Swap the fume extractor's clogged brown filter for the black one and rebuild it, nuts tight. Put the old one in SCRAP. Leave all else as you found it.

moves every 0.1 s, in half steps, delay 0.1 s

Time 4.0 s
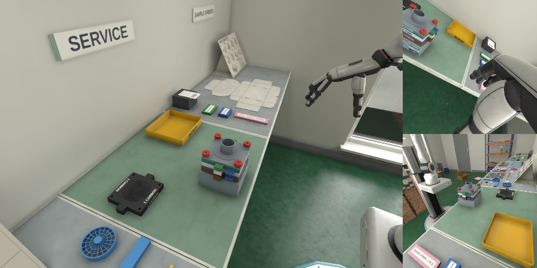C535 R625594435501600500414500551136t521485675i530648677m506649678r482650673l460647646e645505323

hold
R498504499
R498516499e500518500
R500528500e500530500
R501526498e500530500
Re501514498
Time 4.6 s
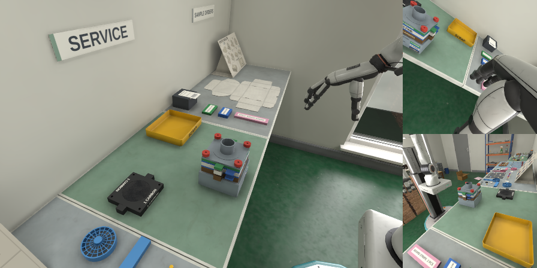C535 R625599435501600500414501551136t521485675i530648677m506649678r482650673l460647646e645508323

hold
hold
R498502499
hold
hold
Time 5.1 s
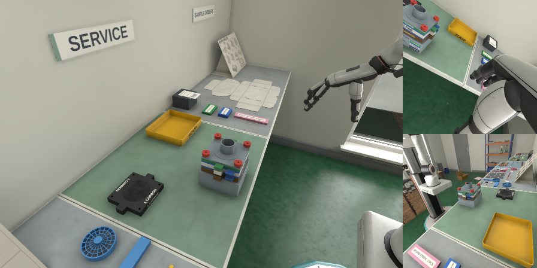C535 R625600435501600500414500551136t521485675i530648677m506649678r482650673l460647646e645510323

B503494502
B509483506
B515471511
R501502506 B521461514
B526452517
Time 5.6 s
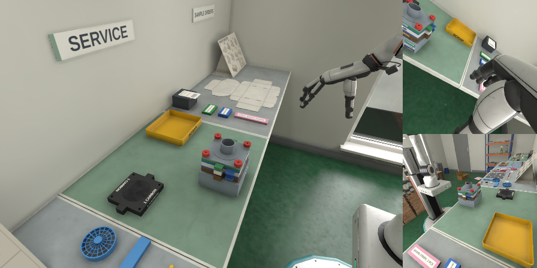C535 R622599444500600501413500549136t521484675i530648677m506649678r482650673l460647646e646510330

B528448519
B529446520
B528449519
B525454517
B521462515
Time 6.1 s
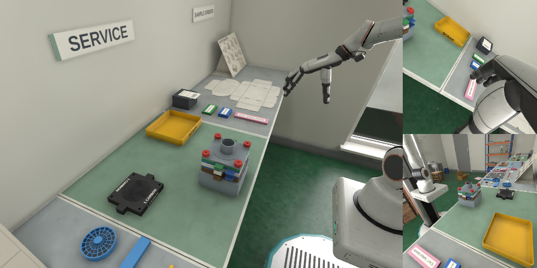C535 R614600473501600500410501543136t521484675i530648677m506649678r482650673l460647646e645510360

R500498497 B514473511
B508484506
hold
hold
hold
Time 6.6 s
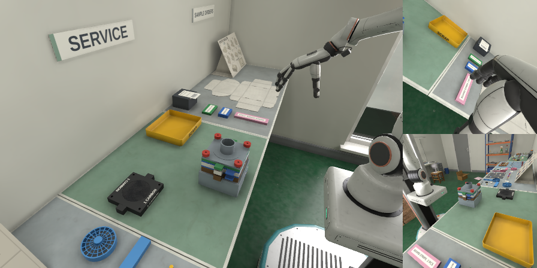C535 R610600484501600500408501540136t521484675i530648677m506649678r482650673l460647646e644510375

hold
hold
hold
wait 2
Ri501500500r500491501l500499501
Ri502500500m502500500r500454496l502475509
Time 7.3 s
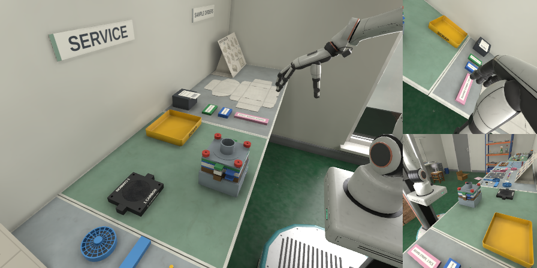C535 R611600483501600500408500540136t521484675i530648677m506649678r482649673l460647646e644510374

Ri503500500m503500500r502415462l507431500
Rr503426433l510413463
Rr502463432l506443435
Rr501493462l502482444
Rr501499487l500500475
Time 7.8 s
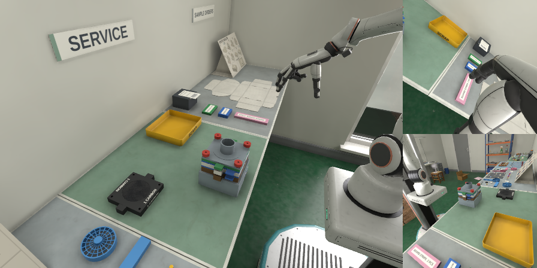C535 R611599483501600500408500540136t521484675i533648677m509649678r485558602l469554600e644510374

Ri501500500r501500497l501500497
R495500493500502500500t500505501i501492501m500495500r501500498l501500497
R485500483500508500500t500510501i500487501m500489500l501501497
R477498471500514500500t500512501i500487500m500488500r500500499
R469498462500518500500t500513500i500489500m500488500
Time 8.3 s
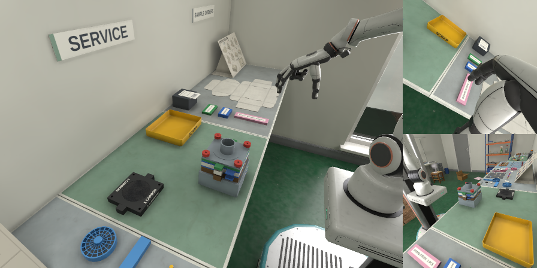C535 R608600481500600500410501544125t522492676i533637678m508641678r486557594l470555585e644510372

R461498453500520500500t500512500i500488500m500488500
R455498448502524501500t500512500i500488500m500488500
R450498441502526501500t500513500i500488500m501488500
R448498437500528500500t500512500i500488500m501488500
R445498437500528500500t500511500i500488500m500488500
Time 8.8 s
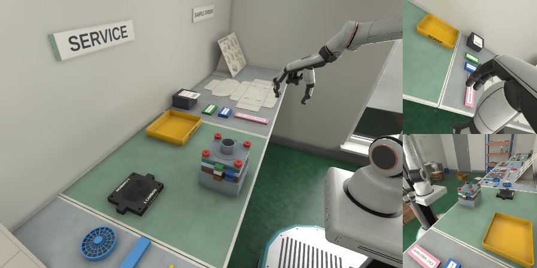C535 R597600467501600500422501563086t522512677i534618678m509622678r486557594l470555585e648512354

R463498457500520503500t500510500i500488500m500488500
R485500483t500510500i500489500m500488500
R498500499499502502500t500509500i500495500m500489500
Rt500508500i500497500m500495500
Rt500503500m500497500
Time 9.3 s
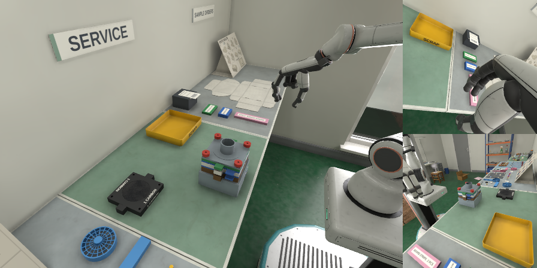C535 R590599460500600500431500572053t522528677i534602678m509602678r486557594l470555585e655515345

Rt500503500
R493500499500502500500t500507499i500495499m500495499r500500498l500500498
R474500500498508499500t500501500i500499500m500499500r499500500l500500499
R456498497498514499500i500501500m500501500
R439498496500520500500r500500501l500500501
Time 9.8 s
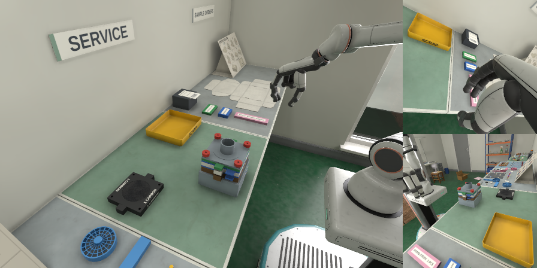C535 R587599460501600499434501575044t522534676i534599678m509599678r486557593l470555584e656514347

R431496493502522501500t500499500
R427496485502524501500
R431498477500526503500
R430500469499526502500
R429502455499528502500
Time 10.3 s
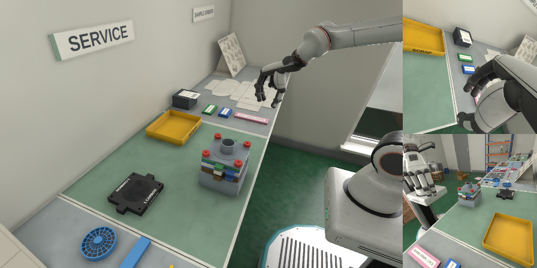C535 R568599456501600500452501588048t521532676i534601678m509601678r486557594l469555585e659512356

R427500443500530500500
R431502426500534500500
R437504415499538502500
R445504403499538502500
R450504400497536500500
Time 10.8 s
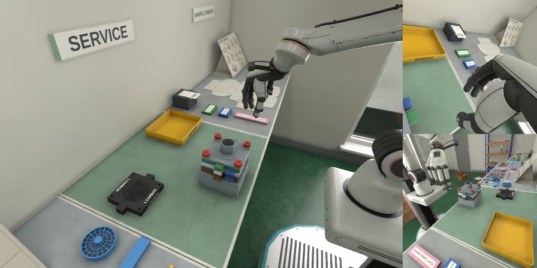C535 R549599437500600501483499598048t521532676i534601678m509601678r486557594l469555585e655511367

R451506396496538499500
R454508398496538499500
R454508395496538499500
R455506396496538499500
R459506402496536499500
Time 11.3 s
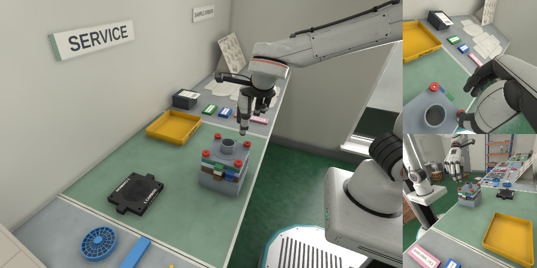C535 R536600408499600502519498598048t521532676i534601678m509601678r486557594l469555585e638510372

R463506413494532498500
R470504429494526498500
R474504443494520501500
R483502458494512501500
R490502474
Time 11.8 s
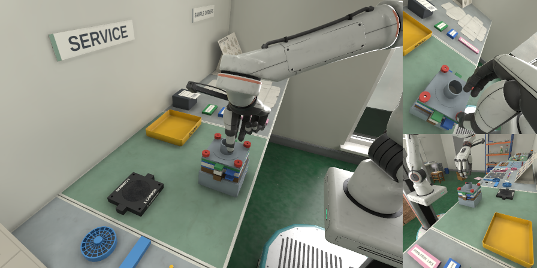C535 R526602387500600502543499590048t521532676i534601678m509601678r486557594l469555585e618514368

R498500490
hold
R503498503
hold
hold
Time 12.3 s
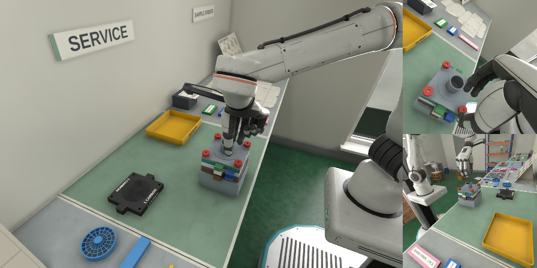C535 R525602385500600500544500590048t521532676i534601678m509601678r486557594l469555585e616515368

hold
R503498503
hold
R503498503
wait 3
R507502501500508500500
R511508499500514500500
R515514497500520500500
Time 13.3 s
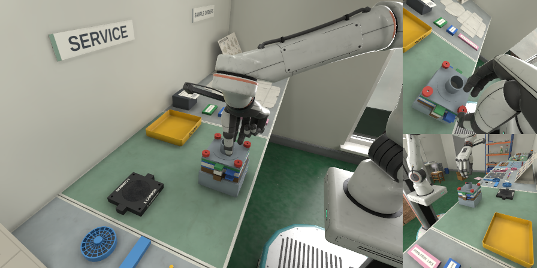C535 R526602385500600500546500589048t521532676i534601678m509601678r486557594l469555585e616515368

R519518495500526500500
R518518497500528500500
R515520497500524500500
R513530497498516499500
R511538499498508499500
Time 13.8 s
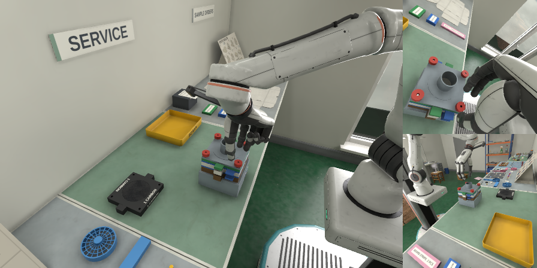C535 R530607384499600500564500577048t521532676i534601678m509601678r486557594l469555585e612516368

R507534501
R503526503500500500500
R502514501
hold
hold
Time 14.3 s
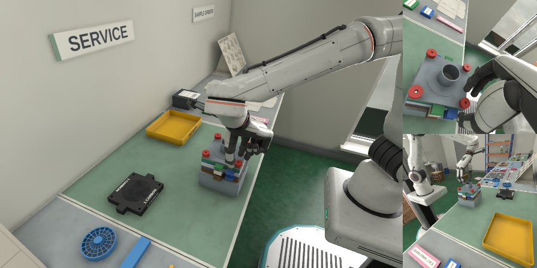C535 R531615383500600500567500574048t521532676i534601678m509601678r486557594l469555585e610517367

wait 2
R502500501
R502504501
R502508501
R502510501
R502510501
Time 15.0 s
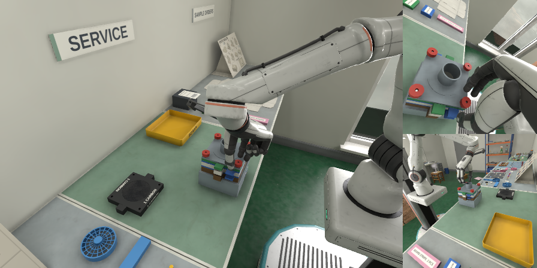C535 R531617383500600500567500574048t521532676i534601678m509601678r486557594l469555585e609517367

R502510501
R503510500
R502508501
R502498501
hold
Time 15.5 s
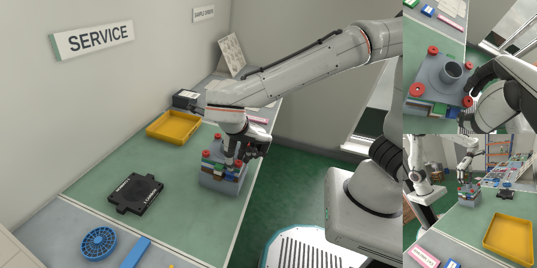C535 R531619383500600501567499574048t521532676i533600678m509601678r486557594l469555585e608518367

hold
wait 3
R504498501t500504500i500496500m500496500
R509498502t500505500m500495500
R513498503t500502500i500499500m500499500
R512496504t501515497i499494499m500494498r500500498l501500498
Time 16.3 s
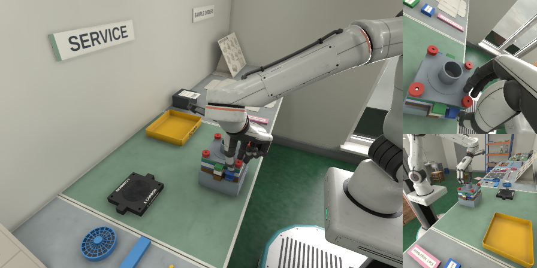C535 R531618383500600500567500574041t522535676i534598678m509598678r486557594l469555585e609517367

R513496506t499500500i500499500m500499500r499500500l501500500
R513496506t500506499i500497499m500496499r500500499l501500499
R515496504t499495501i501502501m500502501r500500501l500500501
R515498504
R515498504
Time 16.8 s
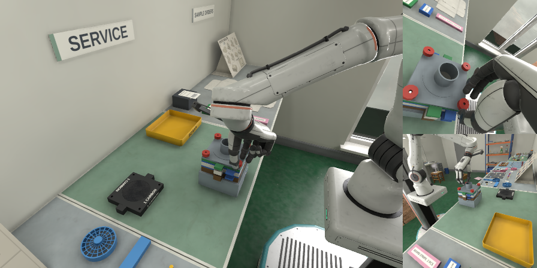C535 R534618384500600500567500574036t522537676i533595677m509594677r486557593l470555584e612516368

R513498506t499500500
R513496506t499502500
R513496506
R513498506t500505499
R513498506t501507499
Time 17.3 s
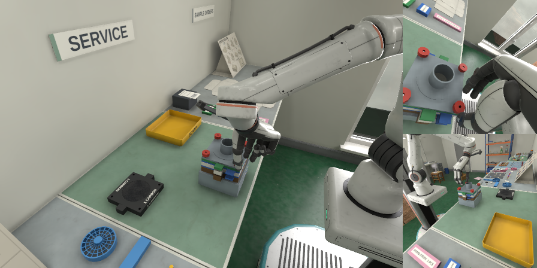C535 R537617385500600500567500574044t520531677i534597678m509596678r486557594l470555585e615515368

R513498506t501508499
R514498509t502509499
R512498510t503509499
R510498510t504509499
R508500512t505508499
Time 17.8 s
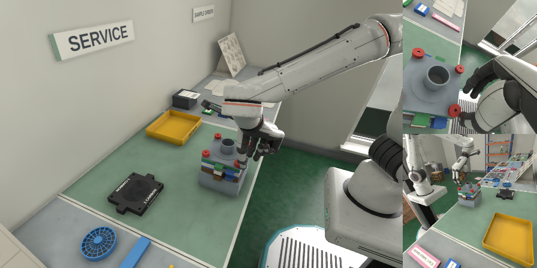C535 R540617386500600500567500575040t518535677i534597678m509596678r486557594l470555585e617514369

R508500512
R506498512t505503499
R503498513t504501499
R500498513t503498500
R500500513t502497501
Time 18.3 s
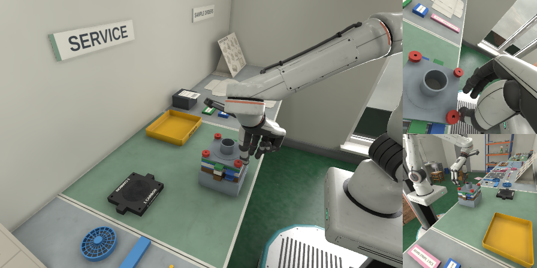C535 R542617389500600500567500575032t522543675i534597678m509596678r486557594l470555585e619514370

R497500513t503497501
R496498515t504497501
R491498514t504496501
R491498511t505495501
R491498511t504494501
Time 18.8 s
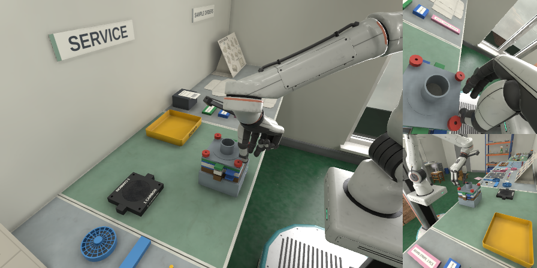C535 R541617392500600500567500575034t521541676i534597678m509596678r486557594l470555585e618514370

R491500508t503493501
R489500507t502493501
R488500506t501492501
R489500504
R489500501t500492502
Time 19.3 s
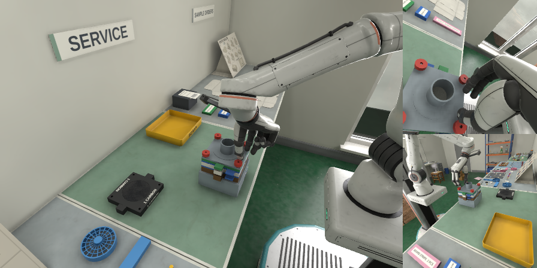C535 R539617394500600500567500574036t524539676i534597678m509596678r486557594l470555585e616514371

R487500500t499492502
R487500497t499491502
R488500496t498491501
R489500494t497491501
R491498492
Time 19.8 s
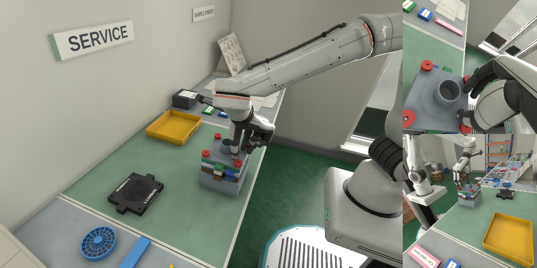C535 R535617395500600500567500574039t525536677i534597678m509596678r486557594l470555585e613515371

R493498489t496495500
R494500488t495496500
R494500488t495498500
R497500487t495500500
R500498487
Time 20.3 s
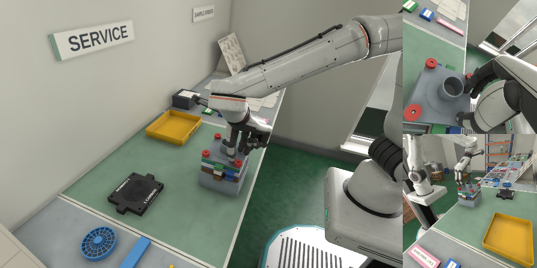C535 R533617393500600500567500574043t523532677i534597678m509596678r486557594l470555585e611516370

R501498486t495501499
R503500484t494501499
R505500484t494502499
R509498486
R510498488t493504499
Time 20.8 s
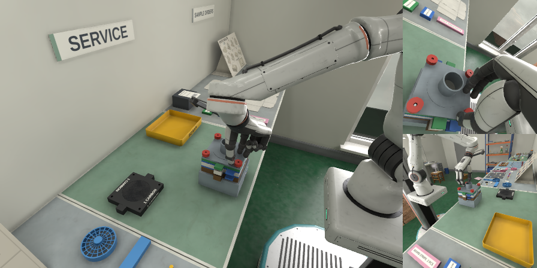C535 R532617390500600500567500574042t523533677i534597678m509596678r486557594l470555585e611517369

R513500487t493505499
R514500489t493507499
R515498491t495509499
R515500494t497510498
R517500495t498511498
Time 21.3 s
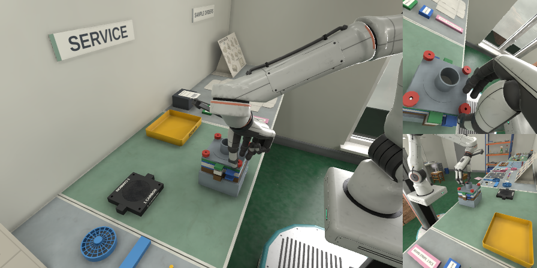C535 R534617387500600500567500574044t518531677i534597678m509596678r486557594l470555585e612516368

R515500497t500512498
R514498499t502512498
R516498500t504512498
R516498503t505511498
R515498504t506510499
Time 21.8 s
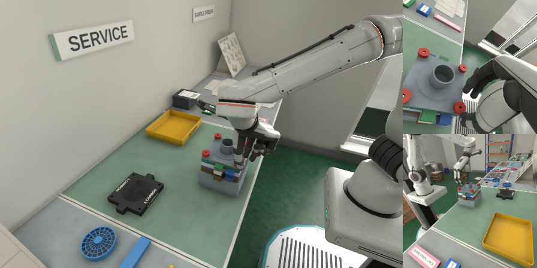C535 R537617385500600500567500574039t516536676i534597678m509596678r486557594l470555585e615515368

R513498506t507508499
R512500507t507507499
R510500510t507504500
R508498512t506502500
R508498512t506500500
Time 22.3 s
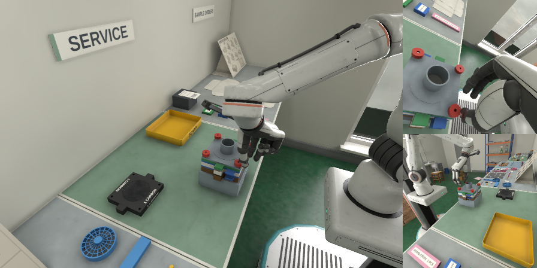C535 R540617386500600500567500575032t519543675i534597678m509596678r486557594l470555585e618514369

R507500511t506499500
R504500511t505498501
R501498514t504497501
R500498516t504496501
R499500514t504496501
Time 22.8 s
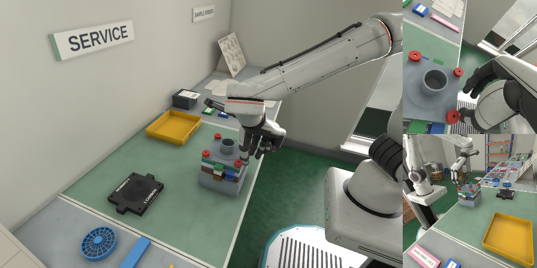C535 R542617389500600500567500575034t522541676i534597678m509596678r486557594l470555585e619514370

R496500515t505496501
R493500515t505496501
R490500512t506495501
R490500510t505494501
R491500508t504492501
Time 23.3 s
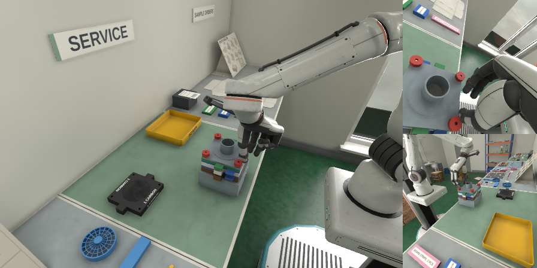C535 R541617392500600499567500575034t522541676i534597678m509596678r486557594l470555585e618514370

R491500508t503491501
R489500507t502491501
R488500506t501491501
R487500503t500491501
R487500500t499491501
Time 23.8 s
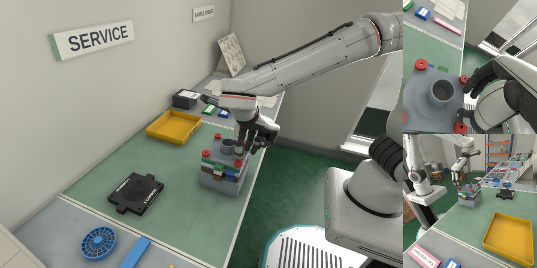C535 R539617394500600500567500574036t525539676i534597678m509596678r486557594l470555585e616514371

R488500498t498491501
R487498497t497491502
R488498496t496491502
R491500492t495493501
R492500491
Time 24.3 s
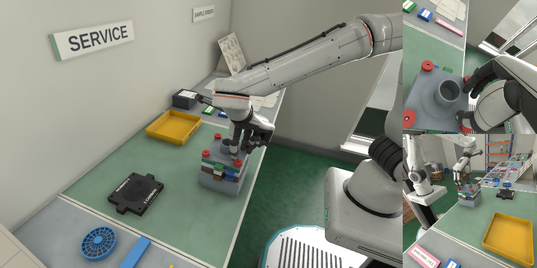C535 R535617395500600500567500574041t525534677i534597678m509596678r486557594l470555585e613515371

R492500488t495497500
R494500488t495498500
R497500487t495499500
R497500487t495500500
R499500486t494500500
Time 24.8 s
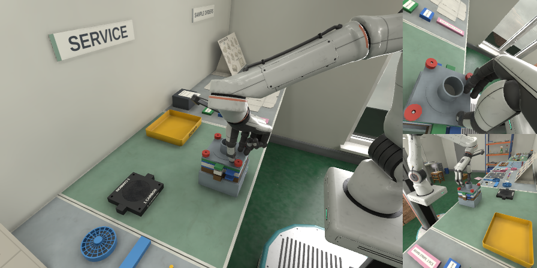C535 R533617393500600500567500574042t523533677i534597678m509596678r486557594l470555585e611516370

R501498486
R504498485t494500499
R507500485
R510500485t493502499
R511498486t493503499
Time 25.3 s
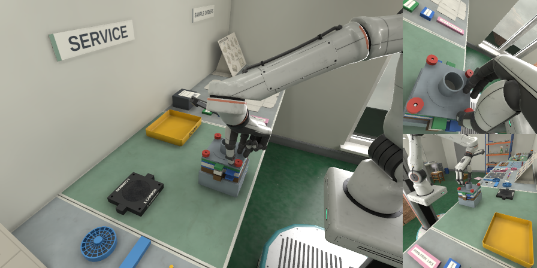C535 R532617390500600500567500574042t523533677i534597678m509596678r486557594l470555585e611517369

R513498487t493505499
R513500490t494507498
Rt496509498
R508500499t497510498
Rt499511498
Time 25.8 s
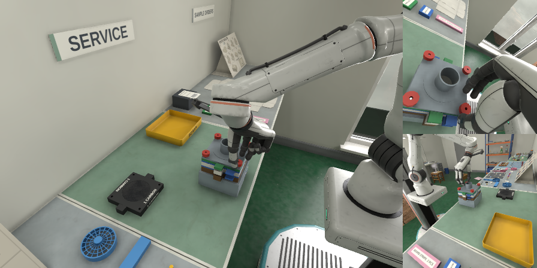C535 R533617387500600500567500574045t518531677i534597678m509596678r486557594l470555585e612516369

Rt500512498
Rt501513498
R508498499t501514498
R513498497t502515498
R517500495t502516498
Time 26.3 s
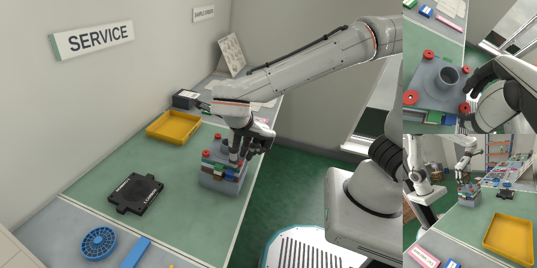C535 R534617386500600500567500574043t519532677i534597678m509596678r486557594l470555585e612516368

R518500497t502516497
R517498501t502517497
R515498504
R515500504t505514497
R513498506t507513497
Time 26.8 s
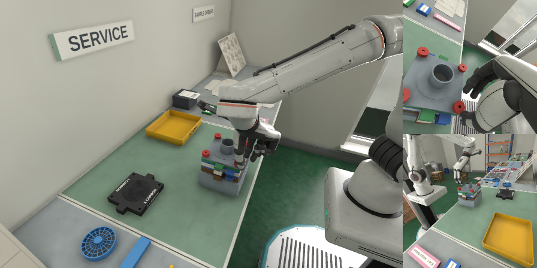C535 R537617385500600500567500575037t516538676i534597678m509596678r486557594l470555585e615515368

R512498507t508510498
R511498509t508506499
R511498509t507502500
R508498509t506498501
R507500511t505496501
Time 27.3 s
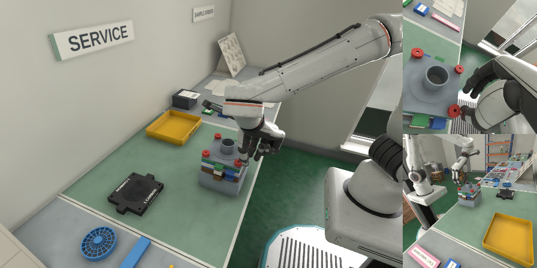C535 R541617386500600500567500575028t522547675i534597678m509596678r486557594l470555585e618514369

R506500512t504495501
R506500512t504494501
R504500514t504494502
R501498514t503494502
R497500513
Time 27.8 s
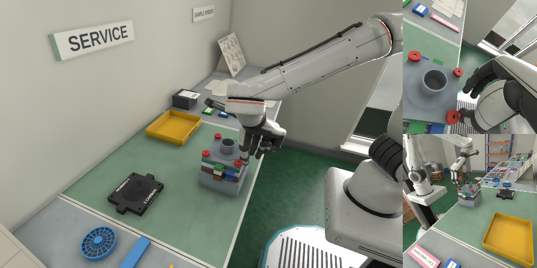C535 R542617389500600499567500575035t522540676i534597678m509596678r486557594l470555585e619514370

R496500515t504496501
R494500513
R491500514t507497500
R490500512
R488500511t509495501
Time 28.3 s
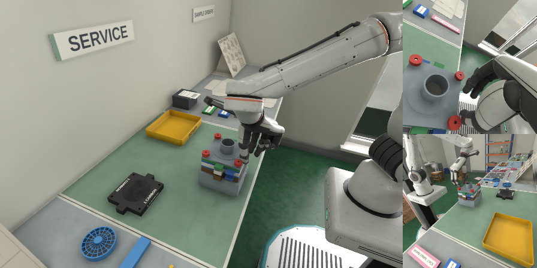C535 R541617392500600499566500575035t519540676i534597678m509596678r486557594l470555585e619514370

R488500511
R488500508t505492502
R488500506t503491501
R487500503t500491501
R489500501t498491501
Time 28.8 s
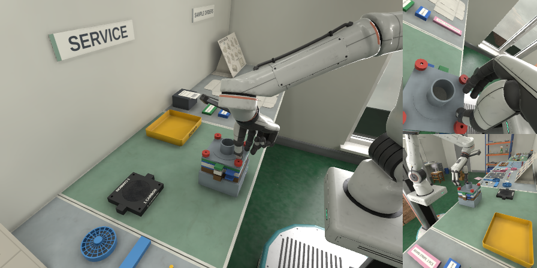C535 R539617394500600500567500574037t527539676i534597678m509596678r486557594l470555585e617514371

R490500500t497492501
R488500498t496492501
R488500496t495492501
R489500494t494493501
R491500492t494494501
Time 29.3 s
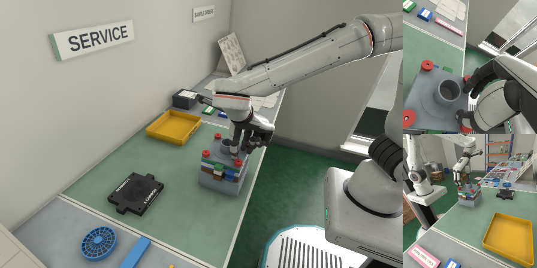C535 R535617395500600500567500574040t525535677i534597678m509596678r486557594l470555585e614515371

R492500491t494495501
R494498488t494496500
R496498486t495498500
R497500487t494498500
R499500486t494498500
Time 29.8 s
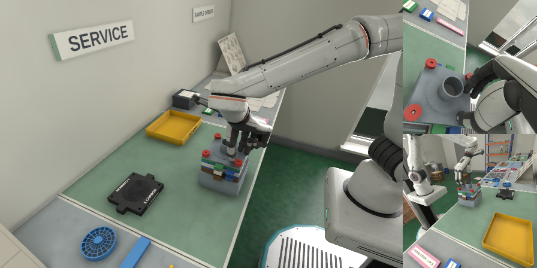C535 R533617393500600500567500574041t523534677i534597678m509596678r486557594l470555585e611516370

R501500486t494499500
R503500484t493500500
R505500484
R508500484t493501499
R511500486t493503499
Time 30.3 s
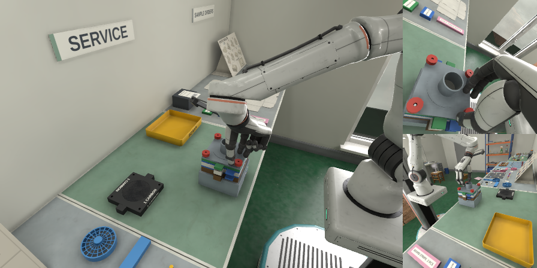C535 R532617390500600500567500574043t522532678i534597678m509596678r486557594l470555585e611517369

R512500489t493505498
R512500489t494507498
R513500490t495509498
Rt497510498
Rt499511498
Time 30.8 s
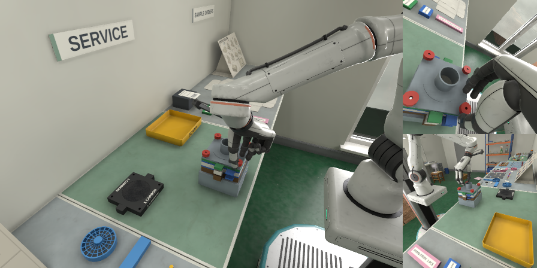C535 R534617387500600500567500574044t517531677i534597678m509596678r486557594l470555585e612516368

Rt501512498
Rt501513498
R504498501500502500500t502513498
R498496496500518500500t503514498
R492492491500540500500t503514498
R489492491500566500500t504513498
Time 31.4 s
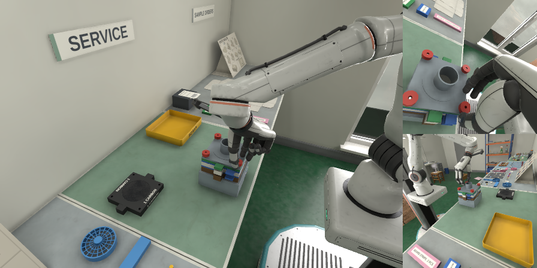C535 R533617386500600500571500571041t518534677i534597678m509596678r486557594l470555585e611517368

R492494494498584499500t504510498
R497498497498590499500t504506499
R500498500498592499500t503502500
R503498500497592500500t502499500
R503498500499592502500t501497500
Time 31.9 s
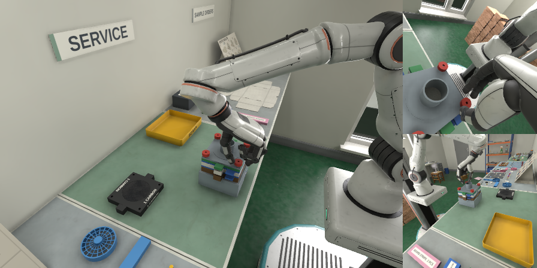C535 R531616384500600501600500503030t522545675i534597678m509596678r486557594l470555585e598523374

R503498503499594502500t501496501
R503498503497586500500t499494501
R503498500496554502500t499495501
Rt499496501
hold
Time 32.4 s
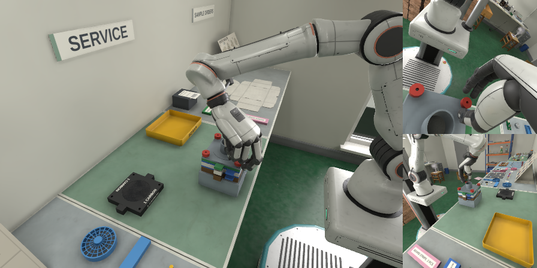C535 R531616384501600501575500434036t522539676i534597678m509596678r486557594l470555585e599523381

hold
Rt500504500i500496500m500498500
R502502501t500506500i500494500m500495500
Rt500506500i500494500
R503502500t500505500i500494500m500495500
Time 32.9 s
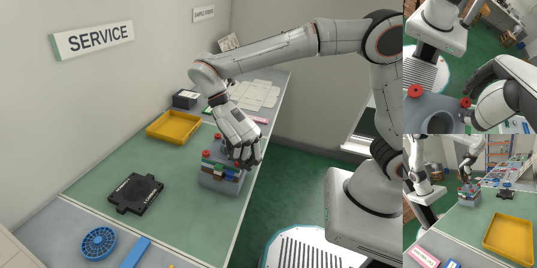C535 R531617384500600500575500434030t522541677i534592678m509593678r486557594l470555585e600522381

Rt500505500i500494500m500495500
Rt499505500i500494500m500495500
Rt499500499i500493499m500495500
R503498503500494500500i499499499m500495500
R502500501500466500500t500506499i499497499m500499500
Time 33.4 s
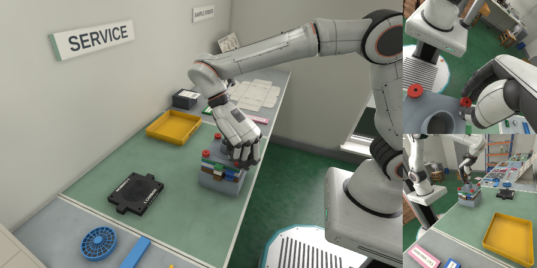C535 R531617384500600500575500434020t521544677i535585679m509586678r486557594l470555585e600522381

R502500501502434501500t501512498i499496499m500498499r500501497l501500498
R503498500502418501500t501515496i499493498m500496497r500500496l501501496
R503498500501414498500t501514496i499492498m500495497r500500496
R503500500501416498500t501514496r500500496l501501496
R503498500503416500500r500500496l501501497
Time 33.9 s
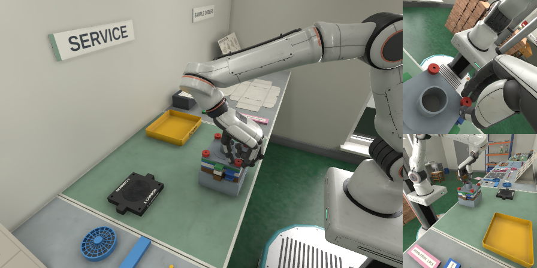C535 R531617384500600499600500493018t522546677i534585678m509586677r486557590l470556581e597524376

R503498500503416500500r500501496l501501497
R503498500503418500500r500501496l500501497
R503498500503418500500
R503498500502416501500r500501496l500501497
R503498500502418501500
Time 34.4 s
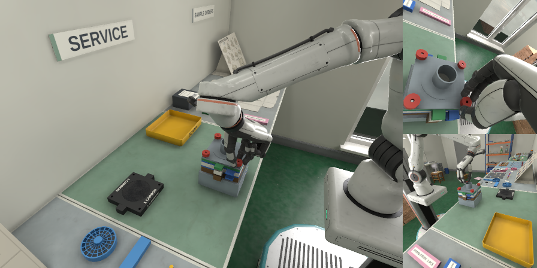C535 R531617383500600499574500568017t522547677i535585679m509586677r486558584l470558576e606519368

R503498500502418501500i498492497r499501497l500501497
R503498500502418501500
R504498501500424503500r499502498
R503494500500454503500
R503492500500486503500
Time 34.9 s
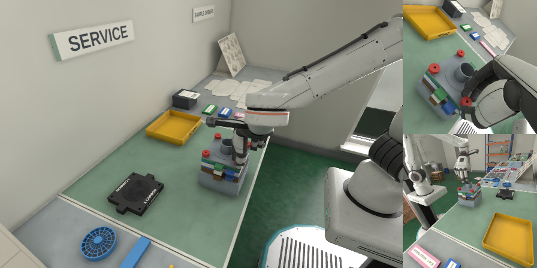C535 R532617384500600500508500600018t522547677i534585678m509586677r486560580l469559573e626512368

R503492500
R502492501500502500500
hold
hold
R503496500t500509497i499493498m500496498
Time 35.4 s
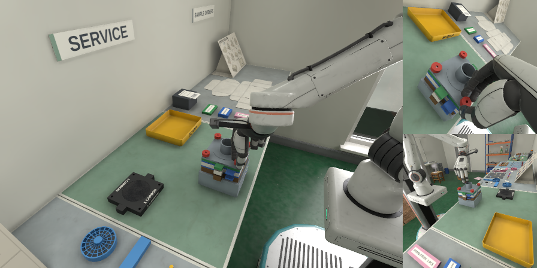C535 R532617383500600500506500600018t522547677i534586678m509586678r486560580l469559572e628511369

R503498500t500503499i500498499m500499499
R502500501t500499500i500501500m500501500
Rt500499500m500501500
Rt500498500i499502500m500502500
R502498501500502500500t500498500i500502500m500502500
R502488501500518500500t500495500i500507500m500506500r500499502l500499502
R502480504500538500500t500492500i500509500m500508500r501496504l500500504
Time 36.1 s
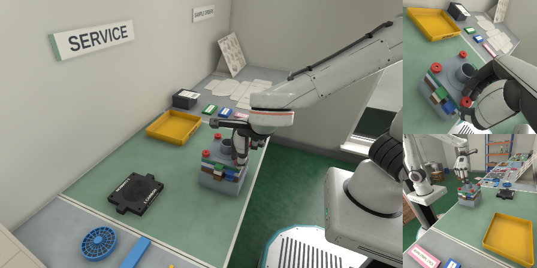C535 R532616383500600500509500600024t522544677i534589679m509589678r486560580l469559573e628511369

R501480506500560500500i499506499m500506500r500498508l500499505
R499486504498578499500t499497500r500499506l502496505
R500494503498586499500r500500504l501497505
R502500501498588499500r500500503l500500504
R503502503498588499500r500500503l500501504
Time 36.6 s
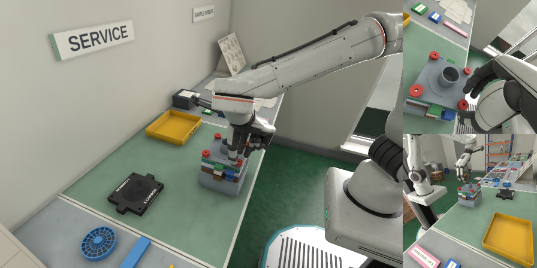C535 R531612384499600500567500574038t521537677i534596678m509596678r486557588l469556580e614516368

R502500504498586499500r500500503
R503500503498586499500r500500503
R503500503498586499500r500500503l501499501
R503504503497586500500
R503508503497586500500
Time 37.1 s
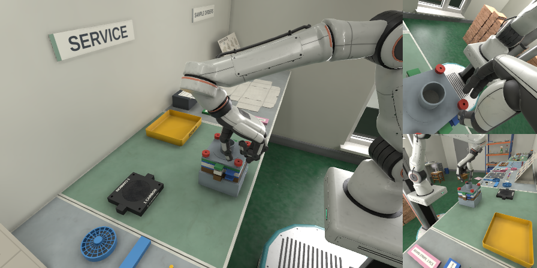C535 R531613384500600501600500501038t521537677i534596678m509596678r486557593l470556584e599522373

R503512503497586500500
R502514501497580500500
R504508501497550500500
R504502501
hold
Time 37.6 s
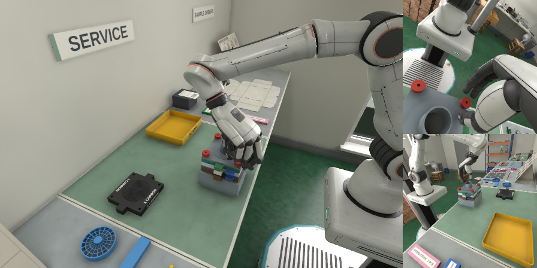C535 R531616384501600500581499442038t521537677i534596678m509596678r486557594l470555584e598523380

hold
R504500501t500503500i500499500m500498500
R504502501t500505500i500497500m500495500
R502502501t500505500
R502502501t500505500i500497500m500495500
Rt500504500i500497500m500495500
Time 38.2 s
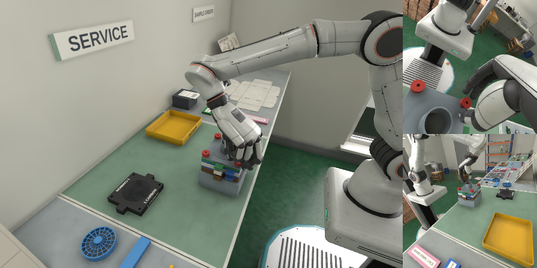C535 R531617384501600500581499442030t521541677i534594678m509592678r486557594l470555584e599523381

Rt500504500i500497500m500495500
Rt500504500i500496500m500495500
R503498500500494503500t500499500m500495500
R503498500500462503500i500496501m500501500
R503498500500426500500i500496500m500501499
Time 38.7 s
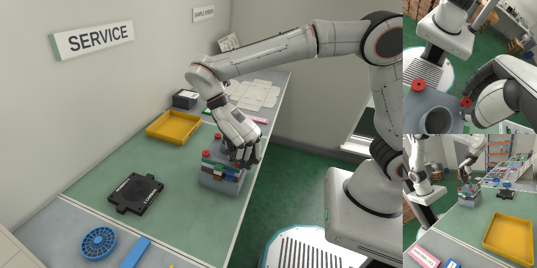C535 R531617384500600500583500444022t521545677i534589678m509587679r486557594l470555584e599523380

R501500498501408498500i500495500
R501500498503406500500i500497500
R501498498503404500500t500506498i500497499m500497499r500500499
R501496498503406500500t501511497i499496498m499495498r500500496l500501497
R501498498503408500500t501513496i499494497m499494498l501500496
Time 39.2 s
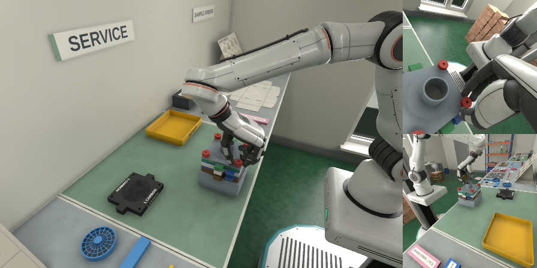C535 R531617384499600499598501520021t522544677i534586679m509587677r486557594l470555584e600522372

R503496500503406500500i498493498r500500496l501501496
R503496500503406500500t500511498r500500496l501501496
R503496500502406501500r500500496
R504496501502408501500r500501496l500501497
R506496499502412501500t500510497r500501496l500501497
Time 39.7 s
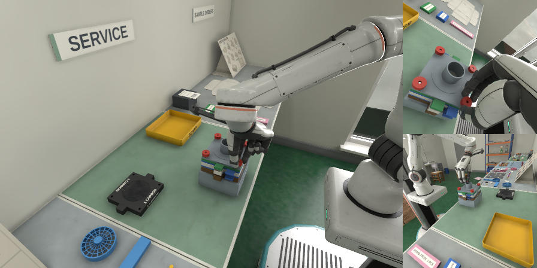C535 R531617384500600499547500588018t522547676i533586678m508585677r486557587l470557578e616515367

R504494498502444501500
R503490500r499501496l500501497
R503492500500498503500
R503492500
Rt499510497i499492497r500502498l500501499
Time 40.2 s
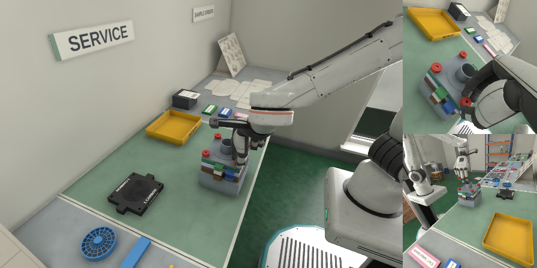C535 R532617383500600500506500600018t522547676i533586679m508585677r486558581l469559574e628511369

hold
Rt499507498i499494498m500497499r500501499
R503496500t500502500i499498500m500499500r500499501l500499500
R503498500t500499500i500501500m500501500l500499501
R502500501t500499500i500501500
Rt500498500i500502500m500502500
Rt500498500i500502500m500502500
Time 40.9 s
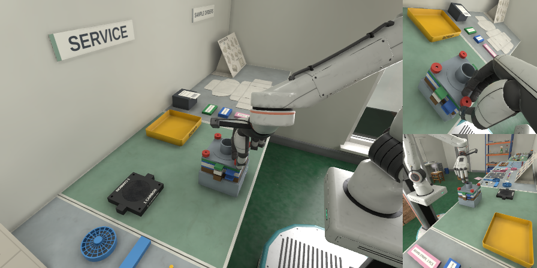C535 R532617383499600500506500600021t522545677i534588679m508587678r486559581l468559574e629511369

R502498501500502500500t500494500i500507500m500506500r500499502l501499501
R503490503500518500500t500493500i500508500m500508500r500499506l501498505
R502482504500538500500i500505499r500499505l500499505
R499482504498560499500t500497500r500500508l500499505
R499486504498578499500l500500504
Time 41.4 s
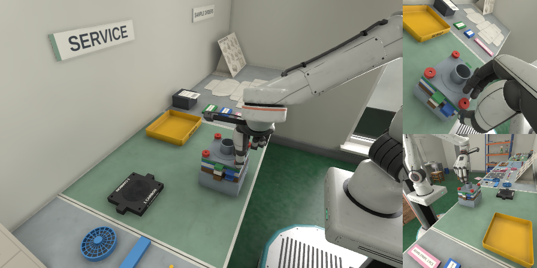C535 R532614384499600500526500597037t521538677i534596678m508596678r486557586l469557578e625512368

R499494504498586499500r500500506
R502498501498588499500l501500502
R503500503500586497500l501500502
R502500504498586499500
R502502501498588499500l500499501
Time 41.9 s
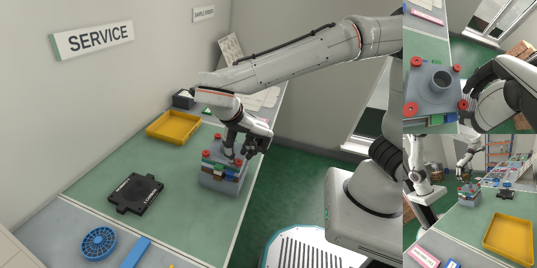C535 R531613384500600501587500549038t521537677i534596678m508596678r486557593l469557583e606519369

R503500503498588499500l500499501
R503504503497586500500
R503506503497586500500l501499501
R503512503497588500500
R503514503497580503500
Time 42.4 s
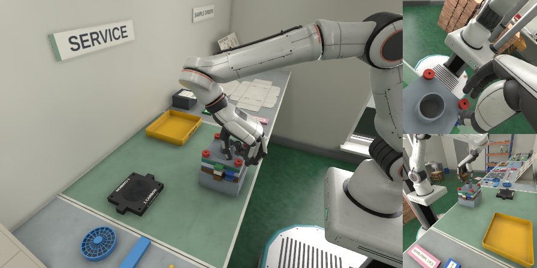C535 R531614384501600501595500468038t521537677i534596678m508596678r486557594l470555584e597523376

R503510503497548503500
R504502501499518502500
hold
hold
Rt500503500i500498500m500497500
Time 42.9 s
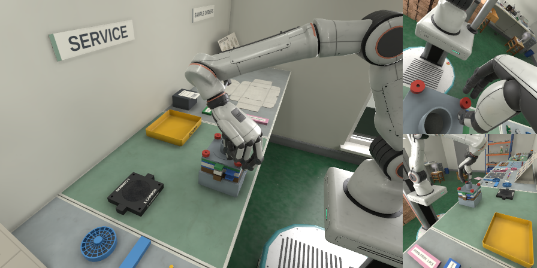C535 R531616384500600501581500442038t521537677i534596678m508596678r486557594l470555585e599523380

R502502501t500505500i500496500m500495500
hold
R503502500t500504500i500496500m500495500
R504500501t500504500i500496500m500495500
Ri500496500m500495500
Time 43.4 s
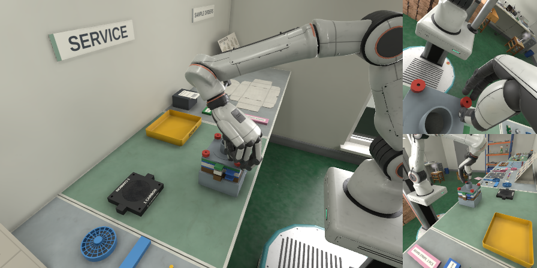C535 R531617384500600500581500442026t522543677i534591678m508590678r486557594l470555585e599523380

Rt500504500i500496500m501495500
R502498501499494502500t500501500i500496500m501495500
R503498500499460502500t500499500i500496500m500500499
R503500500500426500500t500501500i500501500m500498499
R500500500503410500500t500507499i499499500m500496499r500500499l500500499
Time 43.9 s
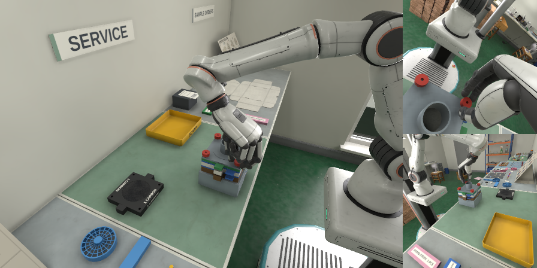C535 R531617384499600499591501459021t522544677i534586678m509586678r486557594l470555585e598523379

R500498500503406500500t500512497i499497499m500495499r500500496l500501497
R503498500503406500500t500514496i499494498m499493497l501501496
R503498500503406500500r500500496l501501496
R503498500503406500500r500500496l501501496
R503498500503406500500r500500496
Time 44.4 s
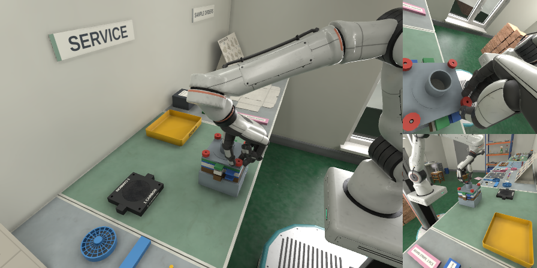C535 R531617384499600499589501545018t522546677i534586678m508585678r486557589l470556580e602521371

R503498500503406500500r499501496l500501497
R503498500502404501500r499501496l500501497
R503498500502406501500
R506496499503414503500r500501496l500501497
R504494498502448504500
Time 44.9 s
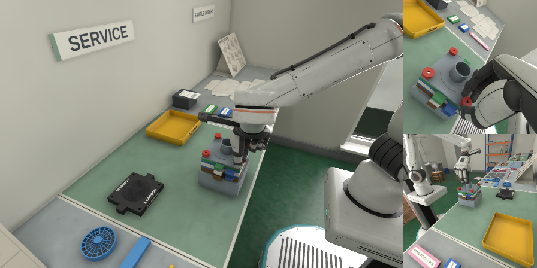C535 R531617384501600499521500598018t522546677i534586678m508585678r486558583l469558575e621513368

R503492500500482503500
R502494501r500502499l500501499
Rt499510497i499496499m500494498l500501499
Rt499508498i499497499m500495499r499502499
Rr499502499
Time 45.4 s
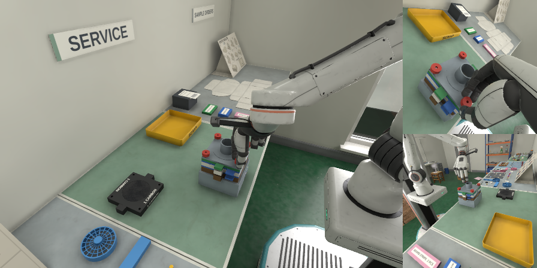C535 R532616383500600500506500600018t521546676i534586678m508585678r486560580l469560573e629511369

R502498501
R502496501
R502490501
R502474501
R502458504
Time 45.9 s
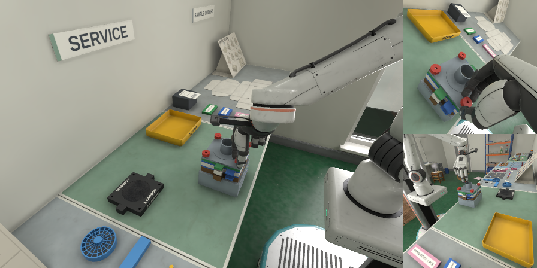C535 R532614383499600500506500600019t521546677i533586678m508586679r485561579l469560572e629511369

R501450527500496500500
R499450556500494500500
R499468587500492500500
R497490608500490500500t500510497i500496499m500494497
R498500617500490500500t500511497m500493497
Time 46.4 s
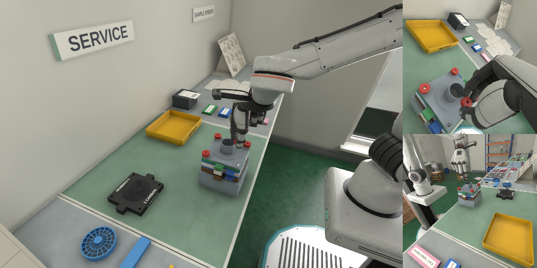C535 R531604397500600499501501600018t521546677i533586678m508586679r485561579l469560572e635510371

R496500618502490501500t501512497i499495499
R496498618504490501500
R495498620504490501500
R496500616503492503500i499495498
R496502618503492503500
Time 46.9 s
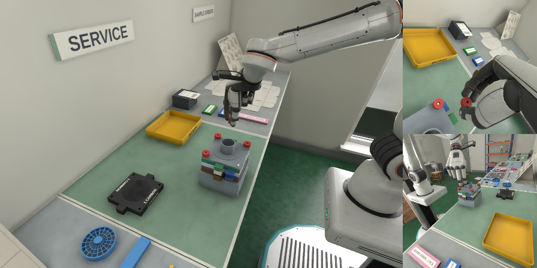C535 R530604429501600498491502600018t521546677i533586678m509586678r485561579l469560572e635510374

R498512617503490503500
R497528611503490503500
R496558590504490501500
R497586564504490501500
R499608536503492503500
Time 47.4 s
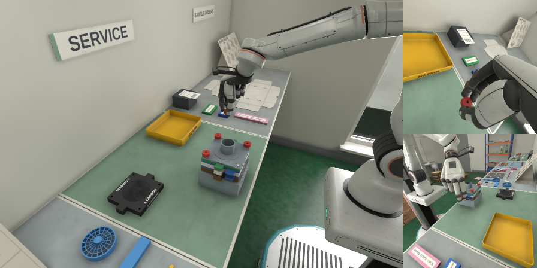C535 R528613458501600498481502598018t521546677i533586677m509586678r485561579l469560572e627512381

R501614514503492503500
R502610501503490503500
R501604496503492503500
R501590496503494503500
R501572496502496501500
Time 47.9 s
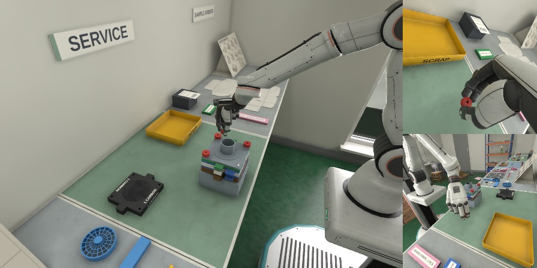C535 R528642461501600499474501596018t521546677i533586677m509585678r485561579l469560572e616516388

R501550496500498503500
R501534496
R501514498
R501502498500500500500t500508498i499497500m500495498
Rt501509497i499497499m500494498
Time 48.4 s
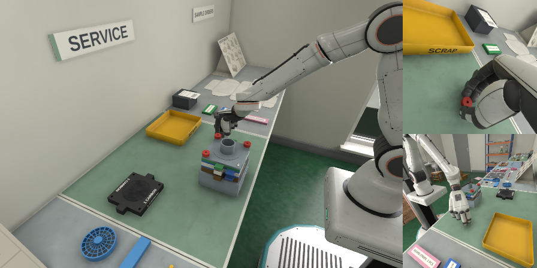C535 R528652461500600500472500596018t521546677i533586677m509585678r485561579l469560572e610519392

Rt501511497i499496499
Rt501509498m500495498
Rt500503500i500499500m500498500
Rt500499500i500501500m500501500
Rt500499500i500502500
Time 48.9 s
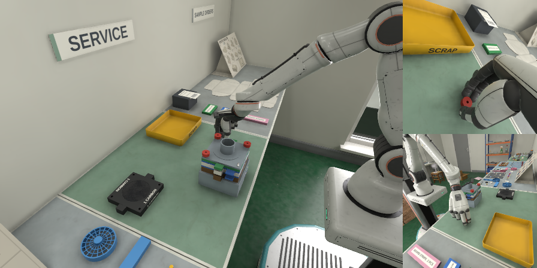C535 R528652461500600500472500596019t521545677i533586678m509586679r485561579l469560572e610519392

Rt500498500i500502500m500502500
Rt500498500i500503500m500503500
Rt500494500i500505500m500507500r500499502l500499502
Rt500493500i500507500m500509500r500500505l500500504
Rr500499506l501498505
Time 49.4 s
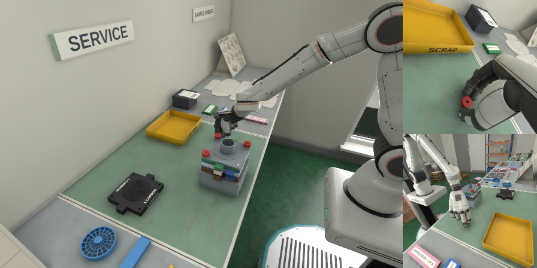C535 R528652461500600500472500596030t521540677i533592678m509592678r486560581l468559574e610519392

Rr501495506l502497508
Ri500501500r500496506l502496505
Rm500500499r500499506l501498504
R503496500r500501505l500500503
R503478500r500500503l500500502
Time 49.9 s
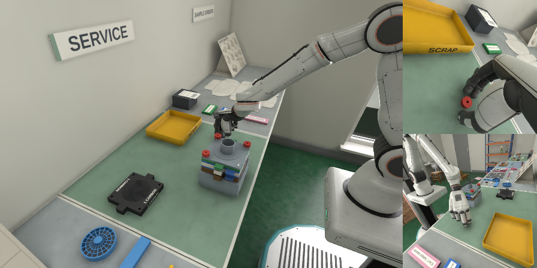C535 R528652461500600500472500596038t521536677i533596678m509597678r486557591l470555582e610519392

R502454501r500500502l500500502
R500426500500494500500
R501406498500488500500
R504390498500484500500
R506382492500482500500
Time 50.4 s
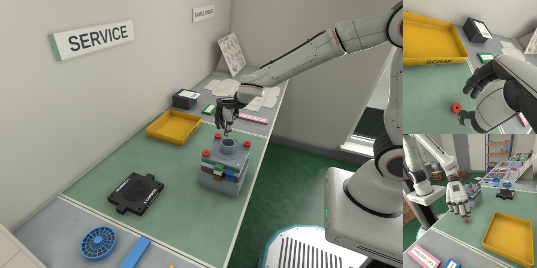C535 R528635461500600500467500594038t521536677i533596678m509597678r486557594l469555585e618515387

R514388470500482500500
R523404444498482499500
R533434416498482499500
R539464398498482499500
R542486392498482499500
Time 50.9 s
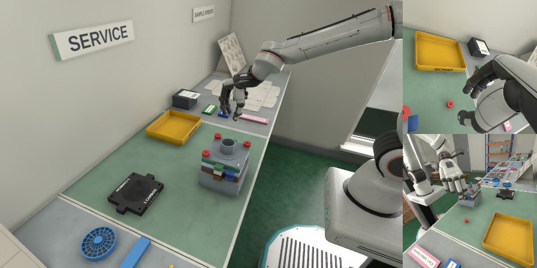C535 R534610446499600501451499587039t521536677i533596678m509597678r486557594l469555585e638510375

R540498401498484499500
R534504414496486499500
R527506432496490499500
R518512456
R510518475
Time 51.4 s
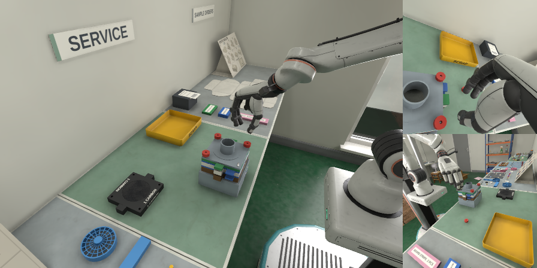C535 R542610424499600501441498581039t521536677i533596678m509597678r486557594l469555585e658511367

R505514491
R501506498
hold
hold
hold
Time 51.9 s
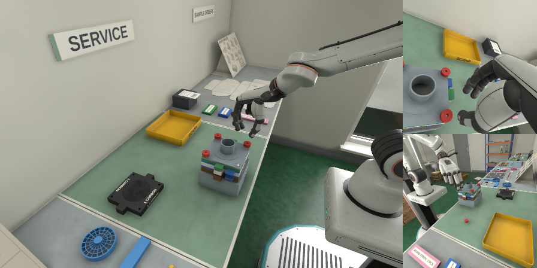C535 R543612422500600500441500581039t521536677i533596678m509597678r486557594l469555585e659511367

hold
R500500500
hold
R500500500
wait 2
R502502501
R504504501
R506506502
R504508501
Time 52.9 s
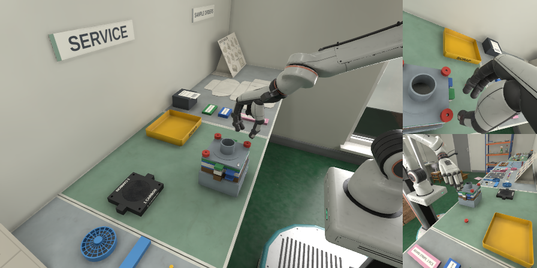C535 R543613422500600500441500581039t521536677i533596678m509597678r486557594l469555585e659511367

R502510501
R500512500
R500512500
R501512498
R500510500
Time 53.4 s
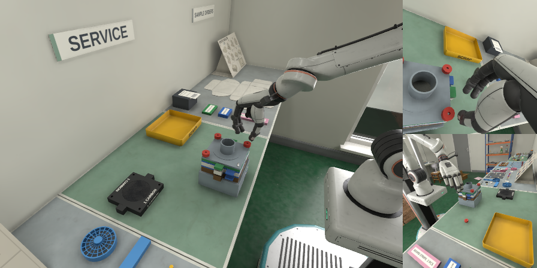C535 R543616422500600500441500581039t521536677i533596678m509597678r486557594l469555585e658511367

R494504501
R490502502
R489502501
R490500500
R490500500
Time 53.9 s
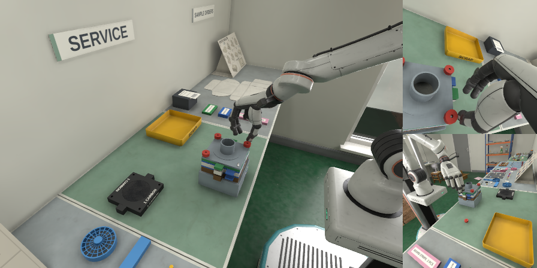C535 R541617422500600500441500581039t520536677i533596678m509597678r486557594l469555585e655511368

R490500500
R490498497t503500500
R490498497
R489500494t504499500
R489500494t506499500
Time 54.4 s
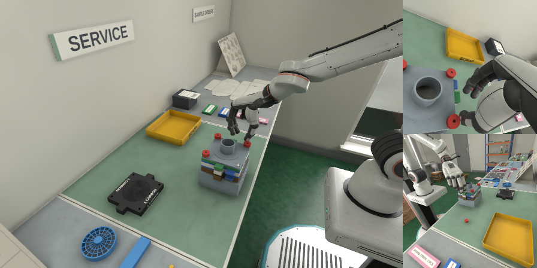C535 R539617422500600500441500580038t517537676i533596678m509597678r486557594l469555585e653510369

R488500493
R488498490t509498501
R489498488t509496501
R493498489t507494502
R495500491t503493501
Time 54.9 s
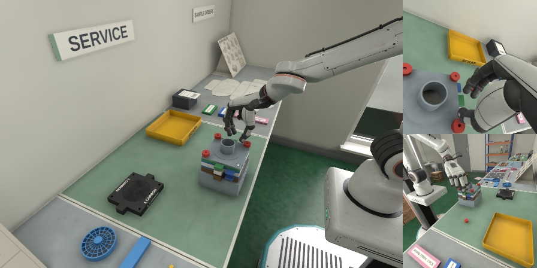C535 R536617420500600500441500580034t524541676i533596678m509597678r486557594l469555585e651510370

R496502489t501493501
R497502487t499492501
R500500487t498492502
R500500487
R503500487t496491502
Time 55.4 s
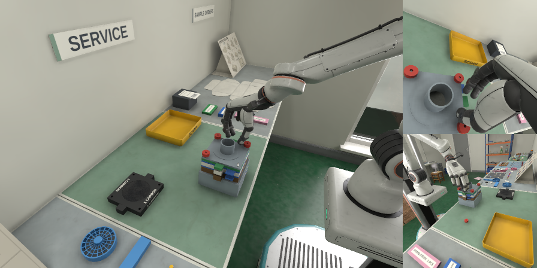C535 R534617417499600500441500581036t526539676i533596678m509597678r486557594l469555585e650510370

R506502487
R506502489t495494500
R510502490t495495500
R510500490t494496500
R512500492t494497500
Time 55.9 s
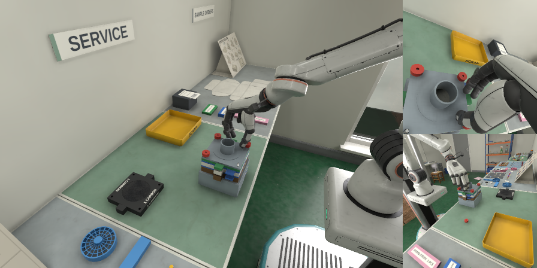C535 R535617414499600500441500581041t524534677i533596678m509597678r486557594l469555585e651510370

R512500494
R514500496t494499499
R515500497t494500499
R517502498t493500499
R517500501t493501500
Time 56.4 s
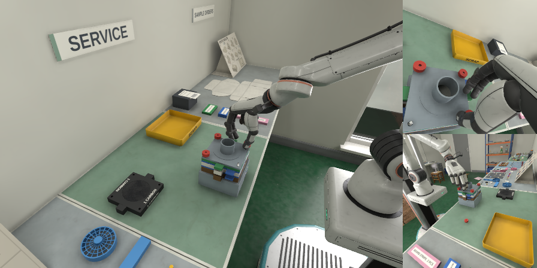C535 R537617412499600500441500581042t523533677i533596678m509597678r486557594l469555585e653510370

R517500504t493502500
R516500505t493504499
R515500507t494506499
R514500509t494507499
R512500510t495509498
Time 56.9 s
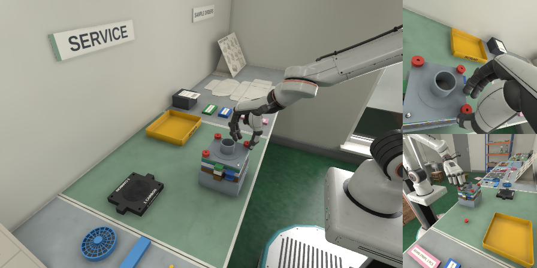C535 R540617412499600500441500581044t520531677i533596678m509597678r486557594l469555585e657511369

R510500513t497510498
R510498513t499511498
R507498513t501511498
R504498514t503511498
R504498514
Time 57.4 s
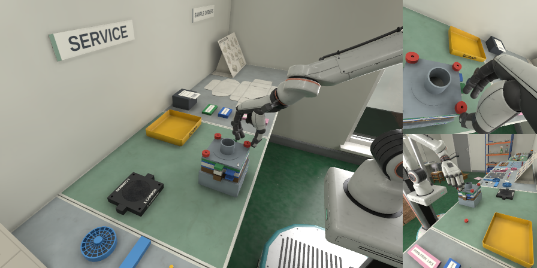C535 R543617415500600500441500581041t516534677i533596678m509597678r486557594l469555585e659511368

R503498513t505511499
R500498513t506510499
R499498514
R496498515t507507499
R494498513500500500500
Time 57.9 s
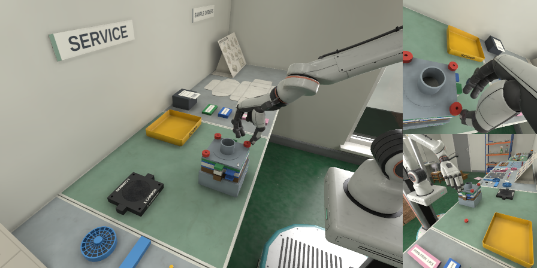C535 R544617418500600500441500581035t518540676i533596678m509597678r486557594l469555585e659511368

R494498511t507504500
R492498509t506502500
R489498507t506500500
R488498506t505498500
R488498506t505497500
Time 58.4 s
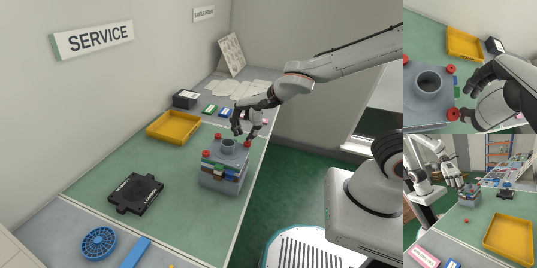C535 R542617420500600500440500580032t521543676i533596678m509597678r486557594l469555585e656511368

R489500504t505496501
R489500501t505496501
R486500499
R485500496t506497501
R488500493t507496501
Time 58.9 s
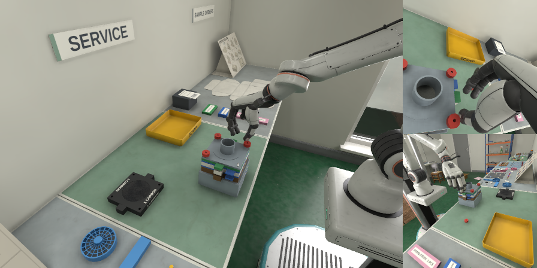C535 R539617421500600500440500580035t520540676i533596678m509597678r486557594l469555585e653510369

R491500492t506494501
R491500492t505492501
R492500491t503491501
R493500489t502491502
R496500489t500491502
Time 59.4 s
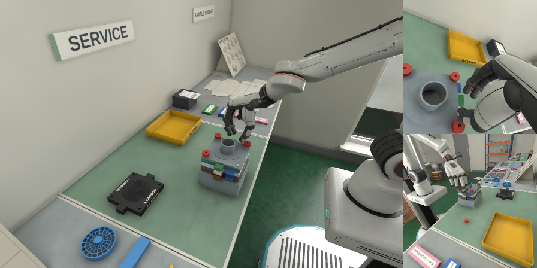C535 R535617420500600500440500580035t525540676i533596678m509597678r486557594l469555585e650510370

R497502487t499491502
R499502486t499490501
R499502486t498489501
R503502487
R506502487t496490502
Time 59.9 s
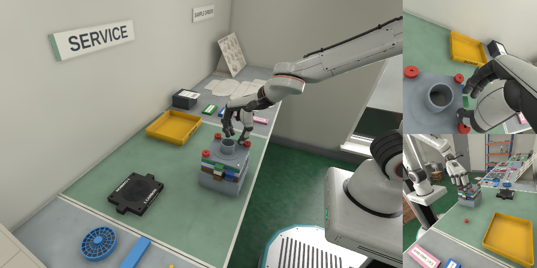C535 R534617417500600500441500580037t525538676i533596678m509597678r486557594l469555585e650510371

R507502488t495491501
R507502488t494493501
R510502490t493495500
R512502492
R512502492t494499500
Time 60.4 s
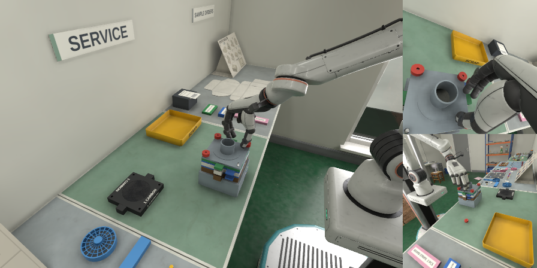C535 R535617414500600500441500581044t523531677i533596678m509597678r486557594l469555585e651510370

R512500494t494500500
R514500496t494501500
R515500497t494501499
R517500501t493502499
R517500504t493503499
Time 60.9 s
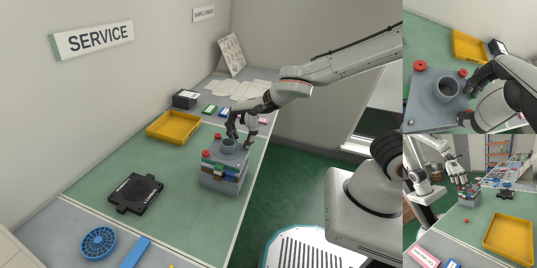C535 R537617412500600500441500581043t523532677i533596678m509597678r486557594l469555585e654510370

R517500504t493504499
R516500505t493506499
R514500509t493507499
R512500510t495509498
R512500510t497510498
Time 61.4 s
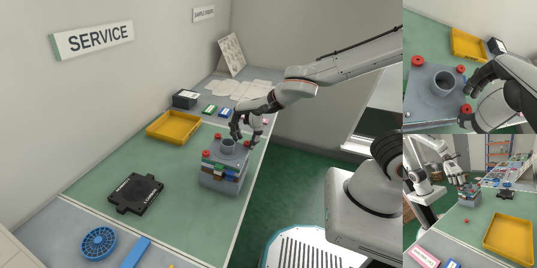C535 R540617412500600500441500581045t518530678i533596678m509597678r486557594l469555585e657511369

R510500510t499511498
R507498514t500511498
R507498513t501512498
R504498514t503512498
R504498514t504512498
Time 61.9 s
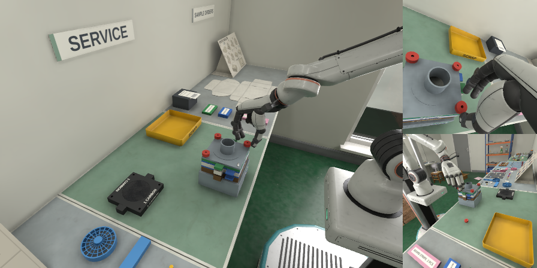C535 R543618415500600500441500581040t516535676i533596678m509597678r486557594l469555585e659511368

R501498514t505511498
R499498514t506510499
R497498513t507508499
R497498513
R496498512t507505499
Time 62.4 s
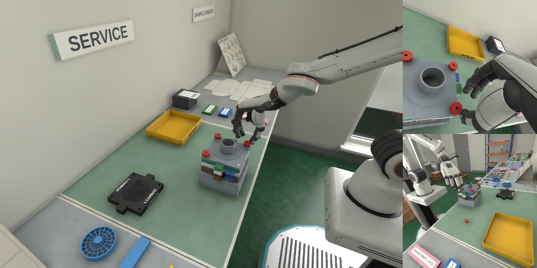C535 R544618418500600500440500580034t518541676i533596678m509597678r486557594l469555585e658511368

R493498512t507503500
R491498511t506501500
R489498507t506499500
R489498504t505498500
R489498504t505497501
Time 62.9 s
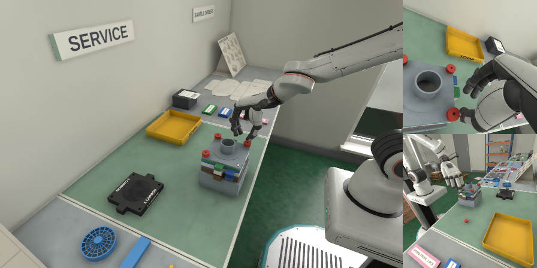C535 R542617420500600500440500580033t521542675i533596678m509597678r486557594l469555585e656511368

R487498503t505497501
R487500500t505496501
R486500499t505496501
R487500497
R488500493t507495501
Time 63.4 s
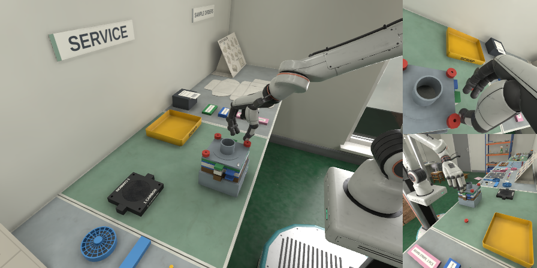C535 R539617421500600500440500580034t520541676i533596678m509597678r486557594l469555585e653510369

R489500491t507493501
R490500490t505492502
R493500489t503491502
R495500491t502490502
R496502489t500489502
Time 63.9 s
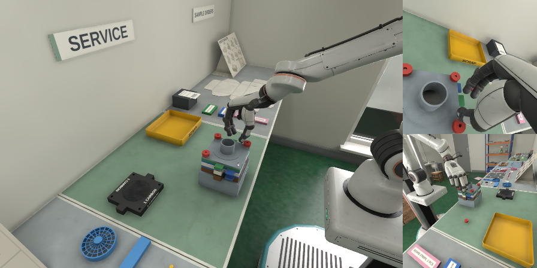C535 R535617420500600500440500580034t525541676i533596678m509597678r486557594l469555585e651510370

R497502487
R500502487t498489501
R500502487t497489501
R503502487t496488501
R506502487t495489501
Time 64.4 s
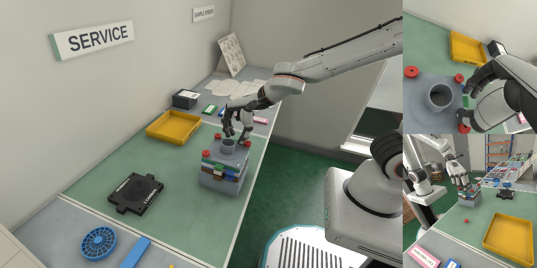C535 R534617417500600500441500581038t526537677i533596678m509597678r486557594l469555585e650510371

R507502488t494491501
R509502489t493493501
R510502490
R512502492t493497500
R512502492t494499499
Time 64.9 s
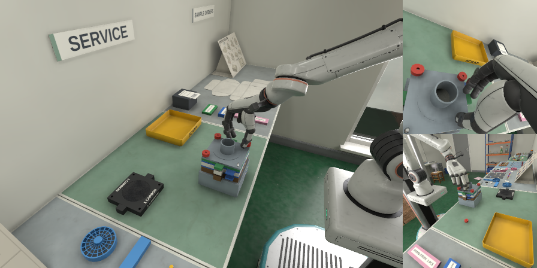C535 R535617414500600500441500581045t523530678i533596678m509597678r486557594l469555585e651510370

R512500494t493501499
R515500497t494502499
R517500498t494503499
R517500501
R516500503t493504499
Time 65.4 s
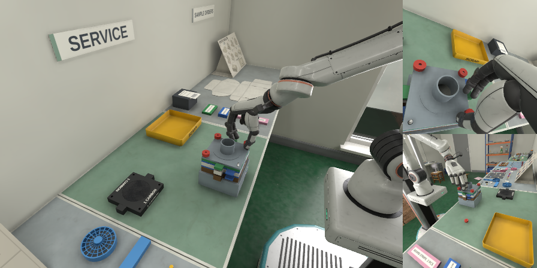C535 R537617412499600500441500581043t523532677i533596678m509597678r486557594l469555585e654510370

R516500505t493505499
R515500507t493507499
R514500509t495509499
R514500509t496510499
Rt497511498
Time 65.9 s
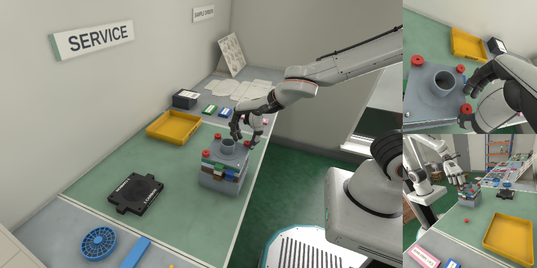C535 R541617412500600500441500581044t519531677i533596678m509597678r486557594l469555585e657511369

Rt498511498
Rt500512498
Rt501512498
R499498507t502513498
R509498520t502514498
R519498534t503514498
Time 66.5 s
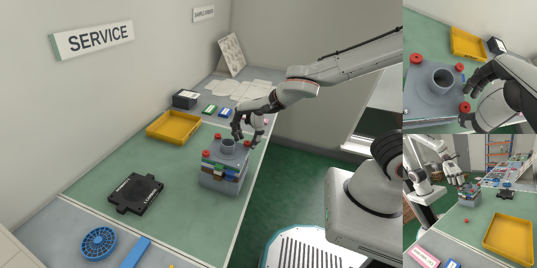C535 R542617413500600500441500581043t518532677i533596678m509597678r486557594l469555585e658511369

R507498545t502516497
R483498546t504513497
R463498527
R453500503t502495501
R460498480t500490502
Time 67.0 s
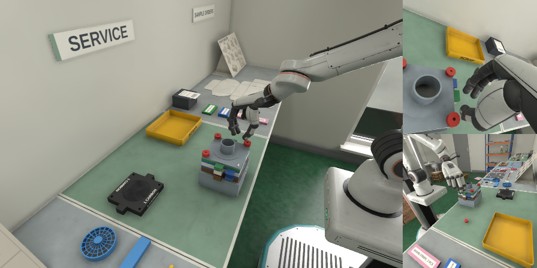C535 R538617421500600499441501580027t522548674i533596678m509597678r486557594l469555585e653510369

R473498463t500490502
R497498456
R519500458t500495501
R536500481t499496501
R544500503t497496501
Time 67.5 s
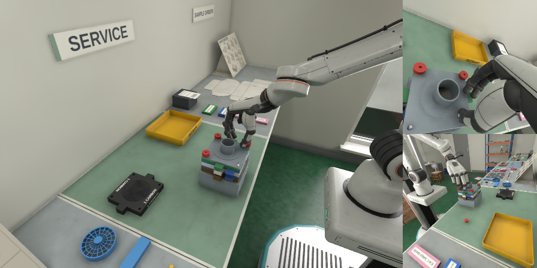C535 R536617412500600500441500581037t523538676i533596678m509597678r486557594l469555585e652510370

R539498506498514499500
R528498497498534499500t491500499
R515496491498558499500t493503499
R508496491500578497500t497502499
R504498495500586497500t501501500
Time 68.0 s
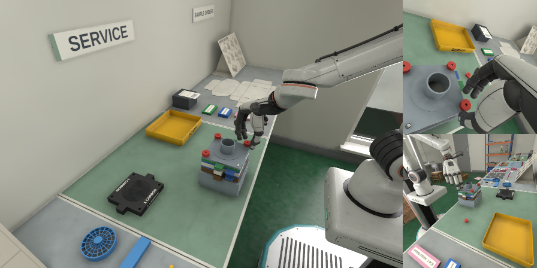C535 R543616411499600500470500595040t519535677i533596678m509597678r486557594l469555585e655510371

R501500498500588497500t503501500
R500500500498588496500
R500502500497590497500
R500502503497592497500
R502502501498588496500
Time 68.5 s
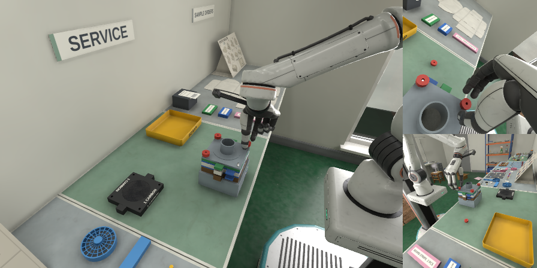C535 R543616410499600500551501586039t521536677i533596678m509597678r486557594l469555585e630511373

R502500501498588496500
R502500501498590499500
R500500503497588500500
R502500501497590500500
R503500503497588500500
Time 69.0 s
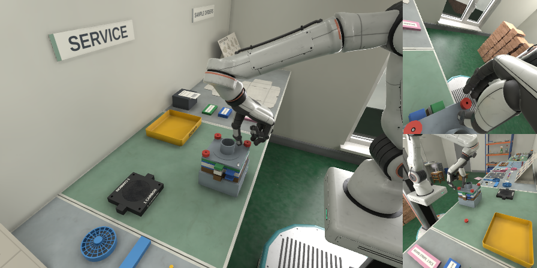C535 R543616410499600501598500520039t521536677i533596678m509597678r486557594l469555585e609517378

R503500503497588500500
R502500501497560500500
R502498501497524500500
hold
hold
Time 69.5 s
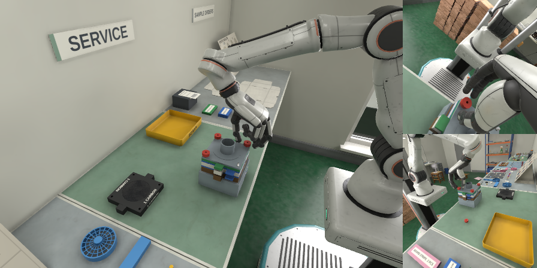C535 R543616410500600500595500468039t521536677i533596678m509597678r486557594l469555585e604521385

hold
hold
hold
R504500501
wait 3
Rt500504500i500496500m500496500
R503502500t500505500i500495500
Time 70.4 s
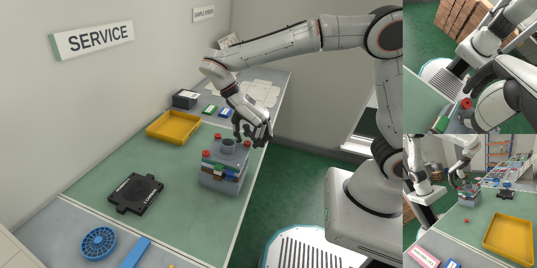C535 R543616410500600500595500468039t521536677i533596678m509597678r486557594l469555585e604521385

Ri500495500m500496500
R503502500t500504500i500495500m500496500
Rt500504500i500495500m500496500
Rt500504500i500495500m500496500
Rt500504500i500495500m500496500
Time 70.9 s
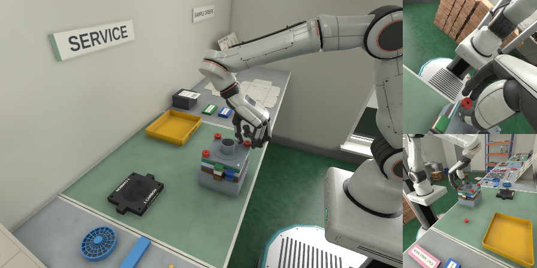C535 R543617410500600500595500468025t522543677i533588678m509590678r486557594l469555585e604521385

R502498501500494500500t500499500i500495500m500496500
R502498501500462500500i500495500m500496500
R501500498502428501500t500504499i500499499m500499499
R501498498502412501500t500510498i499497498m500498498r500500497l501501497
R501498498502408501500t501514497i499495498m500496498r500500496l501501496
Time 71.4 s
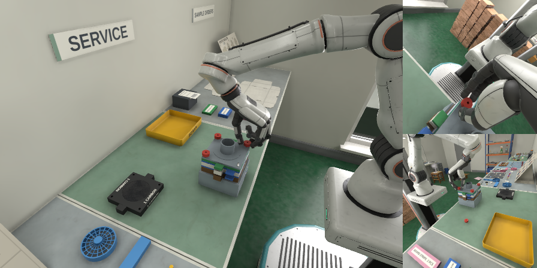C535 R543617410500600499600500495020t522544677i534583678m509586678r486557594l469555585e605520382

R503498500503408500500i499494498r500500496
R504498498503406500500r500500496l501501496
R504498498503408500500r500500496
R506498499502408501500r500501496l501501497
R506498499500408500500t499512496r500501496l500501497
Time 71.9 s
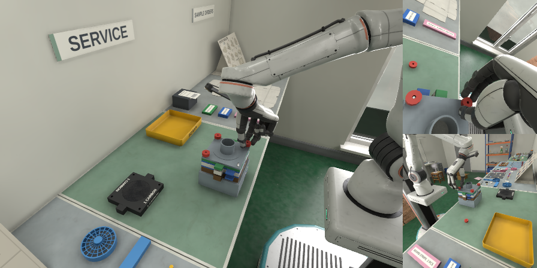C535 R543617410500600500568500573017t522546677i534583678m509586677r486557587l470557579e620513374

R506498499502408501500
R506498499502408501500r499501496l500501497
R507498501502410501500
R507498501500410503500r499501497l500501497
R507498501500410503500
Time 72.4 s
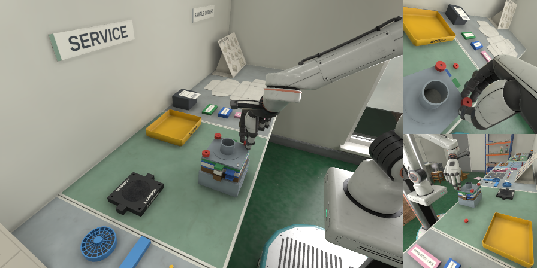C535 R543617410501600499488501599017t523546676i534583678m509585677r486558582l469559574e646510372

R507498501502424504500r500502498
R507498501500438503500
R506498502500446503500
R505498504500452503500
R506498502500460503500
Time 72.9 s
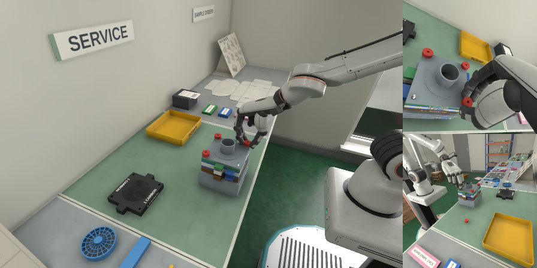C535 R544617410501600500428501569017t522547676i534584678m509587678r486560580l469559572e663512367

R505498504499464502500
R505498504499466502500
R505500504500468500500t499510498i498493498m500494498r499501499
R505500504500468500500
R505500504499468502500
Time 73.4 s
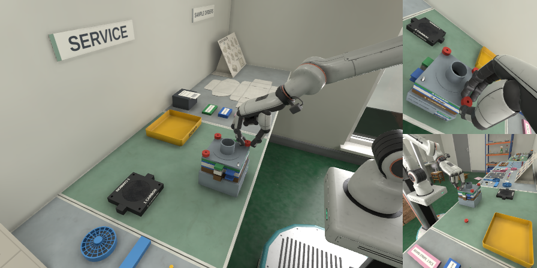C535 R544617410501600500408500540017t522547676i534584678m509587678r486560579l469559572e664512363

R503500505499466502500
R503500505500464500500
R502498504500468500500
R502494504499482502500
R502492504
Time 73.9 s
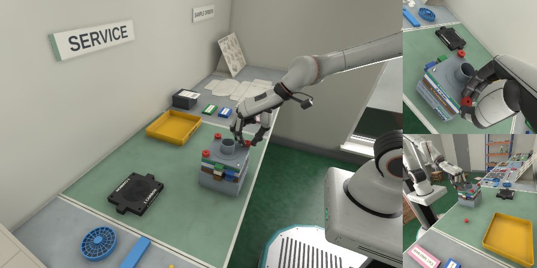C535 R544617410500600501400500509017t522548676i534585678m509587678r485561579l469560572e659512363

hold
R503496503
hold
hold
R500496503m500493497r500501500
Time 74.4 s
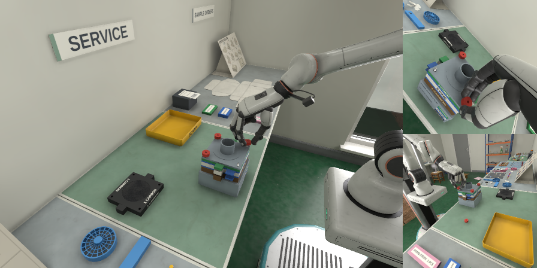C535 R544616410500600500400500506017t521547676i534584678m509587678r485561579l469560572e659512363

R500490503
R502478507
R503468518
R503472544500498500500
R504482571
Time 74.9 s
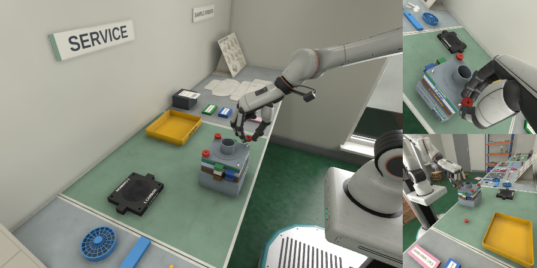C535 R544612412500600500400500506017t520547676i534583678m509587678r486561579l469560572e659512362

R507492596498498499500
R507500609501496498500
R507510612501496498500
R508522604500496500500
R506548590t502511497
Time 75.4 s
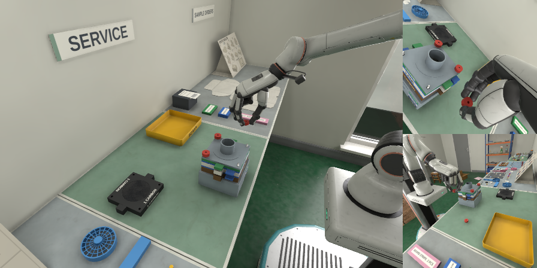C535 R546610437500600499400500503017t520547676i534583678m509587678r486561579l469560572e646510371

R506574572503498500500
R503594541503496500500
R503604518
R503600503503498500500
R501592498503498500500
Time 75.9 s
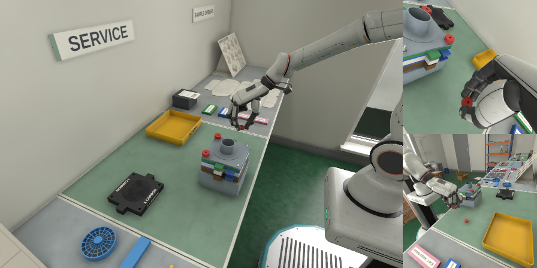C535 R547631453500600499400500499017t521547677i534583678m509587678r486561579l469560572e632512388

R501578496
R501562496502498501500
R501542496
R503530497
R503514497
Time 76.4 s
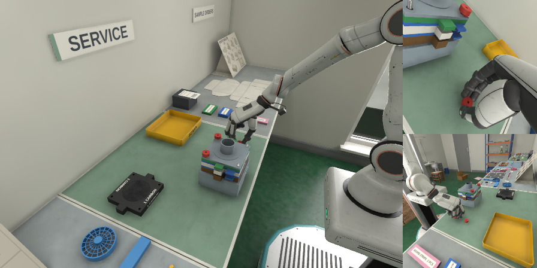C535 R547651453500600499400500497017t521547677i534583678m509587678r486561579l469560572e625516398

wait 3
Rt501506499i499497499m500497499
Rt500501500i500499500m500499500
Rt500499500i500501500m500501500
R501500498t500499500i500502500m500502500
Rt500498500i500502500m500503500
Rt500497500i500503500m500503500
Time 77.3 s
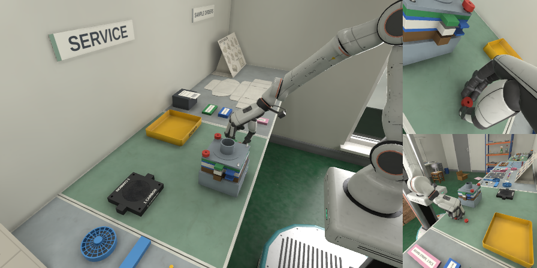C535 R547652453500600500400500498020t521545677i534585678m509588678r486561579l469560572e624517399

Rt500491500i500511500m500509500r500497504l501497503
Rt500490500m500507500r501496505l501497505
Rt501490499i500507500m500504500r500498509l501497508
Rr500499506
R500486500t500499500l501499504
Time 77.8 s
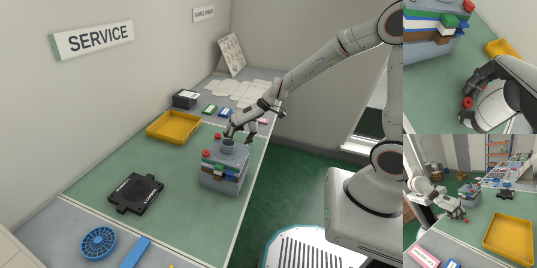C535 R547652453500600499400500498040t521535676i534596678m509597678r486558585l469556578e624517399

R500466500t500503501r500500503l501500502
R500440500t500504501r500500503l501500503
R501416498500498500500t500503500r500500503
R500396497500496500500r500500503l500500502
R498384496500496500500
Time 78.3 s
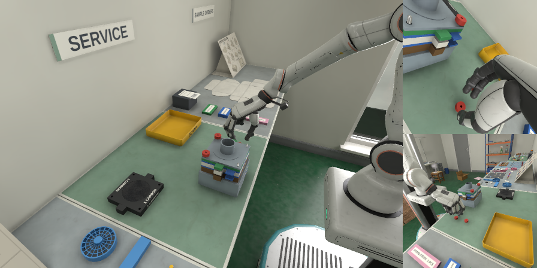C535 R547641453500600500400500497039t522536677i534596678m509597678r486557592l470555584e629514393

R486384486500496500500
R464392471498496499500
R443418453498496499500
R423448437498496499500
R412476428498496499500
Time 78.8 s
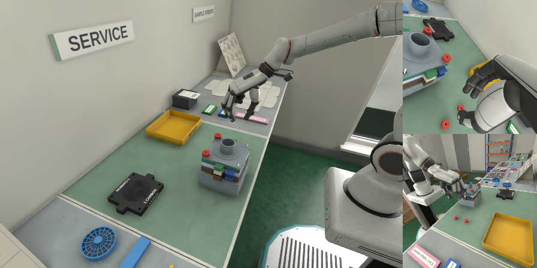C535 R539612447500600500400500494039t522537677i534596678m509597678r486557594l470555585e636511382

R407492424500496500500
R407498424500496503500
R413500429499496504500
R423500437
R435500447499498502500
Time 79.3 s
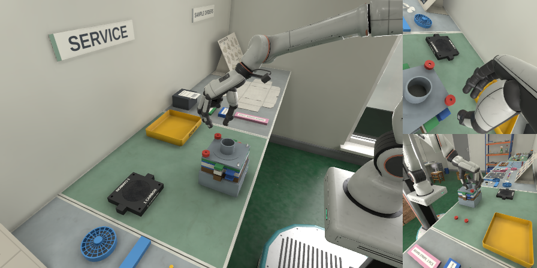C535 R515610428501600500400501490039t522537677i534596678m509597678r486557594l470555585e629512382

R454504462
R475514477
R492516491499500504500
hold
R502500501
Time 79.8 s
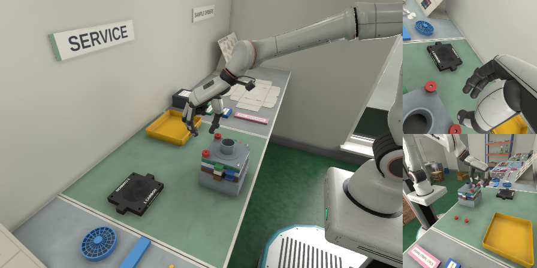C535 R503612418501600500401501489039t522537677i534597678m509597678r486557594l470555585e623513383

hold
hold
R502500501
R502502504
R502506504
R500508503
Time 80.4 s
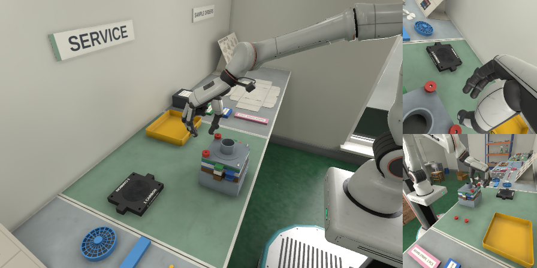C535 R503613419500600500401500489039t522537677i534597678m509597678r486557594l470555585e623513383

R502510501
R503510500
R503510500
R503510500
R503508500
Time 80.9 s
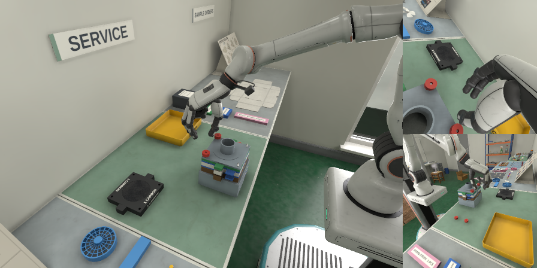C535 R503616419500600500401500489039t522537677i534597678m509597678r486557594l470555585e622514384

R507504498
R511502493
R512500492
R511500493
R512500494
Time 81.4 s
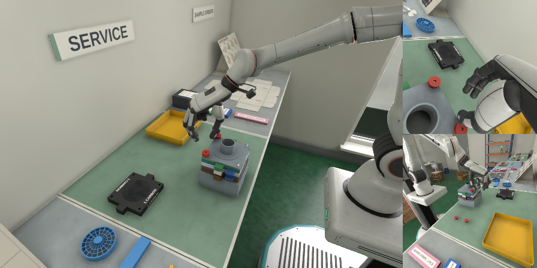C535 R505617418500600500401500489039t522537676i534597678m509597678r486557594l470555585e622513383

R512500494
R514498496t500497501
R515498497t500495501
R515498497t500493501
R517498498t499491502
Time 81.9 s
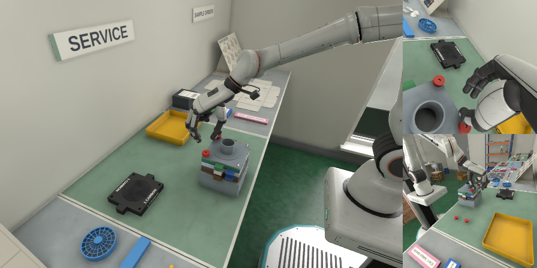C535 R507618417500600500401499489032t522543676i534597678m509597678r486557594l470555585e625513382

R517498501t498490502
R515500504t497490502
R513500506t496491501
R515500507
R514500509t495492500
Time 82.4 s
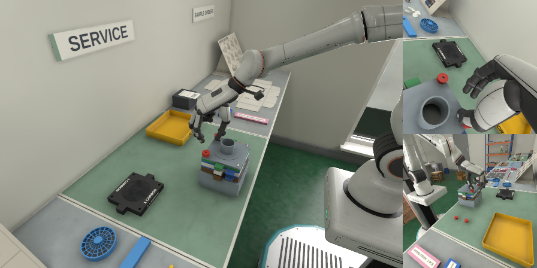C535 R510617416500600500401500489038t524537677i534597678m509597678r486557594l470555585e627512381

R512498510t494494500
R510498513t494497500
R509498515t494500500
R507498513t494502499
R504498514t495505499
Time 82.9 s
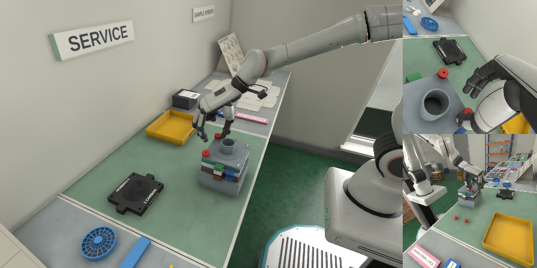C535 R513618418500600500401500490046t522529678i534597678m509597678r486557594l470555585e628512381

R503498513t496506499
R501498514t496508499
R499498514t497509499
R497498516t497510498
R496498515t498511498
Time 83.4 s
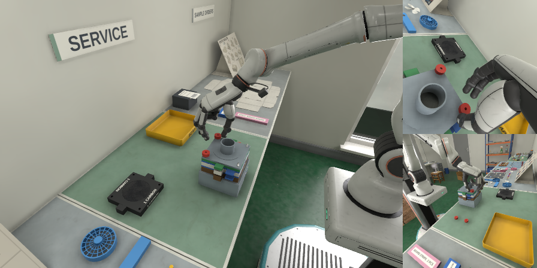C535 R514618421500600500401500489045t520530677i534597678m509597678r486557594l470555585e628512382

R494496513t499511498
R492496509t501511498
R492498509t502511498
R491498508t504510499
R491496505t504509499
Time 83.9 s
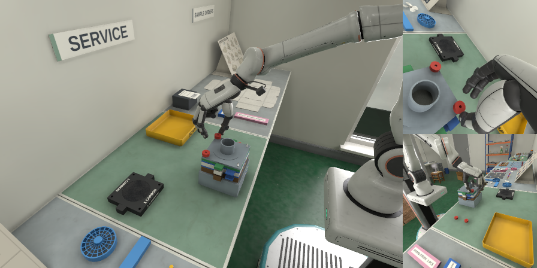C535 R513618425500600500401500489039t517536676i534597678m509597678r486557594l470555585e626513383

R489496504t505507499
R489498501
R487498500t505504499
R488498498t505502500
R490498497t505501500
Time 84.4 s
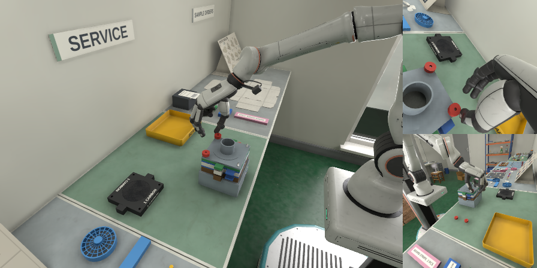C535 R510618426500600500401500489034t519541676i534597678m509597678r486557594l470555585e624513385

R489498494t504499501
R491498492t504498501
R492498491t503497501
R493498489t503497500
R494500488t504497500
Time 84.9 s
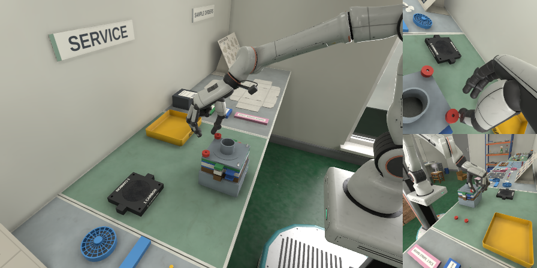C535 R507617425500600500401500489035t521540676i534597678m509597678r486557594l470555585e622514385

R497500487t504497501
R499500486t504497501
R498500483t505497501
R500500482
R502500481t507496501
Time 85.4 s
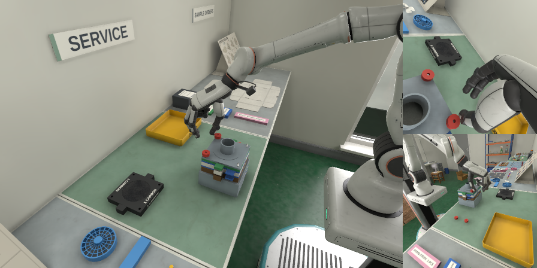C535 R505617423500600500401500489036t519539676i534597678m509597678r486557594l470555585e621514385

R505500484t507494501
R507500488t505493501
R507500488t503492501
R507500488t502491501
R510502488t500491501
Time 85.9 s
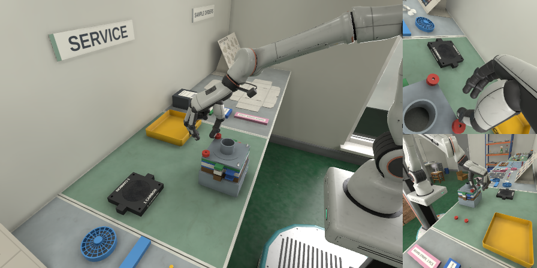C535 R505617419500600500401500489035t525540676i534597678m509597678r486557594l470555585e623513383

R513502490t499491502
R514500493t498490502
R514498496t497490502
R514500496t495491501
R515500497t494492501
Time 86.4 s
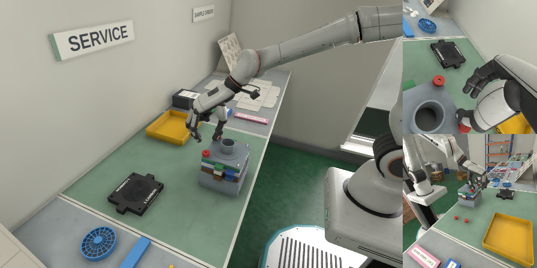C535 R507617417500600500401500489039t526536677i534597678m509597678r486557594l470555585e625513382

R514500501t494494500
R515498504t494495500
R515498507t494497500
R513498506t494499500
R512498507t493500500
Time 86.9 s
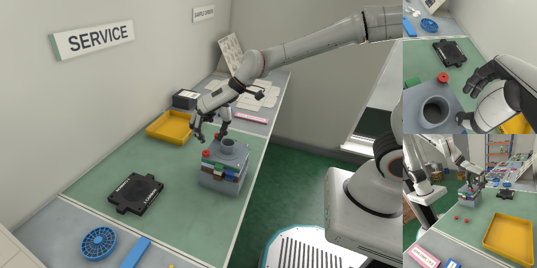C535 R510617416500600500401500490043t524532677i534597678m509597678r486557594l470555585e627512381

R510498510t493502499
R510498513t494502499
R509498515t494503499
R506498515t493504499
R503498515t493505499
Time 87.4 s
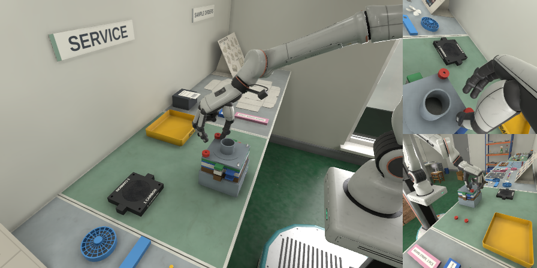C535 R513618418500600499401500490043t523532677i534597678m509597678r486557594l470555585e629512381

R502498517t493506499
R499498517t493508498
R497498516t495509498
R496498515t497511498
R494498513t500511498
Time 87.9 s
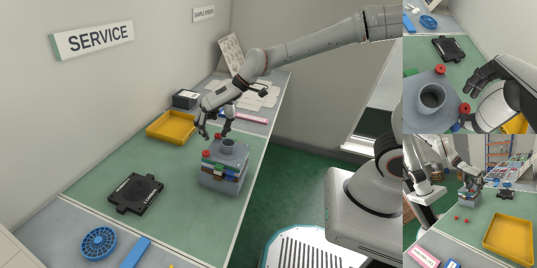C535 R514618421500600500401500490044t517531677i534597678m509597678r486557594l470555585e628512382

R494498511t502511498
R492496509t504511499
R491496508t504510499
R491496508t505510499
R491498505t506509499
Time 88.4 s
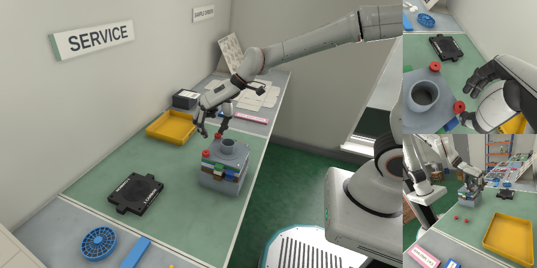C535 R513618425500600500401500489039t516537676i534597678m509597678r486557594l470555585e626513383

R489498504t506507499
R489498501t506505499
R488498498t506503499
R487496497
R488496496t505501500
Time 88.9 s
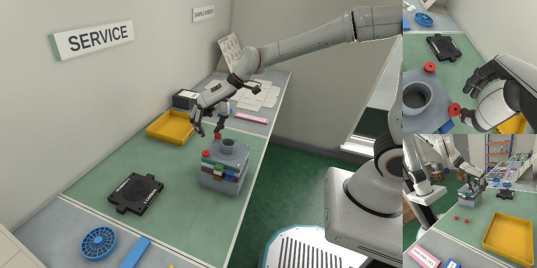C535 R510618426500600500401500489034t520542676i534597678m509597678r486557594l470555585e624513385

R491498492t505500500
R491498492t504498500
R492500491t504497501
R493500489500500500500t503496501
R496498486t503496501
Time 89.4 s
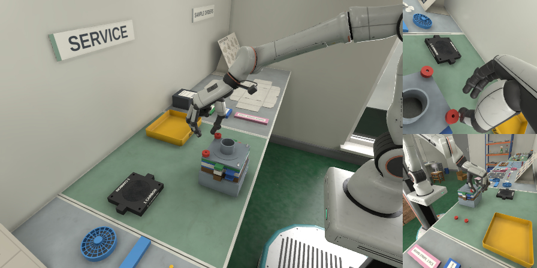C535 R507617425500600500401500489034t522541675i534597678m509597678r486557594l470555585e622514385

R497500485t503496501
R499500486t504495501
R500500484
R501500483t505494501
R504500483
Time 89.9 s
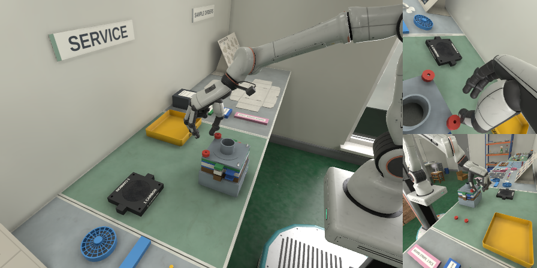C535 R505617423500600500401500488035t521540676i534597678m509597678r486557594l470555585e621514385

R507500485t504492502
R509500486
R509500486t503490502
R510502488t502490502
R510502490t500490501
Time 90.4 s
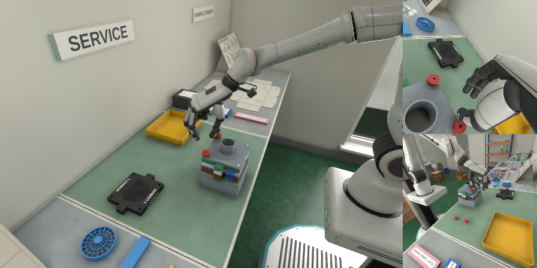C535 R505617419500600500401500489035t524540676i534597678m509597678r486557594l470555585e623513383

R513502490t499489501
R514502493t498488502
R515500494t497487502
R515500497
R516502500t495492500
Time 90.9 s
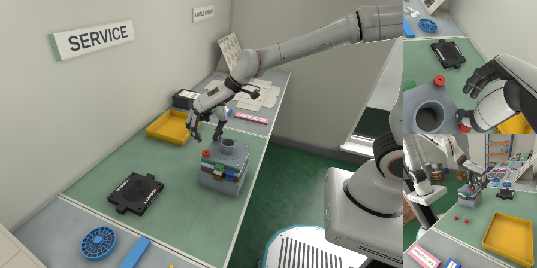C535 R507617416500600500401500489040t526535677i534597678m509597678r486557594l470555585e625513382

R515500504t494494500
R515498504t494497500
R513498506t494499500
R512498507t494501500
R512498510t494502499
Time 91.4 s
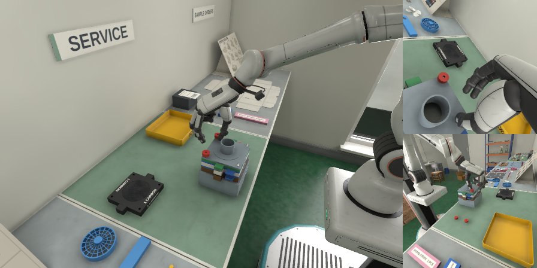C535 R511617416500600500401500489045t523530678i534597678m509597678r486557594l470555585e627512381

R511498512t494503499
R508498512t494503499
R507498514t494504499
R506498515t493505499
R505498517t493506499
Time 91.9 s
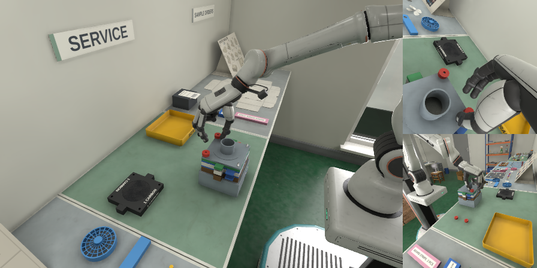C535 R513618418500600500401500489043t523532677i534597678m509597678r486557594l470555585e629512381

R502498517t493507499
R499498517
Rt496509498
R498498506t498510498
Rt499511498
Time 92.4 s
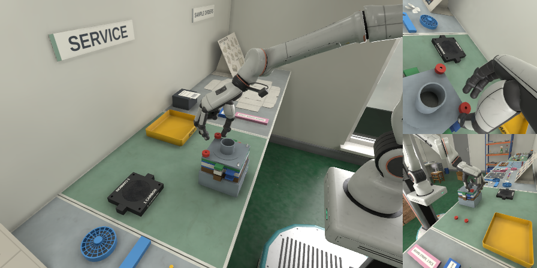C535 R514618421500600500401500489044t517532677i534597678m509597678r486557594l470555585e628512382

Rt500512498
R496496502t501512498
Rt502513498
R494498508t503513498
R491498514t503514497
R487498515t502515497
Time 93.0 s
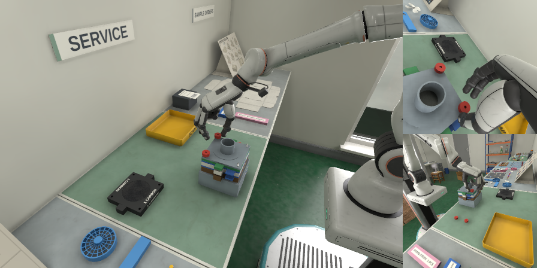C535 R514618422500600500401500489043t519533677i534597678m509597678r486557594l470555585e628512382

R486498514t502515497
R482496509t504514497
R483496505t506512498
R484498500t506508499
R484496497t506504500
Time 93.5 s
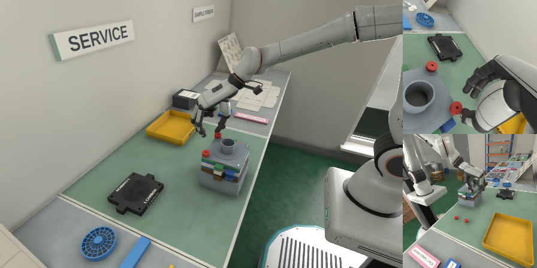C535 R511618426500600500401500489032t518544675i534597678m509597678r486557594l470555585e624513384

R484498495t505500500
R485498490t504497501
R489498488t503494501
R491498485t502493501
R495500483t501493501
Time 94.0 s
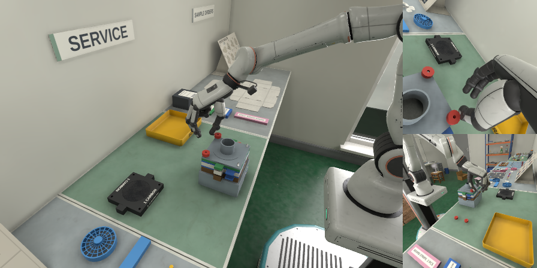C535 R506618425500600500401500489030t523545675i534597678m509597678r486557594l470555585e622514385

R498500480t501493502
R501500480t501492502
R505500481t502492502
R510500482t502491502
R512500482t502490502
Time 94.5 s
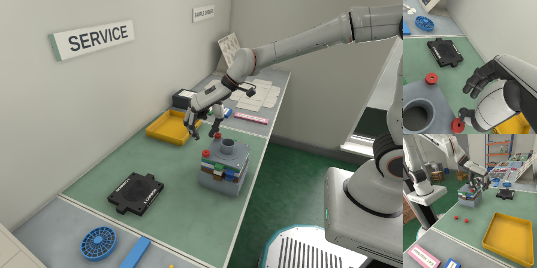C535 R505617420500600500401500489033t522542676i534597678m509597678r486557594l470555585e622514384

R515502484t501489502
R520502488t500489501
R521500494t499488501
R520500498t497489501
R519500502t496492501
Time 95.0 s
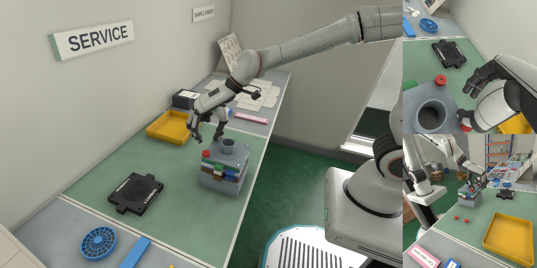C535 R508618416500600500401500489039t525536677i534597678m509597678r486557594l470555585e626512382

R519498505t495496500
R518498510t495500500
R514498511t496502500
R511498514t496503500
R509498518t496505499
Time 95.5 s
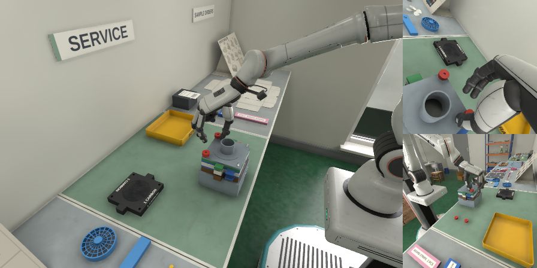C535 R512618417500600500401500489046t522529678i534597678m509597678r486557594l470555585e628512381

R506498521t496505499
R505498519500502500500t496506499
R510496513500518500500t496508499
R516494508500536500500t496509498
R516492503502542501500t497508498
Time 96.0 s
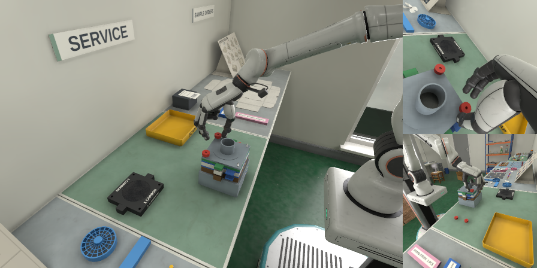C535 R515618421500600499400500495043t520533677i534597678m509597678r486557594l470555585e629512381

R508494499502542501500t499505499
R506496499501538498500t502500500
R506496499501534498500t503497501
R506498499500534500500t503497501
R503498497500534500500
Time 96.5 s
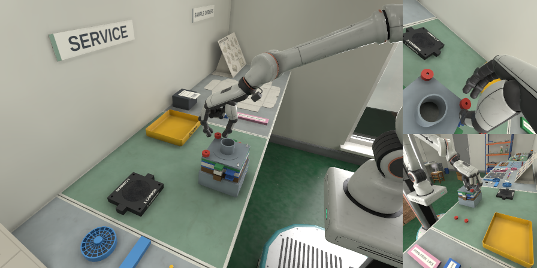C535 R517617422500600499405500532036t520539676i534597678m509597678r486557594l470555585e636510376

R501498498501536498500
R500500500501538498500
R500500500503540500500
R500498500501544498500
R500498500501552498500
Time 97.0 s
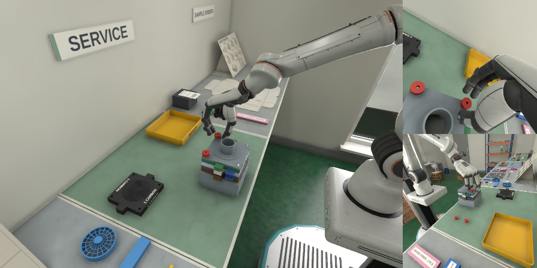C535 R517617422500600499422500563038t521537677i534597678m509597678r486557594l470555585e636510375

R500498500501560498500
R500500500501570498500
R502500501501580498500
R502500501501588498500
R500500500500592497500
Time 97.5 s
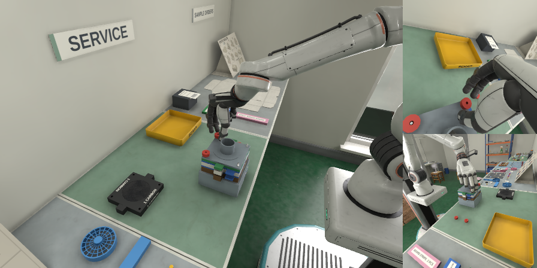C535 R517616422499600499472500596038t521537677i534597678m509597678r486557594l470555585e627512375

R500502500500594497500
R500502500498592496500
R501502498498576496500
R501502498500538497500
hold
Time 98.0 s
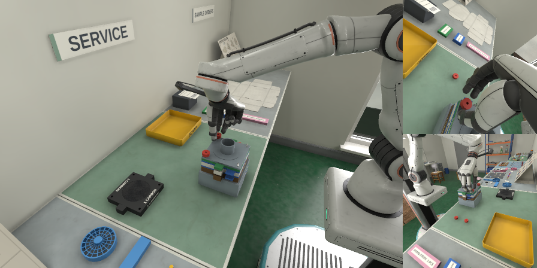C535 R517616422499600500551500586038t521537677i534597678m509597678r486557594l470555585e603520377

hold
hold
Rt500506500i500495500m500496500
R504502501
R504502501t500505500i500494500m500496500
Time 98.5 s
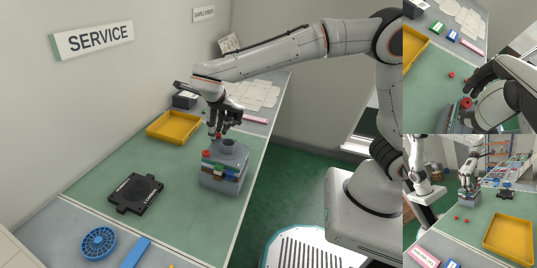C535 R517617422500600500555500583036t521538677i534595678m509596678r486557594l470555585e601521378

Rt500505500i500494500m500495500
R502500501t500504500i500494500
Rt500501500i500494500m500495500
Rt500499500i500494500m500495500
R503498500500494500500i500494500m500495500
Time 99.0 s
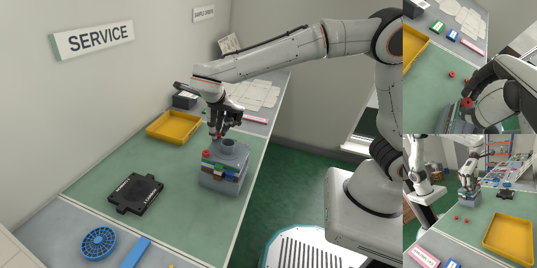C535 R517617422500600500555500583021t521544677i534585678m509588678r486557594l470555585e601521378

R503498500500462500500t501504499i499499499m500500499
R504498498500428500500t501510498i499498499m500499499r500500498l501501498
R504496498499412502500t501514496i499496498m500497498r500500496l501501496
R504496498500410503500t500514496i499494498m500495498r500500496
R506498499500408503500i498493497r500500496l501501496
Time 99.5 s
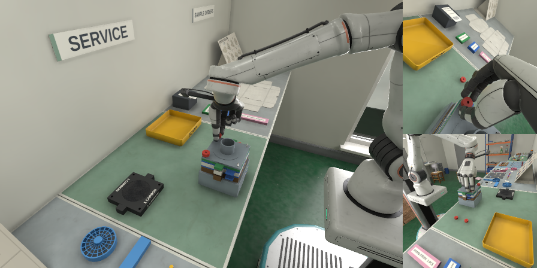C535 R517618422501600500514500599018t523546677i534584678m509586677r486558592l470556582e613516376

R504496501500412503500t499512497i498493498r500500496l501501497
R506496502500418503500r500500496l501501497
R506496502500426503500r500501496l500501497
R506496502500438503500
R506496502500448503500t498512497r499501496l500501497
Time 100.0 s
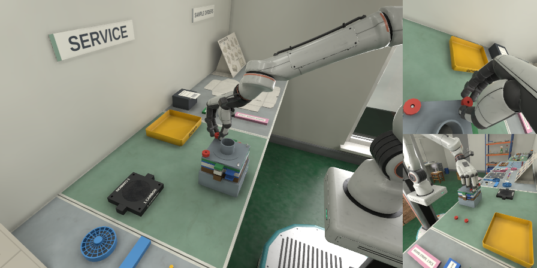C535 R517618421501600500439501580017t523546677i534584678m509586677r486558585l470558577e633511375

R505498504500456503500
R505496504500460503500r499501497l500501497
R505496504499462502500
R503498505499466502500r500502498
R503498505499468502500
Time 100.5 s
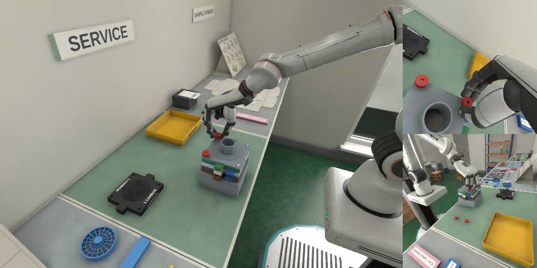C535 R518618421501600500412501547017t522547677i534584679m509587677r486559581l469559573e637510375

R503496505499466502500
R503498505499464502500
R503498505500462500500
R503496505500458500500
R502496504499456502500
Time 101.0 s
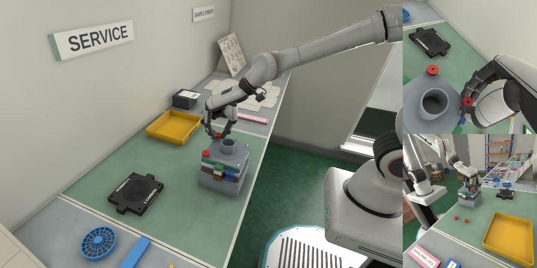C535 R518618421501600500401501516017t522547677i534584679m509587677r486560580l469559572e635511377

R501496506499450502500t497511496r500501499
R501498506499442502500
R501496506499434502500
R501496506500424500500
R499496507500414500500
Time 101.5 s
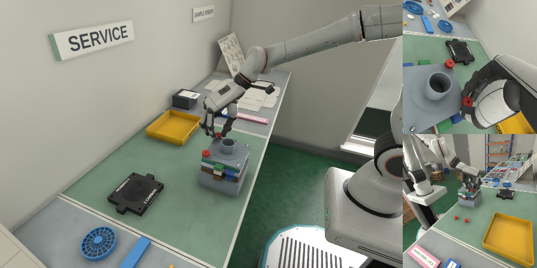C535 R518618421500600500406500466017t522547676i534584679m509587677r486561579l469559572e626513384

R499496507497410500500
R498496506498410499500
R498496506498410499500
R499496504498416499500
R497492503500446497500
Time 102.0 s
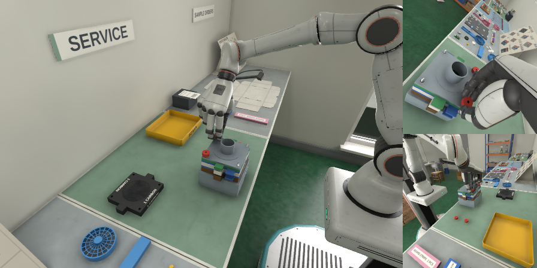C535 R518618422499600500462500407017t522547676i534584679m509587678r486561579l469559572e607522398

R497490503500480497500
hold
R499490502
hold
hold
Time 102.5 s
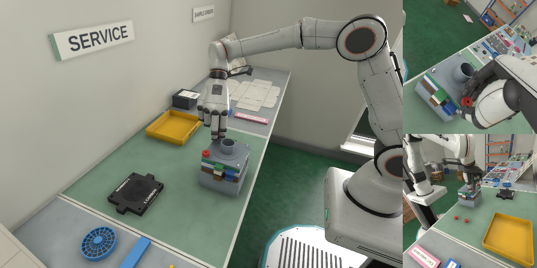C535 R518617422500600500485500401017t521547676i534584679m509587678r486561579l469559572e601527401

R499494502t499505499i499496499m500497499
R499496502t501500500i500500501m500499500
R499496502t500499500i500501500m500501500
R499498502t500499500i500501500m500502500
Rt499498500i500502499m500502500
R500496500500504500500t499497500i499502500m500503500
R503488500500518500500t500491500i499511499m500508500r500498505l500498504
R504480498500536500500t500493500i499511498m500506499
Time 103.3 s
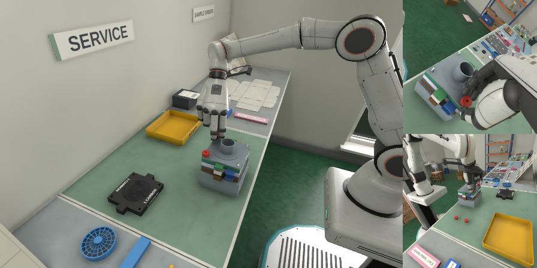C535 R517617422500600500484500401024t521544676i534589679m509590678r486561579l469559572e601527401

R505478497500560500500i500507499r500496506l501498508
R505484497502578501500i500501500r500498507l501498506
R504490498500586503500i500498500r500499506l500500504
R503494497500584503500i500498500r500501505l500500502
R503496500500584503500r500500503l501500503
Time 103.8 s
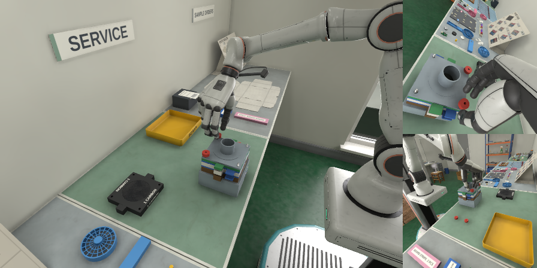C535 R518614422501600500433501426039t521537676i533598678m509596677r486557590l469556581e615517393

R503496500502582504500r500500503l501500502
R504498498503574503500l501500502
R503498497503564503500l500499501
R501498498503554503500
R503498500502548501500
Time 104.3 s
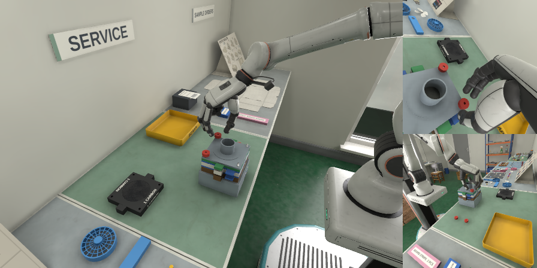C535 R518614422501600499401501489038t521537676i533596678m509596677r486557594l470556584e631511380

R503500500502544501500
R501502498502542501500
R500502497503538500500
R501502498503536500500
R501506498501536498500
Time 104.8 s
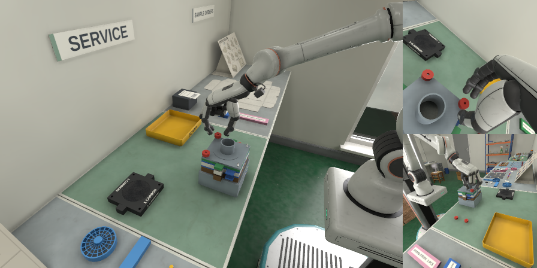C535 R518614422500600499405500530038t521537676i533596678m509596677r486557594l470555585e637510375

R501508498500534500500
R500508500501536498500
R503508500501538498500
R500504500503526500500
R502502501503512500500
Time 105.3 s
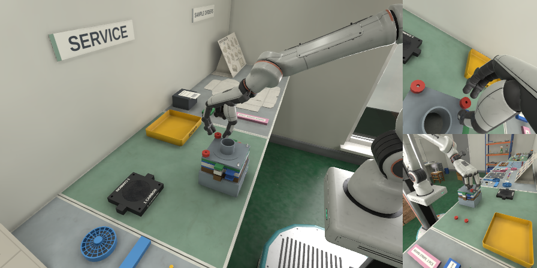C535 R518616422500600499421501561038t521537676i533596678m509596677r486557594l470555585e637510374

hold
hold
hold
R500500500t500504500i500495500m500496500
R500502500
R502504501t500504500i500495500m500496500
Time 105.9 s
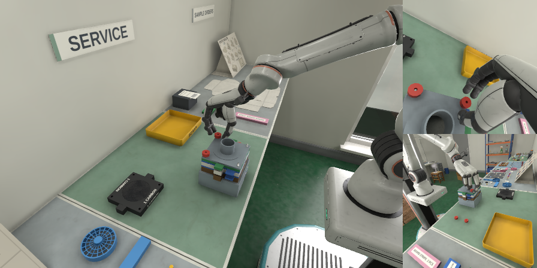C535 R518617422500600500424500565036t521538676i534595678m509596677r486557594l470555585e636510375

Rt500504500i500495500m500496500
R503500500i500495500m500496500
Rt500503500i500495500m500496500
Rt500503500i500495500m500496500
R502500501500498500500t500504500i500499500m500496501
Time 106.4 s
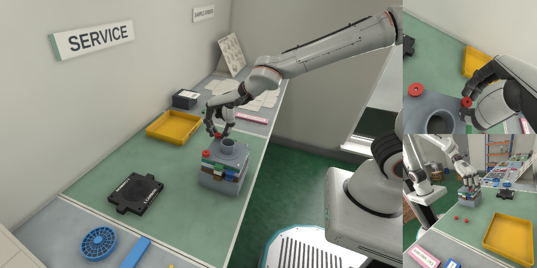C535 R518617422500600500424500565023t522544676i534587678m509589677r486557594l470555585e636510375

R503500500500484500500t500499500m500496500
R503500500500468500500m500499500
R503500500499462502500t500505499i499495499m500499499r500500499l501500499
R502498501499464502500t500510498i499493498m499496498r500500496l501501497
R502498501500468500500t501514497i499491498m499495498l501501496
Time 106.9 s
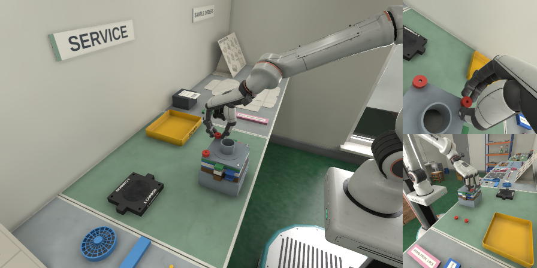C535 R518618422500600500413500549021t522544677i534587679m509586678r486557594l470555584e637510375

R503498500500468500500r500500496l501501496
R503498500499466502500m500495498r500500496l501501496
R502498501499464502500i498491497r500500496
R502498501499462502500r499501496l500501497
R502498501497458500500r499501496l500500497
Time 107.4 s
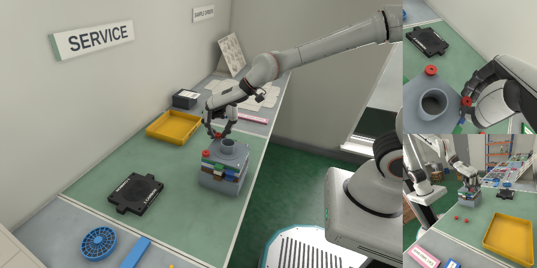C535 R518618422500600501402500518018t522546677i534586679m509585677r486557587l471557578e635510377

R502498501498452499500r500501496l500501497
R502498501500444500500
R502498501499438502500r500501497l500501497
R502498501497428500500
R502498501498420499500r499502498l500501498
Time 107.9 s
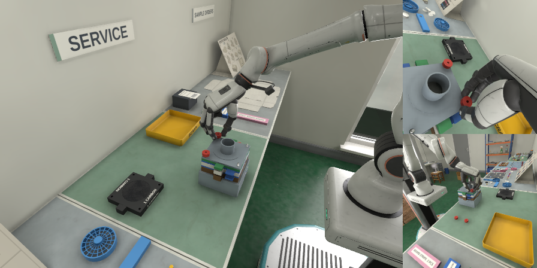C535 R518617422500600501405500470018t521546677i534586678m509584677r486558582l470558574e627512383

R502500501498414499500
R502500501498412499500
R502500504498410496500r500502499
R502500501498412496500
R502498501498432496500
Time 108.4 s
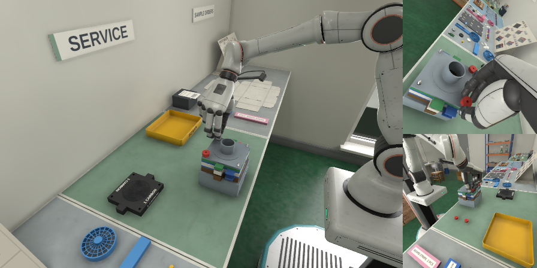C535 R518617422498600501455500410018t521546677i534586678m509585677r486560580l469559572e609521397

R502494501498466496500
R503492503501492496500
hold
hold
hold
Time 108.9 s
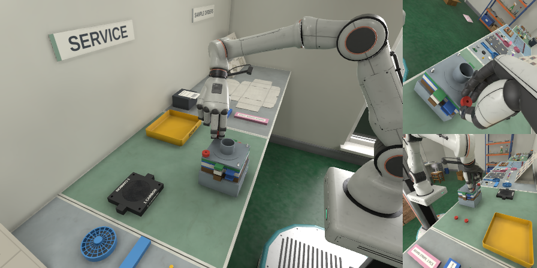C535 R517616422499600500486500401018t521546677i534586678m509585677r486561579l469559572e601527401

R503496500
R503490500
R502476504
R497466513
R485472537500506500500
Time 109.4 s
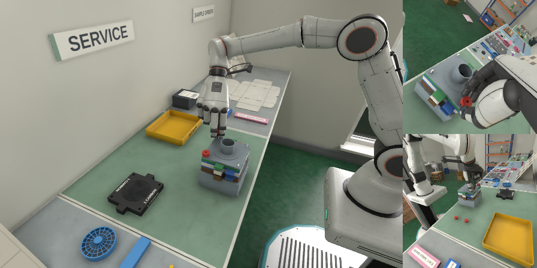C535 R517614423500600500485500401018t521546677i534585678m509585677r486561579l469559572e601526400

R475484562500512500500
R469504583498516499500
R465522590500518500500
R470554581502518501500
R478578562502520501500
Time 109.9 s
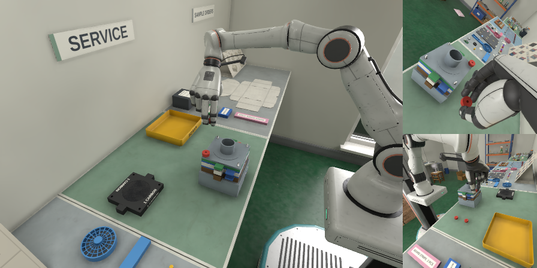C535 R510612440501600499475499403018t521546677i534585678m509585677r486561579l469559572e594536411

R487596535502520501500
R495602516503520503500
R499600504503518503500
R503590500502516504500
R504574498502512504500
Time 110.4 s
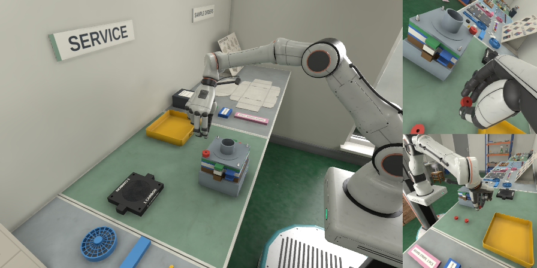C535 R506637449501600499458500409018t521546677i534585678m509585677r486561579l469559572e591545417

R504560498503508503500
R501542498502504501500
R501526498
R501512498m500496498
hold
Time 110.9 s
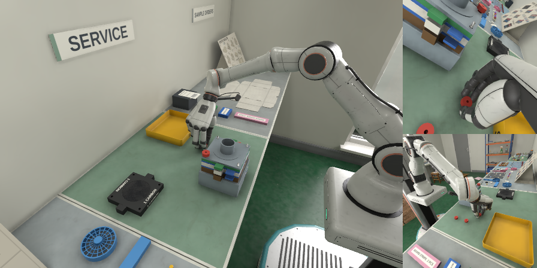C535 R506652449501600499452500412018t521546677i534585678m509585677r486561579l469559572e590547419

R501500498
hold
Rt501509497i499493498m500497499
Rt500503499i500498499m500499499
Rt500499500i500501500m500501500
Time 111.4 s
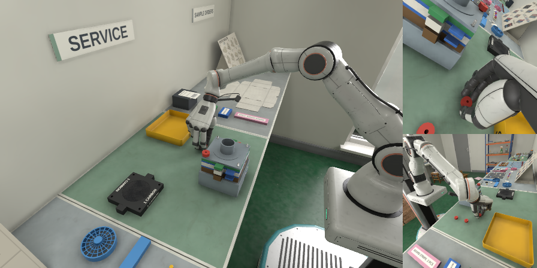C535 R506653449500600500452500412018t521546677i534585678m509585677r486561579l469559572e590547419

Rt500499500i500502500m500501500
Rt500498500i500502500m500502500
Rt500498500i500502500m500503500
Rt500494500i499507500m500506500r500499502l500499502
Rt501490500i499511500m500509500
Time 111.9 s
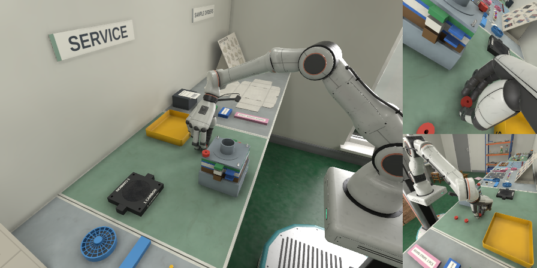C535 R506653449500600500452500412023t521544676i534588678m509588677r486561579l469559572e590547419

Rt501490500i499511499r500497508l500499506
Rt501492500i500507499r500498506l502496506
R501496498i500501500r500496506l501498508
R503480500i500497501r500498505
R503458500t500502501l500501504
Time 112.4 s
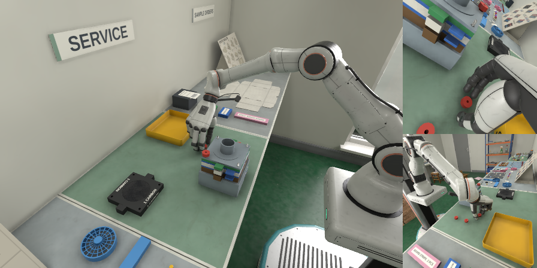C535 R506652449500600500452500412045t522532676i533600678m509596677r486556588l470556581e590547419

R501430498t499504500r500500503l501500502
R501410498500502500500r500501502
R500394497500504500500t500503500r500501502l500499501
R501390493
R497390475500502500500t500501500
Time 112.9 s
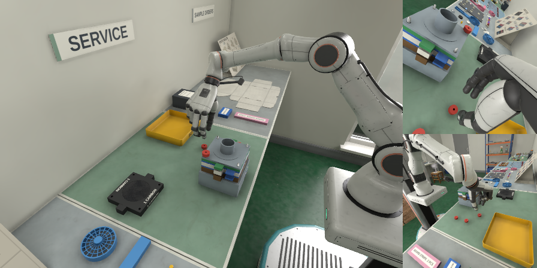C535 R506630449500600500451500413039t521536677i533597678m509597677r486557593l470555584e594540415

R494400451498504499500
R486424422
R484456402500502500500
R482480390500504500500
R484492386
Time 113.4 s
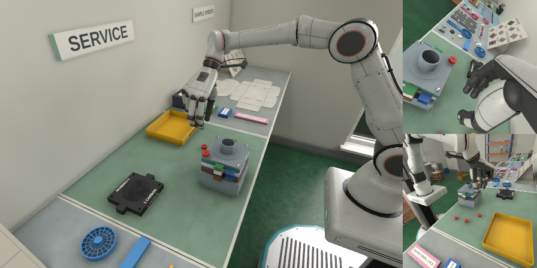C535 R503610430500600500448500414038t521537677i533597678m509597677r486557593l469555585e599529404

R483498385498502499500
R483498385499504502500
R483498391499504502500
R486498401
R488500420
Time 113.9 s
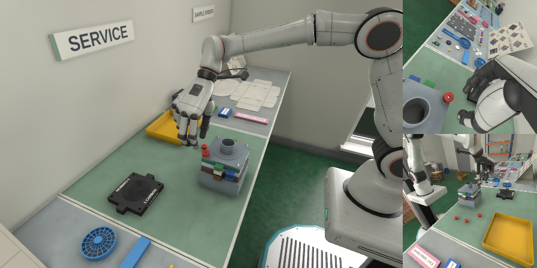C535 R498610399501600501445501416038t521537677i533597678m509597677r486557593l469555585e604522391

R491502436499502502500
R494510459
R499516479
R501510496
R503502500
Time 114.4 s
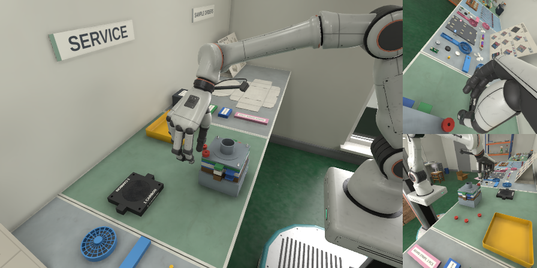C535 R495613387501600501445501417038t521537677i533597678m509597677r486557593l469555585e604521385

R503500503499500502500
R502498501
hold
R503498500
R502500501
R497502503
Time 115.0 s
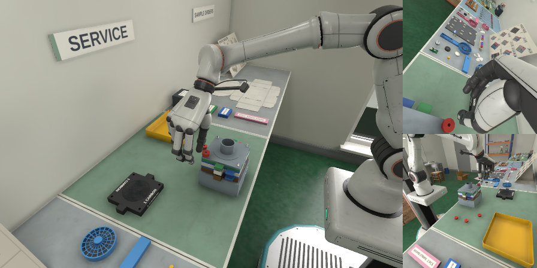C535 R495613387500600500445500417038t521537677i533597678m509597677r486557593l469555585e604521385

R496506505
R500508503
R502508501
R503508500
R503510500
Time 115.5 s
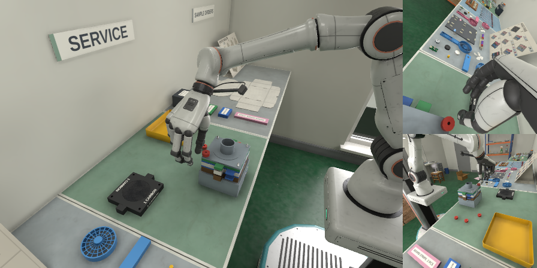C535 R494615387500600500445500417038t521537677i533597678m509597677r486557593l469555585e603521386

R503510500
R506508499
R508504496
R511500496
R512498494
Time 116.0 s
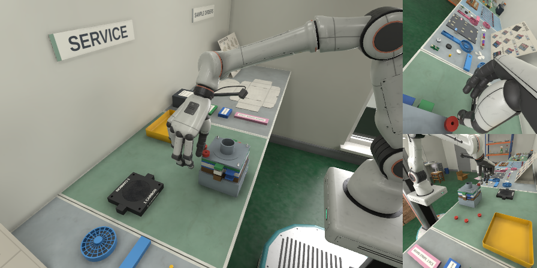C535 R495618387500600500445500417038t521537677i533597678m509597677r486557593l469555585e603521386

R514500496
R514500496
R514498499
R515498497t504497501
R515498497
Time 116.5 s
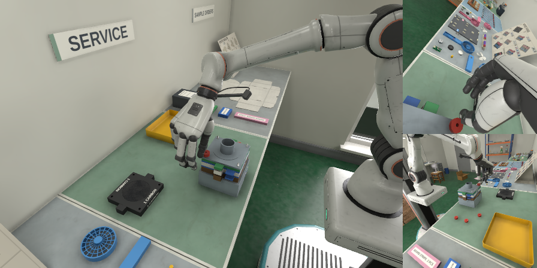C535 R498618385500600500445500416035t519540676i533597678m509597677r486557593l469555585e605520385

R516500500t504494502
R514500501t503494501
R516500503t502493501
R515500504t502492501
R515500507t501490502
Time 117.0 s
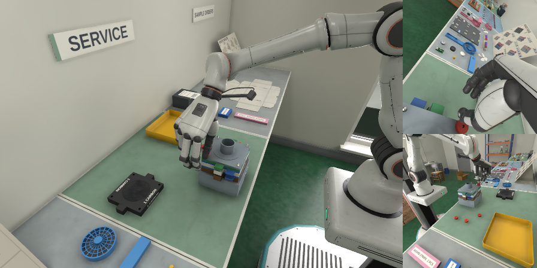C535 R501618385500600500445500416034t523541676i533597678m509597677r486557593l469555585e608519384

R515500507
R516500508t499488502
R514500511t497488501
R511498512t496491501
R508498512t495493500
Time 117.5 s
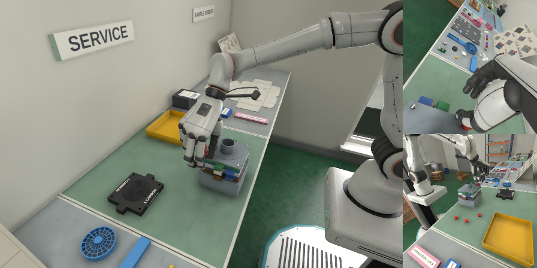C535 R504618386500600500445500417041t526534677i533597678m509597677r486557593l469555585e610518384

R506498515t494495500
R506498515t494497500
R503498515t494499500
R500498516t494501500
R499498514t494503499
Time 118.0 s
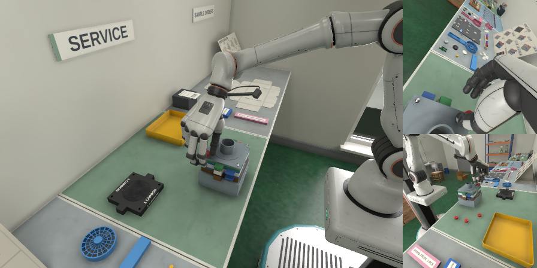C535 R506618389500600500444500417045t523530678i533597678m509597677r486557593l469555585e611518385

R497498513t494504499
R494498513t494505499
R494498513t494506499
R493498512t494507499
R490498510t495508498
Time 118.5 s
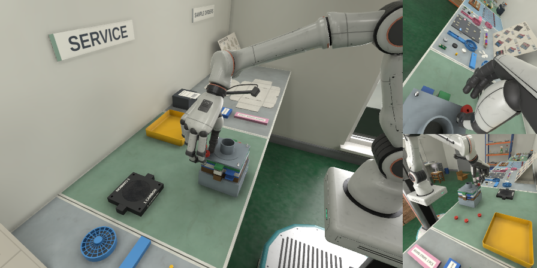C535 R505618392500600500444500417044t521531677i533597678m509597677r486557593l469555585e610518386

R488498508t496509498
R488498506t497510498
R489496504t498510498
R489496501t500510499
R490496500t502510499
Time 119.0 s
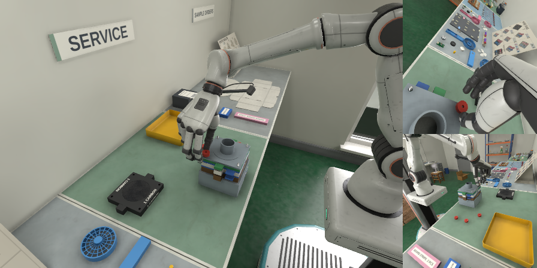C535 R502618394500600500445500417041t516535676i533597678m509597677r486557593l469555585e607520387

R490496497t503509499
R490498497t504508499
R491498495t505507499
R491498492t505506499
R491498492t505505499
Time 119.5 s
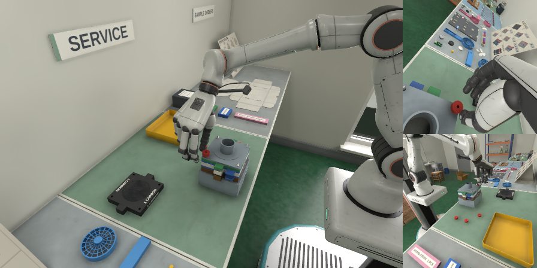C535 R499618394500600500445500417037t518539676i533597678m509597677r486557593l469555585e605521388

R492498491t505504499
R493498489t505503499
R494496488t505502500
R497496487t505501500
R500498487t504500500
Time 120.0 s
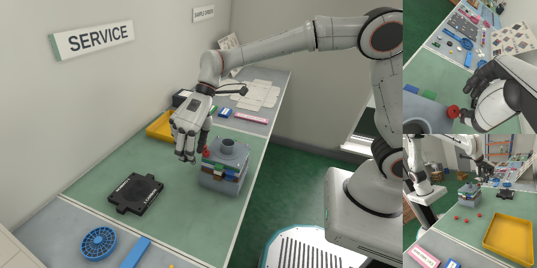C535 R496618392500600500445500416035t521540676i533597678m509597677r486557593l469555585e603522388

R501498486t504500500
R503498487t504499500
R506498487t504499500
R507498488t504498501
R510498488t505497501
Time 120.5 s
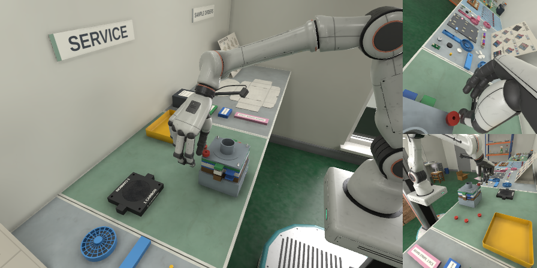C535 R496618389500600500445500416036t520540676i533597678m509597677r486557593l469555585e603521386

R512498489
R514498489t507496501
R515498491
R515500494t506493502
R515500497t504492502
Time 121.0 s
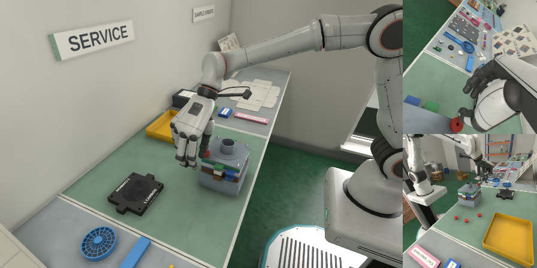C535 R498617386500600500445500416034t523541676i533597678m509597677r486557593l469555585e605520385

R516500500t503491502
R514500501t501491501
R516502503t499490501
R516500503t498489501
R516500505
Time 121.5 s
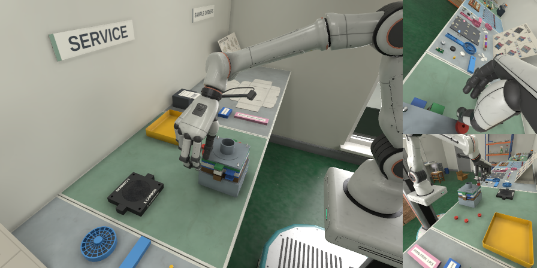C535 R501617385500600500445500417035t526540676i533597678m509597677r486557593l469555585e608519384

R515500510t496489501
R512500510t495490501
R510500510t494491501
R510500513500500500500t493492501
R509498515t493494501
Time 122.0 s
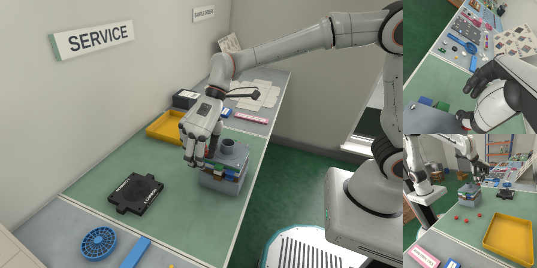C535 R504618386500600500444500417042t525533677i533597678m509597677r486557593l469555585e610518384

R506498515t493497500
R503498515t493499500
R503498515t493501500
R500498516
R497498516t494503499
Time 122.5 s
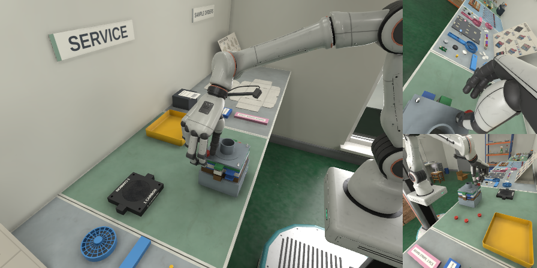C535 R506618389500600500444500417045t522531678i533597678m509597677r486557593l469555585e611518385

R496498515t494504499
R496498512t494506498
R493498512t494507498
R491498511t495508498
R490498510t496509498
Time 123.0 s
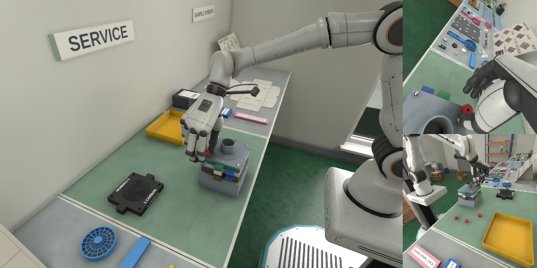C535 R505618392500600500444500417044t520531677i533597678m509597677r486557593l469555585e609518386

R488498506t497509498
R489496504t498510498
R487496503t499510499
R489496501t501510499
R488498498t503510499
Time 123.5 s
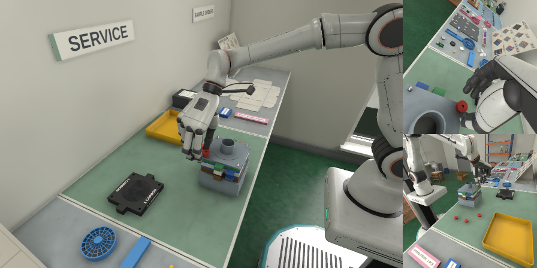C535 R502618394500600500444500417040t516535676i533597678m509597677r486557593l469555585e607520387

R490498497
R491498495t505508499
R489496494
R491496492t506506499
R492498491
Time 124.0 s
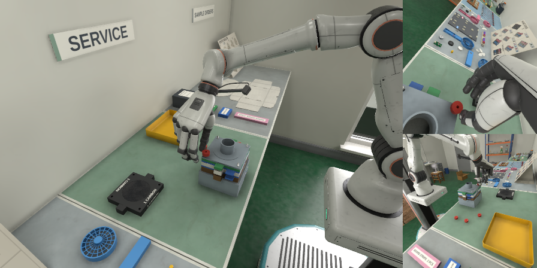C535 R499618394500600500445500417036t518539676i533597678m509597677r486557593l469555585e604521388

R493498489t506504499
R493498489t506503499
R496498489t505502500
R500498487t505500500
R501496486t504499500
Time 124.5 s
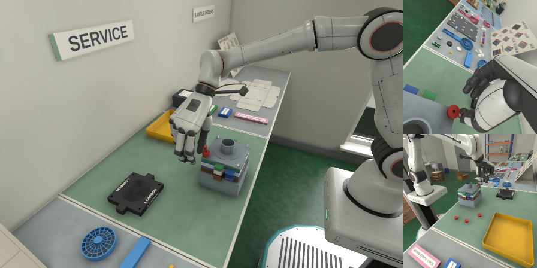C535 R496618392500600500445500417035t521541676i533597678m509597677r486557593l469555585e603522388

R501498486
R504498485t505499500
R506498487t505499501
R509498489t505497501
R512498489
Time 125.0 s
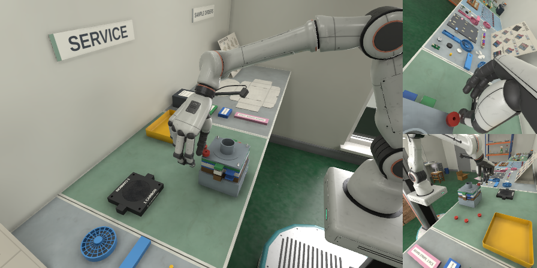C535 R496618388500600500445500416036t520540676i533597678m509597677r486557593l469555585e603521386

R512500489t506496501
R513500490t507495501
R515500494t507493502
R517500495t505492502
R515500497t504491502
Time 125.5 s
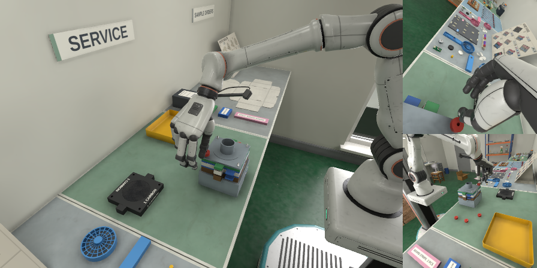C535 R498617386500600500445500417033t524542676i533597678m509597677r486557593l469555585e605520385

R514500499t502490502
R516500500t500490502
R516502503t498490501
R516500505t497489501
R515500507t496490501
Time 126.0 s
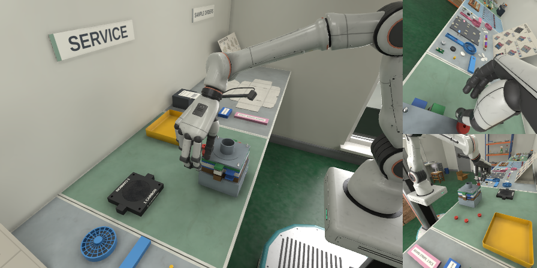C535 R502618384500600500445500417037t527539677i533597678m509597677r486557593l469555585e608519384

R514498509t494490501
R511498512
R511498512t493493500
R510500513t492494500
R507500514t493497500
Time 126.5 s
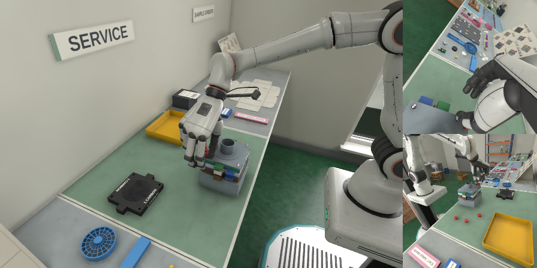C535 R505618386500600500444500417043t524533677i533597678m509597677r486557593l469555585e610518384

R506498515t493498500
R503498515t493499500
R500498516t493500500
R497498516t493501499
R496498515t493503499
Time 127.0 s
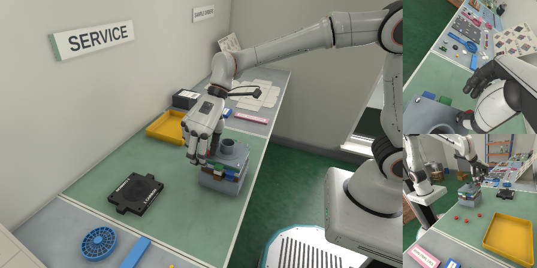C535 R506618389500600500444500417044t523531678i533597678m509597677r486557593l469555585e611518385

R496498515t493504499
R494496513t493506499
R493496512t493507499
R490498510t495508498
R490498510t496510498
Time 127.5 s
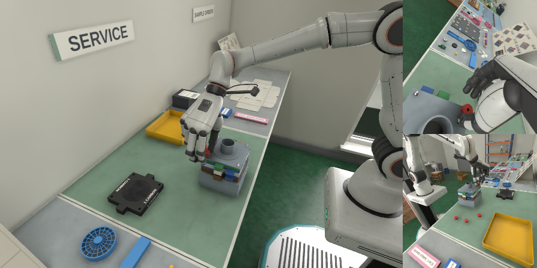C535 R505618392500600500444500417045t519531677i533597678m509597677r486557593l469555585e609518386

R493498505t498511498
Rt499511498
Rt501510499
Rt502511498
R498496496t503511498
R494496498t504511498
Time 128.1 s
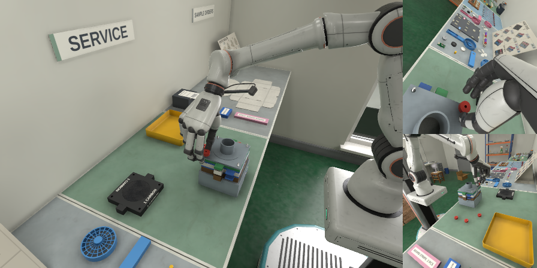C535 R504618394500600500444500417041t517534677i533597678m509597677r486557593l469555585e608519387

R488496498t504512498
R483496499t503512498
R483496496t503513498
R482496493
R485496490t504513498
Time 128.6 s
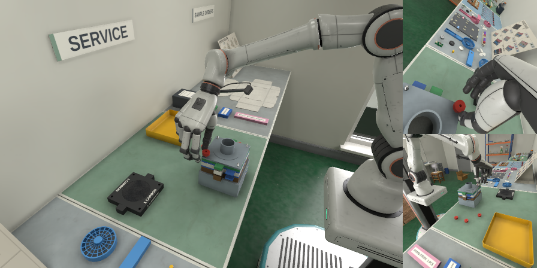C535 R500618394500600500445500417039t519536677i533597678m509597677r486557593l469555585e605520388

R487496487t505511498
R490498484
R494498482t505505499
R497498482t505501500
R501498483t504497500
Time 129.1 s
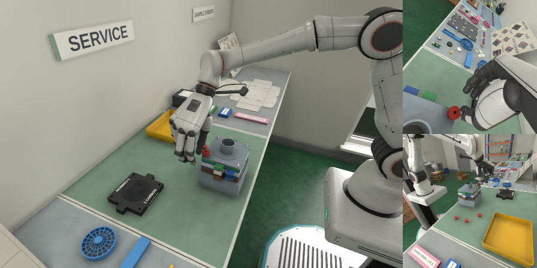C535 R497618391500600500445500417028t522547675i533597678m509597677r486557593l469555585e603522387

R505498484t502495501
R508498484t502494501
R511498486t502493502
R514498489t501492501
R519500490t501491502
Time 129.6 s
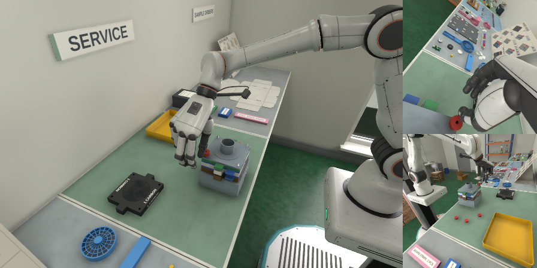C535 R497617386500600500445500417032t523543675i533597678m509597677r486557593l469555585e605520386

R521500494t501491502
R521500496t501490502
R522500502t500490502
R521500506t500489501
R518500510t498490501
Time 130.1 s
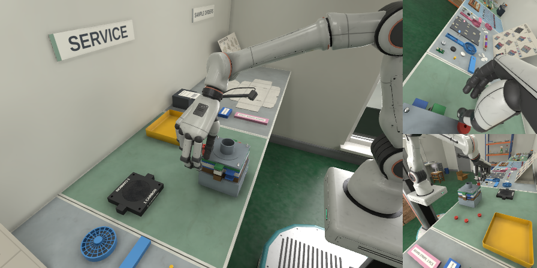C535 R502617384500600500445500417035t524540676i533597678m509597677r486557593l469555585e608518384

R515500513t497490501
R513498516t496492501
R510498519t495493501
R508498519t495495501
R504498521t495498500
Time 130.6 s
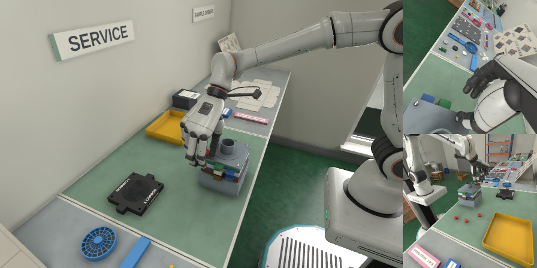C535 R506618387500600500444500417044t524532677i533597678m509597677r486557593l469555585e611517384

R499498520t495500500
R495498519t495503499
R492498516t496504499
R489498517t496506499
R493496518502514501500t496507499
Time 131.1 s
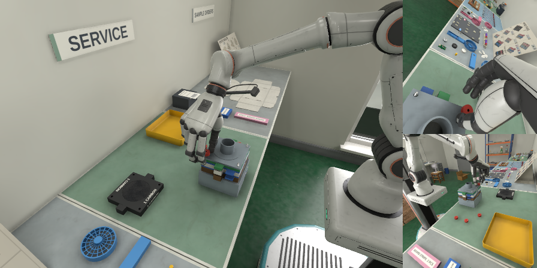C535 R505618392500600500444500417045t521530678i533597678m509597677r486557593l469555585e609518386

R503494518500532500500t496508499
R510490513499552502500t498507499
R510492510502570501500t500505499
R508494506502574501500t503501500
R505496504502566501500t503499500
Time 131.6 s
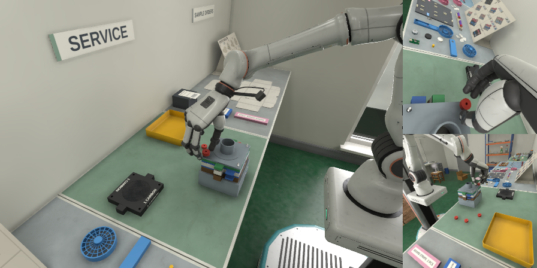C535 R505617396501600499414500450037t518539676i533597678m509597677r486557593l469555585e618514383

R502498501502558501500
R501498498502550501500t501498500
R503498500503544503500t501499500
R503496500503540503500
R501496498502538501500
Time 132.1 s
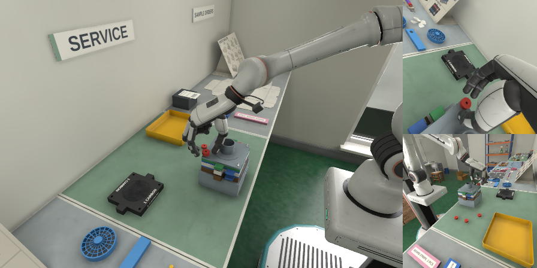C535 R505617396500600499400500498039t521537676i533597678m509597677r486557593l469555585e629511376

R501498498501536498500
R500498500501534498500
R500498500503534500500
R503498500503536500500
R503498500501538498500
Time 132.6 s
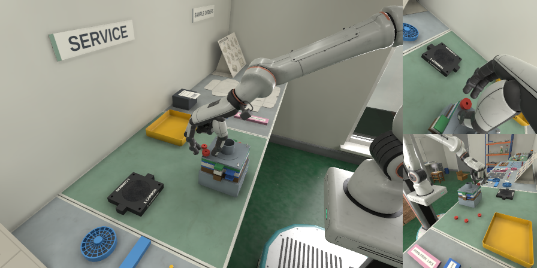C535 R505617396500600499405500532039t521537676i533597678m509597677r486557593l469555585e632511374

R502500501500540500500
R502500501501548498500
R502498501501558498500
R500498500503564500500
R502500501501576498500
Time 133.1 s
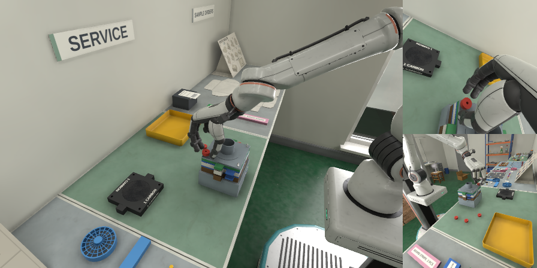C535 R505616396500600499430501571039t521537676i533597678m509597677r486557593l469555585e629511373

R500500503503586497500
R499500502501590496500
R500500500501590496500
R503502500501590496500
R503502500500578497500
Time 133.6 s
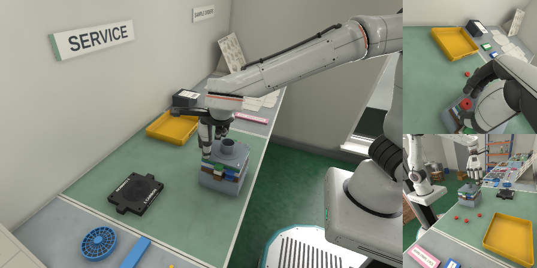C535 R505616396499600500504500600039t521537676i533597678m509597677r486557593l469555585e610517370

R501502498500544497500
hold
hold
hold
R504500501498500499500t500503500i500495499m500497500
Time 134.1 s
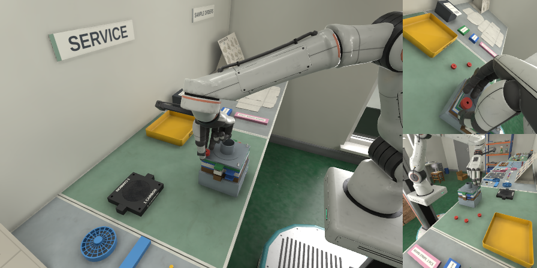C535 R505617396500600500532500595039t521537676i533597678m509597677r486557593l469555585e599522369

R504502501t500504500i500494499m500496500
Rt500504500i500495500
R502502501t500504500i500497500m500496500
Rt500504500i500496500m500496500
Ri500496500m500496500
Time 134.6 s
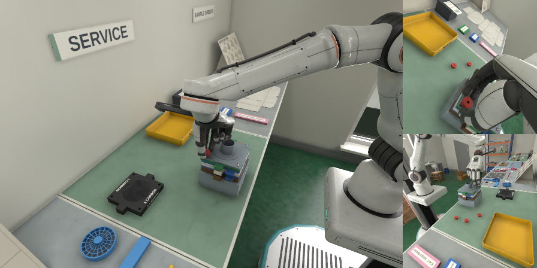C535 R505618396500600500532500595027t521542676i533590678m509591677r486557593l469555585e598523369

Rt500504500i500496500m500496500
R504498501500494500500t500504500i500496500m500496500
R504498501500462500500t500499500i500496500m500500501
R504498501499430502500i500499500
R506496499500416503500t500505498m500498499l501501499
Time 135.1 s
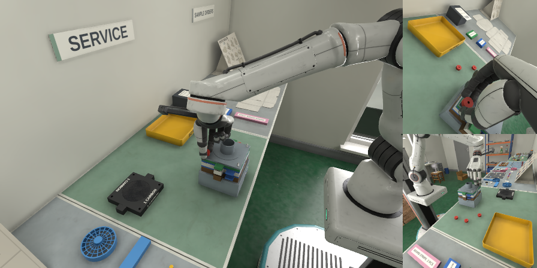C535 R505618396501600500513500599021t522544677i533585678m509588678r486557593l469555585e602521369

R506496499500412503500t500511498i500497499m500496498r500501496l501501497
R506496499500412503500t500514497i499495498m500494498r500500496l501501496
R506496502500414503500m500495498r500500496l501501496
R505496504500420503500i499495498m500494498r499500496l501501496
R505496504497430503500r499500496
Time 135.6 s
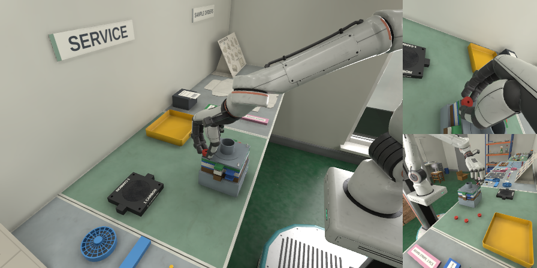C535 R506618395501600500437501578018t523546676i533585678m509587678r486557589l470557580e624512372

R503496503497438503500m500495498r500501496l500501497
R503496503500448503500r500501496l500501497
R503496503500456503500
R502496504499460504500r500501496l500501497
R502496504497464503500
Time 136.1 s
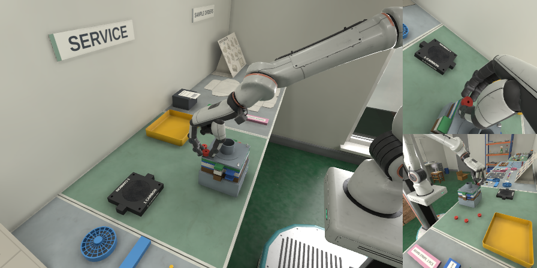C535 R506618395501600500407501536018t523546677i534585678m509587678r486558583l469558575e632511374

R502496504499466502500
R502496504499466502500r499502499l500501499
R502496504499464502500
R501496506499462502500
R501496506499460502500
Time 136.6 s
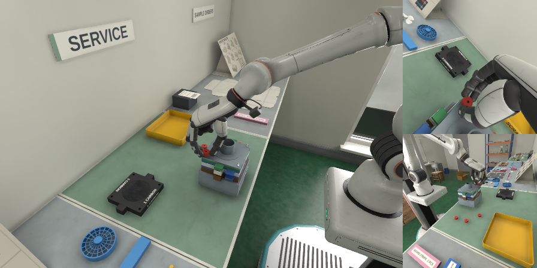C535 R506618396501600500400501503018t523547677i534585678m509587678r486560580l469560573e631511375

R502496504499456502500
R499496504499452502500
R499496504499446502500t497511497r500501499
R499496504499436502500
R499496504499428502500
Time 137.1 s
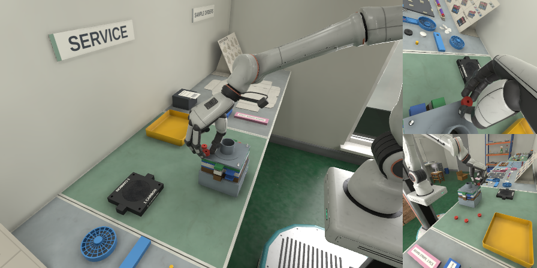C535 R506618396500600500409500458018t523547677i534585678m509587678r486560580l469560573e624512379

R499496504498422499500
R499496504498416499500
R497496503498412499500
R497496503498412499500
R497494503498436499500
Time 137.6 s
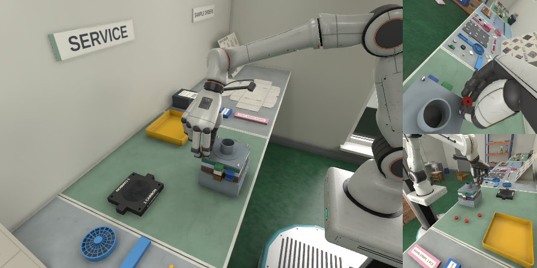C535 R506618396499600501464501407018t523547677i534585678m509587678r486561579l469560573e606520389

R497490503498470499500
R499490502
hold
hold
R502494501
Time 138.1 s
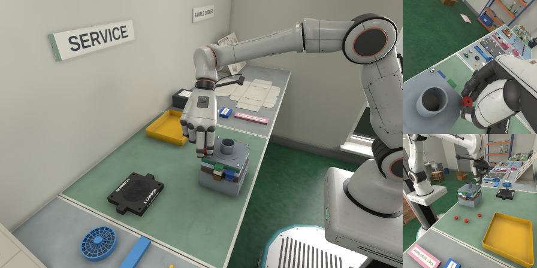C535 R506617396500600500485500401018t522547676i534585678m509588678r486561579l469560573e598526391

R503488500
R503470500
R505456504500502500500
R507448526500508500500
R510446554498516499500
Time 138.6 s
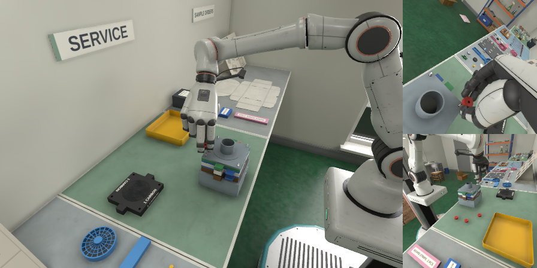C535 R506610397500600500484500401018t520547676i534584677m509588678r486561579l469560573e599525391

R516466588498522499500
R520490609500524500500t501511497m499492497
R522500619500524500500
R522500621500526500500
R520500617500526500500
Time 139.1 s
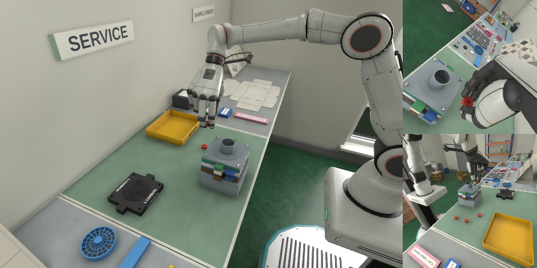C535 R510604424500600499463499407018t521547676i534584677m508588678r486561579l469560573e602525399

R520500617503524500500
R521500620503524500500
R520500617503526500500
R522510619503526500500
R521524613503524500500t502511497i499496499
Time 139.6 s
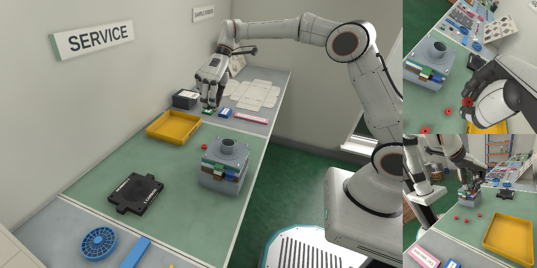C535 R515604456500600499442499419018t521547676i534584677m508588678r486561579l469560573e603531412

R517554596503524500500
R511582571503526500500
R507606542502526501500
R503614515503524503500
R502616501504524501500
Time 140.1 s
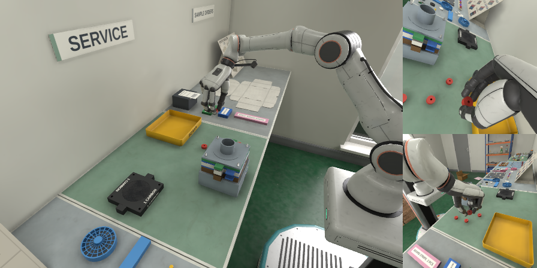C535 R519624477501600498425499434018t522547676i533585678m508587678r486561579l469560573e603540424

R501608496504522501500
R501592496503518503500
R501572496503512503500
R501552496
R501532496
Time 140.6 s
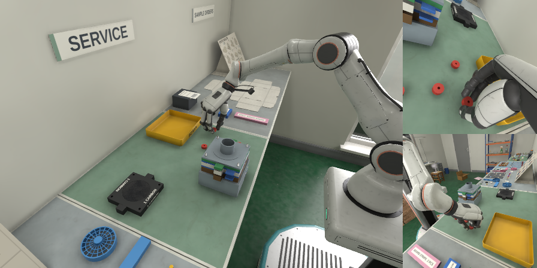C535 R519650477501600499415500448018t522547676i533585678m508587678r486561579l469560573e602541425

R501516496502500501500
hold
hold
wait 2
Rt500506498i500497499m500497498
Rt501500500i500499500m500499500
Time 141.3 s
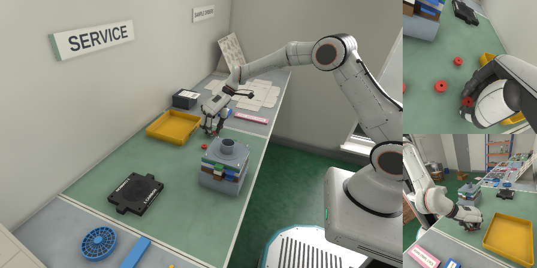C535 R519653477500600500415500448018t522547676i533585678m508587678r486561579l469560573e602542426

Rt500499500i500501500m500501500
Rt500498500i500502500m500502500
Rt500498500i500503500m500502500
Rt500497500i500503500m500503500
Rt500490500i500509500m500508500r500500504l501497503
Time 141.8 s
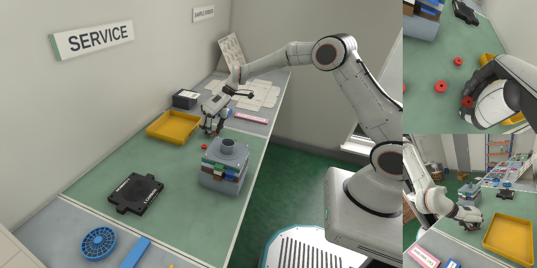C535 R519653476500600500415500448022t522545676i534587678m508590678r486561579l469560573e602542426

Rt499483500i500514500m500512500r500498505l500498504
Rt499476500i500517500m500515500r500497510l501497507
Rt499477499i500513500m500513500l501499504
Rt500483499m501510500r500500505
Rt501500500i500503500m501507500r500500503l500500502
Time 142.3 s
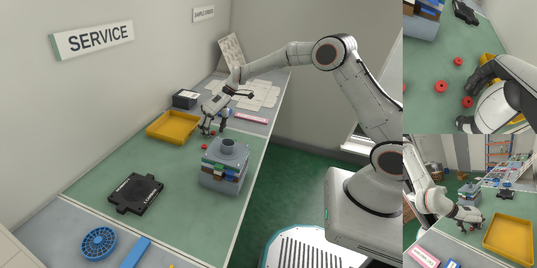C535 R519653476500600500415500448065t521520676i534606678m508606678r486557589l469556579e602542426

Rt500507501r500500503
Rt500509501l500500502
Rr500500502l501500502
Rt500502500l501499503
Rt500506500i500497500m500497500r500500499l501499501
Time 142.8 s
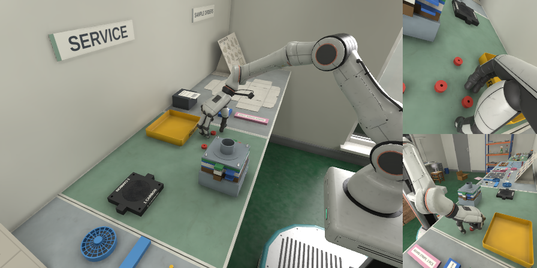C535 R519653476500600500415500448068t521522677i534609678m509613678r486558593l469556582e602542426

Rt501510499i499495500m499494499r500500496l501501497
R501488498t501513499i499494500m499493499l501501496
R501470498t500496500i500503500m500499500r500500502l500500502
R500444500500504500500r500500503l500500502
R500422500500510500500l500500503
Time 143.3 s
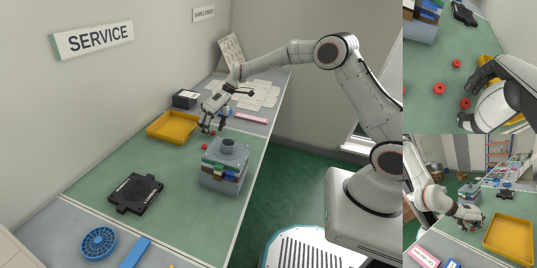C535 R519649476500600500415500448057t522529676i533607678m509608677r486557592l470556582e602541425

R501404496500516500500r500500501l500499502
R502392491500524500500
R504388480500532500500
R505388463500534500500
R506400443500532500500
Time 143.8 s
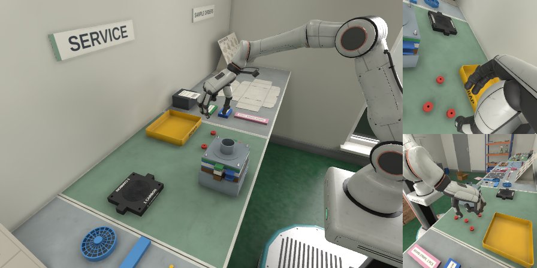C535 R519622474500600500405500468065t521523676i534609678m509609678r486557594l469555585e610529414

R508420424500532500500
R509440407499532502500
R511460395499532502500
R510478387500532500500
R511490385500532500500
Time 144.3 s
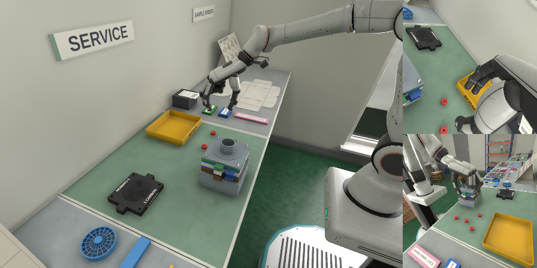C535 R521605450499600500400499499065t521523676i534609678m509609678r486557594l470555585e626514390

R510496392500530500500
R508498401498526499500
R507498405497526500500
R508498414497524500500
R507498418498522499500
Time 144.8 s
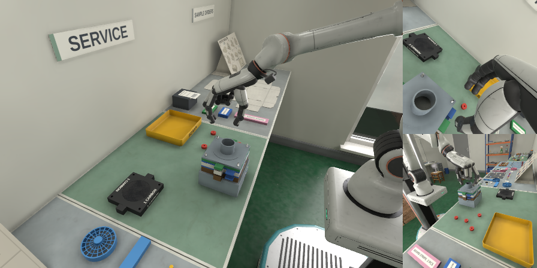C535 R523604422498600501404498526065t522523676i534609678m509609678r486557594l470555585e643510372

R505498427498520499500
R504500431497516500500
R505504447497510500500
R504512467
R504514485498502499500
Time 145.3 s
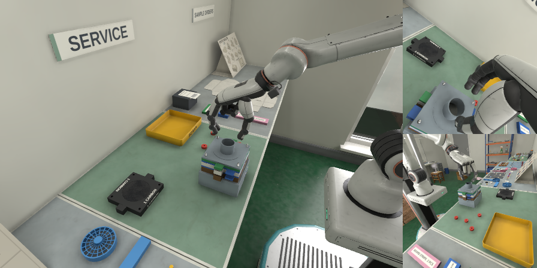C535 R524604405498600501408498540065t522523676i534609678m509609678r486557594l470555585e653510369

hold
R500500500
hold
hold
hold
R503512500
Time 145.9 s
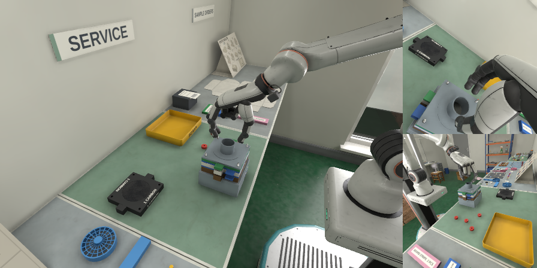C535 R524606403499600500409499540065t522523676i534609678m509609678r486557594l470555585e653510370

R506526499
R506536499
R504534498
R501528498
R502520501
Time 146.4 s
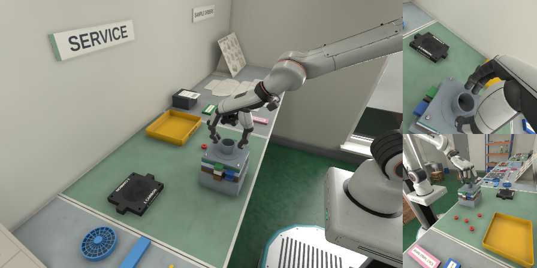C535 R525613403499600500409499540065t522523676i534609678m509609678r486557594l470555585e651510370

R502510501
hold
hold
hold
Rt500506500i500495500m500495500
Rt500512500i500489500m500489500
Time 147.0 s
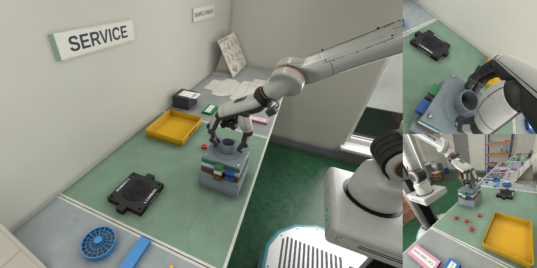C535 R525616403499600500409499540064t522523676i534609678m509609678r486557594l470555585e650510370

Rt500512500i500488500m500489500
Rt500511500i500488500m500488500
Rt500498500i500500499m500501500
Rt500506498i499499499m500499499r500500498l501501498
Rt501514497i499496499m500496498r500500496l501501496
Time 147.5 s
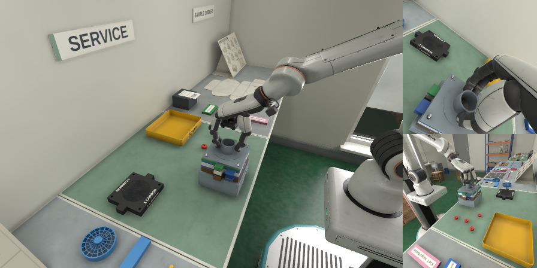C535 R525616403499600500409499540046t522532677i534599678m509599678r486557594l470555585e650510370

Rt501518496i499492499m499492498r500500496
Ri499491498m499492497r500500496l501501496
Rt501518496i499489498m500490497r500500496l501501496
R502500501500498500500r500500496
R502498501r500501496l500501497
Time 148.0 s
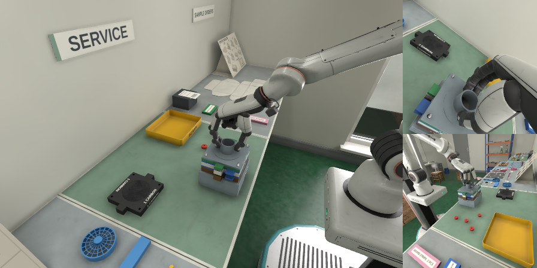C535 R525616403499600500408499540042t521535676i534598678m509598677r486557587l470557578e650510370

R502496501r499501496l500501497
R500494500
R500492500r499501496l500501497
hold
hold
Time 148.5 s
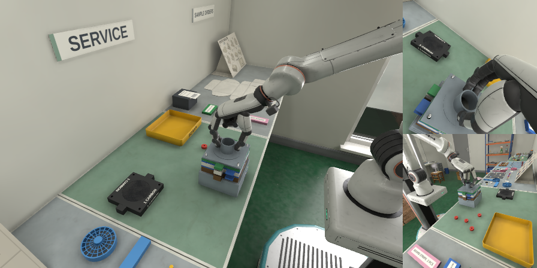C535 R525615403499600500408499540042t521534676i534598678m509597678r486558581l469559574e650510370

Rt502518496r500502499l500501499
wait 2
R502496501500502500500
R502490501
R500472500
R500450500
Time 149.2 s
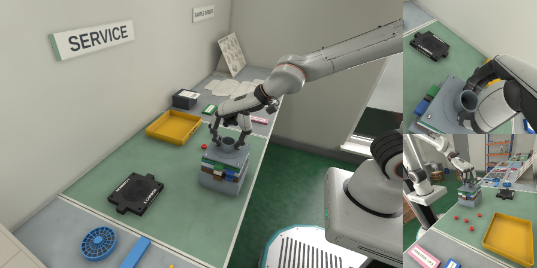C535 R525614403499600500409499540042t522534676i534598678m509597678r486560580l469560572e651510370

R500432500
R492430504
R456450516
R417474525
R397494532500502500500
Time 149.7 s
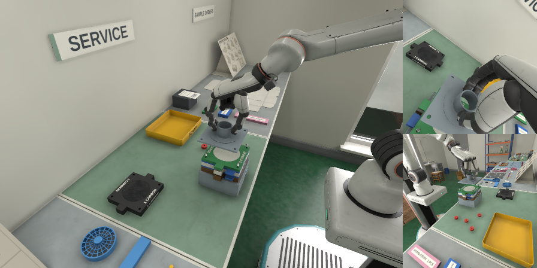C535 R518598405499600500409499540042t522534676i534598678m509597677r486560580l469560572e651510370

R394498535
R393500534
R395504533
R402522531
R413544527
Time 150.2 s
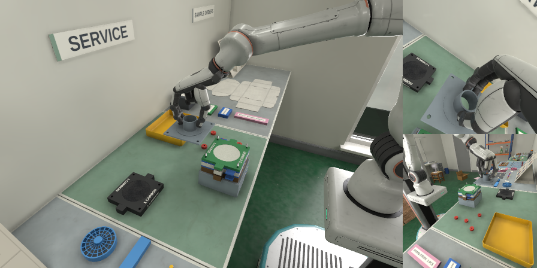C535 R489599414500600500409500541042t522534676i534598678m509597677r486560580l469560572e622513378

R437574521
R464594512502502504500
R485604506
R497608500
R503606500
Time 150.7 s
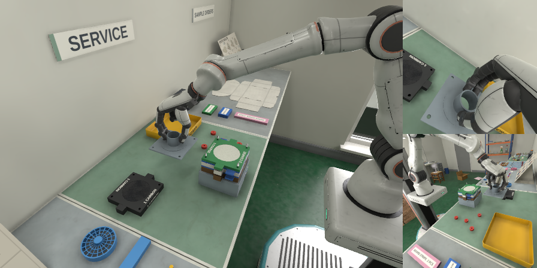C535 R476623418500600500409500542042t522534676i534598678m509597677r486560580l469560572e603521383

R504594498
R506578499
R504564498
R503542500
R503528500
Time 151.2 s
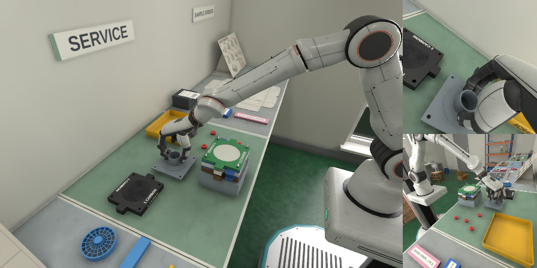C535 R477646418499600500409499542042t522534676i534598678m509597677r486560580l469560572e595526385

R502510501
hold
hold
hold
R503498500
Rt501509498i499495499m500496499
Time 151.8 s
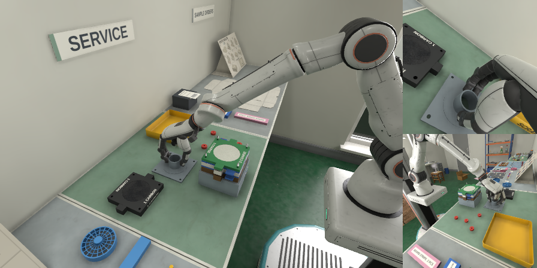C535 R476648418499600501409498542042t522534676i534598678m509597678r486560580l469560572e593527386

R503496500t501500500i500499500m500499500
Rt500499500i500501500m500501500
Rt500499500i500502500m500502500
Rt500499500i500503500m500503500
R502496501t500498500i500503500m500503500
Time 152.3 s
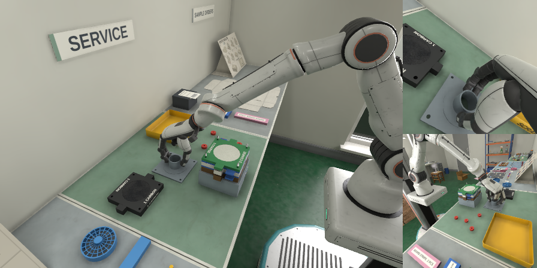C535 R477648418499600501409498542046t522532677i534600678m509599678r486560580l469560572e594527386

R502490501t500492500i500508500m500508500r500499502l501497503
R502480501t500487500i500513500m500513500r500497509l500498504
R503472500t500484500i500516500m500516500l501497508
R503466500t499483500i500516500m500517500r500499504l500499505
R503458500t500483500i500516500m500517500r500500503
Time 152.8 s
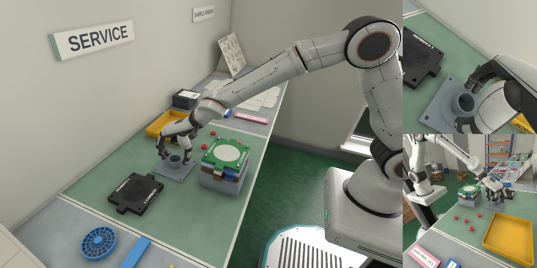C535 R477645418499600501409498542074t522519677i534614678m509614678r486557587l469557577e595526385

R503448500t500483500i500517500m500517500r500500503l501500502
R503444500t500483500i500516500m500517500l501500502
R504438501t500483499i499512500m500517500r500500503l501500502
R508436499t500488499i499508500m500513500r500500503l500500502
R508430499i500507499l500500502
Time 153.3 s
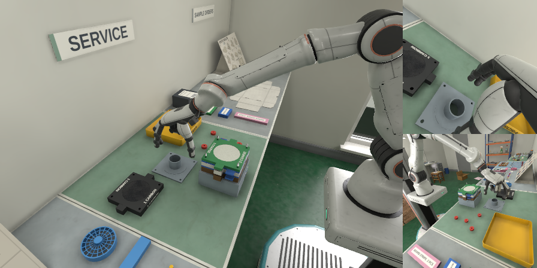C535 R477631418498600501409498542130t521490677i534641679m509642678r486557592l469556582e601522384

R517436495
R532446490i500503499l501499501
R545454485498498499500
R550460486
R555470486
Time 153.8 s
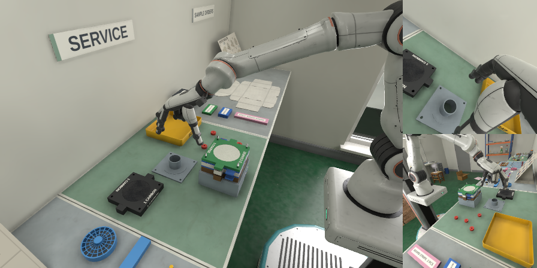C535 R483615416498600501409498541136t521484675i534649677m509649678r486557594l470555584e611517381

R564484482
R568492480
R568496480
R568496480
R568498480500498497500
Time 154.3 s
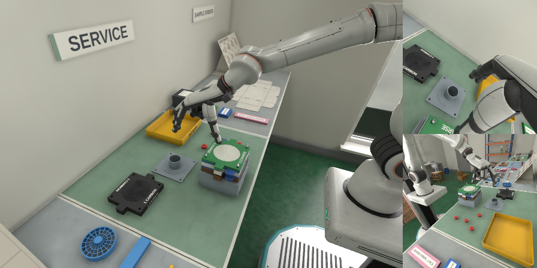C535 R499611411498600500409498541136t521484675i533649677m509649678r486557594l470555584e627512376

R564500482
R561500482
R555502483
R551504485
R543508489
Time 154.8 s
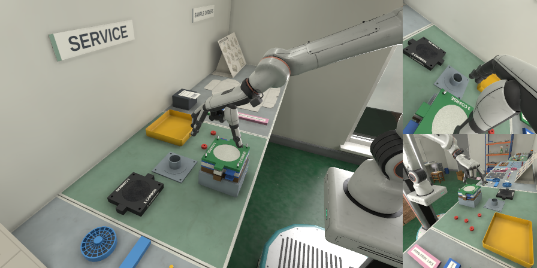C535 R516611406498600501409498540136t521484675i533649677m509649678r486557594l470555584e643510372

R533512491
R523516493
R517516495
R510516498
R504516501500498500500
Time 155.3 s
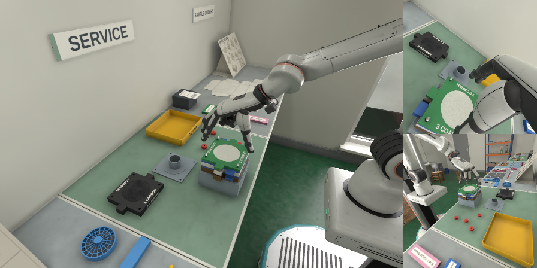C535 R524614403499600500409499540136t521484675i533649677m509649678r486557594l470555584e650510370

R502510501
R502504501
hold
R500500500
hold
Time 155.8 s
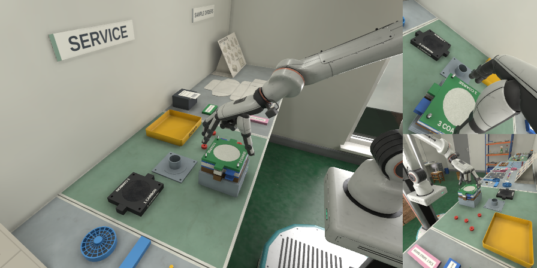C535 R525617403499600501408499540136t521484675i533649677m509649678r486557594l470555584e649510371

hold
hold
R502514501
R502530501
R500532500
R500524500
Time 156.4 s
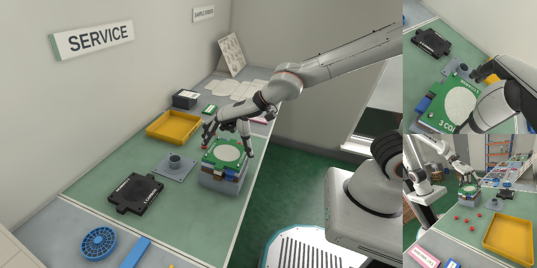C535 R525620403499600500408499540136t521484675i533649677m509649678r486557594l470555584e648510371

R503512500
hold
R502498501
hold
hold
hold
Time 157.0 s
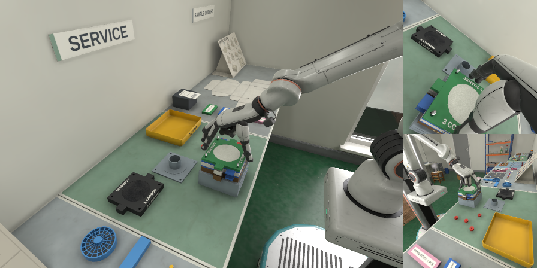C535 R525624403499600501408499540136t521484675i533649677m509649678r486557594l470555584e646510371

R503500500t500509502i500495501m500495500
R502502501t500514502i500489501m500489500
Ri500488500m500489499
R500500500t500504502i500498501m500501500
Rt500514506i500495503m499497501r500500497l500501498
Rt500524506i499490503m499492501r500500496l501500496
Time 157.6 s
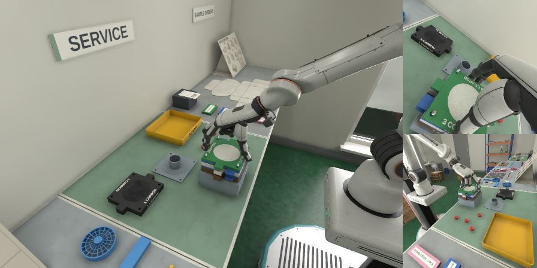C535 R525624403499600500408499540134t521488674i534643677m510643677r486557594l470555584e646510372

Rt501527505i499485503m499488501r500500496l501501496
R502500501m500488501r500500496l501501496
Rr500500496l501501496
R502498501r500501496
R502490501r500501496l500501497
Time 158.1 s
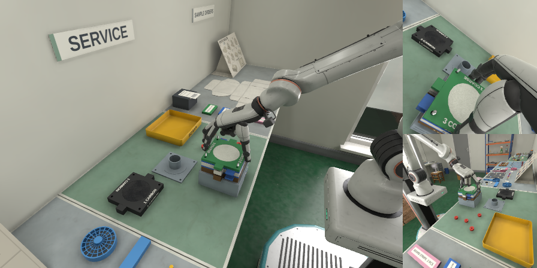C535 R525624403499600500408499540132t521491677i533644678m509644678r486557588l470557578e646510372

R502482501r500501496l500501497
R502484501
Rr499501497l500501497
hold
Rt500525504r499502498
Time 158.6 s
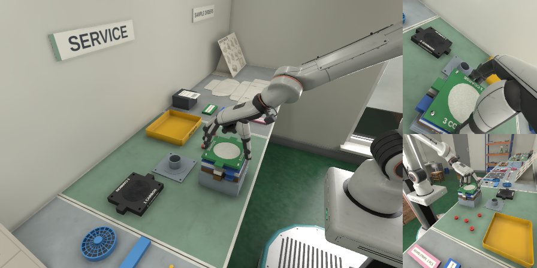C535 R525621403499600501408499540132t521491677i533644678m509644678r486558582l470558573e647510371

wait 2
R501496498i499485503r500502499l500501500
R503494500
R502484501
R502474501
R500464500
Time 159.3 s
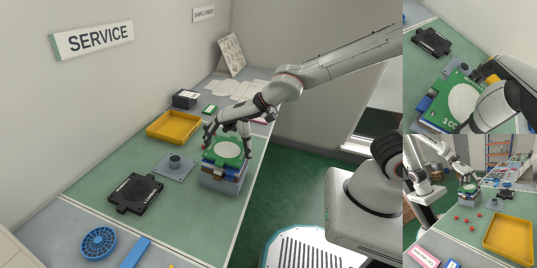C535 R525619403499600500408499540132t521491677i533644678m509644678r486561580l469560572e648510371

R500462497
R492468478
R481474454
R470484426
R461494409
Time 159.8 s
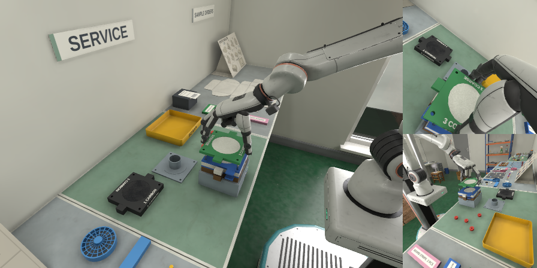C535 R522611396499600501408498540132t521491677i533644678m509644678r486561580l469560572e651510371

R457500401
R457502398
R458508399
R459520402497500500500t501524504m500488501
R463546413
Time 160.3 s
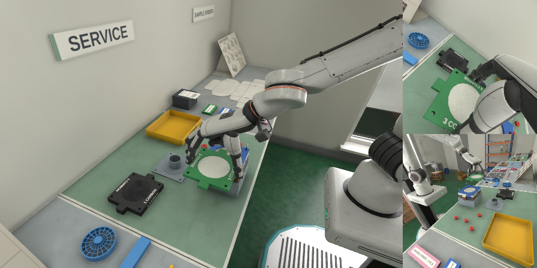C535 R510612369499600502408498540132t521491677i533644678m509644678r486561580l469560572e641510371

R472570430
R481590454
R492600475
R499600492
R502592501
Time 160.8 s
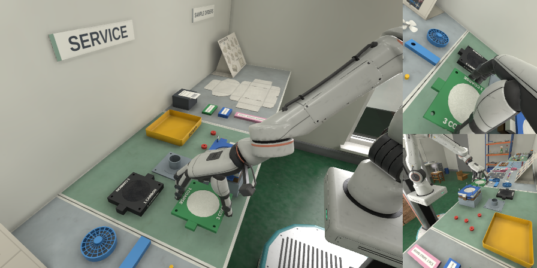C535 R503634354499600501408499540132t521491677i533644678m509643678r486561580l469560572e622513366

R503578505
R505562504
R505544504
R503528503
R503510503
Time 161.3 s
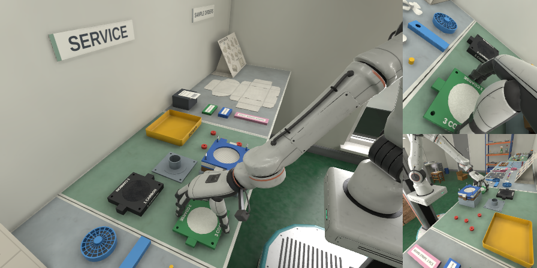C535 R503652354499600500408499540132t521491677i533644678m509643678r486561580l469560572e611517364

R503504503
hold
hold
R503502503t501517504i499489503m500491501
R503500503t500506501i500496501m500497500
Rt501500500i500501500m500501500
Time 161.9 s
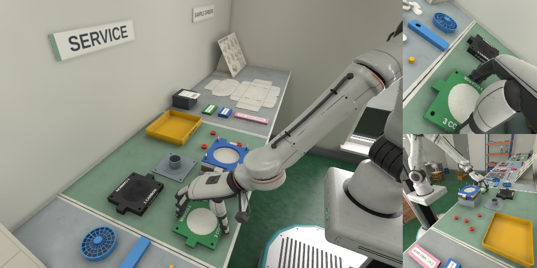C535 R503653354498600501408498540132t521490677i533644678m509643678r486561580l469560572e610517363

Rt500500501i500502500m500502500
Rt500499500i500502500m500502500
R503496503i500502500m500503501
R503482503t500498499i500502499m500503500
R502462501m500502500r500500501l500500501
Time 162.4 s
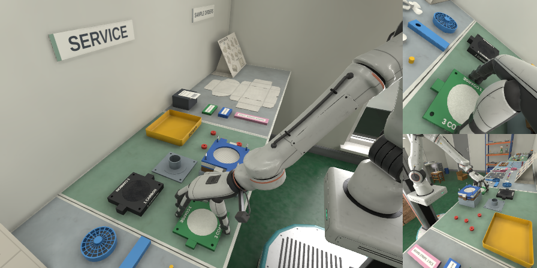C535 R504653354498600501408498540136t521488676i533646678m509646678r486561580l469560572e610517363

R502436501t500498499m500501499r500500504l500500504
R502416501t500498500i500501500m500501500r500497508l501497507
R502400504t500498500m500501500r500498505l502495506
R505396509r500496506l501497505
R511396524r500497505l501498504
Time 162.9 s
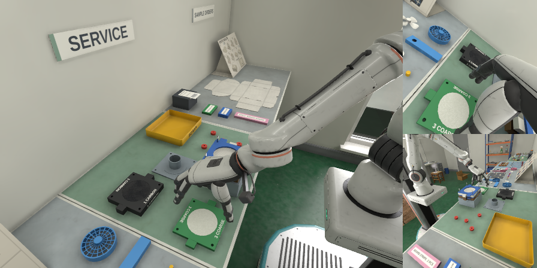C535 R504635355498600500408498540136t521485675i534649677m509649678r486559587l469556579e621513366

R520402542l500501504
R531424567r500500503l501500502
R537448584r500501502l500500502
R542474597
R545488604
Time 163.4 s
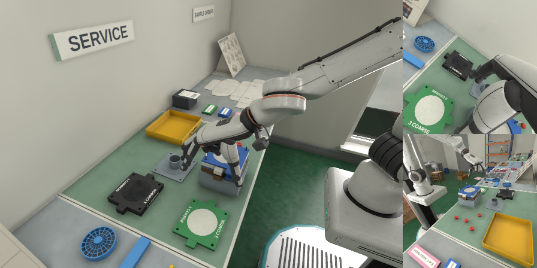C535 R510612368498600500408498540136t521485675i534649677m509649678r486556593l470555584e639510371

R545496604
R545498604
R541502595
R535506583
R526524557
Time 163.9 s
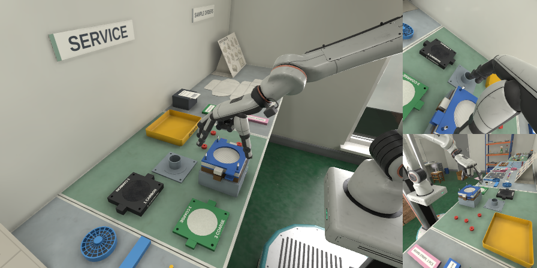C535 R521611395498600499408499540136t521485675i534649677m509649678r486557593l469555585e650510371

R514540527
R505542509
R500528503
R502514501
R503504500
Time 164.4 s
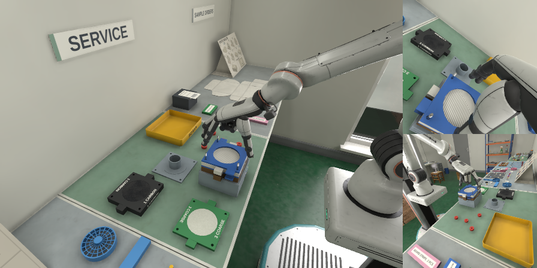C535 R524619403499600500408499540136t521485675i534649677m509649678r486557593l469555585e648510371

hold
hold
hold
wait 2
R499498502
hold
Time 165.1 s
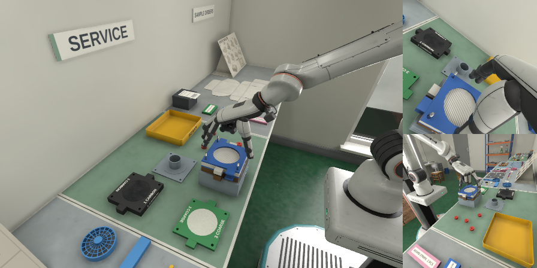C535 R525620403499600500408499540136t521484675i534649677m509649678r486557593l469555585e648510371

hold
hold
R502514501
R502528501
R502532501
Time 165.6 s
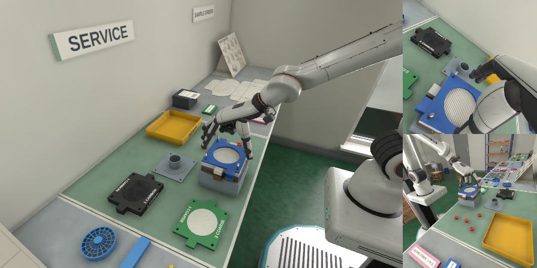C535 R524622403499600500408499540136t521484675i534649677m509649678r486557593l469555585e647510371

R502522501
R503512500
hold
hold
hold
R500500500t500505501i500495501m500495499
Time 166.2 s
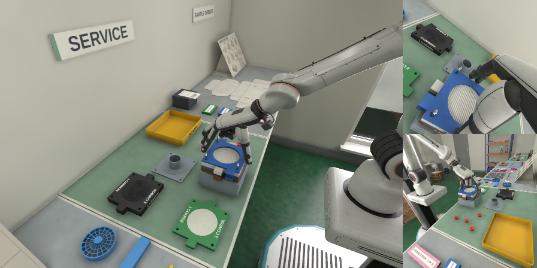C535 R524626403499600500408499540136t521484675i534649677m509649678r486557593l469555585e644510372

R500502500t500511501i500489501m500489499
Rt500506501i500488500m500488500
Rt500507502i500499501m500500501l501500499
R503498500t501518504i500497502m500498501r500501497l501501497
Rt501530505i499492503m500493501r500500496l501501496
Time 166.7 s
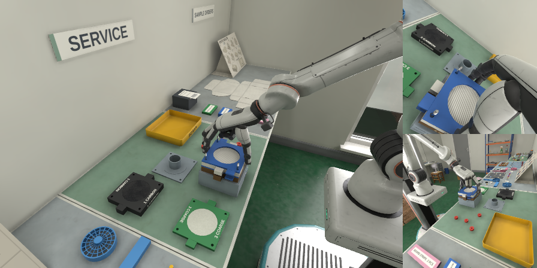C535 R524627403499600500408499540134t521488676i534643678m509643678r486557593l470555584e644510372

Rt501528504i499487503m500488501r500500496l501501496
Rt500528504i499485503m499487501r500500496l501501496
R500500503r500500496l501501497
R502498501r500501496l500501497
R502488501r500501496l500500497
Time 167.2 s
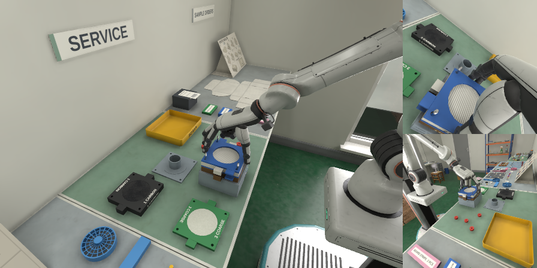C535 R524626403499600500408499540131t521491677i533643678m509643678r486557586l470557578e644510372

R502478501r499501496l500501497
R502476501
R502480501t501528503r499501497l500501497
R500486500
hold
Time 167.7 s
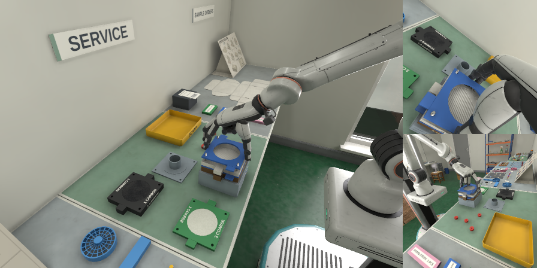C535 R525622403499600500408499540131t521491677i533643678m509643678r486558581l469559574e646510371

Rr500502499l500501499
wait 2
R502496501
R503492500
R503472500
R500454497
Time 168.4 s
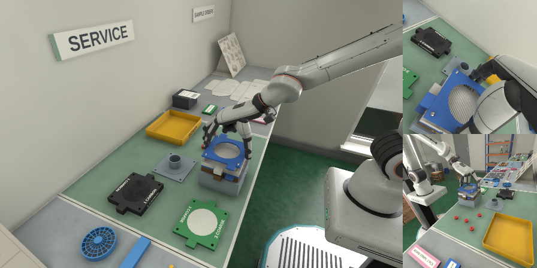C535 R525620403499600500408499540131t521491677i533643678m509643678r486560580l469560572e647510371

R492454478
R481468454
R469484428
R462496410
R459500402
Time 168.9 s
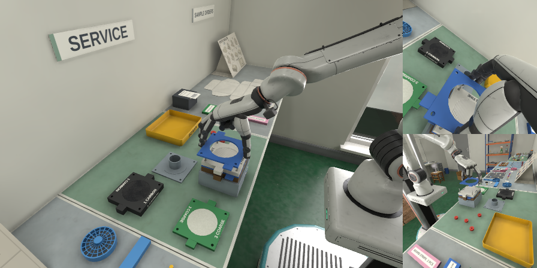C535 R519612391499600501408499540131t521491677i533644678m509643678r486560580l469560572e649510371

R457500401
R457506401
R460518403
R464542414
R469564428
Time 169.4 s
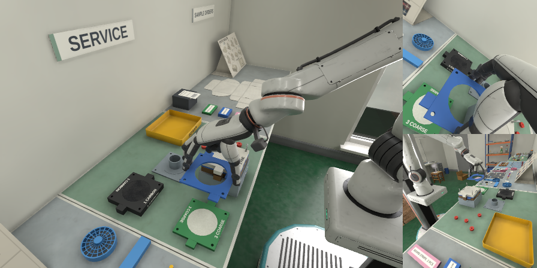C535 R508615364499600501409498540131t521491677i533644678m509643678r486560580l469560572e637510371

R481586451
R490598471
R498598490
R500590500
R503576503
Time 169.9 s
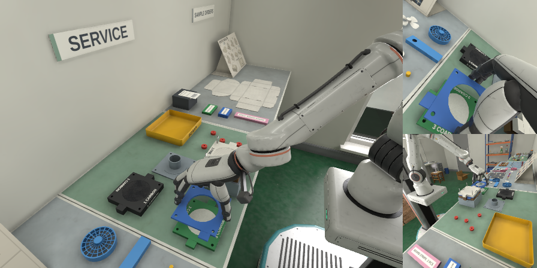C535 R503639354499600501408499540131t521491677i533644678m509643678r486560580l469560572e619514366

R505562504
R505542504
R505528504
hold
R502502501
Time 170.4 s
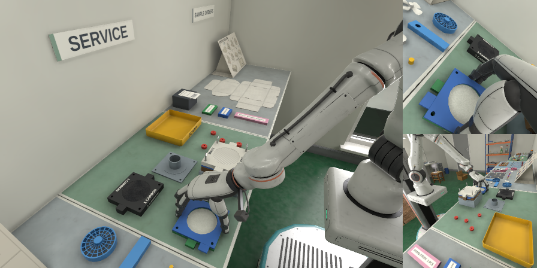C535 R503652354499600500408499540131t521491677i533644678m509643678r486560580l469560572e610517363

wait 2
Rt501520503i499489502m501490500r500501499
R502498504t500507501i500496501m500497500r500501500
Rt500499500i500501500m500501500r500499500
R502498501t500499500r500499500
Rt500499500i500502500m500502500
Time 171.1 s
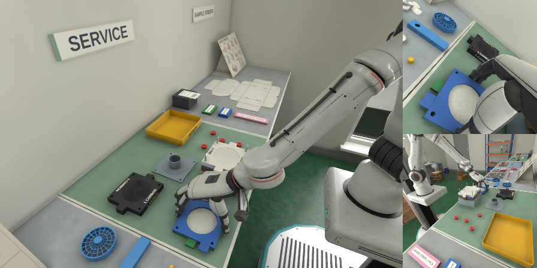C535 R503652354499600500408499540135t521489676i533645678m509644678r486560580l469560572e610517363

R502494501t500499500i500502500m500502500
R502478501t500496499i500502499m500504500r500500502l500499502
R502458501r500499505
R502436501i500503499l501497507
R503418503r500498509l501499504
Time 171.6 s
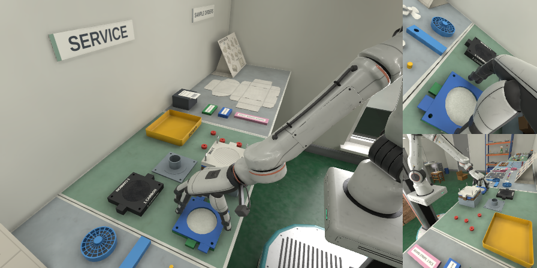C535 R503646354498600500408498540136t521485675i533642679m509648678r486559583l468558574e613516364

R505402504l501498507
R507392511r500499506l501499506
R514394527l501498504
R522406546r500500503l500500502
R530428571l500500501
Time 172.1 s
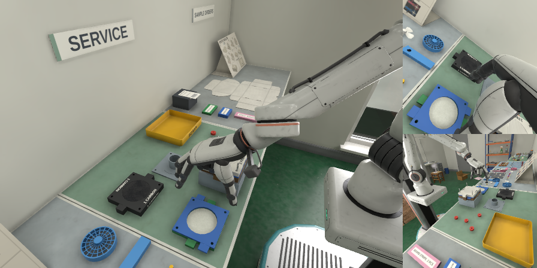C535 R505620358498600500408498540136t521484675i533646678m509649678r486557592l470555583e628511368

R538450590
R544474601
R546490602
R546498605
R545500604
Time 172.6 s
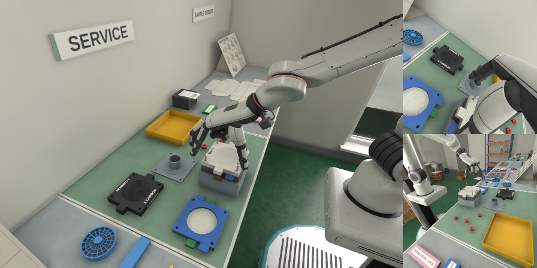C535 R516611383498600500408499540136t521484675i533646678m509649678r486557594l469555584e645510372

R541504593
R535512580
R524530550
R511546522
R503544505
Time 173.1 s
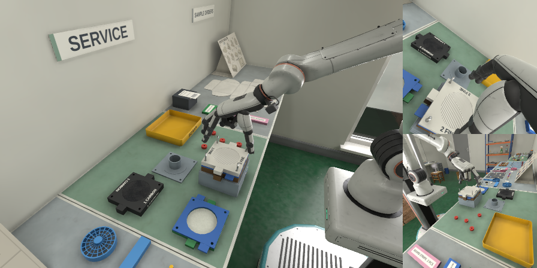C535 R524615403498600499408499540136t521484675i533646678m509649678r486557594l469555584e650510370

R502530501
hold
R502504501
hold
hold
hold
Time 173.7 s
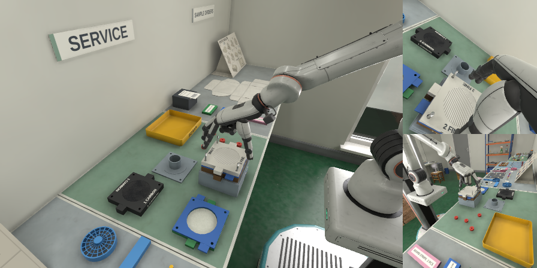C535 R524621403499600500408499540136t521484675i533646678m509649678r486557594l469555584e647510371

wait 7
R500514500
R499528502
R499532502
R500524500
R503514500
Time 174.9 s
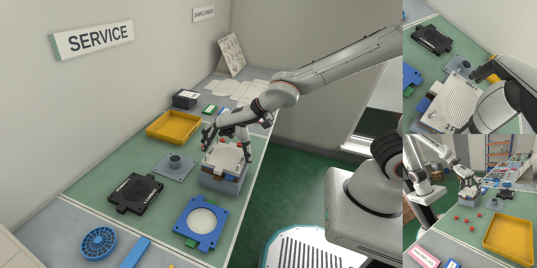C535 R524626404499600500408499540136t521484675i533646678m509649678r486557594l469555584e644510372

hold
hold
hold
Rt500507502i500498501m500498500
R502500501t500510502i500493501m500493500
R503500500i500489500m500489500
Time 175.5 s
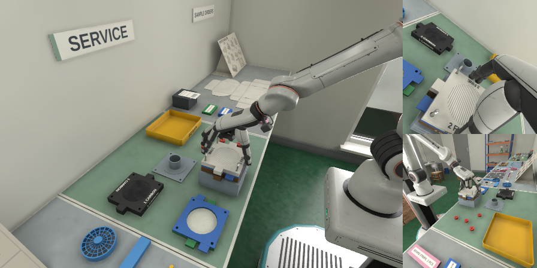C535 R524628403499600500408499540136t521486675i533646678m509648678r486557594l469555584e643510372

Rt500502501i501501500m500489500
R503498500502500501500t501512503i500499501m500499500r500500498l501500499
Rt501524505i500494503m500497501r500500496l501501496
Rt501532505i499488503m500492501r500500496
Rt501528504i499486503m500488501r500500496l501501496
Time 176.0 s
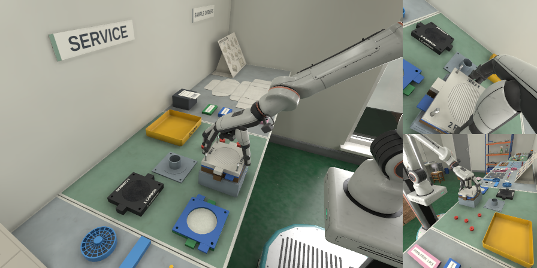C535 R525628403499600501408499540133t521490677i534645678m509644678r486557592l470556583e643510372

Rr500500496l501501497
R502496501r500500496l500501497
R502484501r499501496l500501497
R502472501r499501496l500501497
R500468500
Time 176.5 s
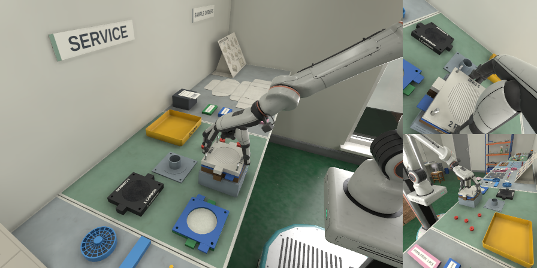C535 R525627403499600501408499540132t521491677i534644678m509643678r486557585l470558577e644510372

R500474500t500526503r500501496l500501497
R500482500
hold
Rr500502499l500500499
hold
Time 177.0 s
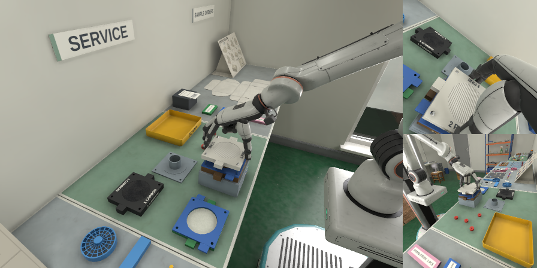C535 R525621403498600501408498540132t521491677i534644678m509643678r486558581l469559573e647510371

hold
R502498501r499502499
R503494503
R502482501
R503470500
R503460500
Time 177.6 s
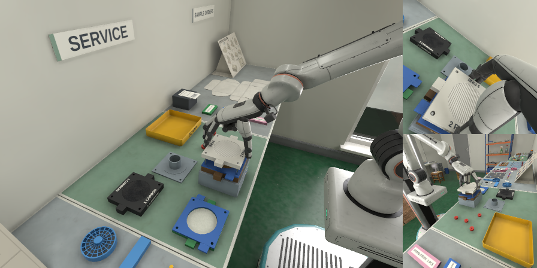C535 R525619403499600501408498540131t521491677i534644678m509643678r485561579l469559572e648510371

R500456497
R490462474
R477472445
R465486417
R456496399
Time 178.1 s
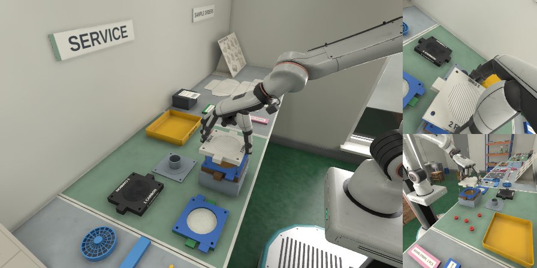C535 R521610395498600501409498540131t521491677i534644678m509643678r485561579l469559572e651510371

R452500391498498499500
R452502388
R455518394
R457536398
R466566421
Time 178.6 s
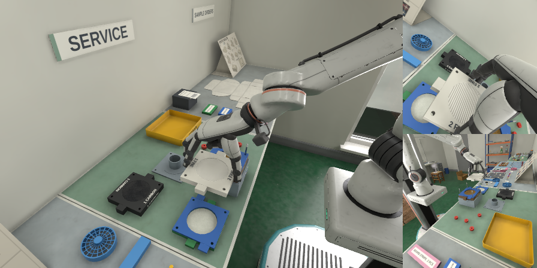C535 R508613366499600502408499540131t521491677i534644678m509643678r485561579l469559572e638510371

R476592444
R488608470
R498606490
R503592500
R505576504
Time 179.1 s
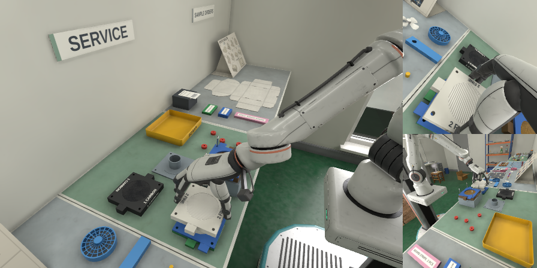C535 R503638354499600501408499540131t521491677i534644678m509643678r485561579l469559572e620514366

R505552504
R505532504
R503514503
hold
hold
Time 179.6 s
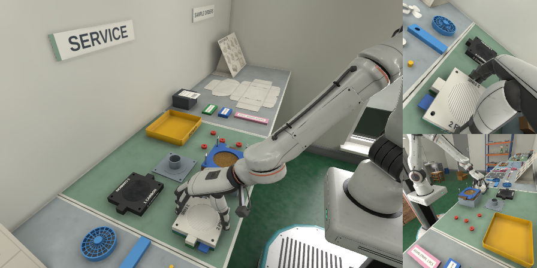C535 R503649354499600501408499539131t521491677i534644678m509643678r485561579l469559572e612516364

Rt500519503i500489502m500491500
R502498501t500506501i500496501m500497500
Rt500499500i500501500m500501500
Rt500499500i500502500
R503496503t500499500i500502499m500502500
R503492503t500499500m500503500
R502478501t500498499i500502499m500503500
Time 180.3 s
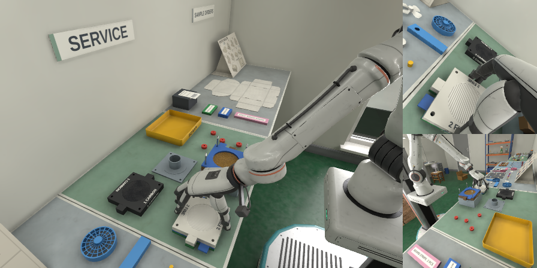C535 R503649354499600501408499540136t521488676i534646678m509645678r485561579l469559572e612516364

R502460501t501499499
R502436501t501499500i500506498
R502418501t500498500m500501500r500499502l500499502
R504400508t500499500r500497509l501497508
R510396519m500501500r500498506l501498505
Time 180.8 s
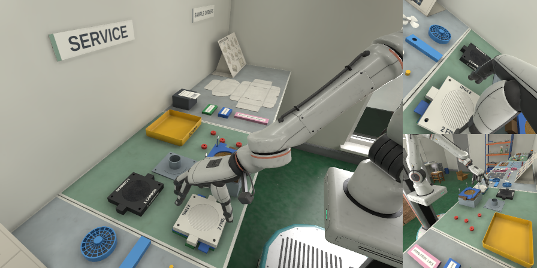C535 R503636355498600501408498540136t521485675i534644678m509648678r486561580l468559573e620513366

R520404539r501496506l502497505
R528418561r500497505l501498504
R537442584
R542468597r500500503
R545486604r500501502l501501502
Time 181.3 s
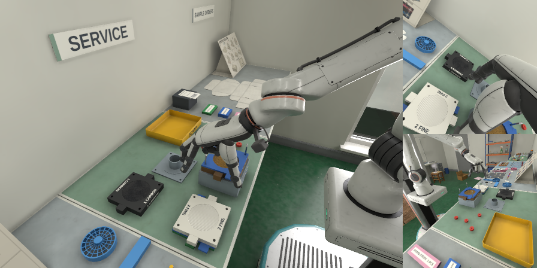C535 R509613367498600501408498539136t521484675i533645678m509649678r486556591l470554582e638510371

R545496604r500501502
R545500604r500501502l500501502
R543502599
R537518584503502500500
R528538561
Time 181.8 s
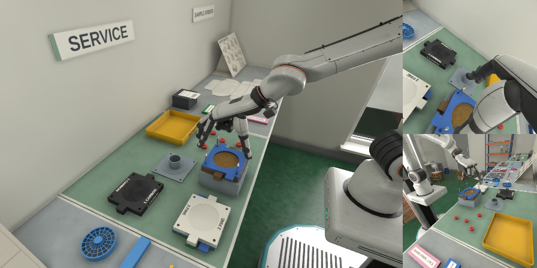C535 R521611395499600500408499539136t521484675i533645678m509649678r486557594l470555584e650510371

R515552533
R506556512
R502544501
R501528498
R501512498
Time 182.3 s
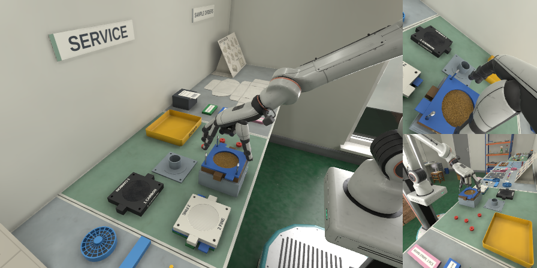C535 R524624403499600500408499540136t521485675i533645678m509649678r486557594l469555585e646510372

hold
R502500501
hold
R502502501
R499514502
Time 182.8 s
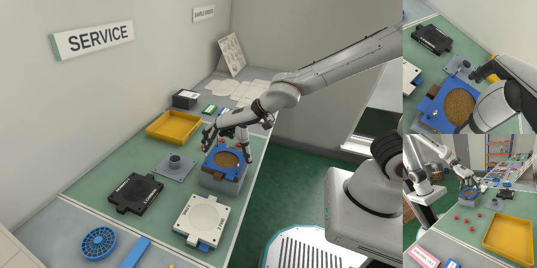C535 R524626403499600501408499540136t521485675i533645678m509649678r486557594l469555585e645510372

R497526503
R500530503
R502522501
R503512500
hold
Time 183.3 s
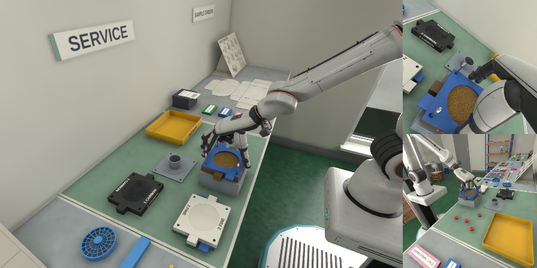C535 R524632404499600501408499540136t521484675i533645678m509649678r486557594l469555585e641510373

hold
hold
R502500501t500509502i500496500m500495500
Rt500514502i500491500m500489500
R503500500t500503501i500501500m500489500
R504502498t500506503m500501500
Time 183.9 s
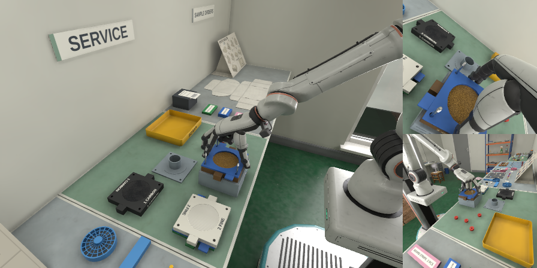C535 R524632403499600501408499540135t521486675i534643679m509643678r486557594l469555585e640510373

Rt501516505i500496502m500498501r500501497l501500497
Rt501525505i499490503m500491501r500500496l501501496
Rt501526505i499488503m500487501r500500496
R502500501i499487503m499486500r500500496l501501496
Rt501526504m500488500r500500496
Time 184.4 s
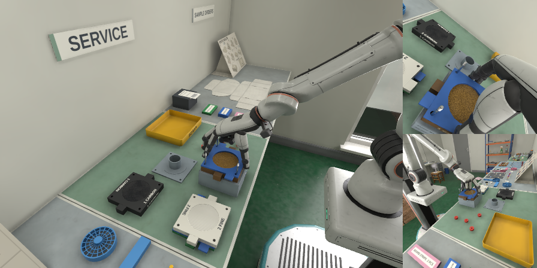C535 R524632403499600501408499540133t521490677i533644678m509643678r486557590l470556581e641510373

R504498501r500500496l501501497
R504478501r500501496l500501497
R503458500
R502450501r499501496l500501497
R500456500
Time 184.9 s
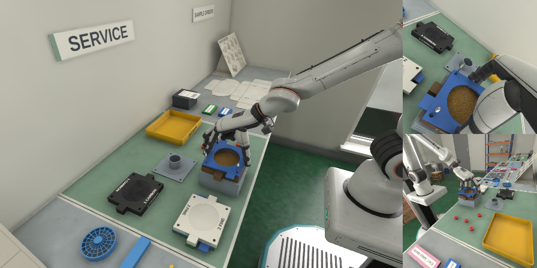C535 R525628403499600501408498540132t521489676i533642679m509641678r486558584l470558576e644510372

R500472500t500527504i500490502r499501497l500501497
hold
Rr500502498
hold
hold
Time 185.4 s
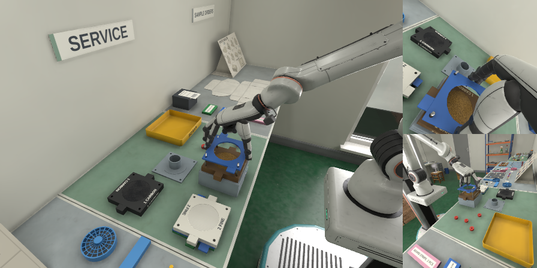C535 R525622403499600501408499540132t521489676i534642679m509641678r486560580l469559572e647510371

R500498503
R502498504499500502500
R502500504491500505500
R503500505485500509500
R503498505488500508500
hold
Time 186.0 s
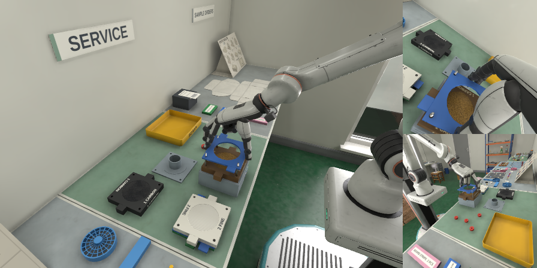C535 R525622404496600495408498540132t521488676i534642679m509641678r486560580l469559572e647510371

hold
hold
R500498500
R500498500500502500500
R500498500
hold
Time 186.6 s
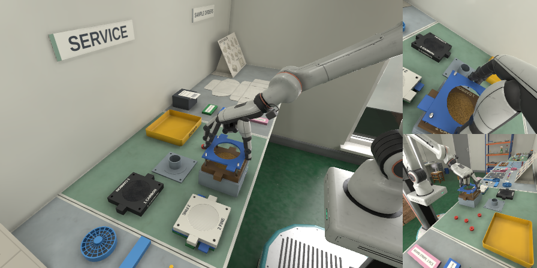C535 R524622404494600493409497541132t520488676i534642679m509641678r486560580l469559572e648510371

Rt502527505i499491502r499501499
hold
hold
R503496500
R501490498
R501470498
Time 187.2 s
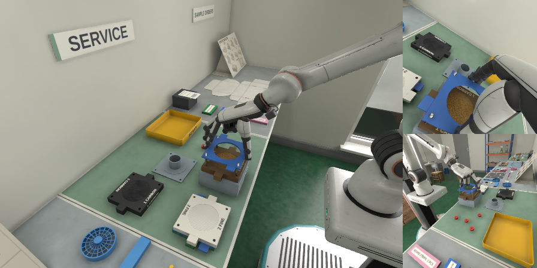C535 R524621404494600493409497541132t521488676i534642679m509641678r485561579l469559572e648510371

R500452497
R491454477
R479470450
R466484421
R459494402
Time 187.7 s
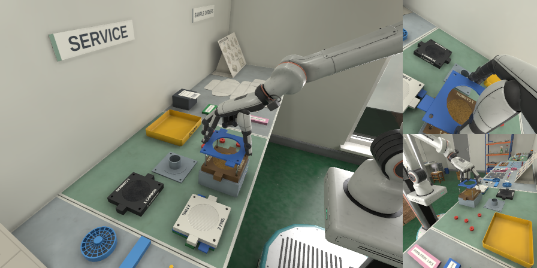C535 R522612398494600493409497541132t521488676i534642679m509641678r485561579l469559572e651510370

R454500392
R454504392
R454514395
R457528401
R466556418
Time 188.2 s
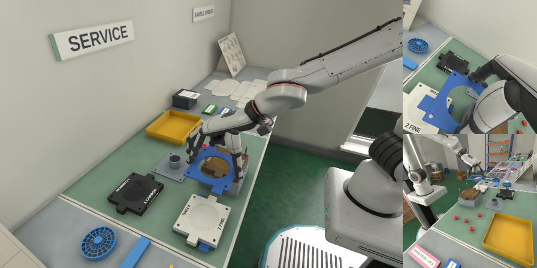C535 R510613370494600494409497542132t521488676i534642679m509641678r485561579l469559572e641510372

R474580437
R485598462
R494596485
R503586497
R504570501
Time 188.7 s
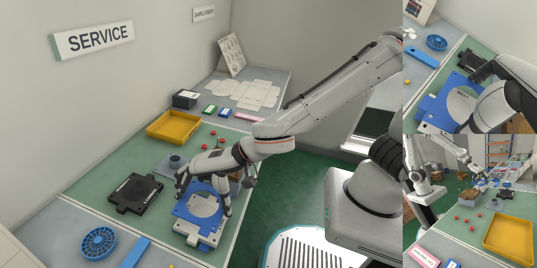C535 R503635355494600494409497541132t521488676i534642679m509641678r485561579l469559572e622513367

R505548504
R503532505
R502512504
hold
R504500501
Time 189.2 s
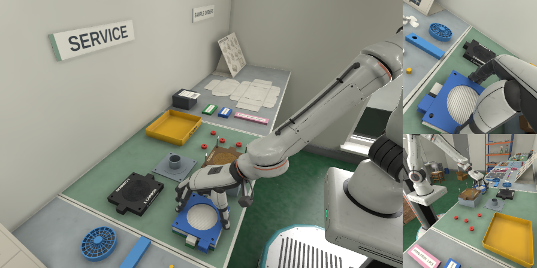C535 R503647355493600493409497541132t521488676i534642679m509641678r485561579l469559572e615515366

Rt503527505i499492502m499490501r500501500
Rt502520504i499494502m499492501
R502498501t500506502i500498501m500497501r500500499
Rt499499500i501500500m501500500r500499500l500500501
Rt499498500i500501500m501501500l500500501
Rt500499500m500502500l501500500
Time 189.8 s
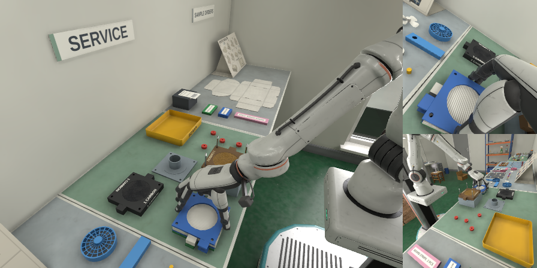C535 R503647355494600493409497541134t521487676i534643679m509642679r486560579l469559572e615515366

Rt500499500m500503500l501500500
R502494501
R502478501
R502458501i500501500m500502500r500500502l500499502
R503434503i500503499m500504499r500500505l501498505
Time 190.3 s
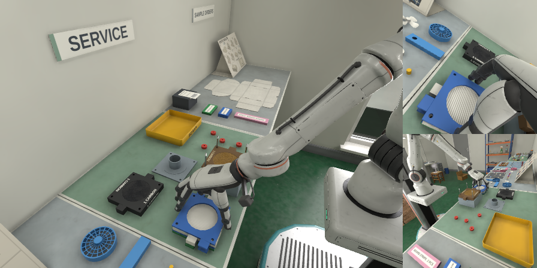C535 R503645355493600493409497541136t521484675i533644679m509645679r486560580l469559572e616515366

R502418504501500498500i500503499r500499505l500499504
R504402511i500504499r500498509l501498507
R512398523503500497500
R522406546503500497500r500499507l500500504
R531426567503498497500r500500503l501500502
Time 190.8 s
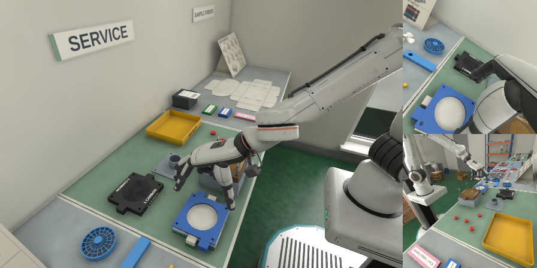C535 R504623357494600494409497542136t521484675i533648677m509649678r486558590l469556581e630511369

R539450588503498497500r500500502l501500502
R544474598503500497500
R545490604505500497500l500499502
R546496602
R546498605504500498500
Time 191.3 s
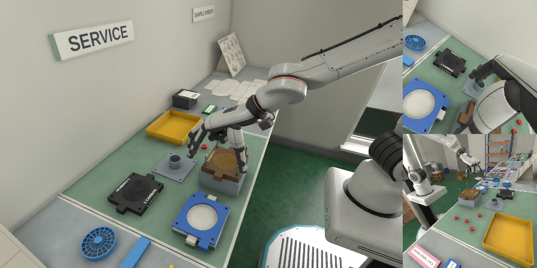C535 R514611380496600497409498540136t521484675i533648677m509649678r486558593l470556584e646510372

R546504599505500497500
R535526577
R524550550505500497500
R513560526
R504558508
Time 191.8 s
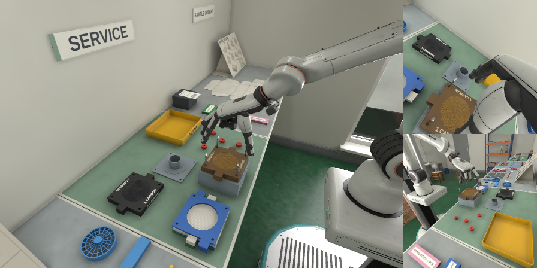C535 R524616402498600499408499540136t521484675i533648677m509649678r486558593l469555585e649510371

R502544501
R500528500
R503512500
R503504500
hold
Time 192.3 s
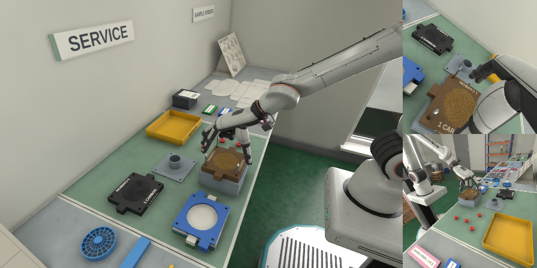C535 R525627403499600500408499540136t521484675i533648677m509649678r486558593l469555585e644510372

hold
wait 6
R502502501
R499514502
R499528502
R499530502
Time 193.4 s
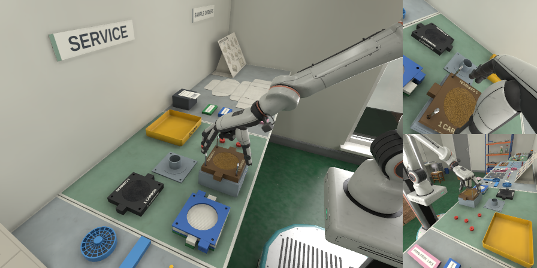C535 R524628403499600500408499540136t521484675i533648677m509649678r486558593l469555585e643510372

R500522500
R503512500
hold
hold
hold
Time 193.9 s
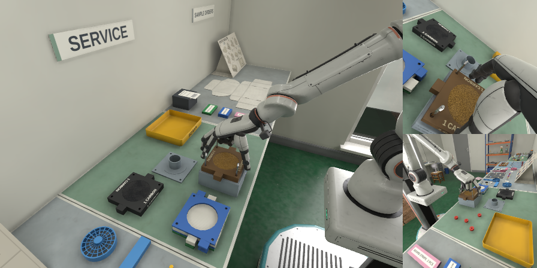C535 R524634403499600500408499540136t521484675i533648677m509649678r486558593l469555585e639510373

R502500501t500506502i500496501m500498500
Rt500510501i500491501m500492500
R502500501t500504501i500488500m500487500
R502500501t500502501i501500500m499500500
Rt501513504i500498502m499500501r500500498l501501498
Rt501527505i500494503m500497501r500500496l501501496
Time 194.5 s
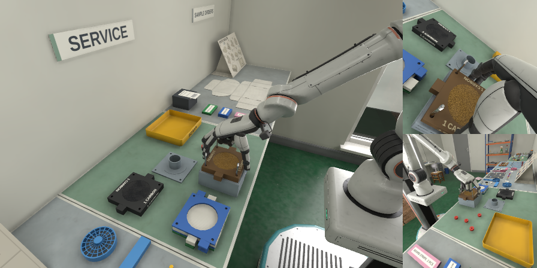C535 R524634403499600500408499540135t521485675i534641678m509641678r486558593l469555585e639510373

Rt501530505i499487503m500488501r500500496
Ri499486503r500500496l501501496
Rt500526504r500500496l501501496
R502496501r500501496
R502484501r500501496l500501497
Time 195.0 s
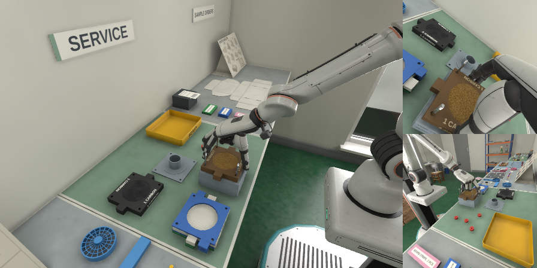C535 R524634403499600500408499540132t521490677i534644678m509643678r486558587l470557579e640510373

R500470500i499486503r500501496l500501497
R500456500
R500450500t501526504r499501496l500501497
R500456500
R500468500
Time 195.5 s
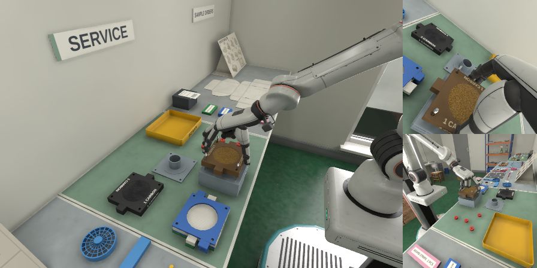C535 R525626403498600500408498540132t521490677i534644678m509643678r486559582l469558574e645510372

R502482501r500502499
hold
hold
R500498500
hold
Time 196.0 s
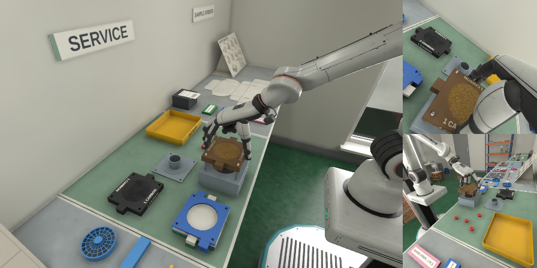C535 R525622403499600500408499540132t521490677i534644678m509643678r486561580l469559573e647510371

R500496500
R502492501
R503478500
R503462500
R500450500
R499448504
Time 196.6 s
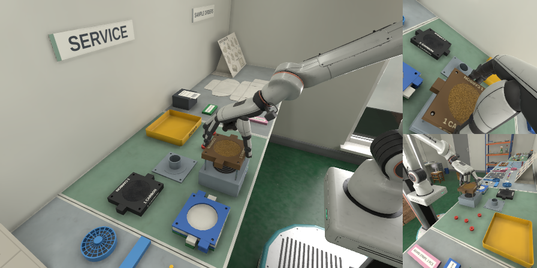C535 R525618403498600500408498540132t521490677i534644678m509643678r486561580l469559573e649510371

R487458523
R469468547
R452482572
R442494590
R437498596
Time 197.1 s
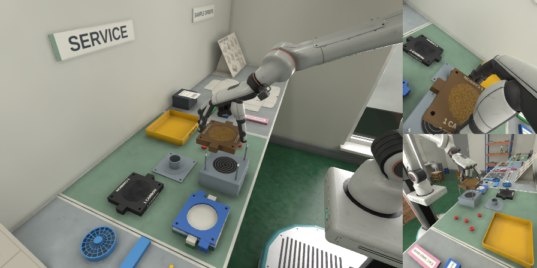C535 R518608412499600500408499540132t521490677i534644678m509643678r486561580l469559573e644510372

R436498597
R435496599503502503500
R439498597
R437496599
R436496597
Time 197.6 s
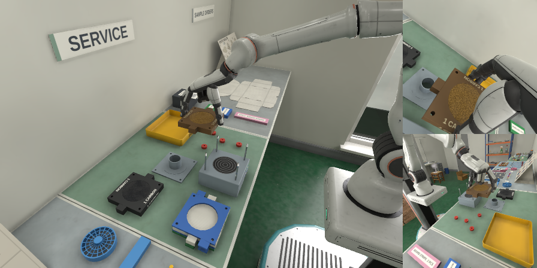C535 R501608439500600500408500540132t521490677i534644678m509643678r486561580l469559573e621514384

R436496597
R436498597
R436506597
R437516593
R441534588
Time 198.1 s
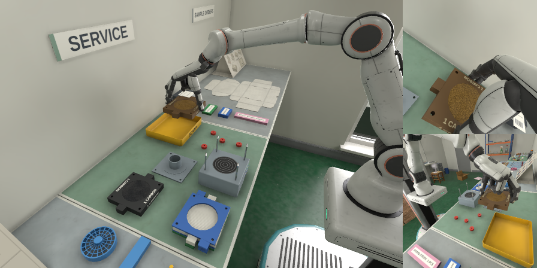C535 R483609465500600500408500540132t521490677i534644678m509643678r486561580l469559573e601527401

R446552582
R459570562
R470580543
R483576525
R491564514503502503500
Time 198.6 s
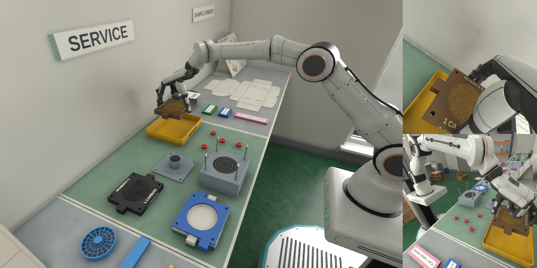C535 R470625485500600499408500540132t521490677i534644678m509643678r486561580l469559573e585548415

R497546503
R500530500
R501510498t500525504i498485503m501488501
hold
hold
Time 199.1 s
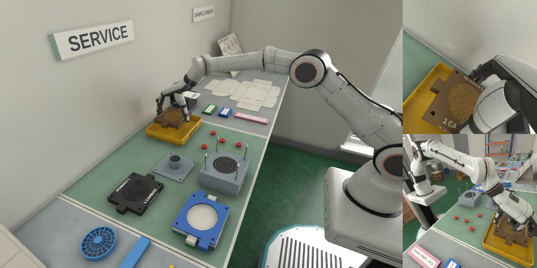C535 R468637487499600501409499541132t521490677i534644678m509643678r486561580l469559573e583552417

hold
hold
hold
R503496497
hold
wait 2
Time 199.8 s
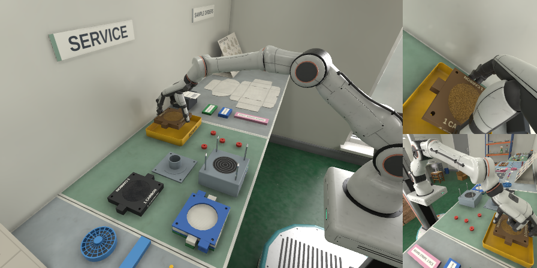C535 R468637486499600501409499541132t521490677i533644678m509643678r486561580l469559573e584552417

R509506495
R516516493500498500500
R514526496
R506530499
R503534500
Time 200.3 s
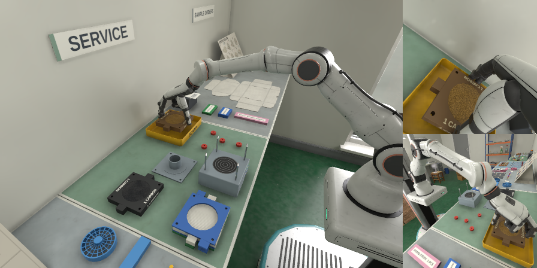C535 R471641486499600501408499540132t521490677i533644678m509643679r486561580l469559573e584551416

R501532498
R503528497
R501520498
R503510500
hold
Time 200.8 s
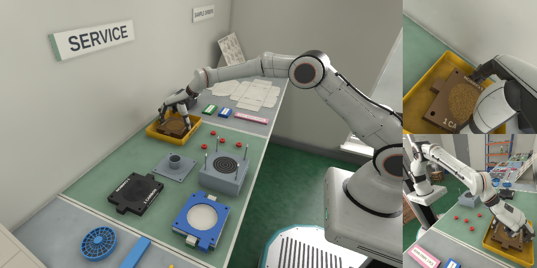C535 R471650486499600501408499540132t521490677i533644678m509643679r486561580l469559573e583553418

hold
hold
Rt500512503i499492502m500494501
Rt500499500i500499500m500499500
Ri500501500m500501500
Rt501500500i500502500m500502500
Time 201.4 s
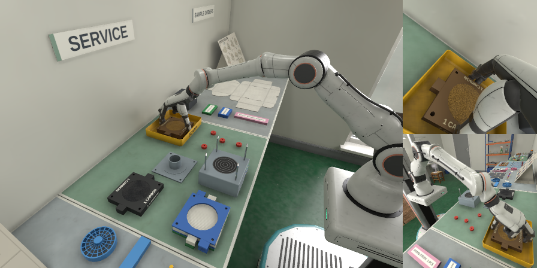C535 R471650486499600501408499540134t521488676i533644678m509643679r486561580l469559573e583553418

R501496498t500499500i500503500m500503500
R501494498t500498499i500502499m500503500
R501478498i500502499
R501460496t500499500m500502500r500498505l501498505
R497442482t500499500i500501500r500498506
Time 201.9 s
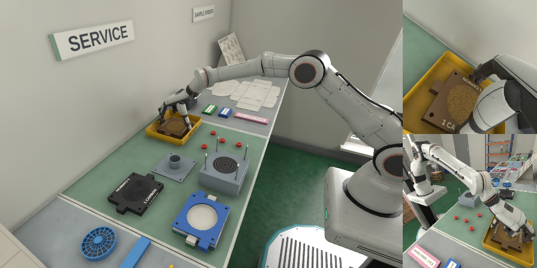C535 R471648485499600501408499540136t521486675i534647677m509647679r486561580l469559573e583553417

R493438461i500501500r500498506l500498505
R486460429m500501499r500498504l501498503
R477486401500500500500t500499500r500498504l501499505
R475500389r500500505l501500505
R473498385t500499500r500500503l500500503
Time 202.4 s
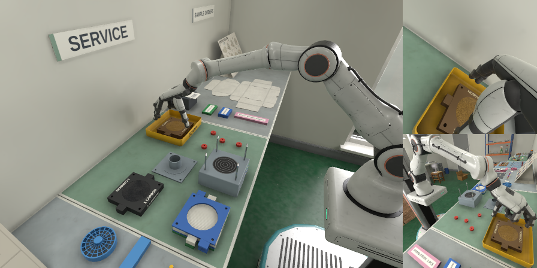C535 R467637471498600501408498540136t521485675i534649677m509649678r486557588l470555580e585544409

R475498389r500500503l500500502
R476500390
R476498387r500500502
R475496389
R475498389
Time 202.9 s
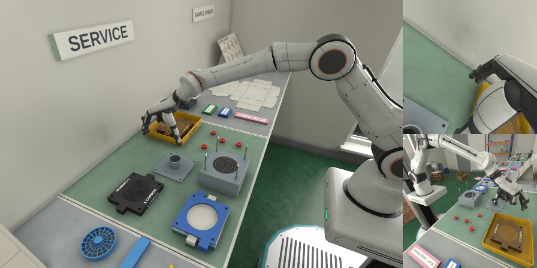C535 R459637440498600501408498540136t521484675i534649677m509649678r486557593l470555584e584538395

R475500389
R475498389
R475498389
R476498387498502499500
R478498391
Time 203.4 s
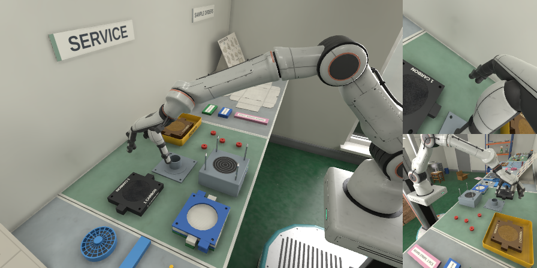C535 R452637410499600501409498540136t521484675i534649677m509649678r486557594l470555584e581537383

R477498396499500502500
R479502408
R484514431
R491526454
R496530476
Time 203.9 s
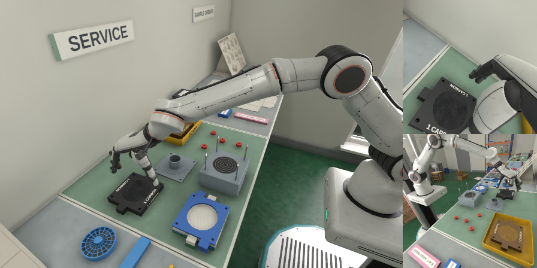C535 R445638384499600501409498541136t521484675i534649677m509649678r486557594l470555584e577541373

R501522493
R504512501
R503504503
hold
hold
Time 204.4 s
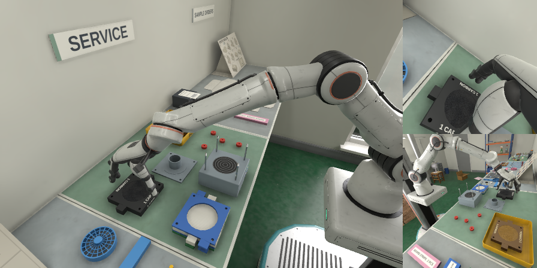C535 R445644381499600501409498541136t521484675i534649677m509649678r486557594l470555584e575543372

hold
hold
R503496503
hold
R503496503
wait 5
R506514502
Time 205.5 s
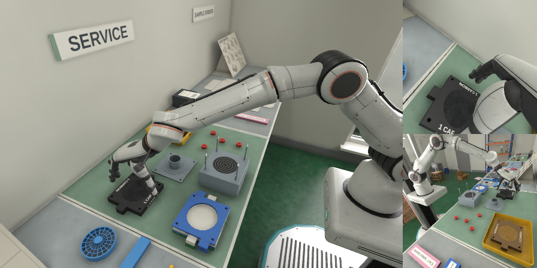C535 R445644381499600501409498541136t521484675i534649677m509649678r486557594l470555584e575543372

R509530505500498500500
R508536506
R503526503
R503512500
hold
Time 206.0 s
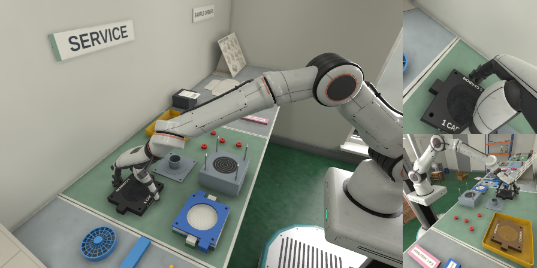C535 R446651382499600501408499540136t521484675i534649677m509649678r486557594l470555584e574544372

hold
hold
Rt500510502i500493501m500495500
Ri500488501m500489500
R504500501t500504501i500489500m500488500
Rt500507502i500498501m500500501
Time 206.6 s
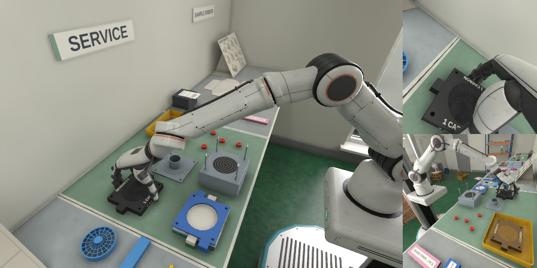C535 R446651382499600501408499540133t521488676i534642678m509642678r486557594l470555584e574544372

Rt501521504i499497502m500499501r500501497l501501497
Rt501532505i499492503m500494501r500500496l501501496
Rt501529504i499486504m500489501r500500496
Ri499484504m500486501r499500496l501501496
R503498500r499500496
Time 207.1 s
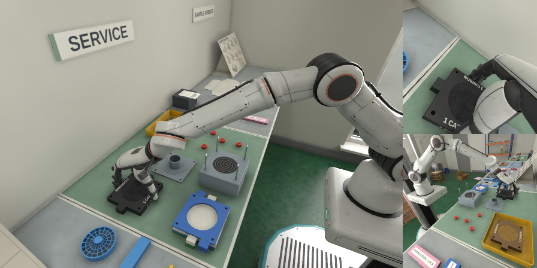C535 R446651382499600501408498540131t521492677i534645678m509645678r486557589l470556580e574544372

R503494500t501526503i499483503r500501496l500501497
R503478500r500501496l500501497
R504456501
R503426503i499485503m500488500r500501496l500501497
R506406502
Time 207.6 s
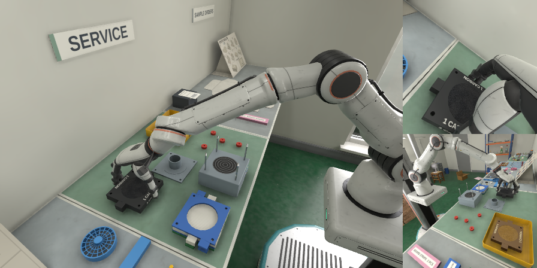C535 R446645381498600501408498540131t521491677i534644678m509643679r486558583l469558575e576542372

R515390504r500501497l500501497
R529386508r499502498
R550394515
R569410520
R591430525
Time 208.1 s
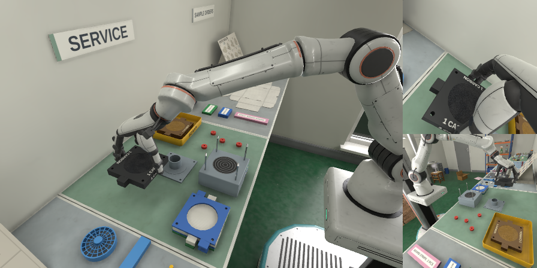C535 R454618384498600501409498540131t521491677i534644678m509643678r486560580l469560572e587531373

R604450528
R611474531
R613488533
R613496533
R617498534
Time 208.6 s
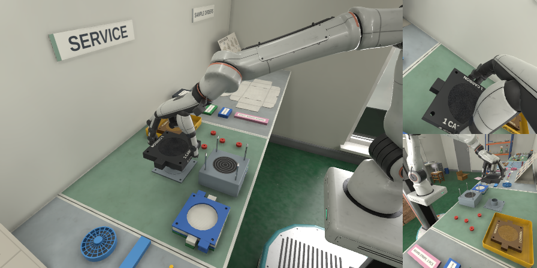C535 R482609391497600501409497540131t521491677i534644678m509643678r486560580l469560572e613516374

R617498534
R616500532
R610500530
R601500528
R583502524
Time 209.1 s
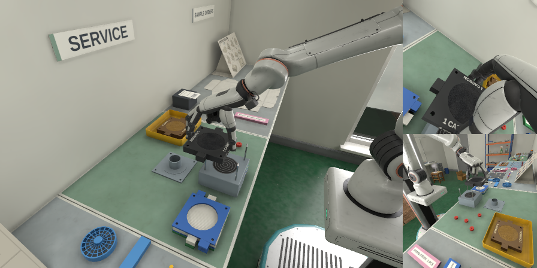C535 R512609400497600501408497540131t521491677i534644678m509643678r486560580l469560572e640510373

R567506519
R541514513
R521520506
R506514502
hold
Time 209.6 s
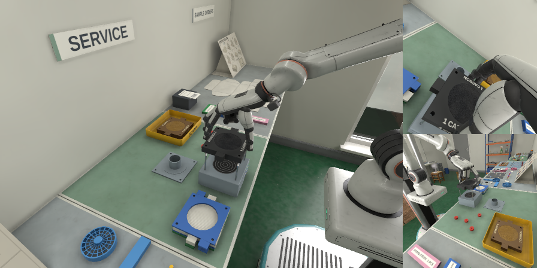C535 R525612403498600500408498540131t521491677i534644678m509643678r486560580l469560572e652510370

R502498501
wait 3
R500498500
R500500500
hold
hold
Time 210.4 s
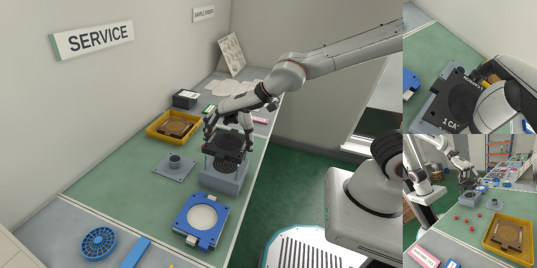C535 R525612403499600501408499540131t521491677i534644678m509643678r486560580l469560572e651510370

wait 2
R501502498
R501506498
R502508501
R502508501
R502510501
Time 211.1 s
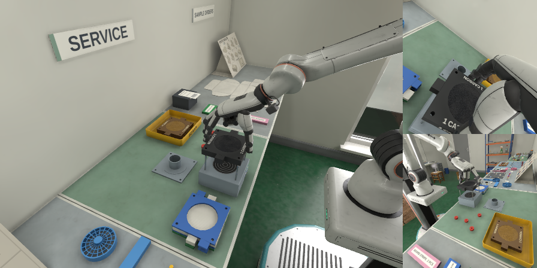C535 R525614403499600501408499540131t521491677i534644678m509643678r486560580l469560572e651510370

R502510501
R502508501
R503508500
R503510500
R502510501
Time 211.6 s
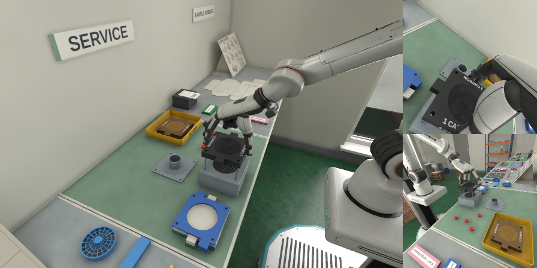C535 R525617403499600501408499540131t521491677i534644678m509643678r486560580l469560572e649510371

R500510500
R500508500
R503508500
R502508501
R502510501
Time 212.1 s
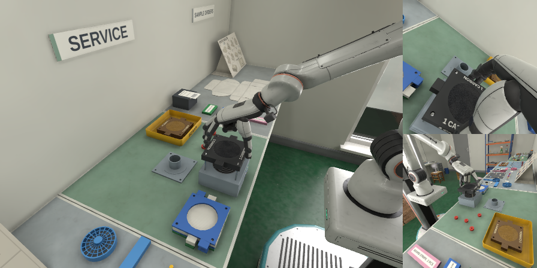C535 R525620403499600501408499540131t521491677i534644678m509643678r486560580l469560572e648510371

R502510501
R502510501
R502508501
R503508500
R503508500
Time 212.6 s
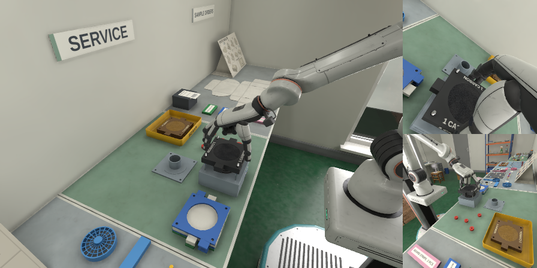C535 R525623403499600500408499540131t521491677i534644678m509643678r486560580l469560572e646510371

R500510500t502526503i499484503m499488500r500501499
R500510500
R502510501
R502508501
R502508501
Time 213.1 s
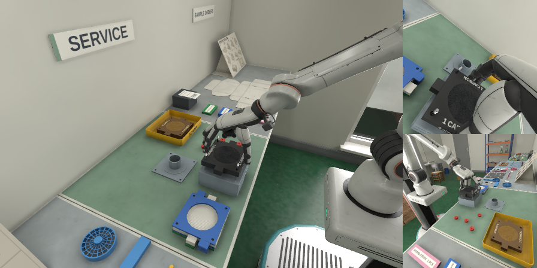C535 R525627403499600501408499540131t522491677i533643678m509643678r486561579l469560572e644510372

R503508500
R503510500
R500508500
R500508500
R502510501
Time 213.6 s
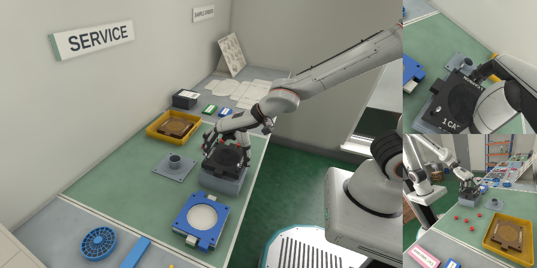C535 R525630403499600501408499540131t522491677i533643678m509643678r486561579l469560572e643510372

R503510500t500527503
R502510501
R502508501
R502508501
R501506498
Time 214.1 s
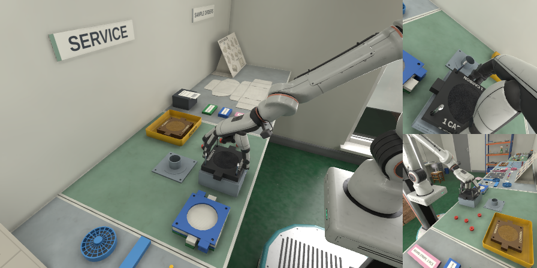C535 R525633403499600500408499540131t522491676i533643678m509643678r486561579l469560572e641510373

hold
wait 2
Rt500515503i500491502m500494501
R503500503t500501500i500499500m500499500
Rt500499500i500501500m500501500
R502500501t500499500i500502500m500502500
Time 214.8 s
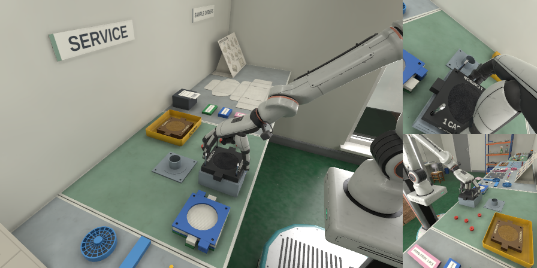C535 R525634403498600501408498540132t521490676i533644678m509643678r486561579l469560572e640510373

Rt500499500m500502500
R500496500t500499500i500502500m500503500
R500480500t500495499i500502499m500504500r500498503l500499502
R502458501t500496499r500497509l501497508
R502434501t500498500i500503499r500499507l501498505
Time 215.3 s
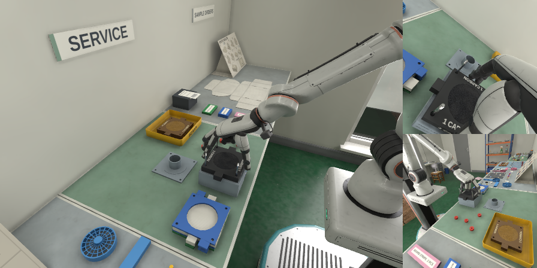C535 R525632403499600501408499540136t521486676i533646678m509647678r486560580l469559572e641510373

R500420497r500499504l502497505
R492418481r500500503l501498504
R483426458l501498504
R469456431r500500503
R459484407r500500503l500500502
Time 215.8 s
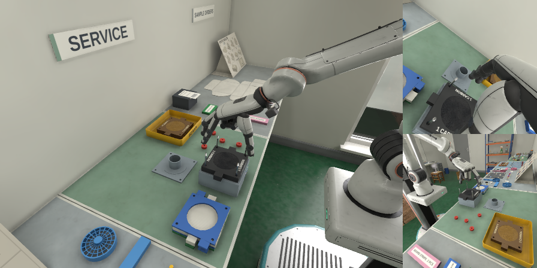C535 R523613399498600501409498540136t521484675i533647678m509649678r486558589l470555581e651510371

R455500396r500500503
R456502399r500500503l500501502
R456508399
R458520403
R462542410497498500500
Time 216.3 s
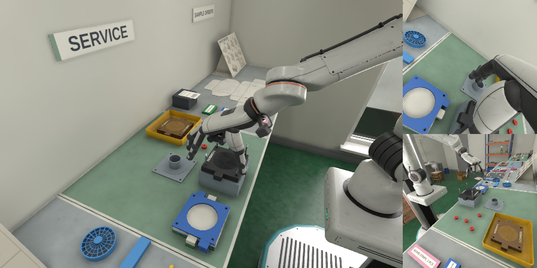C535 R511611373499600502409498541136t521484675i533647678m509649678r486558594l470555584e641510372

R470564426
R480580452
R490584474
R498578490
R501562498
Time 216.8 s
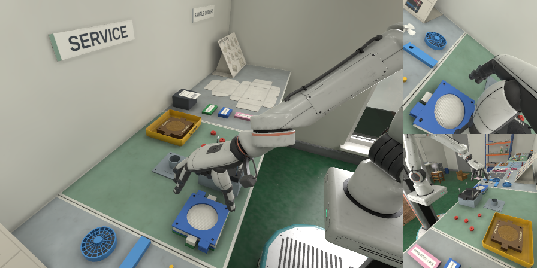C535 R503629355500600501408499540136t521484675i533647678m509649678r486558594l470555585e623513367

R503544503
R503530503
R503512503
hold
hold
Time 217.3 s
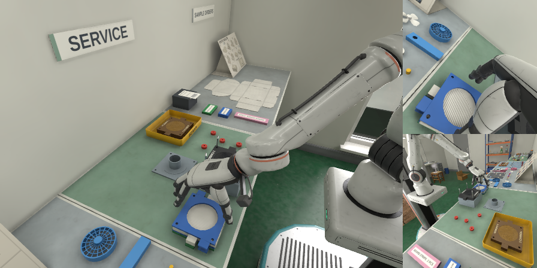C535 R503640354499600501408499540136t521484675i533647678m509649678r486558594l470555585e617514365

hold
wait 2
R502502501
R500514500
R500526500500502500500
R502528501
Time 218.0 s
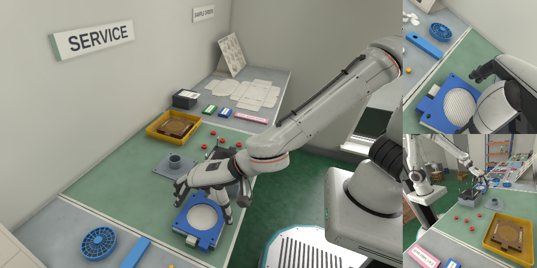C535 R503642354499600501408499540136t521484675i533647678m509649678r486558594l470555585e616515365

R503524500
R503512500
hold
hold
hold
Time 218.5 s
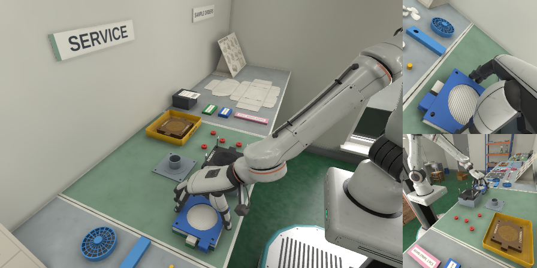C535 R503647354499600501409499541136t521484675i533647678m509649678r486558594l470555585e613516364

hold
Rt500510502i500495501m500496500
R502500501t500511502i500490501m500490500
Rt500507501i501494500m500489499
R503500503t500504501i500502499m500501500
Rt501515503i500500501m500500501r500500498l501500498
Rt501525504i499493503m500494501r500500496l501501496
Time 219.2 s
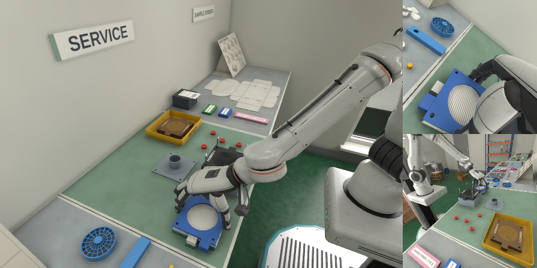C535 R503647354499600501409499541134t521488675i534643678m509642677r486558594l470555585e613516364

Rt501528504i499486504m500487501r500500496
Rt500526503i499484504m500486501r500500496l501501496
R503498500r500500496l501501497
R503494500r500500496l500501497
R502478501r500501496l500501497
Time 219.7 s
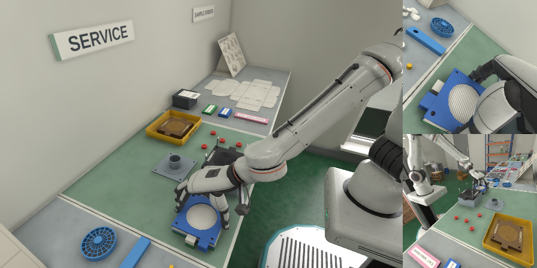C535 R503647354499600501409499541131t521492677i534645678m509644678r486558588l470557579e613516364

R502454501
R503422503r499501496l500501497
R506402508
R511390524r499501497l500501497
R519394546
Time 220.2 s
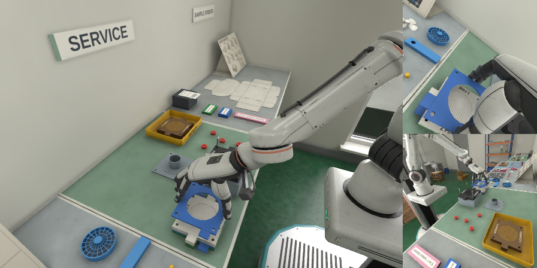C535 R504632355498600501409498541131t521492677i534645678m509644678r486559582l469558574e622513366

R533416573r500502498
R544444595
R548472609
R549488614
R548496609
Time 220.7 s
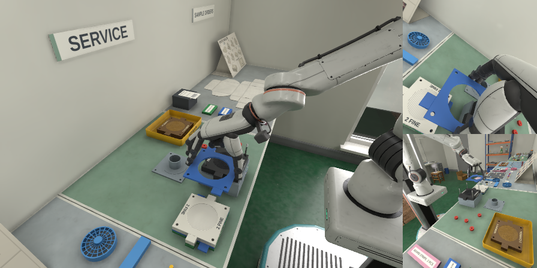C535 R512613375499600500409499540131t521492677i534645678m509644678r486560580l469559572e642510372

R545498604503498500500
R540500590
R533506571
R519512544
R509520520
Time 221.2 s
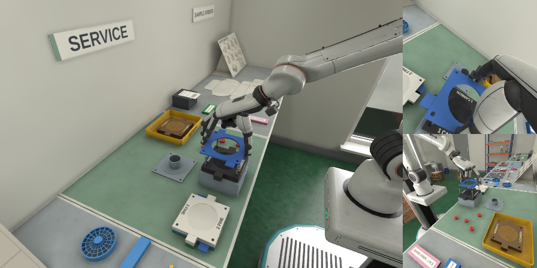C535 R523613400498600500408498539131t521492677i534645678m509644678r486560580l469559572e650510370

R504514508
hold
hold
hold
R503500500499502502500
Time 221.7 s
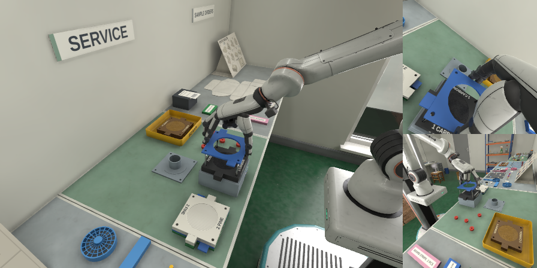C535 R524616403499600501408499539131t521492677i534645678m509644678r486560580l469559572e649510371

R504502498495504503500
R504504498t502526503i498484504r500501499
R503508500
R502510501
R502510501
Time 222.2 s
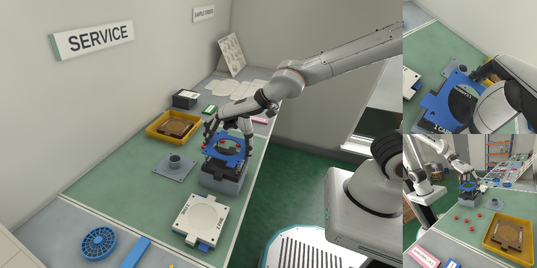C535 R525617403497600499409498541131t522492677i533644678m509644678r486561580l469559572e650510370

R500510500
R500510500
R500508500
R503510500499500502500
R503510500
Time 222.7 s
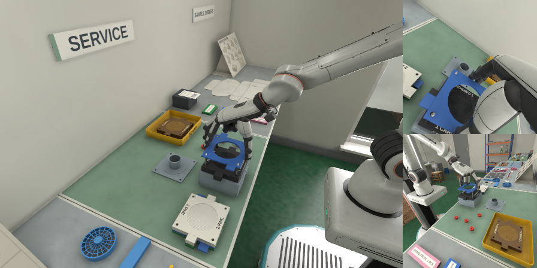C535 R525621403498600499409498541131t522491677i533644678m509643678r486561579l469559572e648510371

R502510501
R500510500
R502512501
R502510501
R500508500
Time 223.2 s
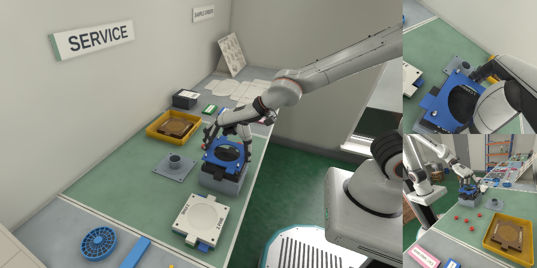C535 R525624403497600498409498541131t522491677i533644679m509643678r486561579l469559572e646510371

R501508498t500526503
R503510500
R502510501
R502510501
R502510501
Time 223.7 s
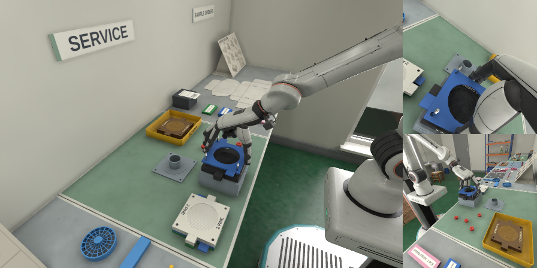C535 R525627403497600498409498541131t521491677i533644679m509643678r486561579l469559572e645510372

R502510501
R500510500
R501510498
R503510500
R502510501
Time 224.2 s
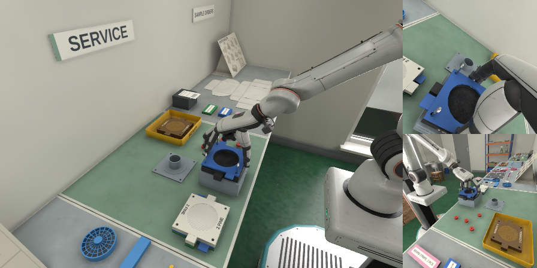C535 R525630403497600498409498541131t521491676i533644679m509643678r486561579l469559572e643510372

R502510501
R502508501
hold
R502498501
hold
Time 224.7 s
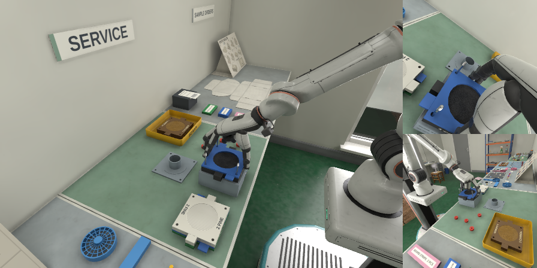C535 R525632403497600498409498541131t521491676i533644679m509643679r486561579l469559572e641510373

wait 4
Rt501520503i499489503m500491500
R502498501t500507501i500496501m500497500
Rt500499500i500501500m500501500
Rt500499500
Rt500500501i500502499m500502500
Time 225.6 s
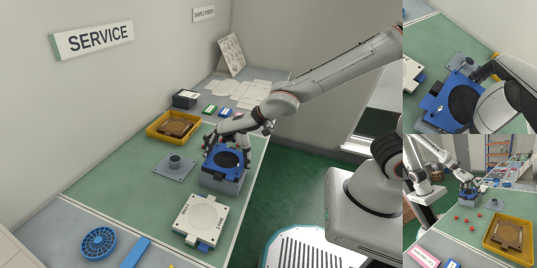C535 R525632403497600498409498541134t520488676i533644679m509644678r486561579l469559572e642510373

R502494501t500499500m500503500
R502478501t501498500m500503500
R503460500i500503499
R501438498
R499422494t500498500i501507498m500501500r500498506l501498505
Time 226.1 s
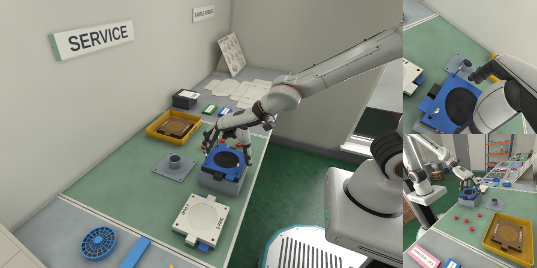C535 R525626403497600498409498541136t521486676i533641679m509647679r486561579l469559572e645510372

R490424474501500498500r500498505l500498504
R478440448m500502500r500497509l501498508
R464466424501498498500i500502499m500501499r500500505
R458490406r500500505l500500504
R454500398r500500503l500500502
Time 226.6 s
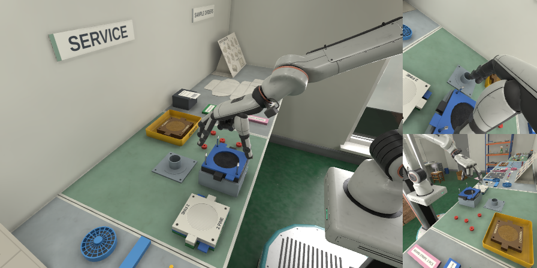C535 R519611390497600499409498541136t521484675i533646678m509649678r486558589l470556581e650510371

R456502399r500500503l500500502
R457512401498498499500r500499502l501500502
R459526405r500499502l501500502
R465548417500500500500l501499501
R472570433l500499501
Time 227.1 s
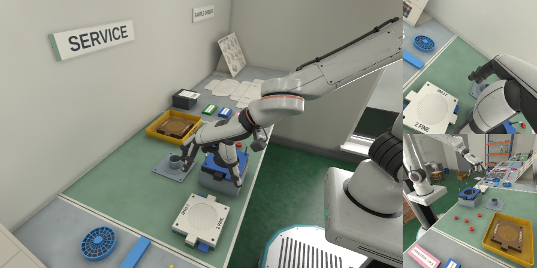C535 R507615363499600500409498541136t521484675i533643679m509649678r486557593l470556584e636510371

R481586456
R492586478499498502500
R501574493
R502560501
R502544504
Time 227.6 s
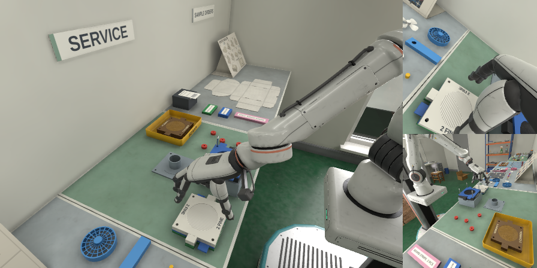C535 R503636354499600501408498540136t521484675i533643679m509649678r486557593l470555585e620513366

R503528503
R503512503500500500500
R503502503
hold
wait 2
R499512504500498500500
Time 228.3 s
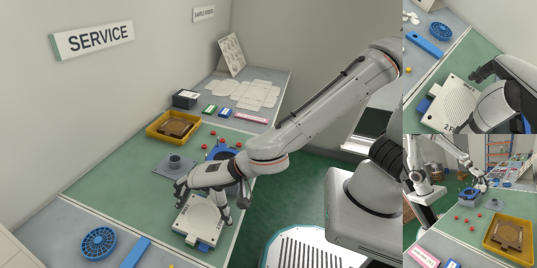C535 R503642354499600501408498540136t521484675i533643679m509649678r486557593l470555585e616515365

R498526506
R499530504
R502522501499498502500
R502510501
R502504501500500500500
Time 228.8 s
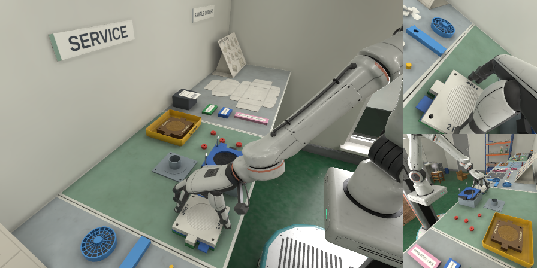C535 R502648355499600501408499539136t521484675i533643679m509649678r486557593l470555585e613516364

Ri501506498
hold
Rt500507502i500501500m500496501
R504498501t500512502i500493500m500491500
Rt500507502i500490500m500488500
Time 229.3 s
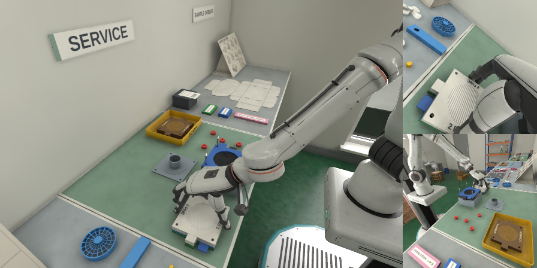C535 R502648355499600501408499539136t521485675i534645678m509648678r486557593l470555585e612516364

R504500501i500501500m501500500
R504500501t501516505i500498502m500498501r500500497l501501497
R504498501t501526506i499493503m500493501r500500496l501501496
Rt501526505i499486504m500488501r500500496
R503500500t500524504m500487501r500500496l501501496
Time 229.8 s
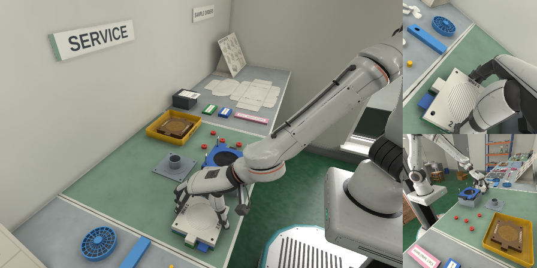C535 R503648355499600501408499539133t522491677i534646678m509645678r486557591l470556582e612516364

Rr500500496
R502498501r499500496l501501497
R502494501r499501496l500501497
R502478501
R502458501r500501496l500501497
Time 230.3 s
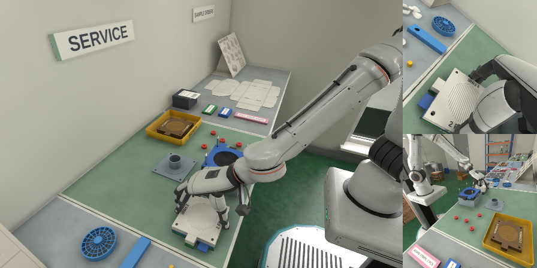C535 R503648355499600501408499539132t521491677i534645678m509644678r486557585l470558577e613516364

R502432501
R503414503r500501497l500501497
R506398508
R509390518r499502499
R518400541
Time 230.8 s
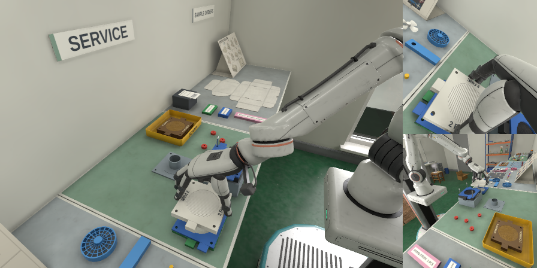C535 R504629355498600501408498539132t521491677i534645678m509644678r486558580l469559573e624512367

R528416564r499502499
R539440586500502500500
R544466598
R546486605
R546494605
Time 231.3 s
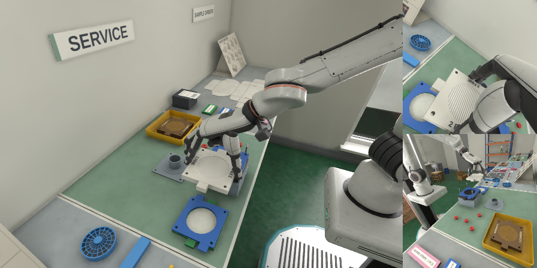C535 R511610373498600500408498539132t521491677i534645678m509644678r485560579l469559572e642510372

R544498598
R540500590
R535502575
R526506560
R515514535
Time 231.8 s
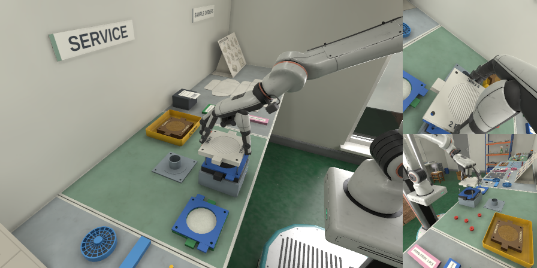C535 R523610398498600500408499539132t521491677i534645678m509644678r485560579l469559572e651510370

R509518518
R505512507
hold
hold
hold
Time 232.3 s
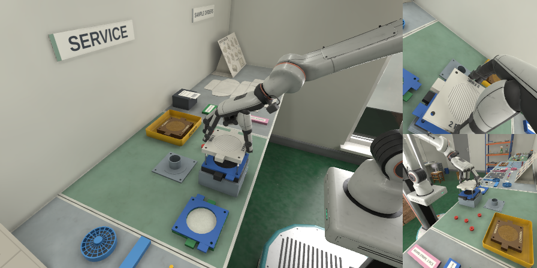C535 R525613403499600500408499540132t521491677i534645678m509644678r485560579l469559572e651510370

R501500498500502500500
R500504497t501523504i499485504
R501508498
R503510500
R503510500i499488503
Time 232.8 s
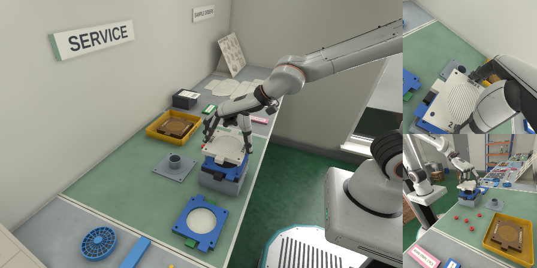C535 R525615403499600501409499540132t521490677i534643679m509643679r485560579l469559572e650510370

R500510500
R500512500
R502510501
R502510501
R502510501
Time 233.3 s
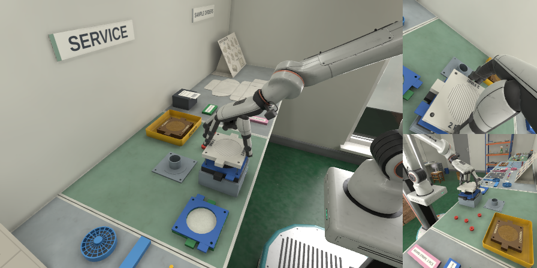C535 R525618403499600501408499540132t521489677i534643679m509642679r485560579l469559572e649510371

R503510500
R503508500
R500508500
R500510500
R502510501
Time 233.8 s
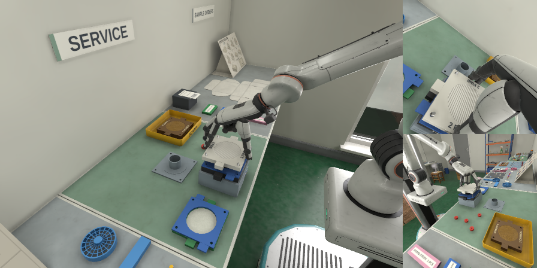C535 R525621403499600501409499540132t521489677i534643679m509642679r485560579l469559572e647510371

R502510501
R502510501
R502510501
R503510500
R503510500
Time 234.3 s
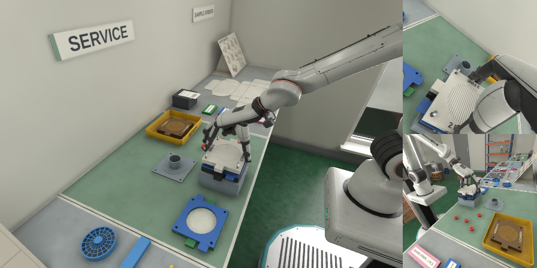C535 R525624403499600501408499540132t521489677i534643679m509642679r485560579l469559572e646510372

R500508500
R500508500
R502510501
R503510500
R502508501
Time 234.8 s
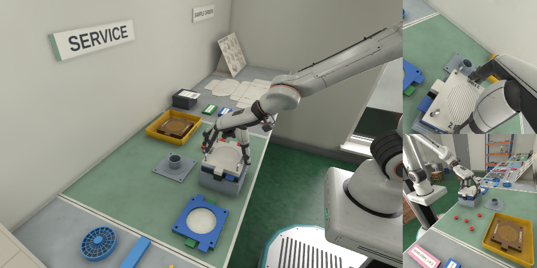C535 R525627403499600501408499540132t521489677i534643679m509642679r485560579l469559572e644510372

hold
hold
R502498501
hold
hold
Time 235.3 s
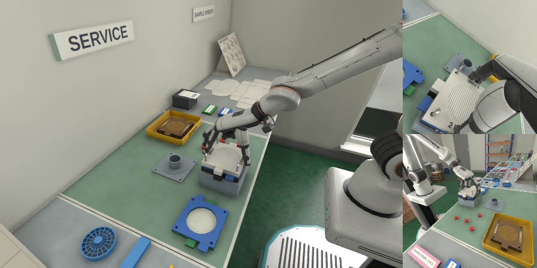C535 R525628403498600500408498540132t521489677i534643679m509642679r485560579l469559572e644510372

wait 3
Rt501512503i500494502m500495501
R503498500t500499500i500501500m500499500
Rm500501500
Rt500499500i500501500m500502500
Rt500499500m500502500
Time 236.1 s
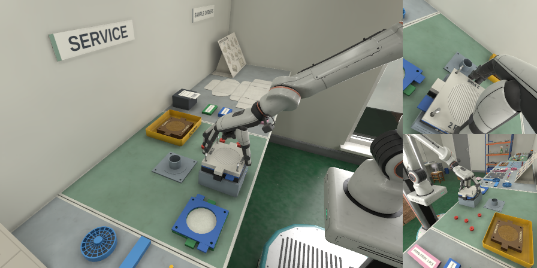C535 R525628403499600501408498540136t521487676i534645678m509644679r485560579l469559572e644510372

R500494500t500499500m500502500
R500480500
R502460501
R503436500i500503499m500502500r500499502l500499502
R499426492t500499500i500504499r501496504l499499502
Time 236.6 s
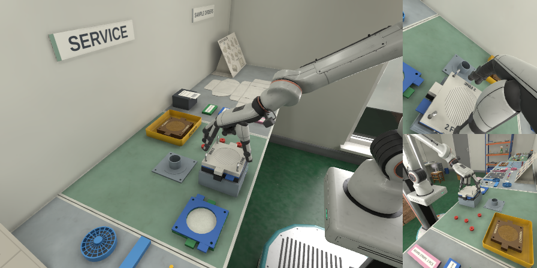C535 R525622403499600501409498540136t521486676i534643679m509646679r485560579l469559572e646510371

R482444459i500505498m500502499r501498508l500497507
R467468424m500502499r501499506l500499504
R458488403r500500504l502498507
R457496401t500499500i500501500r499500503l502499506
R457502401i500501500r499500503l502498504
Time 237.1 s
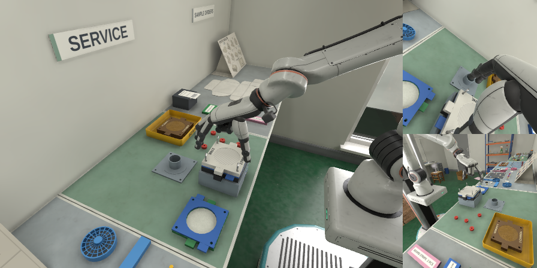C535 R517611386499600501409498541136t521485675i534648677m509649678r486557588l469556581e648510372

R457506401r500500503l500500502
R456520402r500500503l500500501
R461538412r500500503l500500501
R469566428
R479586447
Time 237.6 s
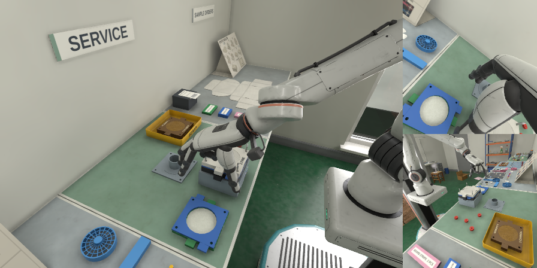C535 R505617360499600502409498541136t521484675i534647678m509649678r486557593l469555584e633511370

R492592472
R498588490
R500578500
R503562503
R505542504
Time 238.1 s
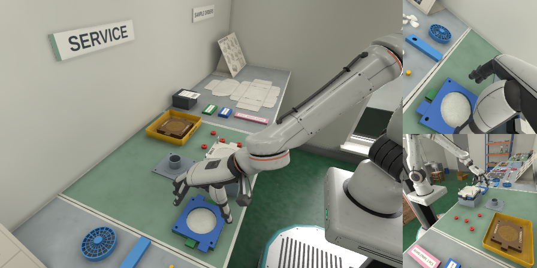C535 R503641354499600501408499540136t521484675i534647678m509649678r486557593l469555584e618514365

R503526503
R503512503
R503504503
hold
hold
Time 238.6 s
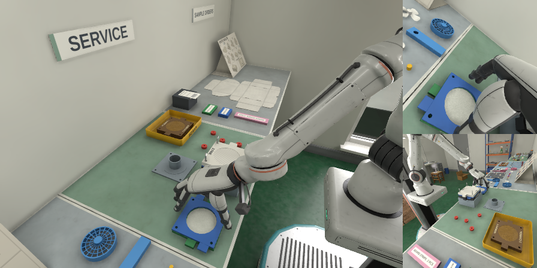C535 R503646354499600501409498540136t521484675i534647678m509649678r486557593l469555584e614516364

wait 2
R497512503
R496526505
R499530504
R502522501
R502512501
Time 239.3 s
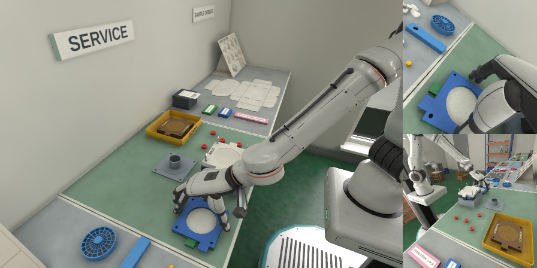C535 R502651355499600501409499540136t521484675i534647678m509649678r486557593l469555584e610517364

hold
hold
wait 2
R503498500t500505502i500497501m500497500
R503500500t500511502i500492501m500492500
R504500501t500512501i500489500m500488500
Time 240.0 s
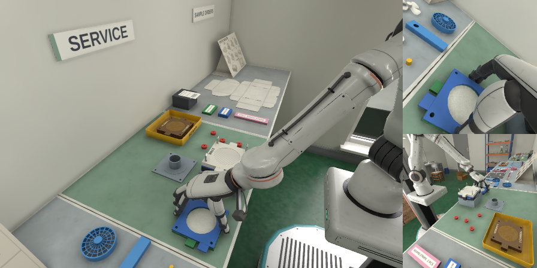C535 R502652355498600501409498540136t521486676i534646678m509648678r486557593l469555584e609518363

Rt500502501i500501500m500501500
Rt500512503i500499501m500499500r500500498l501501498
Rt501523505i499493503m500494501r500500496l501501496
Rt501528504i499487503m500488501r500500496
Ri499486503m500487501r500500496l501501496
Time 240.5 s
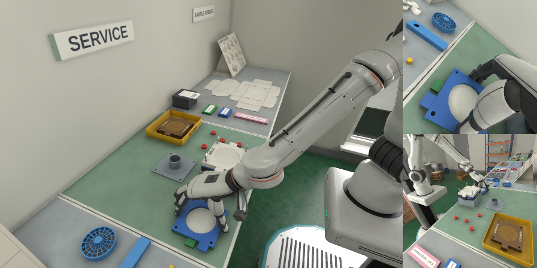C535 R503652355499600501409498540134t521490676i534646678m509645678r486557591l470556582e609517363

R502500501500500500500t501524504i499485504m500486501r500500496l501501497
R502494501r500501496l501501497
R503478500r500501496l500501497
R503458500
R502432501t500526504i499487503m500488501r500501496l500501497
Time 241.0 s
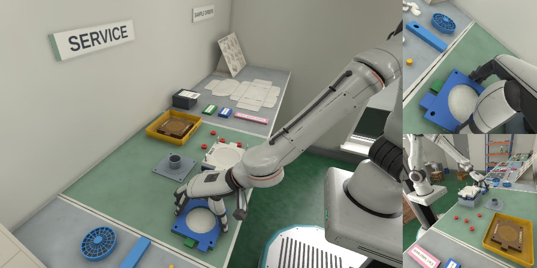C535 R503651355499600501409499540132t522491677i534644678m509644678r486558585l470558577e611517364

R502412504
R504396508i499488503r499501497l500501497
R507390516
R518398538t502527504m500490500r499502498
R530410561
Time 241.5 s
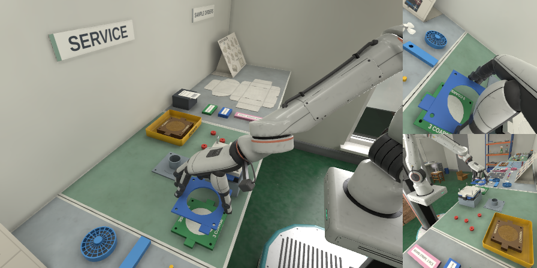C535 R503627356498600501409498541132t521490677i533643679m509642679r486559580l469559573e625512367

R538438583
R544462598
R549484604
R547494603
R546500599
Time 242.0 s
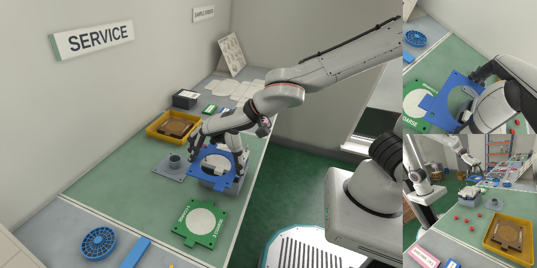C535 R514613378499600500408499540132t521490677i533643679m509642678r485560579l469559572e643510372

R542500591
R535502577503500500500
R528506561
R518514538
R509518518
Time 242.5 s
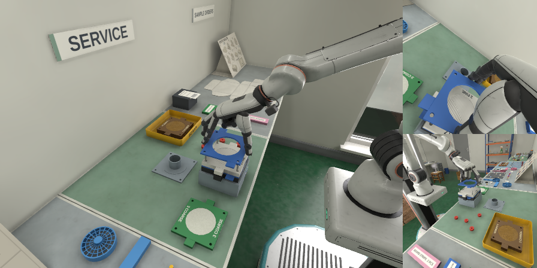C535 R524613401498600500408499540132t521490677i533643679m509642678r485560579l469559572e650510370

R503512505
hold
hold
hold
R502500501497500503500
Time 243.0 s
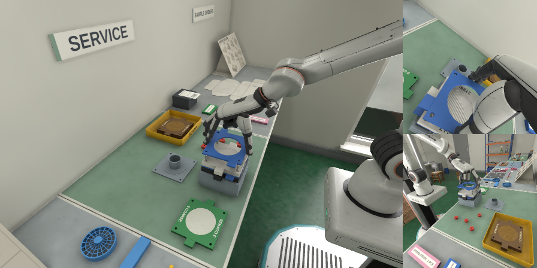C535 R525616403499600501408499540132t521490677i533643679m509642678r485560579l469559572e650510370

R500502503491500508500
R502504504488502508500
R502506504
R502508501
R501510498
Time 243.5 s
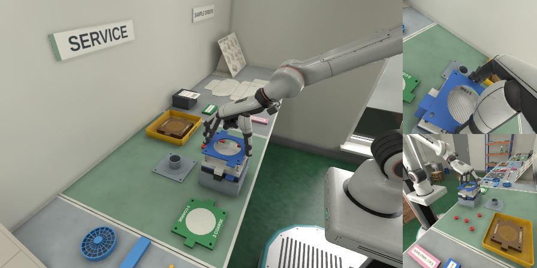C535 R524617403494600495409497541132t521490677i533643679m509642678r485560579l469559572e650510370

R500510500
R502510501
R502510501
R502510501
R502510501
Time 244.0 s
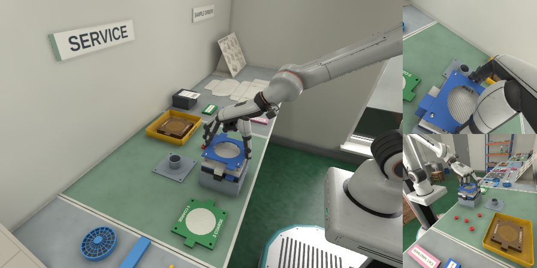C535 R524620403494600495409497541132t521490677i533643679m509642678r485560579l469559572e648510371

R502510501
R503510500
R503510500
R500510500
R500510500
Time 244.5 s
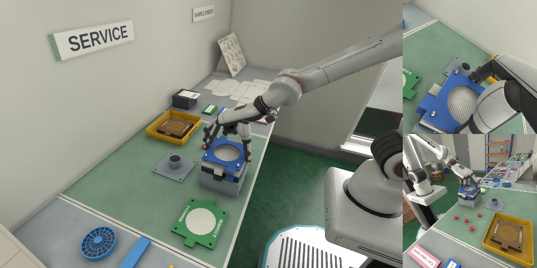C535 R525624403494600495409497541132t521490677i533643679m509642678r485560579l469559572e647510371

R502510501
R502510501
R502510501
hold
R503504500
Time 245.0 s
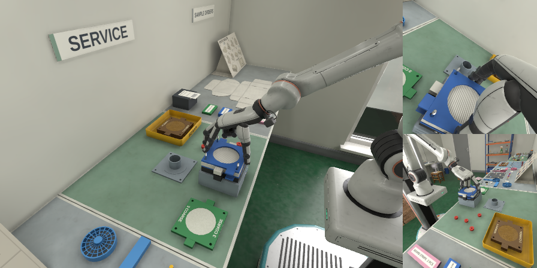C535 R524626403494600495409497541132t521489677i533643679m509642678r485560579l469559572e645510372

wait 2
Rt500517503i500494501m500494500
R502502501t500503501i500499500m500499500
Rt500499500i500501500m500501500
Rt500499500i500502499m500502500
R503502500m500503500
R503498500t501500500m500503500
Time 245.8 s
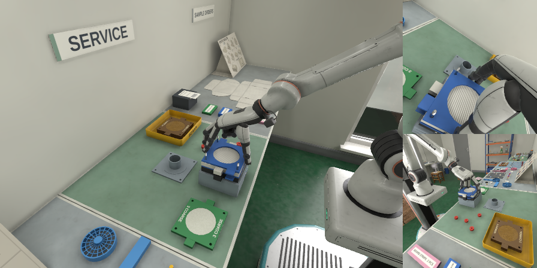C535 R524627403494600495409497541136t521485676i533643679m509644678r485560579l469559572e645510372

R503482500t501500500i500503499m500503500
R501462498i500504499
R500436497i500505499
R496422489t500499500m500502500r500500504l501498504
R481442456501498498500i500504499r501498505l500498504
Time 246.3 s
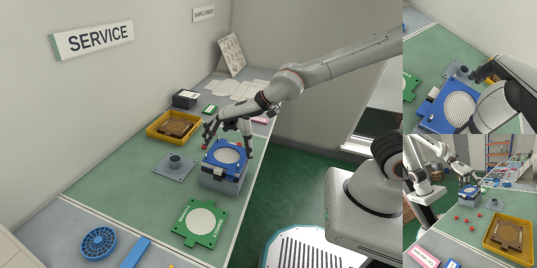C535 R524617403494600495409497541136t522485675i533644679m509647678r485560580l469559572e649510370

R465472420r501496506l500497508
R456494399503500497500r501498508l500499505
R455498396i500502500r499499506l501500504
R455500396501500498500r499501505l501500502
R457506398501498498500r499500503l501500502
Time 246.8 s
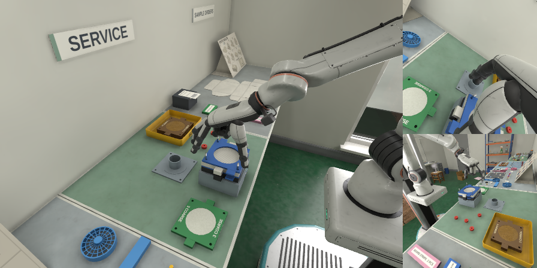C535 R514611380496600498409497541136t522484675i533649677m509648678r486557590l469556581e647510372

R459524402r500500503l500500502
R464544411498500499500l500500502
R470572429500500497500
R480592452l501499501
R491596477500498500500
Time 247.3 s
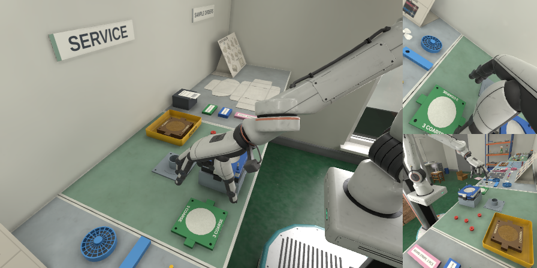C535 R504623357499600500409499541136t522484675i533648677m509649678r486557594l469556584e629511369

R499592492
R501580498
R503566503
R505544504500500500500
R505526504
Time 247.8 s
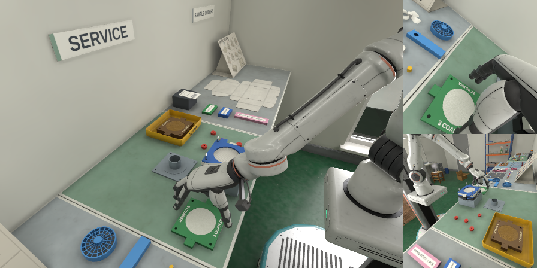C535 R503645354499600500408499540136t522484675i533648677m509649678r486557594l470555584e615515365

R503512503
hold
hold
hold
hold
R497514500
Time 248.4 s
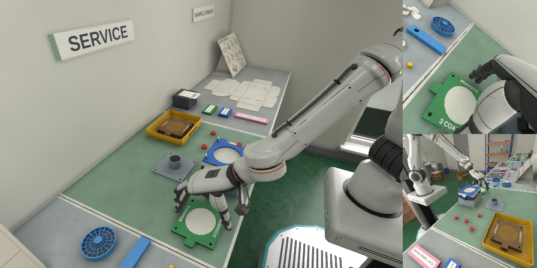C535 R503647354499600500408499540136t522484675i533648677m509649678r486557594l470555584e613516364

R493528502
R495532503
R500522503
R503512500
R504508501m500501500
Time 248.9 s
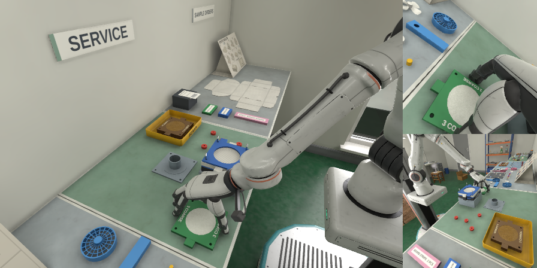C535 R502653355498600501408498540136t522484675i533648677m509648678r486557594l470555584e609518363

R503508503498500499500
Rm501502500
R504506501
hold
Rt500509502i500496501m500495500
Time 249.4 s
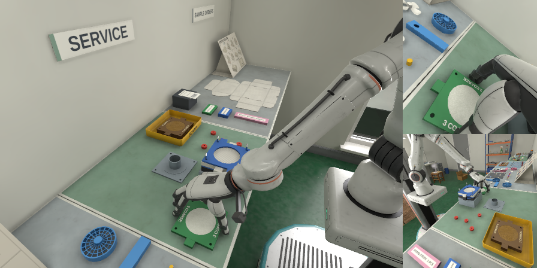C535 R502653355498600501409497540136t521484675i533648677m509649678r486557594l470555584e608518363

Rt500510501i500490501m500489500
Ri500489500m500487500
R503506503t500506502i500502499m500498501
Rt501516504i500499501m500498501r500501497l500501498
Rt501526505i499493503m500494502r500500496l501500496
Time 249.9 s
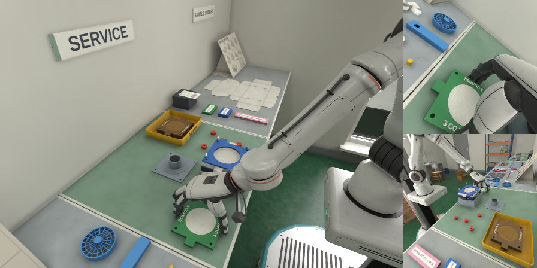C535 R502653354498600501408498540134t521488676i533643678m509643677r486557594l470555584e608518363

Rt501529504i499488503m500490501r500500496l501501496
R503508503r500500496l501501496
Rt501528503i499486503m500487501r500500496l501501497
Rr500501496l501501497
R503500503r500501496l500501497
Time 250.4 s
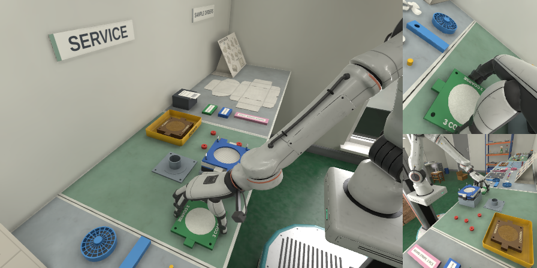C535 R502653354498600501408498540131t521491677i533644678m509644677r486557587l470557578e608518363

R504480501
R503454503t501527503i499485503r500501496l500501497
R502422501
R503400503r499501497l500501497
R505388507
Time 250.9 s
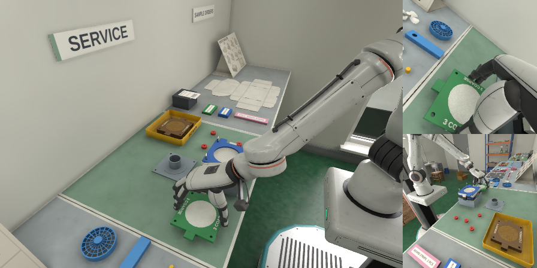C535 R502641355498600500409498540130t521492677i533643678m509643678r486558582l470559574e615515365

R509384518r499502498
R520392539
R530408561
R540436584
R547462600
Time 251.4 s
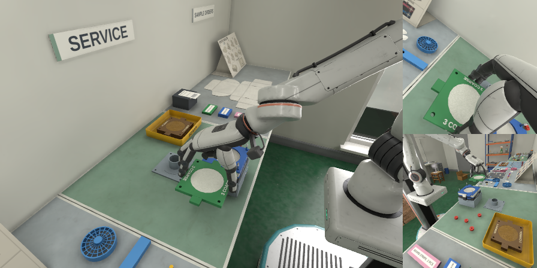C535 R507614365498600500408498540130t522492677i533643678m509643678r485560580l469559572e633511370

R551484606
R551494606
R547498600
R543500592
R536504579
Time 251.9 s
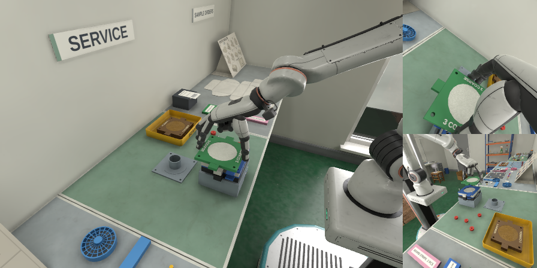C535 R520611392498600499408499540130t521492677i533643678m509643678r485560580l469559572e648510371

R527508558
R515516533
R507518514
R505510504503500500500
hold
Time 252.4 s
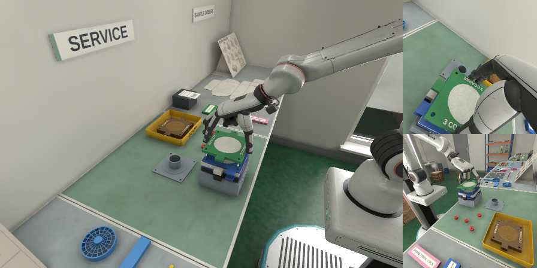C535 R525615403499600500408499540130t521492677i533643678m509643678r485560580l469559572e650510370

hold
hold
R500500500t500526503i499485503r500501499
R500506500500502500500
R497510500
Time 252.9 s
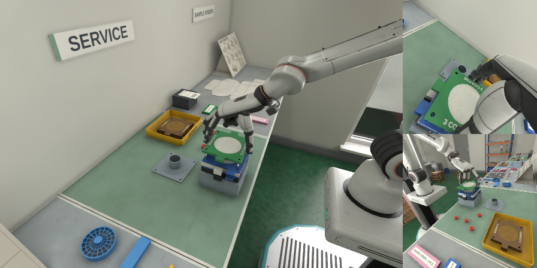C535 R525615403499600500408499540130t521492677i533643678m509643678r486560579l469559572e651510370

R500510500
R500510500
R502510501
R502510501
R503510500
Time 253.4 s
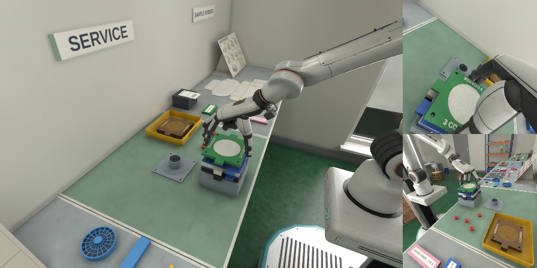C535 R524618403499600500409499541130t521491677i533643678m509643678r486561579l469559572e649510371

R503510500
R502510501
R502510501
R500510500
R500510500
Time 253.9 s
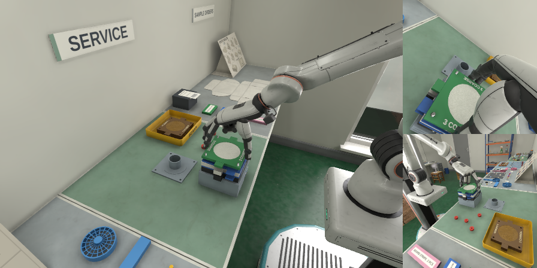C535 R525621403499600500409499541130t521492677i533643678m509643678r486561579l469559572e647510371

R502510501
R502510501
R502508501
hold
R503504500
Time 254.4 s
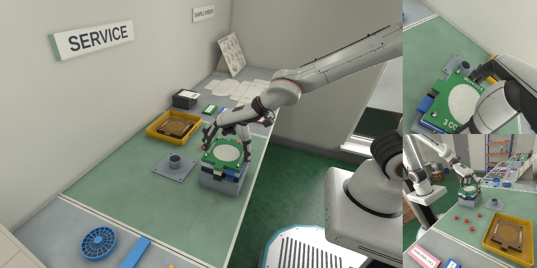C535 R524623403499600500409499541131t521491677i533643678m509643678r486561579l469559572e646510372

hold
R502498501
Rt501526503i499484504
hold
hold
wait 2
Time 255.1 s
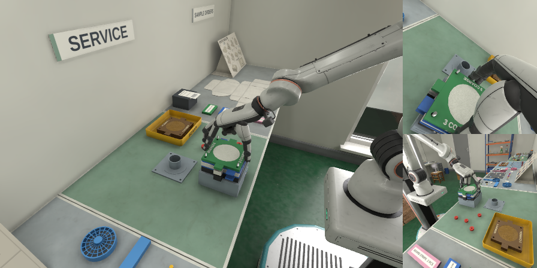C535 R524623403499600500409499541131t521491677i533643679m509643678r486561579l469559572e646510371

Rt501525503i499486503m500489501
Rt500512502i500493502m500495500
Rt500500501i500501500m500501500
Rt500499500
Rt500499500i500501500m500502500
R503498500t500499500m500502500
R503494500t500498500m500504500
R502478501t500498499
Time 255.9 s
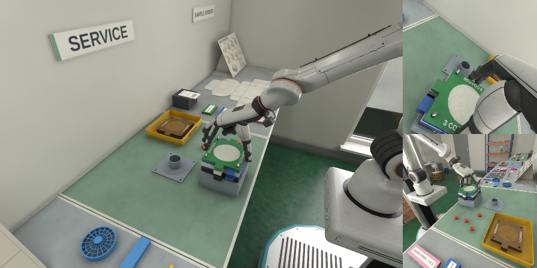C535 R525623403499600500409499541136t521488676i533645678m509645678r486561579l469559572e646510371

R500462500i500501500m500503500r500500501l500500501
R500460500t501497499i500502499r500496504l500499502
R502468501i500503499r500497509l501497508
R502482501r500499506l501498505
Rr500500504l502497505
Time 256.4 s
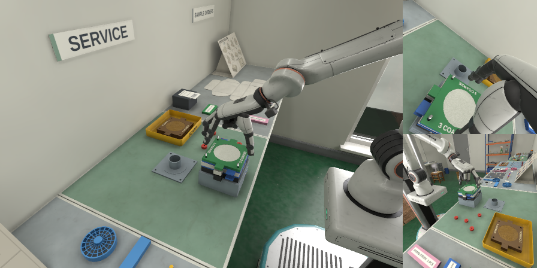C535 R525615403499600501409499541136t521484675i533643679m509649678r486557584l469557575e650510370

Ri500503499r500500503l501498504
hold
Rr500500503l500500503
R499496502t500511502i500496501m500496500r500500504l500501503
R492488504t500517502i500490501m500490500
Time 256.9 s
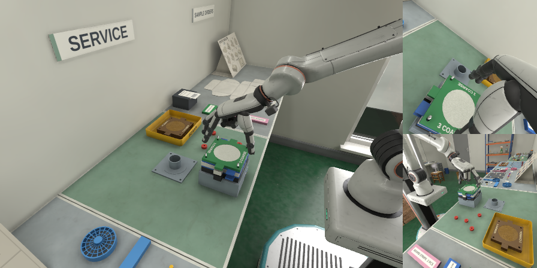C535 R524615403499600501409499541136t522484675i533647678m509649678r486557590l470555582e650510370

R482482506t500517501i500490500m500489500
R474484510t500512500i501494499m500489500
R463488514t500511500i501493499m500488500
R452494518t499514500i500490500m500488500
R444498519t500514500i500490500m500488500
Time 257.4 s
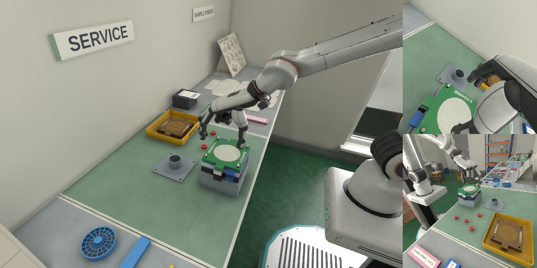C535 R518611405499600500409499541105t522506677i534633678m509633678r486557594l470555585e645510372

R437498521t500511500i500489500m500488500
R430498523t500507500i500490500m500488500
R429500524t500501500i500489500m500489500
R429500524t500501500i500496500m500495500
R430500523t500502500i500495500m500497500
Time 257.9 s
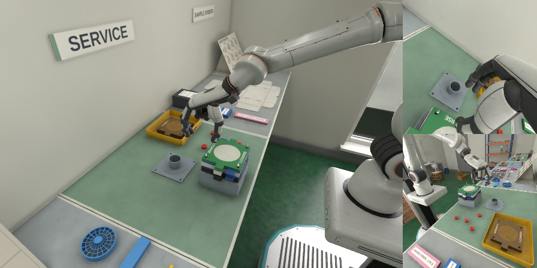C535 R500611410500600500409500541071t521522677i534615678m509613678r486557594l470555585e627512377

R433506522i500498499m500498499
R438522522t500499500m500499500
R445536520t500503500i500498500m500497500
R455546515t501512499i500494500m500494499r500500497l501501497
R468550510t500501500i500499500m501500500r500499500l501500500
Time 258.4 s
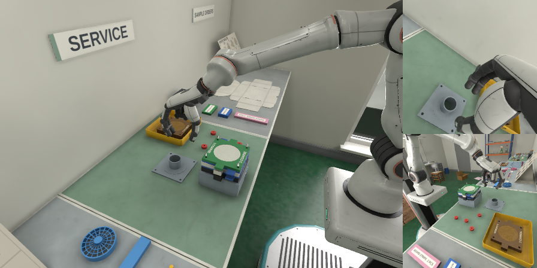C535 R482616416500600500409500541066t521523677i534611678m509609678r486557594l470555585e609518382

R479556506m500503500r500500501
R489556504t499493500r500500502
R497550500m500501500
R503542500t500499500
R503532500
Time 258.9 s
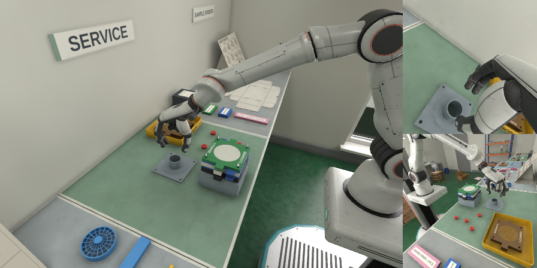C535 R476631418500600500409499541065t521524676i534610678m509610678r486557594l470555585e600523384

R503526500
R502522501
R503516500
hold
hold
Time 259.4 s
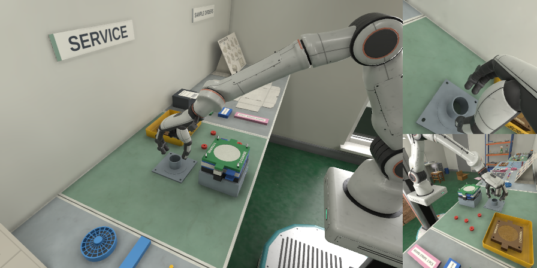C535 R476639418499600500409499541065t521523677i534610678m509610678r486557594l470555585e597525385

hold
hold
R503512500
R504526498500502500500
R504534498500504500500
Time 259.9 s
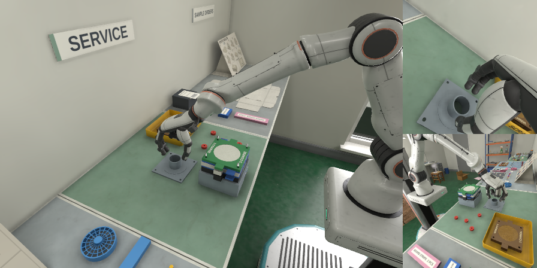C535 R476641418499600500409499541065t521523677i534610678m509610678r486557594l470555585e597525385

R501530498
R503526500
R502518501
R502508501
R503502500
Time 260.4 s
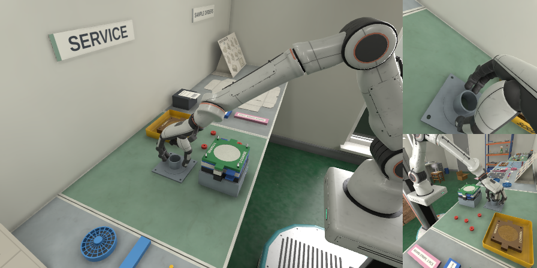C535 R476648418499600500409499542065t521523677i534610678m509610678r486557594l470555585e594527385

hold
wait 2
R502498501
Rt500506500i500495500m500495500
Rt500511500i500489500m500489500
Rt500512500i500489500m500488500
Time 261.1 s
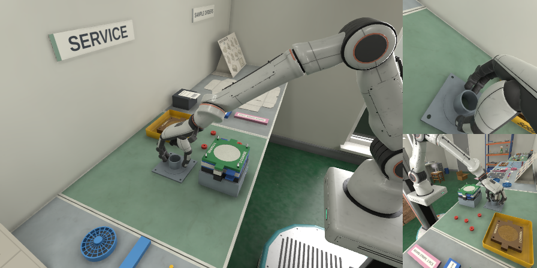C535 R476648418499600501409499542059t521527677i534607678m509607678r486557594l470555585e593527386

Rt500511500i500489500m500488500
Rt500499500i500501500m500501500
Rt501506498i499499499m500499498r500500498l500500498
Rt501514496i499496498m500496497r500500496l500500496
Rt501517496i499493498m499492497r500500496l501500496
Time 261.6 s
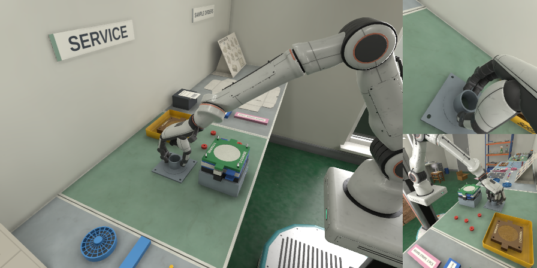C535 R477648418499600501409499542044t521534676i533600678m509599677r486557593l470556583e593527386

Rt501515497i499492499r500500496l501501496
Rt501516497i499490499m500491498r500500496l501501496
Rr500500496
Rr500501496l500501497
R503492500t501517496r500501496l500501497
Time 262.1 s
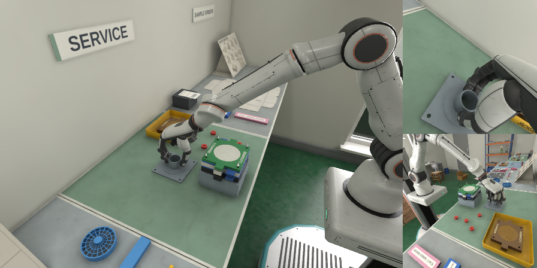C535 R476648418499600501409499542042t521535676i534599678m509598677r486557586l470557577e593527386

R503484500
R495476503r499501497l500501497
R481474508
R478466508r499502498l500501498
R489458504
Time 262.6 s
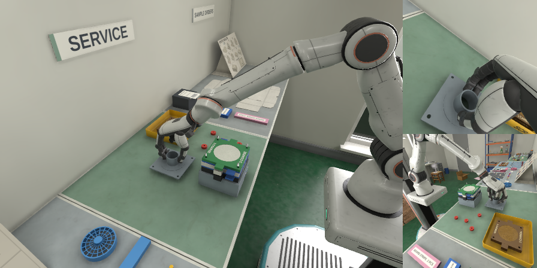C535 R474644419499600501409499542042t521535676i534599678m509598677r486558581l469558573e594527386

R499438502
R503418500r500502498l500501500
R503398500
R503386500500498500500
R519390495
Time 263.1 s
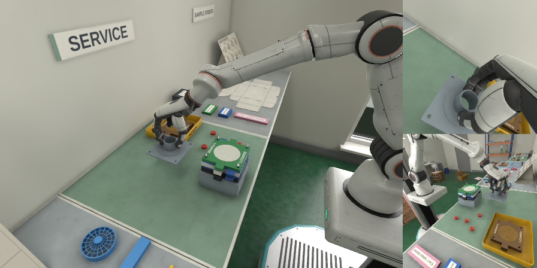C535 R473623419498600501409498542042t521535676i534599678m509598677r486561579l469560572e599523384

R550408486500498500500
R580440478
R601472471
R615494467498498499500
R616500466
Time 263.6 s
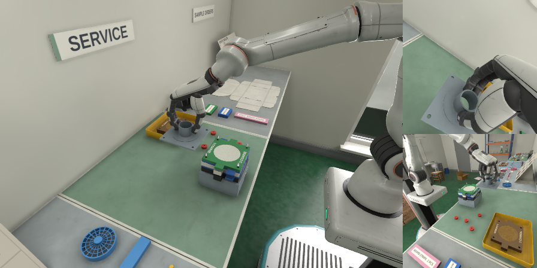C535 R491606413497600501409497541042t521535676i534599678m509598677r486561579l469560572e619514379

R615500467
R608502469
R594504473499498494500
R579506476
R554512485
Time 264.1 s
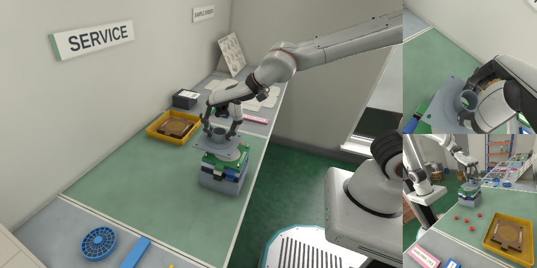C535 R519606405497600501408497540042t521535676i534599678m509598677r486561579l469560572e646510371

R530520491
R513518497
R504510501498500499500
R502500501
hold
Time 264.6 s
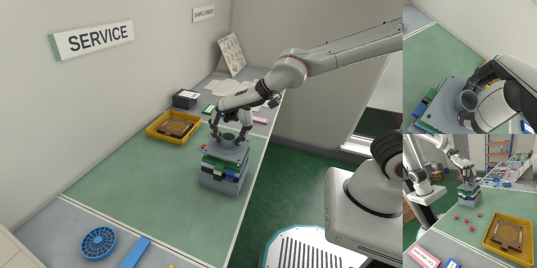C535 R525610403498600501408498540042t521535676i534599678m509598677r486561579l469560572e652510370

hold
R500500500
R502502501500500503500
R502504501499500504500
R503506500
R503510500
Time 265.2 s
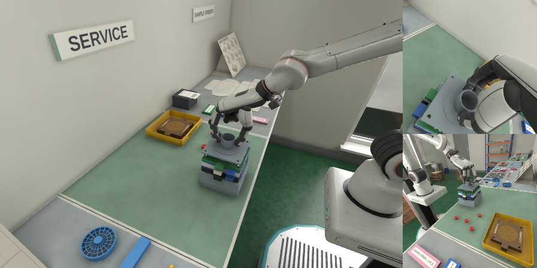C535 R525611403497600500408497540042t521535676i534599678m509598677r486561579l469560572e653510370

R502510501
R502510501
R500508500
R500508500
R502510501
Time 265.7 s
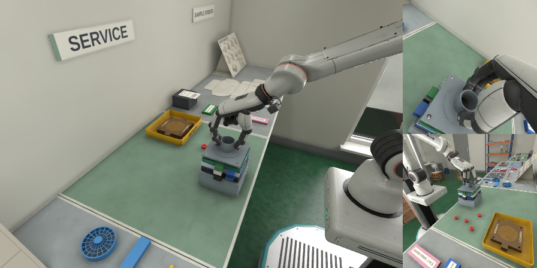C535 R525614403497600500408497540042t521535676i534598678m509598677r486561579l469560572e652510370

R502510501
R502510501
R500506500
hold
R503504500
hold
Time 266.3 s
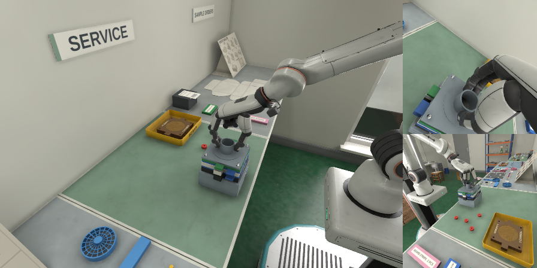C535 R525616403497600500408497540042t521535676i534599678m509598677r486561579l469560572e650510370

hold
Rt501508499i499495499m500496499
R502502501t500499500i500499500m500499500
Ri500501500m500501500
Rt500499500i500502500m500502500
Rt500499500i500503500m500503500
R502496501t500498500i500503500m500503500
R500478500t500494500i500505500m500505500r500498505l501497503
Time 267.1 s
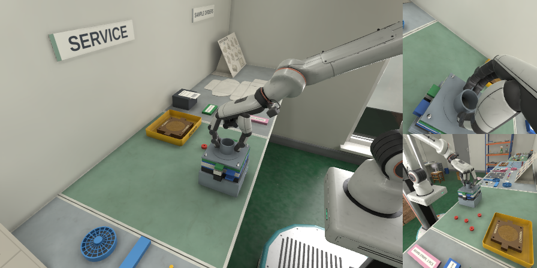C535 R525616403497600500408497540047t521532676i534601678m509600678r486561579l469560572e650510370

R500458503500498500500t500495500l500498504
R499450523500490500500m500503500r500497509l501497508
R497448544500484500500r500499506l501499505
R496464561500480500500r500500505
R493482575500478500500r500500503l501500502
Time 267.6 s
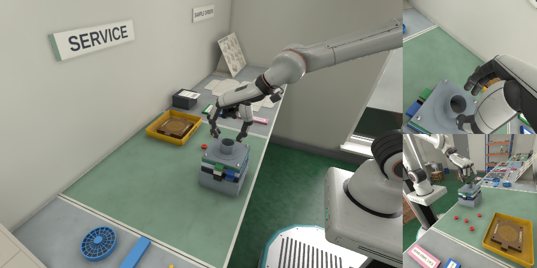C535 R524606408497600500406497534057t521527676i534606678m509606678r486558588l469556580e652510369

R493496585501478498500r500500503l500500502
R493500595501476498500r500500503l500500502
R493500603501474498500r500499502l500500502
R493500613501472498500r500499502l501500502
R492500617502470501500
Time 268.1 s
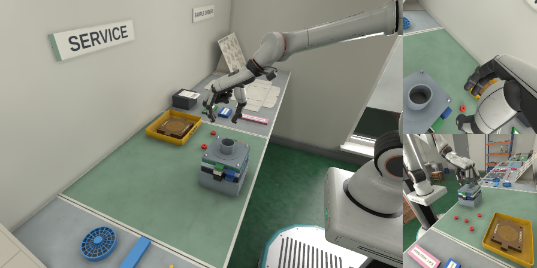C535 R522604431498600499401498512058t521527676i534606678m509606678r486558593l469556583e638510376

R491500622502468501500l501499501
R491502622503470500500
R490518616501470498500
R492540605501470498500
R494570580503470500500
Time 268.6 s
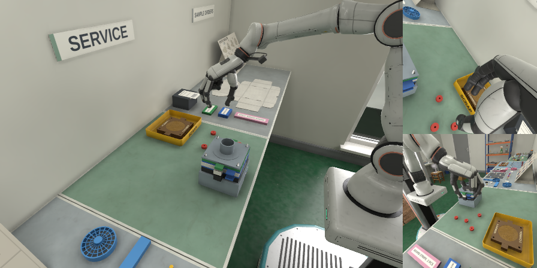C535 R519606464499600499402499482058t521527676i534606678m509606678r486557594l470555584e619518400

R498598550503468500500
R501610521503470500500
R501606506503472500500
R501592498503478500500
R500578497502484501500
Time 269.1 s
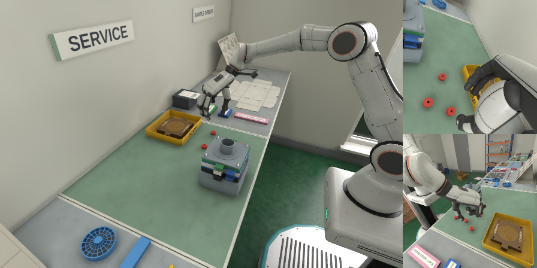C535 R518631477500600499411500455058t521527676i534606678m509606678r486557594l470555584e607534419

R500554497502492501500
R501536498
R501516498
hold
hold
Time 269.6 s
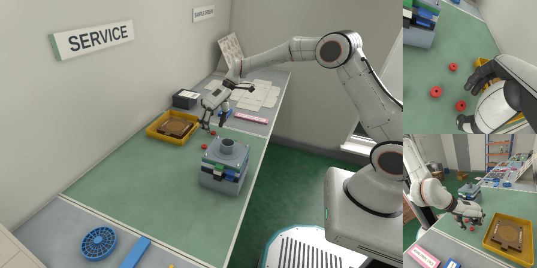C535 R518645476500600500414500448058t521527676i534606678m509606678r486557594l470555584e603539424

hold
hold
hold
R501496496
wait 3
R503508500t501504500i500495500m500496500
R503518503t501505500i500494500m500495500
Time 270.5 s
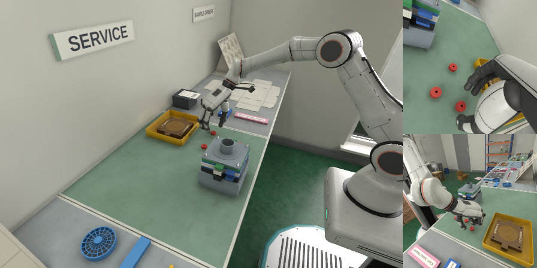C535 R518645476500600500414500448058t521527676i534606678m509606678r486557594l470555584e603539423

R502524501i500494500m500495500
R502524501t500504500i500494500m500495500
R501518498t500503500i500494500m500495500
R501512498t500503500i500494500m500495500
R501506498t500504500i500494500m500495500
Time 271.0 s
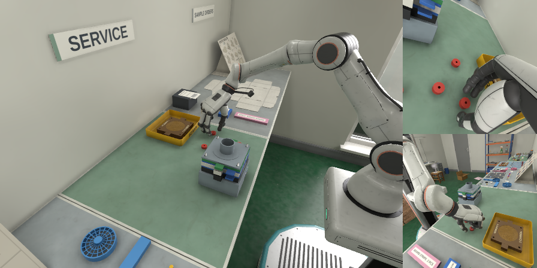C535 R518651477500600500414500448043t522533676i534596678m509598678r486557594l470555584e602541425

R501504498i500494500m500495500
R501502498t500504500i500494500m500495500
R501502498t500504500i500494500m500495500
Rt500504500i500494500m500495500
Rt499504500i500494500m500495500
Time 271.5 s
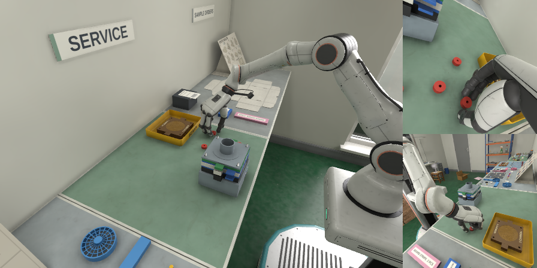C535 R518652477500600500414500448029t522538677i534587678m509590678r486557594l470555584e602542425

Rt499505500i500494500m500495500
Rt500505500i500493499m500495500
Rt500501500i500497499m500499500
Rt501506499i499497499m500498499r500500499l500500499
Rt501511497i498496498m499497498r500500496l500501497
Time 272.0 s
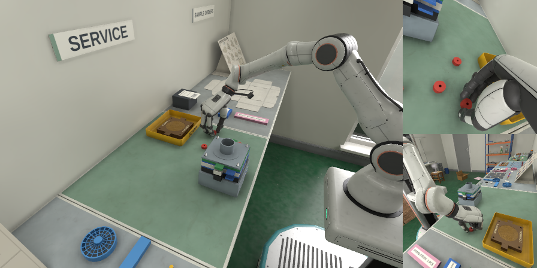C535 R518652477500600500414500448020t521541677i534580679m509584678r486557594l470555584e602542425

Rt502515496i498494498m499495497l501501496
Rt502513496r500500496l501501496
R501494498t502513497i499492498m500493498r500500496l501501496
R501478498m500493498r500500496
R501454498500498500500t501512497r500501496l500501497
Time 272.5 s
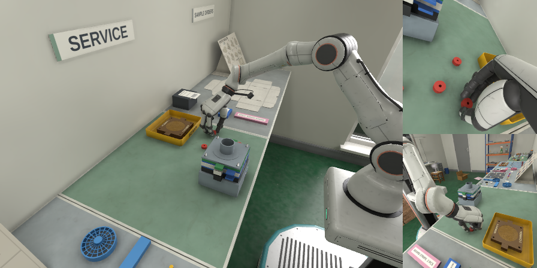C535 R518652477500600500414500448017t521544676i534580679m508584678r486557588l470557579e602542425

R501426498500490500500t501513497r500501496l500501497
R503406500500480500500
R501392498500476500500r499501496l500501497
R500382497500472500500
R498378483500470497500
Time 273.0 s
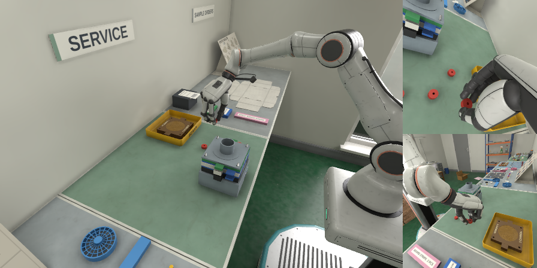C535 R518632477499600500421500439017t521543677i534579679m509584678r486558583l470558575e604538423

R497388466498470496500r500502498l500501499
R491408436498470499500
R488436407498472499500
R484464386498472499500r499502499
R484486381500470497500
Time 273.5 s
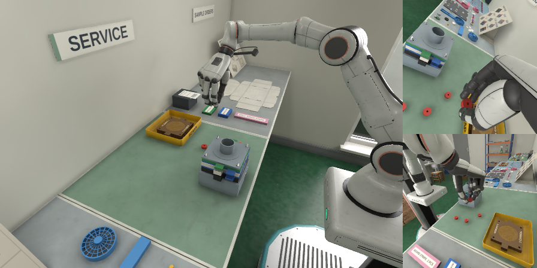C535 R516606464499600501441500419017t521543677i534579679m509584678r486560580l469560572e603535417

R482498380497470497500
R482500377497470497500
R483500378498470499500
R485498379498472499500
R485498379497472500500
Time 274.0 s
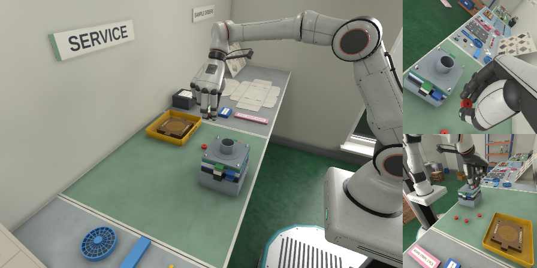C535 R511604432500600501465501406017t521543677i534579679m509584678r485561579l469560572e601528403

R484500381497470500500
R483500385497472500500
R485504395498474499500
R491524428498480499500
R497546466497486500500
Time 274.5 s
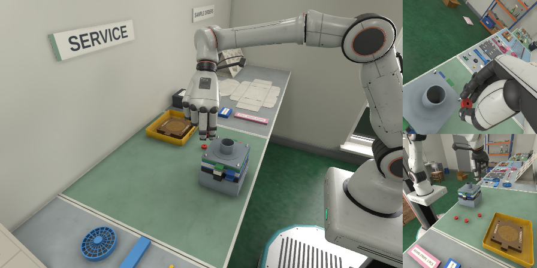C535 R506605401500600501491501400017t521543677i534579679m509584678r485561579l469560572e598526392

R502546488
R503532497
R503514500
hold
hold
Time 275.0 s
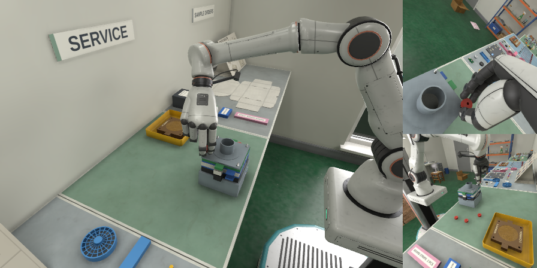C535 R506614396500600500497500400017t521543677i534579679m509584678r485561579l469560572e595527392

hold
hold
R503498503
hold
R503498503
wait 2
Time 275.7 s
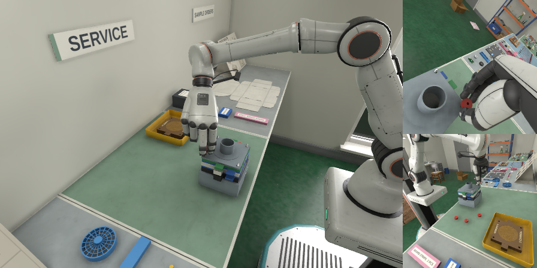C535 R506614396500600500497500400017t521543677i534579679m509584678r485561579l469560572e596527392

hold
R503500497t503514496
R505500494
R506502492
R504506495
R501510498
R502510501
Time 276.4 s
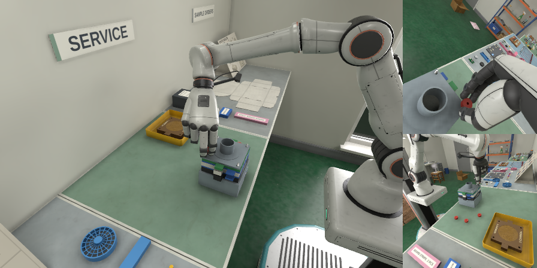C535 R506615395500600500497500400017t522543676i534580679m509584678r485561579l469560572e596527391

R502510501
R503510500
R503510500
R503510500
R503498500t501514497
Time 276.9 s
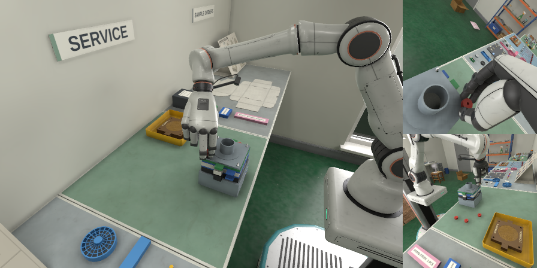C535 R506618395500600500497500400017t522543676i534579678m509583678r485561579l469560572e595527391

hold
hold
hold
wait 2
R503500500500506500500
R503500500500538500500
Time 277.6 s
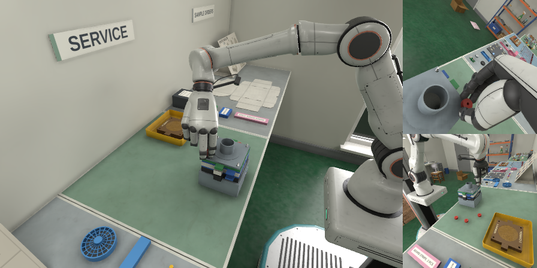C535 R506617395500600500497500400017t521543677i534579678m509583678r485561579l469560572e595527391

R501500498500572500500
R501500498499590502500
R503500500500588503500
R503498500500554503500
R503498500500520503500
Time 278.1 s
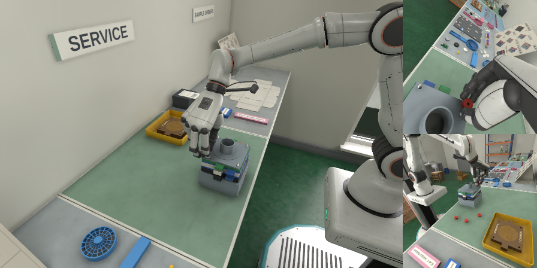C535 R506618395501600500440501420016t520543677i534578678m509584678r485561579l469560572e610518386

R503500500
hold
Rt503510498i499495499m500495498
R504500495t501503499i500498499m500498499
R503500490t500499500i500501500m500501500
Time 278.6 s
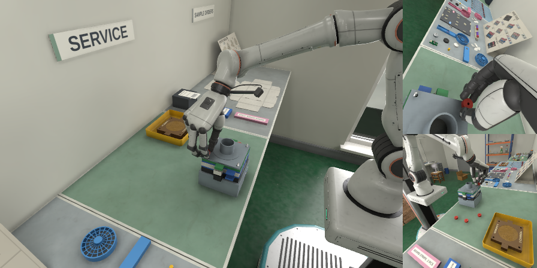C535 R506617395500600500433500425017t519543677i534578679m509584678r485561579l469560572e613517385

R503500487t500499500i500502500
R503498484t501499500i500503500m500502500
R501498486t501500500i500503500m500503500
R499498486t502498499i500507500m500506500r500499502l500499502
R499498486t503495499i500516500m500510500l500500504
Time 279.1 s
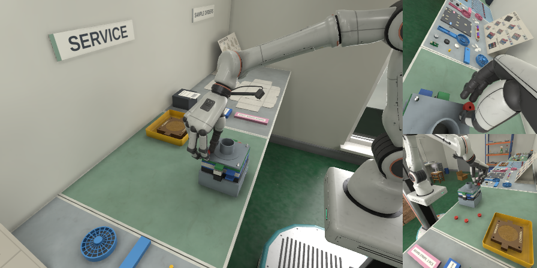C535 R506618392500600500433500425025t518537677i534581678m509586678r485561579l469560572e614516384

R499498486t504496499r500497508l500498505
R499498489r500498505l502497508
R498498490t502500499r501496506
R498498490t500502500r501498505l501498504
R498498490l500500503
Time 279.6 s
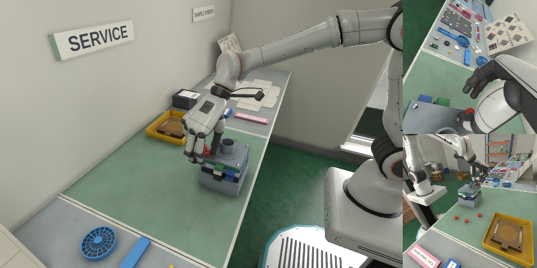C535 R505618389500600500433500425044t522531676i534596678m509596678r486557587l470556581e614516383

R496498489t499503500r500500503l500500502
R495498491t499504500r499501502
R494498492t498505500r499501502
R492498494t498505500
R491498495t497505500r500501501
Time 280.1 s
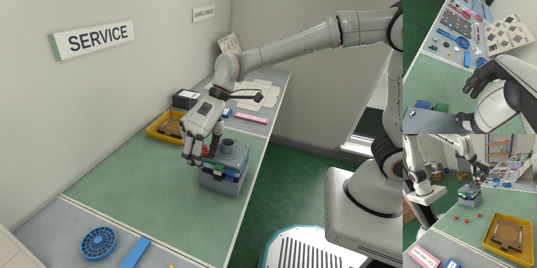C535 R504618386500600500433500425044t523531677i534596678m509596678r486556593l469556584e613516383

R490498497t496505499
R488498498t496503499
R489498501t495503499
R488496506
R488498508t493500500
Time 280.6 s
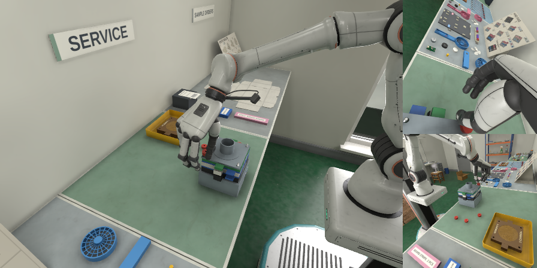C535 R501618385501600500433500426039t525536676i534596678m509596678r486557594l469556584e611517383

R488498508t492498500
R490498510t492495500
R493498512t493493500
R493500515t494491500
R493500515t495489501
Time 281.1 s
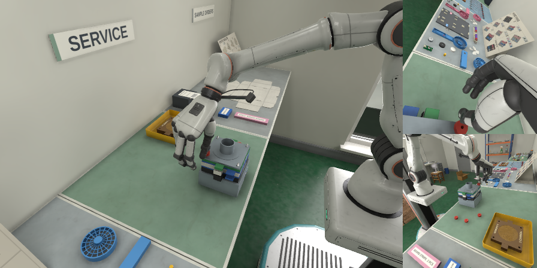C535 R498617385500600500433500426034t521541675i534596678m509596678r486557594l469556584e609518384

R496500515t496488502
R500500516t497487502
R500500516t499486502
R502500517t501486502
R505502517t502486502
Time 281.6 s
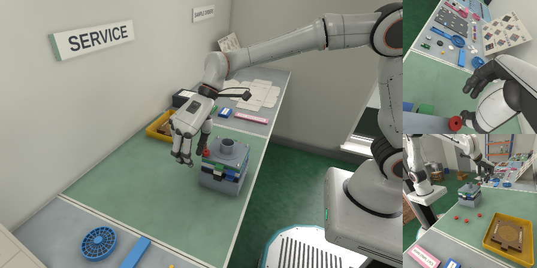C535 R495617388500600500433500425038t516537676i534596678m509596678r486557594l469556584e607519385

R506502515t504487502
R507502513t506491501
R510500513t507494501
R511498512t507498500
R511498509t506500500
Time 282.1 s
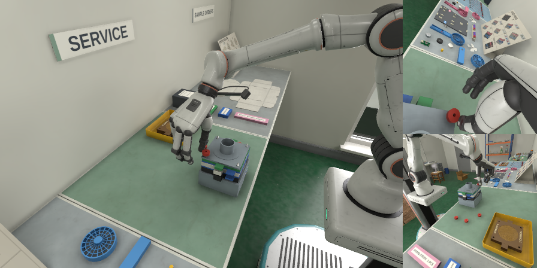C535 R496618392500600500434500425049t518526677i534596678m509596678r486557594l469556584e606520386

R512498507t505502500
R513498506t505503500
R515498504t505504500
R516498503t505504500
R516498500t505505500
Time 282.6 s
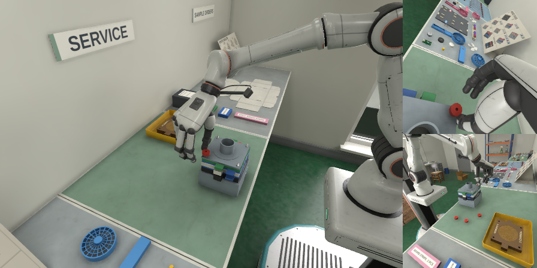C535 R498618394500600500434500425047t521528677i534596678m509596678r486557594l469556584e608519386

R516498500
R515498497t505505499
R515498494t505506499
R513498493t504506499
R512498492t504507499
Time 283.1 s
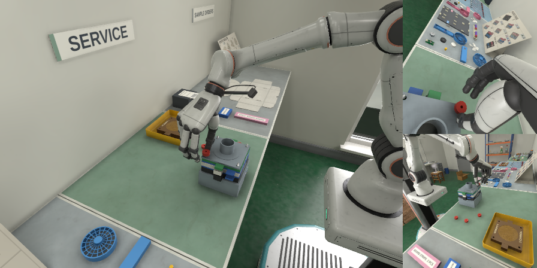C535 R501618394500600500434500425045t521530677i534596678m509596678r486557594l469556584e610518386

R513498490
R512498489t504507499
R510498488t503508499
R509498486
R506498487t501509499
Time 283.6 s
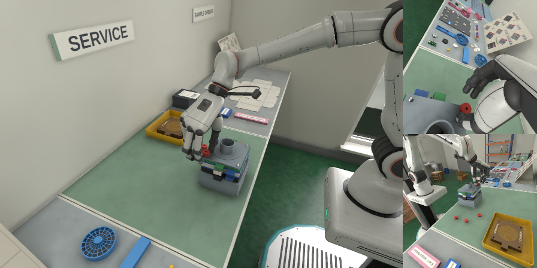C535 R504618392500600500434500425044t523531677i534596678m509596678r486557594l469556584e612517385

R504496488
R503496487t499508499
R501496486
R500498487t498507499
R499498489t497506499
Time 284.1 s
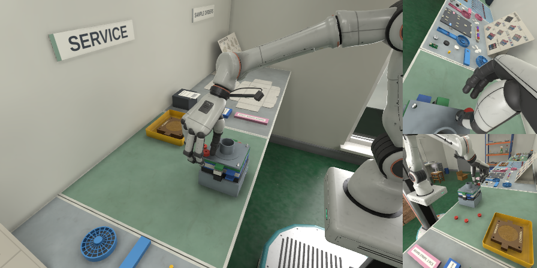C535 R505618389500600500433500425041t525534677i534596678m509596678r486557594l469556584e614516383

R496498489t496505499
R493498489
R492498491t496503499
R492498494
R491498495t495501499
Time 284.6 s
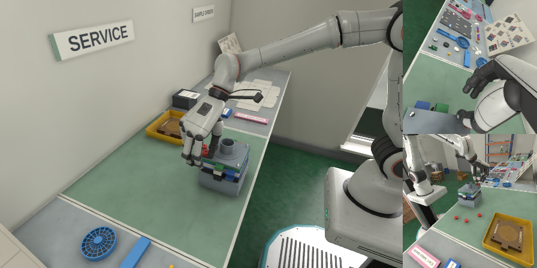C535 R503618386500600500433500425039t524537676i534596678m509596678r486557594l469556584e613516383

R490496497
R489496501t495499500
R487496503t494500500
R488496506t493499500
R488496508t492498500
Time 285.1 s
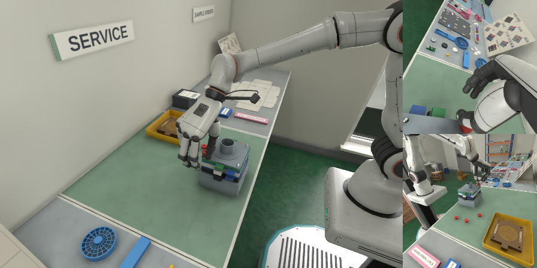C535 R501618385501600499433500426039t525536676i534596678m509596678r486557594l469556584e611517383

R488496511t491497500
R490496512t491495500
R491498514t492493500
R494500513t494490501
R496500515t496489501
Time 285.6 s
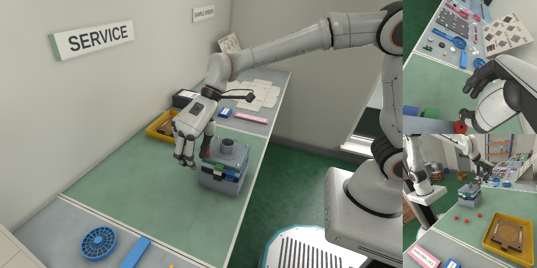C535 R498617386500600500433500426035t519540675i534596678m509596678r486557594l469556584e608518384

R497500516t498488502
R499500517t498486502
R502500517t499485502
R503500515t502485502
R504500514t504487502
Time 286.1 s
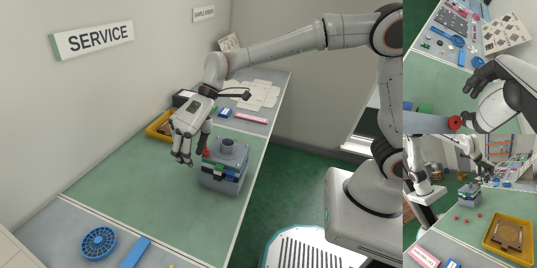C535 R495617389500600500433500425039t515536676i534596678m509596678r486557594l469556584e607519385

R507500513t506489502
R507500513t507493501
R508500512t508496501
R511500512t507498500
R514500509t507500500
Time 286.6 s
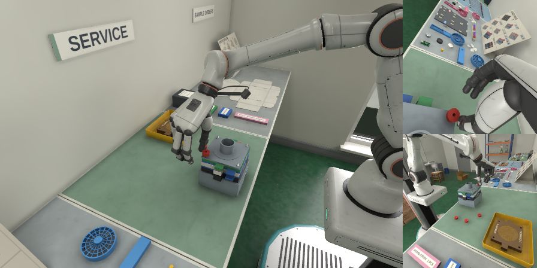C535 R496618392500600500434500425049t518526677i534596678m509596678r486557594l469556584e606520386

R514498509t506502500
R513498506t505503500
R515498504t505504500
R514498501t504504500
R516498500t504505500
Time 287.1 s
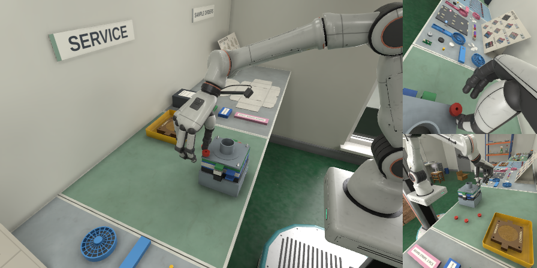C535 R498618394500600500434500425047t521528677i534596678m509596678r486557594l469556584e608519386

R515498497t504505499
R515498497t504505499
R515498494t504506499
R513498493
R513498490t504506499
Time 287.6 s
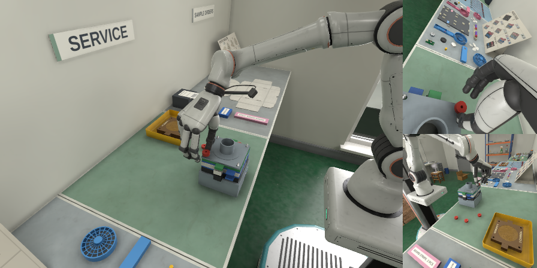C535 R501618394500600500434500425045t522530677i534596678m509596678r486557594l469556584e610518386

R512498489t503507499
R510498488
R509498486t502508499
R507498488
R507498488t501509499
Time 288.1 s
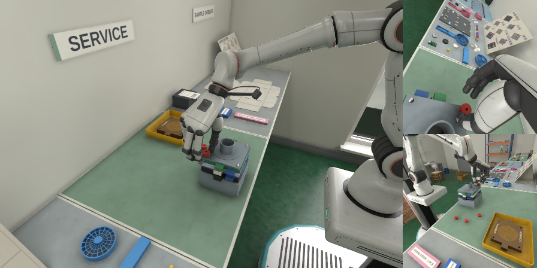C535 R504618392500600500434500425045t523530677i534596678m509596678r486557594l469556584e612517385

R506496487
R501496486t500508499
R501496486t499507499
R500498487t498507499
R497498487
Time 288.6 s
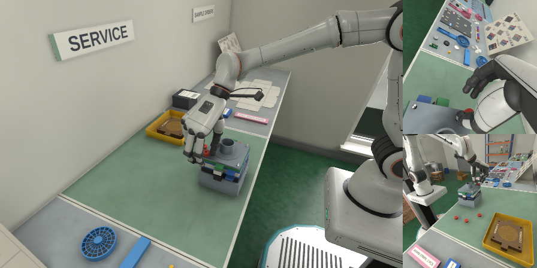C535 R505618389500600500433500425041t525534677i534596678m509596678r486557594l469556584e614516383

R496498489t497504499
R494498492t496503499
R492498494t496501500
R491498495t495499500
R491498495t495498500
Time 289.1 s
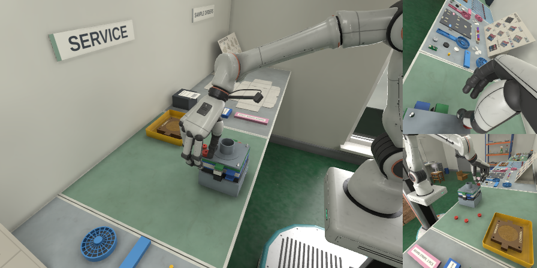C535 R503618386500600500433500425037t524538676i534596678m509596678r486557594l469556584e613516383

R490498500t495498500
R489498501t494498500
R489498504
R488498506t492498500
R487498510t491497500
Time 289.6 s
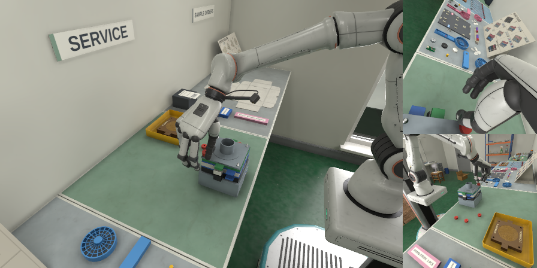C535 R501618384501600500433500426039t525536677i534596678m509596678r486557594l469556584e611517383

R488498511
R491498514t491493500
R493498515t493492500
R495500516t494490501
R496500515t496488501
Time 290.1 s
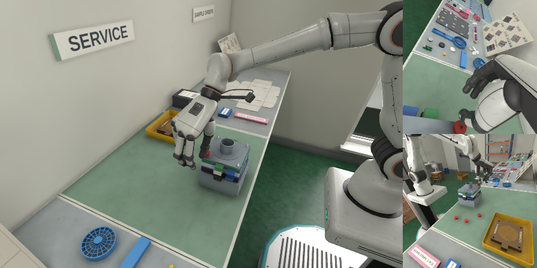C535 R497617386500600500433500426036t519539675i534596678m509596678r486557594l469556584e608518384

R497500516t497487502
R499500517t498486502
R502500517t499485502
R506500515t502486501
R506500515t504488501
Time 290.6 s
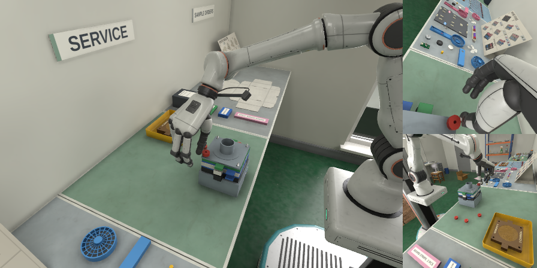C535 R495617389500600500433500425041t515535676i534596678m509596678r486557594l469556584e606519385

R507500513t506491501
R508500512t507494501
R510500510t507497501
R511500512t507499501
R512500510t507501501
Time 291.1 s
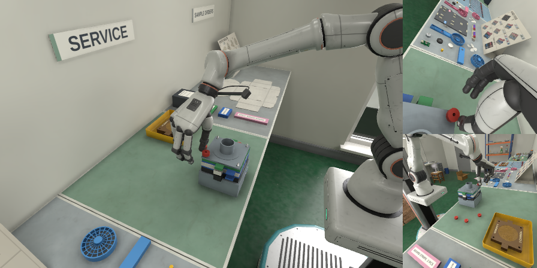C535 R496618392500600500434500425049t518526677i534596678m509596678r486557594l469556584e606520386

R513498506t506502500
R515498504t505503500
R516500503t504504500
R514500501t504504500
R516498500t504504500
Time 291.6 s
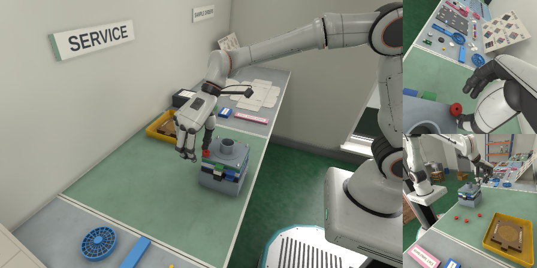C535 R499618394500600500434500425047t521528677i534596678m509596678r486557594l469556584e608519386

R515498497t504505500
R517498495t504505499
R515498494t504505499
R513498493t504506499
R512498492
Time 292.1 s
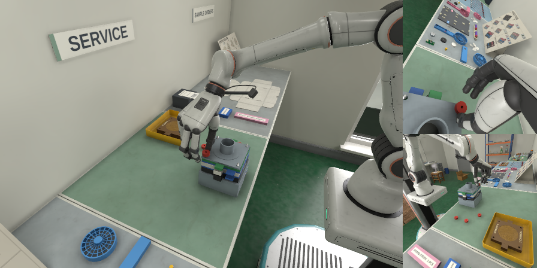C535 R502618394500600500434500425045t522530677i534596678m509596678r486557594l469556584e610518386

R509498492t504506499
Rt503507499
hold
Rt502507499
Rt501508499
R505496494
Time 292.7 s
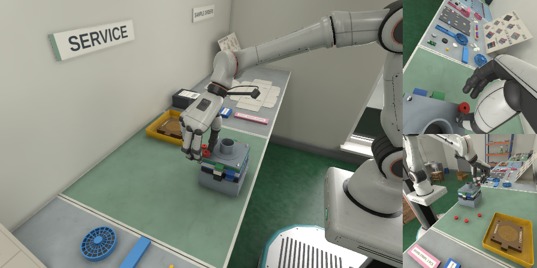C535 R503618393500600500434500425045t523530677i534596678m509596678r486557594l469556584e611517385

R508496491t501509499
R507498488
R507498488t501509499
R504496488
R504496488t501509499
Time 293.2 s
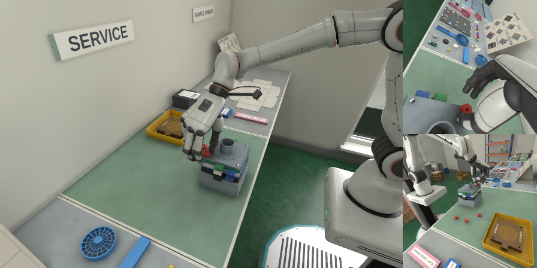C535 R504618392500600500434500425044t522531677i534596678m509596678r486557594l469556584e613517384

R503496487
R502498488t500509498
R500498487t499509498
R499498489t498508498
R498496490t497507499
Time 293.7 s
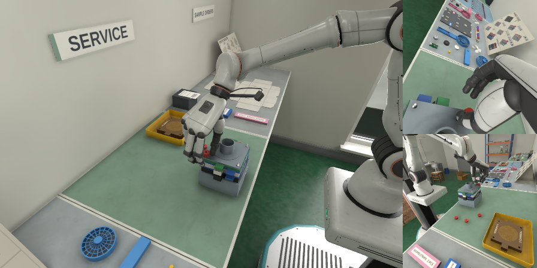C535 R505618389500600500433500425041t524534677i534596678m509596678r486557594l469556584e614516383

R498496490t496506499
R496498492t496504499
R495498493t496502499
R494498495t496501500
R494498495t495500500
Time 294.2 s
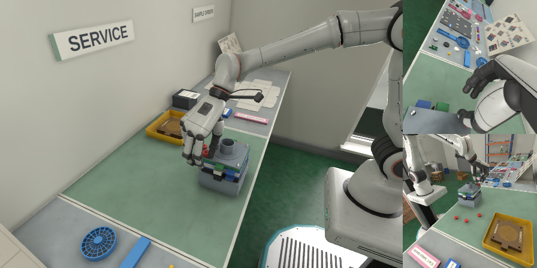C535 R504618387500600500433500426038t523537676i534596678m509596678r486557594l469556584e613516383

R494498498t495500500
R494498498t495500500
R493498499t495499500
R490498500t495499500
R489498501t494499499
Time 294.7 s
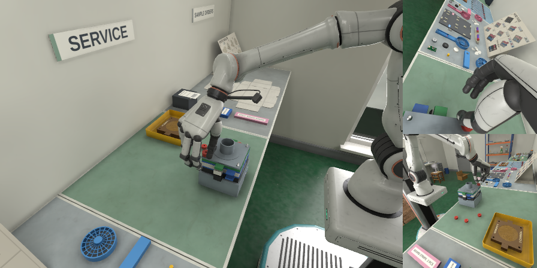C535 R502618385501600500433500426040t523535677i534596678m509596678r486557594l469556584e612517383

R489498504t493499499
R489498507t492499499
R488498508t490499499
R490498510
R490498512t489496500
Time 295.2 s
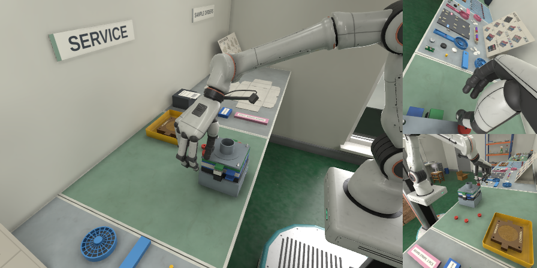C535 R500618384501600499433500426039t525536676i534596678m509596678r486557594l469556584e610517383

R493496512t492493501
R496498512t494492501
R497500513t496490502
R496500515t497490502
R497500516t498488502
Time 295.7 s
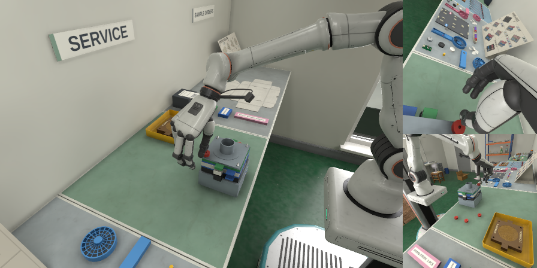C535 R497617386500600500433500426036t518539675i534596678m509596678r486557594l469556584e608519384

R500500516t499487502
R501500514t501486502
R503500513t503485502
R504500511t504487501
R506502512t506488501
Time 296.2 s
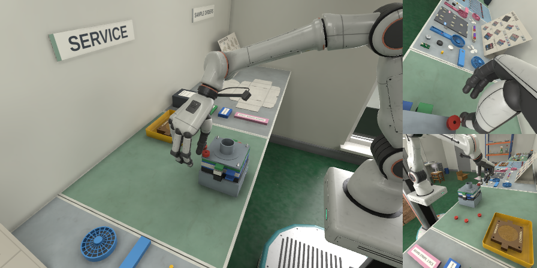C535 R495617389500600500434500425041t515534677i534596678m509596678r486557594l469556584e606519385

R507502513t506489501
R508500512t507491501
R507500511t507493501
R508500509t508494501
R511500509t507495501
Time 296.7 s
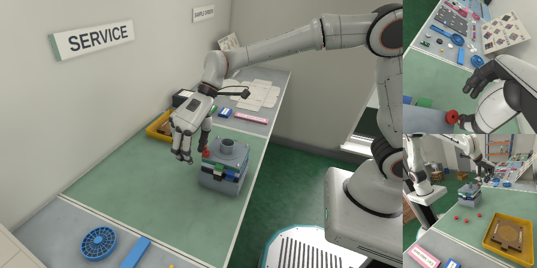C535 R495617391500600500434500425046t518529677i534596678m509596678r486557594l469556584e606520386

R512500507t507496501
R512500507t507497500
R513500506t507498500
R513500506t507499500
R515500504
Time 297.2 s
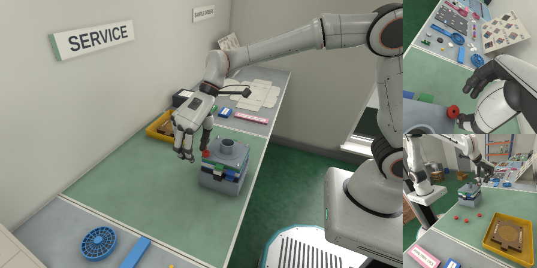C535 R497617394500600500434500425046t520529677i534596678m509596678r486557594l469556584e607520386

R514500501t505502500
R513500500t504503500
R513500500t504504500
R514500499t504505500
R515498497
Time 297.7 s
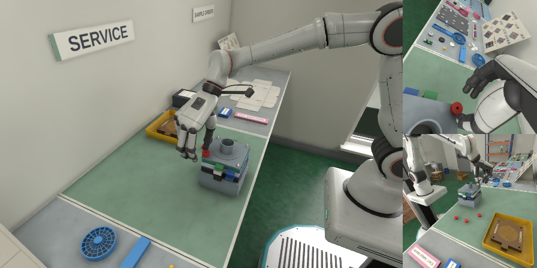C535 R499618395500600500434500425046t522529677i534596678m509596678r486557594l469556584e608519386

R514498496t504505500
R512500494t503506500
R511500493
R512498492t503506499
R513498493498498499500t504506499
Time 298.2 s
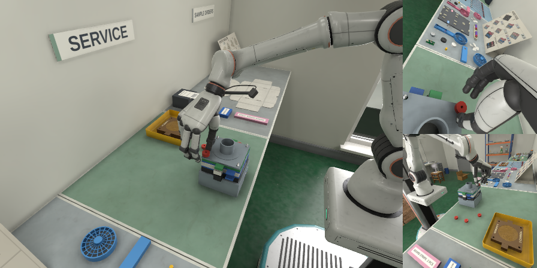C535 R502618394500600500434500425045t521530677i534596678m509596678r486557594l469556584e610518386

R516498500498490499500t504507499
R515496510500478500500
R514496514500464500500
R511496512500454500500t499501500
R506498508498450499500t497499500
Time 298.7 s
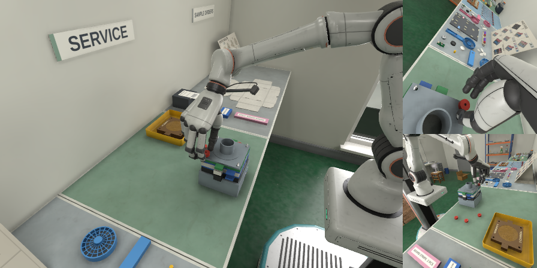C535 R505617395499600500447500415038t525537676i534597678m509596678r486557594l469556584e608519387

R505498504498452499500
R503500503500470497500t498500500
hold
hold
hold
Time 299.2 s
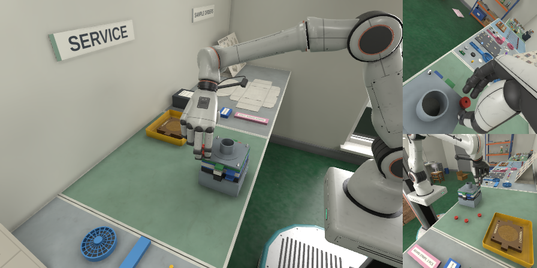C535 R505617396500600500477500403039t522536677i534597678m509596678r486557594l469556584e600524391

Rt500502500i499497500m500497500
R503500500t500505500i499494500m500495500
R503502500m500495500
Rt499504500i500494500m500495500
R502500501t499504500i500495500m500495500
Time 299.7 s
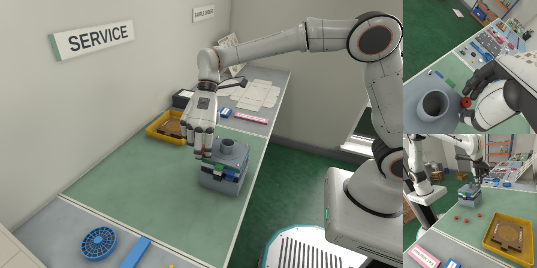C535 R506618396500600500476500403029t522541677i533591678m509591678r486557594l469556584e600524391

R502500501500504500500t500504500i500494500m500495500
R503500500500524500500t500504500i500497500m500495500
R503498500500546500500t500504500i500500499m500495500
R504498501500556503500t500501499i500498499m500499499
R504498501500558503500t502513496i499492498m500494497r500500498l501500499
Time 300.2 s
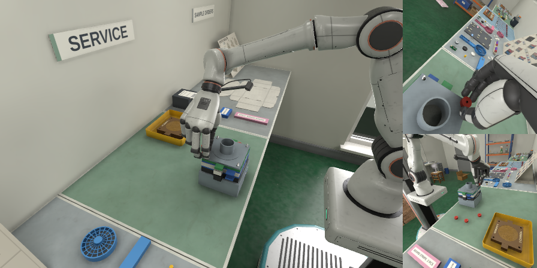C535 R505618396501600500455500411020t520545677i534587678m509585679r486557594l469556584e604522389

R504498501500558503500t504525492i498485496m499488494r500500496l501501496
R503498500502558501500t506534488i497482494m499483492r500500496
R503496500502560501500r500500496l501501496
R503496500500558503500i496482494r500500496l501501497
R503496500500558503500t507533487r500501496l501501497
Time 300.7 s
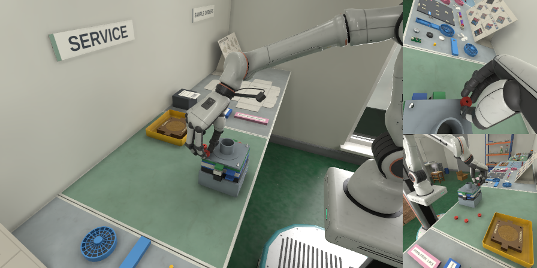C535 R506618396501600499415501447015t519547676i534584678m508583677r486557588l470557579e618515383

R503498500502558501500r500501496l500501497
R503498500502554501500
R503498500503548503500r500501496l500501497
R501498498503542500500
R501498498503538500500t507529490i496483494m500486494r499501497l500501497
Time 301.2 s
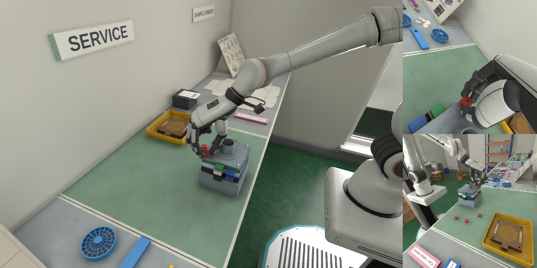C535 R506618396500600499400500494015t519548676i534585678m508584677r486558582l470559575e629511377

R501498498502536501500t508532488i496481493m500485493r499502498
R501498498502536501500
R501498498501534498500r500502499
R501498498501534498500t509533487
R501498498501536498500
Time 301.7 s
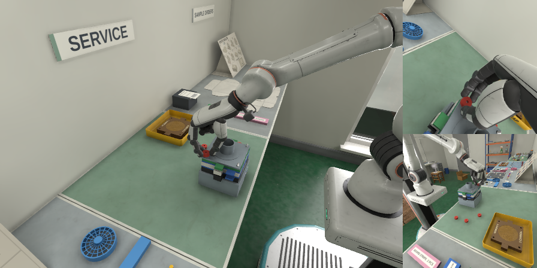C535 R506618396500600499404500527015t518547676i534584678m509584678r486560580l469560572e632511374

R501498498501534498500
R500498500503526500500
R502498501503520500500
R502498501500518500500t512533487m499483492
R502498501500518500500
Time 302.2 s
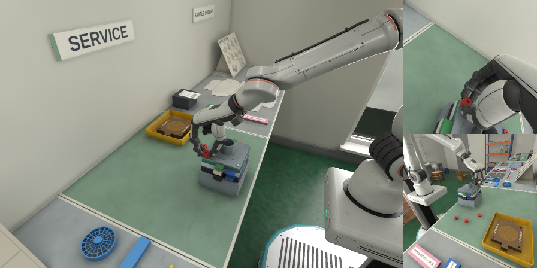C535 R506618396500600500413500550016t517547676i534584678m509585678r486561580l469560572e632511373

R502498501500500500500
Rt513534487
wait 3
Rt511532488i496484494
Rt505516496i498492498m499492497
R502496501t499500500i501500500m500500501
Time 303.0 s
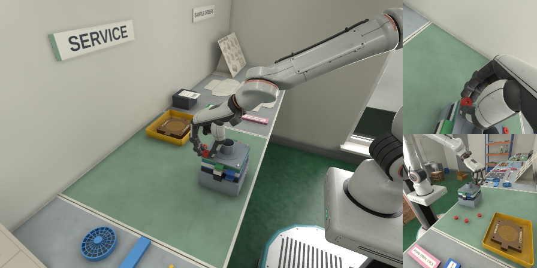C535 R506618396499600500414500551016t521547676i534583678m509585678r486561580l469560572e631511373

Rt499499500i500501500m500501500
Rt500499499i500502499m500502499
Rt500499499i499502499m500502499
Rt500498500i500503500m500503500
Rt501492500i500510500m500508500r500498506l500500503
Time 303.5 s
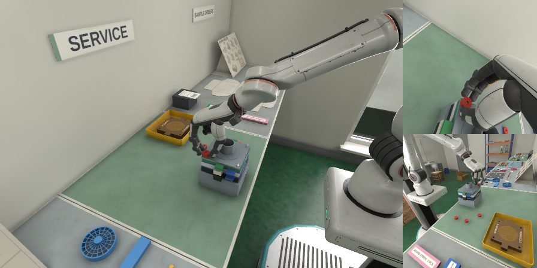C535 R506618396500600500414500551022t520544676i534586678m509588678r486561580l469560572e631511373

R503498500t501492500i500510500m500508500r500498505l501497507
Rt501495500r500496506l502495506
Rr500498508l501498506
R502494501t500498500i500502500m500503500l500501504
R502478504t500497500i500503500m500503500r500501505l500501504
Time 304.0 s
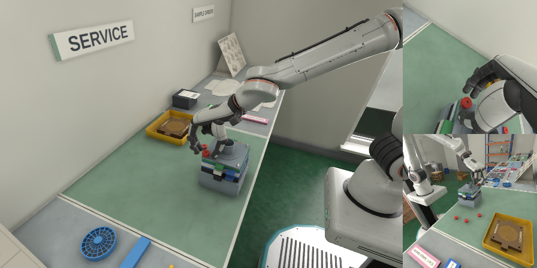C535 R506618396500600500414500551039t521536676i534597678m509596678r486557590l470556581e631511373

R502462510
R504460539500492500500r500500502
R501468571500484500500l500499501
R502484592500482500500
R502494599500480500500
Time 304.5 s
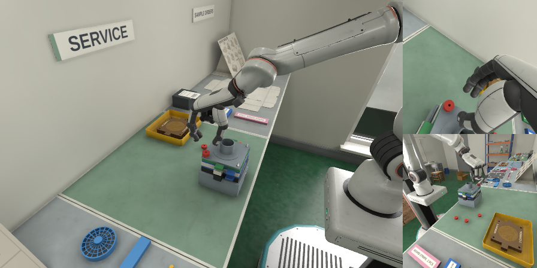C535 R506610406500600500410500544045t521533676i534599678m509599678r486557594l470556584e634511374

R505498602500480500500
R502498605502480501500
R504504606502478501500
R504516609502476501500
R503538598502476501500
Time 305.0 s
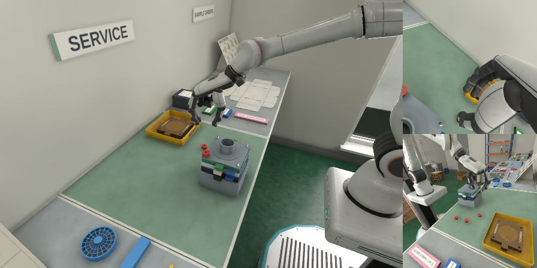C535 R506611434500600499403501525045t521533676i534599678m509599678r486557594l469556584e626512382

R503570575502476501500
R502594545502478501500
R502602520502478501500
R503592503503480503500
R504580498504486501500
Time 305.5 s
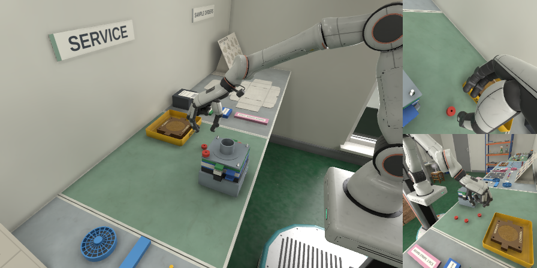C535 R506632449500600499400500503045t521533676i534600678m509599678r486557594l469556584e613519396

R503558497503492500500
R501542496500496500500
R503524497
R504510498
hold
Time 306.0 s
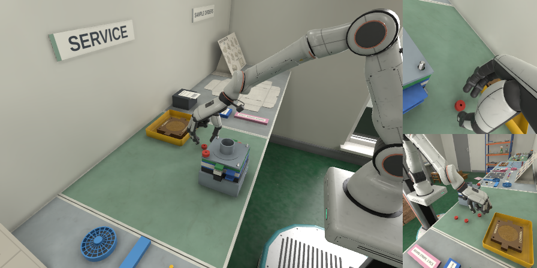C535 R506645449500600500400500498045t521533676i534599678m509599678r486557594l469556584e607523401

hold
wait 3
R500498497
hold
hold
hold
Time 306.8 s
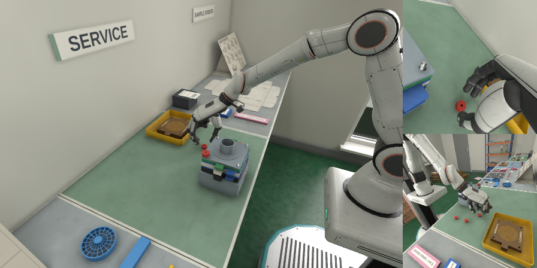C535 R506645449500600500400500498045t521533676i534599678m509599678r486557594l469556584e607523401

R503506500t501504500i499495500m500495500
R503516500
R503524500i500495500m500495500
R503524500t500503500i500496500m500495500
R503518500i500496500m500495500
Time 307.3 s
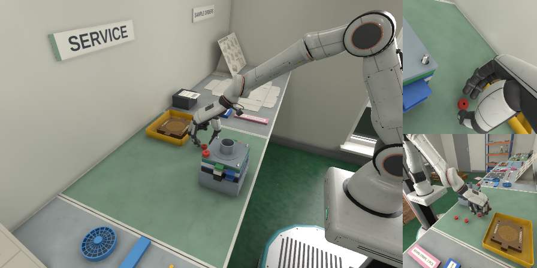C535 R507649449500600500400500498035t522537676i534594678m509594678r486557594l469556584e606524402

R502512501t500503500i500495500m500495500
R500506500t500503500i500495500m500495500
R501504498t500503500i500495500m500495500
Rt500503500i500495500m500495500
R503502500t500504500i500495500m500495500
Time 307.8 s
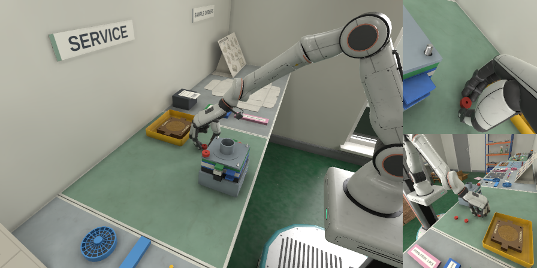C535 R507652449500600500400500498023t522541676i534586678m509585678r486557594l469556584e605526403

Rt499500500i500495500m500494500
Rt500501500i500499500m500499500
Rt501507498i499498499m500498498r500500498l501500498
Rt501513497i499497498m499497497r500500496l501501496
Rt501513497i499495498m499495497r500500496
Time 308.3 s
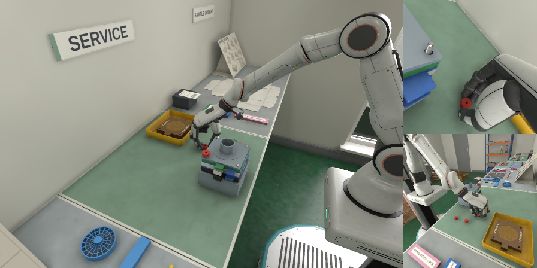C535 R507652449500600500400500498019t522542676i534584678m509582678r486557593l470556583e605526403

R501494498t501512497i499494498m499494498r500500496l501501496
R501476498m500494498r500500496l501501497
R500454500500496500500r500500496l500501497
R500426500500482500500r500501496l500501497
R501402498500464500500r500501496l500501497
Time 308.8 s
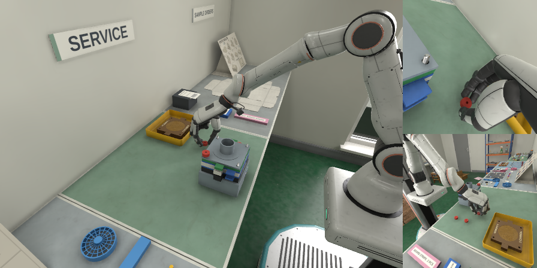C535 R506646449500600500400500495018t521544676i534584678m509582678r486557586l470558577e606524402

R504388495500452500500
R505382491500446500500r499501496l500501497
R514388470498444499500
R526404443497444497500
R533434418497446497500r500502499l500500499
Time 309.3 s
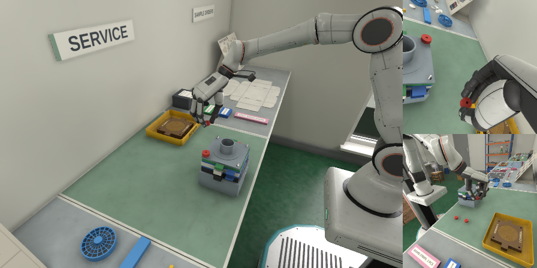C535 R508617444499600501413500450018t521544676i534583678m509582678r486558581l469559573e611522401

R536464408497450497500
R536490415497460497500
R527504432497472497500r499502499
R517516457497484497500
R510522482
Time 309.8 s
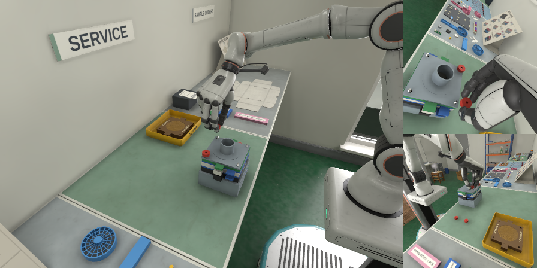C535 R516611424499600501437500422018t521544676i534583678m509582678r486561580l469559572e615518394

R504516495
hold
hold
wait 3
R504500498
R505500494
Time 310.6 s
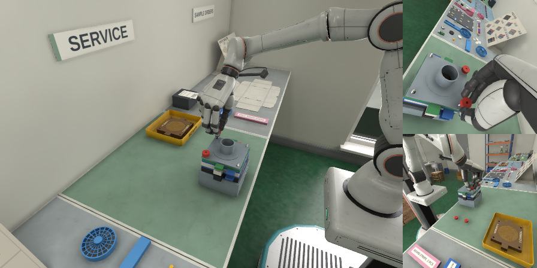C535 R517614422500600500438500422018t521544676i534583678m509582678r485561579l469559572e614518394

R505502494
R504506495
R503508497
R503508500
R503510500
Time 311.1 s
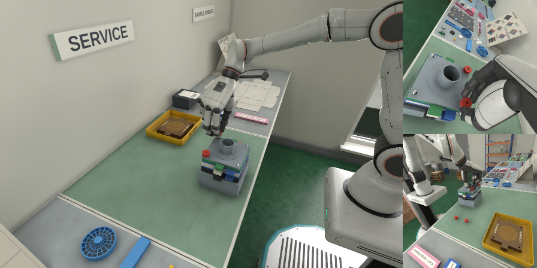C535 R517615421500600500438500422018t521544676i534583678m509582678r485561579l469559572e614518394

R503510500
R503510500
R503510500
R503510500
R503498500
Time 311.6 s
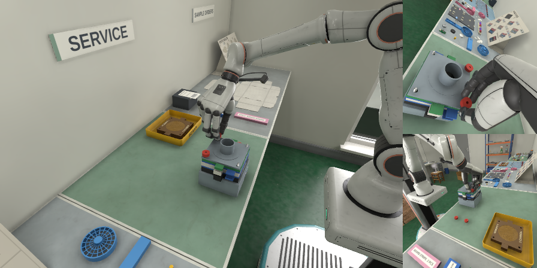C535 R517618422500600500438500422018t521544676i534583678m509582678r485561579l469559572e613518394

hold
hold
hold
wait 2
R501500498500538500500
R501500498500576500500
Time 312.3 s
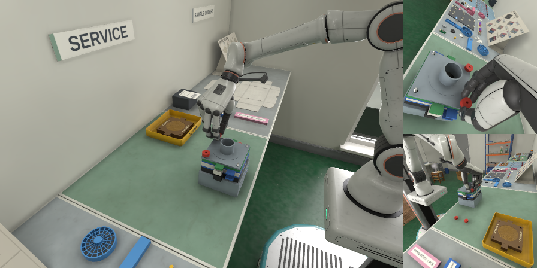C535 R517618422500600500438500422018t521544676i534583678m509582678r485561579l469559572e613518394

R504498498502586501500
R503498500502580501500
R503498500500558503500t504512498
R503498500500526503500
hold
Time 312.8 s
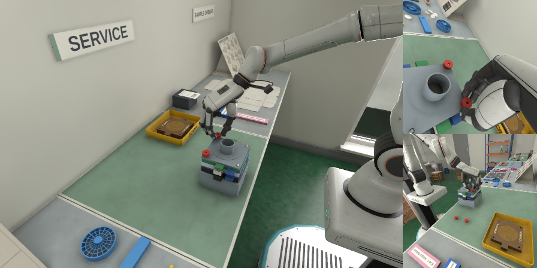C535 R517618422500600499403500477018t520544676i534583678m509582678r485561579l469559572e628512383

hold
R501500496502500501500t502508498i499496499m500496498
R498500493t501502500i500499500m500499500
R496500489t500499500i500501500m500501500
R494500488i500502500m500502500
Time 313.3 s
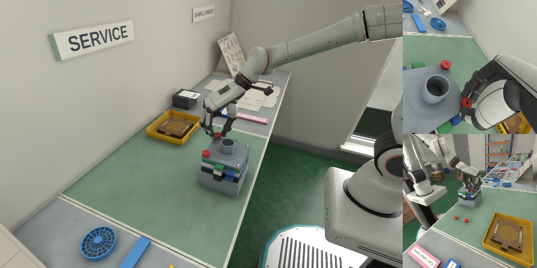C535 R517617422500600500402500480019t520543677i533583678m509582678r485561579l469559572e629512382

R494500488t501500499i500503500m500503500
R494498488t501500499i500503500m500503500
R492498488t502498499i500508500m500508500r500499502l500499502
R490498490t502496499i500510500m500511500r501496505l501498505
R491496492t503497499r500497509l502496506
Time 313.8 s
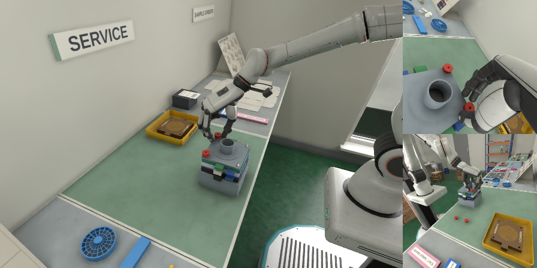C535 R515618419500600500402500480031t520535677i534588678m509588678r485561580l469559573e628512382

R492496494r500500506l501498507
R492498494t501501500r500500504
R492498494t500502500r500500503l500501504
R491498492t499503500r500500503l501500503
R491498492t499505500r500500503
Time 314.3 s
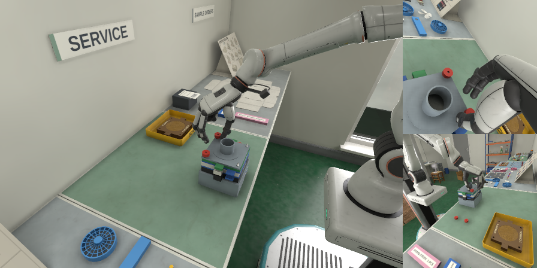C535 R513618417500600500402500480044t523530676i534596678m509596678r486558589l469556582e627512382

R491498495t499506500r500500503l501499502
R490498500t499506500r500499502
R489498501t498506499
R489498501t498506499
R489498504t497505499
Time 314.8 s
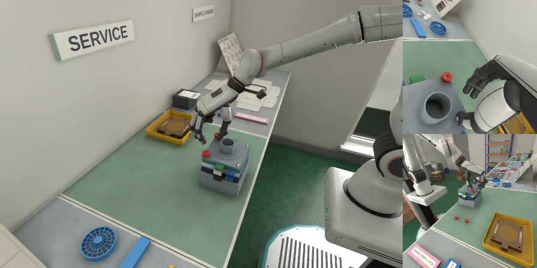C535 R510618415500600500402500480042t524533677i534596678m509596678r486557593l470555585e625513382

R491500505t496503500
R491500508
R492498509t495501500
R493498512t494500499
R494498513t493498499
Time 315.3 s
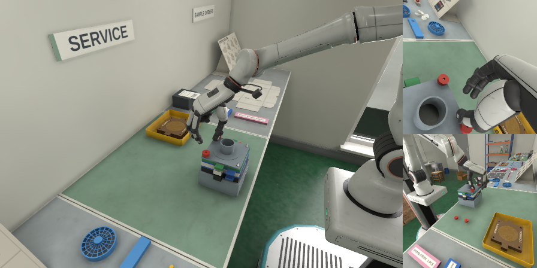C535 R507618416500600500402500480037t525538677i534596678m509596678r486557593l470555585e623513383

R496498515t492497500
R499498514t493495500
R500500516t493493501
R502500517t494491501
R505500517t496490501
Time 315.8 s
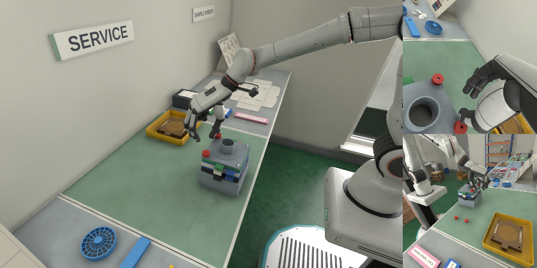C535 R505617418500600500402500480034t520541675i534596678m509596678r486557593l470555585e621514385

R506502515t497489501
R509502515t499488502
R510502513t500488502
R511500512t502488502
R512502510t503488502
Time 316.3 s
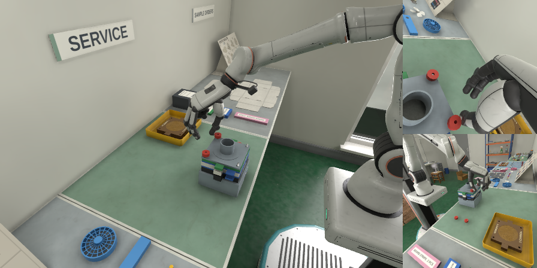C535 R505617422500600500402500480038t516537676i534596678m509596678r486557593l470555585e620514386

R514502509t505489501
R513502506t505492501
R515500504t506496500
R515500504t506498500
R514500501t506499500
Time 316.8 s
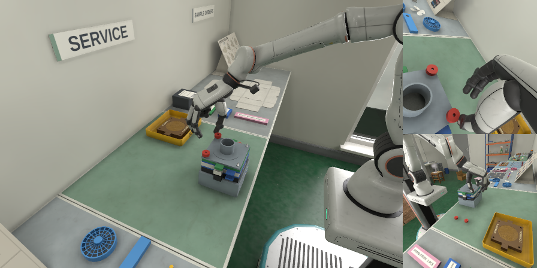C535 R507618425499600500402499480046t518529677i534596678m509596678r486557593l470555585e621514386

R515500497t505501501
R515500497t505502501
R517500495t505502500
R513500493t505503500
R513498490t506503500
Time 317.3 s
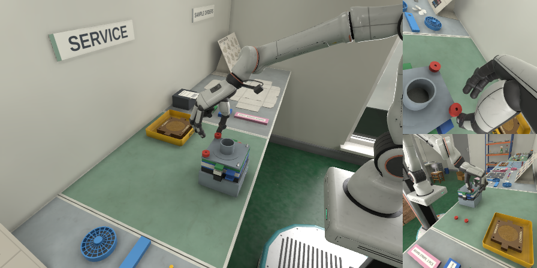C535 R510618425499600500402499479044t520531677i534596678m509596678r486557593l470555585e623514385

R513498490
R513500487t506504500
R509500486t506505499
R507498485t505506499
R507498485
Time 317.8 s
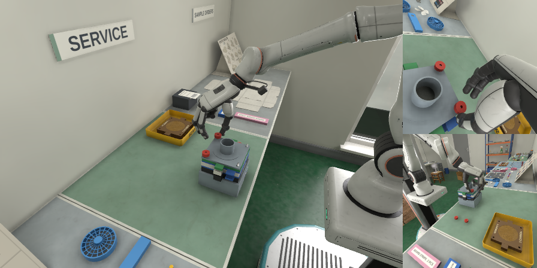C535 R513618423499600500402500479045t521530677i534596678m509596678r486557593l470555585e625513384

R504498485t505508499
R503498484t504509499
R500498484
R499498486t502510498
R497498487t501510498
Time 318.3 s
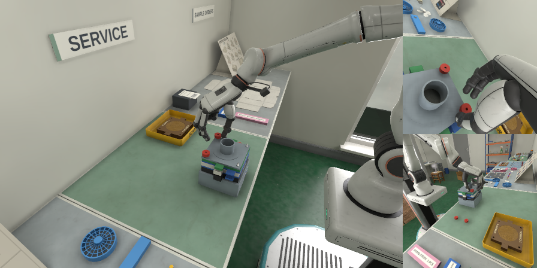C535 R514618420500600500402500480044t524531677i534596678m509596678r486557593l470555585e627512382

R496498489t499510498
R493498489
R492498491t497509499
R494498492t496507499
R492498494t495506499
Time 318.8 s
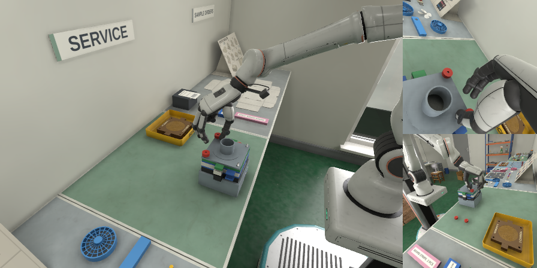C535 R513618417500600500402500480038t526536676i534596678m509596678r486557593l470555585e627512382

R490496497t495503499
R488498498
R489498501t495501500
R490498502t495500500
R491498505t495499500
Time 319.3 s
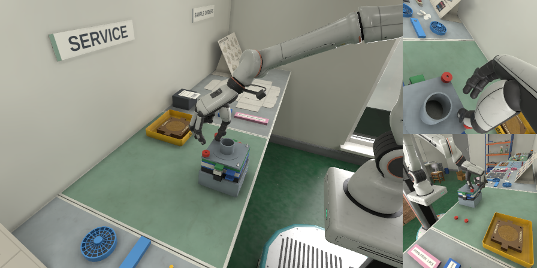C535 R510618415500600500402500480036t523539676i534596678m509596678r486557593l470555585e625513382

R491498508t495499500
R491498511t495499500
R493498512t494498500
R491498514t492498500
R495498516t492496500
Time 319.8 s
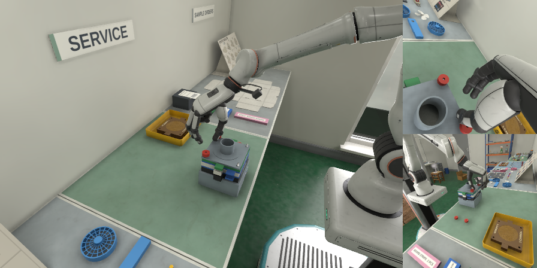C535 R507618416500600499402500480037t524538676i534596678m509596678r486557593l470555585e623513383

R497498516t491495500
R500498516t492493500
R502500517t493491500
R503500515t495490501
R506500515t497489501
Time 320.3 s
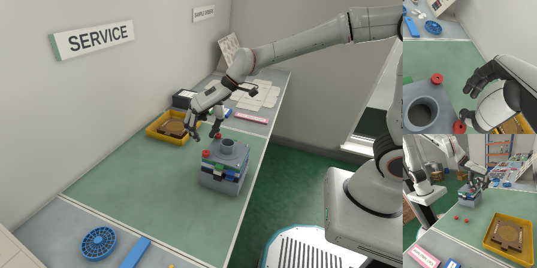C535 R505617419500600500402500480035t519540675i534596678m509596678r486557593l470555585e621514385

R507500516t498488502
R509500515t499487502
R511500512t500486502
R511502512t503487502
R512502510t504488502
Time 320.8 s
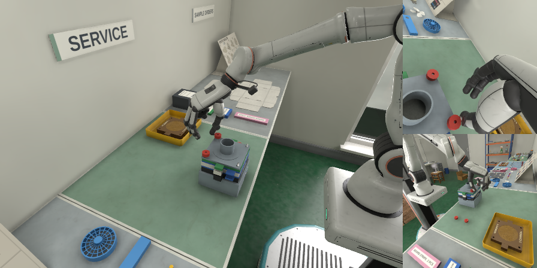C535 R505617422499600500402499480039t516536676i534596678m509596678r486557593l470555585e620514386

R512502507t506491501
R513500506t506495501
R515500504t506498500
R516500503t506499500
R516500500t506501500
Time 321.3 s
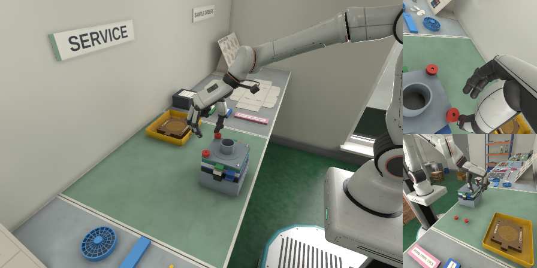C535 R507618425499600500402499480047t519528677i534596678m509596678r486557593l470555585e621514386

R517500498t506501500
R517500495t505502500
R515498494t505503500
R513498493t505503500
R512500492t506504500
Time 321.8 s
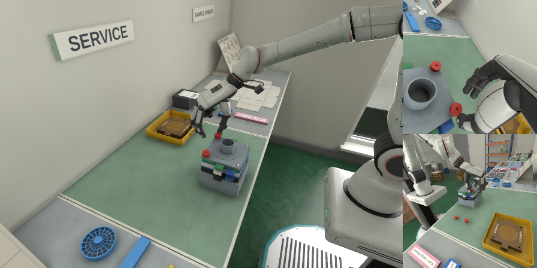C535 R511618425499600500402499479045t520530677i534596678m509596678r486557593l470555585e623513385

R512500489t506504500
R510498488t506505500
R509498486
R507498485t505506500
R505500484t505507499
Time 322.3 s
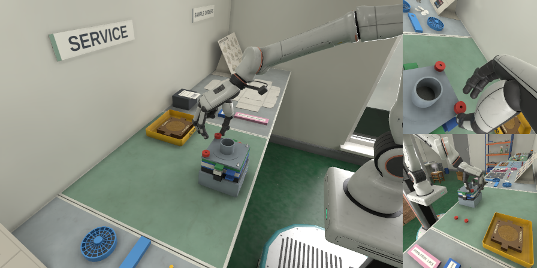C535 R513618423499600500402500479045t521530677i534596678m509596678r486557593l470555585e625513384

R504498483t505508499
R503498484t504509499
R499498486t503510499
R497498487t501510499
R497498487t499510498
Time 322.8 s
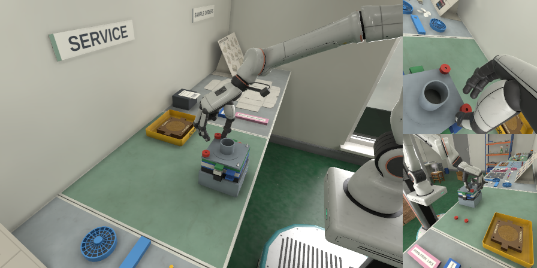C535 R514618419500600500402500480044t525531677i534596678m509596678r486557593l470555585e627512382

R496498489
R493498489t497508498
R492498491t496507499
R491498492500500500500t496506499
R491498495t495504499
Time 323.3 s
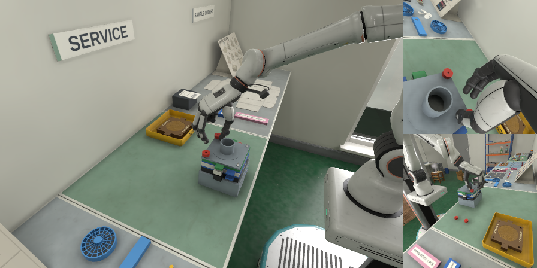C535 R513618416500600500402500480038t525536676i534596678m509596678r486557593l470555585e627512382

R491498498
R490498500t495502499
R489496501t496501500
R489496504t496500500
R491498505t496499500
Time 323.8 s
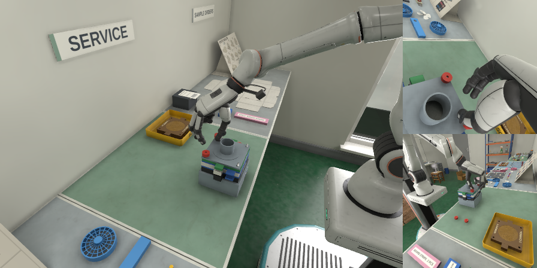C535 R510618415500600500402500480037t522538676i534596678m509596678r486557593l470555585e625513382

R491498508t495499500
R491498511t494499500
R491498514t493499500
R493500515
R496500515t491496500
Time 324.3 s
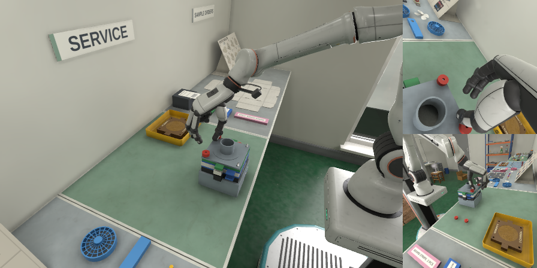C535 R507618416500600499402500481037t524538677i534596678m509596678r486557593l470555585e623513383

R499498514t492494500
R500498516t493492500
R502500517t495491500
R505500517t496490501
R506500515t497489501
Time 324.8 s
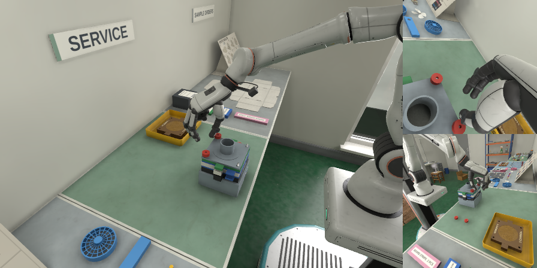C535 R505617419500600500402500480035t518540675i534596678m509596678r486557593l470555585e621514385

R509500515t498487502
R510500513t499486502
R510500513t501486502
R510500510t503487502
R514502509t505489502
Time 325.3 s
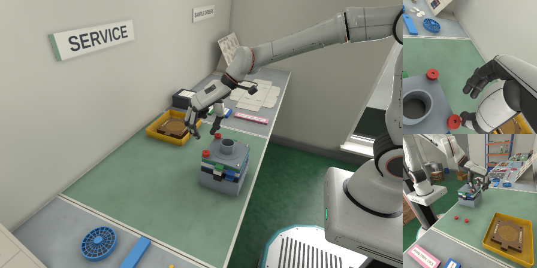C535 R505617423500600500402500480040t515535676i534596678m509596678r486557593l470555585e620514386

R515502507t506492501
R513500506t506495501
R513500503t506497500
R514500501t506499500
R516500500t506501500
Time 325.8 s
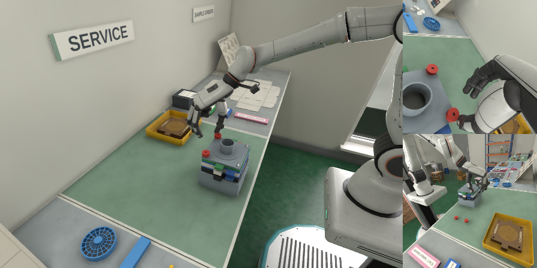C535 R508618425500600500402500480047t519527677i534596678m509596678r486557593l470555585e621514386

R515500497t506502500
R517500495t505503500
R515498494t506503500
R513498493t506504500
R513500490t506504500
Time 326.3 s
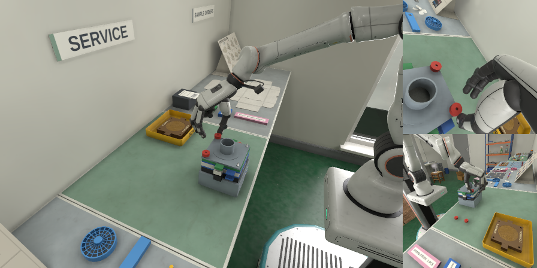C535 R511618425500600500402500480045t520530677i534596678m509596678r486557593l470555585e623513385

R512500489t506505500
R510498488t506505500
R507498485t505506500
R507498485t505507500
R506498487t505508499
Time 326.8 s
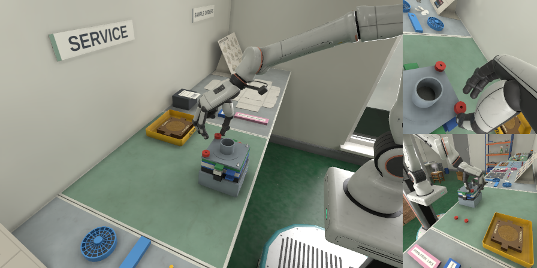C535 R513618423500600500402500480045t521530677i534596678m509596678r486557593l470555585e626513384

R503500490t504509499
Rt504509499
Rt503510499
Rt502510498
Rt502510498
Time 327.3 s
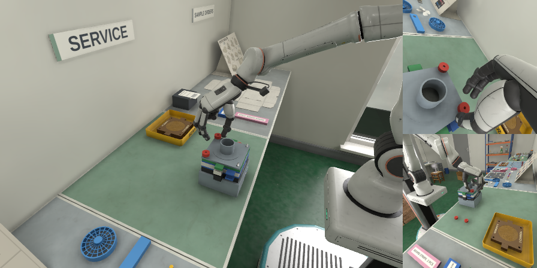C535 R514618421500600500402500480044t523531678i534596678m509596678r486557593l470555585e626512383

R498498493t502511498
R499498486t502511498
R498496483t502512498
R495496481t501512498
R493498484t500512498
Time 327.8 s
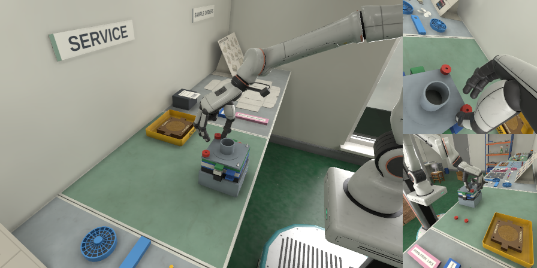C535 R514618419500600500402500480042t524532677i534596678m509596678r486557593l470555585e627512382

R492498488t499511498
R489496491t498510498
R488496493t496507498
R488498496t495504499
R488498498t495500500
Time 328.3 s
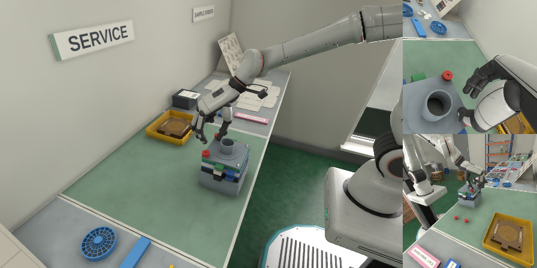C535 R511618415500600500402500480032t524542675i534596678m509596678r486557593l470555585e626512382

R489498501t496497500
R490498502t496496501
R489500507t496496500
R488500508t495497500
R490500512t494498500
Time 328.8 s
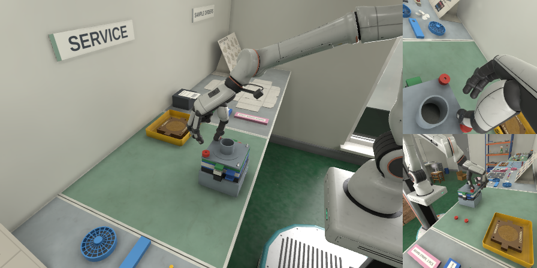C535 R508618415500600500402500480038t525537676i534596678m509596678r486557593l470555585e624513383

R492500516t492498500
R493500518t492496500
R498498519t491494501
R500498518t494492501
R503500518t495491501
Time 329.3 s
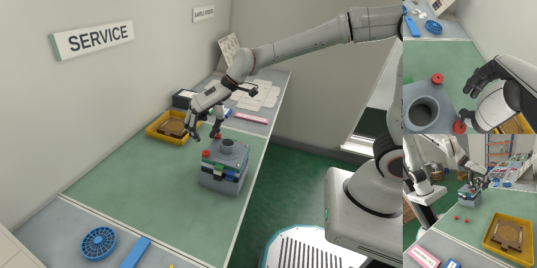C535 R505617419500600500402500480035t520540676i534596678m509596678r486557593l470555585e621514384

R506502518t497490501
R509500518t497489501
R512500517t498487502
R514500514t499487502
R515500510t502489502
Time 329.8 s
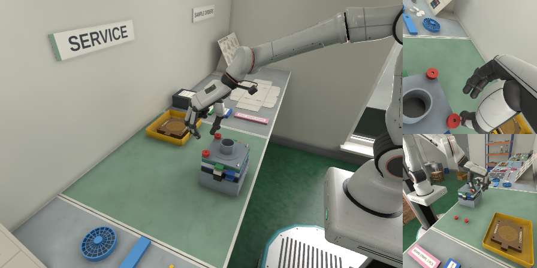C535 R506617423500600500402500480041t516534676i534596678m509596678r486557593l470555585e620514386

R515500507t503492501
R515500504t505495501
R516498503t505499500
R517498501t505501500
R517498498t504503500
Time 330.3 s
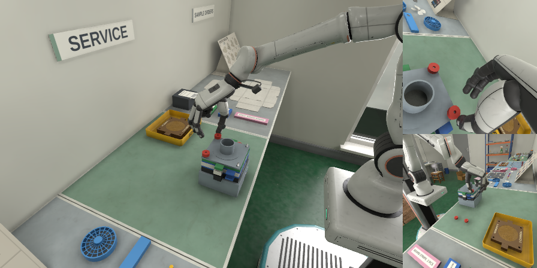C535 R509618425500600500402500480048t519527677i534596678m509596678r486557593l470555585e622514386

R514498496t504504500
R513498493t503504500
R513500490t504504499
R513498487t504504499
R510498485t504505499
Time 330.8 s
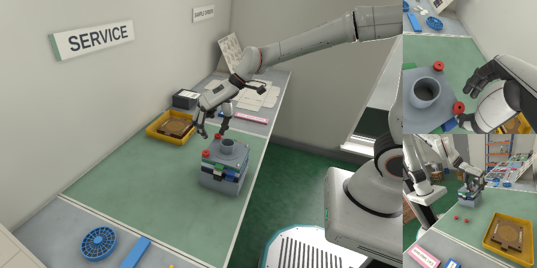C535 R513618424500600500402500480045t520530677i534596678m509596678r486557593l470555585e625513384

R508498484t504506500
R512498489500492500500
R518496497500478500500t504507500
R517496504500462500500t502506499
R516496505500448500500t499502499
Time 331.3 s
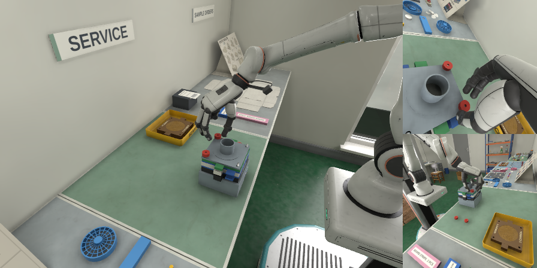C535 R516617421500600501405500468039t524536677i534596678m509596678r486557593l470555585e626513384

R512498504498440499500t498500500
R505500504498440499500t497500500
R502500501500438497500t498500500
R500500500500438497500
R500500500498456499500
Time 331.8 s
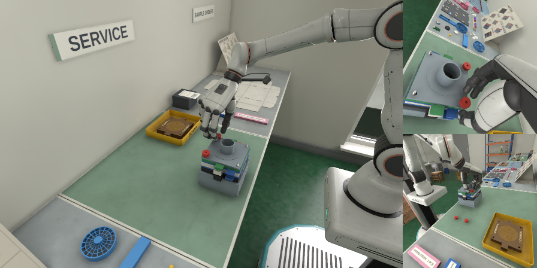C535 R518617422499600501437500423038t521537676i534596678m509596678r486557593l470555585e616517392

R502500501
R503498500498496499500
hold
Rm500498500
Rt500504500i500496500m500495500
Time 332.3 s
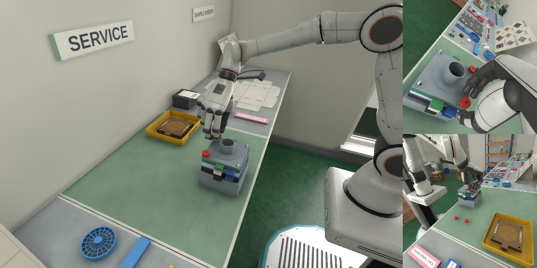C535 R517617422500600500448500415038t521537676i534596678m509596678r486557593l470555585e611520396

R503500500m500495500
Rt500504500i500496500m500495500
R503502500t500504500i500496500m500495500
Ri500496500m500495500
R503500500500502500500t500503500i500496500m500494500
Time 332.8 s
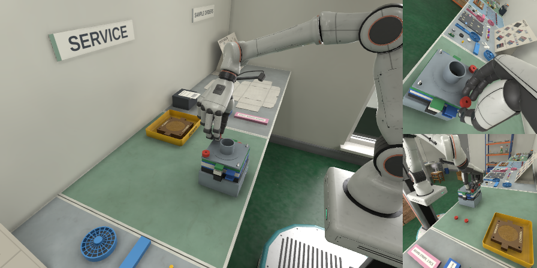C535 R518618422500600500448500415025t522543676i534590678m509588678r486557593l470555585e611520396

R503500500500518500500t500503500i500496500m500494499
R503500500500540500500t500504500i500496500m500500499
R503498500500554500500t500501500i500499500m500498499
R504498501500560500500t502514496i499494498m499492497r500500498l500501498
R503498500502560501500t503526491i498488496m499485494r500500496l501500496
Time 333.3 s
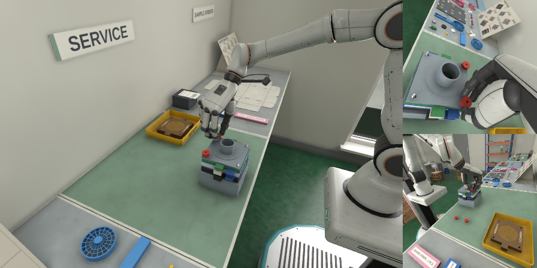C535 R518618422501600500425500434020t521545677i534586678m509586678r486557593l470555585e616517392

R503498500502560501500t504533487i497485494m499483492r500500496l501501496
R503496500503558503500t504531488r500500496l501501496
R503496500503556503500t505532488i497484494m499482492r500500496l501501496
R503496500502554501500m499483493r500501496
R501496498502550501500r500501496l500501497
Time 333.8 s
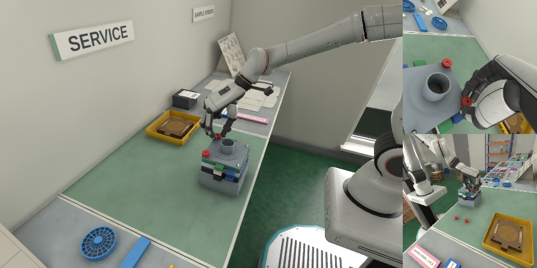C535 R518618422501600500401501484016t521548676i534585677m508584678r486557587l470556578e628512382

R503496500502548501500r499501496l500501497
R503496500502542501500
R501498498502538501500r499501497l500501497
R501498498500536500500t505530489i497485495
R501496498500534500500t504524492i497489496m500487494r500502498l500501498
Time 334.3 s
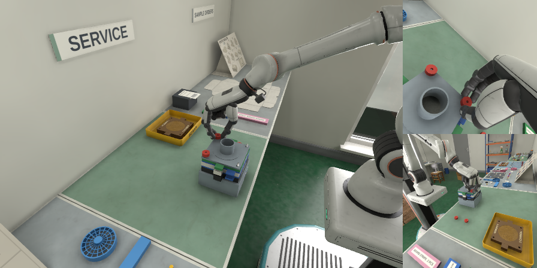C535 R518618422500600500403500525015t520547676i534584677m508584678r486558581l469558574e635510377

R501498498501534498500t505527491i497487496m500485494r500502498
R501498498501534498500t506531489i497486495m500483493l500501499
R501498498500534500500t507532488i497485495m499482492r499502499
R503498500500538500500
R503498500498542499500
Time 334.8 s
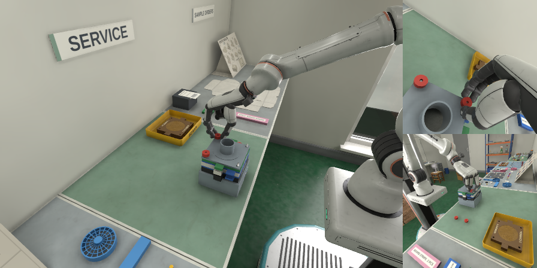C535 R518618422500600500416500554016t519547676i533584678m509585678r485561579l469560572e637510375

R501498498500546497500
R501498498501552498500
R502498501501558498500
R502498501500560497500t510532488
R502498501500560497500
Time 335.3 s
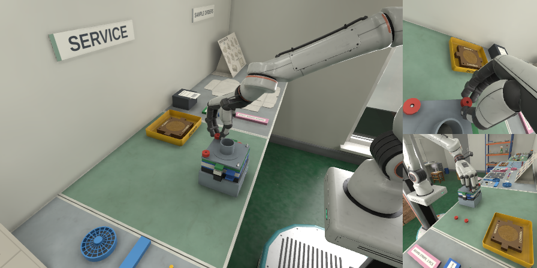C535 R518618422499600500449500586015t517548676i533584678m508585678r485561579l468560572e633511375

R503498500500560497500
R502498501498562499500t513532487
R502498501498562499500
R502498501500560497500
R502498501500560497500
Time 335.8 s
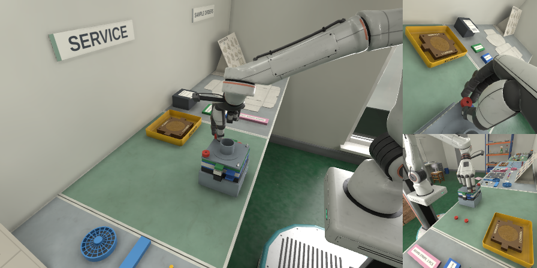C535 R517618421499600500502500600015t516548675i534583678m508584678r485561579l468560572e619514375

R502498501498562499500t515533488i497486494
R502498501497560497500
R502498501497552497500
R503498500500496500500t519533488m499481491
hold
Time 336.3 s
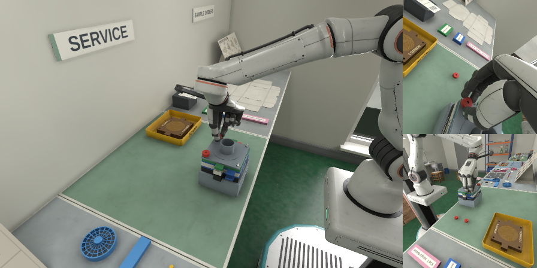C535 R517618422500600501546499589014t514548675i534582677m508584678r485561579l468560572e604520377

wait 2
Rt518533487i496485494m500483491
Rt516528490i497487495m500485493
Rt507512497i499494498m500494497
R502496501t500499500i500501500m500500501
Rm500501500
Rt501499500i500502500m500501500
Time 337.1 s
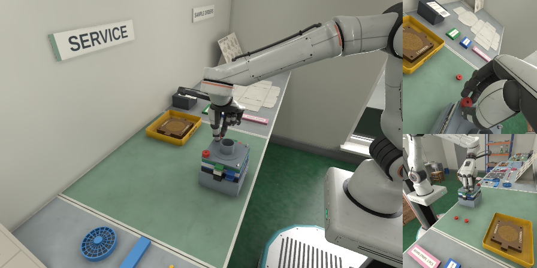C535 R517618421499600501536499593016t516547676i535584677m507584679r485561579l468560572e607518376

Rt501499500i500502500m500502499
Rt502497500i500505500m500505500r500500501l500500501
Rt504491500i500511500m501512499r500499502l500499502
R503498500t505492500i500509500r500497508l501497507
Ri499505501m501505500r500498505l502497509
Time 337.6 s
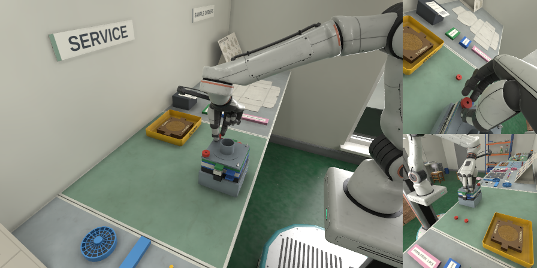C535 R517618422499600501537499593029t517541676i534591677m507591678r485561580l468559573e607518376

Rt502499501m501500500r500498509l501499505
Rr500499507l500500504
Rr500499506l501500502
R504498501l501500502
R506498502l501499502
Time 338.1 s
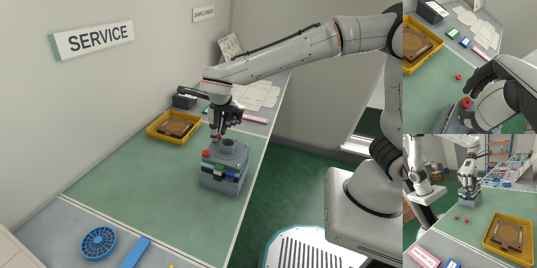C535 R517618422499600501537499593039t521536677i533596678m509596678r486557592l469557582e607518376

Rr500500501
hold
hold
R503478503t500497500i500503500m500503500
R509460508500498500500
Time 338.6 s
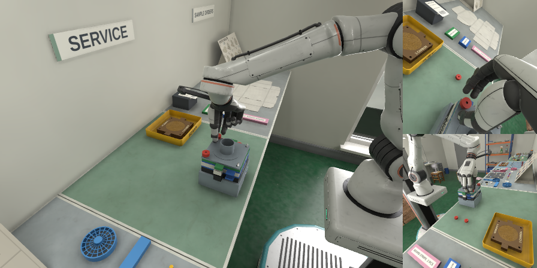C535 R518617422500600501537499593039t521536677i533596678m509596678r486557594l469556584e607518376

R532458531500488500500
R554472557500478500500
R572484577499472502500
R581494584499468502500
R581508584502466501500
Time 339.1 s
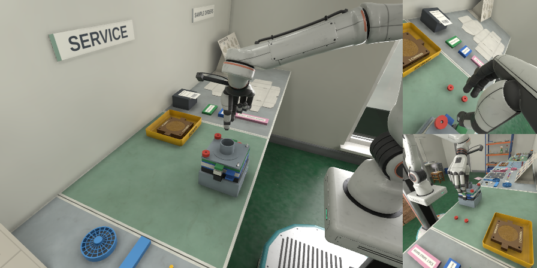C535 R530610435499600500521501598044t521533677i533599678m509599678r486557594l469556584e621513377

R578522582503466500500
R562554566503466500500
R546582548503468500500
R528602526503468500500
R511600509503472500500
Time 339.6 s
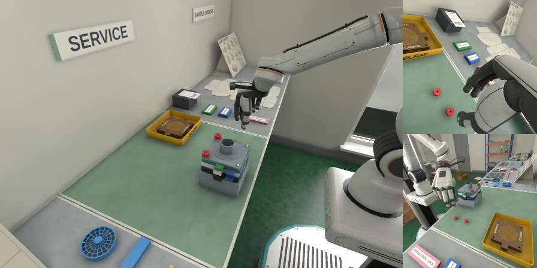C535 R546624453500600499488501599045t521533677i533599678m509599678r486557594l469556584e636510377

R503588500502478501500
R500574497502484501500
R500552497502492501500
R500534497
R501516498
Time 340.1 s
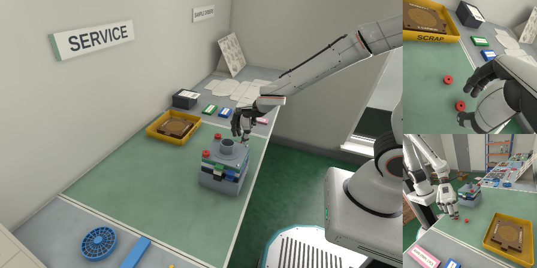C535 R546644453500600499472501596045t521533677i533599678m509599678r486557594l469556584e628512382

hold
hold
hold
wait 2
R499498502
hold
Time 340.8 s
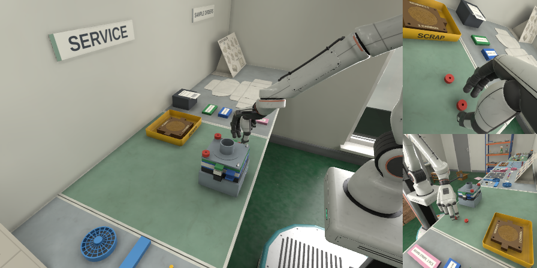C535 R546645453500600500472500596045t521533677i533599678m509599678r486557594l469556584e627512382

hold
hold
R503508500t500507500i500495500m500495500
R504518501
R504524501t500507500i500495500m500495500
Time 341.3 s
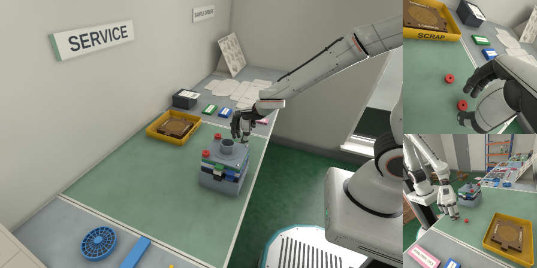C535 R546646453500600500472500596038t521537677i533596678m509597678r486557594l469556584e627512383

R504522501t500505500i500494500m500495500
R502518501t500505500m500495500
R502512501t500505500i500494500m500495500
R500506500t500505500i500494500m500495500
R501504498t500505500i500494500m500495500
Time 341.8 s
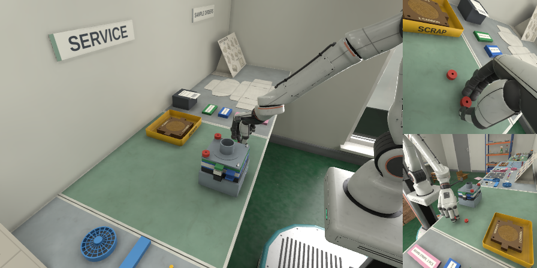C535 R547652454500600500472500596022t521545677i534588678m509589678r486557594l469556584e623513385

Rt500500499i500499500m500499500
R503504500t501506498i500497499m500499499r500500499
Rt501511497i499495498m500497498r500500496l501501497
Rt501514496i499494498m500495498l501501496
Rr500500496
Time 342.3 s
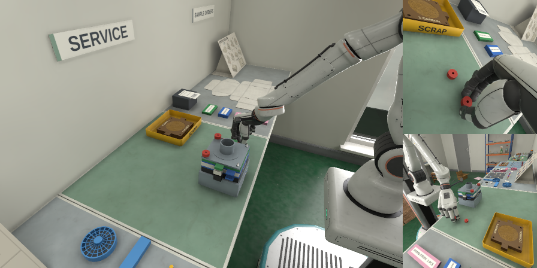C535 R547652454500600500472500596018t521547677i534586678m509587677r486557592l470556582e623514385

Ri499493498m500495498r500500496l501501497
Rr500500496l501501497
R500496500r500501496l501501497
R500478500r500501496l500501497
R500456500500496500500
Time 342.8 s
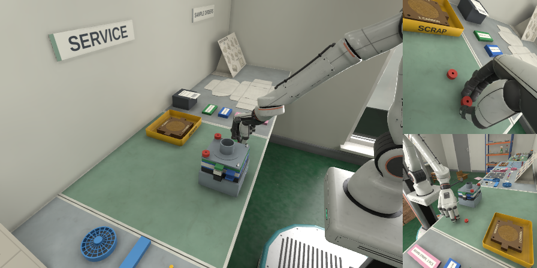C535 R547652454500600500472500596017t521548676i534586678m509587677r486558586l470558577e623514385

R501430498500486500500r500501496l500501497
R503414500500474500500
R503414500500468500500r500501497l500501497
R501422498500468500500
R499426492500470500500t502512497r499502498
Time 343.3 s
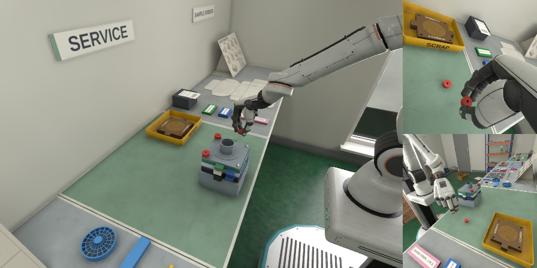C535 R547632453500600500454500589017t521548676i534586678m509587677r486559581l469559573e636510378

R500430482499470502500
R499430466499466502500
R497430443500460500500
R496440419498456499500
R494462400498456499500
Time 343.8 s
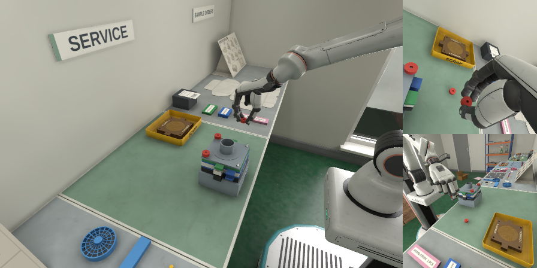C535 R546613444500600501428499569017t522548676i534586678m509587677r486560580l469560572e650510368

R494484394497456500500
R492496396497458500500
R495502405496464499500
R496504419494472501500
R497512441494480501500
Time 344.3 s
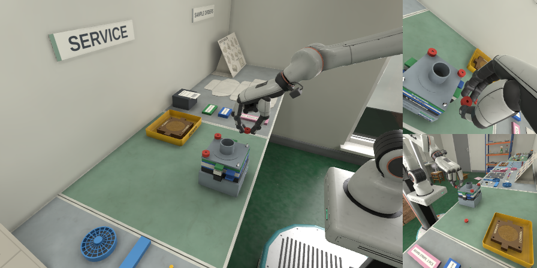C535 R544610417500600502407500538017t522548676i534586678m509587677r486560580l469560572e663512362

R498520467
R500522484
hold
R501504498
hold
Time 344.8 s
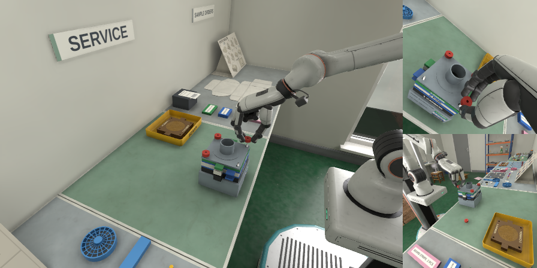C535 R544613410500600500405500532017t522548676i534586678m509587677r486560580l469560572e664513362

hold
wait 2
R501500498
R501502496
R500504497
R500508500
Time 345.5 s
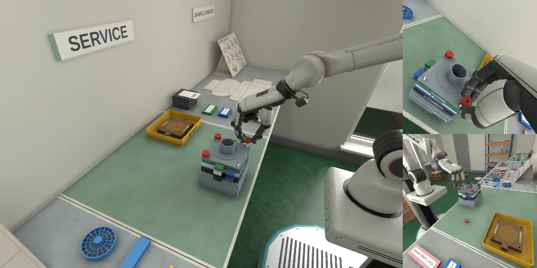C535 R544614410500600500405500532017t522548676i534586678m509587677r486560580l469560572e664513362

R502512501
R503512500
R500510500
R500510500
R500510500
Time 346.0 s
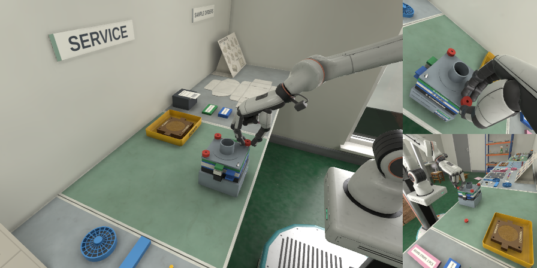C535 R544616410500600500405500532017t522548676i534586678m509587677r486560580l469560572e663512363

R500510500
R500514500
R500498500
hold
hold
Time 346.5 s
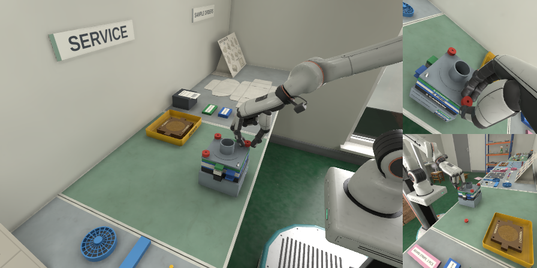C535 R544617410500600500405500532017t522547677i534585678m509586677r486560580l469560572e663512363

hold
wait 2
R500500500500514500500
R500500500500526500500
R500500500500530500500
R500500500500534500500
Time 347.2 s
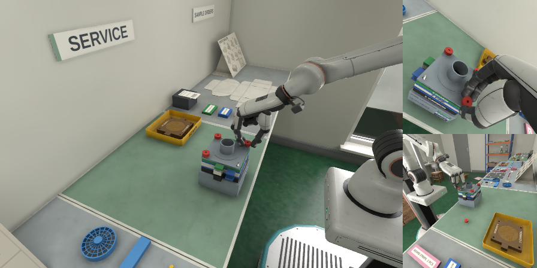C535 R544617410500600499409500541017t521547677i534585678m509586677r486560580l469560572e664512363

R501500498501536498500
R501500498501538498500
R500502500500544500500
R500502500500552500500
R500500500501550498500
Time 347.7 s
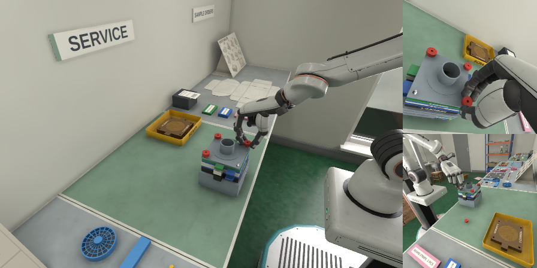C535 R544617410499600499429500571017t521547677i534585678m509587677r486560580l469560572e664512367

R500500500501532498500
Ri498493498r500501499
hold
hold
R499500502t501509498i499495498m500497499
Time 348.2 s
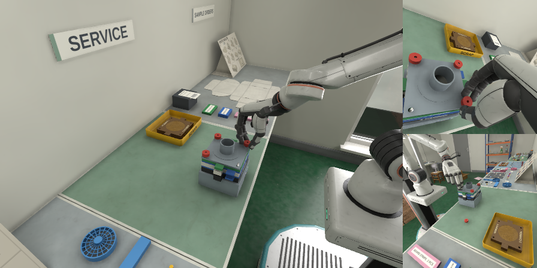C535 R544617409499600500448499586017t521547677i534585678m509587677r486561579l469560572e660511370

R495500503t500502500i500498500m500499500
R492500504t500499500i500501500m500501500
R489500504i500502500m500502500
R488500506t501500499i500504500m500503500
R488500506t502500499i500504500m500503500
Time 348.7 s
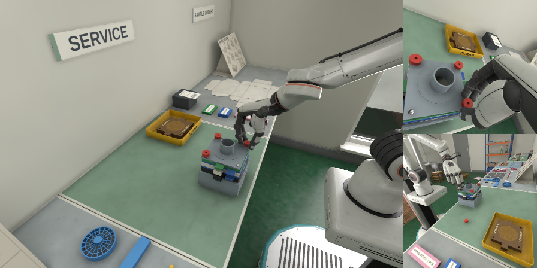C535 R542617410500600500448500585023t519543677i534586678m509588677r486561579l469560572e658511370

R488500506500500500500t502498499i500507500m500506500r500499502l500499502
R488500508t503496499i500508500m500507500r500498506l501498505
R488500508r500498505l502496506
R489498507r500498509l500499505
R489498507r500500506l500500505
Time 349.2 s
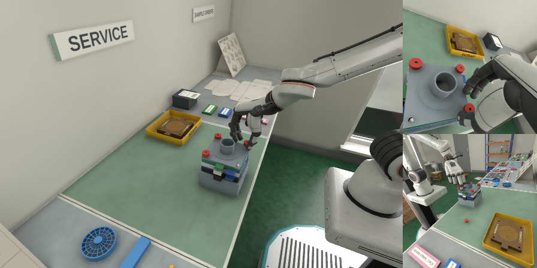C535 R539618411500600500448500585040t522534677i534596678m509596677r486559584l469557577e654510370

R491498508r500501505l500500504
R492500509t500503500r500500503
R492500509l501500502
R492500509t500506499r500499502l501500502
R492498509t499507499r500499502
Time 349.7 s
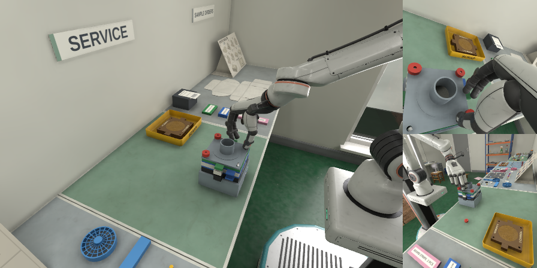C535 R536617413500600500448500586043t523532677i534596678m509596677r486558592l469556582e651510371

R496498512t498507499l500499501
R497500513t498507499l500499501
R497500513t497505499
R500500513t496503499
R503498513t496501500
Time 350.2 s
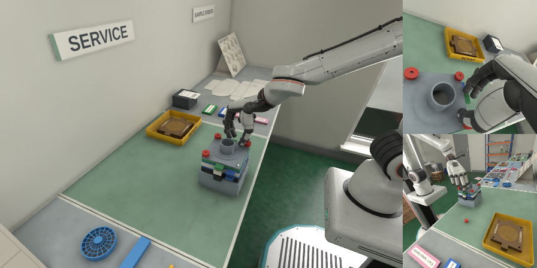C535 R534617415500600500448500586036t524539676i534596678m509596677r486557594l469555585e649510371

R504500511t495500500
R506500512t495499500
R508500512t495498500
R510500510t496496501
R511500509t496495501
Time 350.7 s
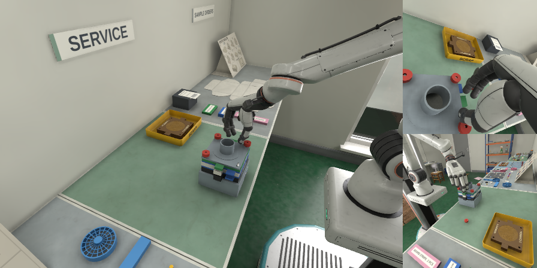C535 R535617418500600500448500586034t522541676i534596678m509596677r486557594l469555585e648510371

R511500509t496494501
R514500509
R515502507t496493501
R515502504t496492501
R516502503
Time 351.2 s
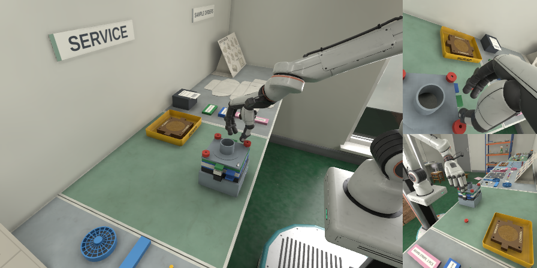C535 R536617421500600500448500586034t521541676i534596678m509596677r486557594l469555585e650510370

R517502501t497491501
R517502498t498490501
R515502497
R517502495t500489501
R515502494t502490501
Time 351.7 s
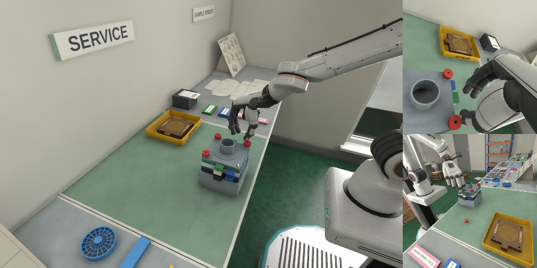C535 R540617422500600500448500585036t518539676i534596678m509596677r486557594l469555585e652510370

R513502493t503490501
R510502490t504492501
R510502488t504494501
R510500488t505496501
R507500488t506497501
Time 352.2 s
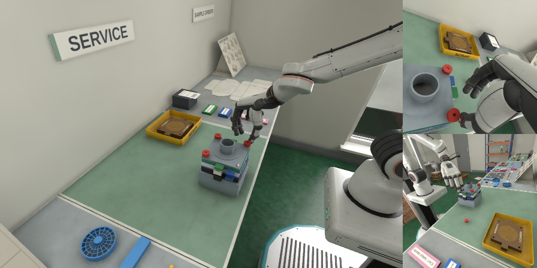C535 R543617420500600500448500585043t517533676i534596678m509596677r486557594l469555585e656511369

R503500487t506499501
R501500486t506501501
R499500486t506502501
R497500487t507503500
R494498488t507504500
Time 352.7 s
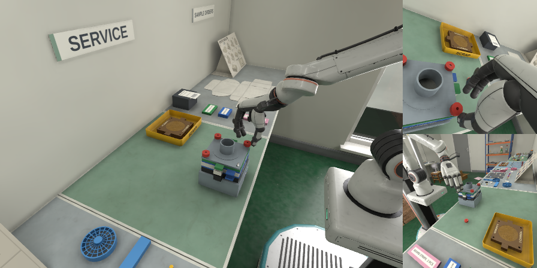C535 R544617417500600500448500585044t519532678i534596678m509596677r486557594l469555585e657511369

R493498486
R489500488t508506499
R489500491t508507499
R488498493t507509499
R488498493t506511498
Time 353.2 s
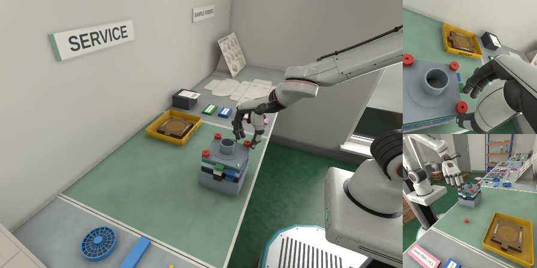C535 R543618414500600500448500585045t522530678i534596678m509596677r486557594l469555585e657511369

R487498494t505512498
R487498497t503513498
R487498500t501513498
R487498503t499513498
R487498503t498512497
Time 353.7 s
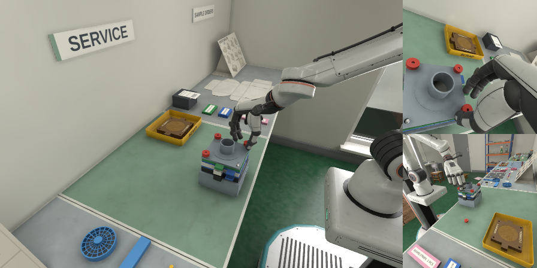C535 R540618412500600500448500585041t527534677i534596678m509596677r486557594l469555585e654510370

R489498504t496512497
R492500506t495509498
R491500508t494506499
R492498509t494504499
R495498509t494501500
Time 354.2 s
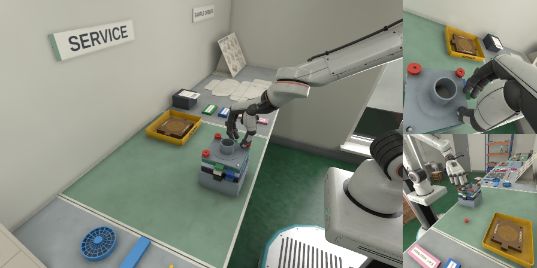C535 R536618413500600500448500586031t525544675i534596678m509596677r486557594l469555585e651510371

R497498510t494499500
R497500510t495498500
R498500512t495497500
R501500514t495498500
R503500515t495498500
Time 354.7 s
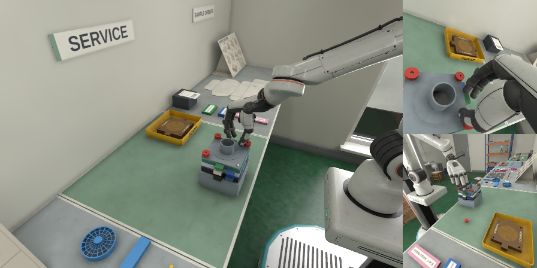C535 R534617415500600500448500586035t522540676i534596678m509597677r486557594l469555585e649510371

R506500515
R507500514t493499500
R511500512t493498500
R512500510t493496500
R512500510
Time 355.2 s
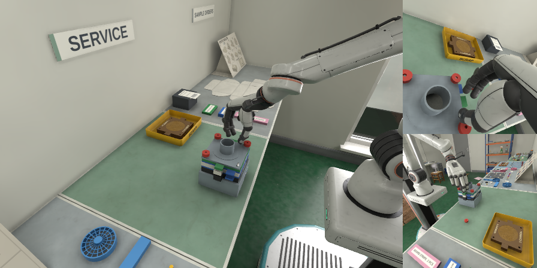C535 R534617419500600500448500586034t521541676i534596678m509597677r486557594l469555585e648510371

R512500507t495493501
R515500507t496493501
R516502505t497492501
R516502503t498492501
R514502501t499491501
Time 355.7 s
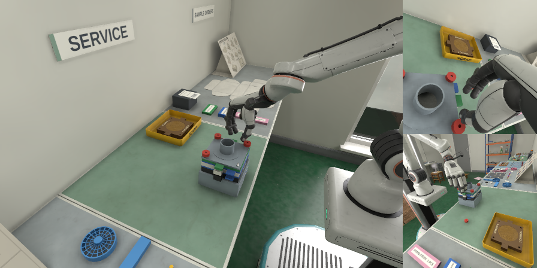C535 R537617421499600500448500586035t519540676i534596678m509597677r486557594l469555585e650510370

R516502500t499490501
R517502498t500490502
R515502497t500489502
R515502494t501489502
R515502491t502489501
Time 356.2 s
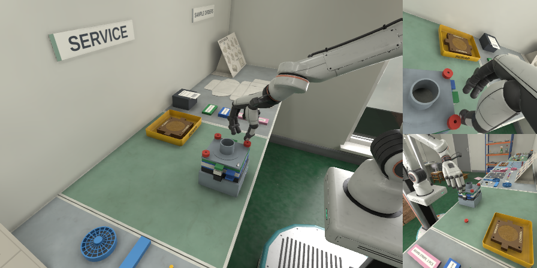C535 R540617422499600500448500585036t518539676i534596678m509597677r486557594l469555585e653510369

R515502491t503489501
R510502490t504490501
R509500489t505494501
R507500488t506496501
R506500487t506498501
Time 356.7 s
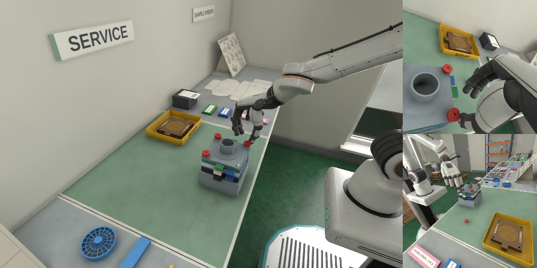C535 R543617420500600500448500585043t518532677i534596678m509597677r486557594l469555585e656511369

R504500485t506499501
R501500486t506501501
R499498486t507502500
R496498486t507504500
R494500488t507505500
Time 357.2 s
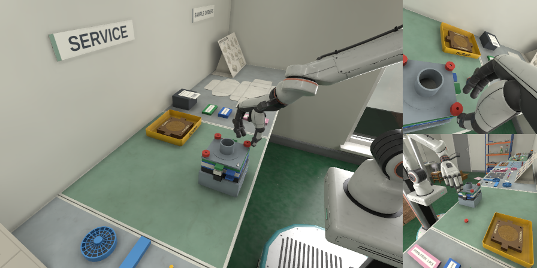C535 R544617417500600500448500585045t520531678i534596678m509597677r486557594l469555585e658511369

R492500488t507506499
R490498490t507508499
R489498491t507509499
R488498493t506510498
R487498494t506511498
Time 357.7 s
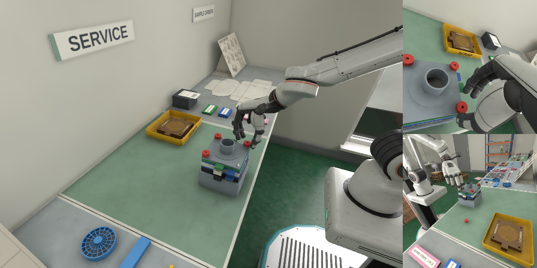C535 R543618414500600500448500585045t522530678i534596678m509597677r486557594l469555585e657511369

R487498497t503512498
R487498500t502513498
R487498500t500514498
R486498501t499514497
R486498504t498513497
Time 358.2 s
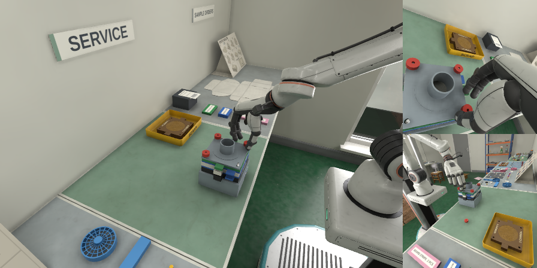C535 R540618412500600500448500585042t526533677i534596678m509597677r486557594l469555585e654510370

R489498507t497512497
R492498506t495509498
R492498506t494506499
R492498509t494503499
R494498511t494501500
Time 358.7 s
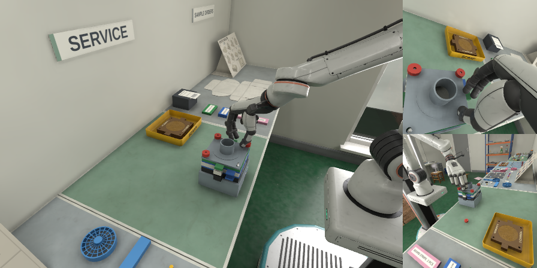C535 R536617413500600500448500586031t525544675i534596678m509596677r486557594l469555585e651510371

R497500510t495498500
R498500512t496496501
R500500513t496495501
R503500513t496495501
R506500512t495496500
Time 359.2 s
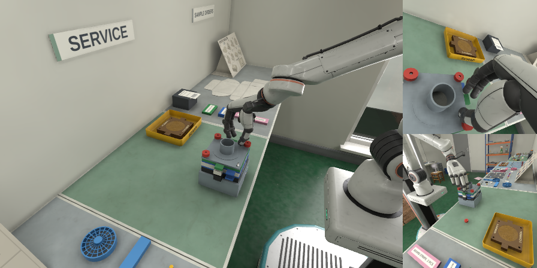C535 R534617416500600500448500586034t522541676i534596678m509597677r486557594l469555585e648510371

R506502512t495497500
R507502514t494497500
R510502513t493497500
R514500511t493496500
R514500509
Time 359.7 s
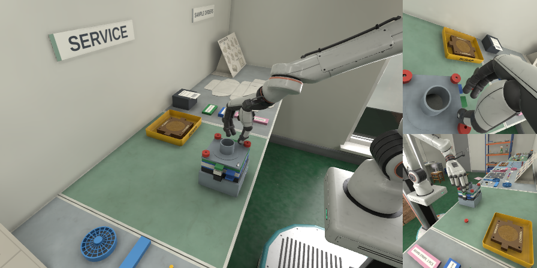C535 R534617419500600500449500586036t523539676i534596678m509597677r486557594l469555585e648510371

R514500509t494494501
R515502507t495493501
R515502504
R516502503t498492501
R517502501
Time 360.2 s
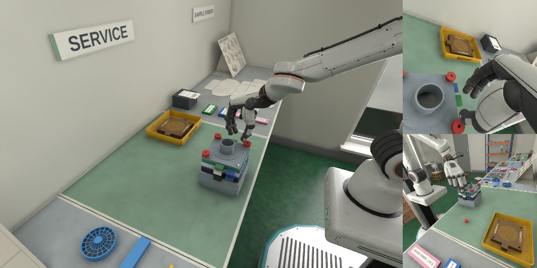C535 R537617421499600500448500586035t519540676i534596678m509597677r486557594l469555585e650510370

R518502500t499491502
R515502497t499490502
R514502496t501490502
R515502494t502491501
R513502493t503491501
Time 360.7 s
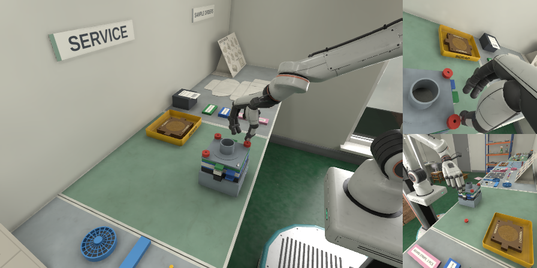C535 R540617422500600500448500585038t517537677i534596678m509597677r486557594l469555585e653510369

R512502492t504492501
R510500490t505494501
R509500489t506496501
R507502488
R504502485t506498500
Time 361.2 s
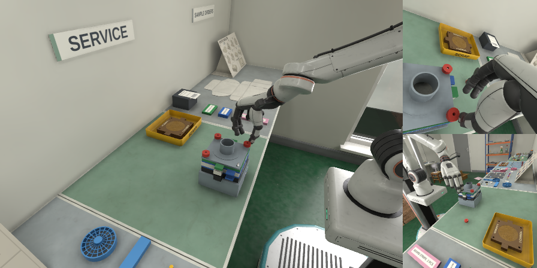C535 R543617420500600500448500585042t518533677i534596678m509597677r486557594l469555585e656511369

R503500484t506499500
R501498486t507500500
R497498487t507501500
R494498488t507503500
R493498486
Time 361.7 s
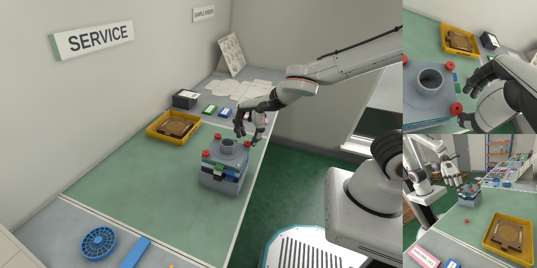C535 R544618417500600500448500585044t519531677i534596678m509597677r486557594l469555585e658511369

R492498488t508505500
R489498491t508507500
R488498493t507509499
R488498493t505511499
R491498495t504512498
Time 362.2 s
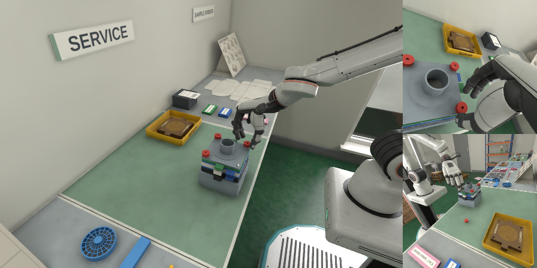C535 R542617414500600500448500585046t523529678i534596678m509596677r486557594l469555585e657511369

Rt503513498
Rt502514498
Rt502515497
Rt501516497
R495498503t500516497
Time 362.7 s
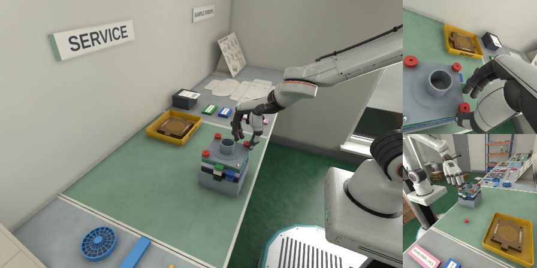C535 R542618413500600500448500585044t524532678i534596678m509597677r486557594l469555585e656511370

R492498501t500517497
R489498501t500518496
R487498503t501518496
R489498504t500519496
R491498505
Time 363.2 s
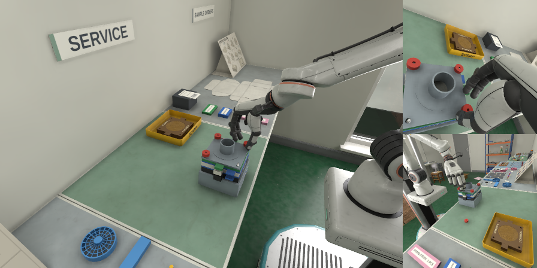C535 R539618412500600500448500586040t525535677i534596678m509597677r486557594l469555585e654510370

R491496508t497516496
R491496508t495514496
R494498508t494511497
R496500507t492505499
R496500507t492500500
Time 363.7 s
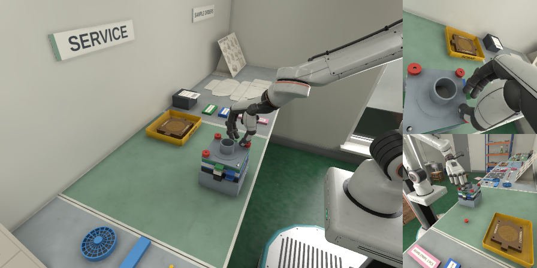C535 R536617413500600500448500586025t525550674i534596678m509597677r486557594l469555585e652510371

R496500507t492496501
R498500506t493494501
R499502507t494493501
R500502510t494492501
R501502511t495492501
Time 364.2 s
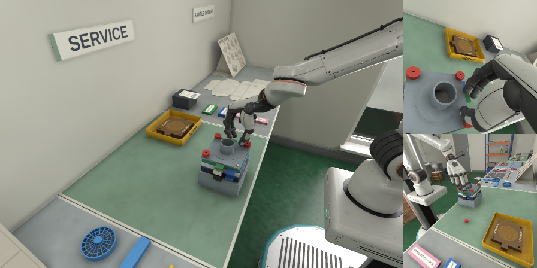C535 R535617414500600500448500586031t521544675i534596678m509596677r486557594l469555585e650510371

R502502510t495493501
R504502508t495494501
R505502509t494495501
R507502511
R507504511t493497500
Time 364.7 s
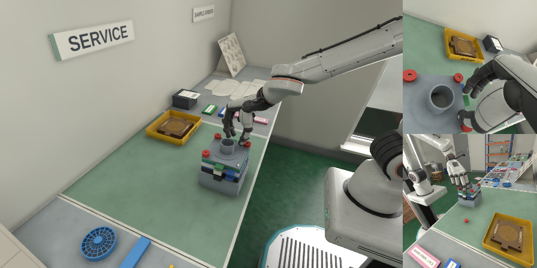C535 R534617416500600499449500586039t523536677i534596678m509597677r486557594l469555585e648510371

R508504512
R511504512
R511504512t491499499
R512504510
R514502509t490497500
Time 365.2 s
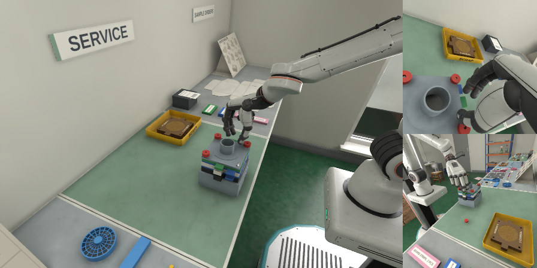C535 R534617419499600499449500586037t522538676i534596678m509597677r486557594l469555585e648510371

R513500506
R513500506t495494501
R513502506t497493501
R512502504t499492501
R513502503
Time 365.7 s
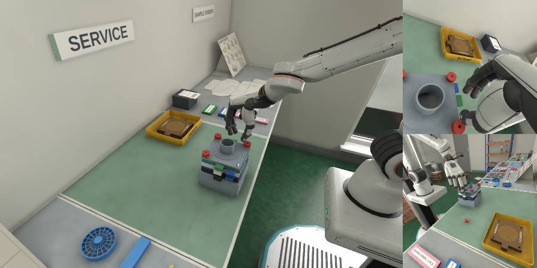C535 R537617421500600500448500586036t517539676i534596678m509597677r486557594l469555585e650510370

R514502501t500492501
R516502500t500491501
R514502499
R514502499t500490502
R513500497t501489502
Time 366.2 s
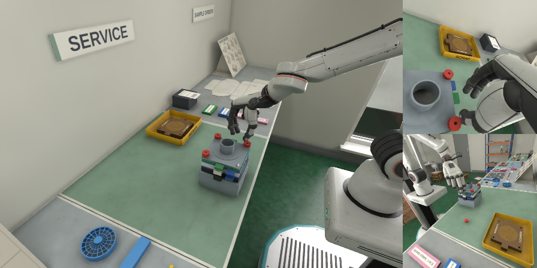C535 R539617422500600500448500586036t519539676i534596678m509597677r486557594l469555585e651510370

R512500494
R512502494t503491501
R511502493t504491501
R509502492
R509500492t504492501
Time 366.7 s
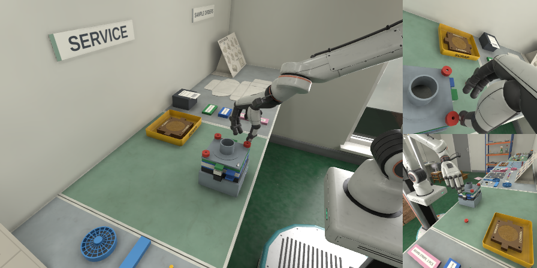C535 R542617421500600500448500585039t519536676i534596678m509597677r486557594l469555585e654510369

R509500489t505492502
R507500488t505492501
R506502489t505493501
R506502489t506493501
R504500488
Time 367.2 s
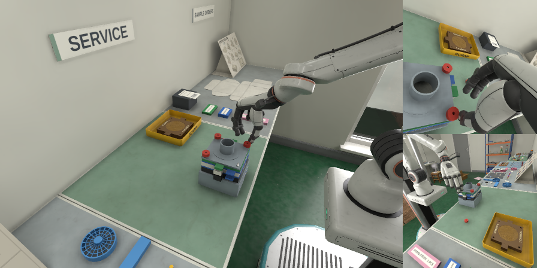C535 R543617420500600500448500585039t520536676i534596678m509597677r486557594l469555585e656511369

R503500487
R501500486
R500500484t507492502
R497500485
R496500486t508493501
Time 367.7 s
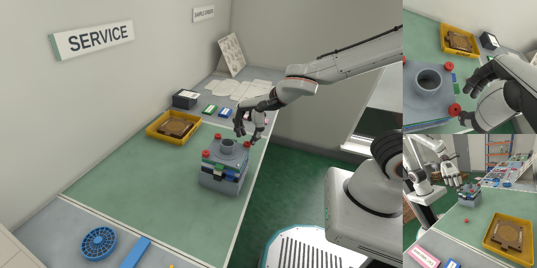C535 R544617418500600500448500585042t519533677i534596678m509597677r486557594l469555585e657511368

R496500489t507499500
R495500491t506503499
R495500491t504506499
R494500492t503508499
R492498494t502509499
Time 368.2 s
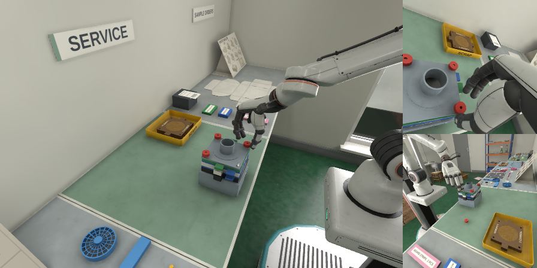C535 R543618415500600500448500585047t524528678i534596678m509596677r486557594l469555585e657511369

R491498492t502510499
R491498492500498500500t503511499
R496496489500486500500t504512499
R504496485499472502500t504512498
R510496488499460502500t503511498
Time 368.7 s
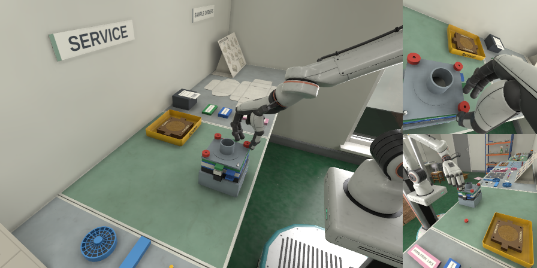C535 R542618412501600500442500581041t523534677i534596678m509597677r486557594l469555585e657511369

R510496490499452502500t501508498
R505496494500454503500t499504499
R504498498500460503500t498501500
R503498500500464500500t497496501
R503498500500468500500t497494501
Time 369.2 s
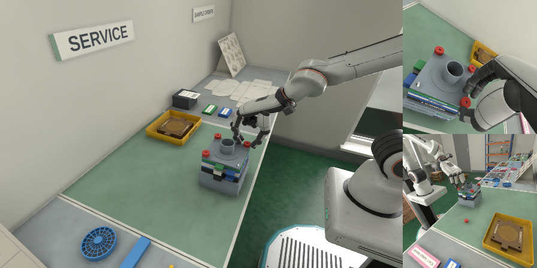C535 R544617410500600500414500552032t524543676i534596678m509597677r486557594l469555585e664512365

R500498500499468502500
R502498501499468502500
R502498501499476502500
R500498500499488502500t500499500
hold
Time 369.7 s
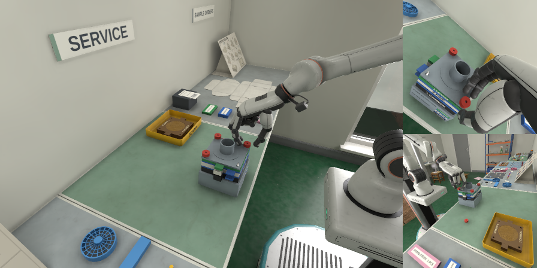C535 R544617410500600500404500527037t521538676i534596678m509597677r486557594l469555585e662512363

hold
hold
R502502501t500504501i500495500m500496501
hold
R500502500t500505500i500494500m500495500
R500502500t500506500i500494500m500494500
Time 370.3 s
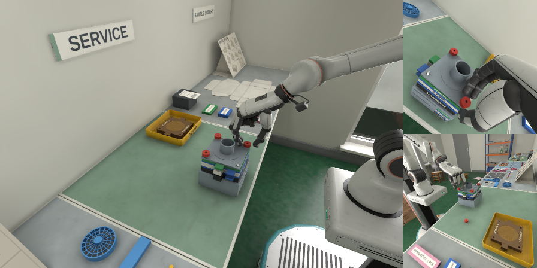C535 R544617410500600500404500527032t522540677i534592678m509594678r486557594l469555585e662512363

Rt500506500i500494500m500494500
R502502501500502500500t500505500i500494500m500495500
R502502501500514500500t500500499i500499500m500494500
R501502498500526500500m500494499
R501500498500530500500t500505499i499496499m500499499
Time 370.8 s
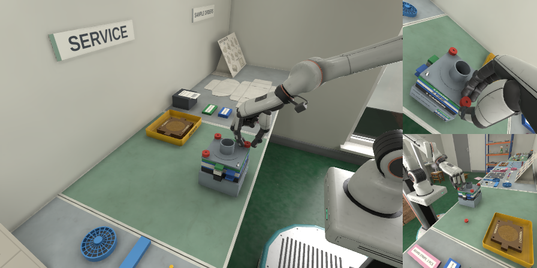C535 R544618410500600500405500532020t522545677i534587679m509586678r486557594l469555585e662512363

R501500498500532500500t501519495i498489497m499494496r500501497l501501498
R503500500500534500500t503531490i497484495m499487494r500500496l501501496
R503500500501536498500t505536486i497481493m499483492r500500496
R500500500500538497500t506534487r500500496l501501496
R500500500498546499500r500500496l501501497
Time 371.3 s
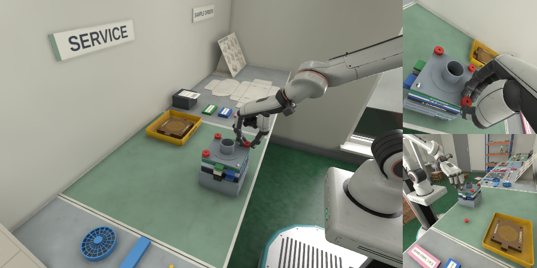C535 R544618410500600500419500559016t519548676i534585678m509586678r486557590l470556581e664512365

R502500501500552500500t508533487i496483494r500500496l501501497
R502500501501558498500t509533487r500501496l500501497
R500500503501558498500
R500500503500558497500r499501496l500501497
R500500503500558497500
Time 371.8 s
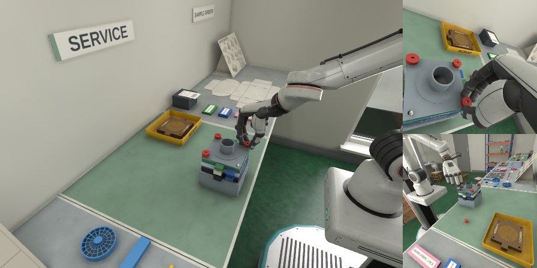C535 R544618410499600500457499590015t518548676i535583678m509585678r486558584l470558576e657511370

R500500503500558497500t510534487r499501497l500501497
R500500503498556499500
R500500503498558499500t513534487r500502498
R500500503498558499500
R500500503498546499500
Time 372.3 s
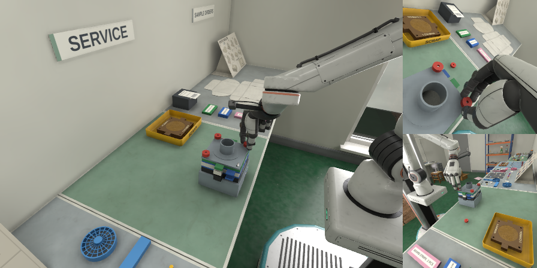C535 R543618409499600501509499600014t517548676i535583678m509585678r486559580l469559573e640510372

R502500504498532499500t514534487m499483492r500502499
R503500503498522499500
R502500504497518497500
R502500504498520499500t515534487i495483493
R500500503498520499500
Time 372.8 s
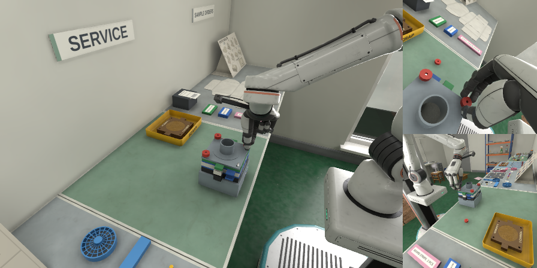C535 R543618409500600501538499592014t518548676i535583678m509584677r486561579l469559572e630511372

R500500503497520500500
R502500504497520500500
R500498503498520499500
R500500503500520500500
R502500504499520502500
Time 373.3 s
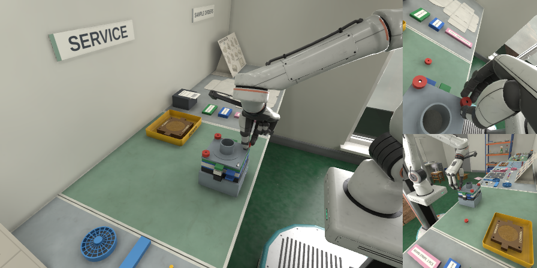C535 R543618409500600500555500584015t519548676i535584678m509584677r486561579l469559572e624512373

R502498504497520500500t514535486
R499498504498532499500
R502498501500498500500
hold
hold
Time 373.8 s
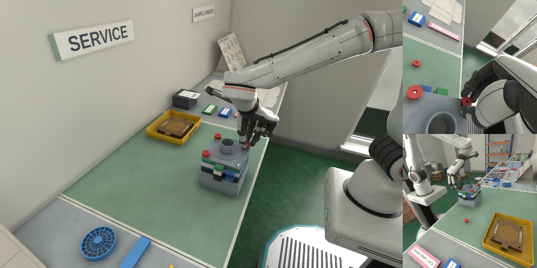C535 R543618409500600501566499575015t521548676i535584678m509584677r486561579l469559572e621513374

Ri495480492m499486493
hold
Rt510530489i496483494m499488494
Rt504513497i499493498m500495498
Rt500499500i501500500m501500500
Rt500499500i500501500m501501500
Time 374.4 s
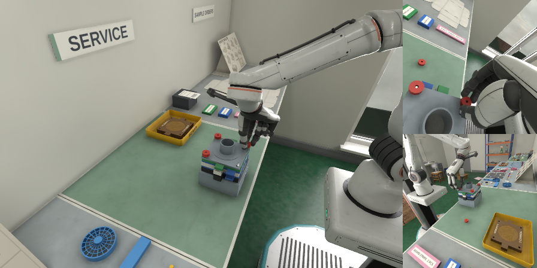C535 R543618409500600501563499578016t522547677i535585678m508584677r486561579l469559572e622513373

Rt501499500i500502500m500502500
R500498503t501499500i500502500m500502500
R502496501t501497500i500505500m500504500r500500501l500500501
Rt500491500i499510500m500511500r500499502l500499502
Rm500509500r500497508l501497507
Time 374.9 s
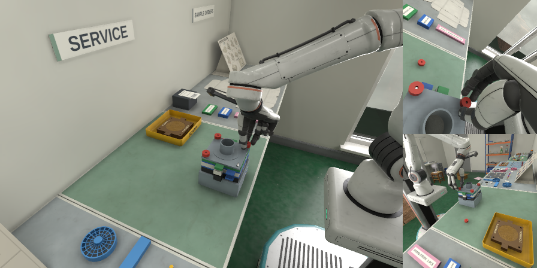C535 R543617410500600501563500578025t522543677i535590679m509589678r486561580l469559573e622513373

Rt500495499i499504499r500498505l500498504
Rr500496506l501498507
Rr500497505l501499506
R500484503t500497500i500504500m500503500l501499506
R499466507r500500503
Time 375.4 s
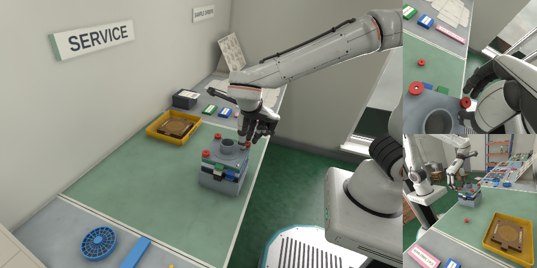C535 R543617409500600500563500578039t522536676i534596678m509596678r486556590l470556583e622513373

R493460533500492500500r500501502
R482470566500484500500r500501502
R474482592500476500500
R469494604500472500500r499501501
R470498610502470501500
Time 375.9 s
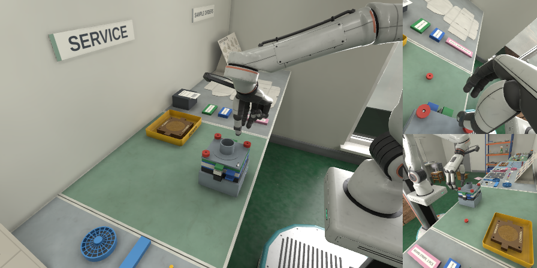C535 R539610425500600500552500586045t522533676i534600678m509599678r486557593l470555585e623513375

R467500613503468503500
R470508610502468504500r500500501
R471520605503470503500
R475548588503470503500
R481580564503470503500
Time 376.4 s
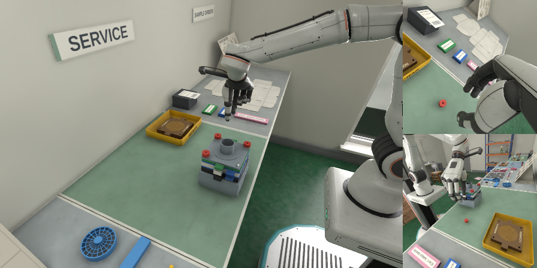C535 R530613455501600499525501597045t522533676i534600678m509599678r486557594l470555585e618515383

R491600536503470503500
R498600512503472503500
R501586498502480504500
R501572496502486504500
R503552497502492504500
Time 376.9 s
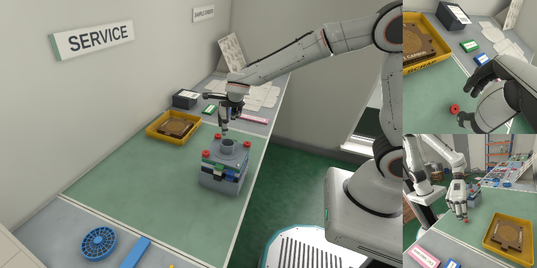C535 R528638462501600499501501600045t522533676i534600678m509599678r486557594l470555585e611518389

R503538497
R503518497502500501500
hold
hold
hold
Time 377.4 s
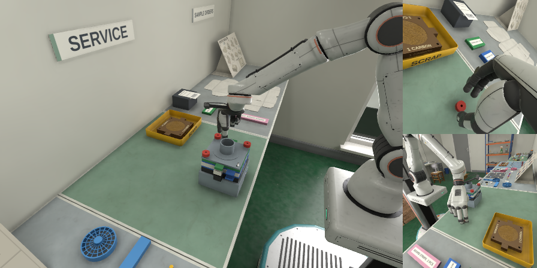C535 R528645461500600500498500600045t522533676i534600678m509599678r486557594l470555585e609519390

hold
R501508498t500503500i500497500m500496500
R503518497t500504500i500496500m500495500
R503524497
R501522498t500503500i500496500m500495500
R501518498t500503500i500496500m500495500
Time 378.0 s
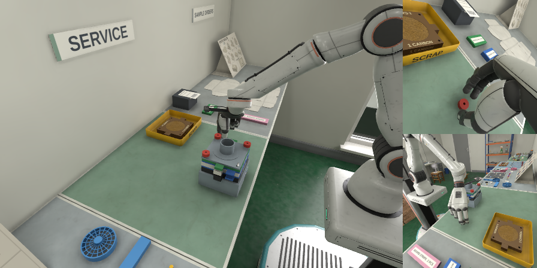C535 R528649461500600500498500600037t522537676i534596678m509594678r486557594l470555585e607520391

R503512500i500496500m500495500
R503508500t499503500i500496500m500495500
R503504500t499503500i500496500m500495500
Rt500503500i500496500m500495500
R503500500t500503500i500496500m500495500
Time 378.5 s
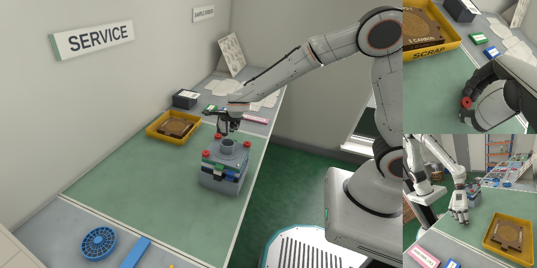C535 R528652461500600500498500600025t521541676i534589678m509586678r486557594l470555585e605521392

Rt500504500i500496500m500495500
Rt500499500i500496500m501500500
Ri500496500
R501500498i500496500m500501499
Rt500503500i499500500m499498500
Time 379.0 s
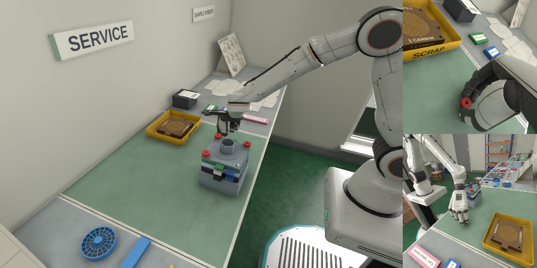C535 R528652461500600500498500600021t521541676i534584678m510584678r486557594l470555585e605521392

R501496498t501509499i499499499m499496499r500501497l500500498
R503478500t501509498m500496499r500500496l501500496
R502456501t501508498i500497499m500496498r500500496l501501496
R502432501i500496499m500495498r500500496l501501496
R501412498t500507498r500500496l501501496
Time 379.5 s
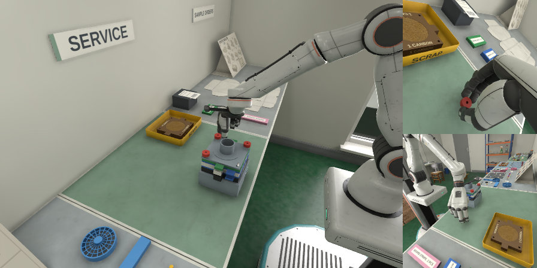C535 R528646461500600500498500600018t522544676i534584678m509583678r486557590l470556581e608520390

R501394498500502500500t500508498r500501496
R501386498t500509498i499496499r500501496l500501497
R503386490498502499500t500511497i499495498m500494497r500501496l500501497
R503388474498502499500r500501496l500501497
R504406444498502499500t500512497i499494498m499493497r500501497l500501497
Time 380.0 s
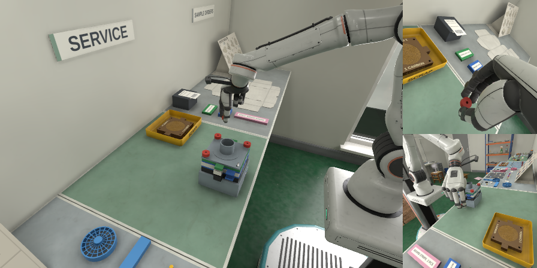C535 R528617459499600500500500600018t522544676i534583678m509582678r486558583l470558575e619514384

R506430417498504499500r499501497
R505458396r499502498l500501498
R505484386498502499500
R507496384498502499500
R508500383498502499500
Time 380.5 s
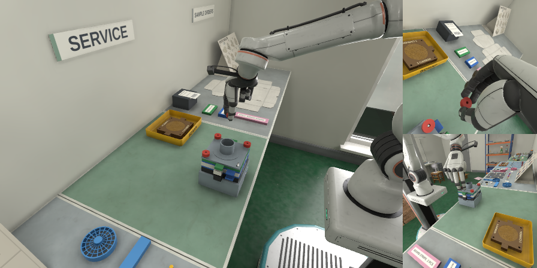C535 R529604434499600501503499600017t521544676i534583677m508582678r486560580l469559572e630511376

R508502383497502497500
R507502384497502497500
R507500384
R508500383496502499500
R507502390
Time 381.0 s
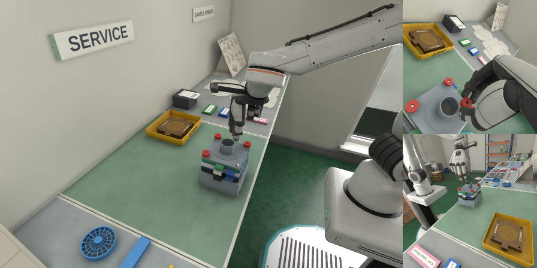C535 R531604403499600501505499600017t521544676i534583677m508582678r486560580l469559572e635510372

R506506401496502499500
R505526434497502497500
R502544466
R500546490
R501532498497500500500
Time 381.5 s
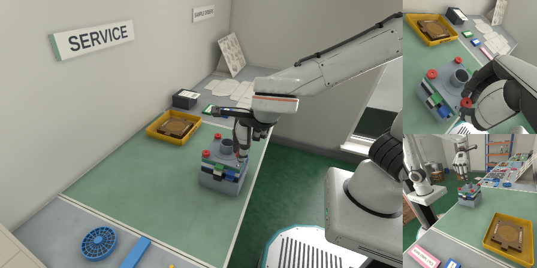C535 R532610384500600501506499600017t521544676i534583677m508582677r486560580l469559572e631511369

R502514501
Rt500510498i499496499m500495498r500501499
Rt499508498i499497499
hold
R503500503
R502500504t500509498
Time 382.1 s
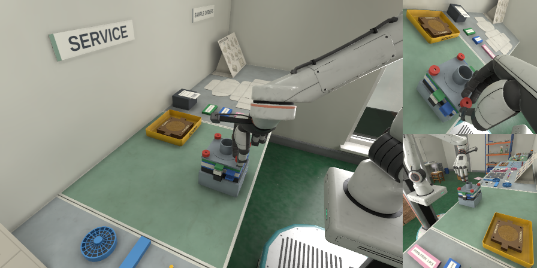C535 R532613384500600500506500600018t521543676i533583678m508582678r486561579l469559572e630511369

R501502506
R502506504
R503508503
R502510501
R502510501
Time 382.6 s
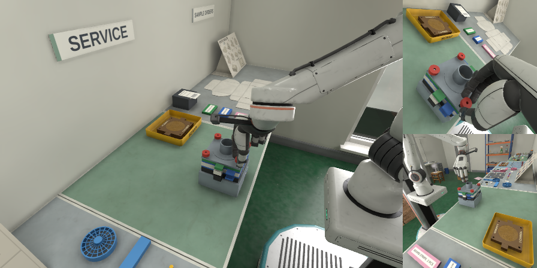C535 R532615384500600500507500600018t521543676i533583678m508582678r486561579l469559572e629511369

R502510501
R502510501
R502510501
R502510501
R504514501t500510497i500496499
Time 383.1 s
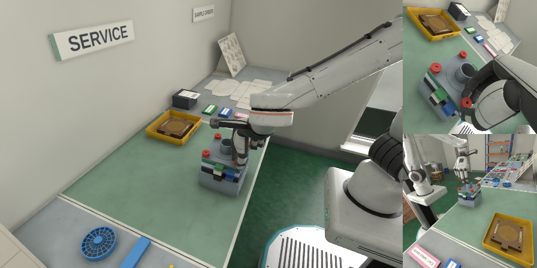C535 R532618384500600500506500600018t521543676i533583677m508582677r486561579l469559572e628511369

R502498501t500512497
hold
Ri499495499m500494498
Rt501512497
hold
hold
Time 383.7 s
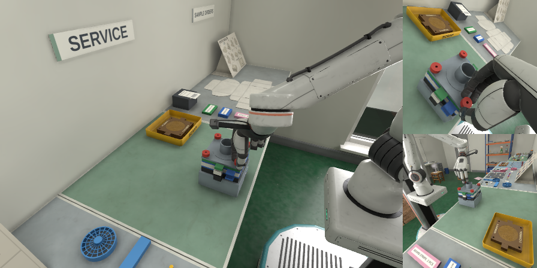C535 R532618384500600500507500600017t521544676i534583678m509582678r486561579l469559572e628511369

R503498503500538500500t500509498i499497499m500496499
R503498503500578500500
R502500501498592499500t501511498m500496498
R503498500498586499500t502512497i499496498m500495497
R502498501498554499500t502513496m500494497
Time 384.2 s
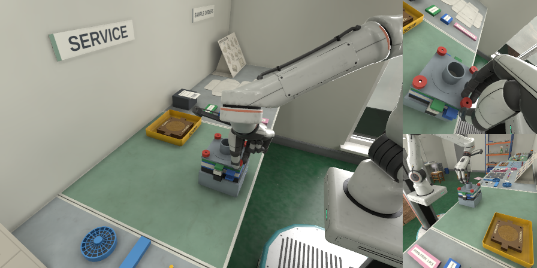C535 R532618384499600500557500582018t520543677i534583678m509582678r486561579l469559572e616515367

hold
R503498503t502512497i499495499
R503498503500500500500
Rt501509498i499496499m500495498
R502498507t500503499i500499499m500498499
R501498511t500500499i500501500m500501500
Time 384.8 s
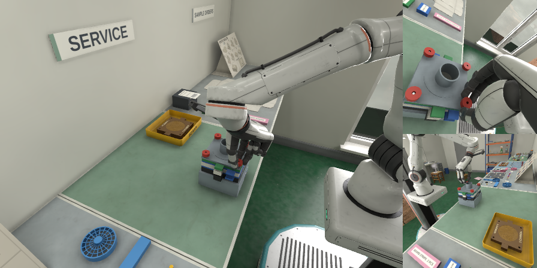C535 R532618384500600500569500572018t520543676i533582678m509582678r486561579l469559572e609517368

R500496516t501500500i500502500m500502500
R502496517t501500500i500503500m500503500
R503498515t502501500i500504500m500503500
R503498515t502499499i500508500m500507500r500499502l500499502
R503498515t503498499i500510500m500511500r500496504
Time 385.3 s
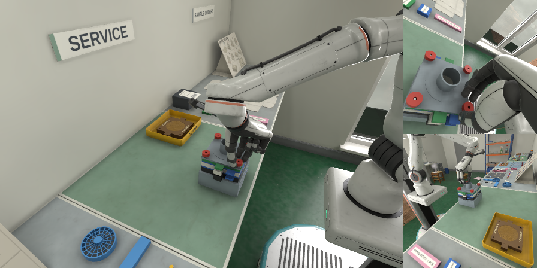C535 R532617387500600500569500572029t519535677i533586677m509586678r486561579l469559572e610517369

R504498514t503499499r500499507l501497507
R506498512t503501499r500499505l501498504
R506498512r500499504l501498507
R507498513i500501501r500501505l501499506
R508498512t500503500r500501505
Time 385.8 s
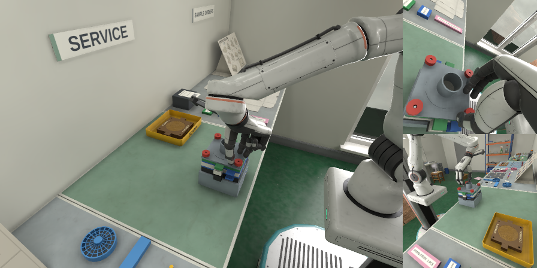C535 R532617391500600500569500572042t523532676i533595677m509596678r486557587l469556580e610517369

R508498512r500501504
R510500510t499505500l501500501
R511500509r500499502
R511498509t497504500l500500501
R512498507
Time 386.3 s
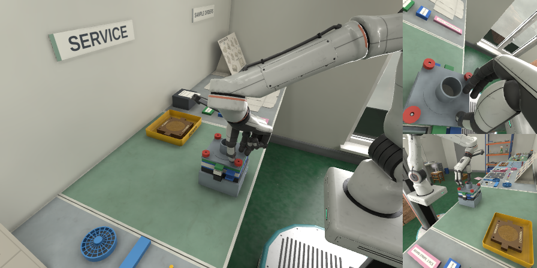C535 R534617393500600500569500572042t524533677i534596678m509596678r486558593l470555584e611516370

R515498504
R516500503t496504499
R516500503t495503499
R516498500t494502499
R517498495t493501499
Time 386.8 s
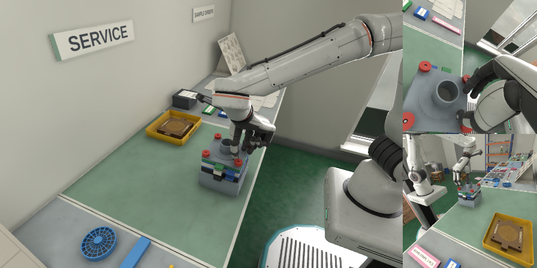C535 R536617395500600500570500572038t525536676i534596678m509596678r486558593l469555585e614515371

R516498493t492499500
R515498491t492497500
R512498492t493495501
R512500489t494493501
R510500488t494491501
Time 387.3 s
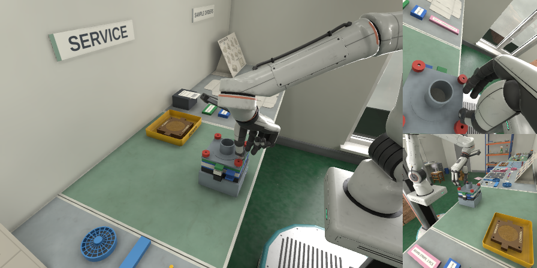C535 R540617394500600500570500572034t521541675i534596678m509596678r486558593l469555585e616514371

R509500486t495489501
R506500487t497488502
R506500487t499487502
R504500485t501486502
R501500486t502486502
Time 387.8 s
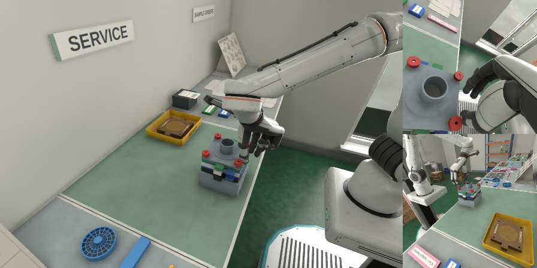C535 R542617391500600500569500572037t516538676i534596678m509596678r486558593l469555585e618514370

R499500486t503487502
R497500487t505489501
R494500488t506492501
R493500489t506495500
R492498491t506498500
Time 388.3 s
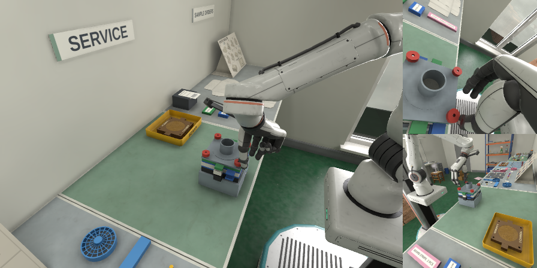C535 R542617387500600500569500572047t518528677i534596678m509596678r486558593l469555585e618514369

R492498494t506500500
R491498495t506502500
R488498496t506503500
R487498497t505503500
R487498500t505504500
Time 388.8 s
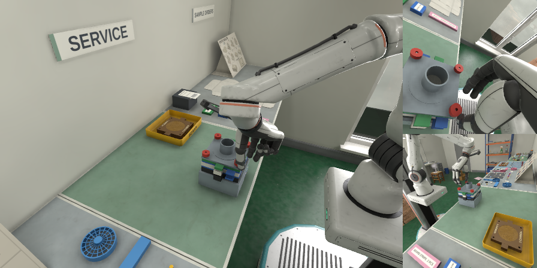C535 R539617385500600500569500572046t521529677i534596678m509596678r486558593l469555585e616515369

R487498503t505504500
R489498504t505505500
R489498507
R488498508t506506500
R490498510t506507500
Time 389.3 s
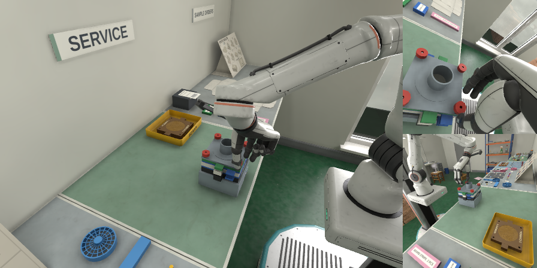C535 R536617385500600500569500572045t521530677i534596678m509596678r486558593l469555585e613516368

R491498511
R493498512t505509499
R493500512
R494500513t502510498
R497498516t501510498
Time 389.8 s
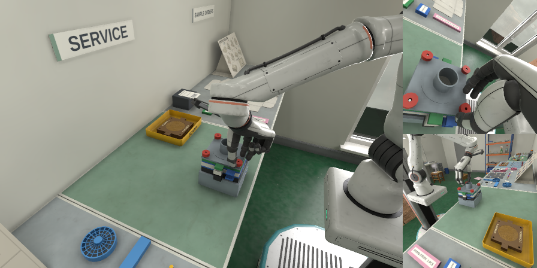C535 R533617387500600500569500572044t525531678i534596678m509596678r486558593l469555585e611516369

R499498514t500510498
R500498513t499510498
R501498514t498510498
R504498514t497508498
R506498512t496507499
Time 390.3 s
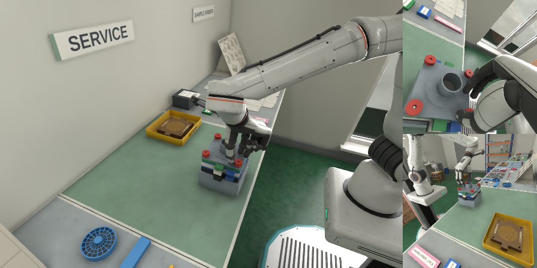C535 R532617391500600500569500572038t525537676i534596678m509596678r486558593l469555585e610517370

R508498512t496505499
R511498512t495503499
R512498510t495501499
R512498507t495500500
R512498504t495499500
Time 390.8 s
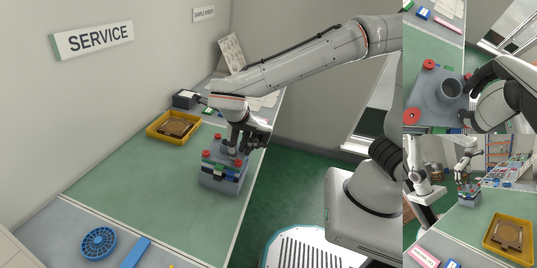C535 R534617394500600500569500572036t523539676i534596678m509596678r486558593l469555585e611516370

R513498503
R516500503t495499500
R518500500t495499500
R518500497t494499500
R518500494t493498500
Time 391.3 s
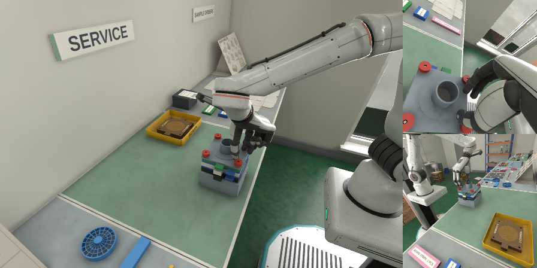C535 R536617395499600500570500572038t524537676i534596678m509596678r486558593l469555585e614515371

R515500491t492497500
R513500490t492495500
R513498490t493493501
R512500489t493491501
R509500486t494490501
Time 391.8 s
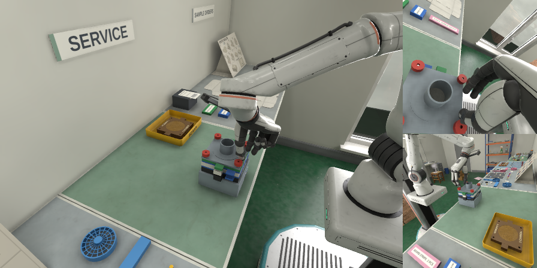C535 R540617394500600500570500572035t520540676i534596678m509596678r486558593l469555585e617514371

R507500485t496489501
R506500487t497487501
R504500485t499486502
R501500486t501486502
R500500487t504487502
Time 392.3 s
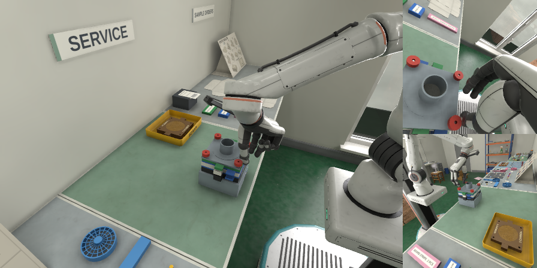C535 R542617391500600500569500572039t515536676i534596678m509596678r486558593l469555585e618514370

R499500489t505489502
R497500487t507491501
R494498488t507494501
R493498489t507496501
R491498492t507499501
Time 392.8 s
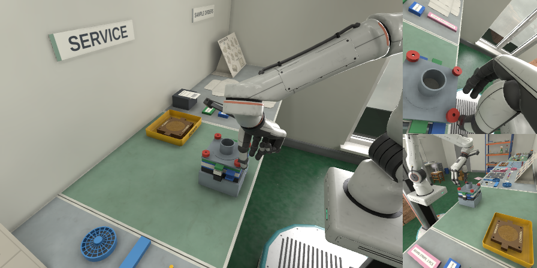C535 R541617387500600500569500572048t518527677i534596678m509596678r486558593l469555585e618514369

R489498494t506501500
R489500494t506502500
R490500497t506503500
R488498498t506503500
R489498501t505504500
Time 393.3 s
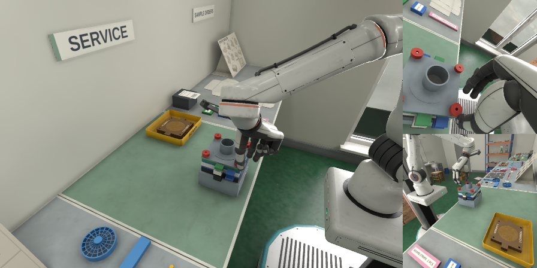C535 R539617385500600500569500572046t521529677i534596678m509596678r486558593l469555585e616515369

R487498503t505505500
R488498506
R489498507t505506499
R490498510
R488498511t505507499
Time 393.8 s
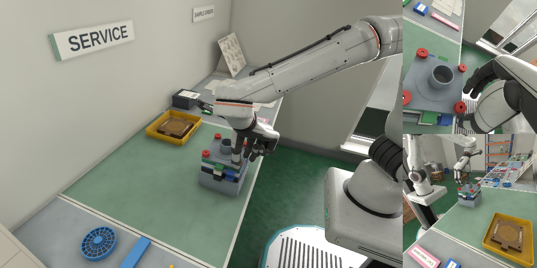C535 R536617385500600500569500572045t521530677i534596678m509596678r486558593l469555585e613516368

R490498512
R493498512t504509499
R496498512t503509499
R497498513t501510499
R496498515
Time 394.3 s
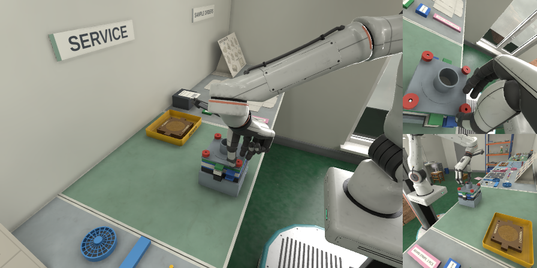C535 R533617387500600500569500572044t524530677i534596678m509596678r486558593l469555585e611516369

R499498514t500510498
R501498514t499510498
R504498514t498509498
R504498514t497508498
R507498513t496506499
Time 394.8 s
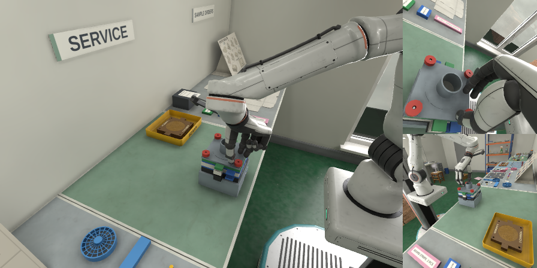C535 R532617391500600500569500572039t525536677i534596678m509596678r486558593l469555585e610517370

R510498510t496505499
R510498510t496503499
R511498509t495502499
R512500507t495501500
R515500504t495500500
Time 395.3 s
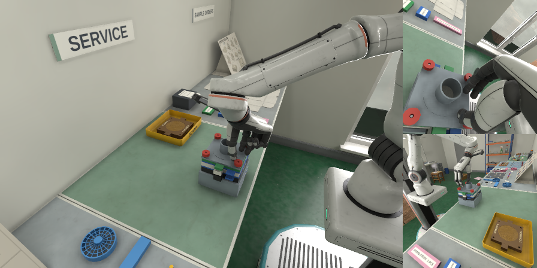C535 R534617394500600500569500572036t523538676i534596678m509596678r486558593l469555585e612516370

R514500501t496499500
R516500500t495498500
R517500498t494498500
R518500497t493498500
R518500494t492498500
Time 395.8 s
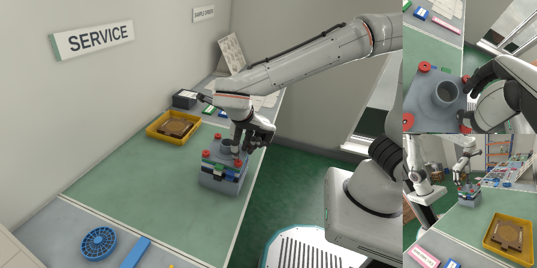C535 R537617395499600500570500572038t525537676i534596678m509596678r486558593l469555585e614515371

R515500491t491496500
R513500490t491494500
R512498489t493492501
R510500488t494490501
R510500488t496489501
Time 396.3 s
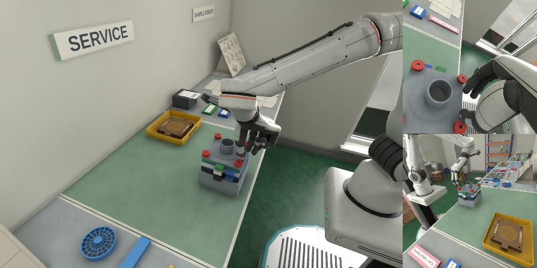C535 R540617394500600500570500572035t519540676i534596678m509596678r486558593l469555585e617514371

R509500486t497488501
R504500485t498487501
R503500484t499486502
R501500486t501486502
R500500487t504488502
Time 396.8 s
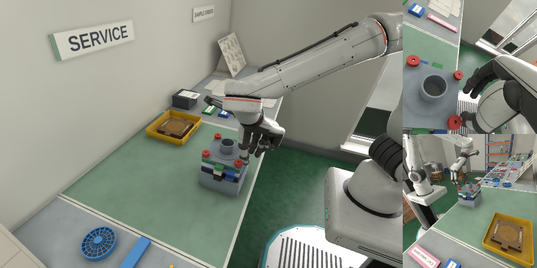C535 R542617390500600500569500572039t515535676i534596678m509596678r486558593l469555585e618514370

R497500487t505490502
R497498487t506493501
R495498491t507495501
R492498491t507497501
R491498492t507499500
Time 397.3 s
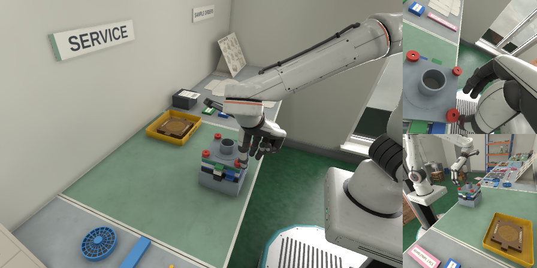C535 R541617387500600500569500572047t518528677i534596678m509596678r486558593l469555585e618514369

R491500492t507500500
R488500496t506502500
R487498497t506502500
R487498500t505503500
R489498501t505504500
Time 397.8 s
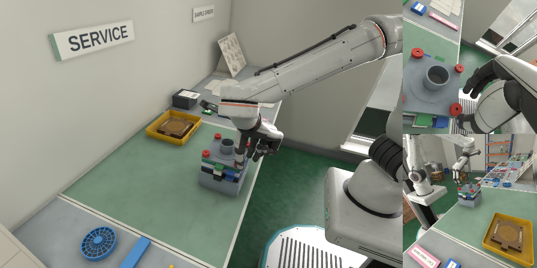C535 R539617385500600500569500572046t521528677i534596678m509596678r486558593l469555585e615515369

R489498504t505505500
R488498506t505506500
R489498507
R490498510t505507499
R491498511
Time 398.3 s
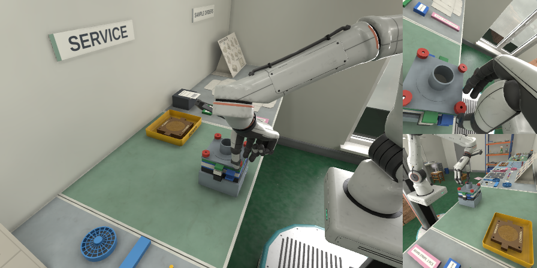C535 R536617385500600500569500572045t521530678i534596678m509596678r486558593l469555585e613516368

R492498509t505508499
R496498507t504509499
Rt503509499
Rt502510499
hold
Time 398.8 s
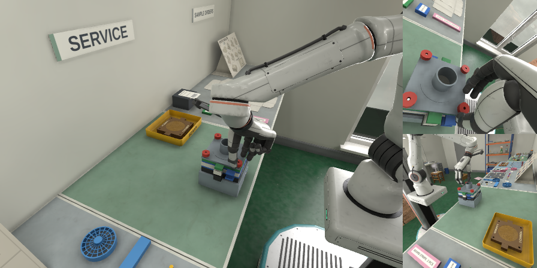C535 R534617386500600500569500572044t523530677i534596678m509596678r486558593l469555585e612516369

R499498507t501511498
R497498513
R495498519t501511498
R496498520t501512498
R499498520
R503498518t499511498
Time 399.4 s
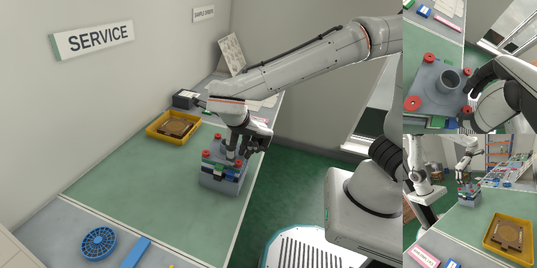C535 R532617389500600500569500572043t524532677i534596678m509596678r486558593l469555585e610517369

R507498516
R510498516t497507498
R513498513t496504499
R515498510t496501500
R515498507t497498500
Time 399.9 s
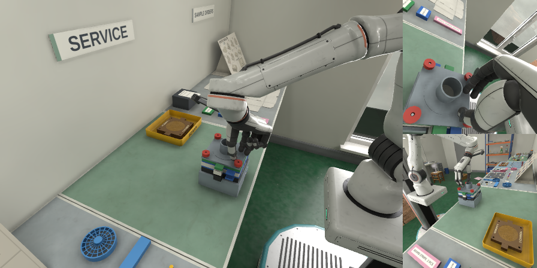C535 R534617393500600500569500572033t523542675i534596678m509596678r486558593l469555585e611516370

R517500504t496497500
R520500501t496497500
R520500498t495497500
R521500494t494496500
R519500490t493495501
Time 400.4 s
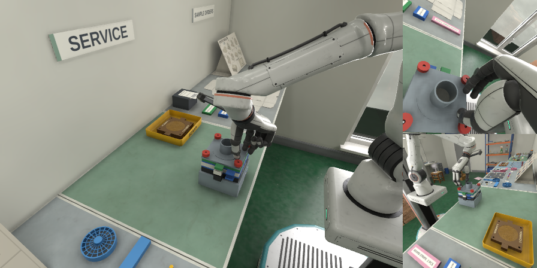C535 R537617395500600500570500572035t524539676i534596678m509596678r486558593l469555585e615515371

R516498487t493493501
R514498486t494492501
R511500483t495491501
R508500481t496489501
R504500480t497487502
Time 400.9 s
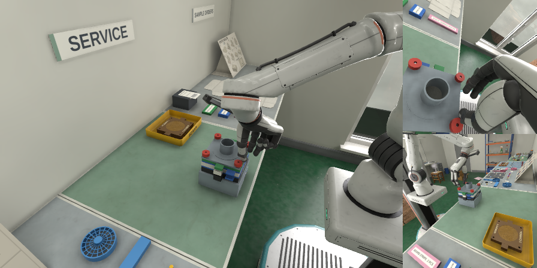C535 R541617392500600500569500572034t520541675i534596678m509596678r486558593l469555585e618514370

R500498482t499487502
R495498483t502490502
R494500485t504492501
R492500488t505496501
R489498491t505499500
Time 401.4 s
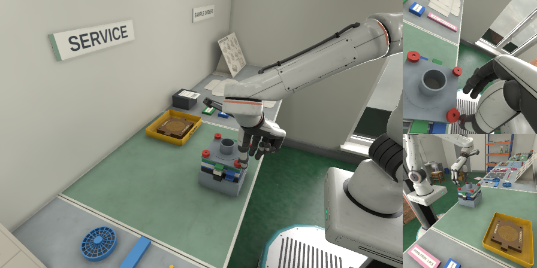C535 R541617387500600500569500572046t517528677i534596678m509596678r486558593l469555585e618514369

R488498493t505501500
R488500496t504502500
R487500500t503503500
R485498503t503504500
R485498509t503505500
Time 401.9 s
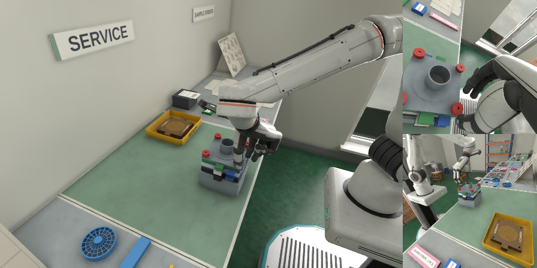C535 R538617385500600500569500572047t521528677i534596678m509596678r486558593l469555585e614515368

R487498510t503505500
R486492507502494501500t503506500
R487480497502482501500t503506499
R489476488499466502500t502506499
R491484485499452502500t499502499
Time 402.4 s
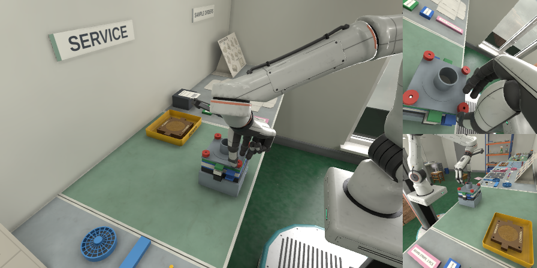C535 R533615386500600500564500577041t523534677i534596678m509596678r486558593l469555585e613516368

R496500489500442500500t498501500
R501516496502438501500
R503520500500448503500
R503510500499474502500
hold
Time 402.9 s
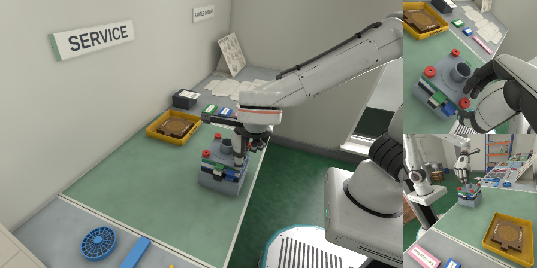C535 R531616383500600500519500598038t522536677i534596678m509596678r486558593l469555585e624512368

hold
hold
R503500503t500505500i500494500m500496500
hold
R502502501t500505500i500494500m500495500
R502502501t500504500i500494500m500495500
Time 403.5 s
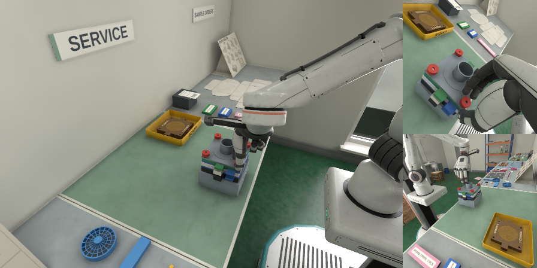C535 R532617383500600500517500599031t522540677i534592678m509593678r486558593l469555585e625512368

R502502501t500504500i500494500m500495500
R502500501500504500500t499504500i500493499m500495500
R502500501500524500500t499504500i500499499m499500500
R502500501500546500500t500501500i500497499m500499500
R502500501500556500500t502513496i498492497m500494497r500500498l501500498
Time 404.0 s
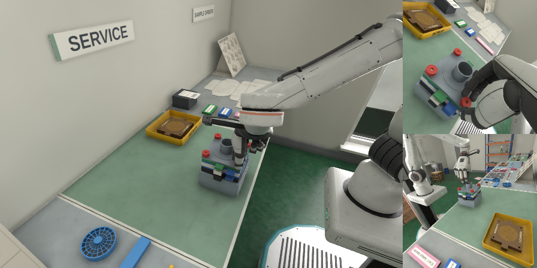C535 R531617384500600500524500597021t521545677i534586678m509587678r486558593l469555585e622513368

R502500501500556500500t504525491i497485495m500488495r500500496l501501496
R502500501498556499500t505533487i496481494m499485493r500500496
R502498501498558499500r500500496l501501496
R503498503498556499500m499485494r500500496l501501496
R503500503500556500500i496481493r500501496
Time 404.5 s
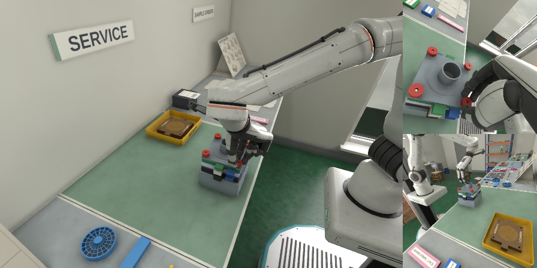C535 R531618384500600500571500571016t521548676i534585678m509586677r486558589l470556580e609518368

R504500501500556500500r499501496l500501497
R503500500498556499500m499485493r499501496l500501497
R503500500497558500500
R504498501497558500500r500501497l500501497
R504498501497556500500
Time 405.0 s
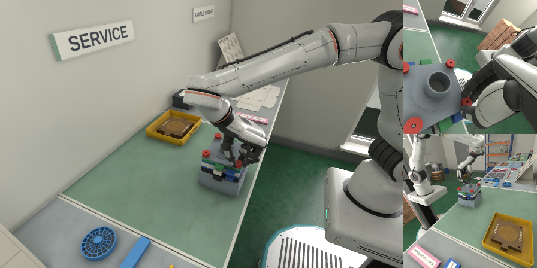C535 R531618384500600501597500524015t519548676i534584678m509586677r486558583l470558575e599522371

R503500500497556500500t508532488r500502498l500501498
R503498500497556500500
R503498500499556502500
R503498497499558502500t511532488r499501499
R503498497499556502500
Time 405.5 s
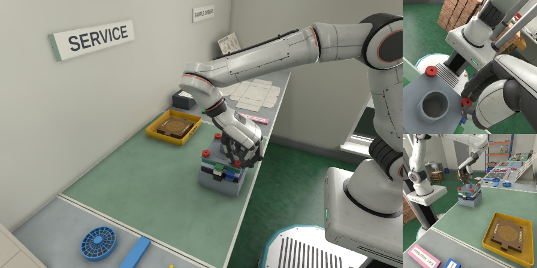C535 R531618384500600501596500471015t517548676i534583678m509586678r486560580l469559572e597524377

R501498498497558500500
R503498500500496500500
Rt514531488m499483492
hold
hold
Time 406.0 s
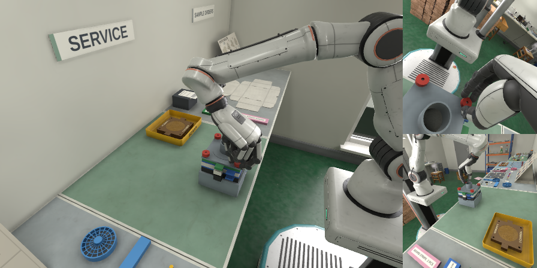C535 R531618384500600501588500453015t519548676i534583678m508585677r485561580l469559572e597524379

hold
Rt510528490i497485494m500487494
R502496501t504512497i499494498m500495498
Rt500499500i500501500m499500500
Rm500501500
Rt501498500i499501500m500501500
Rt501498500i500502500m500502500
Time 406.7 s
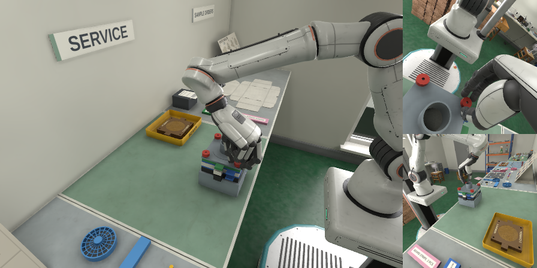C535 R531617384500600501588500453019t518546676i534585679m508588678r485561580l469559572e597524379

Rt501496500i500504500m500504500r500500501l500500501
Rt501492500i500512499m500510499r501497504l500500504
Rt502493501i500510500m501507500r500497509l501497507
Ri500506500m501503500r500500506l502495506
Rr500499504l501498506
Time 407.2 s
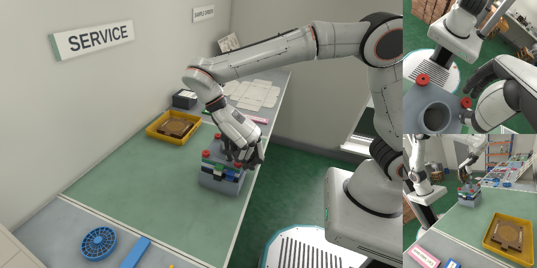C535 R531617384500600501588500453038t520538677i534597678m509597678r486558586l469557578e597524379

Ri500499500r500500503l501499505
R504498501l501500503
Rr500500503l501500502
R504498501r500500503
Rl500500501
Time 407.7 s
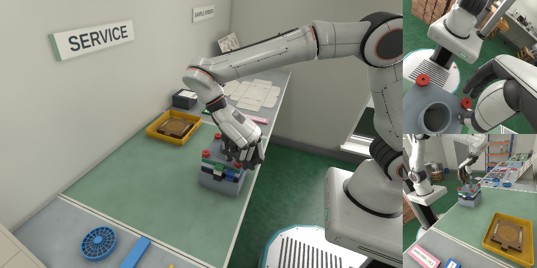C535 R531617384500600501588500453038t521537677i534596678m509596678r486558591l470555584e598524379

Rr500499502
hold
R503488500t501495500i500505500m500505501
R503470500t501490500i500510500m500510501
R504458501500482500500t500485500i500515500m500515500
R507458501500454500500t500483500i500516500m500517500
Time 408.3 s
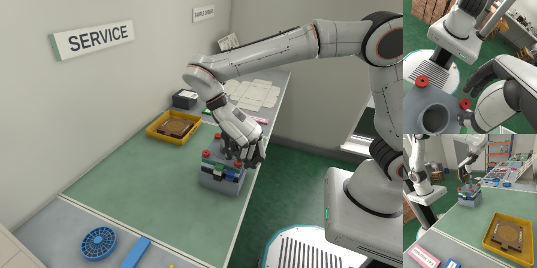C535 R531615384500600501588500453048t521532677i534601678m509601678r486557594l470555584e598523379

R510462498500430500500t500483500i500517500m500517500
R515462494502414501500t500484500i500516500m500516500
R522464492503410500500
R529466490504406498500
R530470491503406497500
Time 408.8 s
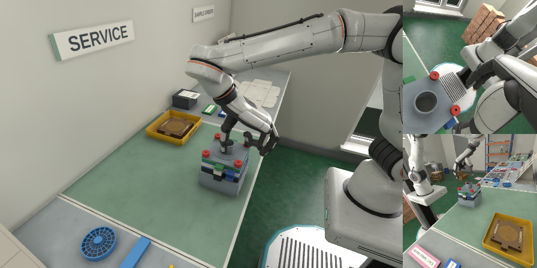C535 R534604383498600500599502516098t521507677i534627678m509627678r486557594l470555584e605519372

R533472491501408498500
R533472491501408498500
R534472489503406500500
R532474490503412500500
R530474491501416498500
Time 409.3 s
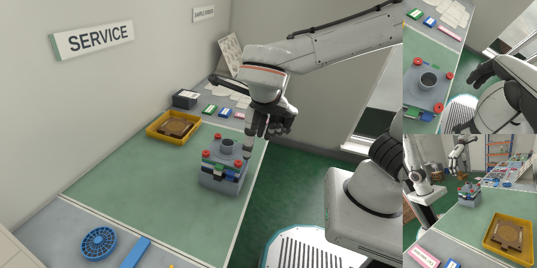C535 R542596381499600499550501587101t521505677i534628678m509628678r486557594l470555584e630511369

R526476493500426500500
R521482494502442501500
R517486495502456501500
R513490497500470500500
R507494498500482500500
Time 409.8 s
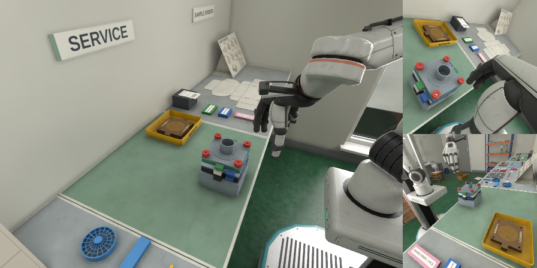C535 R548591378500600500488500599101t521505677i534628678m509628678r486557594l470555584e656511375

hold
R502498501
hold
hold
hold
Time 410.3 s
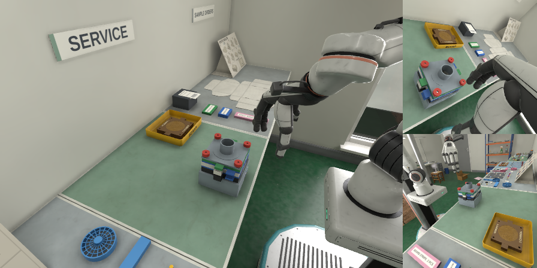C535 R549590378500600500480500598101t521505677i534628678m509628678r486557594l470555584e659511376

hold
hold
hold
hold
hold
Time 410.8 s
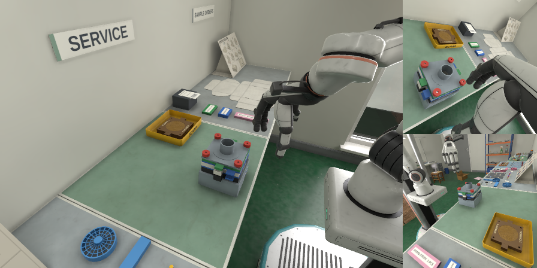C535 R549590378500600500481500598101t521505677i534628678m509628678r486557594l470555584e659511376

done
